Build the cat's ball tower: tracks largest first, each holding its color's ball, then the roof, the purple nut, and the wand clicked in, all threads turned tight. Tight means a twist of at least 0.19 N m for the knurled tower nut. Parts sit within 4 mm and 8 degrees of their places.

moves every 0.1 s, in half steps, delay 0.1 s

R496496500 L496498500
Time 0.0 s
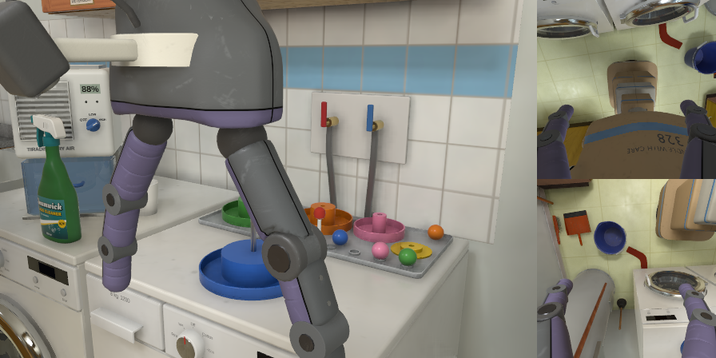C514 R490529305500600500424500565126t500426646i500574647e433469312 L378524406500600500576500435126t500575646i500426647e322467403

R496492500 L496494500e499496498
R497482499e494482497 L496482498e491482496
R496466498e490464494 L496468498e485464495
R495452499e489454493 L495454499e484454493
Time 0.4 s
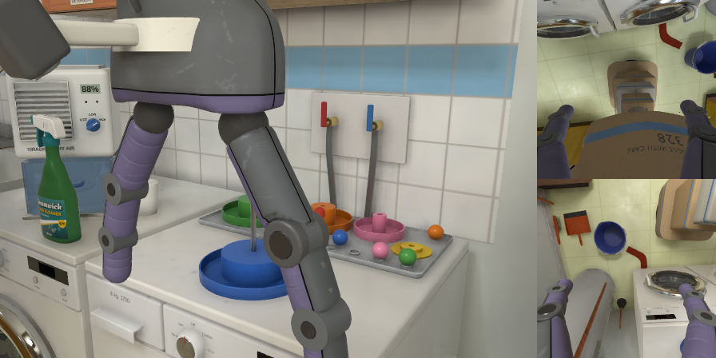C514 R490527305500600500424500565126t500426646i500574647e432467311 L378522406500600500576500435126t500575646i500426647e321465403

R496442500e489450486 L496444500e487450487
R497442499e491452484 L498442501e491452484
R497448499e495454491 L497448499e493454492
R498454501e497454499 L497454499e495454499
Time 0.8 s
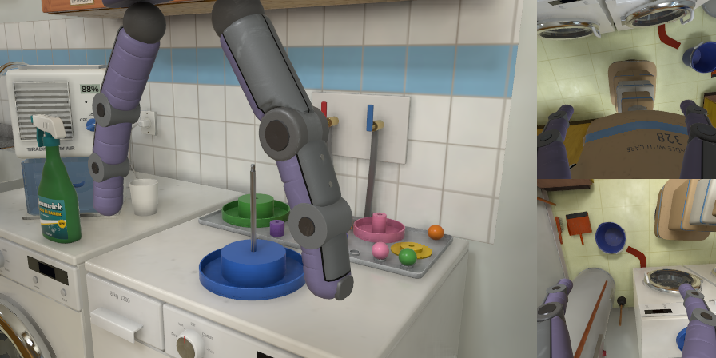C514 R489516304500600500424500565126t500426646i500574647e429457308 L378511406500600500576500435126t500575646i500426647e317455400

R497454502e496456500 L496456500e496454500
R496452500e496456498 L496454500e496456498
R497454499e496456498 L496454500e497456499
R497454499e497456499 L497454499e497456499
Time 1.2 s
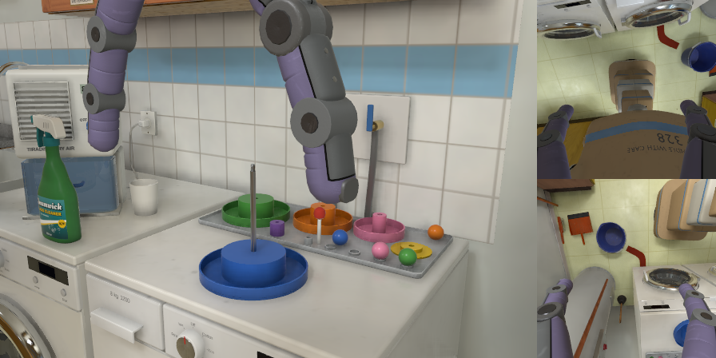C514 R489507305500600500424500565126t500426646i500574647e428447308 L378502406500600500576500435126t500575646i500426647e316445399

R497456499e498456501 L498458501e497456502
R496464500e498456508 L498466501e495454508
R496480500e499470510 L496482500e496470509
Re499488505
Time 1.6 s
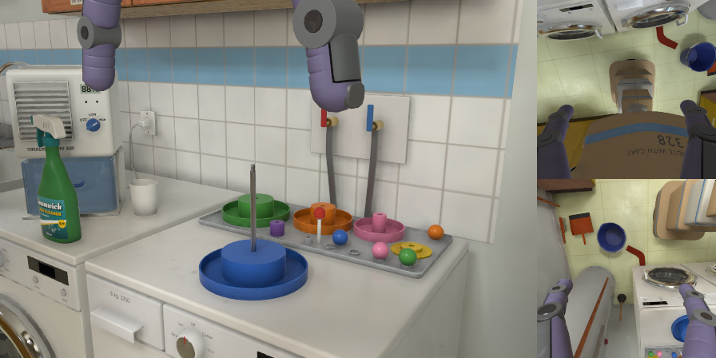C514 R489499305500600500424500565126t500426646i500574647e427438308 L378494406500600500576500435126t500575646i500426647e314435400

hold
L497496499
hold
hold
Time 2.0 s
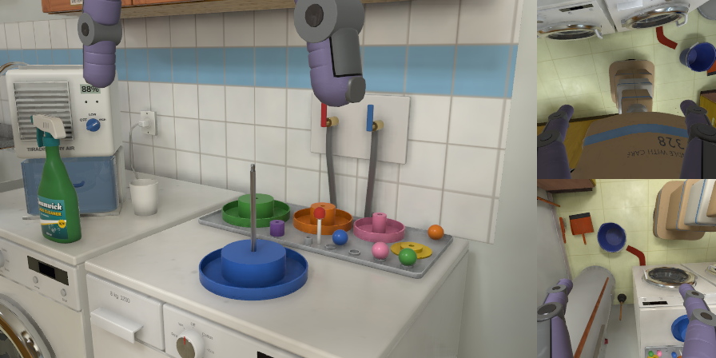C514 R489499305500600500424500565126t500426646i500574647e426436309 L378494406500600500576500435126t500575646i500426647e314434400

B500499503
B501497509
B502493518
B504489529
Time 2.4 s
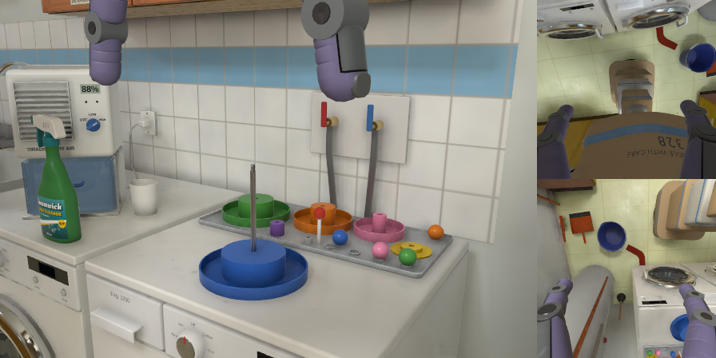C514 R491499307500600500423500564126t500426646i500574647e427436309 L378494406500600500577500436126t500575646i500426647e314434400

R500498500 B505486538
B506483547
B508480556
B509478562
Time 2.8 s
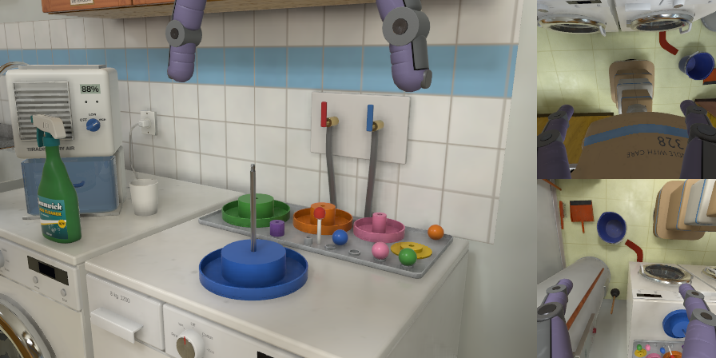C514 R501499323500600500416500554126t500426646i500574647e436436316 L377494408500600500584500446126t500575646i500426647e314434395

B510476568
B510473575
B511472578
B512471581
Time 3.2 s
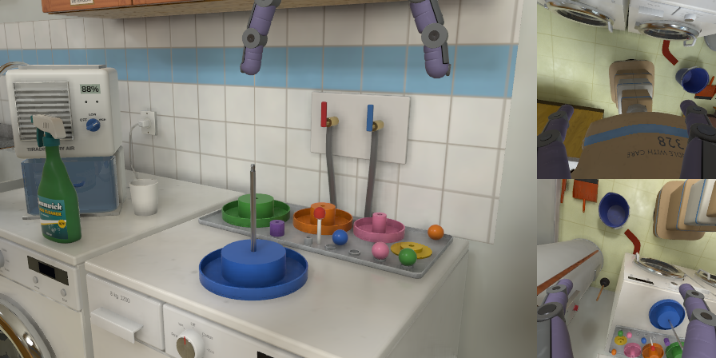C514 R513499352500600500407500536126t500426646i500574647e450436332 L374494411500600500593500464126t500575646i500426647e315434385

B513470585
B512470584
B512470584
B512470584
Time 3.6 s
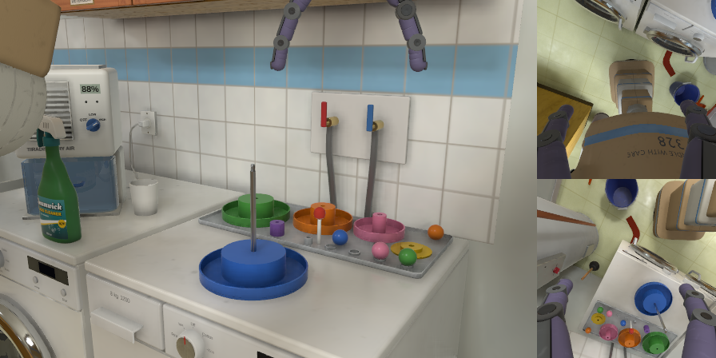C514 R519499389500600500401500513126t500426646i500574647e463436355 L370494413500600500599500487126t500575646i500426647e319434374

B512471581
B511472577
B511474574
B510476569
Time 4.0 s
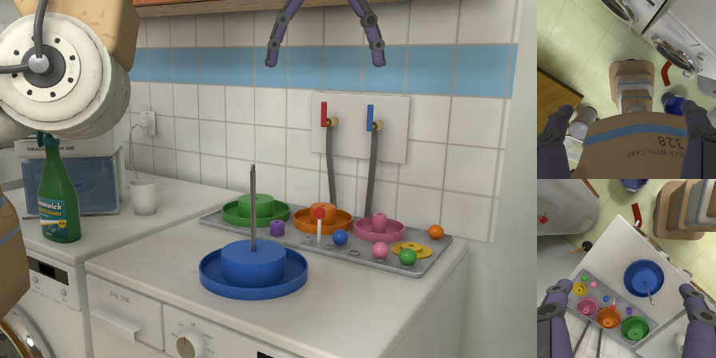C514 R516499425500600500401500490126t500426646i500574647e470436379 L366494414500600500599500510126t500575646i500426647e325434364

B509478562
B507481552
B506484545
B505487536
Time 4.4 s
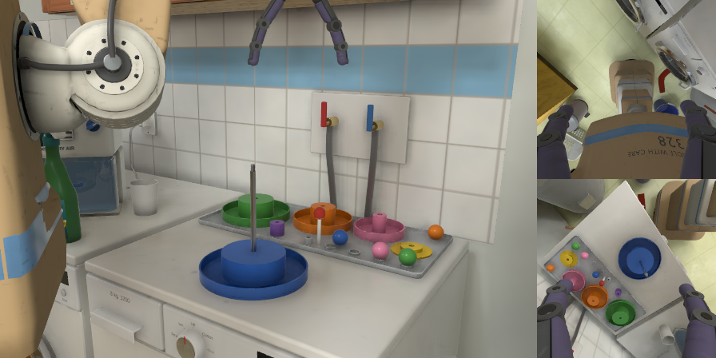C514 R509499451500600500404500473126t500426646i500574647e471436398 L363494414500600500596500527126t500575646i500426647e331434358

B503490527
B502494516
hold
hold
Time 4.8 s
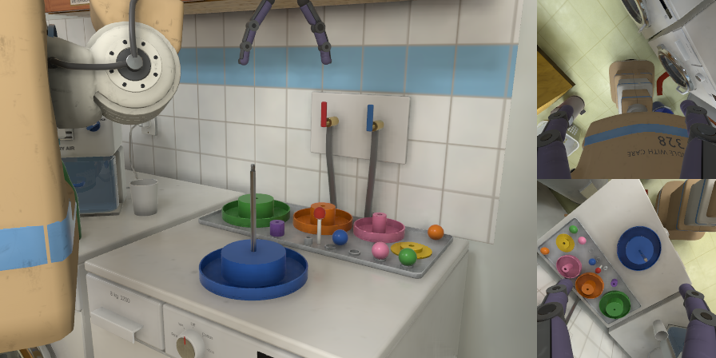C514 R505499460500600500406500466126t500426646i500574647e470436407 L362494414500600500594500534126t500575646i500426647e335434355

hold
R508520505t500512500i500488500 B500500500
R518546515503500501500
R529572522505498501500t500510499i500489499
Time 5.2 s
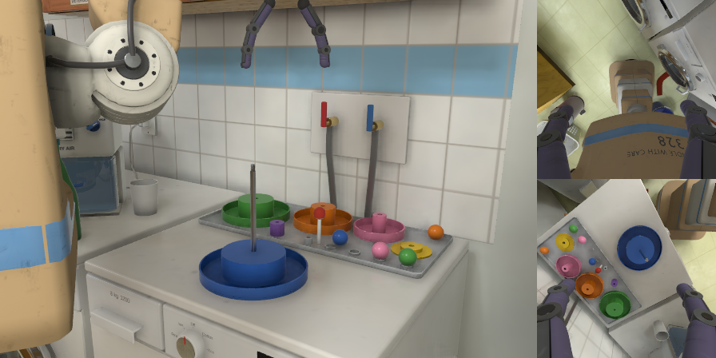C514 R506502461500600500406500466117t500433647i500567647e470436409 L362494414500600500594500534126t500575646i500426647e335434355

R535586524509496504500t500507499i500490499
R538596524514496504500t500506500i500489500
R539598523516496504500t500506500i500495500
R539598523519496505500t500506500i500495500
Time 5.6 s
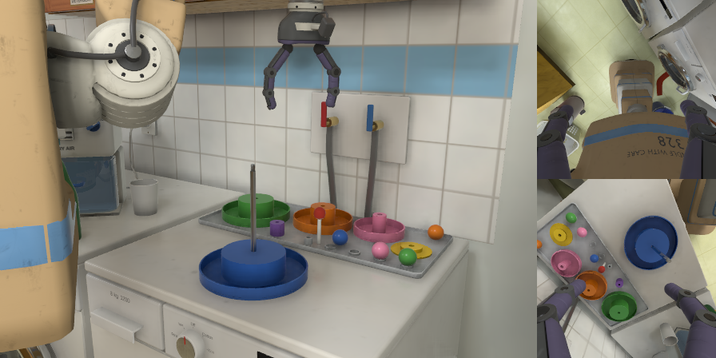C514 R513521467497600506407499464094t500443646i500553647e472442419 L362494414500600500594500534126t500575646i500426647e335434355

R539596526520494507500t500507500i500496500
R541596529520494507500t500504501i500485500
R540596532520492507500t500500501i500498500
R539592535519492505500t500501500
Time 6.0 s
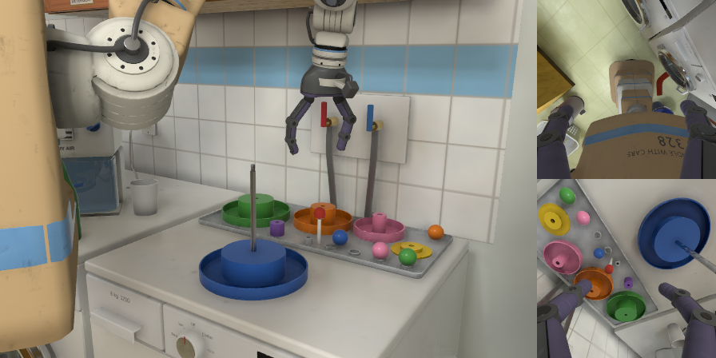C514 R522541474491598518408499460079t500449647i500545647e482451428 L362494414500600500594500534126t500575646i500426647e335434355

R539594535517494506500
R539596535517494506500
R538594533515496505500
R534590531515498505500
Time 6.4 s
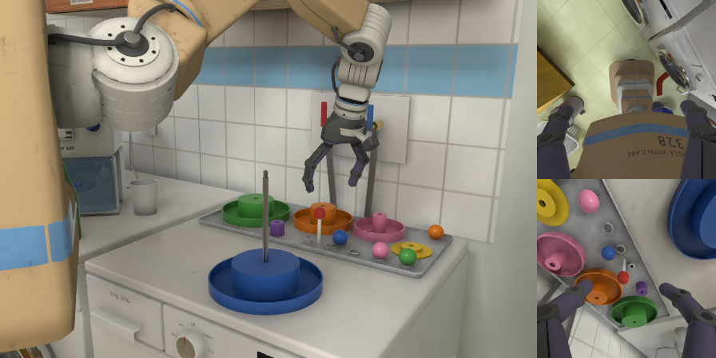C514 R530562482485595528410499456081t500450646i500548647e497465433 L362494414500600500594500534126t500575646i500426647e335434355

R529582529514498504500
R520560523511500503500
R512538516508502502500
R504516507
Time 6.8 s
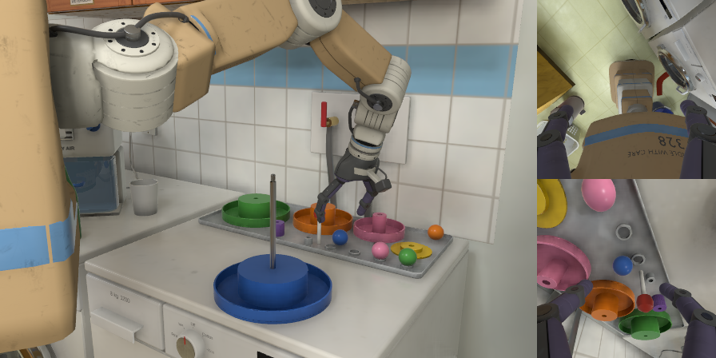C514 R536578488482592535411500455082t500450646i500549647e509482433 L362494414500600500594500534126t500575646i500426647e334434355

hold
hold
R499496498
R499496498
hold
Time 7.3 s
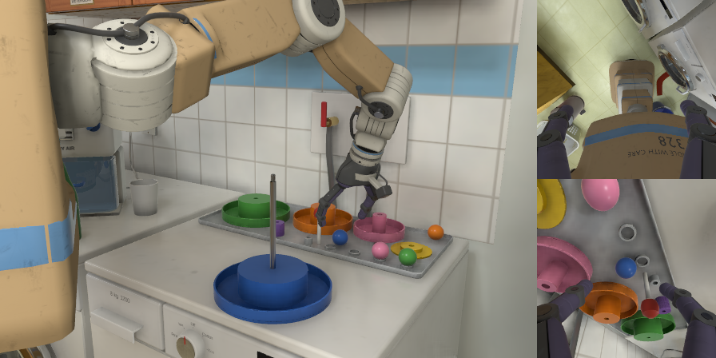C514 R536579488482591536411500455082t500450646i500549647e510485433 L362494414500600500594500534126t500575646i500426647e335434355

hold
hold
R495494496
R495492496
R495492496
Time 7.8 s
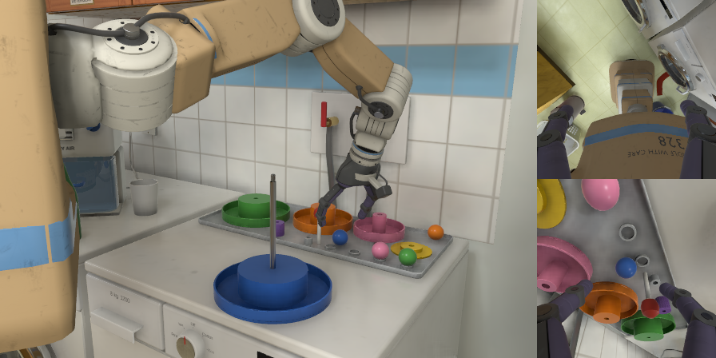C514 R536579488482591536410500455082t500450646i500549647e510485433 L362494414500600500594500534126t500575646i500426647e335434355

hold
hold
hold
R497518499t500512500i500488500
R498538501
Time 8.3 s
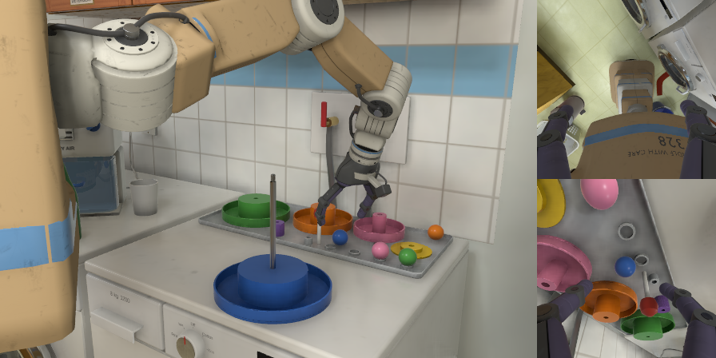C514 R536579488482591536410500455082t500450646i500549647e510485433 L362494414500600500594500534126t500575646i500426647e335434355

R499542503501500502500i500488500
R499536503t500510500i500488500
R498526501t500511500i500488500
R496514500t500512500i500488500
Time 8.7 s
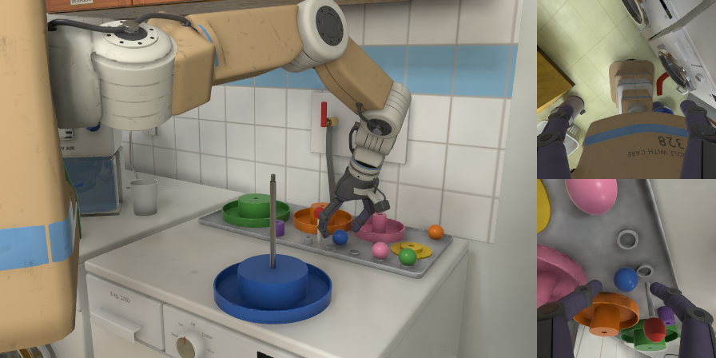C514 R536588490481591536411499455055t500464646i500535647e512492433 L362494414500600500594500534126t500575646i500426647e335434355

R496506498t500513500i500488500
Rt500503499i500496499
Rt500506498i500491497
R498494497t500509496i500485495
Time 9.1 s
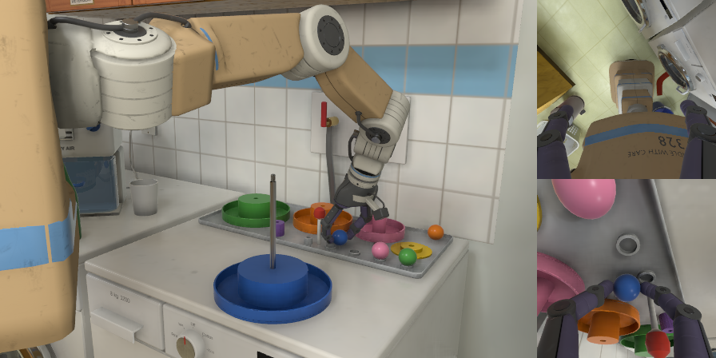C514 R536590490481591537411500455031t500476647i500524647e512494433 L362494414500600500594500534126t500575646i500426647e334434355

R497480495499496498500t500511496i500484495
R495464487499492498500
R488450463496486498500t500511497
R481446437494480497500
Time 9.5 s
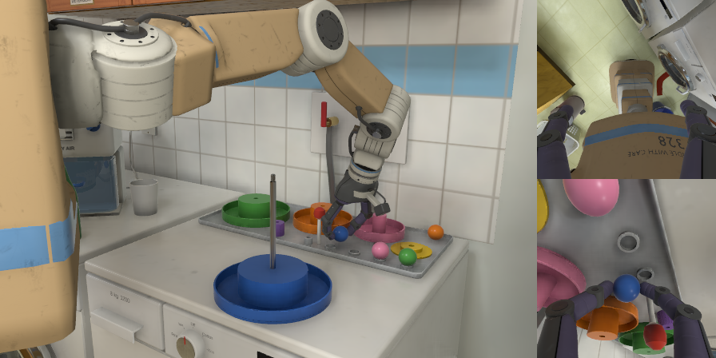C514 R536587489481591536412500453029t500477645i500522646e511491433 L362494414500600500594500534126t500575646i500426647e335434355

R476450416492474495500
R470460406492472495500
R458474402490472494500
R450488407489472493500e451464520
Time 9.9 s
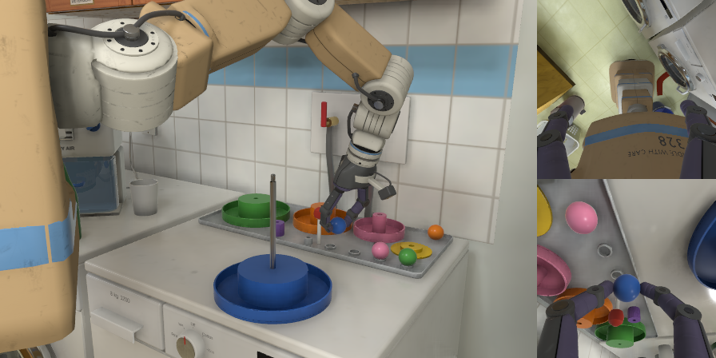C514 R531578474479593529421501439029t500477646i500522646e505479434 L362494414500600500594500534126t500575646i500426647e335434355

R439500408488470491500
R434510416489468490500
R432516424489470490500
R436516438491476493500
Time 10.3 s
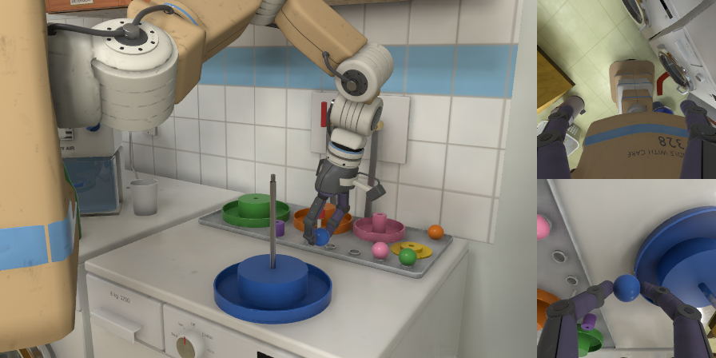C514 R520578456481596518435501424029t500477646i500522646e493473440 L362494414500600500594500534126t500575646i500426647e335434355

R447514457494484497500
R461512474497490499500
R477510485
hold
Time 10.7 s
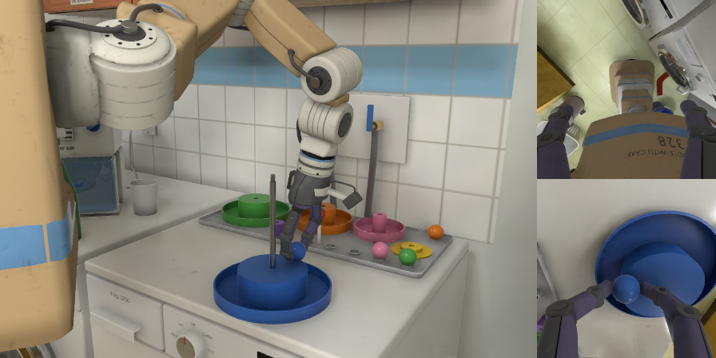C514 R509580447483598513445501417028t500477646i500521645e484473444 L361494414500600500594500534126t500575646i500426647e335434355

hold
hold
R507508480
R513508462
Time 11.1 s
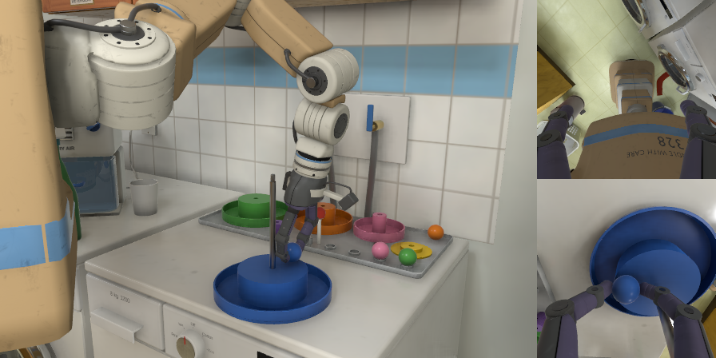C514 R508580446482598512445501416028t500477645i500522645e483473444 L362494414500600500594500534126t500575646i500426647e335434356

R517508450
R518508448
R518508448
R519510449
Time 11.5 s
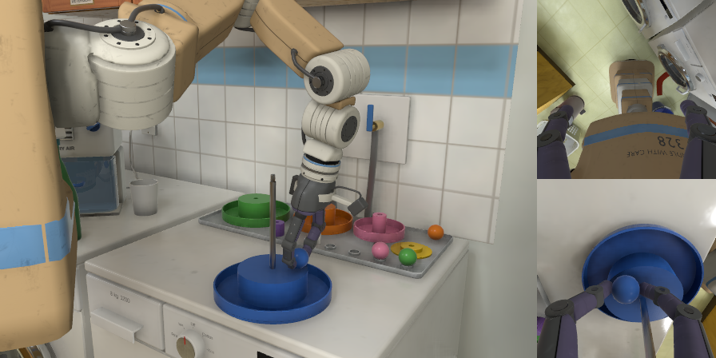C514 R511580439482598513445501416028t500476645i500521645e488474443 L362494414500600500594500534126t500575646i500426647e335434355

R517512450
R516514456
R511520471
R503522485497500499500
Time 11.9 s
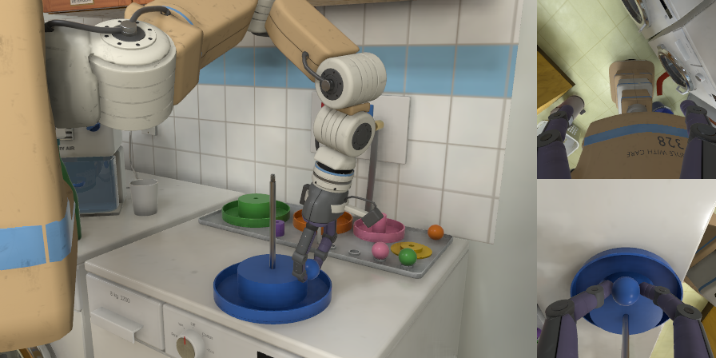C514 R515582429482598512445500416028t500477646i500522645e494476441 L362494414500600500594500534126t500575646i500426647e335434355

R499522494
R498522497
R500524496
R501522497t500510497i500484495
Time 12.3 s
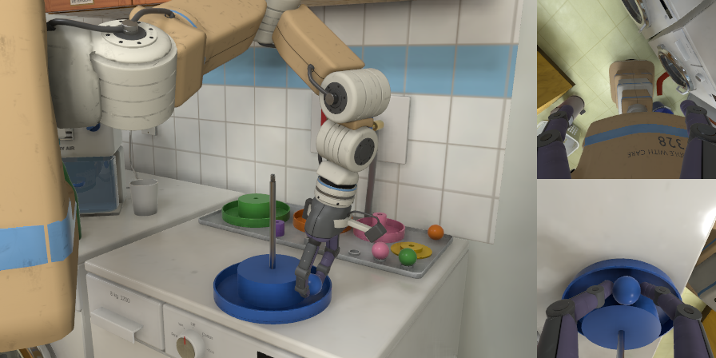C514 R515587428482598511445499416028t500477646i500522646e497480441 L362494414500600500594500534126t500575646i500426647e335434355

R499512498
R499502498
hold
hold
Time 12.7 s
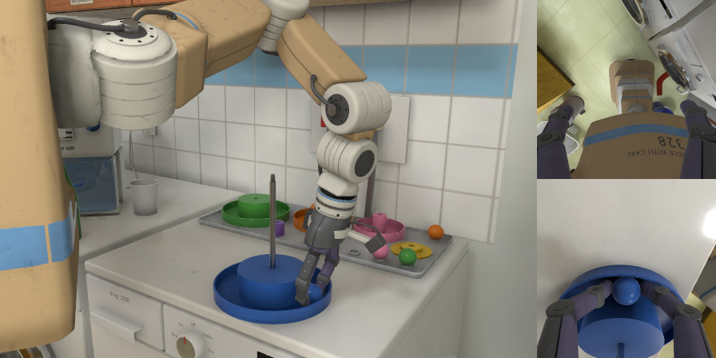C514 R515591428482598511445499416028t500477646i500522646e498482441 L362494414500600500594500534126t500575646i500426647e335434355

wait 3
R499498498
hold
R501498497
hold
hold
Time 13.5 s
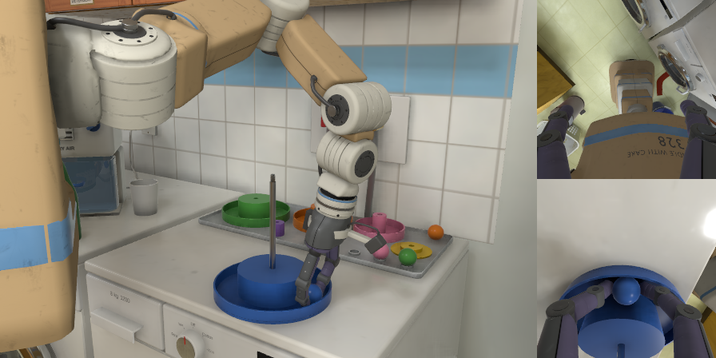C514 R516591428482598511445499416028t500477646i500522646e498482441 L362494414500600500594500534126t500575646i500426647e335434355

R498500497t500505499i500492498
R498504497502500499500t500501500i500499500
Rt500498500i500502500
R499500498t500496500i500504500
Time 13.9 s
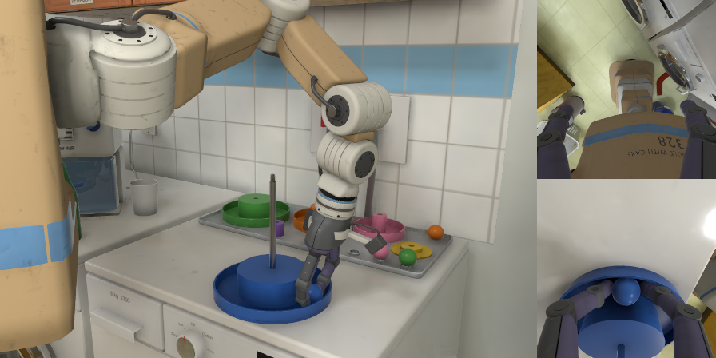C514 R516591428482598511445500416029t500476646i500522646e499483441 L362494414500600500594500534126t500575646i500426647e335434355

R498484497t500490500i500511500
R501464497501502502500t500478500i500522501
R501440502501508502500t500470500i500531501
R503424510502514503500t500464500i500537500e480446489
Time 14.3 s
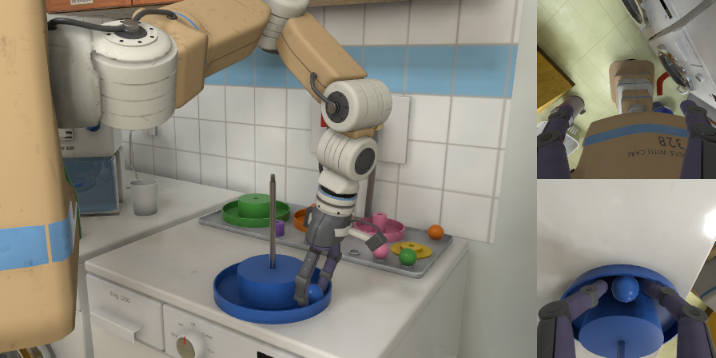C514 R516589428482598512445500417052t500464646i500533646e498481441 L362494414500600500594500534126t500575646i500426647e335434355

R508414530503524505500t500477500i500528499
R514412552505532504500t500488500
R512430576505534504500t500495499
R509448594506536506500
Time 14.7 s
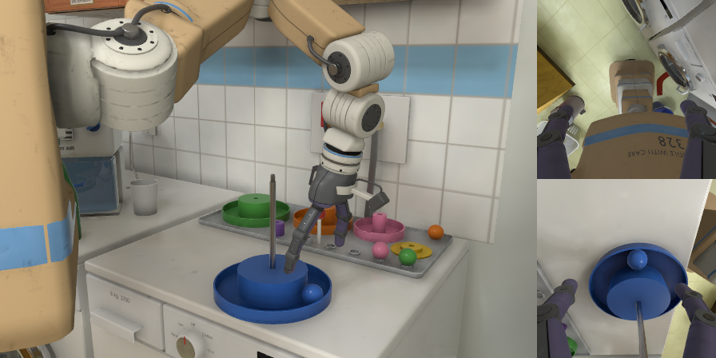C514 R518573434482597516432500426122t500430647i500569647e492469438 L362494414500600500594500534126t500575646i500426647e335434355

R501466604506538506500t500499499
R491476607508540505500
R478484608506540503500
R469488604508538502500
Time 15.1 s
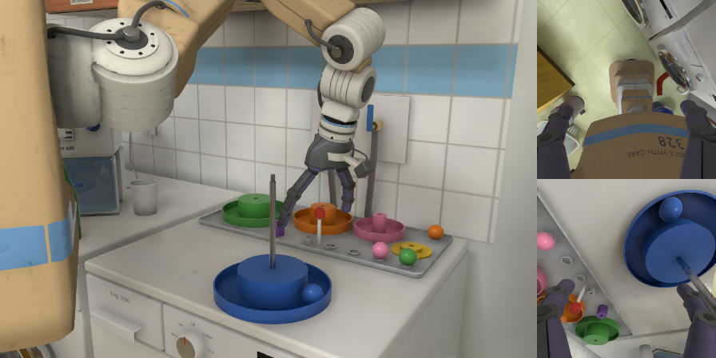C514 R518565455484596524415499447126t500428646i500571647e486464438 L362494414500600500594500534126t500575646i500426647e335434355

R460494602509538504500
R456498598511538503500
R450500597511538503500e454504516
R445502593510536501500e451506515
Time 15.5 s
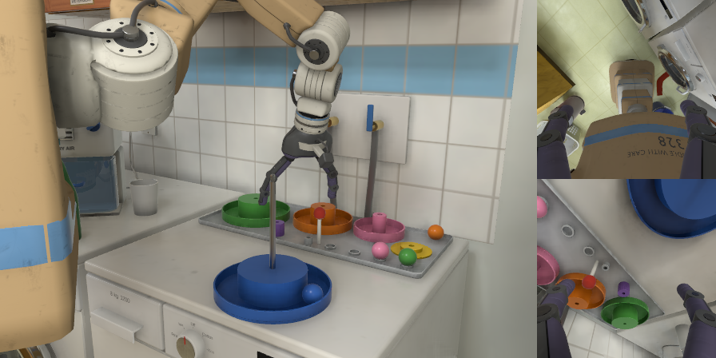C514 R511564478490594533404500472126t500428646i500571647e477464441 L362494414500600500594500534126t500575646i500426647e335434355

R444506594512536500500
R443510596514536501500
R447516596514536501500
R453520597513536499500e444548526
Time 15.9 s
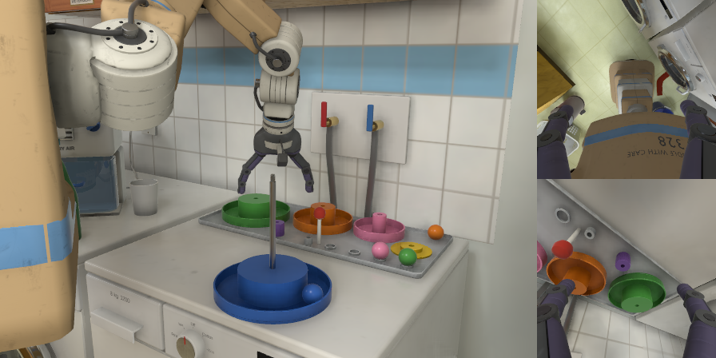C514 R500566498499591541400500497126t500428646i500571647e466466444 L362494414500600500594500534126t500575646i500426647e335434355

R459524596512536497500e435568531
R464528596514536496500e435584531
R472530591514534496500e446594527
R479530582514528496500e471590522
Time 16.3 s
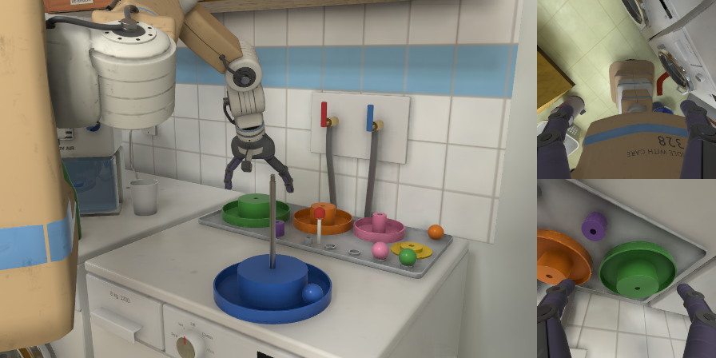C514 R492571520511587548403500523126t500428646i500571647e454479450 L362494414500600500594500534126t500575646i500426647e335434355

R486522564510522497500e491566512
R493514544508516498500
R500504519
R500500504
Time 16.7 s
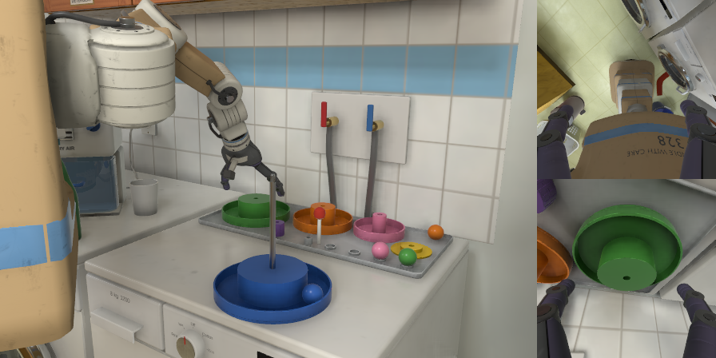C514 R489577534521584551408500539126t500428646i500571647e451492453 L362494414500600500594500534126t500575646i500426647e335434355

R501496497502500499500
hold
R501498497t500506500i500494500
R503512501t500513500i500488500
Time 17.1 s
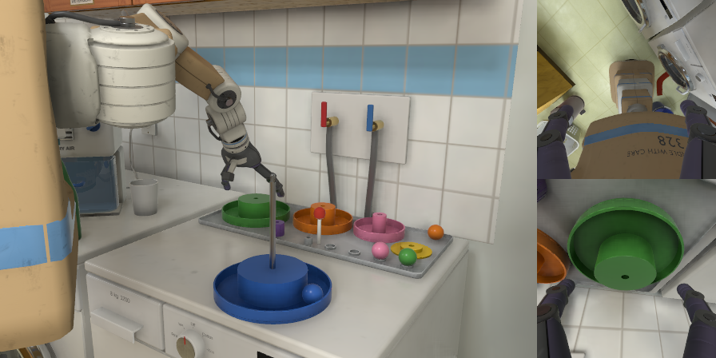C514 R489577535522583551408499540126t500428646i500571647e451493453 L362494414500600500594500534126t500575646i500426647e335434355

R505528504501500497500t500512500i500488500
R505532504t500508500i500489500
R504528502t500505500i500488500
R501518502t500504500i500488500
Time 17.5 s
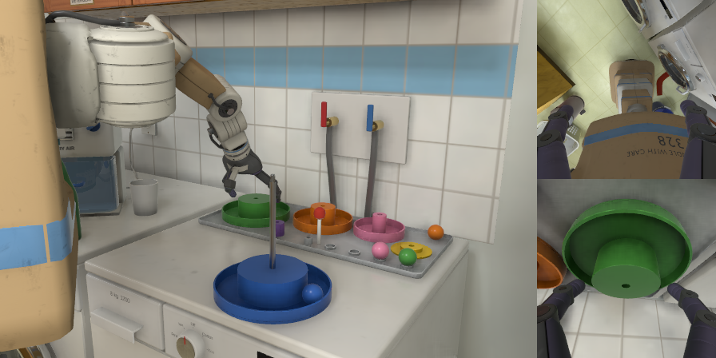C514 R490582536523583551408501540099t500442646i500558647e452498454 L362494414500600500594500534126t500575646i500426647e335434355

R500512500t500505500i500488500
Rt500507500i500501500
Rt500508500i500503500
Rt500501501i500490500
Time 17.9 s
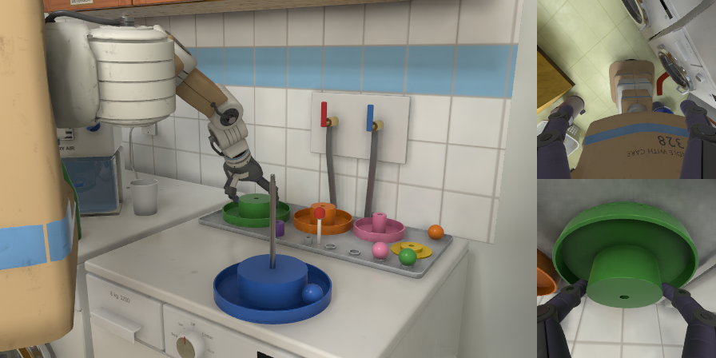C514 R490586537523582552408500540084t500447646i500548647e454501454 L362494414500600500594500534126t500575646i500426647e335434355

R498494497t500510501i500471497
R498480497t500521499i500457491
R501462495500498500500t500527498i500458490
R500436488500494500500t500532495i500457488
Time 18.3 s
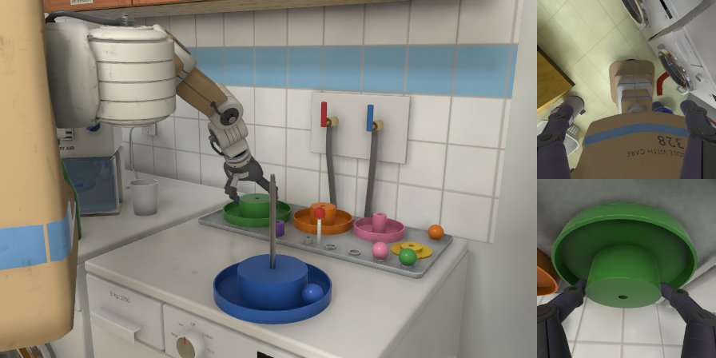C514 R490585537523583552408501540080t500447646i500544647e453500454 L362494414500600500594500534126t500575646i500426647e335434355

R498416478500490500500
R498406457498488501500t500531496
R498404438497484502500
R499412419496482500500
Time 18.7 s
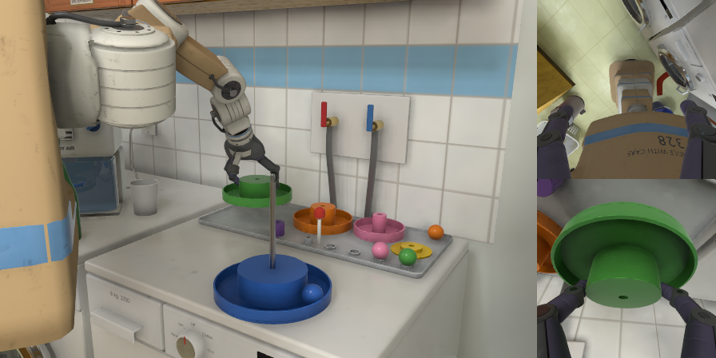C514 R490570533519583553406500534079t500448646i500544647e450487452 L362494414500600500594500534126t500575646i500426647e335434355

R501420407496482500500
R504432400496482500500
R505436395496478500500
R507440394496476500500
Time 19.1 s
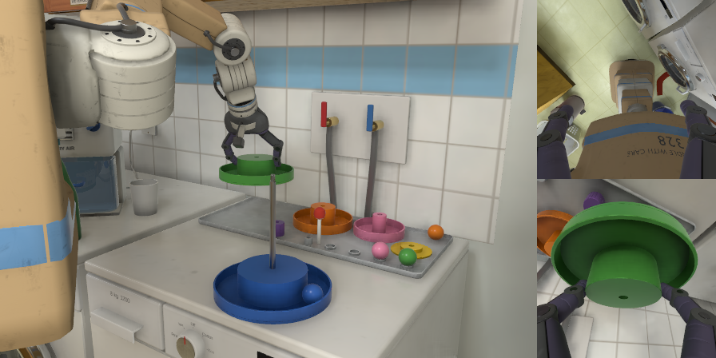C514 R490554515512584553402501522079t500448646i500544647e445470445 L362494414500600500594500534126t500575646i500426647e335434355

R507442394496474500500
R510442394496472500500
R513442392498468501500
R517446395500466500500e553440452
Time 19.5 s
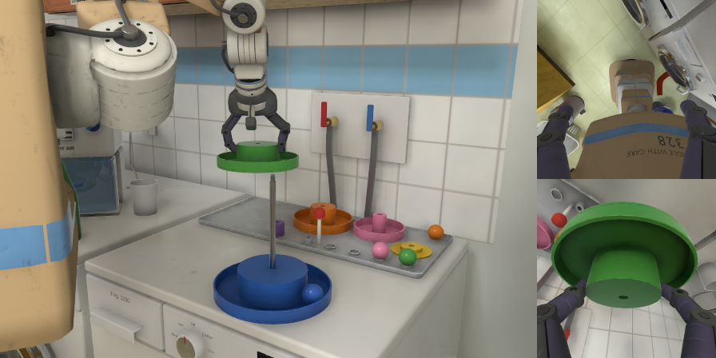C514 R492543494503585553400501504079t500448646i500544647e447457436 L362494414500600500594500534126t500575646i500426647e335434355

R519448394500464500500
R519452391500464500500
R521458386500466500500
R519470387501470502500
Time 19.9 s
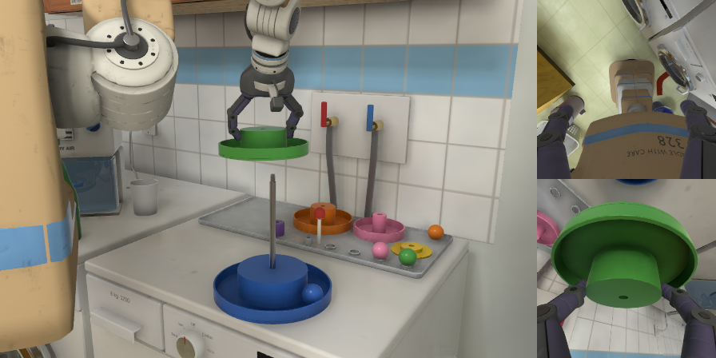C514 R496533472490585553402501480079t500448646i500544647e458445426 L362494414500600500594500534126t500575646i500426647e335434355

R516480386501472502500
R514496390501476502500e556478449
R510508399500482500500e552486458
R506516420500486500500e544494472
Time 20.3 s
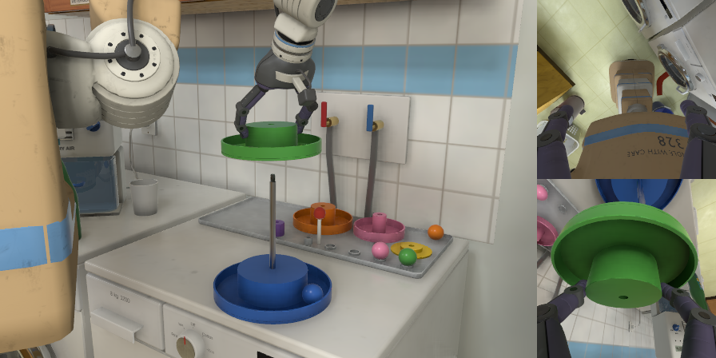C514 R499529450479583551408501461079t500448646i500544647e469439414 L362494414500600500594500534126t500575646i500426647e335434355

R501518446500492500500
R499514470498496501500
hold
hold
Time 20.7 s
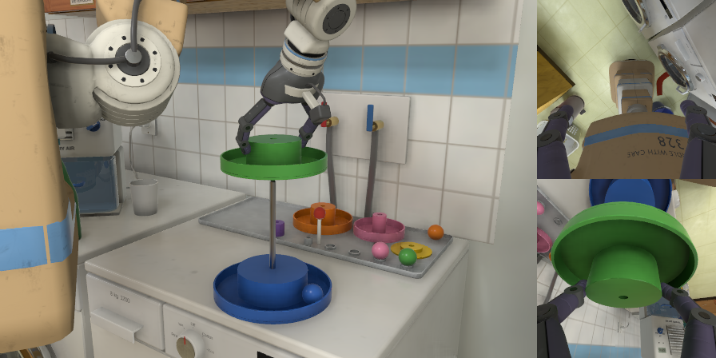C514 R500533438475583551410501456079t500448646i500544647e476438410 L362494414500600500594500534126t500575646i500426647e335434356

hold
R500508496
R499520494
R498528497
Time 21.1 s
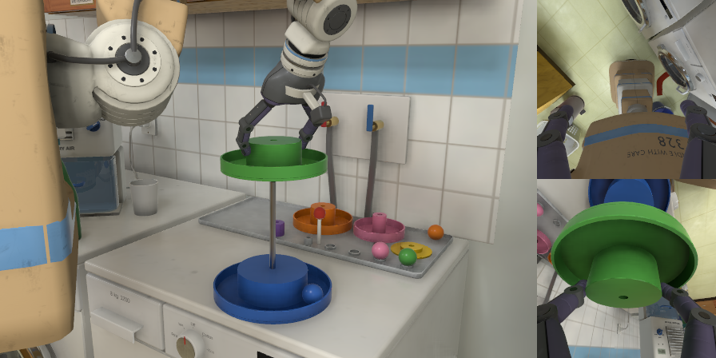C514 R500533438475583550411500455079t500448646i500544647e477438410 L362494414500600500594500534126t500575646i500426647e335434355

R498530497e526522529
R498546497e540538544
R500564496
R501580497
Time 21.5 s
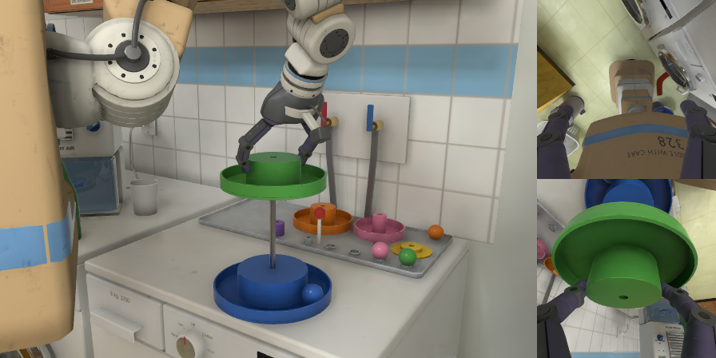C514 R500541438475583550411500455079t500448646i500544647e483443416 L362494414500600500594500534126t500575646i500426647e335434356

R501588497
R500592496
R500588496
R500570496
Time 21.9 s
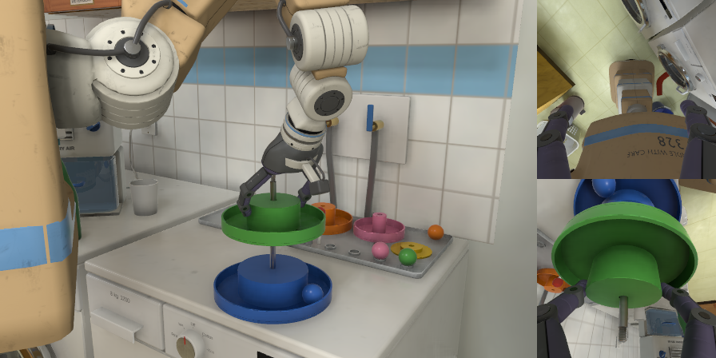C514 R500560438475583550411500455079t500448646i500545647e498456422 L362494414500600500594500534126t500575646i500426647e335434355

R500550496
R498534497
R498524497
R499512498
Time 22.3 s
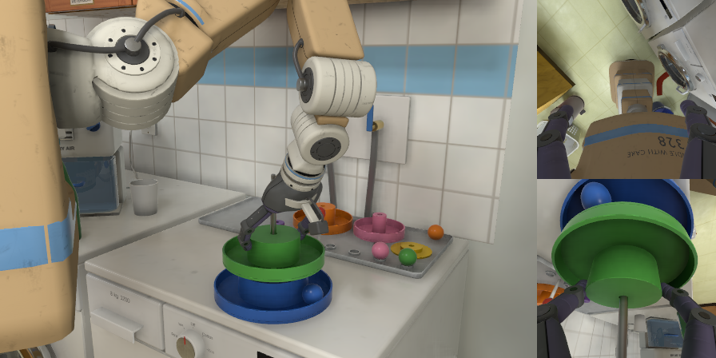C514 R500572438475583550411500455079t500448646i500545647e508466423 L362494414500600500594500534126t500575646i500426647e335434355

R499502498
hold
hold
R500500496t500516500i500477497
R500502496t500501500i500500501
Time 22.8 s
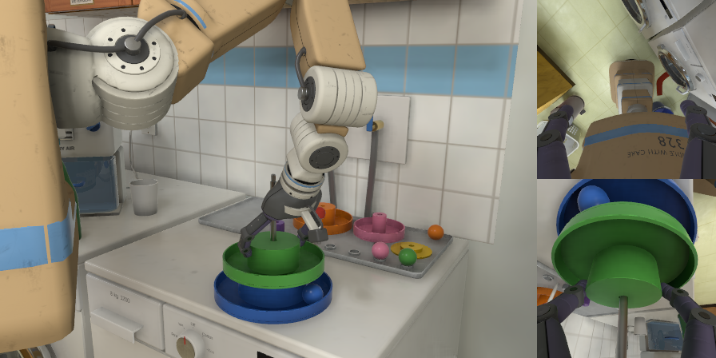C514 R500575438475583550411500455079t500448646i500545647e509468423 L362494414500600500594500534126t500575646i500426647e335434355

Rt500498500i500502500
R499498498t500496500i500503500
Rt500491500i500511500
R498494497t500489500i500515500
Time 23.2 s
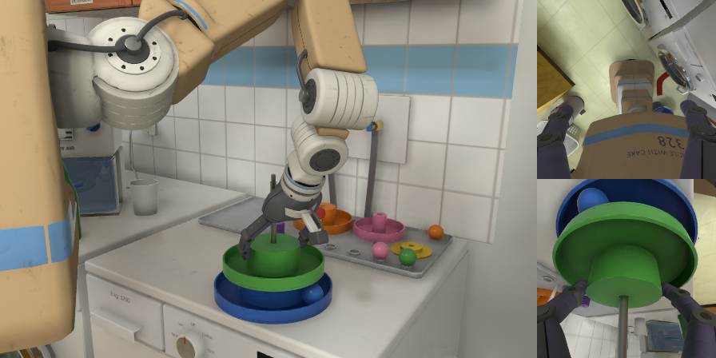C514 R500575438475583550411500455086t500446646i500548647e510469423 L362494414500600500594500534126t500575646i500426647e335434355

R500482493t500495500i500510500
R505468488t500501500i500504499
R513454483498502501500
R528446484t500501500
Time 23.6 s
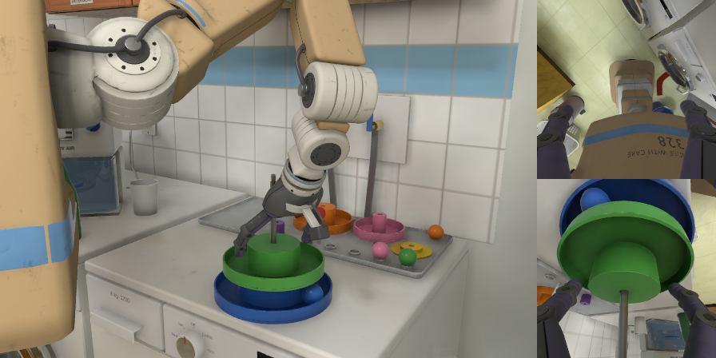C514 R500572437475583550411500455105t500438646i500560647e508466423 L362494414500600500594500534126t500575646i500426647e335434355

R552450490497502499500
R577460501
R595478511497502499500e516498479
R603492518497502499500
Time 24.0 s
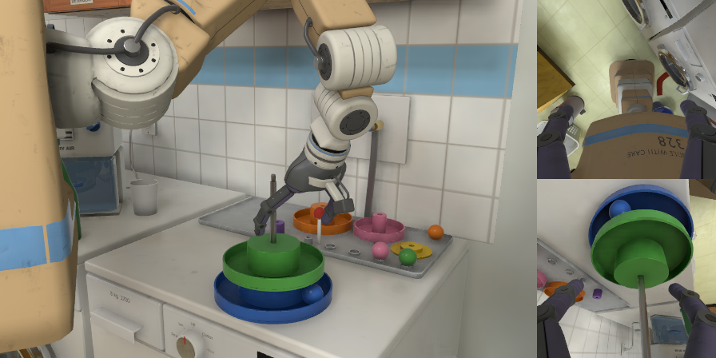C514 R511563435476584549410500457105t500439646i500560646e505460422 L362494414500600500594500534126t500575646i500426647e335434355

R603504525498504497500
R600512532497506495500
R595516539494510494500e531540498
R593518543491516493500e527544507
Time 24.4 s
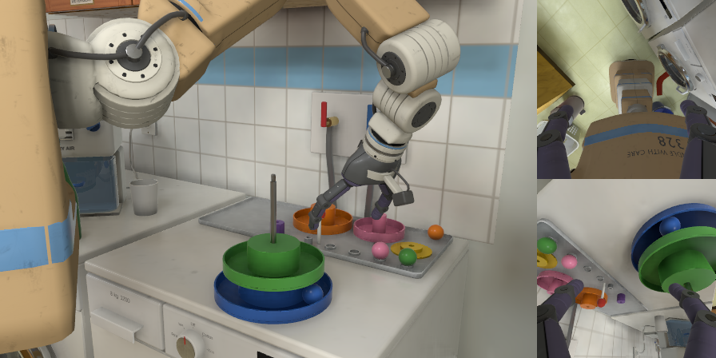C514 R532564441478586547409499458105t500439646i500560646e511465417 L362494414500600500594500534126t500575646i500426647e335434355

R589522549490524494500e523544507
R587524553488528495500e523542503
R580524553491524496500
R572522548494518494500e528556497
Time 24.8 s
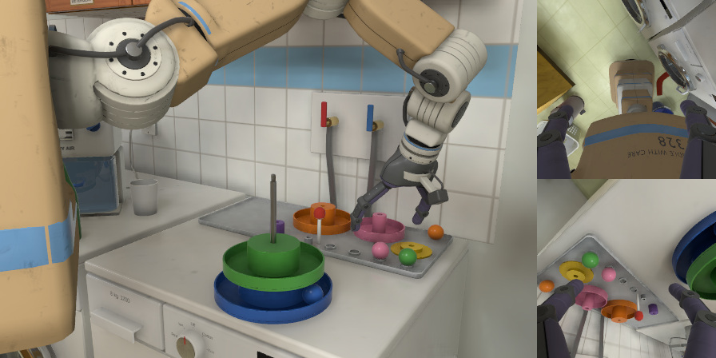C514 R552569451486590542404498472105t500439646i500560646e517473418 L362494414500600500594500534126t500575646i500426647e335434355

R555520535498514497500e525554495
R538512524499510498500
R519504512
hold
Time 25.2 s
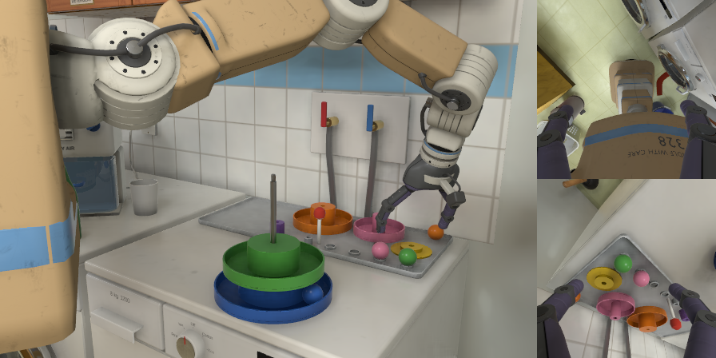C514 R564573459491591539402499481105t500439646i500560646e522483417 L362494414500600500594500534126t500575646i500426647e334434355

hold
hold
R497516502501500497500t500506500i500493500
R494536506t500512500i500487500
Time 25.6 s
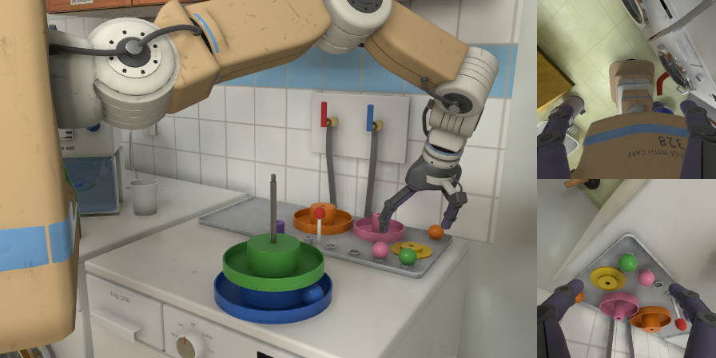C514 R565573460492591540402499482105t500439646i500560646e522484416 L362494414500600500594500534126t500575646i500426647e334434355

R495544508501500497500i500487500
R495538508t500507500i500487500
R496534505t500504500i500487500
R496528505t500504500i500488500
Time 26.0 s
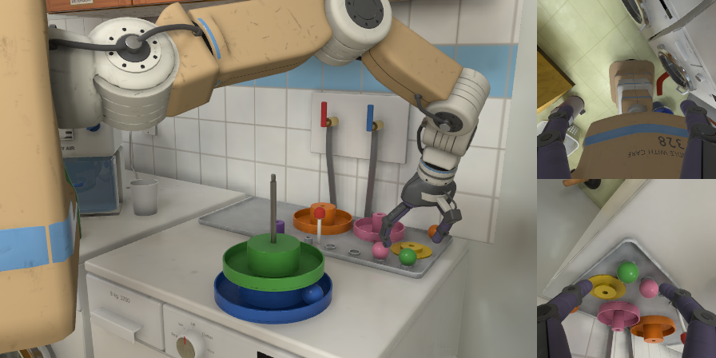C514 R564582462493591540402501482079t500451646i500546646e523488418 L362494414500600500594500534126t500575646i500426647e335434355

R497524502t500506500i500488500
R497520502t500508500i500488500
R498514501t500509500i500488500
R498508501t500511500i500488500
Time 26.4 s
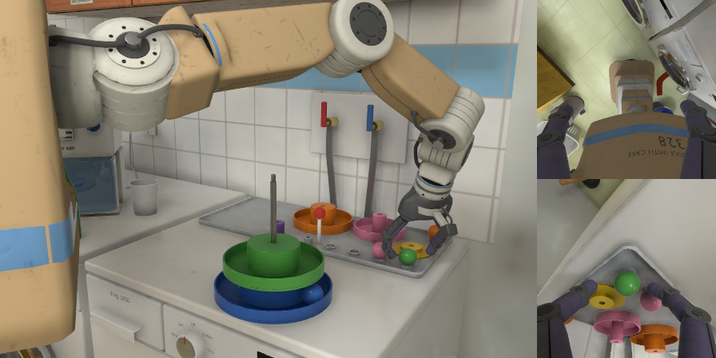C514 R564588463493591540402501482058t500457646i500532646e524493417 L362494414500600500594500534126t500575646i500426647e335434355

Rt500512500i500490500
Rt500512500i500501500
Rt500512500i500503500
Rt500502499i500495499
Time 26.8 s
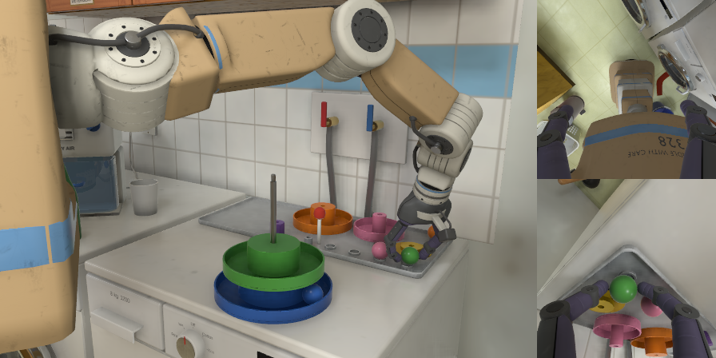C514 R564590463493591540402501482033t500472646i500521647e524494417 L362494414500600500594500534126t500575646i500426647e335434355

Rt500502498i500486496
R498492497t500505497i500479494
R497478495500498500500t500510497i500483495
R493460492500496500500t500512497i500486496
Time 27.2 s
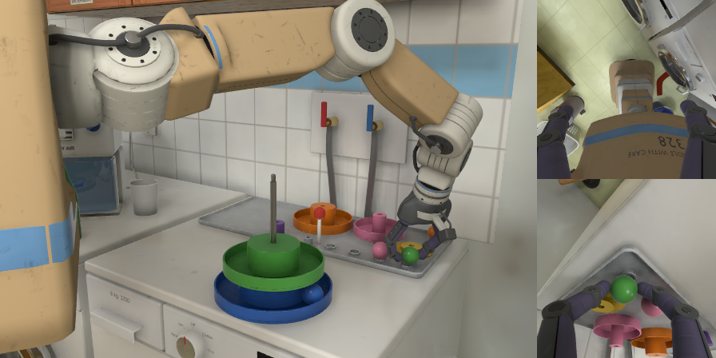C514 R564589463494591540402501482029t500473646i500519646e524494417 L362494414500600500594500534126t500575646i500426647e335434355

R478440483497488499500i500487496
R460430468495480499500
R440436454495474499500i500485495
R426446441495472499500
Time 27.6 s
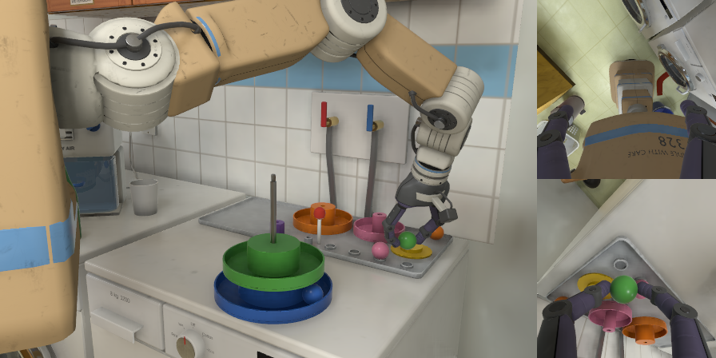C514 R560579460491592538403501475029t500474646i500519647e520485420 L362494414500600500594500534126t500575646i500426647e335434355

R419460434493470500500
R417470430490468499500
R414476430489466497500
R414482432488466495500
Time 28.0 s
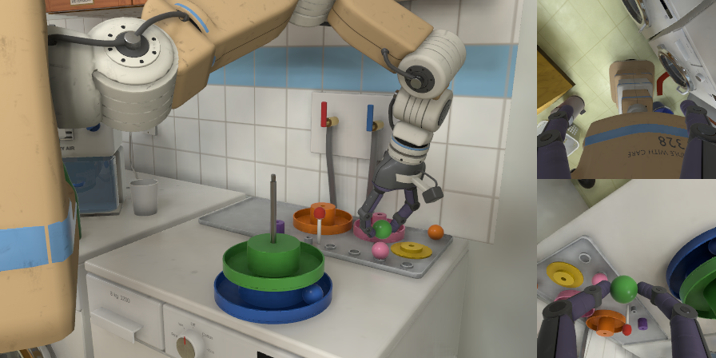C514 R545571448486594531410502455029t500474646i500519647e510473427 L362494414500600500594500534126t500575646i500426647e335434355

R408488434487466494500
R407492436487466494500
R410498446490470494500
R417504454491476496500
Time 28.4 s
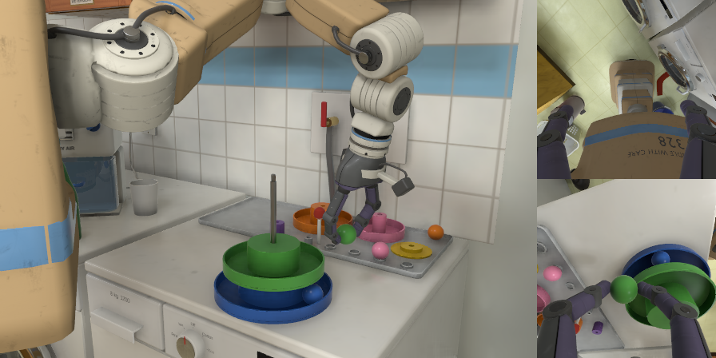C514 R527568435486597521423502436029t500474646i500519647e496469436 L362494414500600500594500534126t500575646i500426647e335434355

R434510467494486497500
R455510478496492500500e478500510
R476506486
R490500494
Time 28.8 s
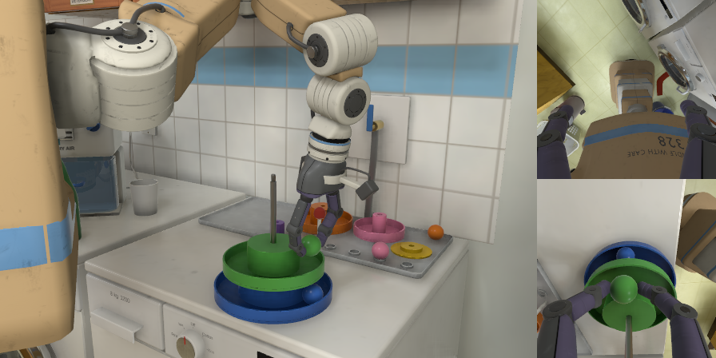C514 R513570428486598515431502428029t500474646i500519647e487469441 L362494414500600500594500534126t500575646i500426647e335434355

hold
hold
R496506498
R492516498498500501500
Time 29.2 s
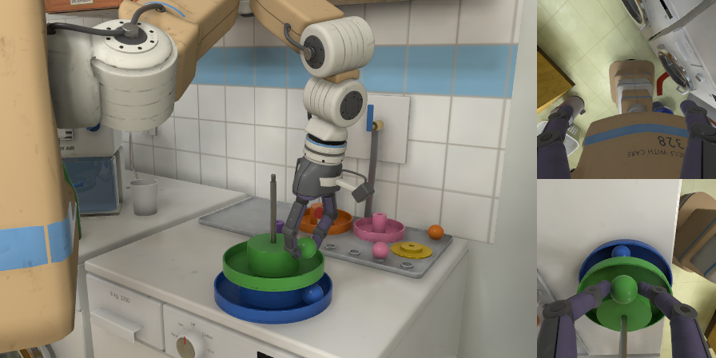C514 R512571427485598515431501427029t500474646i500519647e487469441 L362494414500600500594500534126t500575646i500426647e335434355

R494522497
R496520498
R498520497
R499518498
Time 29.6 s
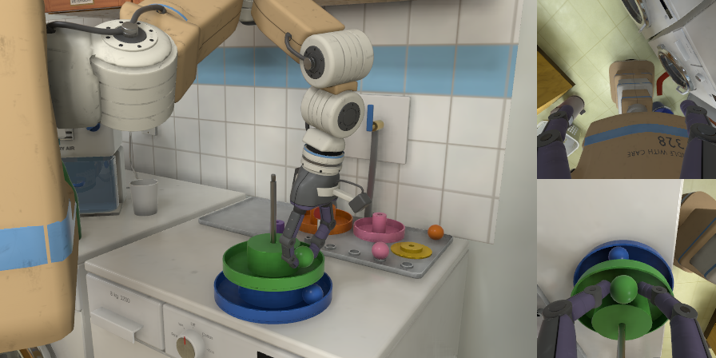C514 R511575427485598514431499427029t500474646i500519647e488472442 L362494414500600500594500534126t500575646i500426647e335434355

hold
hold
hold
R498500497502500499500t500508498i500488496
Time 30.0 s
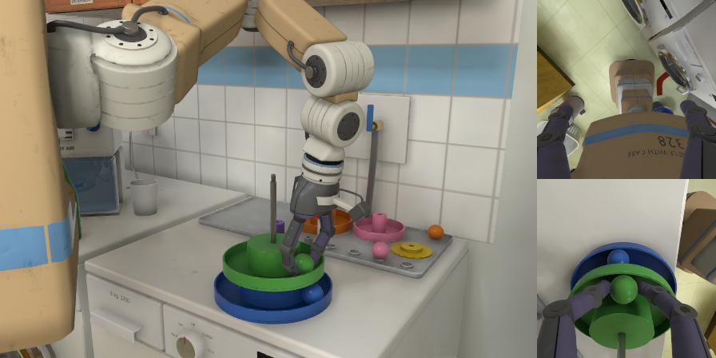C514 R511578428485598514431500427029t500474646i500519647e489474442 L362494414500600500594500534126t500575646i500426647e335434355

R498504497t500503500i500496499
Rt500499500i500501500
R501496497t500497500i500503500
R501482497t500495500i500505500
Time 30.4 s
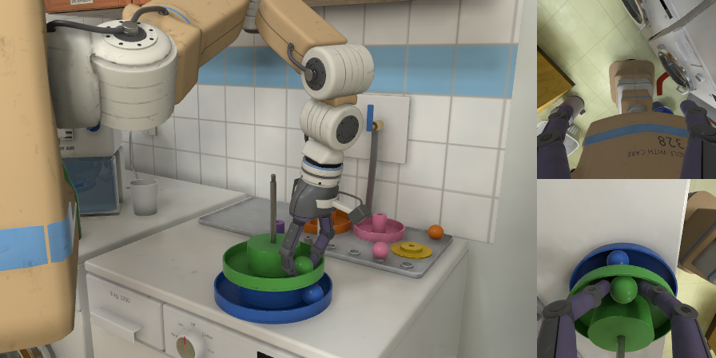C514 R511579427485598514431500427032t500472646i500520647e490475442 L362494414500600500594500534126t500575646i500426647e335434355

R499464498500502500500t500483499i500521499
R504442502501510502500t500474500i500530500
R511426514505520504500t500473500i500532500
R524424537506528506500t500485500
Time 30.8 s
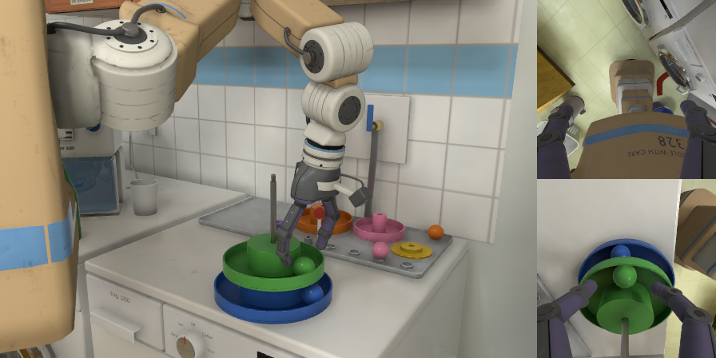C514 R512571428485598515428500431076t500451646i500543647e487470441 L362494414500600500594500534126t500575646i500426647e335434355

R535432559508534505500e491450468
R541452578508536505500e501456467
R541468590508538505500e508472474
R534482594509538504500
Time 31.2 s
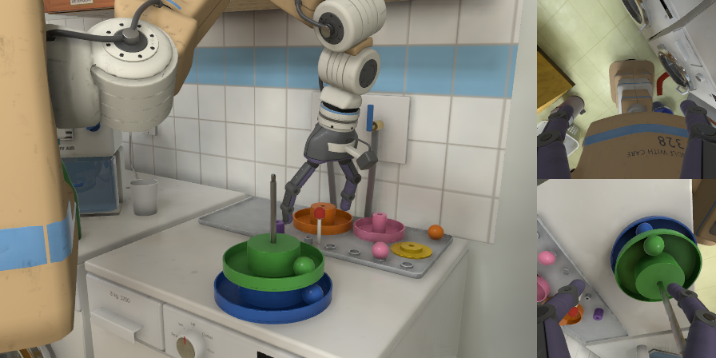C514 R519559442486596523414500450101t500441646i500558647e485460435 L362494414500600500594500534126t500575646i500426647e335434355

R525494594509538504500
R517502597510540501500
R513510592510540501500
R505516592510538501500
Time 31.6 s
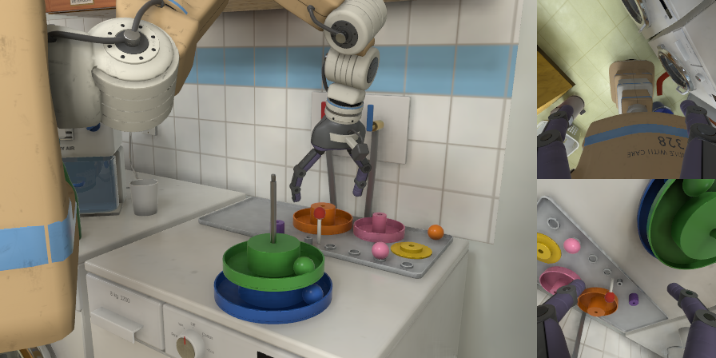C514 R525558462492595531403500475101t500441646i500559647e486460435 L362494414500600500594500534126t500575646i500426647e335434355

R503522591510538501500
R500526591511538498500
R500528591511540498500
R500530595511540498500
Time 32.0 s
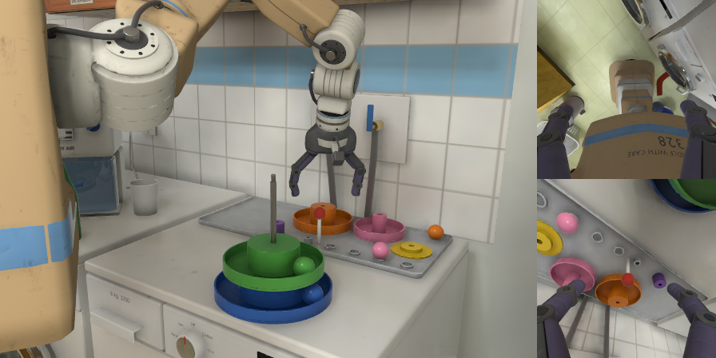C514 R526563482501592538400500502101t500441646i500559647e484465439 L362494414500600500594500534126t500575646i500426647e335434355

R502532594511538498500
R505534595511538496500
R505534592511538496500
R502532587510536497500e483566531
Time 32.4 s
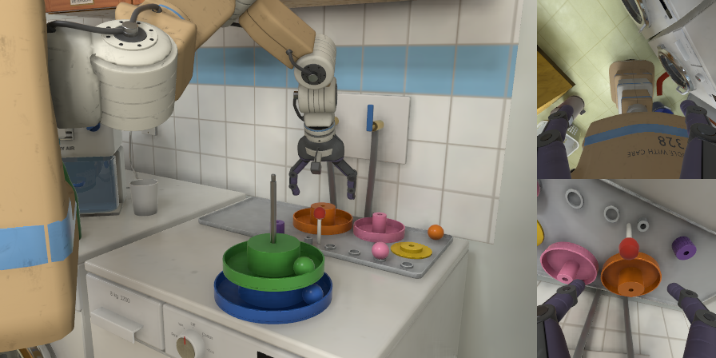C514 R527570503513589543404500529101t500441646i500559647e481473445 L362494414500600500594500534126t500575646i500426647e335434355

R502528578510532497500e479574531
R501524560507526496500e483570526
R499516538505518497500e491552517
R498508517e496534509
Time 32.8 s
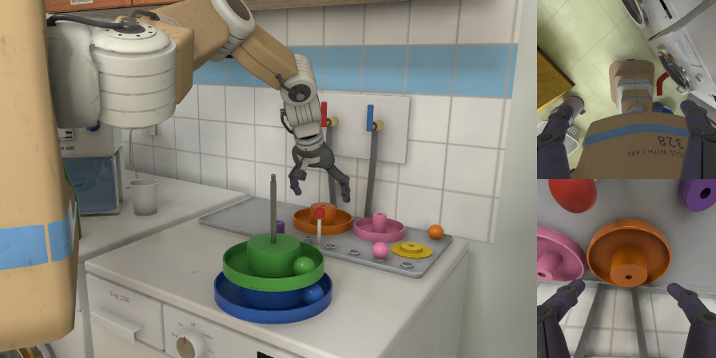C514 R528576518524587543413500549101t500441646i500559647e478486451 L362494414500600500594500534126t500575646i500426647e335434355

Re499514503
hold
hold
hold
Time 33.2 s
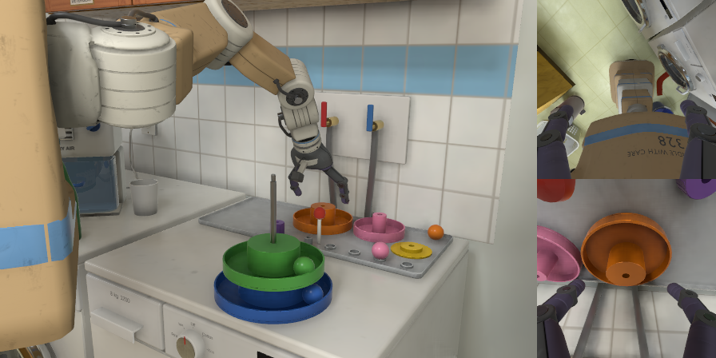C514 R528576520525586544414499551101t500441646i500559647e477489452 L362494414500600500594500534126t500575646i500426647e335434355

hold
R503514501499500498500t500514500i500489500
R505532504e506548506
R505538504i500489500e504556507
R502530503i500489500e506548506
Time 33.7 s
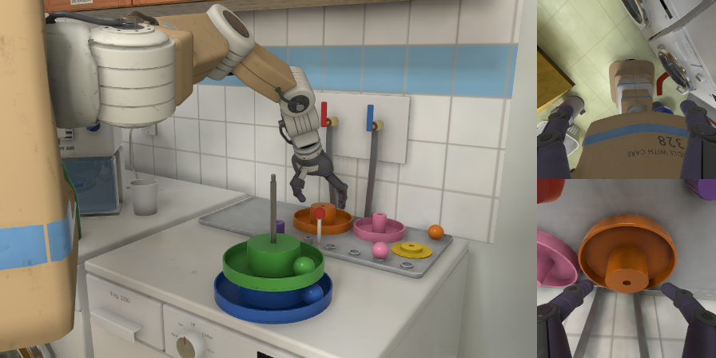C514 R529581521526587543414501551080t500453646i500550647e477493452 L362494414500600500594500534126t500575646i500426647e335434355

R501520502500500500500t500502500i500489500
R502512499t500503500i500489500
Rt500507500i500488500
R498498497t500509500i500490500
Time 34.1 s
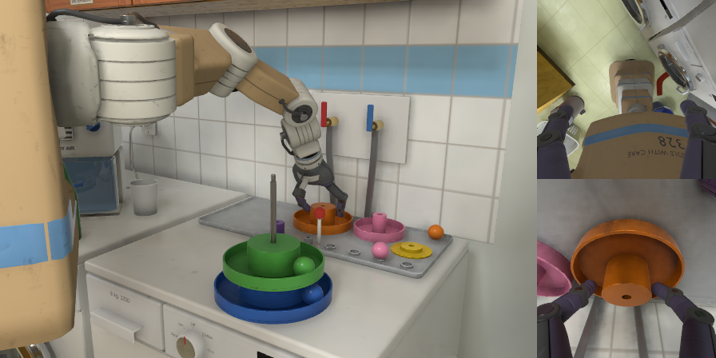C514 R530586522526587543414501551064t500457646i500537647e478500453 L362494414500600500594500534126t500575646i500426647e334433355

Rt500511500i500500499
R498494497t500503499i500494498
R498480497t500511498i500479494
R498460497500498500500t500518495i500464488
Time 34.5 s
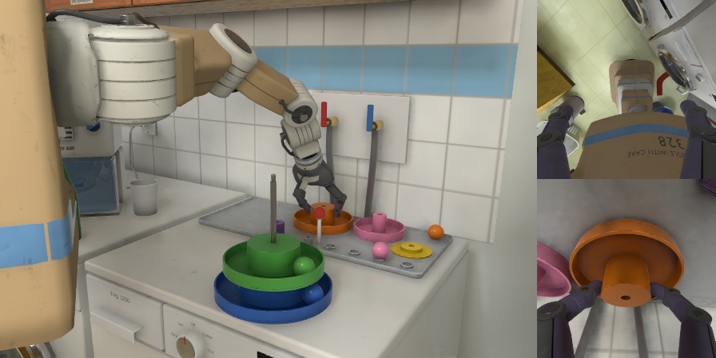C514 R530586522526587543414501551054t500463646i500534646e478500453 L362494414500600500594500534126t500575646i500426647e334433355

R493436492500492500500t500523494i500464487
R487416487500486500500t500526493i500464487
R476404475500478500500
R463402461500472500500
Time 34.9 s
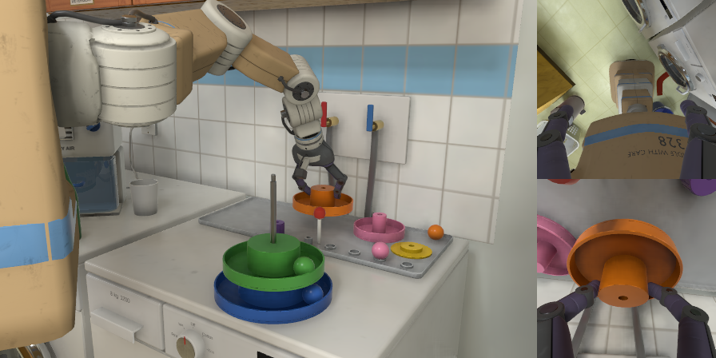C514 R528573521523587545411501545051t500463646i500530646e476491452 L362494414500600500594500534126t500575646i500426647e334433355

R450410446502466499500
R440426433500462500500
R434438423498460501500e463434473
R435446418498460501500e469440472
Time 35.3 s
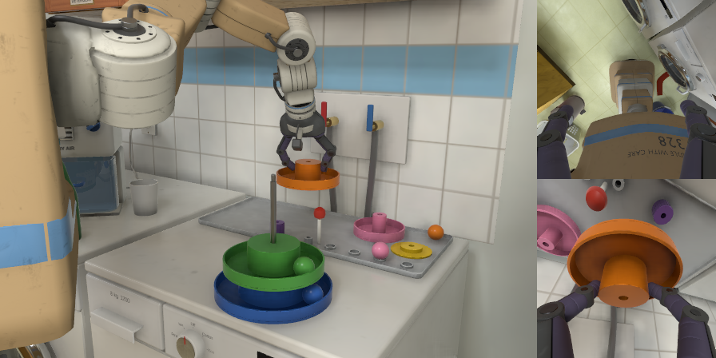C514 R517556509512586550402501521051t500463646i500530646e467475449 L362494414500600500594500534126t500575646i500426647e335433355

R439446413498460501500e476444470
R445444411496460500500e483446468
R452442407494460501500e494446462
R462440404496460500500e507436449
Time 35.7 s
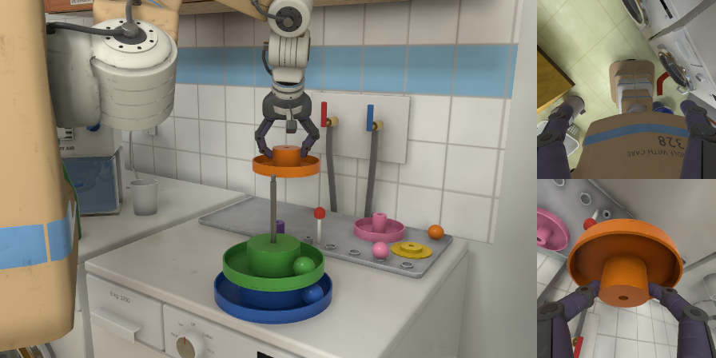C514 R505545492498587550400501494051t500463646i500530646e461462442 L362494414500600500594500534126t500575646i500426647e335434355

R472442401496460500500e519432438
R478446395496458500500e527430428
R484452391497458499500e532440425
R491458389498458501500e533452434
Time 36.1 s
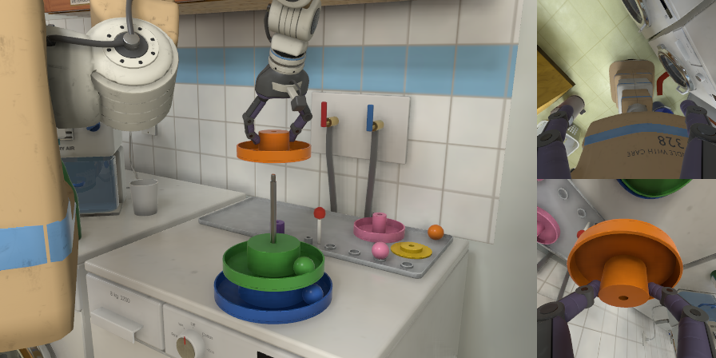C514 R500534472485587546406501466051t500463646i500530646e464449430 L362494414500600500594500534126t500575646i500426647e335434355

R495468389498458501500
R502480392498458501500
R505496402499460503500
R509510416499464503500
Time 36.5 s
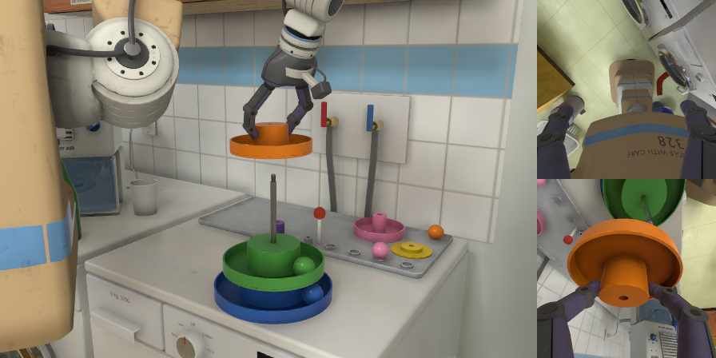C514 R499529450472587540419501441051t500463646i500530646e470441418 L362494414500600500594500534126t500575646i500426647e335434355

R507516438498472501500
R506518459498480501500
R501510478
hold
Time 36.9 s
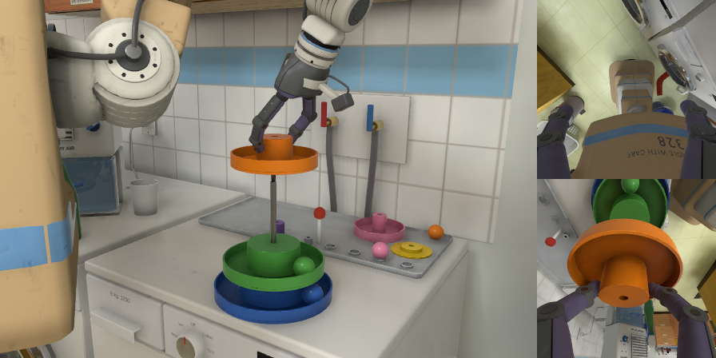C514 R500532439464586535431500428051t500463646i500530646e479441416 L362494414500600500594500534126t500575646i500426647e335434356

R497498495499498498500
hold
hold
R500508496
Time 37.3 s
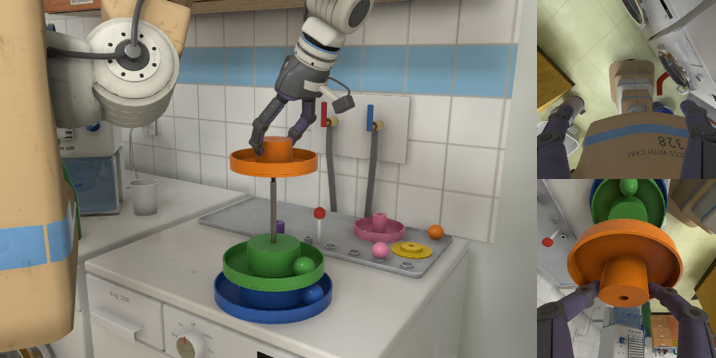C514 R500533439464587534432500427051t500463646i500530646e479442416 L362494414500600500594500534126t500575646i500426647e335434355

R498520497
R498526497
R498530497
R498542497
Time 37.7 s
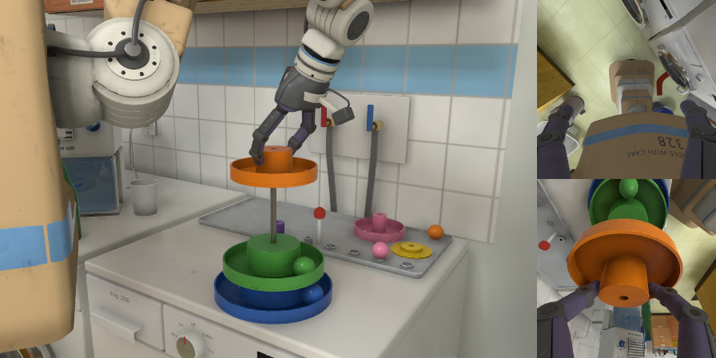C514 R500537439464587534432500427051t500463646i500530646e481444418 L362494414500600500594500534126t500575646i500426647e335434355

R498556497
R501574497e544540527
R501580497500502500500
R499570498
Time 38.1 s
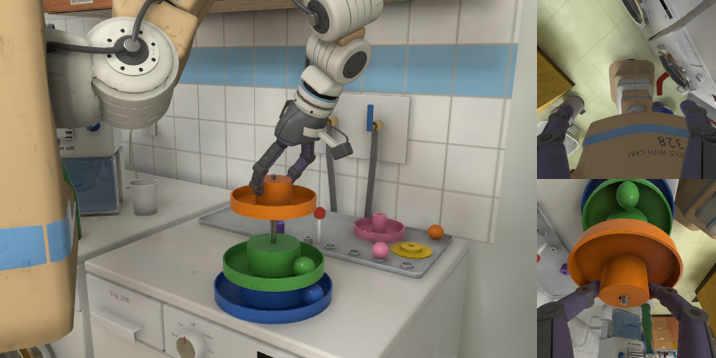C514 R500551439463587534432500427051t500464646i500531646e487450424 L362494414500600500594500534126t500575646i500426647e335434355

R498556497
R498538497
R498524497
R498510497
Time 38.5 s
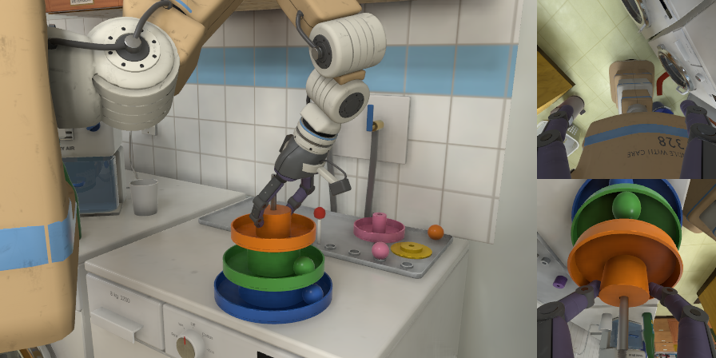C514 R500562439464587534431500427051t500464646i500531646e495458428 L362494414500600500594500534126t500575646i500426647e335434355

hold
hold
hold
R501500497t500513498i500481496
R501504497t500501500i500499500
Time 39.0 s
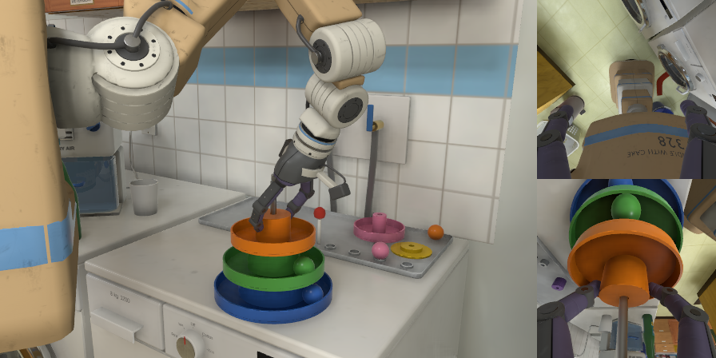C514 R500564439464587534431500427051t500464646i500531646e496459428 L362494414500600500594500534126t500575646i500426647e335434355

R499502498t500498500i500502500
R498496497t500496500i500503500
R501482495t500490500i500512500
R505466492500502500500t500485500i500517500
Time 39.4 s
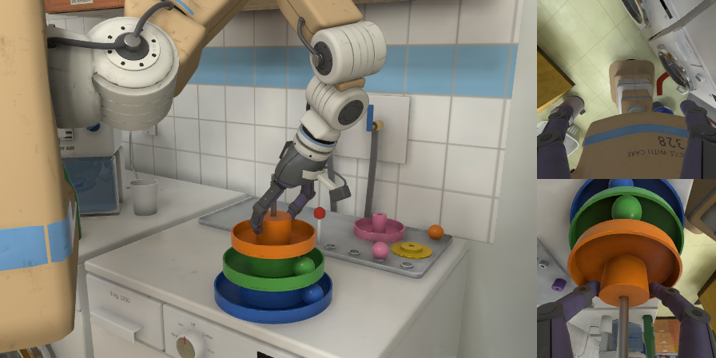C514 R500564438464587534431500427058t500460646i500534647e496460428 L362494414500600500594500534126t500575646i500426647e335434355

R508446498503510501500t500491500i500513500
R506434510504520502500t500498500
R503432540505530504500
R499438570506536506500
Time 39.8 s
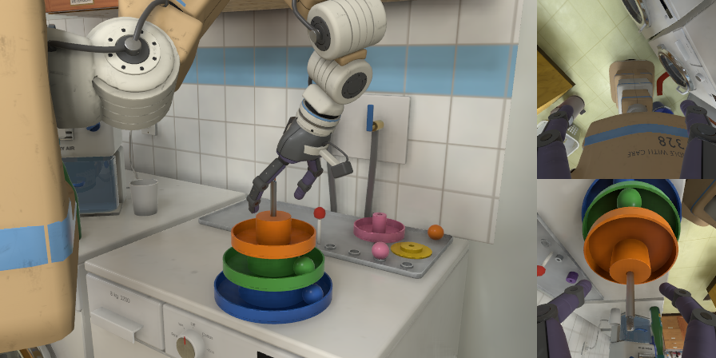C514 R502553440467586539424500435083t500449646i500549647e492453425 L362494414500600500594500534126t500575646i500426647e335434355

R507454591508540505500
R521474599506540503500
R542492598506540503500e496510516
R562506589505538501500e515522517
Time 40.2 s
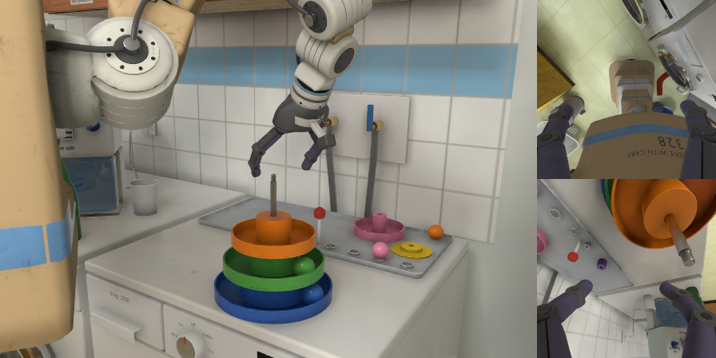C514 R505546460477584550409500458082t500450646i500549647e483449425 L362494414500600500594500534126t500575646i500426647e335434356

R578518573504536500500
R588526562504536500500
R596532553503536498500
R597534543502532496500
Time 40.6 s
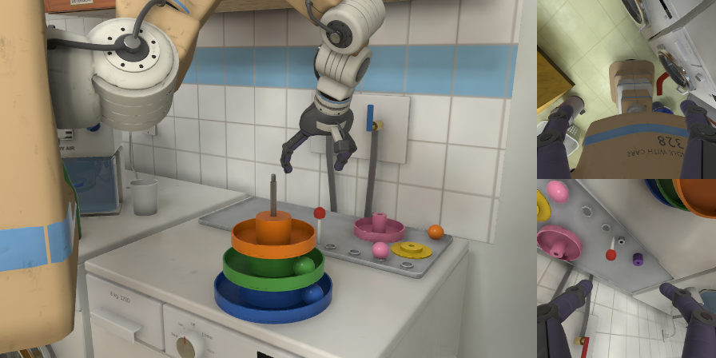C514 R522550476489582556402499482082t500450646i500549647e488455429 L362494414500600500594500534126t500575646i500426647e335434355

R600538536505532492500
R604540534505532488500
R602542531503532482500
R601542526501532478500
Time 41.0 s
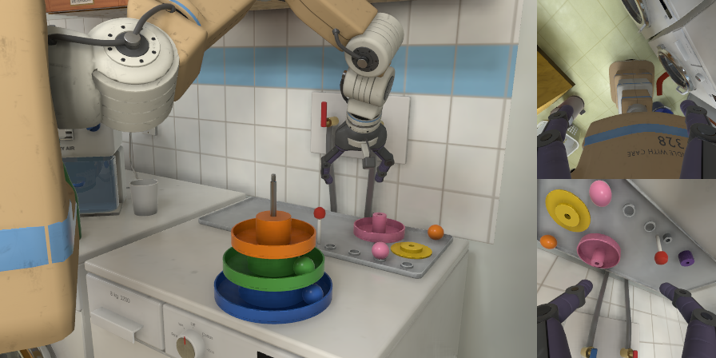C514 R543558484506581558400504504082t500450646i500549647e497465432 L362494414500600500594500534126t500575646i500426647e335434355

R602544523503532477500
R602544523503532477500
R603548521504534479500
R597550519508536482500
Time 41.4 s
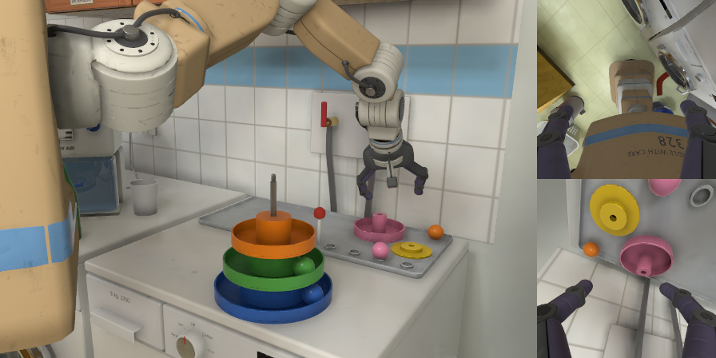C514 R564568491530578555405518526082t500450646i500549647e501477436 L362494414500600500594500534126t500575646i500426647e335434355

R587546514511534484500
R578542510512532486500
R555530502512526488500
R536518498509518492500
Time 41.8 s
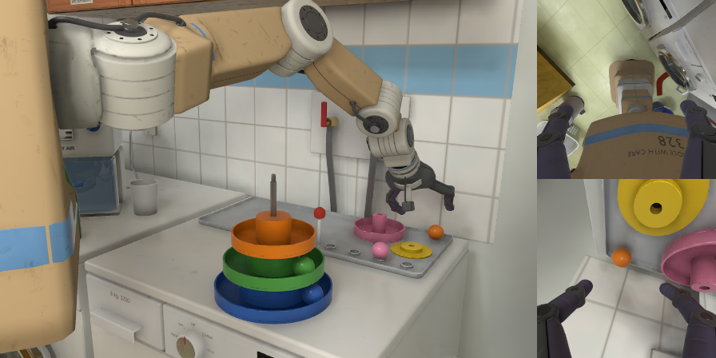C514 R582577495549571551415524548082t500450646i500549647e506492438 L362494414500600500594500534126t500575646i500426647e335434355

R516506495e499532505
R506500494502504496500e499516503
Re500506500
hold
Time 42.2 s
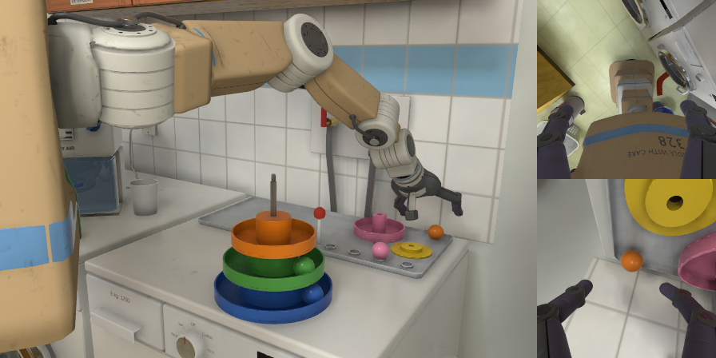C514 R585579495554567551419524554082t500450646i500549647e507498438 L362494414500600500594500534126t500575646i500426647e334434355

R500500496500498500500t500508500i500495500
R503518501500494500500t500514500i500489500e506536499
R508536502498488501500i500489500e513564490
R509540504498490501500t500511500i500488500e515570486
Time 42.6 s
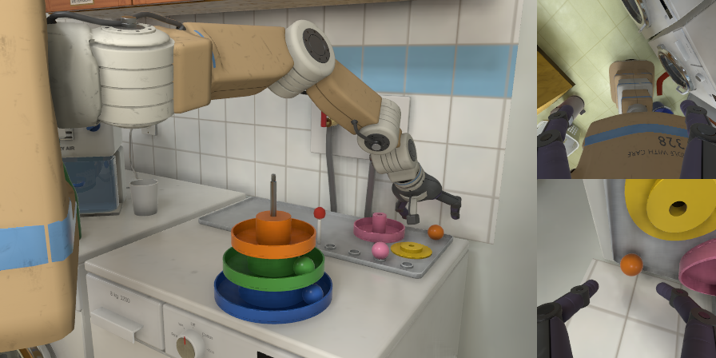C514 R586582496553567552418525552065t500460646i500542647e508500438 L362494414500600500594500534126t500575646i500426647e334434355

R508532502500494500500t500511500i500488500e512562486
R504522502503496501500t500511500i500488500e506554487
R502514499t500512500i500487500
Rt500505500i500488500
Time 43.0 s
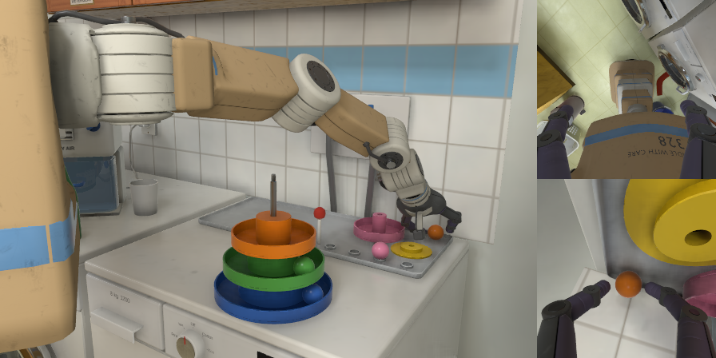C514 R588589497550568554416524548038t500474646i500529647e510512436 L362494414500600500594500534126t500575646i500426647e334434355

R498498497500500500500t500505500i500494500
Rt500503499i500497498
R497494495t500507498i500492497
R497478495498498501500t500510496i500487495
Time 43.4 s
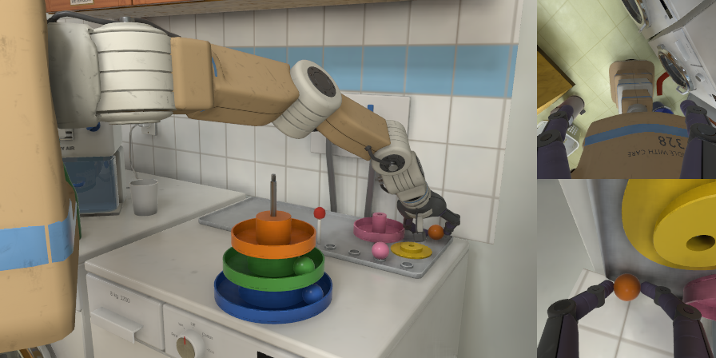C514 R588590497550568554415524548030t500477646i500524647e510514435 L362494414500600500594500534126t500575646i500426647e335434355

R495458491495498503500e493474511
R491434473489494504500t500509497i500486496e488450519
R486420453482492508500e490430515
R481424425478492513500
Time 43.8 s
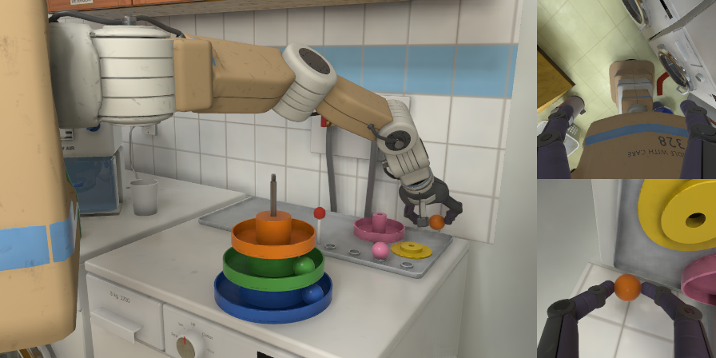C514 R587581494547572552413525544029t500478646i500524647e508508437 L362494414500600500594500534126t500575646i500426647e335434355

R474438409474490515500
R465454402478490518500
R457464403479490519500
R447474406481490523500
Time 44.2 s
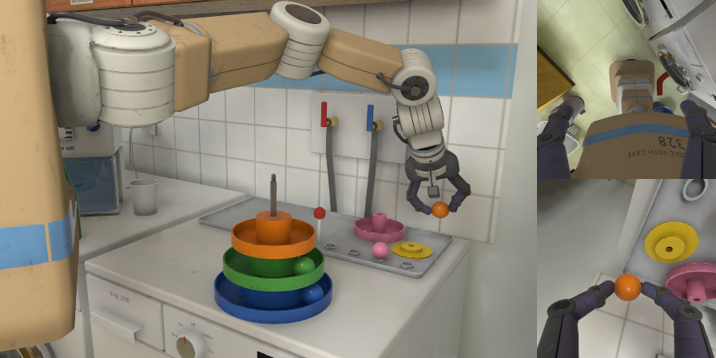C514 R581570476535584542409521535029t500478646i500524647e506493438 L362494414500600500594500534126t500575646i500426647e334434355

R435478409482488525500
R428484417484488524500e496470493
R421484421484486524500e492460491
R413484428484486521500e487446489
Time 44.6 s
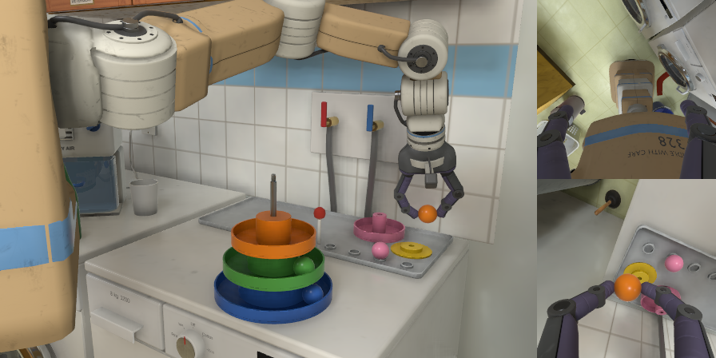C514 R568567458519592534404510526029t500478646i500524647e505486437 L362494414500600500594500534126t500575646i500426647e335434355

R408484431483484519500e480438489
R406482435483484515500e468446498
R404480440483482510500e455450503
R403476441481482507500e443460513
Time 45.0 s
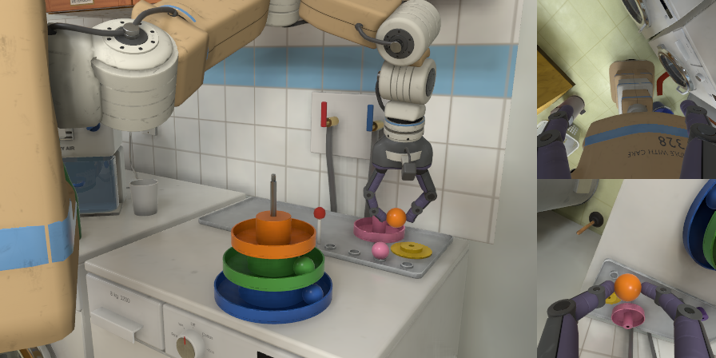C514 R550563445506597525401502515029t500478646i500524647e500474436 L362494414500600500594500534126t500575646i500426647e335434355

R402474444481480507500
R401472447481480504500e426474520
R401474449480480502500e418470514
R396478454480482502500e409476514
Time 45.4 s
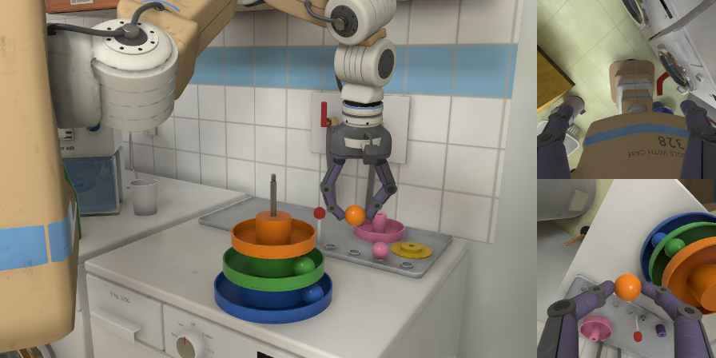C514 R530558434501599514400501502029t500478646i500524647e486466439 L362494414500600500594500534126t500575646i500426647e335434355

R395482460482482501500
R399492471485484502500
R405502481487488501500
R427512494489494502500
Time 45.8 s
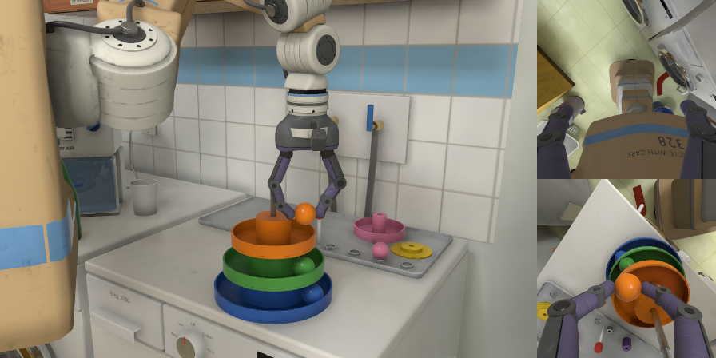C514 R510556427501600503400501491029t500478646i500524647e466463442 L362494414500600500594500534126t500575646i500426647e335434355

R453514502
R478510502
R492502498
hold
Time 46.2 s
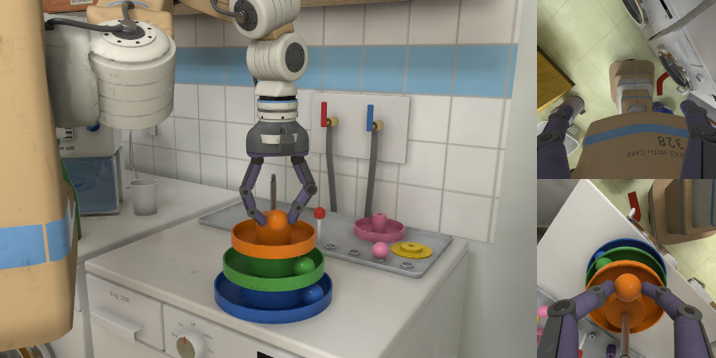C514 R501558427500600500401500490029t500478646i500524647e455466444 L362494414500600500594500534126t500575646i500426647e335434356

hold
R497508499
R498520501
R500526500
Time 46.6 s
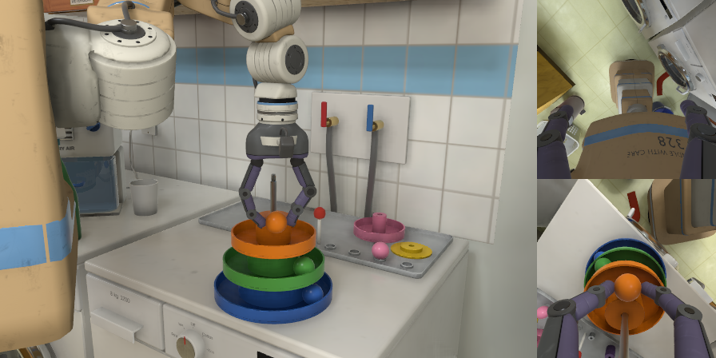C514 R501560427500600500401500490029t500478646i500524647e455466445 L362494414500600500594500534126t500575646i500426647e335434355

R501524497
R498522497
R498518497
R498510497
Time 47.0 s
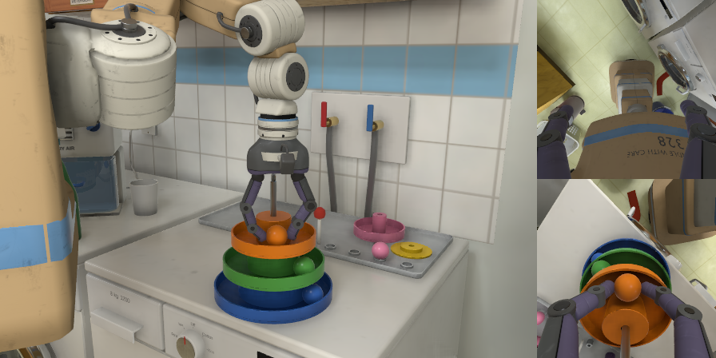C514 R501565428500600500401500489029t500478646i500524647e457471447 L362494414500600500594500534126t500575646i500426647e335434355

hold
hold
R498500497t500507498i500489497
R499504498t500502499i500496499
Rt500499500i500501500
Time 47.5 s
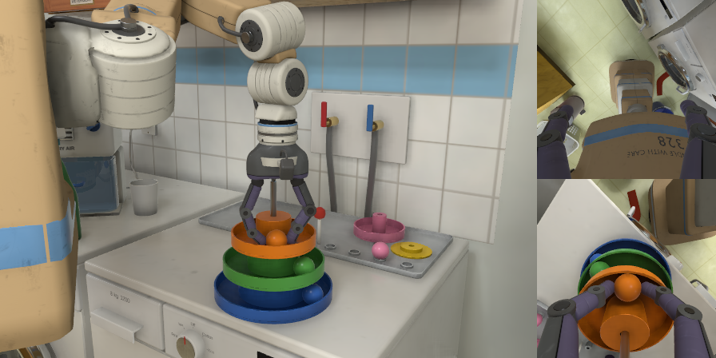C514 R501567428500600500401500489029t500478646i500524646e458472448 L362494414500600500594500534126t500575646i500426647e335434355

R499496498t500497500i500503500
R498484497t500495500i500505500
R501468497t500481500i500517500
R508446498504502500500t500477500i500521500
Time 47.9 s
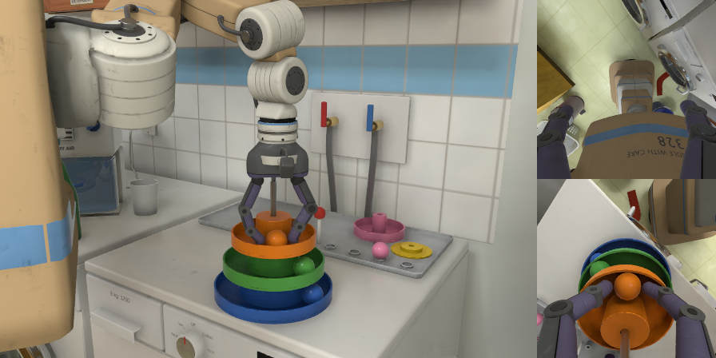C514 R501565428500600500401500489038t500473646i500528647e458472448 L362494414500600500594500534126t500575646i500426647e335434355

R519434500507504500500i500516500
R544438507510506501500t500492500
R569450515510508501500
R590472526510510501500
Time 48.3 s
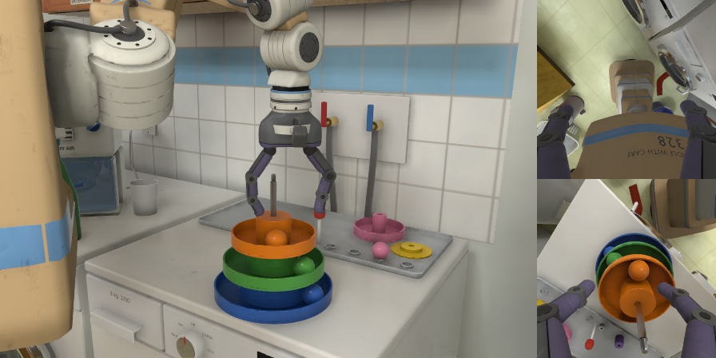C514 R508554429500600505400500493077t500453646i500546647e460463443 L361494414500600500594500534126t500575646i500426647e335434355

R596494536512510500500e588492480
R592510550514510501500
R580520562516510500500
R569526573517512497500
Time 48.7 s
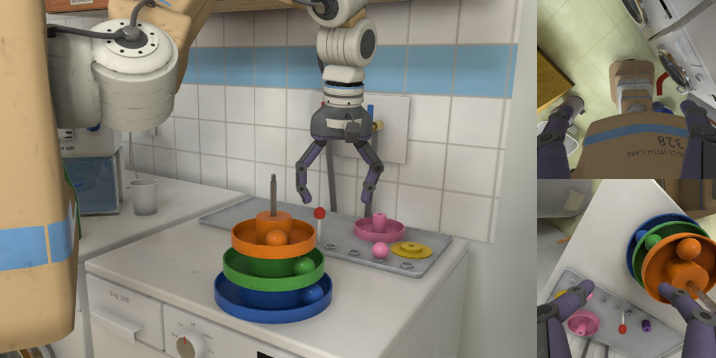C514 R527553438499599513400499500078t500452646i500547647e477461439 L362494414500600500594500534126t500575646i500426647e335434355

R558528582519514496500
R546530589519514496500
R540532595521516497500
R534532596521516497500
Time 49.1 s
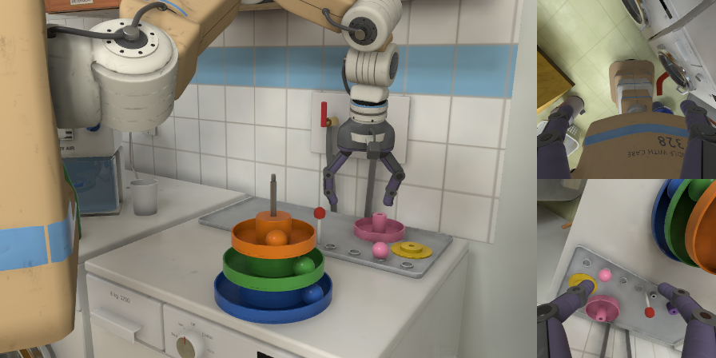C514 R539560457502597524400499509078t500452646i500547647e489466438 L362494414500600500594500534126t500575646i500426647e335434355

R531532596523516496500
R532532597522518494500
R532534597524520493500
R534532594525520492500
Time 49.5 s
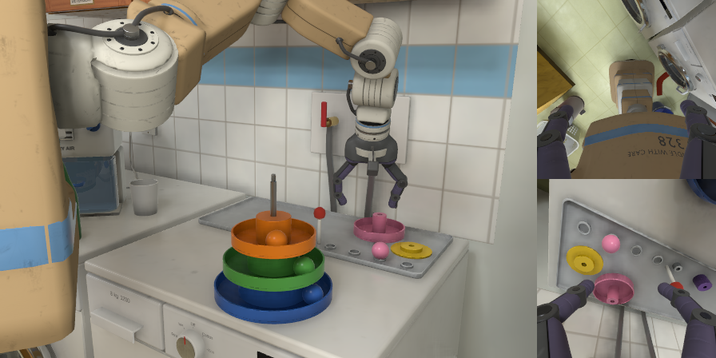C514 R547567477507593537402500521078t500452646i500547647e495473439 L362494414500600500594500534126t500575646i500426647e335434355

R538532592525520492500
R536530585524520493500
R535530579521520492500
R526522559517514493500
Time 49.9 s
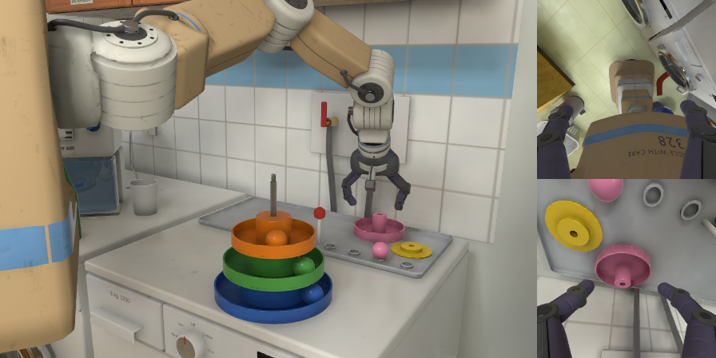C514 R555574496517585549406499534078t500452646i500547647e500483440 L362494414500600500594500534126t500575646i500426647e335434355

R516514539513510495500
R506504518
R499498505
R497496499
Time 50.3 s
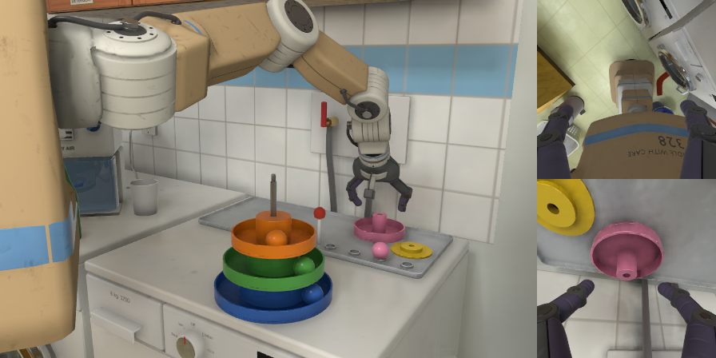C514 R558577504523581554408499540078t500452646i500547647e502490441 L362494414500600500594500534126t500575646i500426647e334434355

hold
hold
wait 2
R495496496
hold
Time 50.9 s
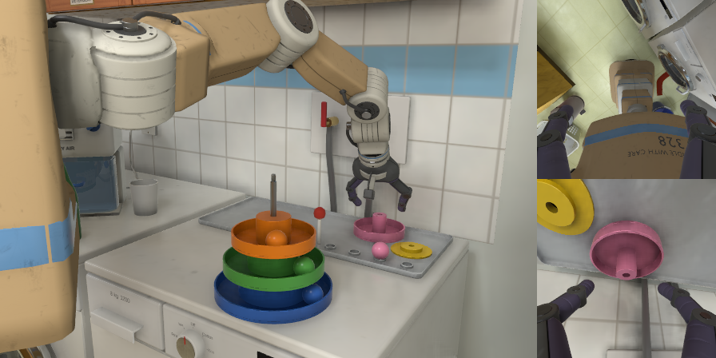C514 R558577504523581554408499540078t500452646i500547647e502490441 L362494414500600500594500534126t500575646i500426647e335434355

hold
hold
R500512500t500513500i500488500
R502530503499502498500
R505534504t500512500i500488500
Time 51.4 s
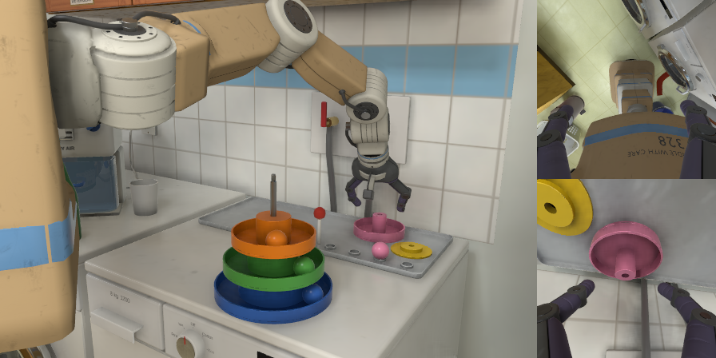C514 R558578504523581554408499540073t500455646i500545647e502491441 L362494414500600500594500534126t500575646i500426647e335434355

R503528505t500512500i500488500e505546504
R501518502t500512500i500488500e502538503
R498512501t500512500i500488500e501530502
Rt500511500i500487500
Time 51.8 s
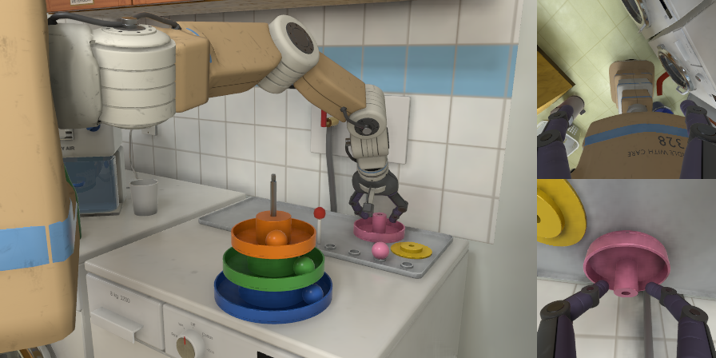C514 R559585506524581553409500541040t500473646i500529647e502499442 L362494414500600500594500534126t500575646i500426647e335434355

Rt500504499i500494498
R496496498t500509497i500487495
R496494498t500516493i500475489
R498480497t500520491i500471486
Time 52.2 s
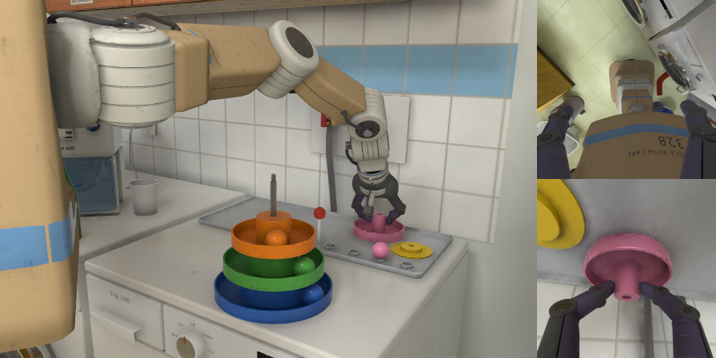C514 R559586506524581553409500541026t500479646i500521646e502500442 L362494414500600500594500534126t500575646i500426647e335434355

R498462497500496500500
R493438492500488500500t500521491i500470486e496468498
R486420488500480500500
R469408479500472500500
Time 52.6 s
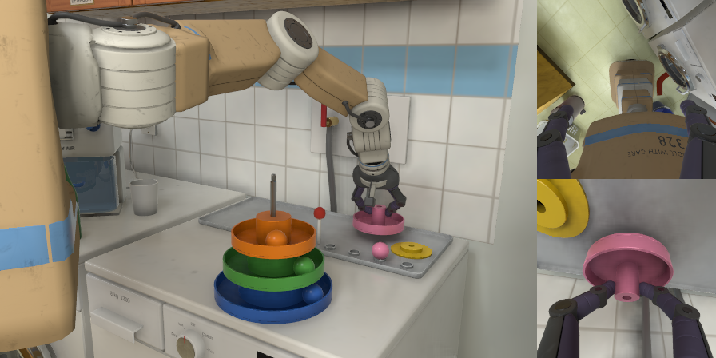C514 R559580506522581554407500538023t500481645i500521646e501496442 L362494414500600500594500534126t500575646i500426647e334434355

R453408467498466501500
R440412457498460501500e485430486
R434424451498460501500e485438486
R433430445498460501500e485446486
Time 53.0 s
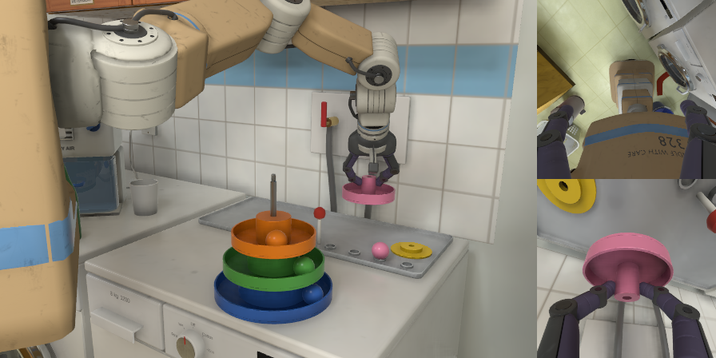C514 R550562501509581557401501515023t500481645i500521646e498481441 L362494414500600500594500534126t500575646i500426647e335434355

R433430442498460501500e487442478
R435430436500458500500e495434464
R435432434500458500500e502428448
R437436428500458500500e503428438
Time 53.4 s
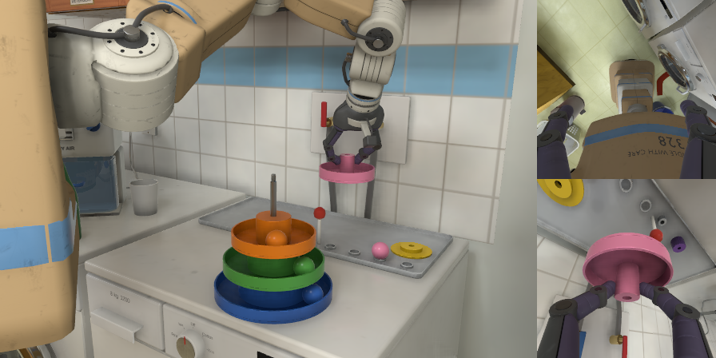C514 R537548489494581558401501488023t500481645i500520646e494468436 L362494414500600500594500534126t500575646i500426647e335434355

R438442423498460501500e504434435
R438446418499460503500e500442437
R436452415499458503500e497452444
R436458410498458501500e494456446
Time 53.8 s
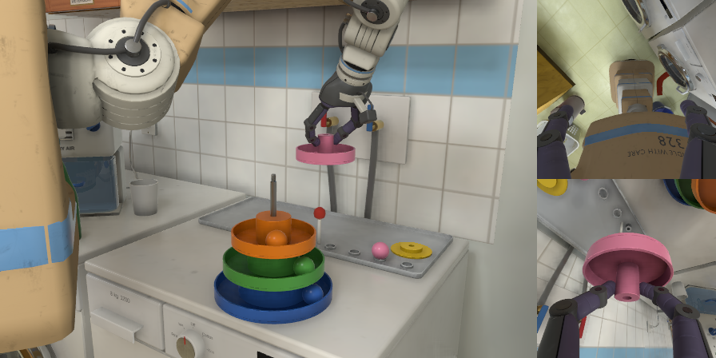C514 R524536474478581554408501461023t500481645i500520646e493453423 L362494414500600500594500534126t500575646i500426647e335434355

R436466408498458501500e489462451
R438476407498458501500e489474465
R441488407498458501500e489480469
R446500416498460501500e494484474
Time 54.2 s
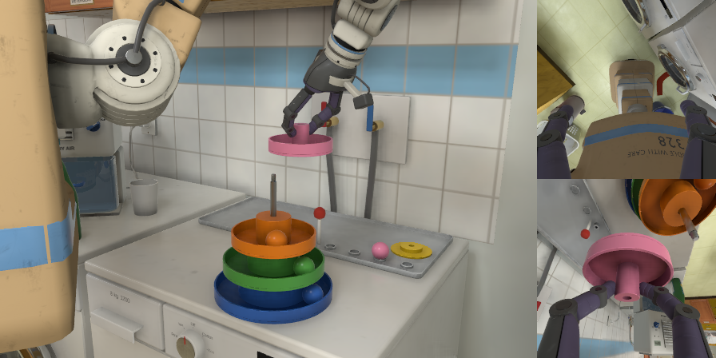C514 R511529456464581546423501437023t500481645i500520646e490445413 L362494414500600500594500534126t500575646i500426647e335434356

R452512426498462501500e497492488
R466518443498470501500
R478518462498480501500
R488512479497490499500
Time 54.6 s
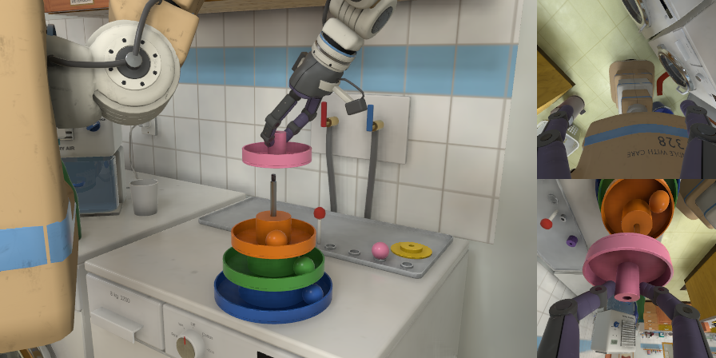C514 R502531441453581536440501420023t500481645i500520646e489442410 L362494414500600500594500534126t500575646i500426647e335434356

R494504490497496499500
hold
hold
hold
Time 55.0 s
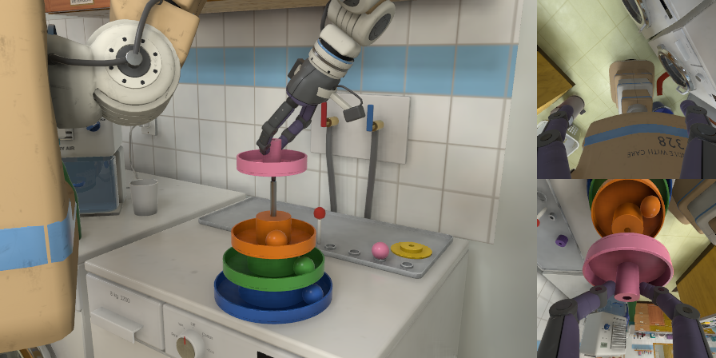C514 R500533439452581533444500417023t500481645i500520646e489443412 L362494414500600500594500534126t500575646i500426647e335434356

hold
R501496497
R501498497
hold
hold
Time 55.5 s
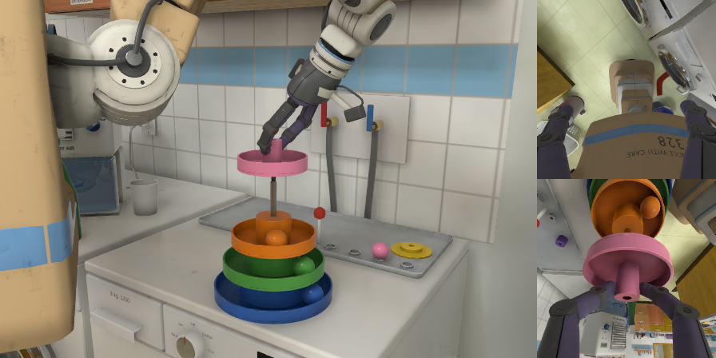C514 R500533439452581533444500417023t500481645i500520646e489443412 L362494414500600500594500534126t500575646i500426647e335434356

hold
R499506498
R500518500
R500526500
R501528497
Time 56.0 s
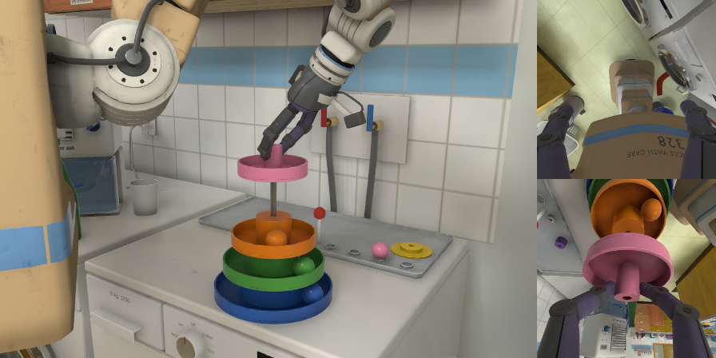C514 R501536439452581533444500417023t500481645i500520646e490444413 L362494414500600500594500534126t500575646i500426647e335434356

R501536497
R498546497
R498548497
R498544497
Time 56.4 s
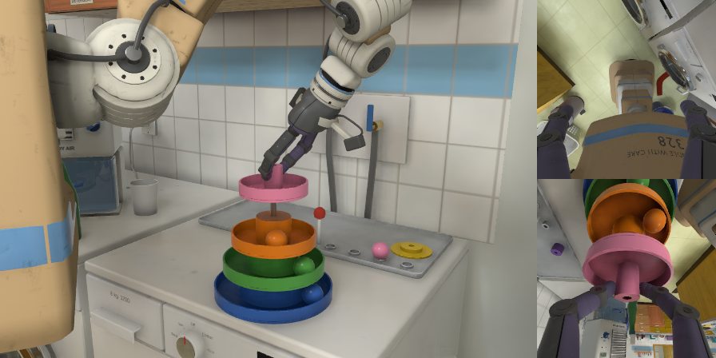C514 R501545439451581533444500417023t500481645i500520646e494449417 L362494414500600500594500534126t500575646i500426647e335434355

R499532498
R498524497
hold
R498502497
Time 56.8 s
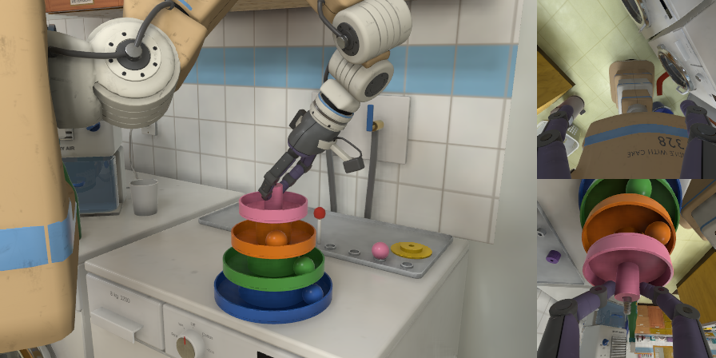C514 R501552439451581533444500417023t500481645i500521646e498453420 L362494414500600500594500534126t500575646i500426647e335434355

hold
hold
R499500498t500516494i500477491
R499502498t500505498i500492498
R499502498t500499500i500501500
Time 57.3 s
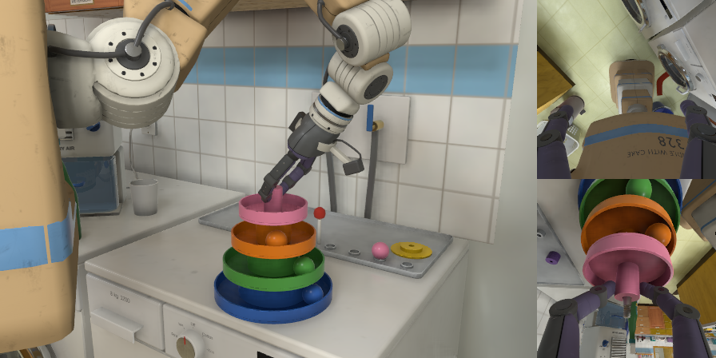C514 R501552439452581533444500417024t500481645i500521646e498454420 L362494414500600500594500534126t500575646i500426647e335434355

R499496498t500497500i500503500
R503482494t500495500i500504500
R508468490t500481500i500517500
R522454490498506497500t500473501i500526500
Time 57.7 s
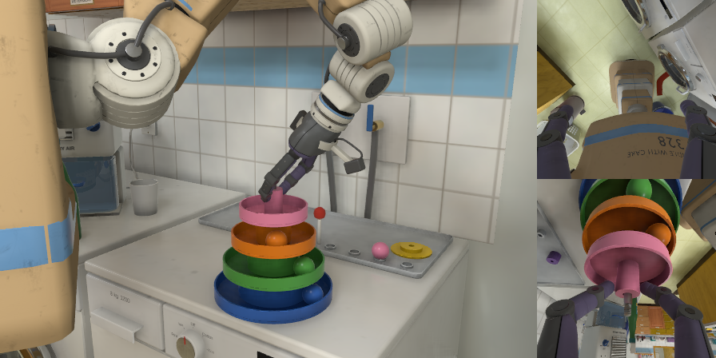C514 R501551439452581533444500417033t500476645i500525646e498454420 L362494414500600500594500534126t500575646i500426647e335434355

R536448490496514493500i500521500
R557460499491522489500t500489500
R574478512488526488500
R588504527487530487500
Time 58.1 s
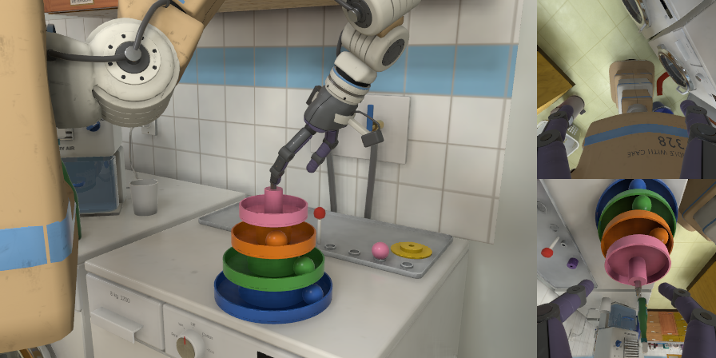C514 R511543439460585534435500424080t500451646i500548647e495449416 L362494414500600500594500534126t500575646i500426647e335434355

R589526540487532487500
R582544549489536490500e530544531
R574554554493538492500
R565560555497538495500
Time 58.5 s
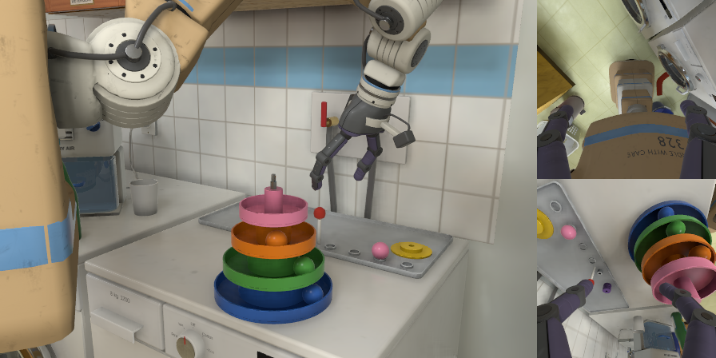C514 R529550448474591533419499441081t500451646i500548647e500454419 L362494414500600500594500534126t500575646i500426647e335434356

R561566557501540497500
R558574554501540497500
R554576549501538497500
R550574545502536499500
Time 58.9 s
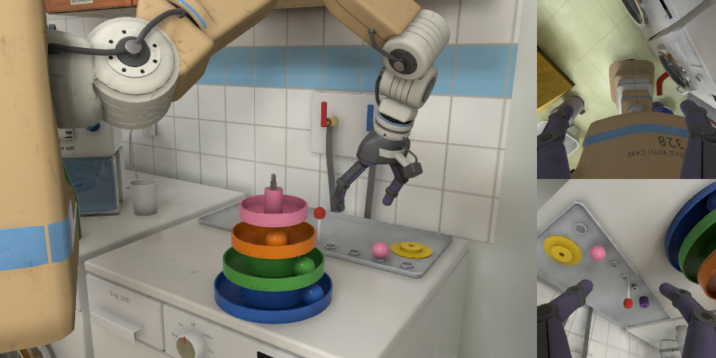C514 R542564460485592537406499465081t500451646i500549647e508465422 L362494414500600500594500534126t500575646i500426647e335434355

R547568540502534499500
R536552530501528497500
R525534518501520497500
R511516507
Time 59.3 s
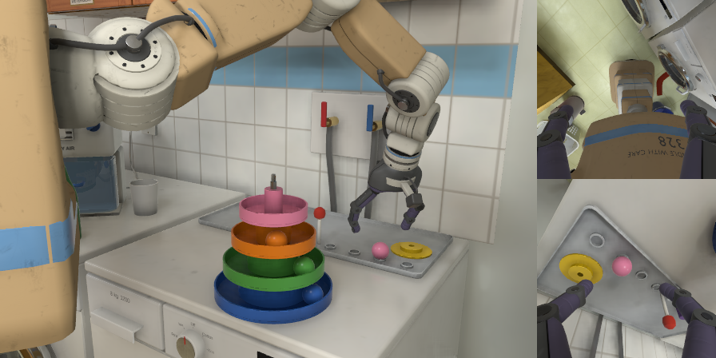C514 R552577468494592540401499486081t500451646i500549647e514477424 L362494414500600500594500534126t500575646i500426647e334434355

R503504501
hold
hold
hold
hold
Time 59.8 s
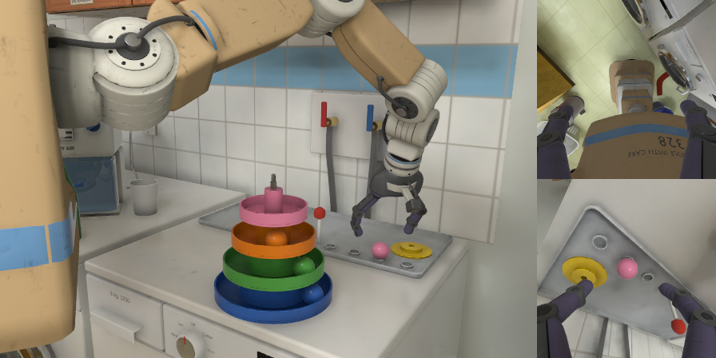C514 R553579469495591540401500489081t500451646i500549647e515479424 L362494414500600500594500534126t500575646i500426647e335434355

R497516499t500513500i500488500
R497536502500502500500
R498542504t500511500i500488500
R499532505t500511500i500488500
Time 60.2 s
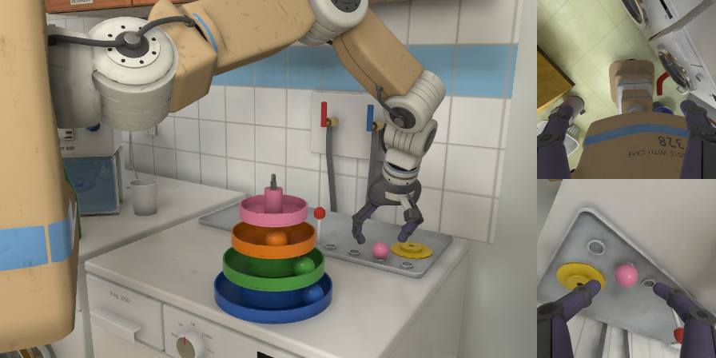C514 R552584470495592540401500489060t500462646i500539647e516481424 L362494414500600500594500534126t500575646i500426647e335434355

R498524504502500499500t500511500i500488500
R498516501t500512500i500488500
Rt500511500i500488500
R498498497t500503499i500495499
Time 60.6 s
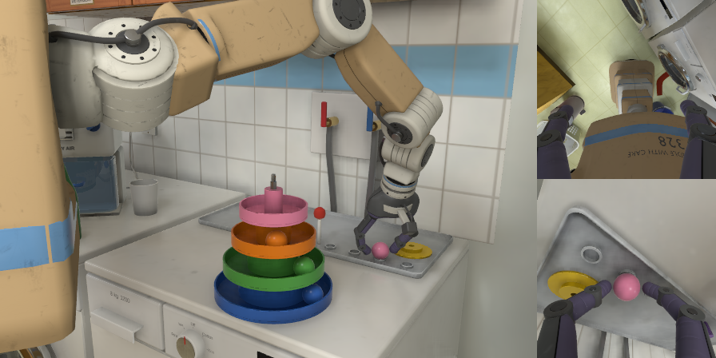C514 R553589471496591541401500489034t500475646i500526647e518486424 L362494414500600500594500534126t500575646i500426647e335434355

Rt500506498i500491497
R498494497t500510496i500485495
R498476497500498500500t500512496i500485495
R493454492500494500500t500512496i500484495
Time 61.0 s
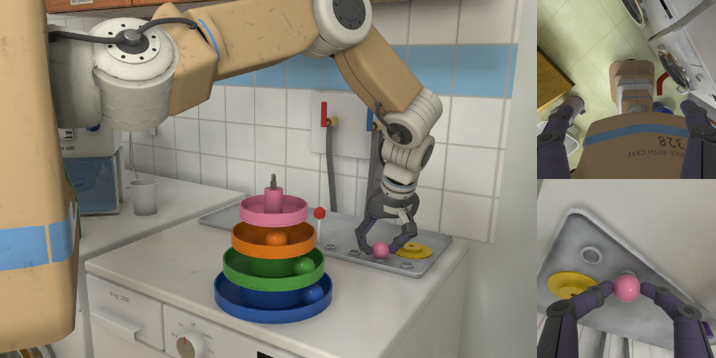C514 R552589471496591541401500489029t500477646i500523646e518486424 L362494414500600500594500534126t500575646i500426647e335434355

R482428481500486500500
R468412465500478500500
R454406450500472500500
R446414439500470500500
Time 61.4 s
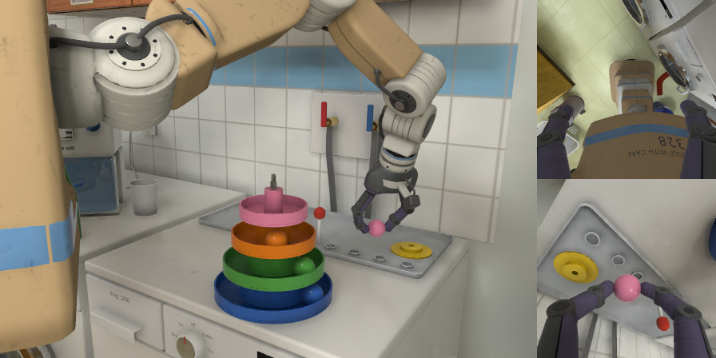C514 R548575466492591540402500478029t500478646i500523646e514476425 L362494414500600500594500534126t500575646i500426647e335434355

R439418432500468500500e464434486
R438420430499468503500
R435422429499468503500
R431428427501466502500
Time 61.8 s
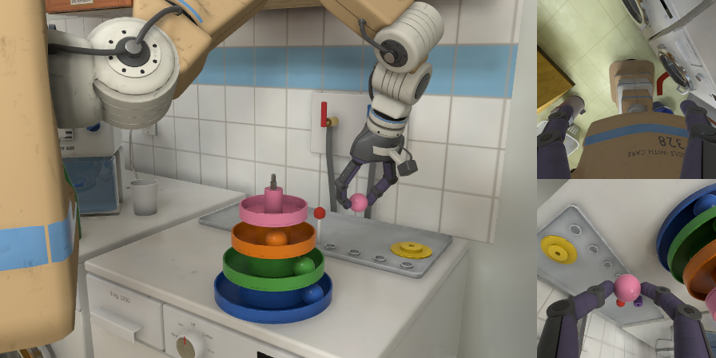C514 R536558453483591537409501458029t500478646i500523646e505462423 L362494414500600500594500534126t500575646i500426647e335434355

R425438428501464502500
R420450431498462501500
R412468438497464502500
R412486450497470502500
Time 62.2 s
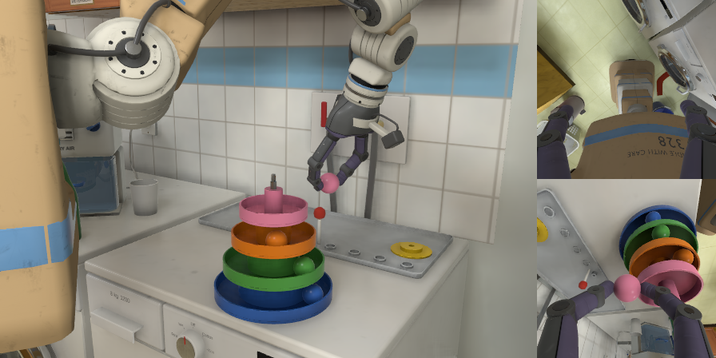C514 R521547439475591533422502437029t500478646i500523646e494452421 L362494414500600500594500534126t500575646i500426647e335434355

R428500464498478501500
R447506478
R472506488
R490500494
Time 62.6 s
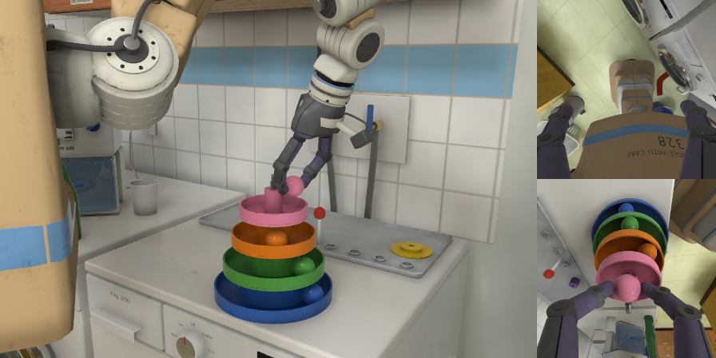C514 R507547433472591529430501429029t500478646i500523646e486450425 L362494414500600500594500534126t500575646i500426647e335434356

hold
hold
R496508498498498501500
R496520500
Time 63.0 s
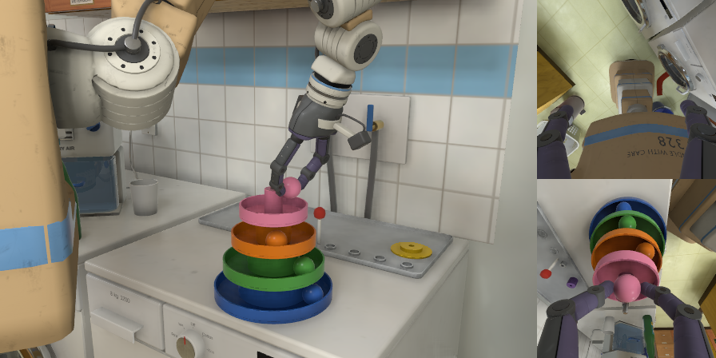C514 R507547433471591528430500428029t500478646i500523646e485450425 L362494414500600500594500534126t500575646i500426647e335434355

R496524500
R497522499
R498520497
R498520497
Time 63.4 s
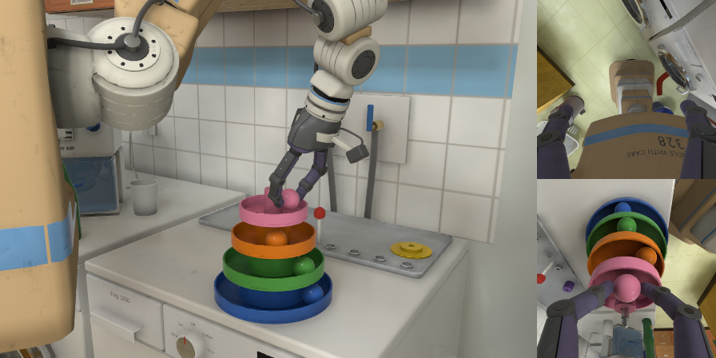C514 R506553433470591527431499428029t500478646i500523646e487453428 L362494414500600500594500534126t500575646i500426647e335434355

R498510497
R498502497
hold
hold
R498500497502500499500t500508498i500488497
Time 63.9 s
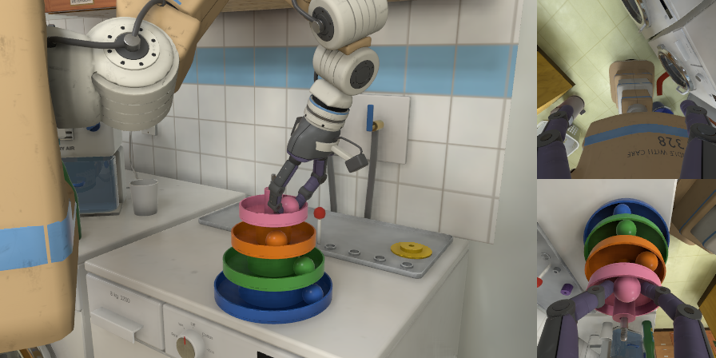C514 R506555433470591528431499428029t500478646i500523646e489455429 L362494414500600500594500534126t500575646i500426647e335434355

R499502498t500503499i500496499
Rt500499500i500501500
R500496496t500497500i500503500
R500480496t500495500i500505500
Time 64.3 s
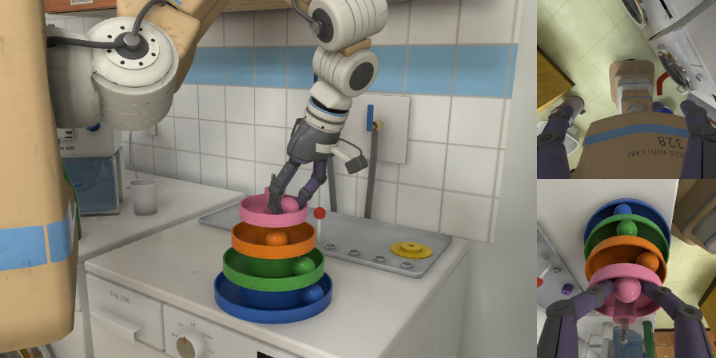C514 R506556433471591528431500428032t500476646i500525646e489455429 L362494414500600500594500534126t500575646i500426647e335434355

R501462495t500492500i500507500e485476483
R501456495t500494500
R500462493i500503500
R500478496
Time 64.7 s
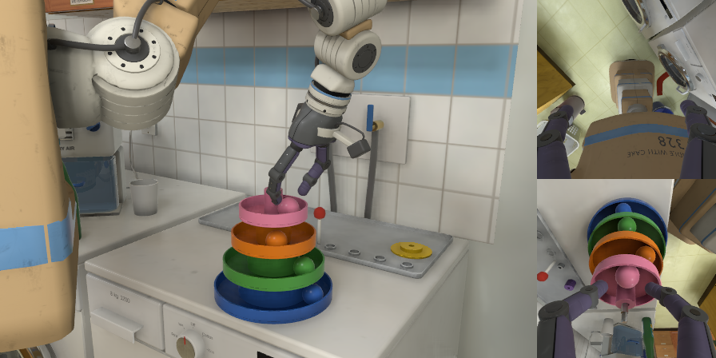C514 R507549433471591528431500428046t500469646i500531647e487451426 L362494414500600500594500534126t500575646i500426647e335434355

hold
hold
hold
R498496497
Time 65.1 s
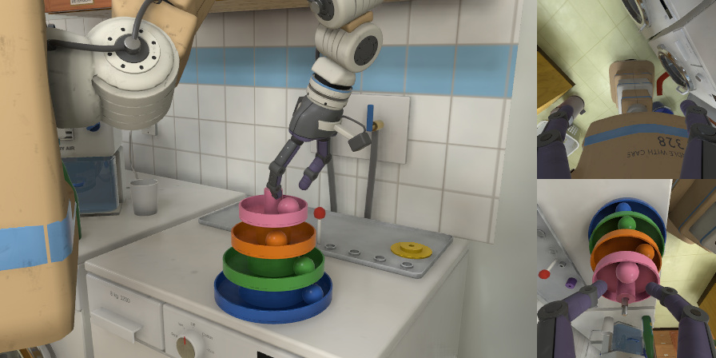C514 R507548432471591528431500428046t500468646i500531647e486450425 L362494414500600500594500534126t500575646i500426647e335434356

Rt500494502i500506502
Rt500480504i500520503
Rt500467502i500533502
Rt500466498i500535498
Rt500477496
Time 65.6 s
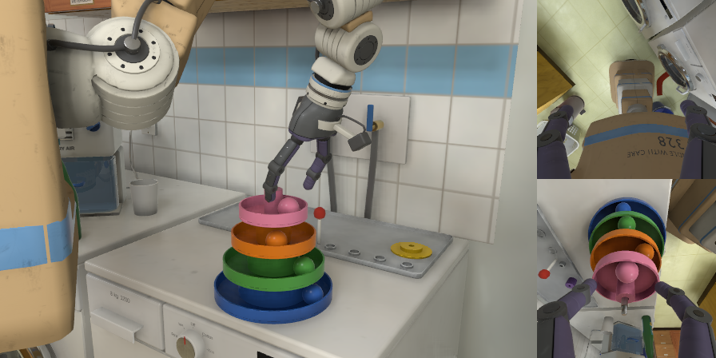C514 R507548432471591528431500428085t500448650i500550650e486450425 L362494414500600500594500534126t500575646i500426647e335434355

Rt500488497i500512497
hold
Rt500499500
R499498498500502500500t500507501i500495500
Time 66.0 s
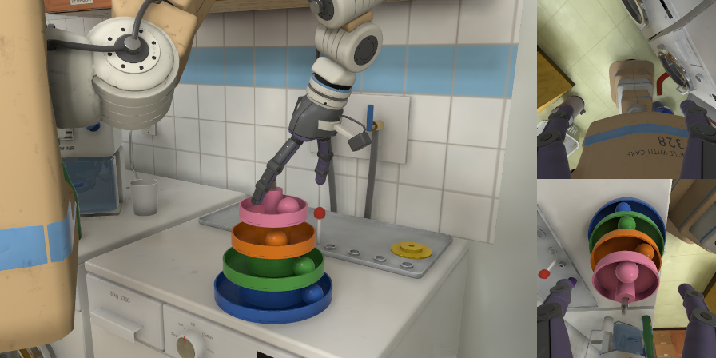C514 R507548432471591528431500428126t500425646i500573647e486450425 L362494414500600500594500534126t500575646i500426647e335434356

R503498501500504500500t500513500i500488500
R508498502503508501500t500512500i500489500
R516494504503518501500t500509499i500490499
R525490506504526502500t500506499i500490499
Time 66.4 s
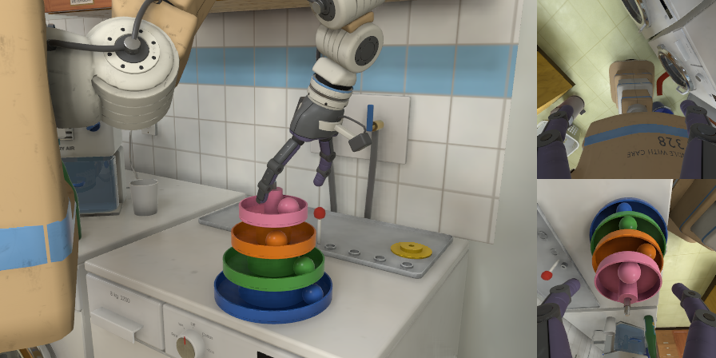C514 R508548433471591529429500430110t500436647i500563647e486450425 L362494414500600500594500534126t500575646i500426647e335434356

R538482513504532502500t500505500i500489500
R551476519504536502500t500506500i500488500
R558472524504540502500t500507500i500488497
R559474526504540502500t500508500i500488493
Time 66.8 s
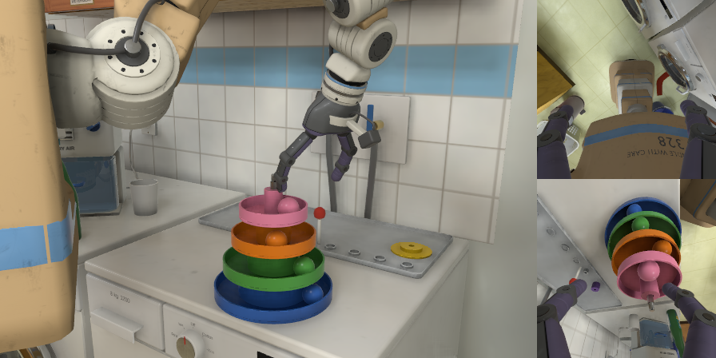C514 R516545436477590537415500447090t500444646i500550647e490449421 L362494414500600500594500534126t500575646i500426647e335434356

R557478527504540500500t500508500i500487486
R555482530504540500500t500508498i500495493
R546488531505538501500t500508495i500496493
R542494531507540500500t500508491
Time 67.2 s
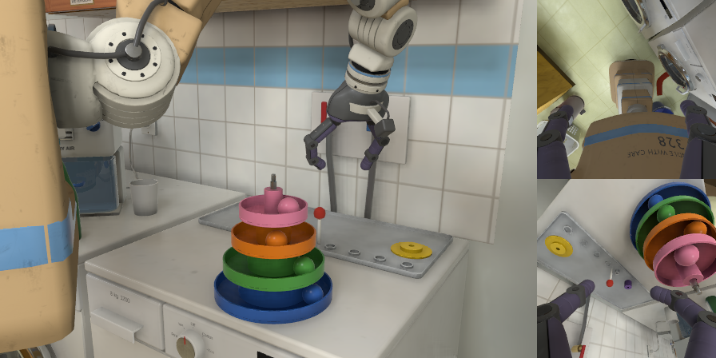C514 R528541443487589544404500473063t500454646i500534635e492448418 L362494414500600500594500534126t500575646i500426647e335434356

R534500531506540499500t500507492
R530506531504538500500t500504494e490516531
R528512532504538500500t500502496e489522537
R526518533506540499500t500502496
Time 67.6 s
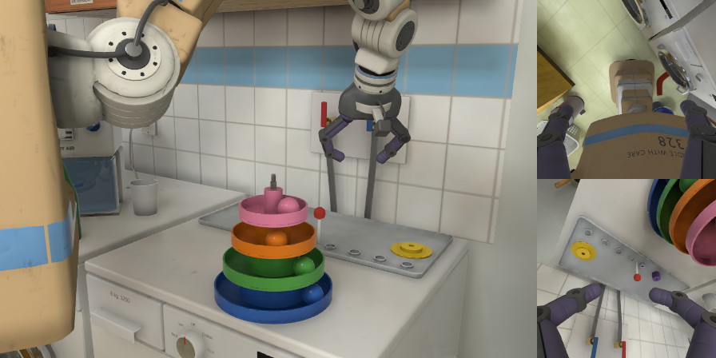C514 R536542450500587549400499501052t500464636i500533632e492450421 L362494414500600500594500534126t500575646i500426647e335434356

R526522533505540497500t500502499i500498499
R525526534505538497500t500502502i500494498
R526532536505540497500t500501499i500501500
R529536537505540497500
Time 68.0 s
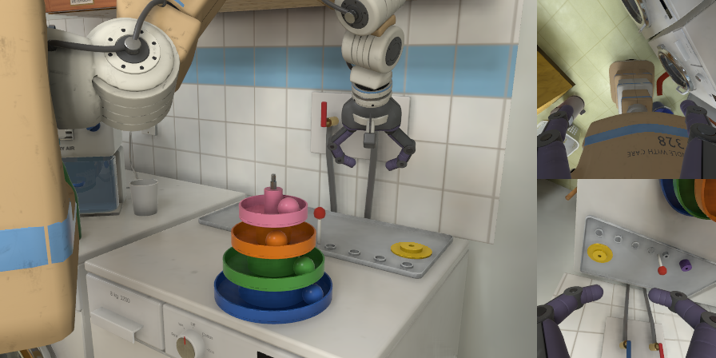C514 R543547458515586550404500529048t500466634i500531631e489454428 L362494414500600500594500534126t500575646i500426647e335434355

R531544537503538498500i500503501
R536550537503538498500t500500499
R538556538503540498500
R542560540505540497500
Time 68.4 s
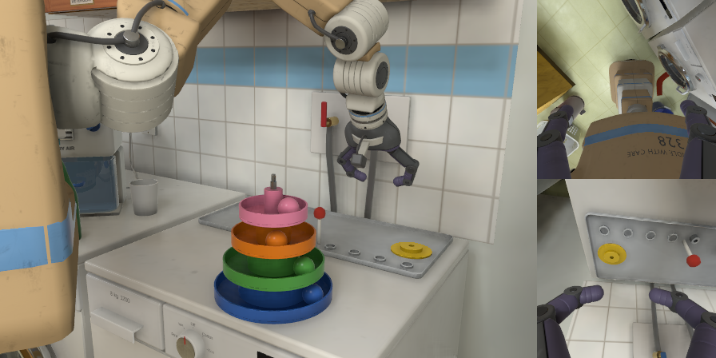C514 R550556466529584546416500554049t500467632i500533632e488462435 L362494414500600500594500534126t500575646i500426647e335434355

R544564539504540495500
R546566538502540496500
R544566535502540496500
R541562529504540495500
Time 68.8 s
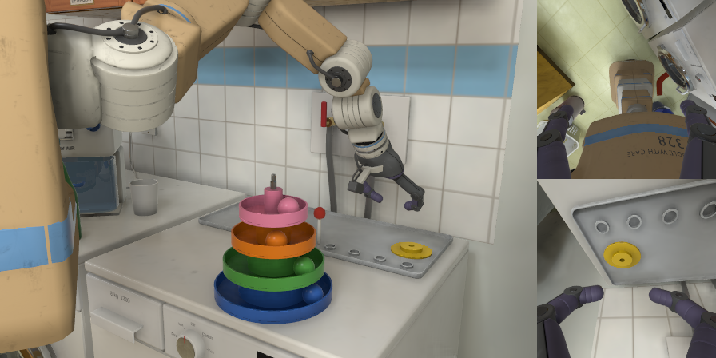C514 R560570475542583537434500575049t500467632i500533632e488475443 L362494414500600500594500534126t500575646i500426647e335434355

R538556524503538494500
R530546519503534494500
R520530511503526494500
R512518505501518495500
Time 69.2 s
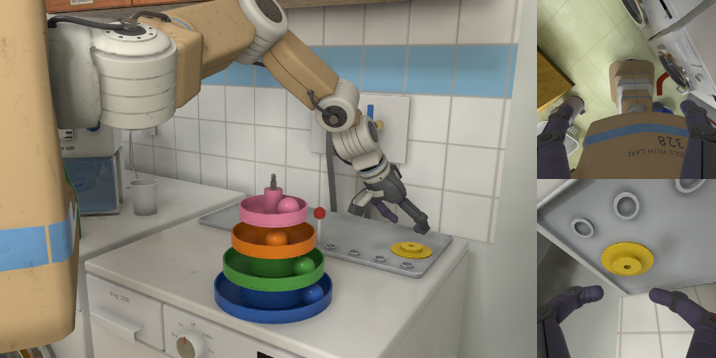C514 R568583481553580527456500590049t500467632i500533632e490489447 L362494414500600500594500534126t500575646i500426647e335434355

R503506501501508497500
R499498498
hold
hold
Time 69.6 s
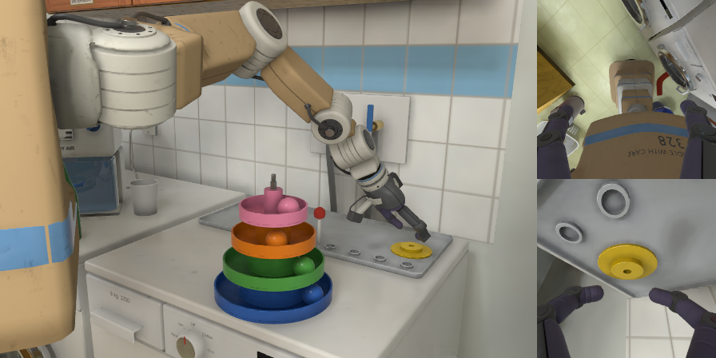C514 R570585482557579523464500593049t500467632i500533632e490493448 L362494414500600500594500534126t500575646i500426647e335434355

R503510501
R506524503
R508530502
R507526500
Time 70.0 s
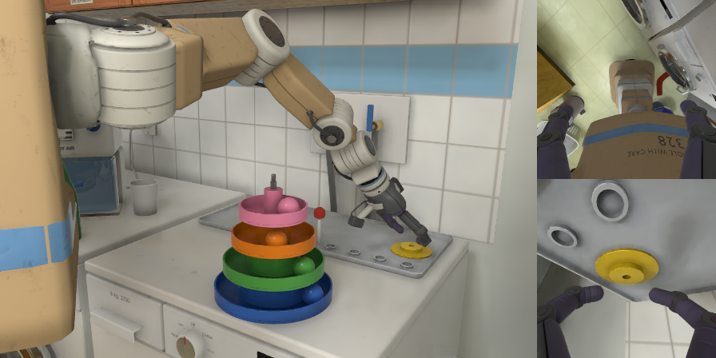C514 R571589483557579522464500593049t500467632i500533632e491496448 L362494414500600500594500534126t500575646i500426647e335434355

R504522500
R503518498e503534501
R502510499
R501500497500498500500
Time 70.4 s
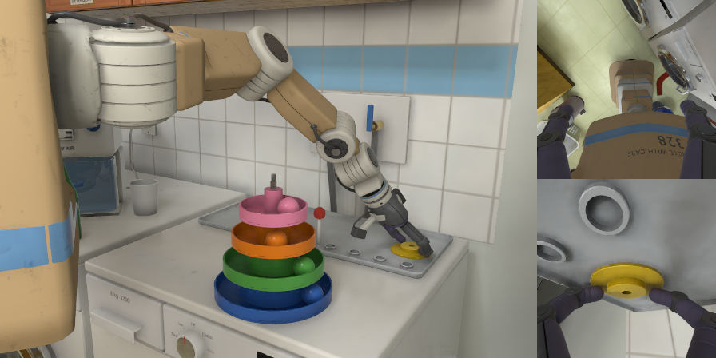C514 R572594483558579522464500593049t500467631i500533632e493502448 L362494414500600500594500534126t500575646i500426647e335434355

hold
hold
Rt500505499i500494499
Rt500501500i500498500
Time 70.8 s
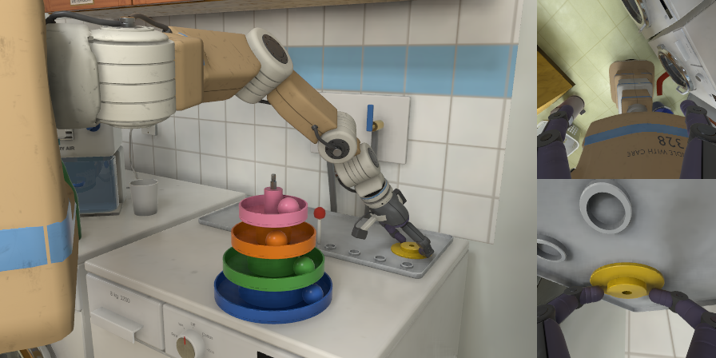C514 R572594483557579523463500593049t500467631i500533632e493503448 L362494414500600500594500534126t500575646i500426647e335434355

Rt500502500i500496499
Rt500503498i500495498
R498496497
R496480498500498500500t500505498i500494498
R495456496500494500500
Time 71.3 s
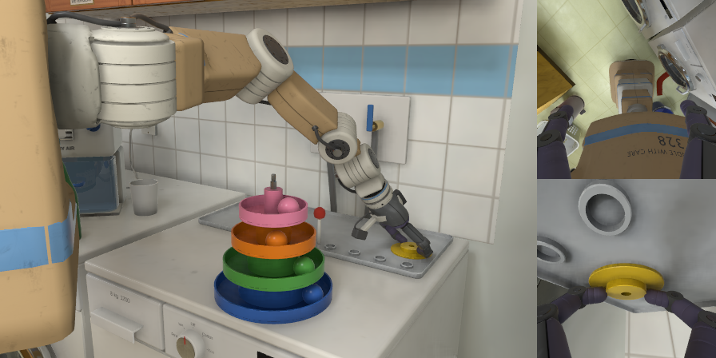C514 R572594483557579523463500593039t500471629i500527630e493503448 L362494414500600500594500534126t500575646i500426647e335434355

R483428491500482500500t500503500i500496499
R470410485500470500500t500502500i500498500
R454404476500464500500
R439406471500460500500
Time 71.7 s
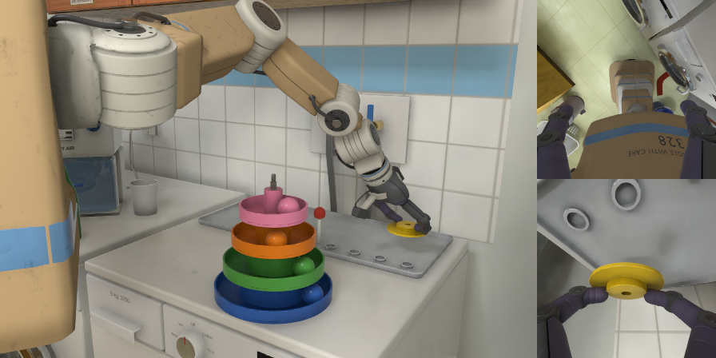C514 R568580481553579531449500586038t500472630i500527630e490490448 L362494414500600500594500534126t500575646i500426647e335434355

R430416467500460500500i500496499
R426424465498460501500t500503499
R425432463498458501500i500495498
R424436461498458501500t500504499i500494498
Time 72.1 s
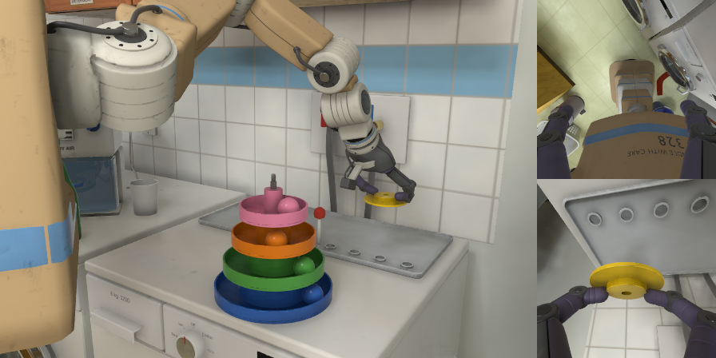C514 R553563475542579544427500568038t500472630i500527630e482473444 L362494414500600500594500534126t500575646i500426647e335434355

R428444461499460503500
R431446462499458503500
R435450461498458501500
R435452461500456500500
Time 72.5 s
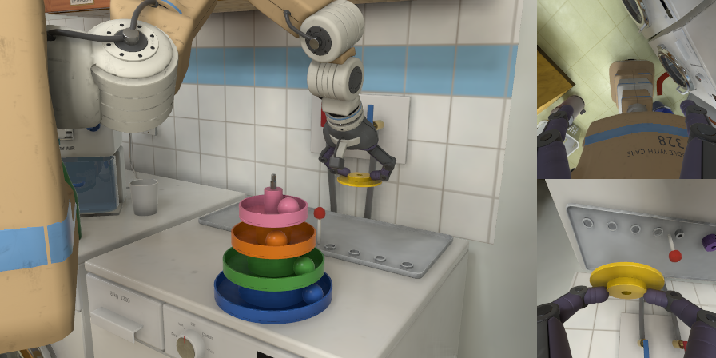C514 R539552468528579554411500545037t500473630i500526630e480461438 L362494414500600500594500534126t500575646i500426647e335434355

R437458460500456500500
R442462460498458501500
R446464460498458501500
R446466460499458503500
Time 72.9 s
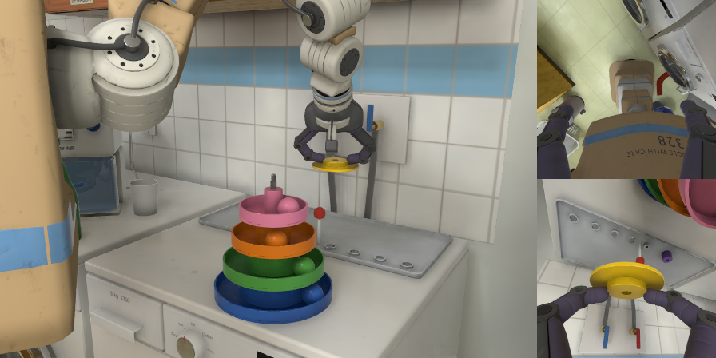C514 R526544460511580560402501517037t500473630i500526630e481452429 L362494414500600500594500534126t500575646i500426647e335434355

R445470458499456503500
R447474457500458500500e513476462
R444480456500456500500e512478465
R442488453500458500500
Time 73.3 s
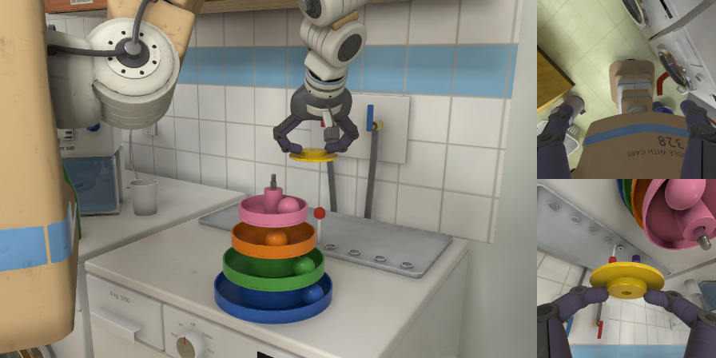C514 R515538452494579561401501489037t500473630i500526630e483446421 L362494414500600500594500534126t500575646i500426647e335434355

R439500452499458503500
R441508456499462503500
R447514462501470502500
R462514471500480500500
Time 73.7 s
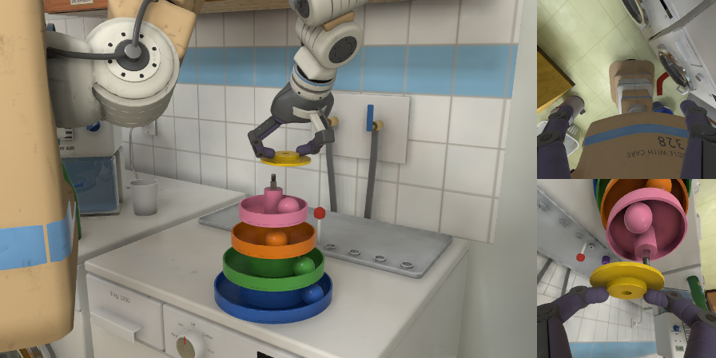C514 R503539444477579557408500462037t500473630i500526630e485444416 L362494414500600500594500534126t500575646i500426647e335434356

R478508483t500503499i500496499
Rt500502499i500497500
hold
R498498497
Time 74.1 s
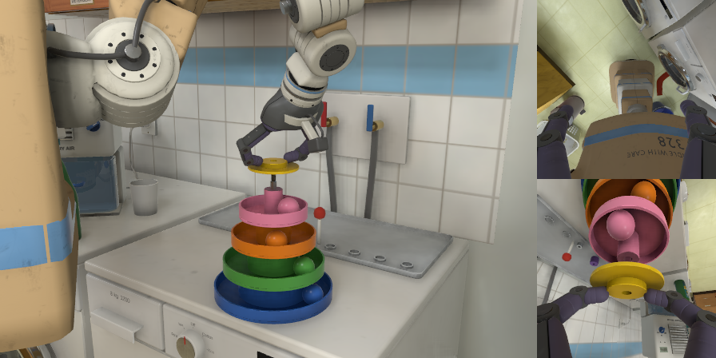C514 R499541441473579556410500456038t500473630i500527631e486444416 L362494414500600500594500534126t500575646i500426647e335434356

hold
R498508497
R499518494
R499524494
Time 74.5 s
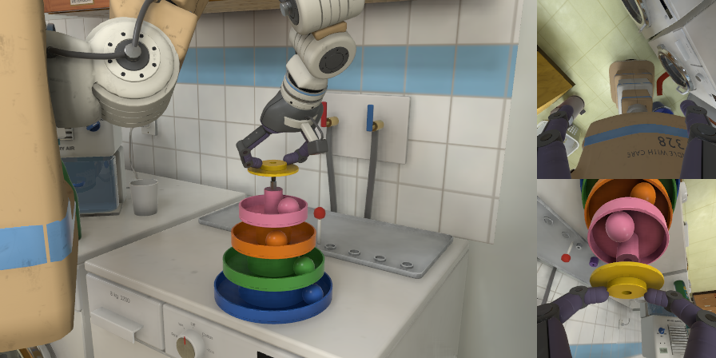C514 R499542441473579555410500456038t500473630i500527631e487445417 L362494414500600500594500534126t500575646i500426647e335434356

R500524496
R498524497
R498520497
R498510497500500500500
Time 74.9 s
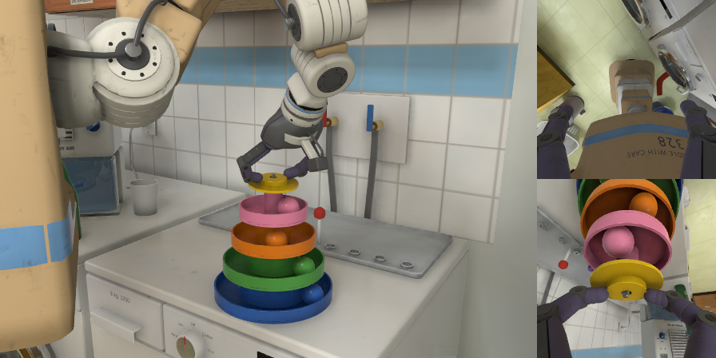C514 R499548441473579555410500456038t500472630i500527631e492448418 L362494414500600500594500534126t500575646i500426647e335434356

R498502497
hold
hold
Rt500501500i500498500
Rt500501500i500501500
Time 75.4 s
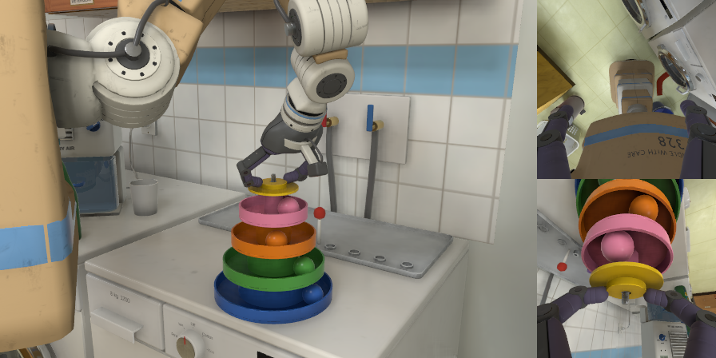C514 R499549441473579555410500456038t500472630i500526631e493450419 L362494414500600500594500534126t500575646i500426647e335434356

Rt500498500i500502500
Rt500496500i500504500
Rt500494501i500506501
Rt500496501
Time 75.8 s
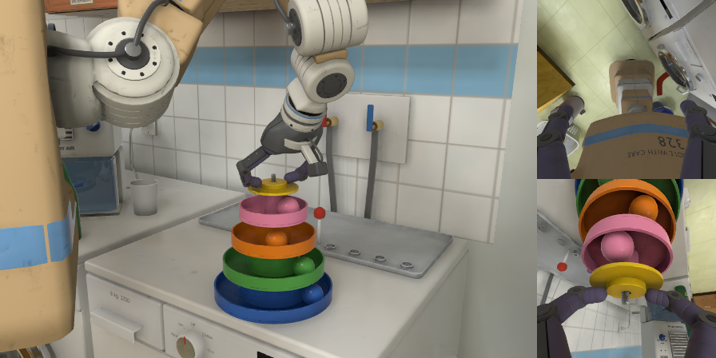C514 R499549441473579555410500456042t500470630i500529631e493450419 L362494414500600500594500534126t500575646i500426647e335434356

Ri500503501
hold
R500488496
R500472493
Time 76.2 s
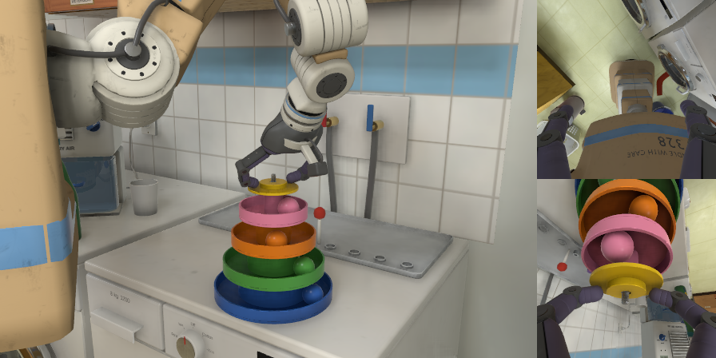C514 R499549441473579555410500456050t500466631i500533632e493450419 L362494414500600500594500534126t500575646i500426647e335434356

R502460492
R502462492
R500472493
hold
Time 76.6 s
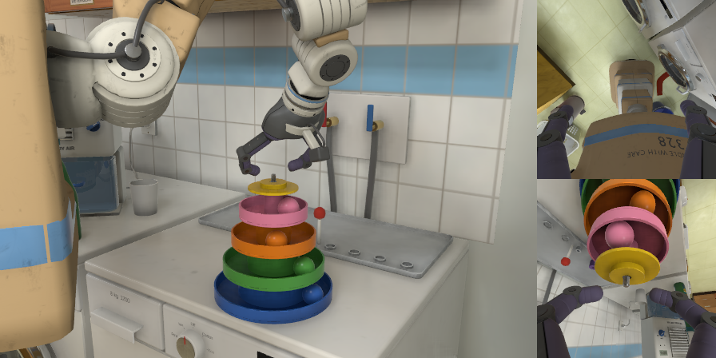C514 R499543440473579555410500456050t500466631i500533632e489446417 L362494414500600500594500534126t500575646i500426647e335434356

hold
hold
Rt500499502i500502501
Rt500491509i500511509
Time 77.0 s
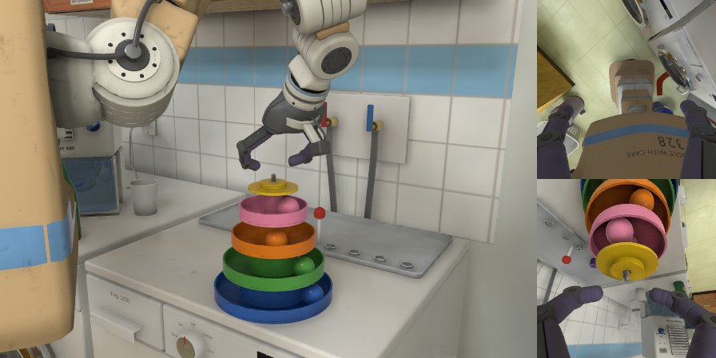C514 R500542439473579555410500456050t500466631i500533632e488445416 L362494414500600500594500534126t500575646i500426647e335434356

Rt500478514i500525514
Rt500470512i500532512
Rt500475506i500527505
Rt500482501i500516501
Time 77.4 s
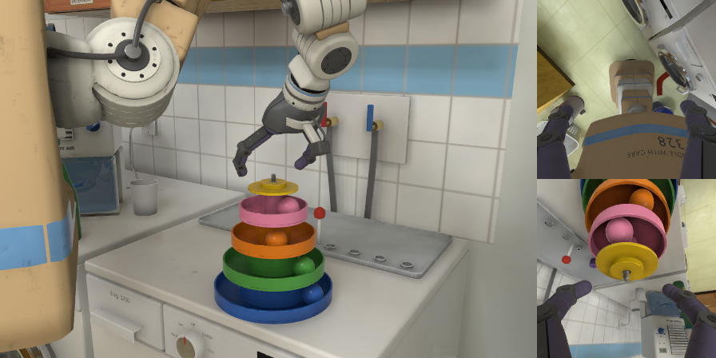C514 R499542439473579555410500456097t500444645i500558646e488445416 L362494414500600500594500534126t500575646i500426647e335434356

R500496496t500490499i500507500
hold
hold
R500508519499502498500t500512500i500488500
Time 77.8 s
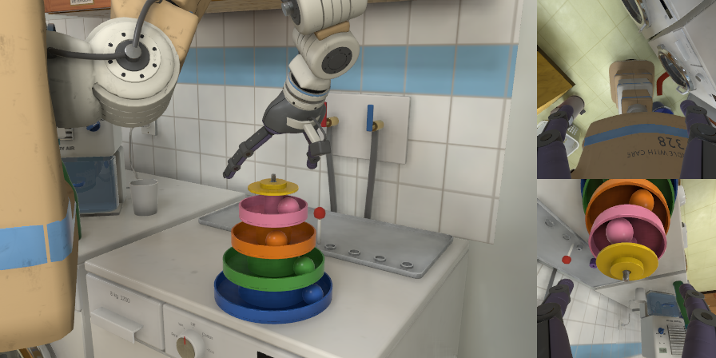C514 R500542439473579555410500456126t500426646i500574647e488445416 L362494414500600500594500534126t500575646i500426647e335434356

R499518545496504498500t500513500
R496524572492506498500t500512500i500490500
R493524590491506496500t500507499i500490499e452524556
R493526602490508494500t500505500i500489500e442528560
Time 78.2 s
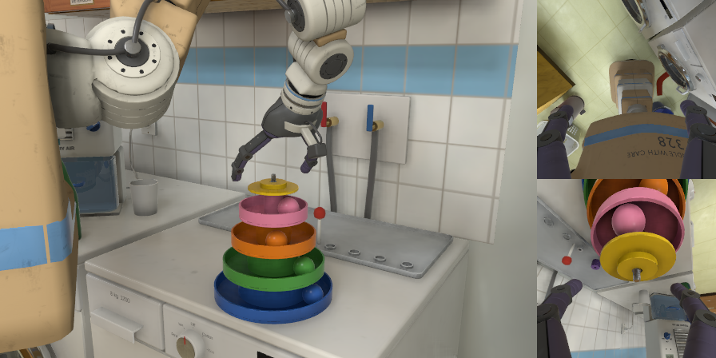C514 R500545448475581553409499458107t500439646i500562647e485448423 L362494414500600500594500534126t500575646i500426647e335434356

R494526604489510493500t500505500i500489500e438532557
R497530597487512494500t500506500i500496500
R500538598484512493500t500507500i500496500
R505550595484514493500t500498500i500496500
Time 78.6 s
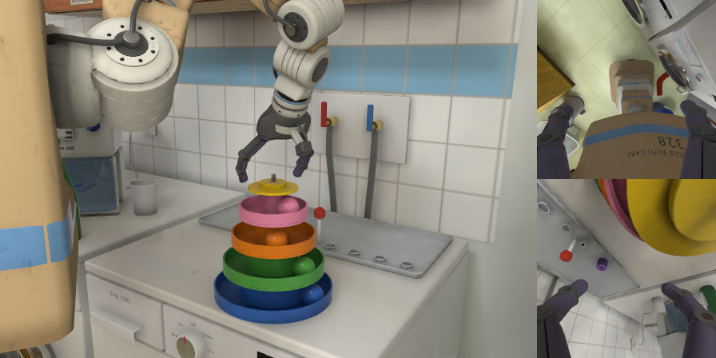C514 R499552469481586546407499464088t500446646i500551647e473455434 L362494414500600500594500534126t500575646i500426647e335434355

R508558588482518492500t500501501i500490500
R512564583480522493500t500502500i500499500
R512564579480524493500t500501500i500501500
R510564576480522493500t500503500
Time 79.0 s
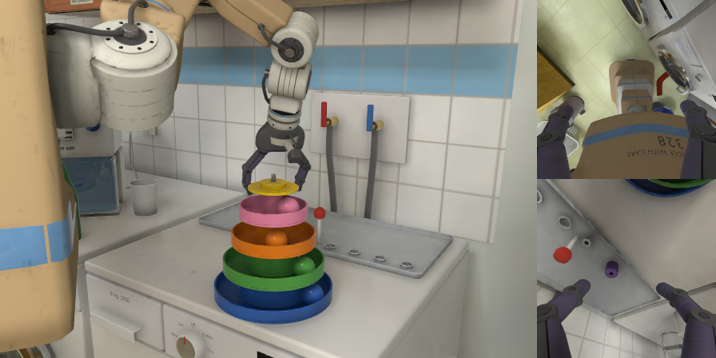C514 R501564488489593535403499474080t500448647i500544647e468467445 L362494414500600500594500534126t500575646i500426647e335434355

R506556566485518495500t500502500
R503544549491514496500i500501500
R503528533496510498500
R502512515
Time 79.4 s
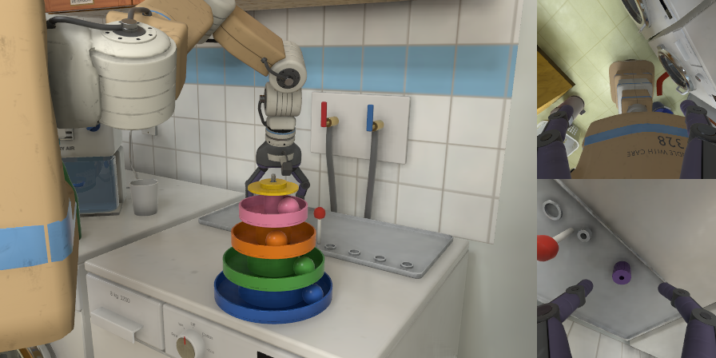C514 R502577502496597525401499487080t500451646i500547647e470480450 L362494414500600500594500534126t500575646i500426647e335434355

hold
hold
hold
R501516502499500498500t500505500i500495500
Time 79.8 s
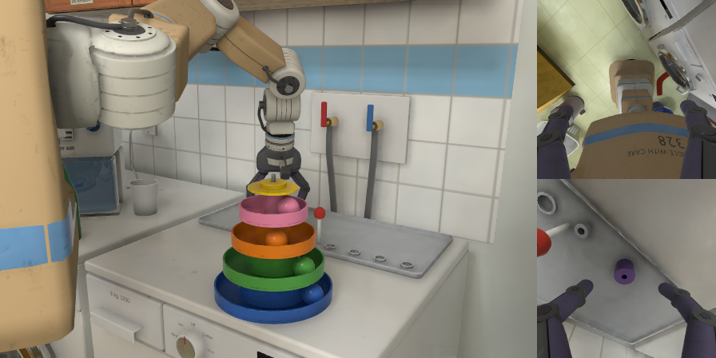C514 R503579504497597525401500489080t500451646i500547647e471483451 L362494414500600500594500534126t500575646i500426647e335434355

R503536505t500511500i500489500
R502542508t500511500i500489500
R500534504t500508500i500488500e507540508
R498524501t500511500i500488500e506534506
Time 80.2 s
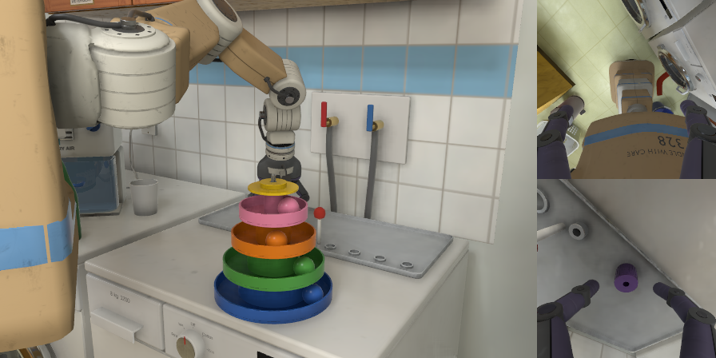C514 R503585506498597524401500489062t500460646i500539647e473488452 L362494414500600500594500534126t500575646i500426647e335434355

R497514499t500512500i500488500e502522503
R498506497t500513500i500487500
Rt500510500i500492500
Rt500505499i500492498
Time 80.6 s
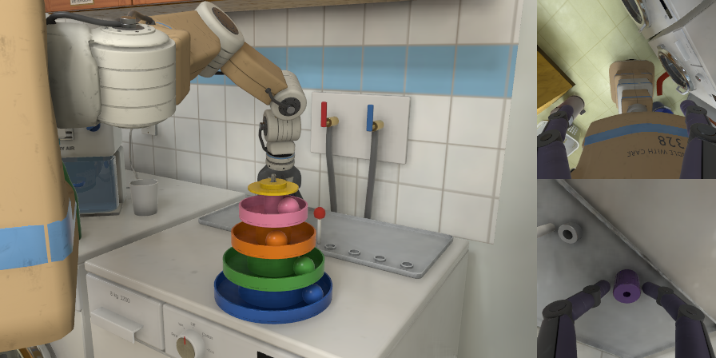C514 R503590506498597524401500489035t500474647i500525647e473492453 L362494414500600500594500534126t500575646i500426647e335434355

R499492498t500510496i500485494
R498480497t500515494i500477491
R499462494500498500500i500478491
R498438480500494500500t500515494i500477491
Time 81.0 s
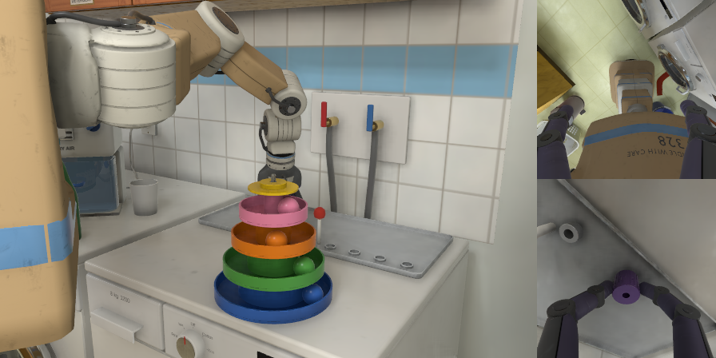C514 R503589506498597524401500489027t500478646i500522646e473492453 L362494414500600500594500534126t500575646i500426647e335434355

R500422465500492500500
R500414449500490500500
R499412436500488500500t500515495
R499416427500488500500
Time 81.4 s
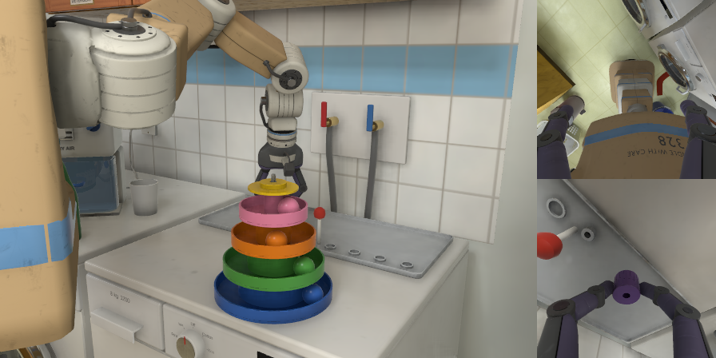C514 R503575500496597524401500484027t500478645i500521646e469480450 L362494414500600500594500534126t500575646i500426647e335434355

R498418422500488500500
R497420420498486501500
R496422419498484501500e486440464
R496424419497482499500e487440459
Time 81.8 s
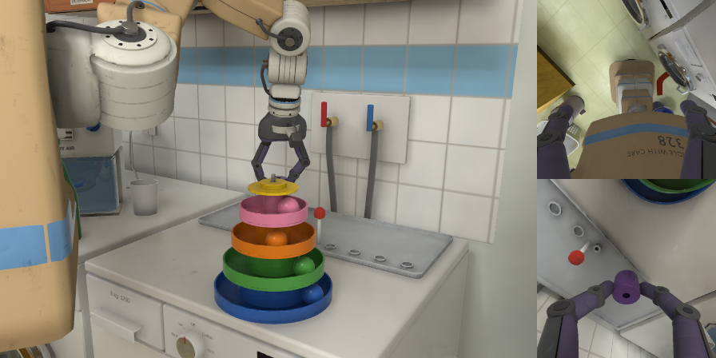C514 R503558485494597525403501476027t500478646i500521646e464466444 L362494414500600500594500534126t500575646i500426647e335434355

R493426418497480499500
R491430415497478499500
R491432410497474499500
R491442406497472499500
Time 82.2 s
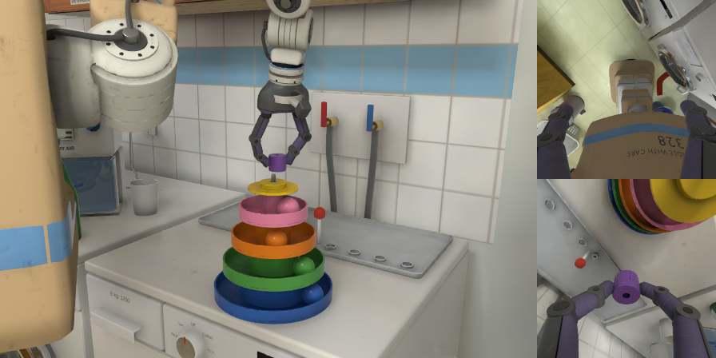C514 R502543469492597524407501463027t500478646i500521646e460454436 L362494414500600500594500534126t500575646i500426647e335434355

R490454401496472500500e495460456
R493474402497474502500
R495494408498480501500
R496508430497488499500
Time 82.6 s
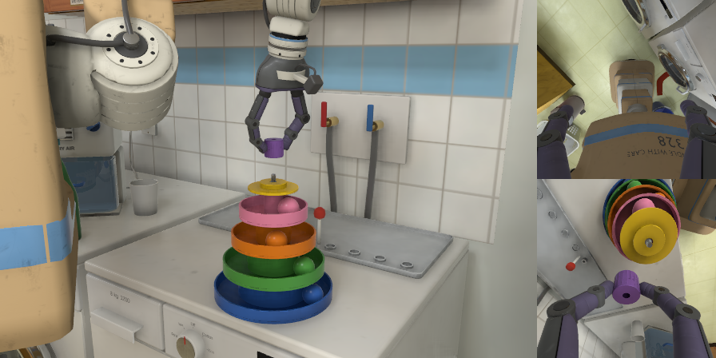C514 R500534449487597521416501446027t500478646i500521646e458446427 L362494414500600500594500534126t500575646i500426647e335434355

R496514454497494499500
R497510476
hold
hold
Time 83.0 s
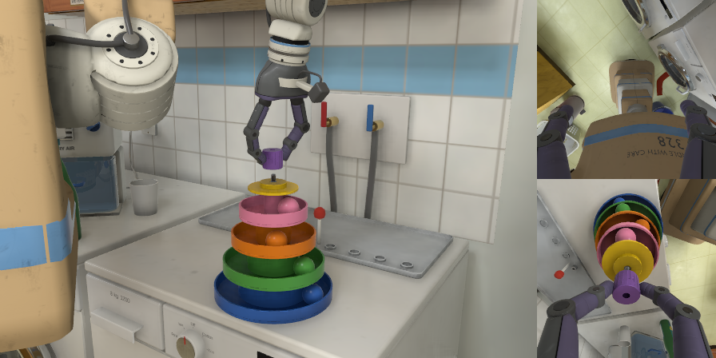C514 R500537439486597520419501441027t500478646i500521646e459446427 L362494414500600500594500534126t500575646i500426647e335434356

hold
R501502495501500502500
R502508492502500503500
R502510492502500503500
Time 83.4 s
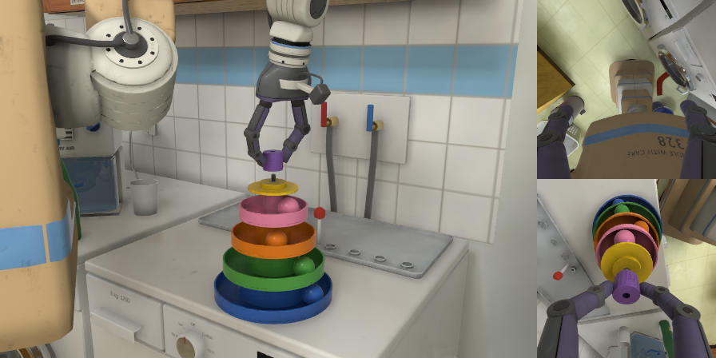C514 R500538439486597520419500441027t500478646i500521646e459446427 L362494414500600500594500534126t500575646i500426647e335434355

R501510495
R500510496503500501500
R498508497
R498504497
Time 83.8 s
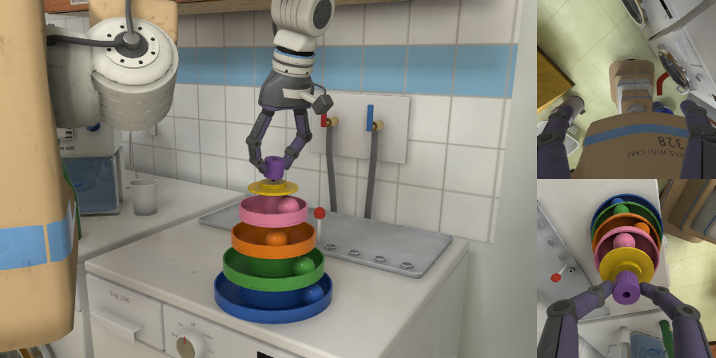C514 R500540438484596521419500441027t500478646i500521646e463447428 L362494414500600500594500534126t500575646i500426647e335434355

hold
hold
hold
Rt500512496i500483494
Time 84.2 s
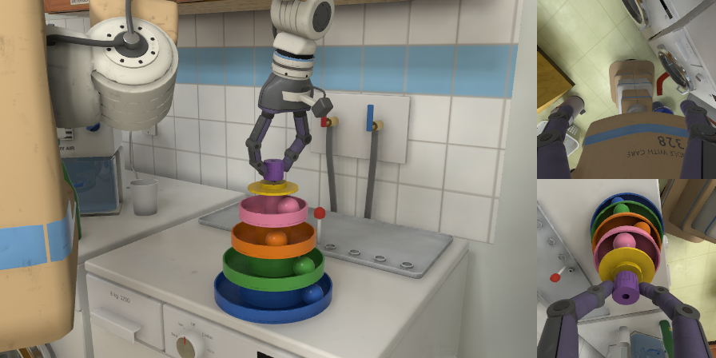C514 R500541439484596521419500441027t500478646i500521646e463447428 L362494414500600500594500534126t500575646i500426647e335434355

Rt500504499i500494499
Rt500499500i500501500
Rt500497500i500503500
Rt500496500i500505500
hold
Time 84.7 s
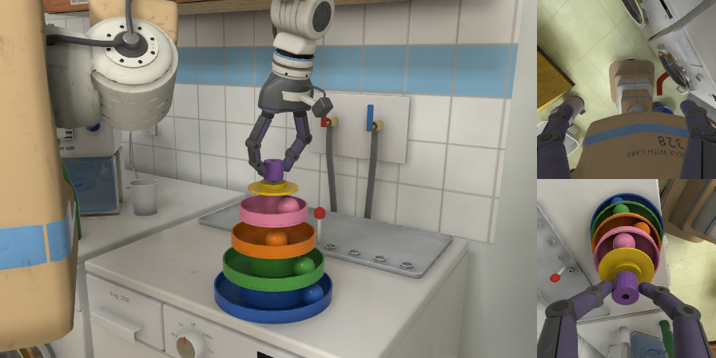C514 R500541438484596521419500441031t500475646i500523646e463447428 L362494414500600500594500534126t500575646i500426647e335434355

Ri500503500
Ri500502500
R499496498499500498500
R497496499491500493500i500501500
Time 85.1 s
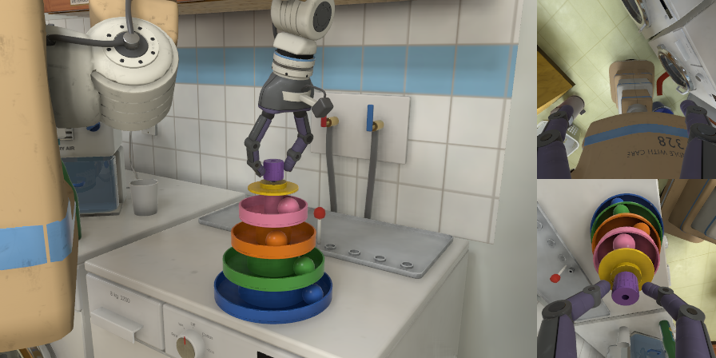C514 R500541438484596521419500441038t500472646i500527647e463447428 L362494414500600500594500534126t500575646i500426647e335434355

R497496499484500489500t500499500
R496494500478500483500
R494494501475500482500
R494494501479500484500
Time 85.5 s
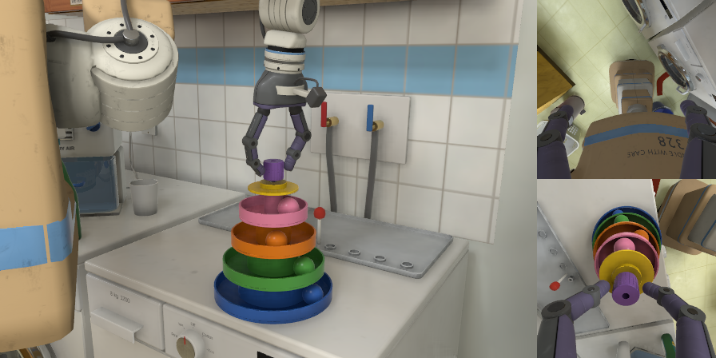C514 R500541439493599509419500441039t500471646i500527647e455450431 L362494414500600500594500534126t500575646i500426647e335434356

R497496499484492489500
R501496497491454493500
R500496496498412497500e495506503
R498496497500388500500
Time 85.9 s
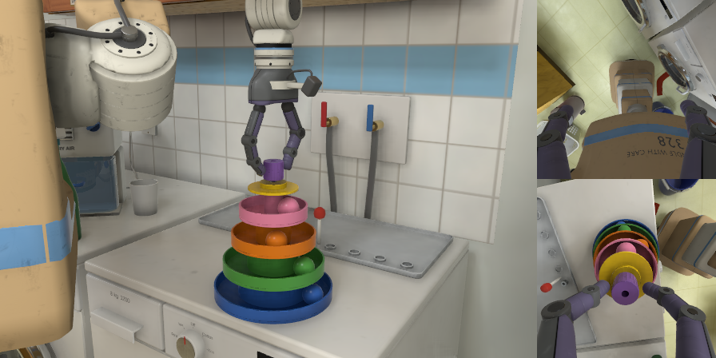C514 R500540439500600499433500426040t500471646i500527647e447454434 L362494414500600500594500534126t500575646i500426647e335434355

R498498497501384502500
R498498497500384500500
R499498498500382500500
R499496498500384500500e499504503
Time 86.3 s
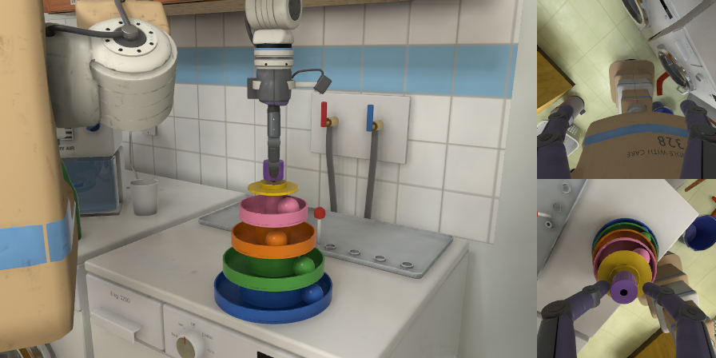C514 R500540439500600500509500400040t500471646i500527647e447455435 L362494414500600500594500534126t500575646i500426647e335434355

R500496496500384500500
R498496497501384502500
R498496497500384500500
R498498497500382500500
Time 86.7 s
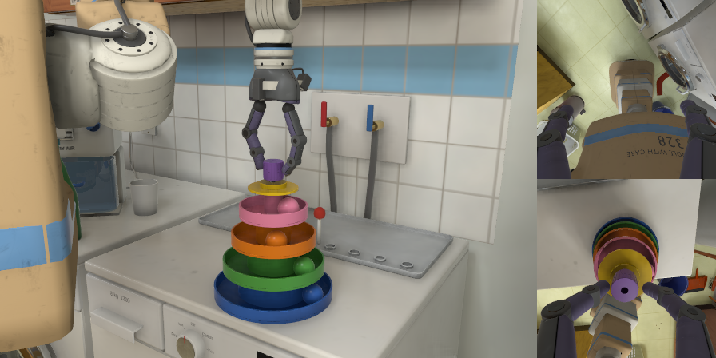C514 R500540439500600500580500440040t500471646i500527647e447456436 L362494414500600500594500534126t500575646i500426647e335434355

R498498497500384500500e501494495
R499498498500384500500e504484486
R501496497500382500500
R500496496500382500500
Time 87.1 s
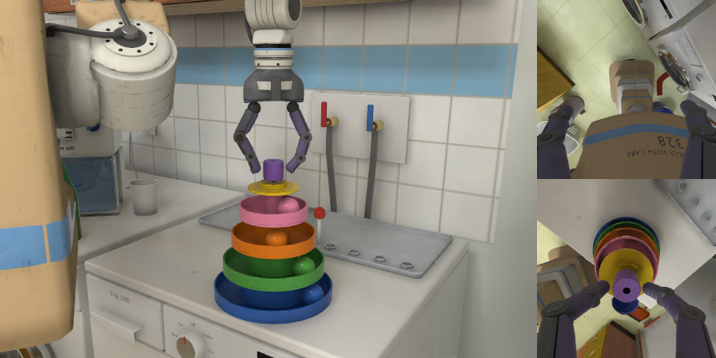C514 R500540439500600500598500518040t500471646i500527647e446456435 L362494414500600500594500534126t500575646i500426647e335434355

R498496497500390500500
R498498497500430500500
hold
R498496497500496500500
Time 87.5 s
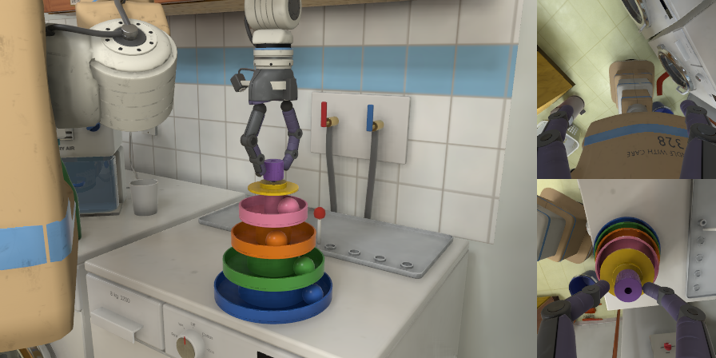C514 R500540439500600500569500572040t500471646i500527647e446457436 L362494414500600500594500534126t500575646i500426647e335434355

R499496498
hold
R499498498500502500500t500505500i500495500
R499496498500516500500
R498496501500536500500t500505500i500495500e502494496
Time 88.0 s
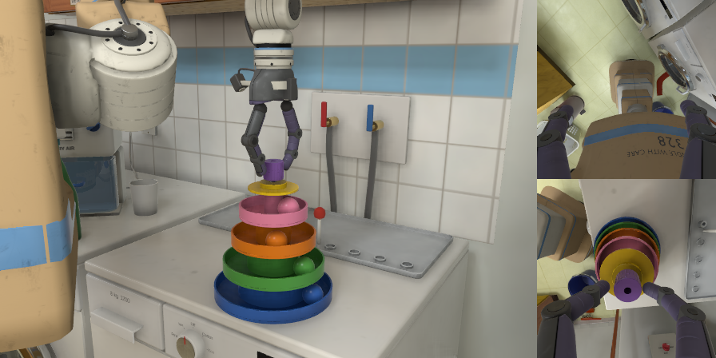C514 R500540439500600500569500572038t500472646i500527647e446457436 L362494414500600500594500534126t500575646i500426647e335434355

R498496501500568500500t500505500i500495500
R499498498500596500500t500501500i500499500
R499498498502608499500t500506498i500492498
R499498498502612499500t500511496i500485495e502492492
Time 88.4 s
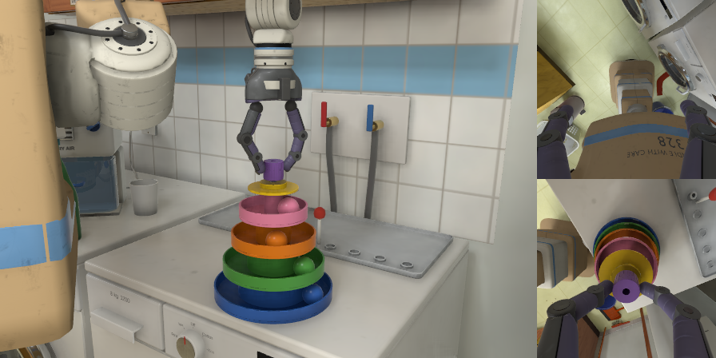C514 R500540439500600499594500535030t500476647i500523647e447456435 L362494414500600500594500534126t500575646i500426647e335434356

R499496498502612499500t500514495i500481493
R500496496500614500500
R500496496500612500500t500514495i500481493
R499496498500612500500
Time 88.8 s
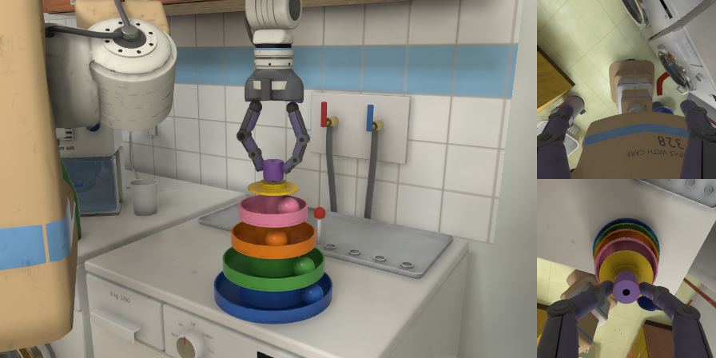C514 R500540439500600500591500458027t500477646i500521646e447454434 L362494414500600500594500534126t500575646i500426647e335434356

R499496498500612500500e499492491
R500496496502612499500
R500496496501612497500
R499496498499614498500
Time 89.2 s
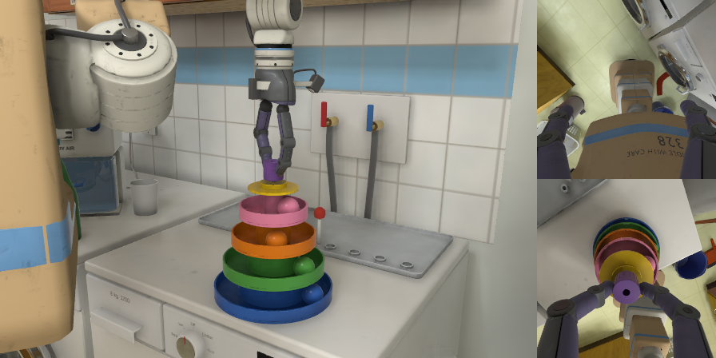C514 R500540439500600500533500406027t500478646i500521646e447453433 L362494414500600500594500534126t500575646i500426647e335434355

R499498498500614500500e503492494
R501496497500614500500
R500496496500612500500
R501496497500612500500
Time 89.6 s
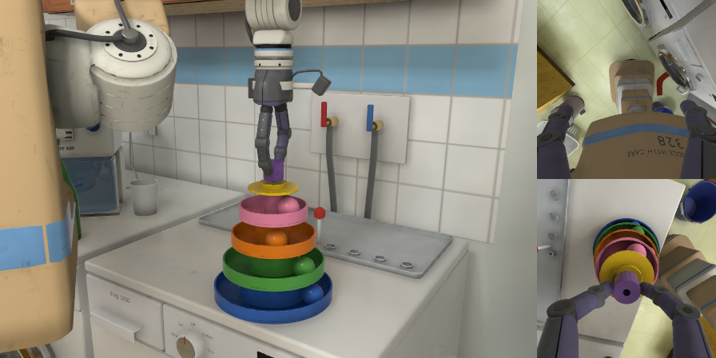C514 R500540439500600499454499411027t500478646i500522646e448452431 L362494414500600500594500534126t500575646i500426647e335434355

R499496498502614499500
R500496496502612499500e502492492
R500496496500614500500
R499498498500612500500
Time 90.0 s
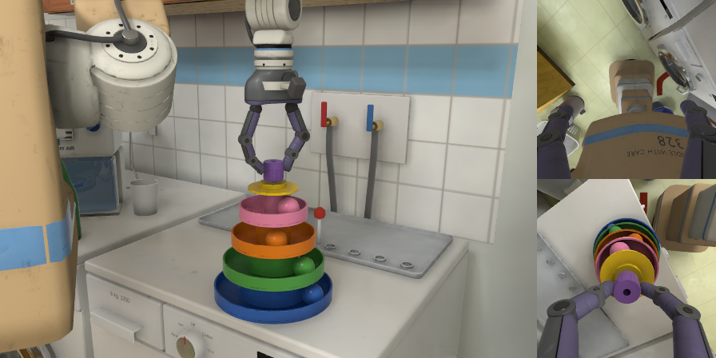C514 R500541439500600500404500471027t500478646i500522646e448451430 L362494414500600500594500534126t500575646i500426647e335434355

R499498498500612500500e500494493
R498496497500614500500
R500496496500612500500
R499496498500612500500
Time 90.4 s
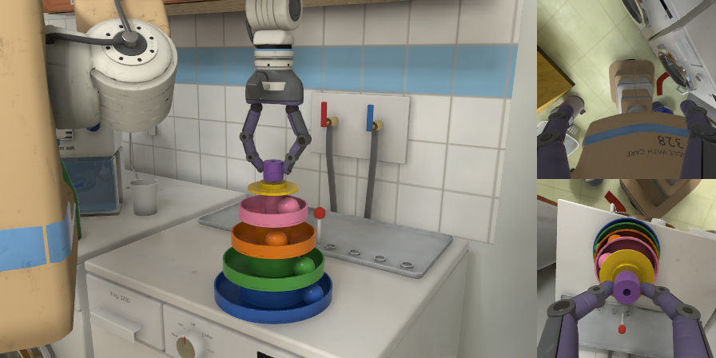C514 R500541439500600500413500550027t500478646i500522646e448449429 L362494414500600500594500534126t500575646i500426647e335434355

R499496498500612500500e503492494
R498496497500606500500
R498498497500568500500
hold
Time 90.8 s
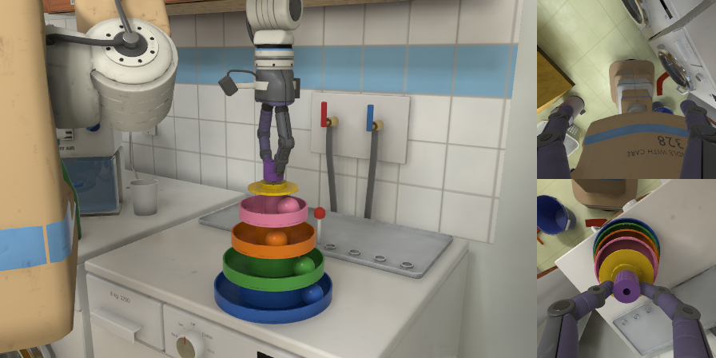C514 R500541439500600500474500596027t500478646i500522646e449448427 L362494414500600500594500534126t500575646i500426647e335434355

R501496497500504500500
hold
R499496498500508500500t500510497i500485495
R498496497501542497500t500503499i500495499
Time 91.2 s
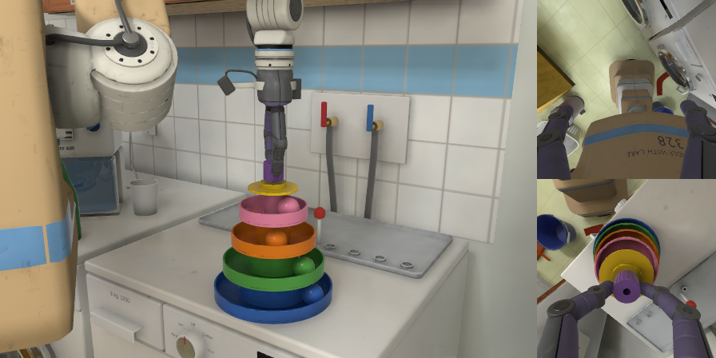C514 R500541439499600500485500599027t500478646i500522646e449448427 L362494414500600500594500534126t500575646i500426647e335434355

R498496497501572497500t500499500i500501500
R499496498500558500500t500497500i500503500
R501498497501520502500t500496500i500504500
R500498496500460500500i500504500e504498500
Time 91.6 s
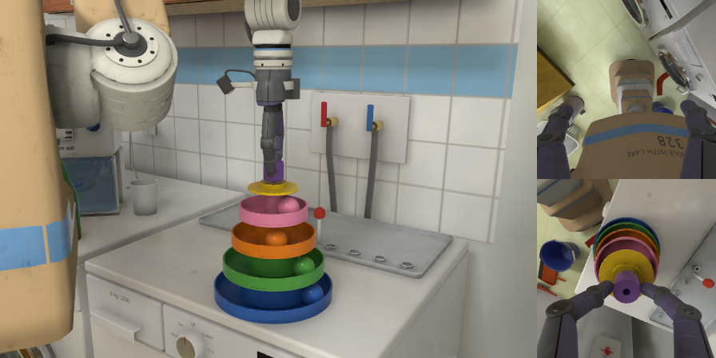C514 R500541440500600500521500598031t500476646i500524647e449447427 L362494414500600500594500534126t500575646i500426647e335434355

R498496497500412500500
R496496498500388500500t500499500
R498498497500382500500t500499500
R499498498500382500500t500499500
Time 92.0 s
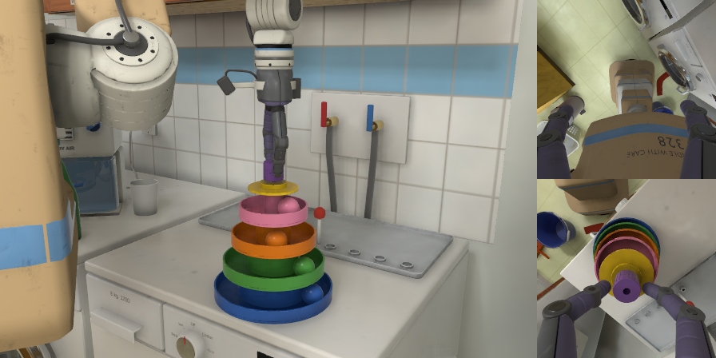C514 R500541439500600500473500596038t500473646i500527647e449448427 L362494414500600500594500534126t500575646i500426647e335434356

R499496498500384500500e499506505
R500496496500386500500
R498496497500386500500
R498498497500384500500
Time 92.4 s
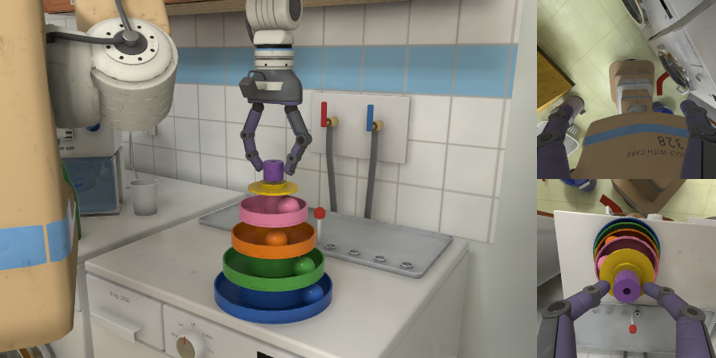C514 R500541439500600500411500545039t500472646i500528647e448449429 L362494414500600500594500534126t500575646i500426647e335434355

R499498498500384500500e499506505
R498496497500386500500
R498496497500382500500
R500496496500386500500
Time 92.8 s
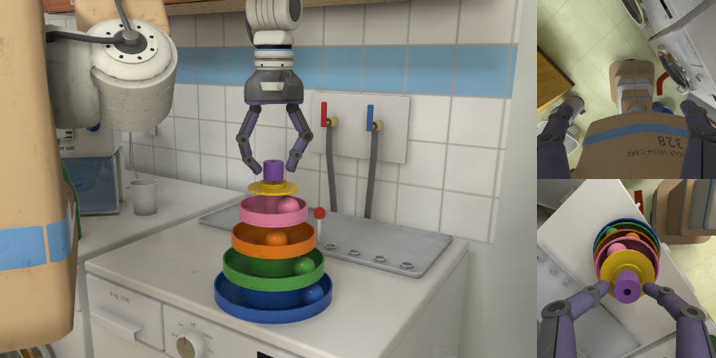C514 R500541440500600500407500464039t500472646i500528647e448450430 L362494414500600500594500534126t500575646i500426647e335434355

R498498497500386500500
R498498497500386500500e500504504
R498498497500384500500
R500496496500384500500
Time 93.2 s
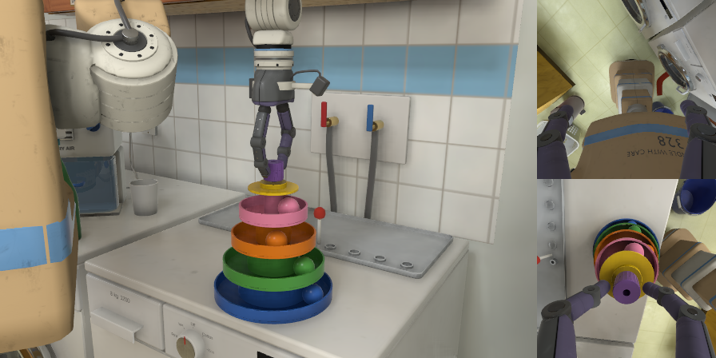C514 R500541439500600499462499407039t500472646i500528647e447452432 L362494414500600500594500534126t500575646i500426647e335434355

R501496497500384500500
R499496498500386500500
R498498497501384502500e500504504
R498498497500386500500
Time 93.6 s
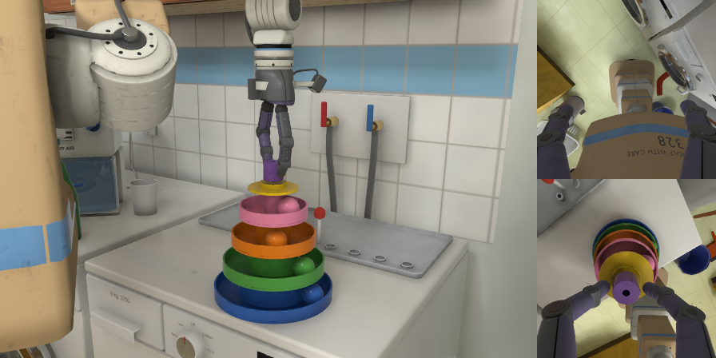C514 R500541440500600499543499410039t500472646i500528647e447454433 L362494414500600500594500534126t500575646i500426647e335434355

R498498497500386500500
R498496497500386500500
R501496497500386500500
R501496497500382500500e502504503
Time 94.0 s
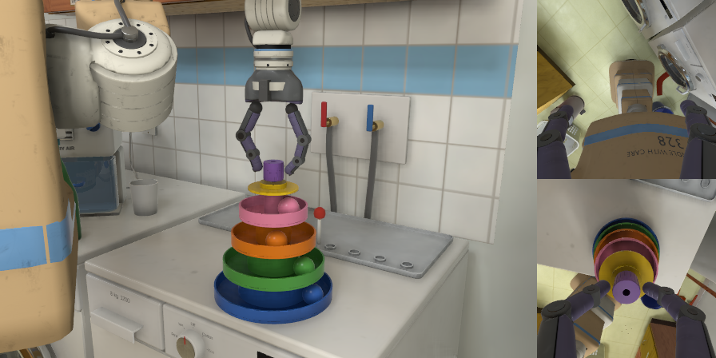C514 R500541439500600500595500469039t500472646i500528647e447455435 L362494414500600500594500534126t500575646i500426647e335434355

R498498497500384500500
R498498497500384500500
R498496497500392500500
R499496498500430500500
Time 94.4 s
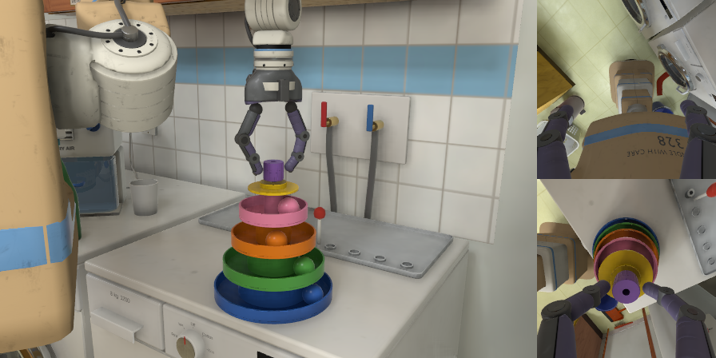C514 R500541439500600500587500550039t500472646i500528647e446456436 L362494414500600500594500534126t500575646i500426647e335434355

R498498497500472500500
hold
hold
R499496498500516500500t500505500i500495500
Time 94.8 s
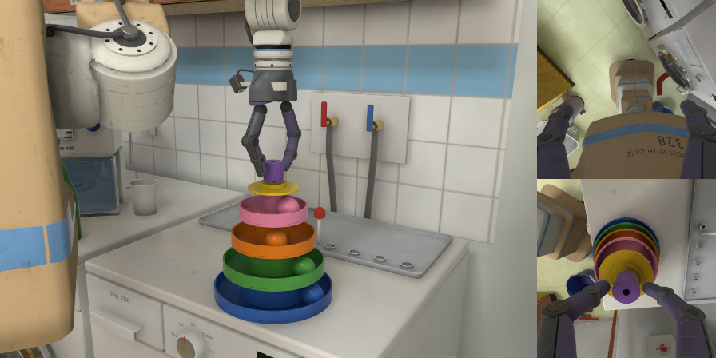C514 R500541439500600500567500574039t500472646i500528647e446457436 L362494414500600500594500534126t500575646i500426647e335434355

R499496498500538500500
R500496496500570500500t500505500i500495500e503490494
R500496496500596500500t500499500i500495500
R499496498500610500500t500501500i500498500
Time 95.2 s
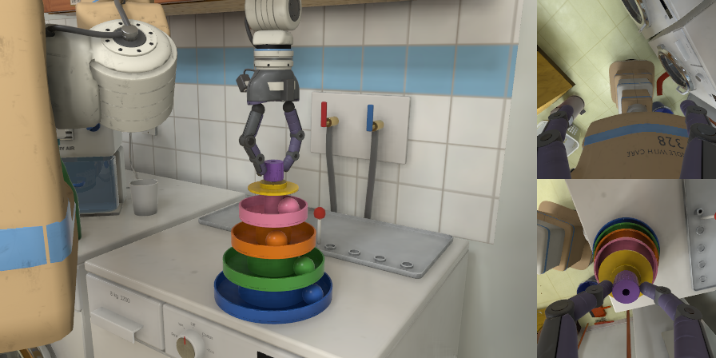C514 R500541439500600499584500554031t500476646i500523647e447456436 L362494414500600500594500534126t500575646i500426647e335434355

R499498498500612500500t500506498i500492497
R498498497502612499500t500512497i500486495
R498496497502614499500t500515495i500481493e499492491
R498496497500612500500
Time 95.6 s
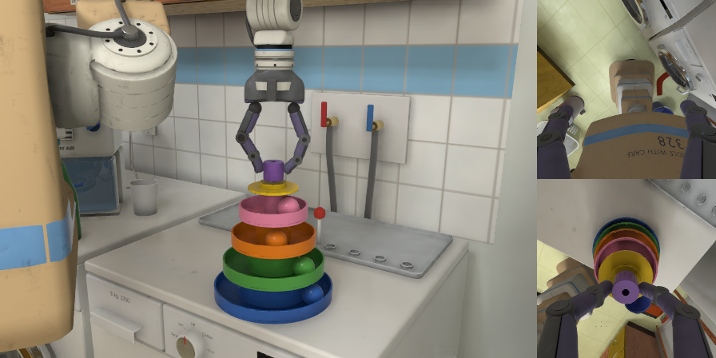C514 R500541439500600500597500478028t500477646i500521646e447455435 L362494414500600500594500534126t500575646i500426647e335434355

R499496498500614500500i500481493
R499496498500616500500
R499496498502614499500e500492493
R498496497500614500500
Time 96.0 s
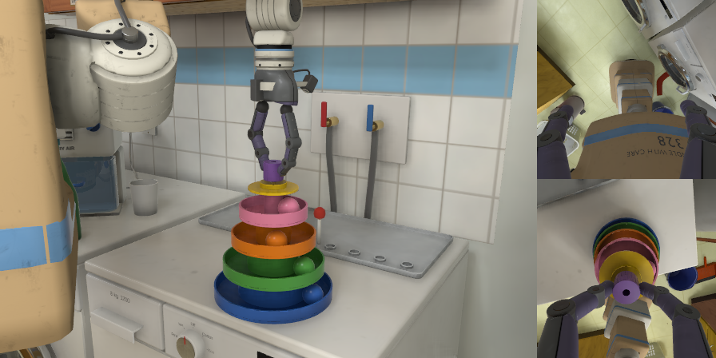C514 R500541440500600500552500415027t500478646i500521646e447454434 L362494414500600500594500534126t500575646i500426647e335434355

R498496497499614498500
R501496497499612498500e500494493
R501496497502614499500
R499496498502614499500
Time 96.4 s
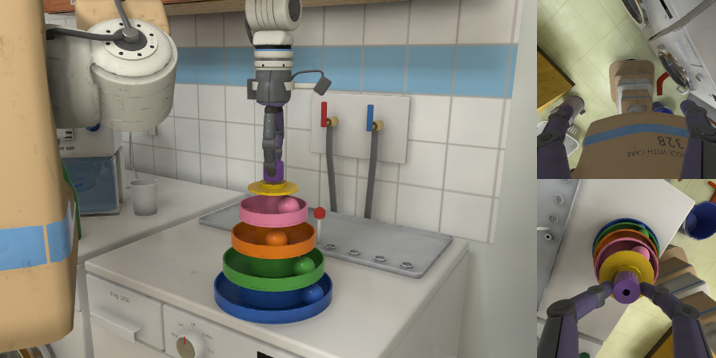C514 R500541439500600499474499403027t500478646i500521646e447452432 L362494414500600500594500534126t500575646i500426647e335434355

R499496498500614500500
R501496497500614500500
R501496497500614500500e505490492
R499496498500614500500
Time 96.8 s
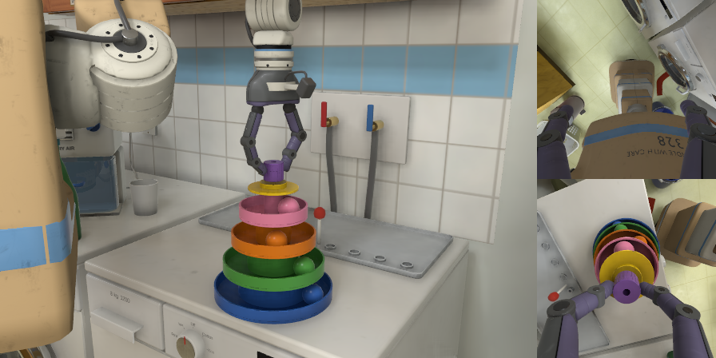C514 R500541439500600500412500452027t500478646i500522646e448451431 L362494414500600500594500534126t500575646i500426647e335434355

R501496497500612500500
R500496496502612499500
R500496496502614499500e502492492
R499496498500614500500
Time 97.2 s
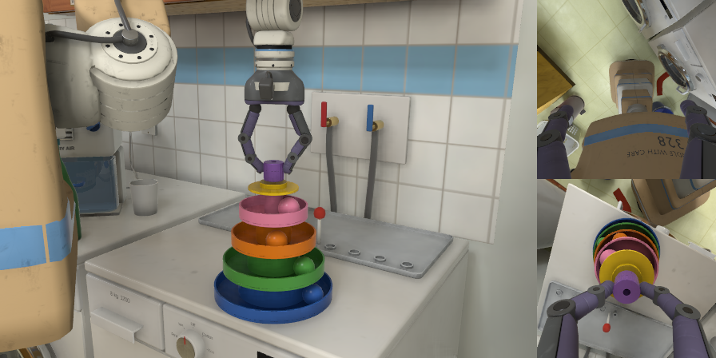C514 R500541439500600500405500530027t500478646i500522646e448450430 L362494414500600500594500534126t500575646i500426647e335434355

R499498498500612500500
R500496496500614500500
R500496496500606500500e504492491
R499496498500568500500
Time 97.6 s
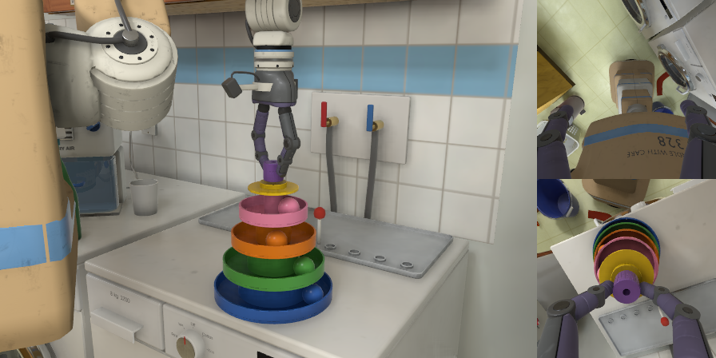C514 R500541439500600500456500590027t500478646i500522646e449448428 L362494414500600500594500534126t500575646i500426647e335434356

R498496497500528500500
hold
hold
R501496497500540500500t500510497i500485495
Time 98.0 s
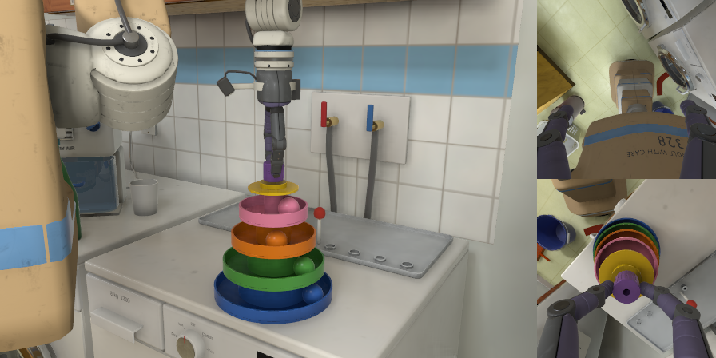C514 R500541439500600500486500599027t500478646i500522646e449448427 L362494414500600500594500534126t500575646i500426647e335434355

R501496497500574500500t500503499i500495499
R498496497500560500500t500499500i500501500
R498496497500518500500t500497500i500503500
R498498497500460500500t500496500i500504500
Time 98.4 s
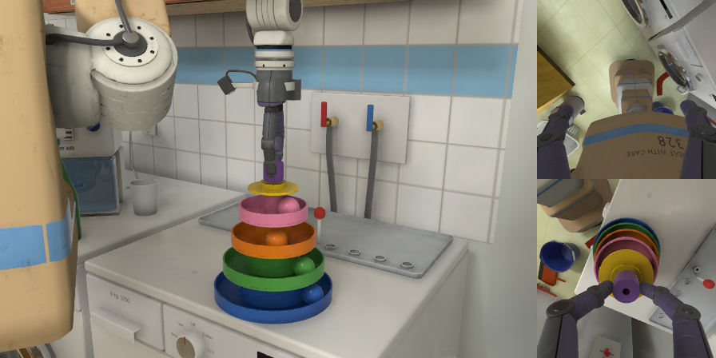C514 R500541439500600500520500598029t500477646i500523647e449447427 L362494414500600500594500534126t500575646i500426647e335434355

R499498498500412500500i500503500e498504504
R499498498500388500500i500503500
R498496497500382500500t500499500
R500496496500384500500t500499500
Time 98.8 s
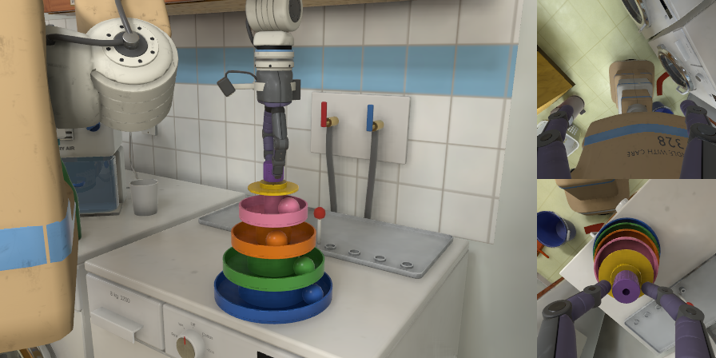C514 R500541440500600499471501596037t500473646i500526647e449448427 L362494414500600500594500534126t500575646i500426647e335434355

R498496497500386500500
R499498498500386500500e499504505
R498498497500384500500
R498498497500382500500
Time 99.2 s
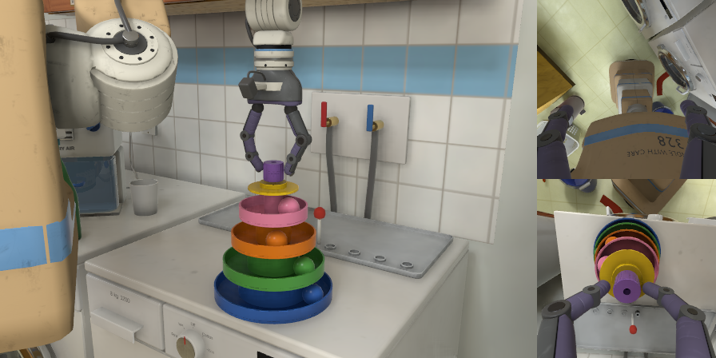C514 R500541440500600499411500545039t500472646i500528647e448449429 L362494414500600500594500534126t500575646i500426647e335434355

R498496497500386500500
R499496498500386500500
R500496496500386500500e500504504
R500498496500384500500
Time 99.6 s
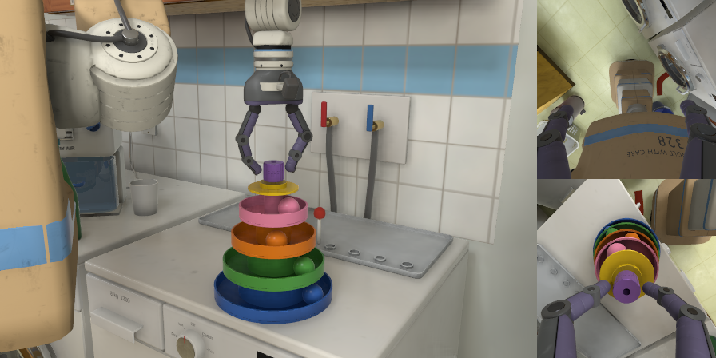C514 R500541440500600500407500464039t500472646i500528647e448451431 L362494414500600500594500534126t500575646i500426647e335434355

R498498497500384500500
R498498497500384500500
R499496498500386500500
R498496497500386500500e502504503
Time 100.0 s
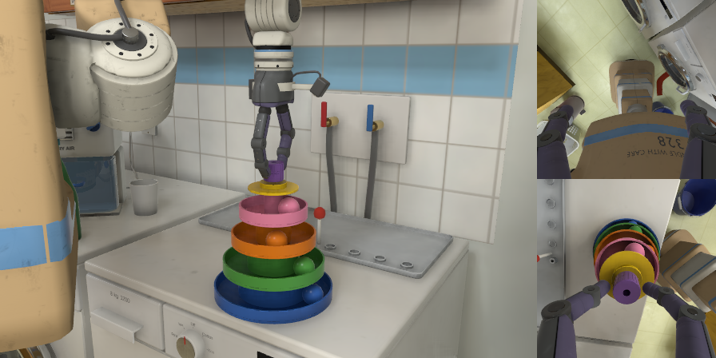C514 R500541439500600500464500407039t500472646i500528647e447452432 L362494414500600500594500534126t500575646i500426647e335434355

R500496496500386500500
R498496497500384500500
R499498498500386500500
R499498498500384500500
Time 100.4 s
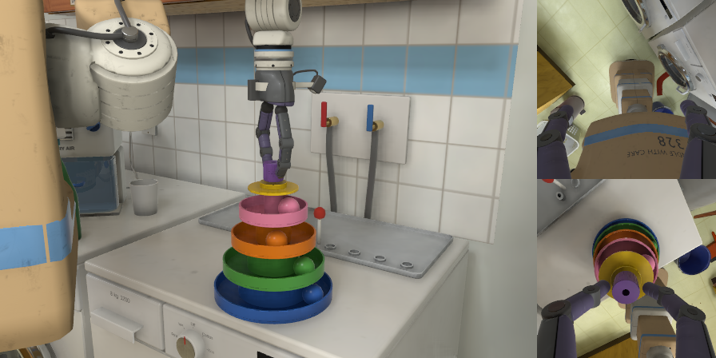C514 R500541439500600500543500410039t500472646i500528647e447454433 L362494414500600500594500534126t500575646i500426647e335434355

R500498496500384500500e502504503
R498496497500384500500
R498496497500384500500
R498496497500386500500
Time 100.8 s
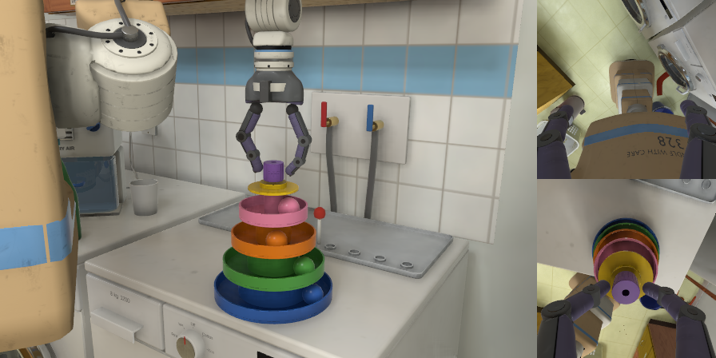C514 R500541439500600500596500472039t500472646i500528647e447455434 L362494414500600500594500534126t500575646i500426647e335434355

R499498498498384501500
R499498498498386501500e503504505
R500496496500390500500
R500496496501428502500
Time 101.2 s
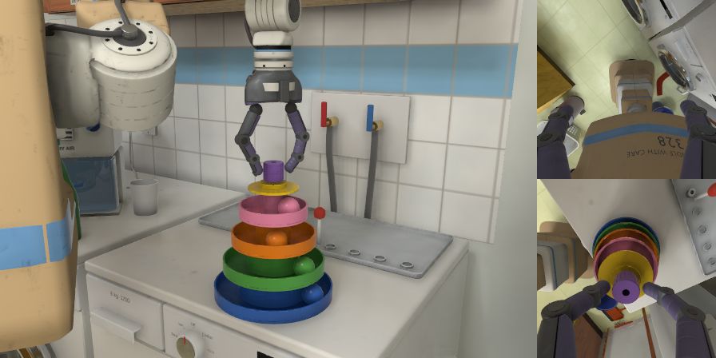C514 R500541440500600499587500550039t500472646i500528647e447457436 L362494414500600500594500534126t500575646i500426647e335434355

hold
hold
hold
R498496497502516499500t500505500i500495500
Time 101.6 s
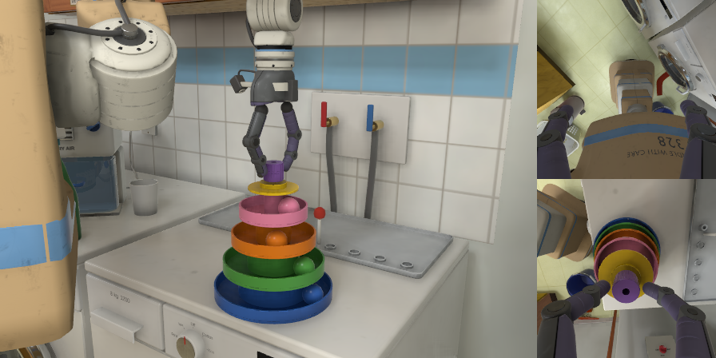C514 R500541440500600499567501575039t500472646i500528647e447457436 L362494414500600500594500534126t500575646i500426647e335434356

R496496498502538499500
R496496498500570500500t500505500i500495500
R499498498500594500500t500502500i500495500
R499498498500608500500t500502499i500496499e500494493
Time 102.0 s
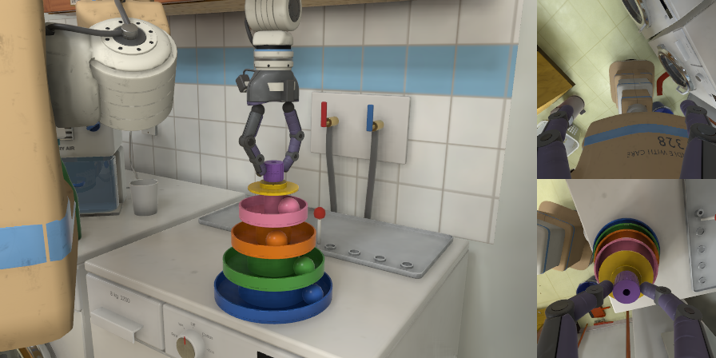C514 R500541440500600500584500555031t500476646i500524647e447456436 L362494414500600500594500534126t500575646i500426647e335434356

R498498497500614500500t500507498i500489497
R498496497500616500500t500512496i500483494
R498496497500614500500t500513496i500481493
R498498497500612500500t500514496i500480493e499492494
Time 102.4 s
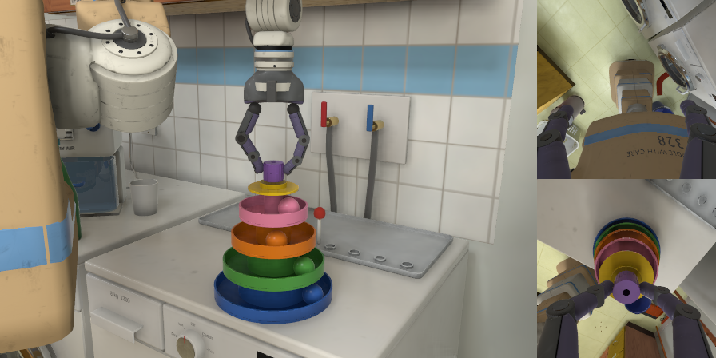C514 R500541440500600500598500478028t500477646i500522647e447455435 L362494414500600500594500534126t500575646i500426647e335434355

R498498497499612498500
R498496497499614498500
R499496498502614499500
R499496498502614499500e503492494
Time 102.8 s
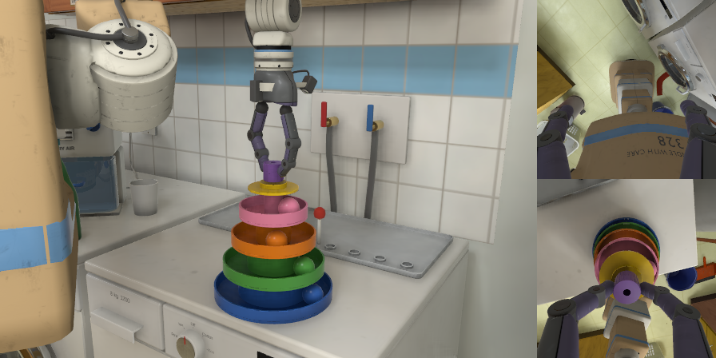C514 R500541440500600499552499415027t500478646i500522647e447454433 L362494414500600500594500534126t500575646i500426647e335434355

R498498497500614500500
R498498497500612500500
R498498497500614500500
R498496497500616500500e502492492
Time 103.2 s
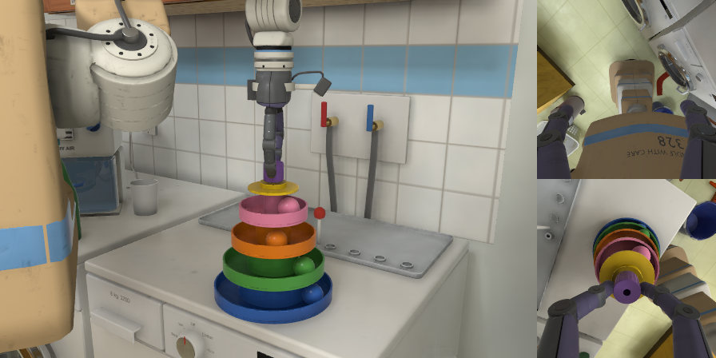C514 R500541440500600500475500403027t500478646i500522647e447453432 L362494414500600500594500534126t500575646i500426647e335434355

R498496497500612500500
R498496497500612500500
R499498498500614500500
R499498498500612500500e503492494
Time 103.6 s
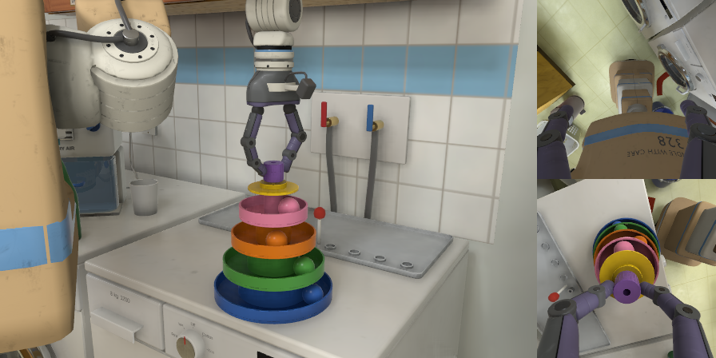C514 R500541439500600500412500453027t500478646i500522647e448451431 L362494414500600500594500534126t500575646i500426647e335434355

R499498498500614500500
R498496497500612500500
R499498498500616500500
R499498498499614498500e500494493
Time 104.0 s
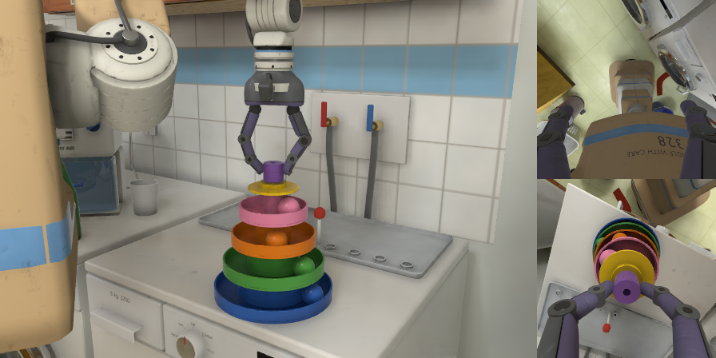C514 R500541439500600500405500530027t500478646i500522647e448450429 L362494414500600500594500534126t500575646i500426647e335434355

R499496498500612500500
R499496498502612499500
R499498498502606499500
R499498498500568500500
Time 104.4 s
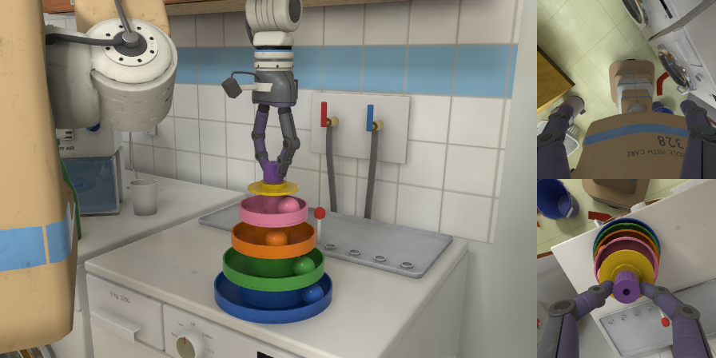C514 R500541439500600500457500590027t500478646i500522647e449448428 L362494414500600500594500534126t500575646i500426647e335434355

R499498498500528500500
hold
hold
R499496498500540500500t500510497i500485495
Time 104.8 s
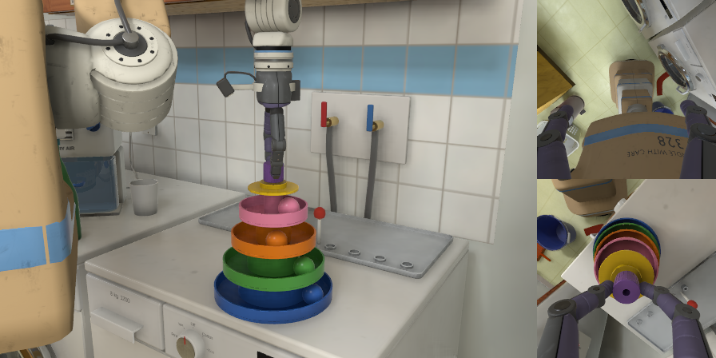C514 R500541440500600499486501599027t500478646i500522647e449448428 L362494414500600500594500534126t500575646i500426647e335434356

R499496498500574500500t500503499i500495499
R499498498502558499500t500499500i500501500
R500498496502516499500t500497500i500503500e502494496
R500496496500458500500t500496500i500505500
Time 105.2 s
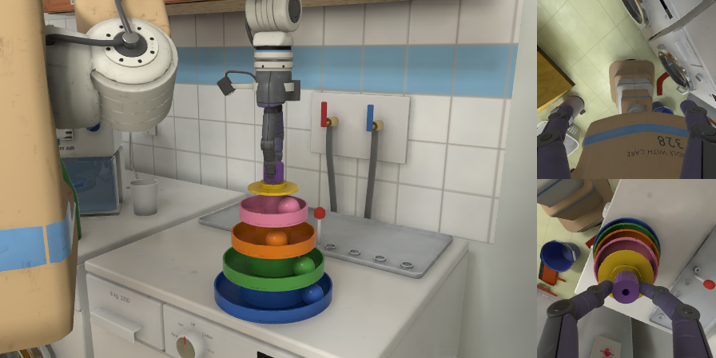C514 R500541440500600499520501598029t500476646i500522647e449448427 L362494414500600500594500534126t500575646i500426647e335434356

R498496497500412500500t500495500i500506500
R498498497500390500500t500497500i500504500
R498498497500386500500
R498496497500384500500e500506504
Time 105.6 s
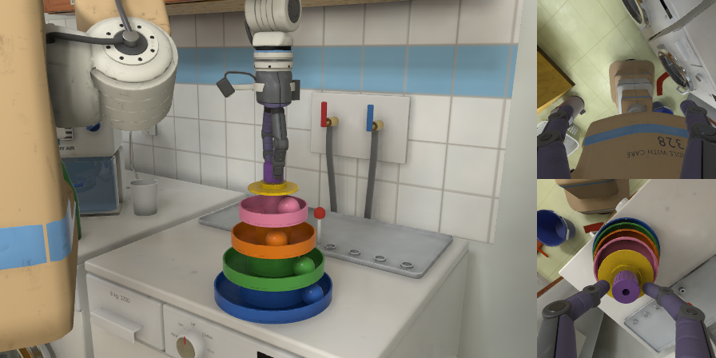C514 R500541440500600500471500596040t500471646i500528647e449448428 L362494414500600500594500534126t500575646i500426647e335434356

R499496498500386500500
R500496496500386500500
R500498496500384500500
R498498497500386500500e500506507
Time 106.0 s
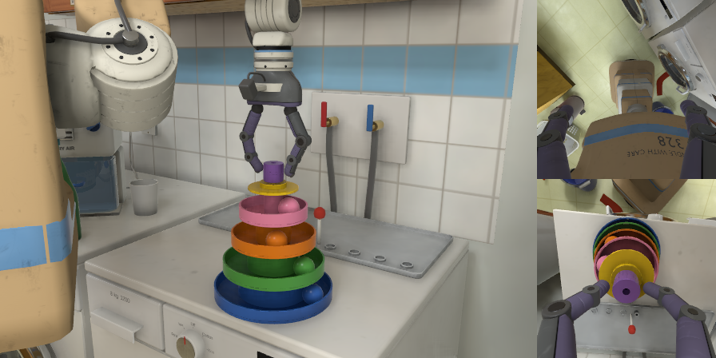C514 R500541440500600500410500543041t500471646i500528647e448450429 L362494414500600500594500534126t500575646i500426647e335434355

R499498498500382500500
R499496498500382500500
R498496497500386500500
R498496497500384500500e498506504
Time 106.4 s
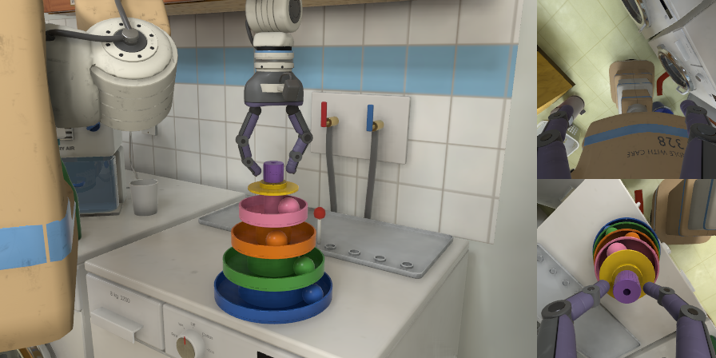C514 R500541440500600500407500464041t500471646i500528647e448451431 L362494414500600500594500534126t500575646i500426647e335434355

R498498497500386500500
R498496497500384500500
R498496497500384500500
R498498497500382500500e499504505
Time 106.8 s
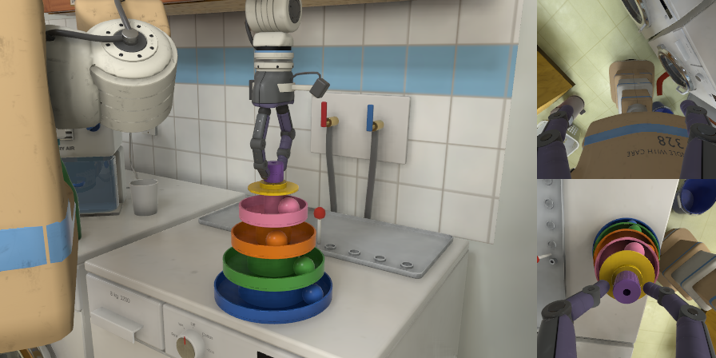C514 R500541440500600499463499407041t500471646i500528647e447453432 L362494414500600500594500534126t500575646i500426647e335434355

R501498497500382500500
R501496497500384500500
R498496497500386500500
R498498497501384502500
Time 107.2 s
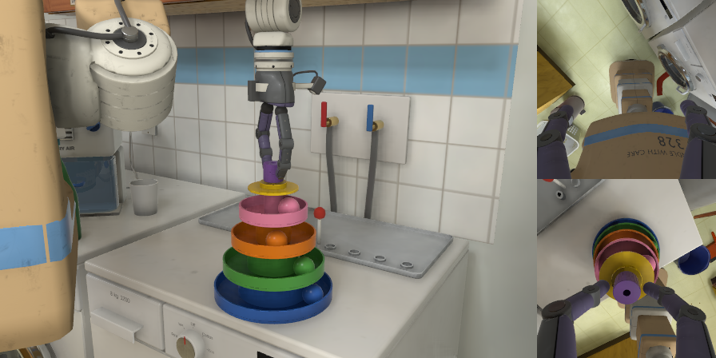C514 R500541440500600499544499410041t500471646i500528647e447454433 L362494414500600500594500534126t500575646i500426647e335434355

R498498497501382502500e500504504
R499498498500384500500
R498496497500386500500
R500496496500384500500
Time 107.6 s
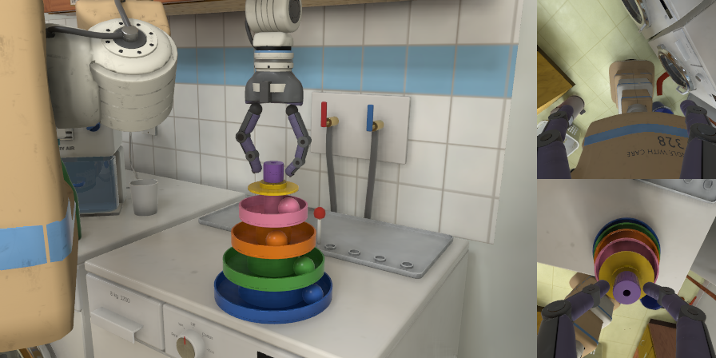C514 R500541440500600499596500471041t500471646i500528647e447455435 L362494414500600500594500534126t500575646i500426647e335434355

R500496496500386500500
R499498498500384500500e502504503
R499498498501392502500
R498496497501430502500
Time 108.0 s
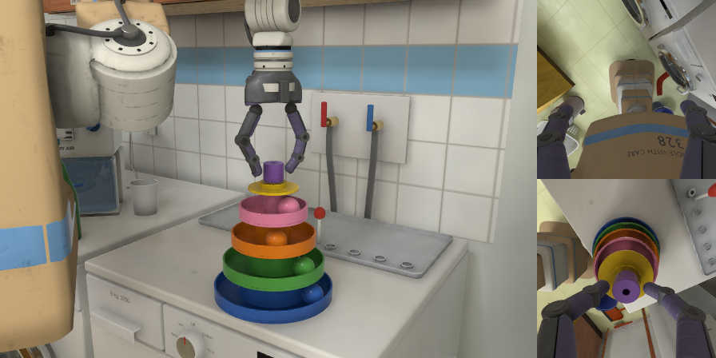C514 R500541440500600499586500550041t500471646i500528647e446457436 L362494414500600500594500534126t500575646i500426647e335434355

R498496497500472500500
hold
hold
R501498497500516500500t500506500i500494500
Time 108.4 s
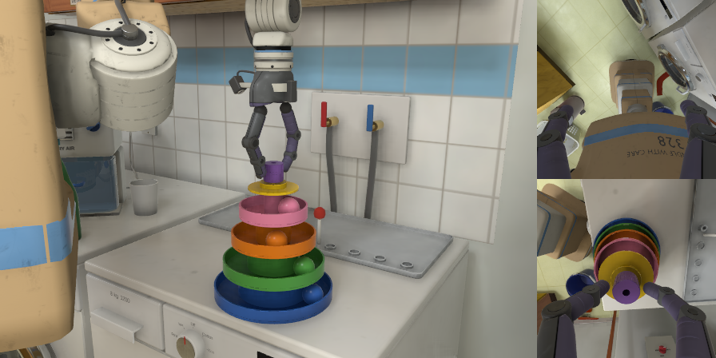C514 R500541440500600500566500575041t500471646i500528647e447457436 L362494414500600500594500534126t500575646i500426647e335434355

R501498497500538500500
R498496497500570500500t500506500
R498496497502596499500t500501500i500494500
R498496497502608499500t500503499i500496499e500492493
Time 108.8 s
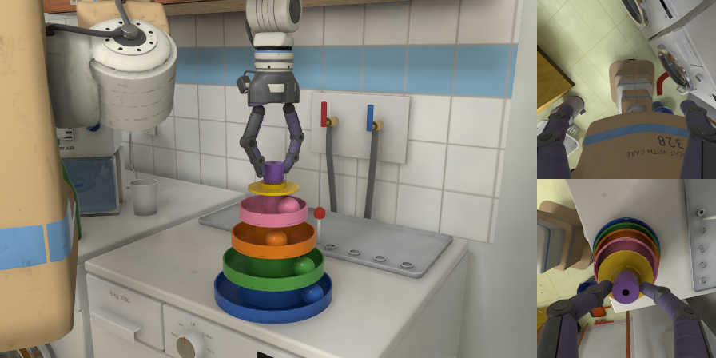C514 R500541440500600499584501554031t500476647i500523647e447457436 L362494414500600500594500534126t500575646i500426647e335434355

R499498498500614500500t500508497i500489496
R499498498500612500500t500514495i500483493
R499496498500614500500t500515495i500481493
R498496497502614499500i500481493e499492491
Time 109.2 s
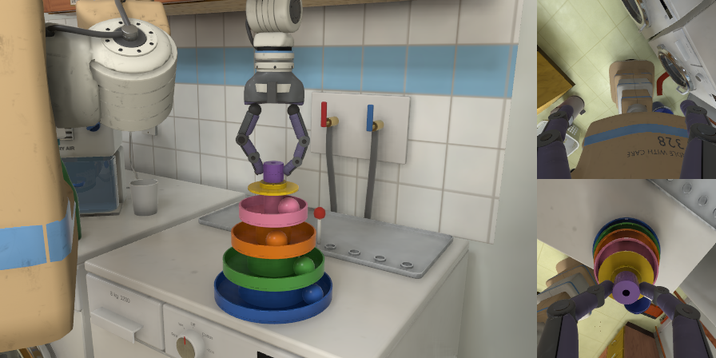C514 R500541440500600499598500479027t500477646i500521646e447455435 L362494414500600500594500534126t500575646i500426647e335434355

R498496497500614500500
R499496498500612500500
R499496498500612500500
R499496498499614498500e499492491
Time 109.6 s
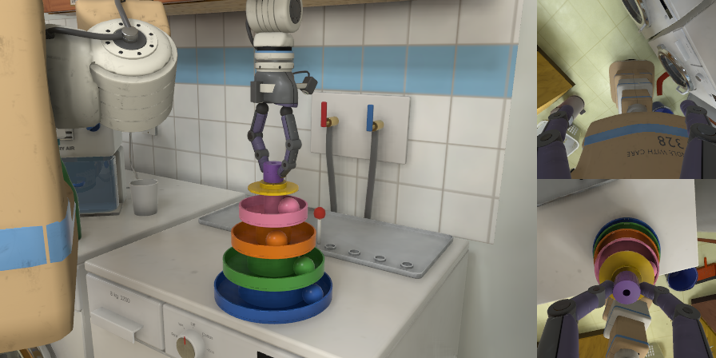C514 R500541440499600500553500415027t500478646i500522646e447454434 L362494414500600500594500534126t500575646i500426647e335434355

R498496497499614498500
R498496497502614499500
R498496497502612499500
R499496498500616500500
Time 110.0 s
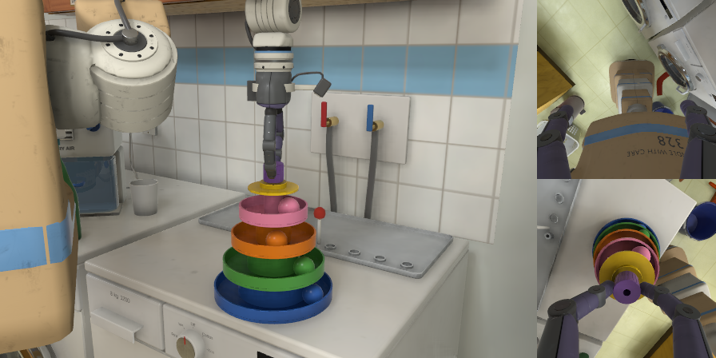C514 R500542440500600500475500403027t500478646i500522646e447453432 L362494414500600500594500534126t500575646i500426647e335434355

R499496498500614500500e504492495
R498496497500616500500
R498496497500614500500
R499496498500612500500
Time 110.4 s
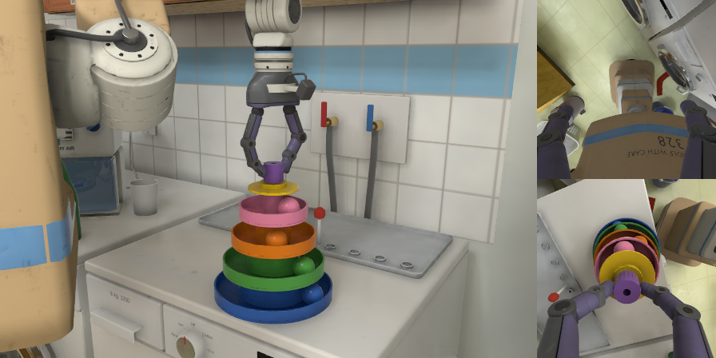C514 R500541440500600500412500453027t500478646i500522646e448451431 L362494414500600500594500534126t500575646i500426647e335434355

R499496498500612500500e502492492
R498496497500614500500
R498496497500612500500
R499496498500612500500
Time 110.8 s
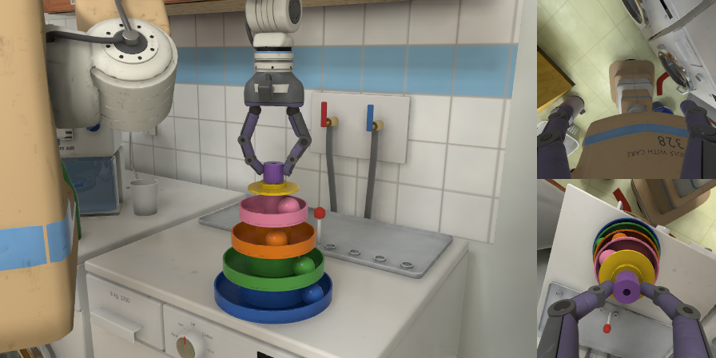C514 R500542440500600500405500531027t500478646i500522646e448450430 L362494414500600500594500534126t500575646i500426647e335434355

R499496498502612499500e502492492
R499496498502612499500
R499496498500606500500
R499496498500568500500
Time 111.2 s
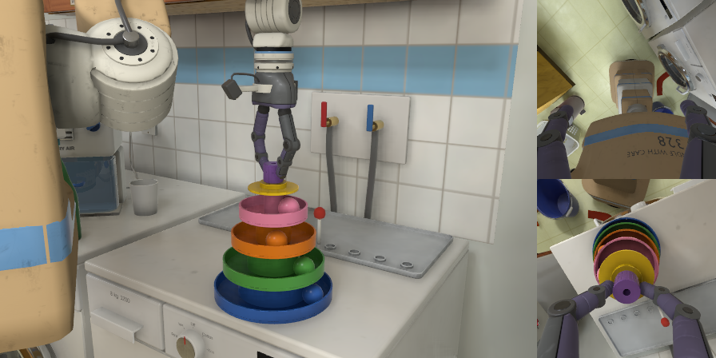C514 R500542439500600500456500590027t500478646i500522646e449449428 L362494414500600500594500534126t500575646i500426647e335434355

R499496498500526500500
hold
hold
R499496498500542500500t500510497i500485495
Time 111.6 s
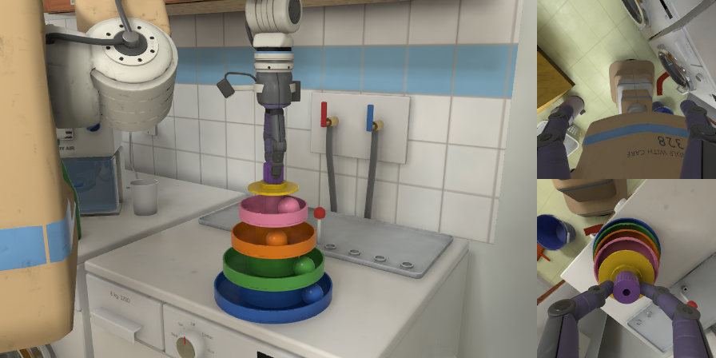C514 R500542440500600499485500599027t500478646i500522646e449448428 L362494414500600500594500534126t500575646i500426647e335434356

R499496498500576500500t500503499i500495499e503494494
R499496498502562499500t500499500i500501500
R498496497502516499500t500497500i500503500
R498496497500458500500t500496500i500505500
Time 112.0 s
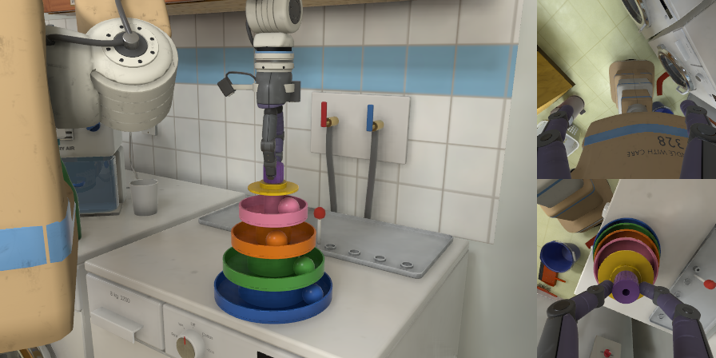C514 R500542440500600500520500598029t500476646i500522647e449448427 L362494414500600500594500534126t500575646i500426647e335434355

R498498497500412500500t500496500i500506500
R501498497500388500500i500504500
R500498496500384500500e499504505
R498496497500384500500
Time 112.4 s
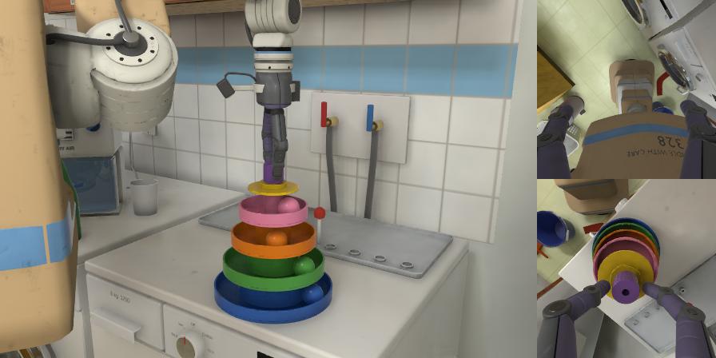C514 R500542440500600500472500596039t500472646i500528647e449449428 L362494414500600500594500534126t500575646i500426647e335434355

R498496497500384500500
R498496497500384500500
R499498498500384500500
R499498498500386500500e499506505
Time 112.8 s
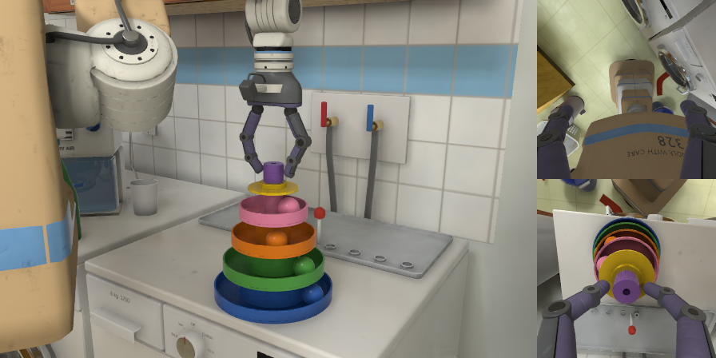C514 R500541440500600500410500543040t500471646i500528647e448450430 L362494414500600500594500534126t500575646i500426647e335434355

R500498496500384500500
R498496497500384500500
R498496497500382500500
R498496497500386500500e499504505
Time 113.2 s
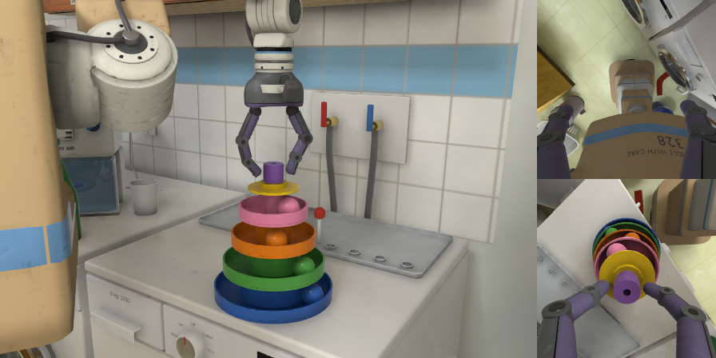C514 R500542440500600500407500463040t500471646i500528647e448451431 L362494414500600500594500534126t500575646i500426647e335434355

R498498497500384500500
R500498496500384500500
R500498496500382500500
R499496498500384500500
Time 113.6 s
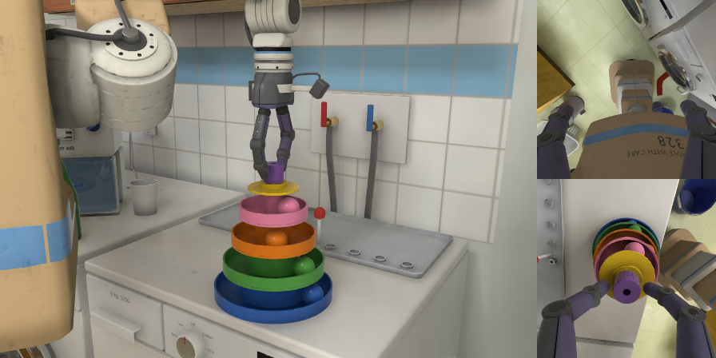C514 R500542440500600499463499407040t500471646i500528647e447453432 L362494414500600500594500534126t500575646i500426647e335434355

R499496498500384500500e500504504
R499496498501382502500
R498496497501382502500
R498498497500384500500
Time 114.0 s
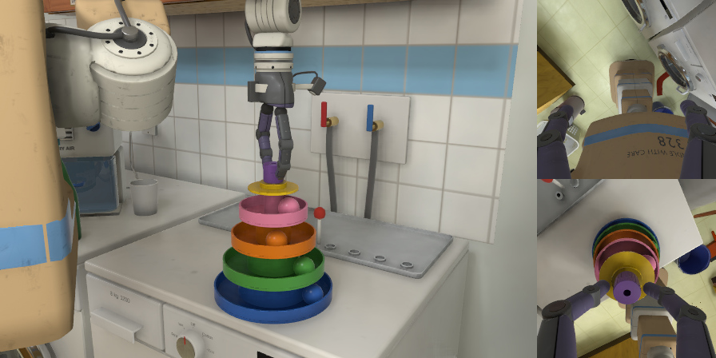C514 R500541440500600499543499410040t500471646i500528647e447454434 L362494414500600500594500534126t500575646i500426647e335434355

R498498497500384500500e498506504
R498498497500382500500
R500496496501384502500
R501496497501382502500
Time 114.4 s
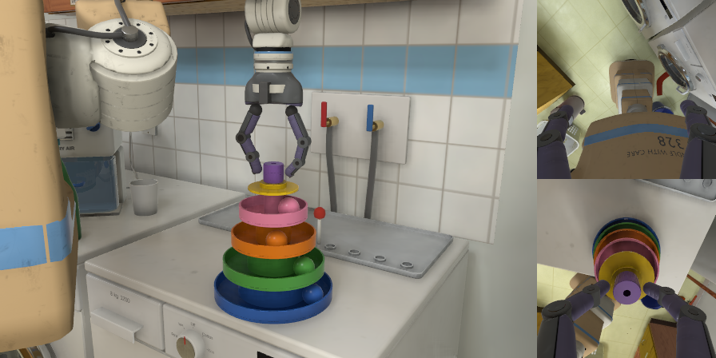C514 R500542440500600499596500471040t500471646i500528647e447455435 L362494414500600500594500534126t500575646i500426647e335434355

R501496497500384500500
R498498497500384500500e498506504
R496498498500392500500
R498496497500430500500
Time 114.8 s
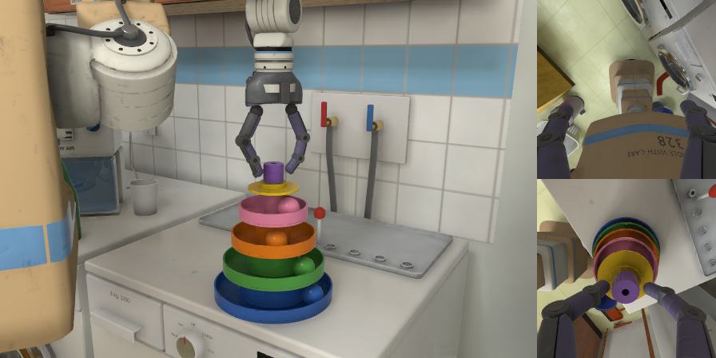C514 R500542440500600499586500551040t500471646i500528647e447457436 L362494414500600500594500534126t500575646i500426647e335434355

R500496496500472500500
hold
R499498498
R499496498500504500500t500507500i500494500
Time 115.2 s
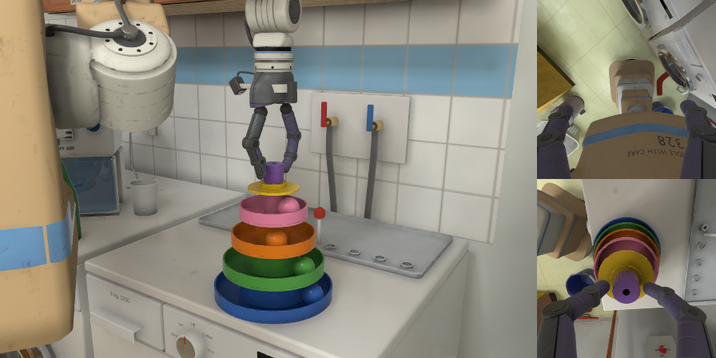C514 R500542439500600499566500575040t500471646i500528647e447457436 L362494414500600500594500534126t500575646i500426647e335434355

R498496497500516500500t500513500i500488500
R498496497502536499500i500488500
R499498498502568499500t500507497i500491497
R499498498500594500500t500518491i500474487
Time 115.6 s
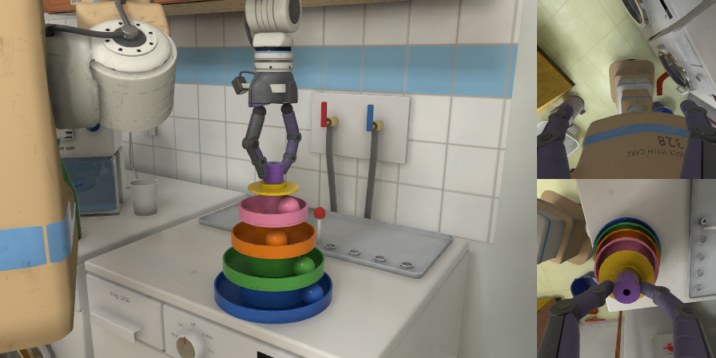C514 R500541439500600499575500566028t500478648i500523648e447457436 L362494414500600500594500534126t500575646i500426647e335434355

R501502497500606500500t500529484i500459476
R499502498500608500500t500530484i500458475
R499502498502612499500t500533483i500457474
R499502498502610499500
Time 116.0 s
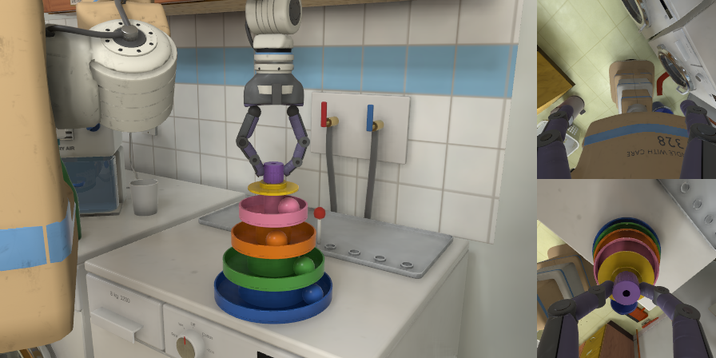C514 R500542440500600499600500501025t500479645i500521646e447457436 L362494414500600500594500534126t500575646i500426647e335434355

R501502497500614500500t500532484
R501502497500610500500
R501502497500612500500
R498502497500612500500
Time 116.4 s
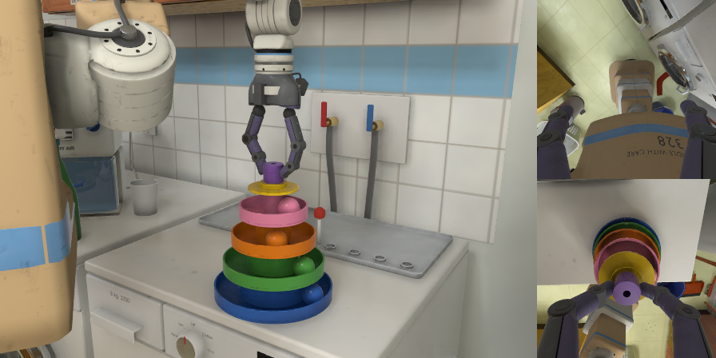C514 R500542440500600500571500430025t500479645i500521646e447456436 L362494414500600500594500534126t500575646i500426647e335434356

R498504497500612500500
R499502498500614500500
R498502497500614500500
R498504497500610500500
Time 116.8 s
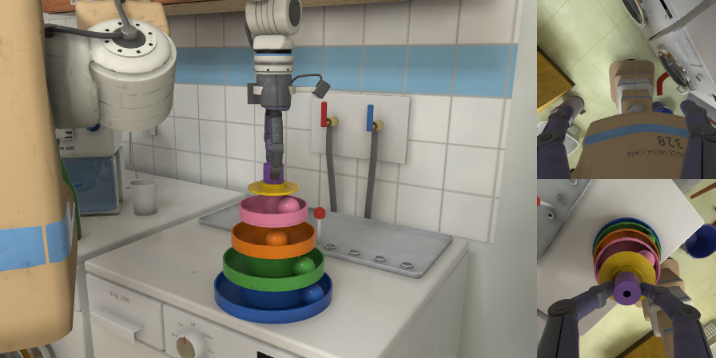C514 R500542440500600500499500400025t500479645i500521646e447456435 L362494414500600500594500534126t500575646i500426647e335434356

R498502497500612500500
R498502497500606500500
R498504497500584500500
R498504497500562500500
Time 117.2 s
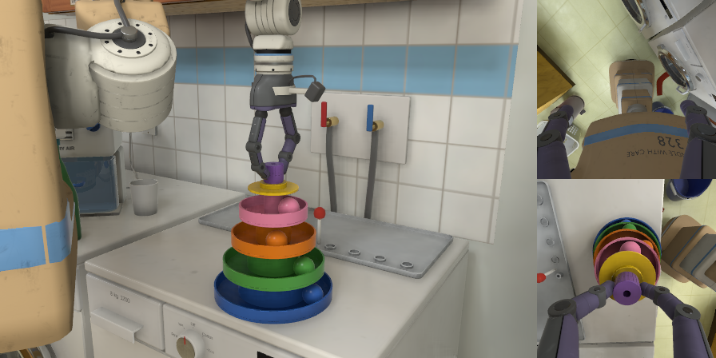C514 R500542440500600500429500429025t500479645i500521645e447455435 L362494414500600500594500534126t500575646i500426647e335434356

R499502498498548501500
R499502498498544501500
R498502497500542500500
R498502497500544500500
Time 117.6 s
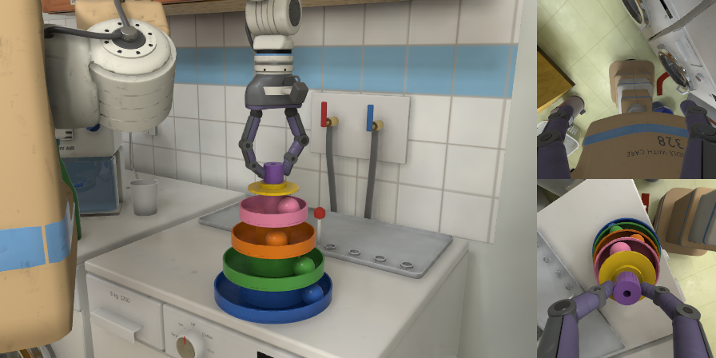C514 R500542440500600499408500461025t500479645i500521646e448455435 L362494414500600500594500534126t500575646i500426647e335434356

R499504498500544500500
R499504498500544500500
R498502497500544500500
R498502497500542500500
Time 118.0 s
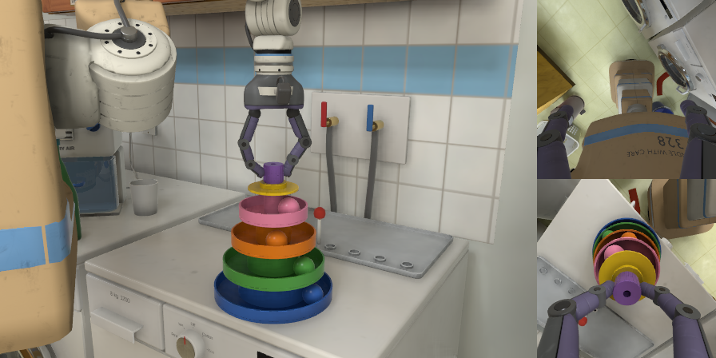C514 R500542440500600500400500491025t500479645i500521645e447455434 L362494414500600500594500534126t500575646i500426647e335434356

R499504498500532500500
R499504498500522500500
R498502497500516500500
R498502497500516500500
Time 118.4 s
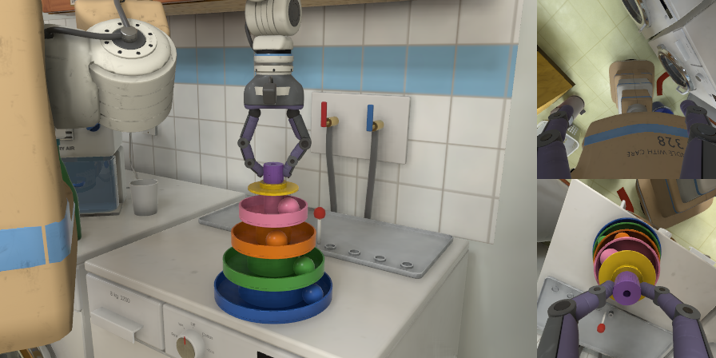C514 R500542440500600500401500515025t500479645i500521645e447455434 L362494414500600500594500534126t500575646i500426647e335434356

R499498498500498500500
hold
hold
hold
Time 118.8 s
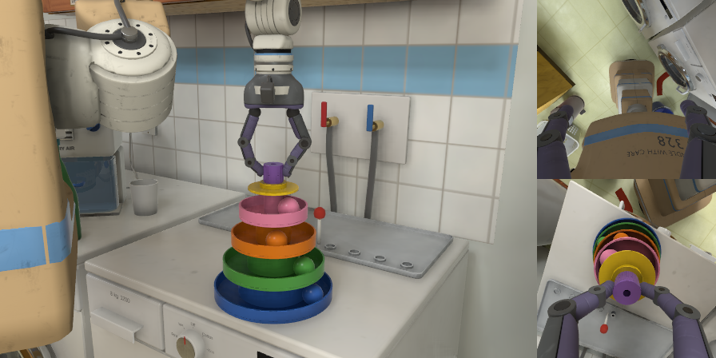C514 R500542440500600499401500517025t500479645i500521646e447455434 L362494414500600500594500534126t500575646i500426647e335434356

hold
R499496498
hold
hold
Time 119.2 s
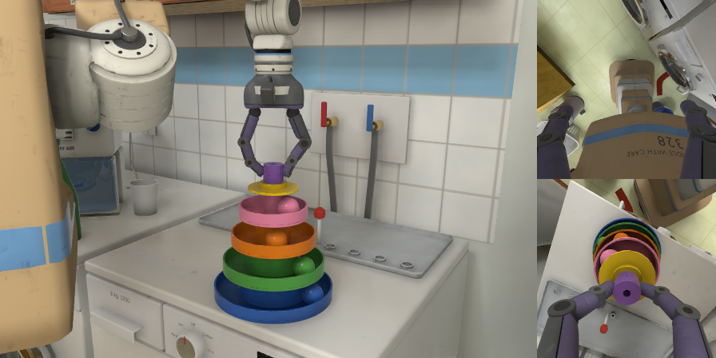C514 R500542440500600499401500517025t500479645i500521646e447455434 L362494414500600500594500534126t500575646i500426647e335434356

R498498497
R498496497500500500500
hold
hold
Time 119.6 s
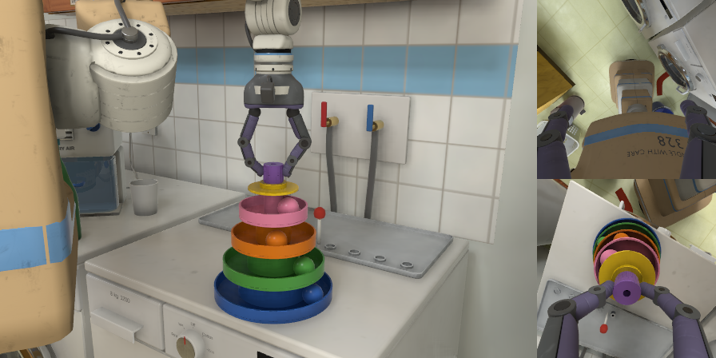C514 R500542440500600499401500517025t500479645i500521646e447454434 L362494414500600500594500534126t500575646i500426647e335434355

hold
hold
R499498498500506500500t500519493i500473489
R499500498500510500500t500502500i500497500
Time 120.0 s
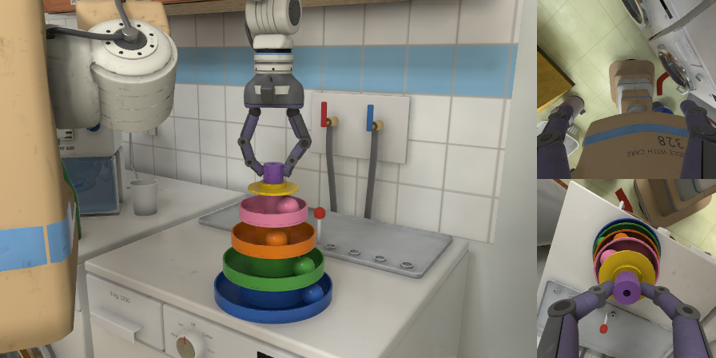C514 R500542440500600499401500517025t500479645i500521646e447454434 L362494414500600500594500534126t500575646i500426647e335434355

R499500498502508499500t500498500i500502500
Rt500496500i500503500
R501500497500502500500t500491500i500508500
R500496496t500477500i500523500
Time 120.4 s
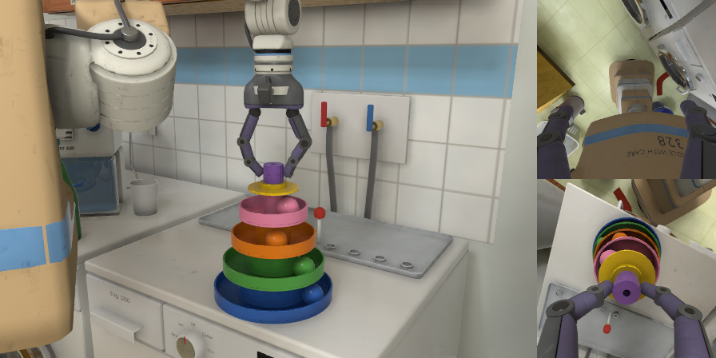C514 R500542440500600500402500521031t500476646i500524646e447455434 L362494414500600500594500534126t500575646i500426647e335434355

R498482497t500476500i500525500
R498466501503500501500i500518500
R504456523506500499500
R512456548508500498500
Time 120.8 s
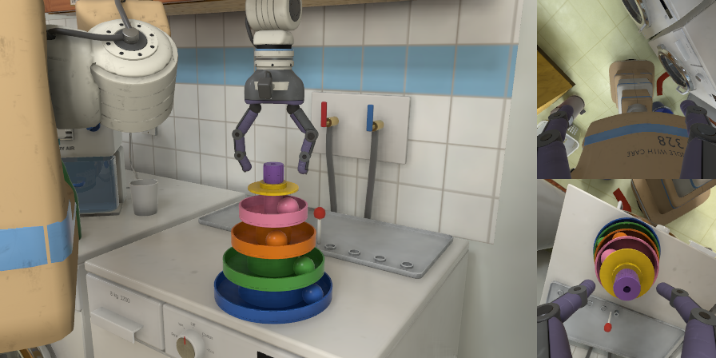C514 R500540440500600500402500522079t500452646i500547647e447453433 L362494414500600500594500534126t500575646i500426647e335434355

R523474575511500498500
R533496592512500497500
R539526593512500497500
R540552588512500497500
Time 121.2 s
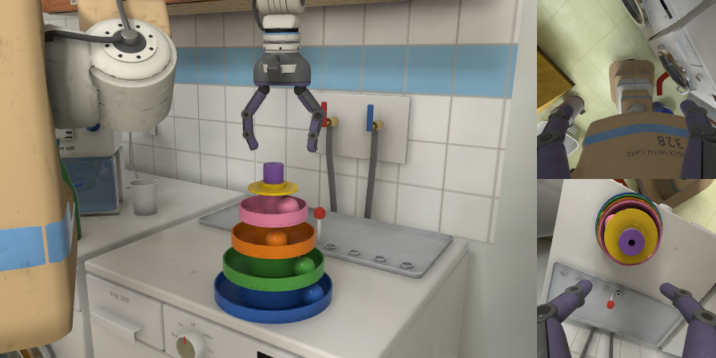C514 R505535454502600506402500522083t500450646i500549647e452452432 L362494414500600500594500534126t500575646i500426647e335434355

R539568574512502497500
R538576568512502497500
R540578567514502496500
R541578569516502495500
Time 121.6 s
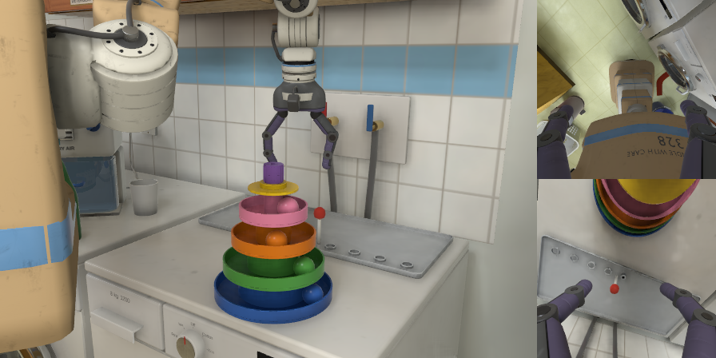C514 R513548472503599513403500523083t500450646i500549647e463461441 L362494414500600500594500534126t500575646i500426647e335434355

R540574567514504496500
R537566559512502497500
R529550546510500497500
R520536530
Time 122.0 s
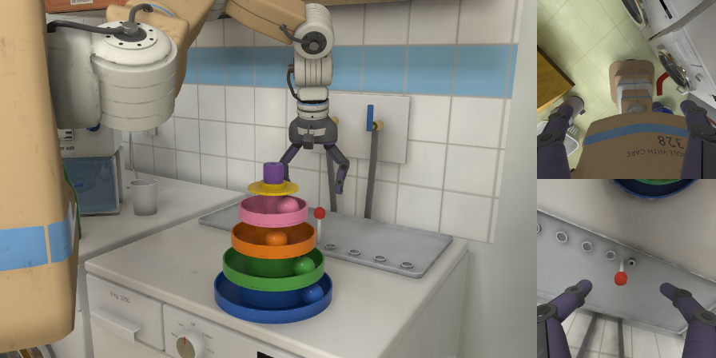C514 R521563487505598521403500524083t500450646i500549647e474472447 L362494414500600500594500534126t500575646i500426647e335434355

R510518513
hold
hold
hold
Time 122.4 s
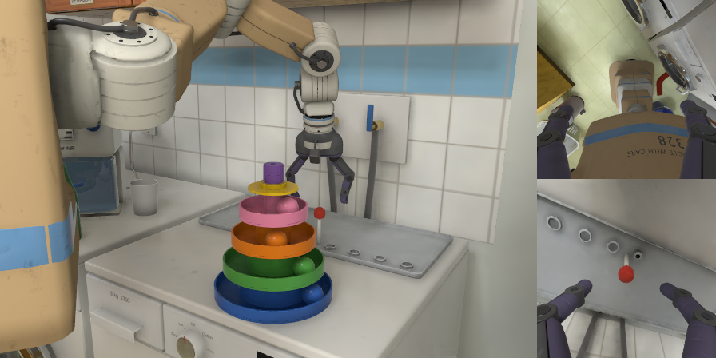C514 R524569491506597523403500524083t500450646i500549647e477477448 L362494414500600500594500534126t500575646i500426647e335434355

hold
hold
R502512499t500513500i500488500
R501528502
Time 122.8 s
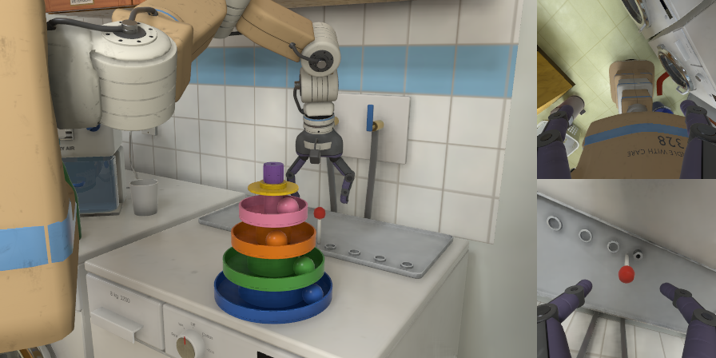C514 R524569491506597523403500524082t500450646i500549647e477477448 L362494414500600500594500534126t500575646i500426647e335434355

R501532502503502501500i500488500
R498528501t500511500i500488500
R499518498t500511500i500488500
R499510498t500512500i500488500
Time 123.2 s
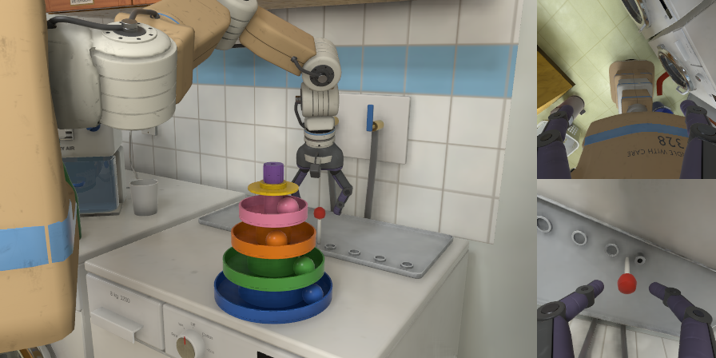C514 R525576492506597524403500525050t500467646i500533647e479482449 L362494414500600500594500534126t500575646i500426647e335434355

R499504498t500512500i500488500
Rt500512500i500488500
Rt500503500i500497500
Rt500505499i500492498
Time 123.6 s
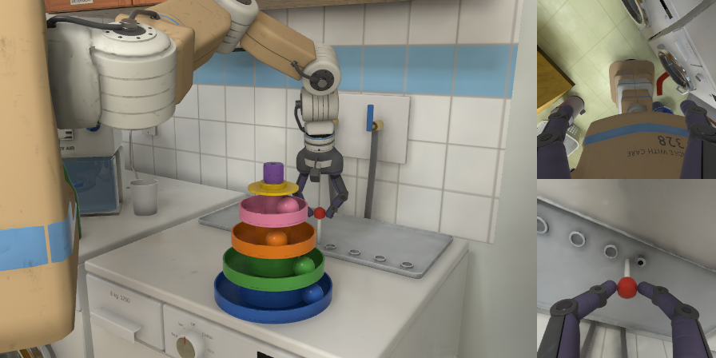C514 R525577492506597524403500525023t500481646i500520647e479483449 L362494414500600500594500534126t500575646i500426647e335434355

Rt500509496i500486494
R498492497t500514495i500480492
R498480497i500482493
R498462497t500513495
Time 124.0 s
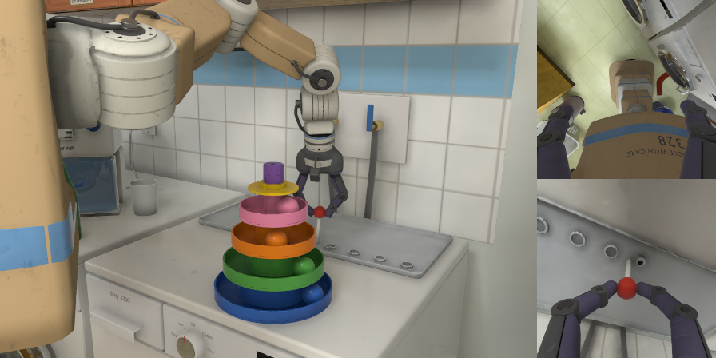C514 R525577492506597524403500525020t500482646i500518646e479483449 L362494414500600500594500534126t500575646i500426647e335434355

R497442490500498500500i500482493
R491428480
R483414464500496500500
R476404447497496499500
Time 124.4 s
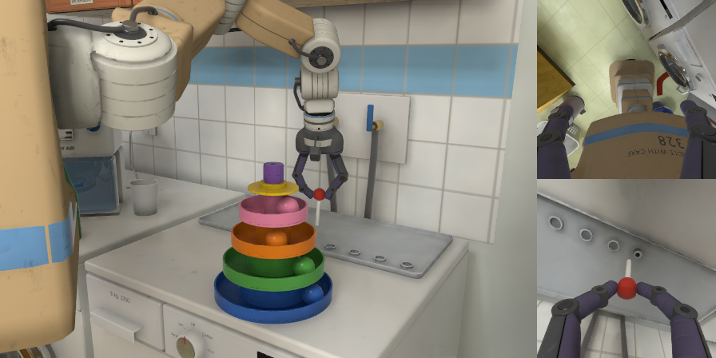C514 R524565490506597524403500524019t500482646i500518646e477476447 L362494414500600500594500534126t500575646i500426647e335434355

R470400434497496499500
R469404428498496501500
R468406426500494500500
R469408423500492500500e460438452
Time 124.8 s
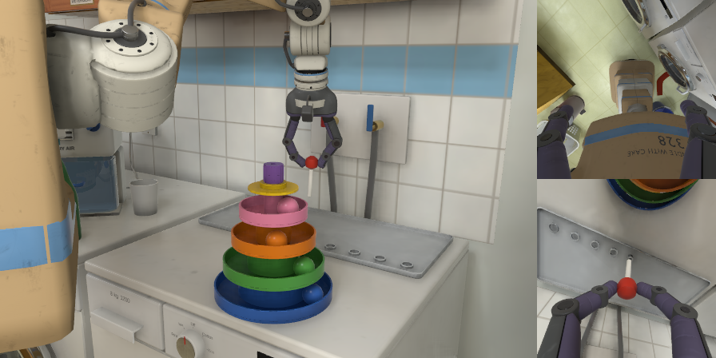C514 R518545477505597524402500521019t500482646i500518646e467462441 L362494414500600500594500534126t500575646i500426647e335434355

R467410420498488501500e461440446
R466414418498486501500
R463418413498486501500
R459430410498488501500
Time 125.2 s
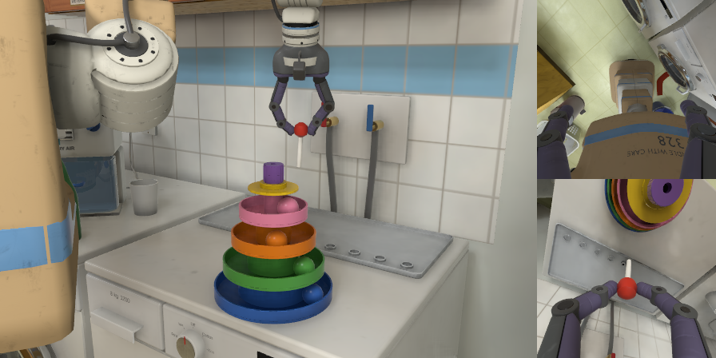C514 R512528461504597526401500513019t500482646i500518646e458449430 L362494414500600500594500534126t500575646i500426647e335434355

R453450409498492501500
R453474412497494499500
R459496431
R471508450
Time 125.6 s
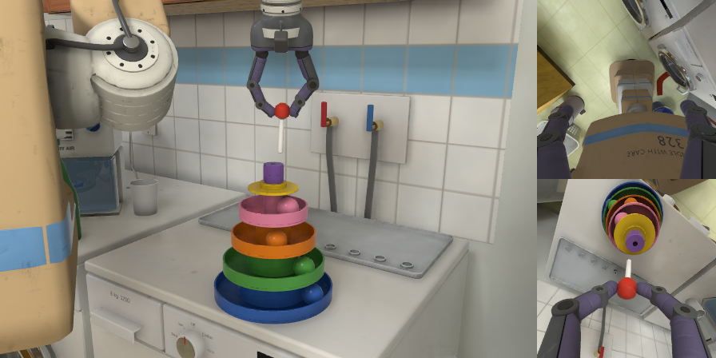C514 R502519444503597526400501508019t500482646i500518646e448443420 L362494414500600500594500534126t500575646i500426647e335434355

R485510474
R496502489
hold
hold
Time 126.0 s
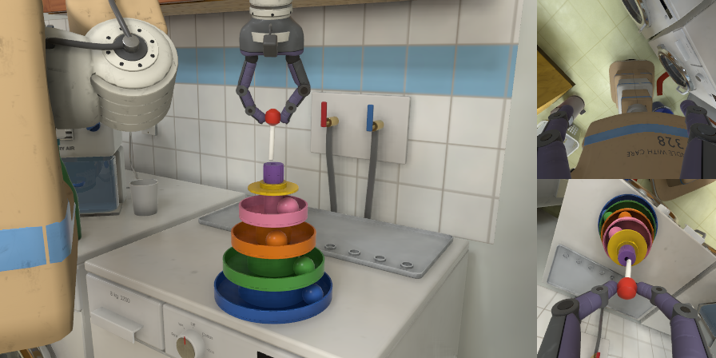C514 R500521439502597525400500507019t500482646i500518646e444443419 L362494414500600500594500534126t500575646i500426647e335434356

hold
hold
R501500497
R504504495501500502500
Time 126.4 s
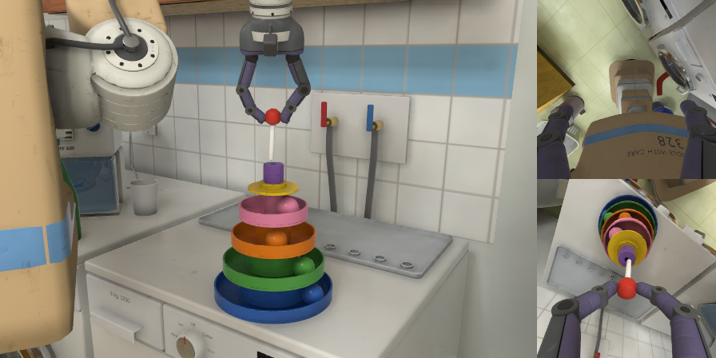C514 R500521439502597525400500507019t500482646i500518646e443443419 L362494414500600500594500534126t500575646i500426647e335434355

R504506495
R502506496
R501508497
R498508497
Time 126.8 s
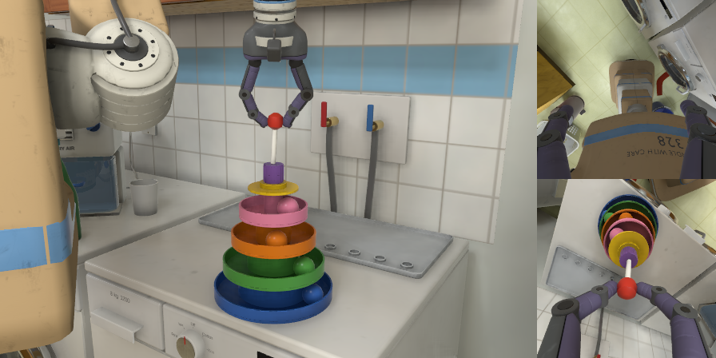C514 R501523439501597525400499507019t500482646i500518646e445443420 L362494414500600500594500534126t500575646i500426647e335434355

R498508497
R498508497
R498506497
hold
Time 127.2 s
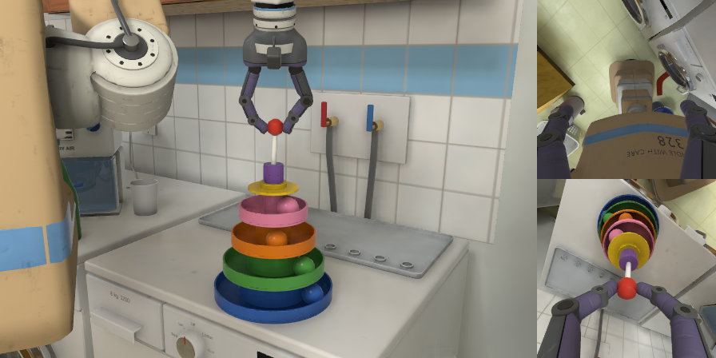C514 R501525439501597525400500507019t500482646i500518646e446444421 L362494414500600500594500534126t500575646i500426647e335434355

hold
R501502497t500516493i500478491
R501506497t500525487i500465481
R499510498t500530483i500458475
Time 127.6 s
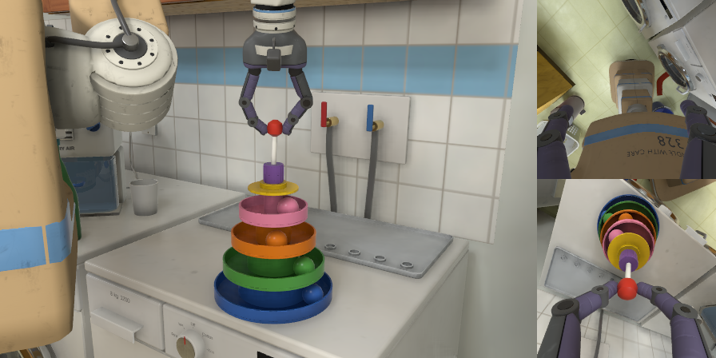C514 R501526439501597525400500507019t500483645i500518646e446444422 L362494414500600500594500534126t500575646i500426647e335434355

R499510498i500458474
hold
R501508497
R501508497t500528485i500457475
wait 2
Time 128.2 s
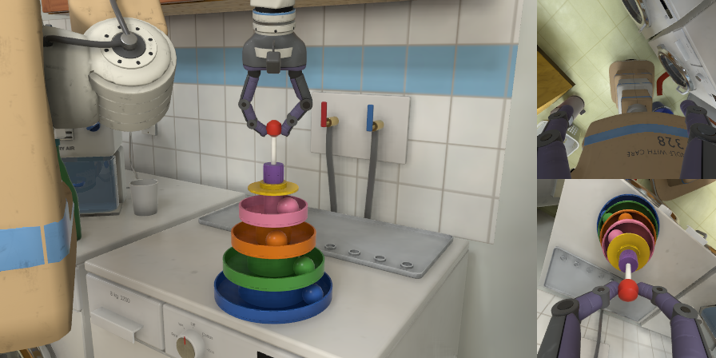C514 R501526439501597525400500507017t500485644i500518645e446445422 L361494414500600500594500534126t500575646i500426647e335434356

R501510497
R501514497
R501516497
R501518497
hold
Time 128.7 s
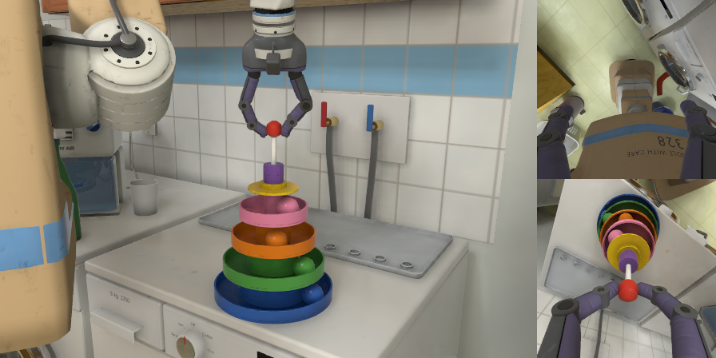C514 R501527439502597526400500507017t500485644i500518645e447445423 L361494414500600500594500534126t500575646i500426647e335434356

hold
R501510497
R501502497
R501496497
R501492497
R501492497i500457473
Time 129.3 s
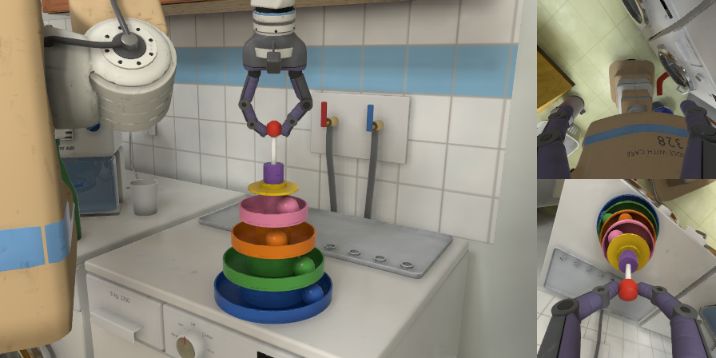C514 R501526439501597525400499507017t500484644i500518645e446445422 L362494414500600500594500534126t500575646i500426647e335434356

hold
hold
R498496497499500498500t500522489i500465482
R498498497t500508497i500487496
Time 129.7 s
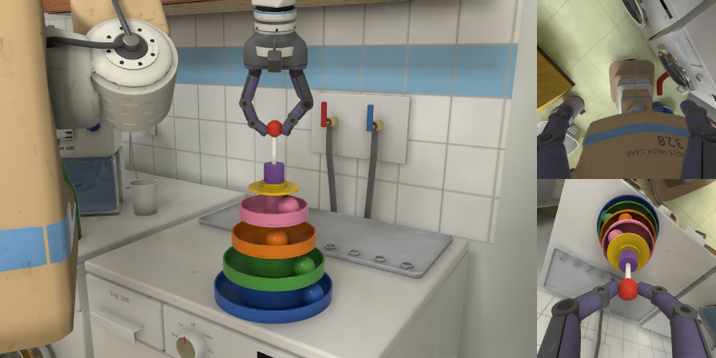C514 R501526439501597525400499507017t500484644i500518645e446445422 L362494414500600500594500534126t500575646i500426647e335434355

Rt500499500i500501500
Rt500497500i500503500
Rt500495500i500504500
R500498496t500481501i500516500
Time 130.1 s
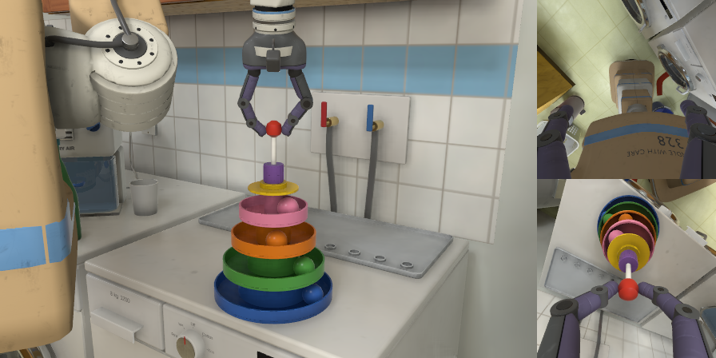C514 R501526439502597524400500507023t500482645i500521646e446445422 L362494414500600500594500534126t500575646i500426647e335434355

R498494485t500481501i500520500e494494490
R497490472i500514500
R501484458i500505500
R511480447497498499500
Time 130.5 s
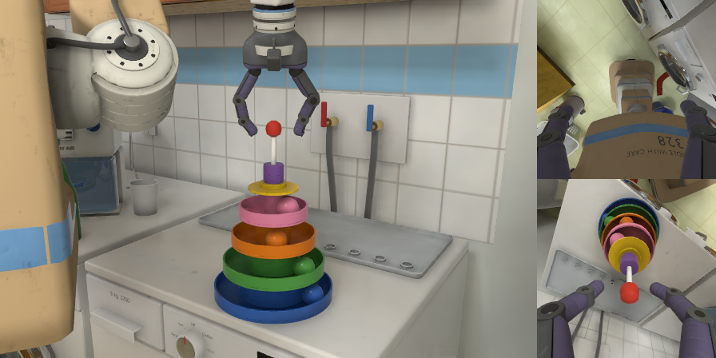C514 R501525436502597525400500507058t500463646i500538646e445444420 L362494414500600500594500534126t500575646i500426647e335434355

R534474443495496499500
R557474443496496500500
R566478447500498500500
R561486455504502500500
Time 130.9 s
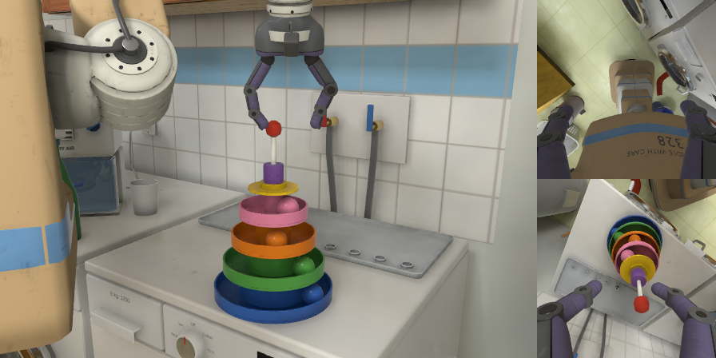C514 R507521426502597523400500505060t500462646i500538646e452440416 L362494414500600500594500534126t500575646i500426647e335434355

R547490465
R530494476502504499500
R513496487
hold
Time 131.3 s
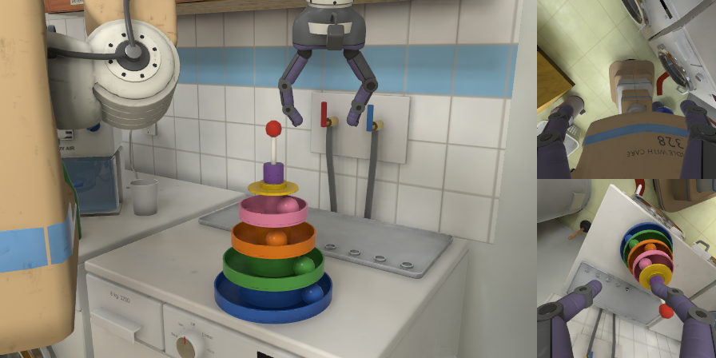C514 R518519419501597525400500507060t500462646i500538646e462437412 L362494414500600500594500534126t500575646i500426647e335434356

hold
hold
R500496496
hold
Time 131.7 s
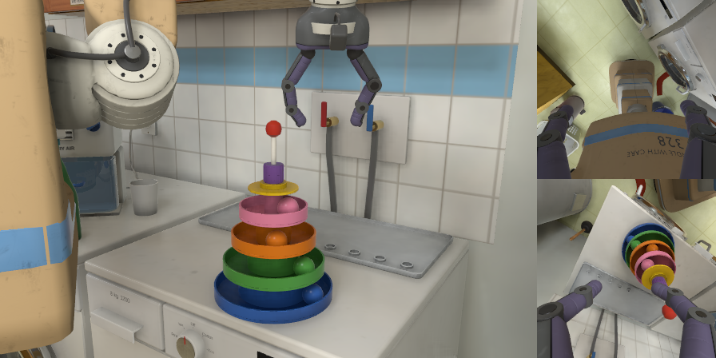C514 R519519418502597525400500507060t500462646i500538646e463437412 L362494414500600500594500534126t500575646i500426647e335434356

hold
hold
hold
hold
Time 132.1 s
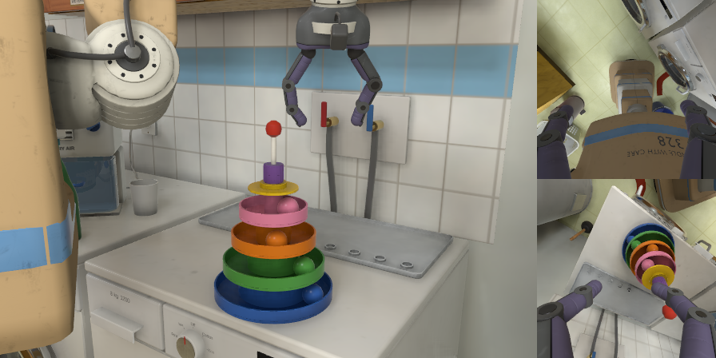C514 R519519418502597525400500507060t500462646i500538646e463437412 L362494414500600500594500534126t500575646i500426647e335434355

R498498497
hold
hold
hold
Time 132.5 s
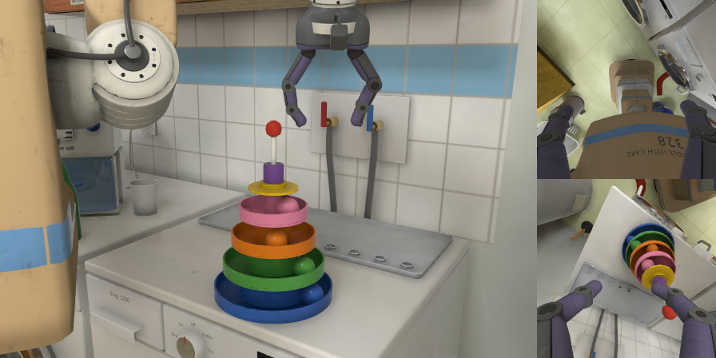C514 R519519418502597525400500507060t500462646i500538646e463437412 L362494414500600500594500534126t500575646i500426647e335434355

done
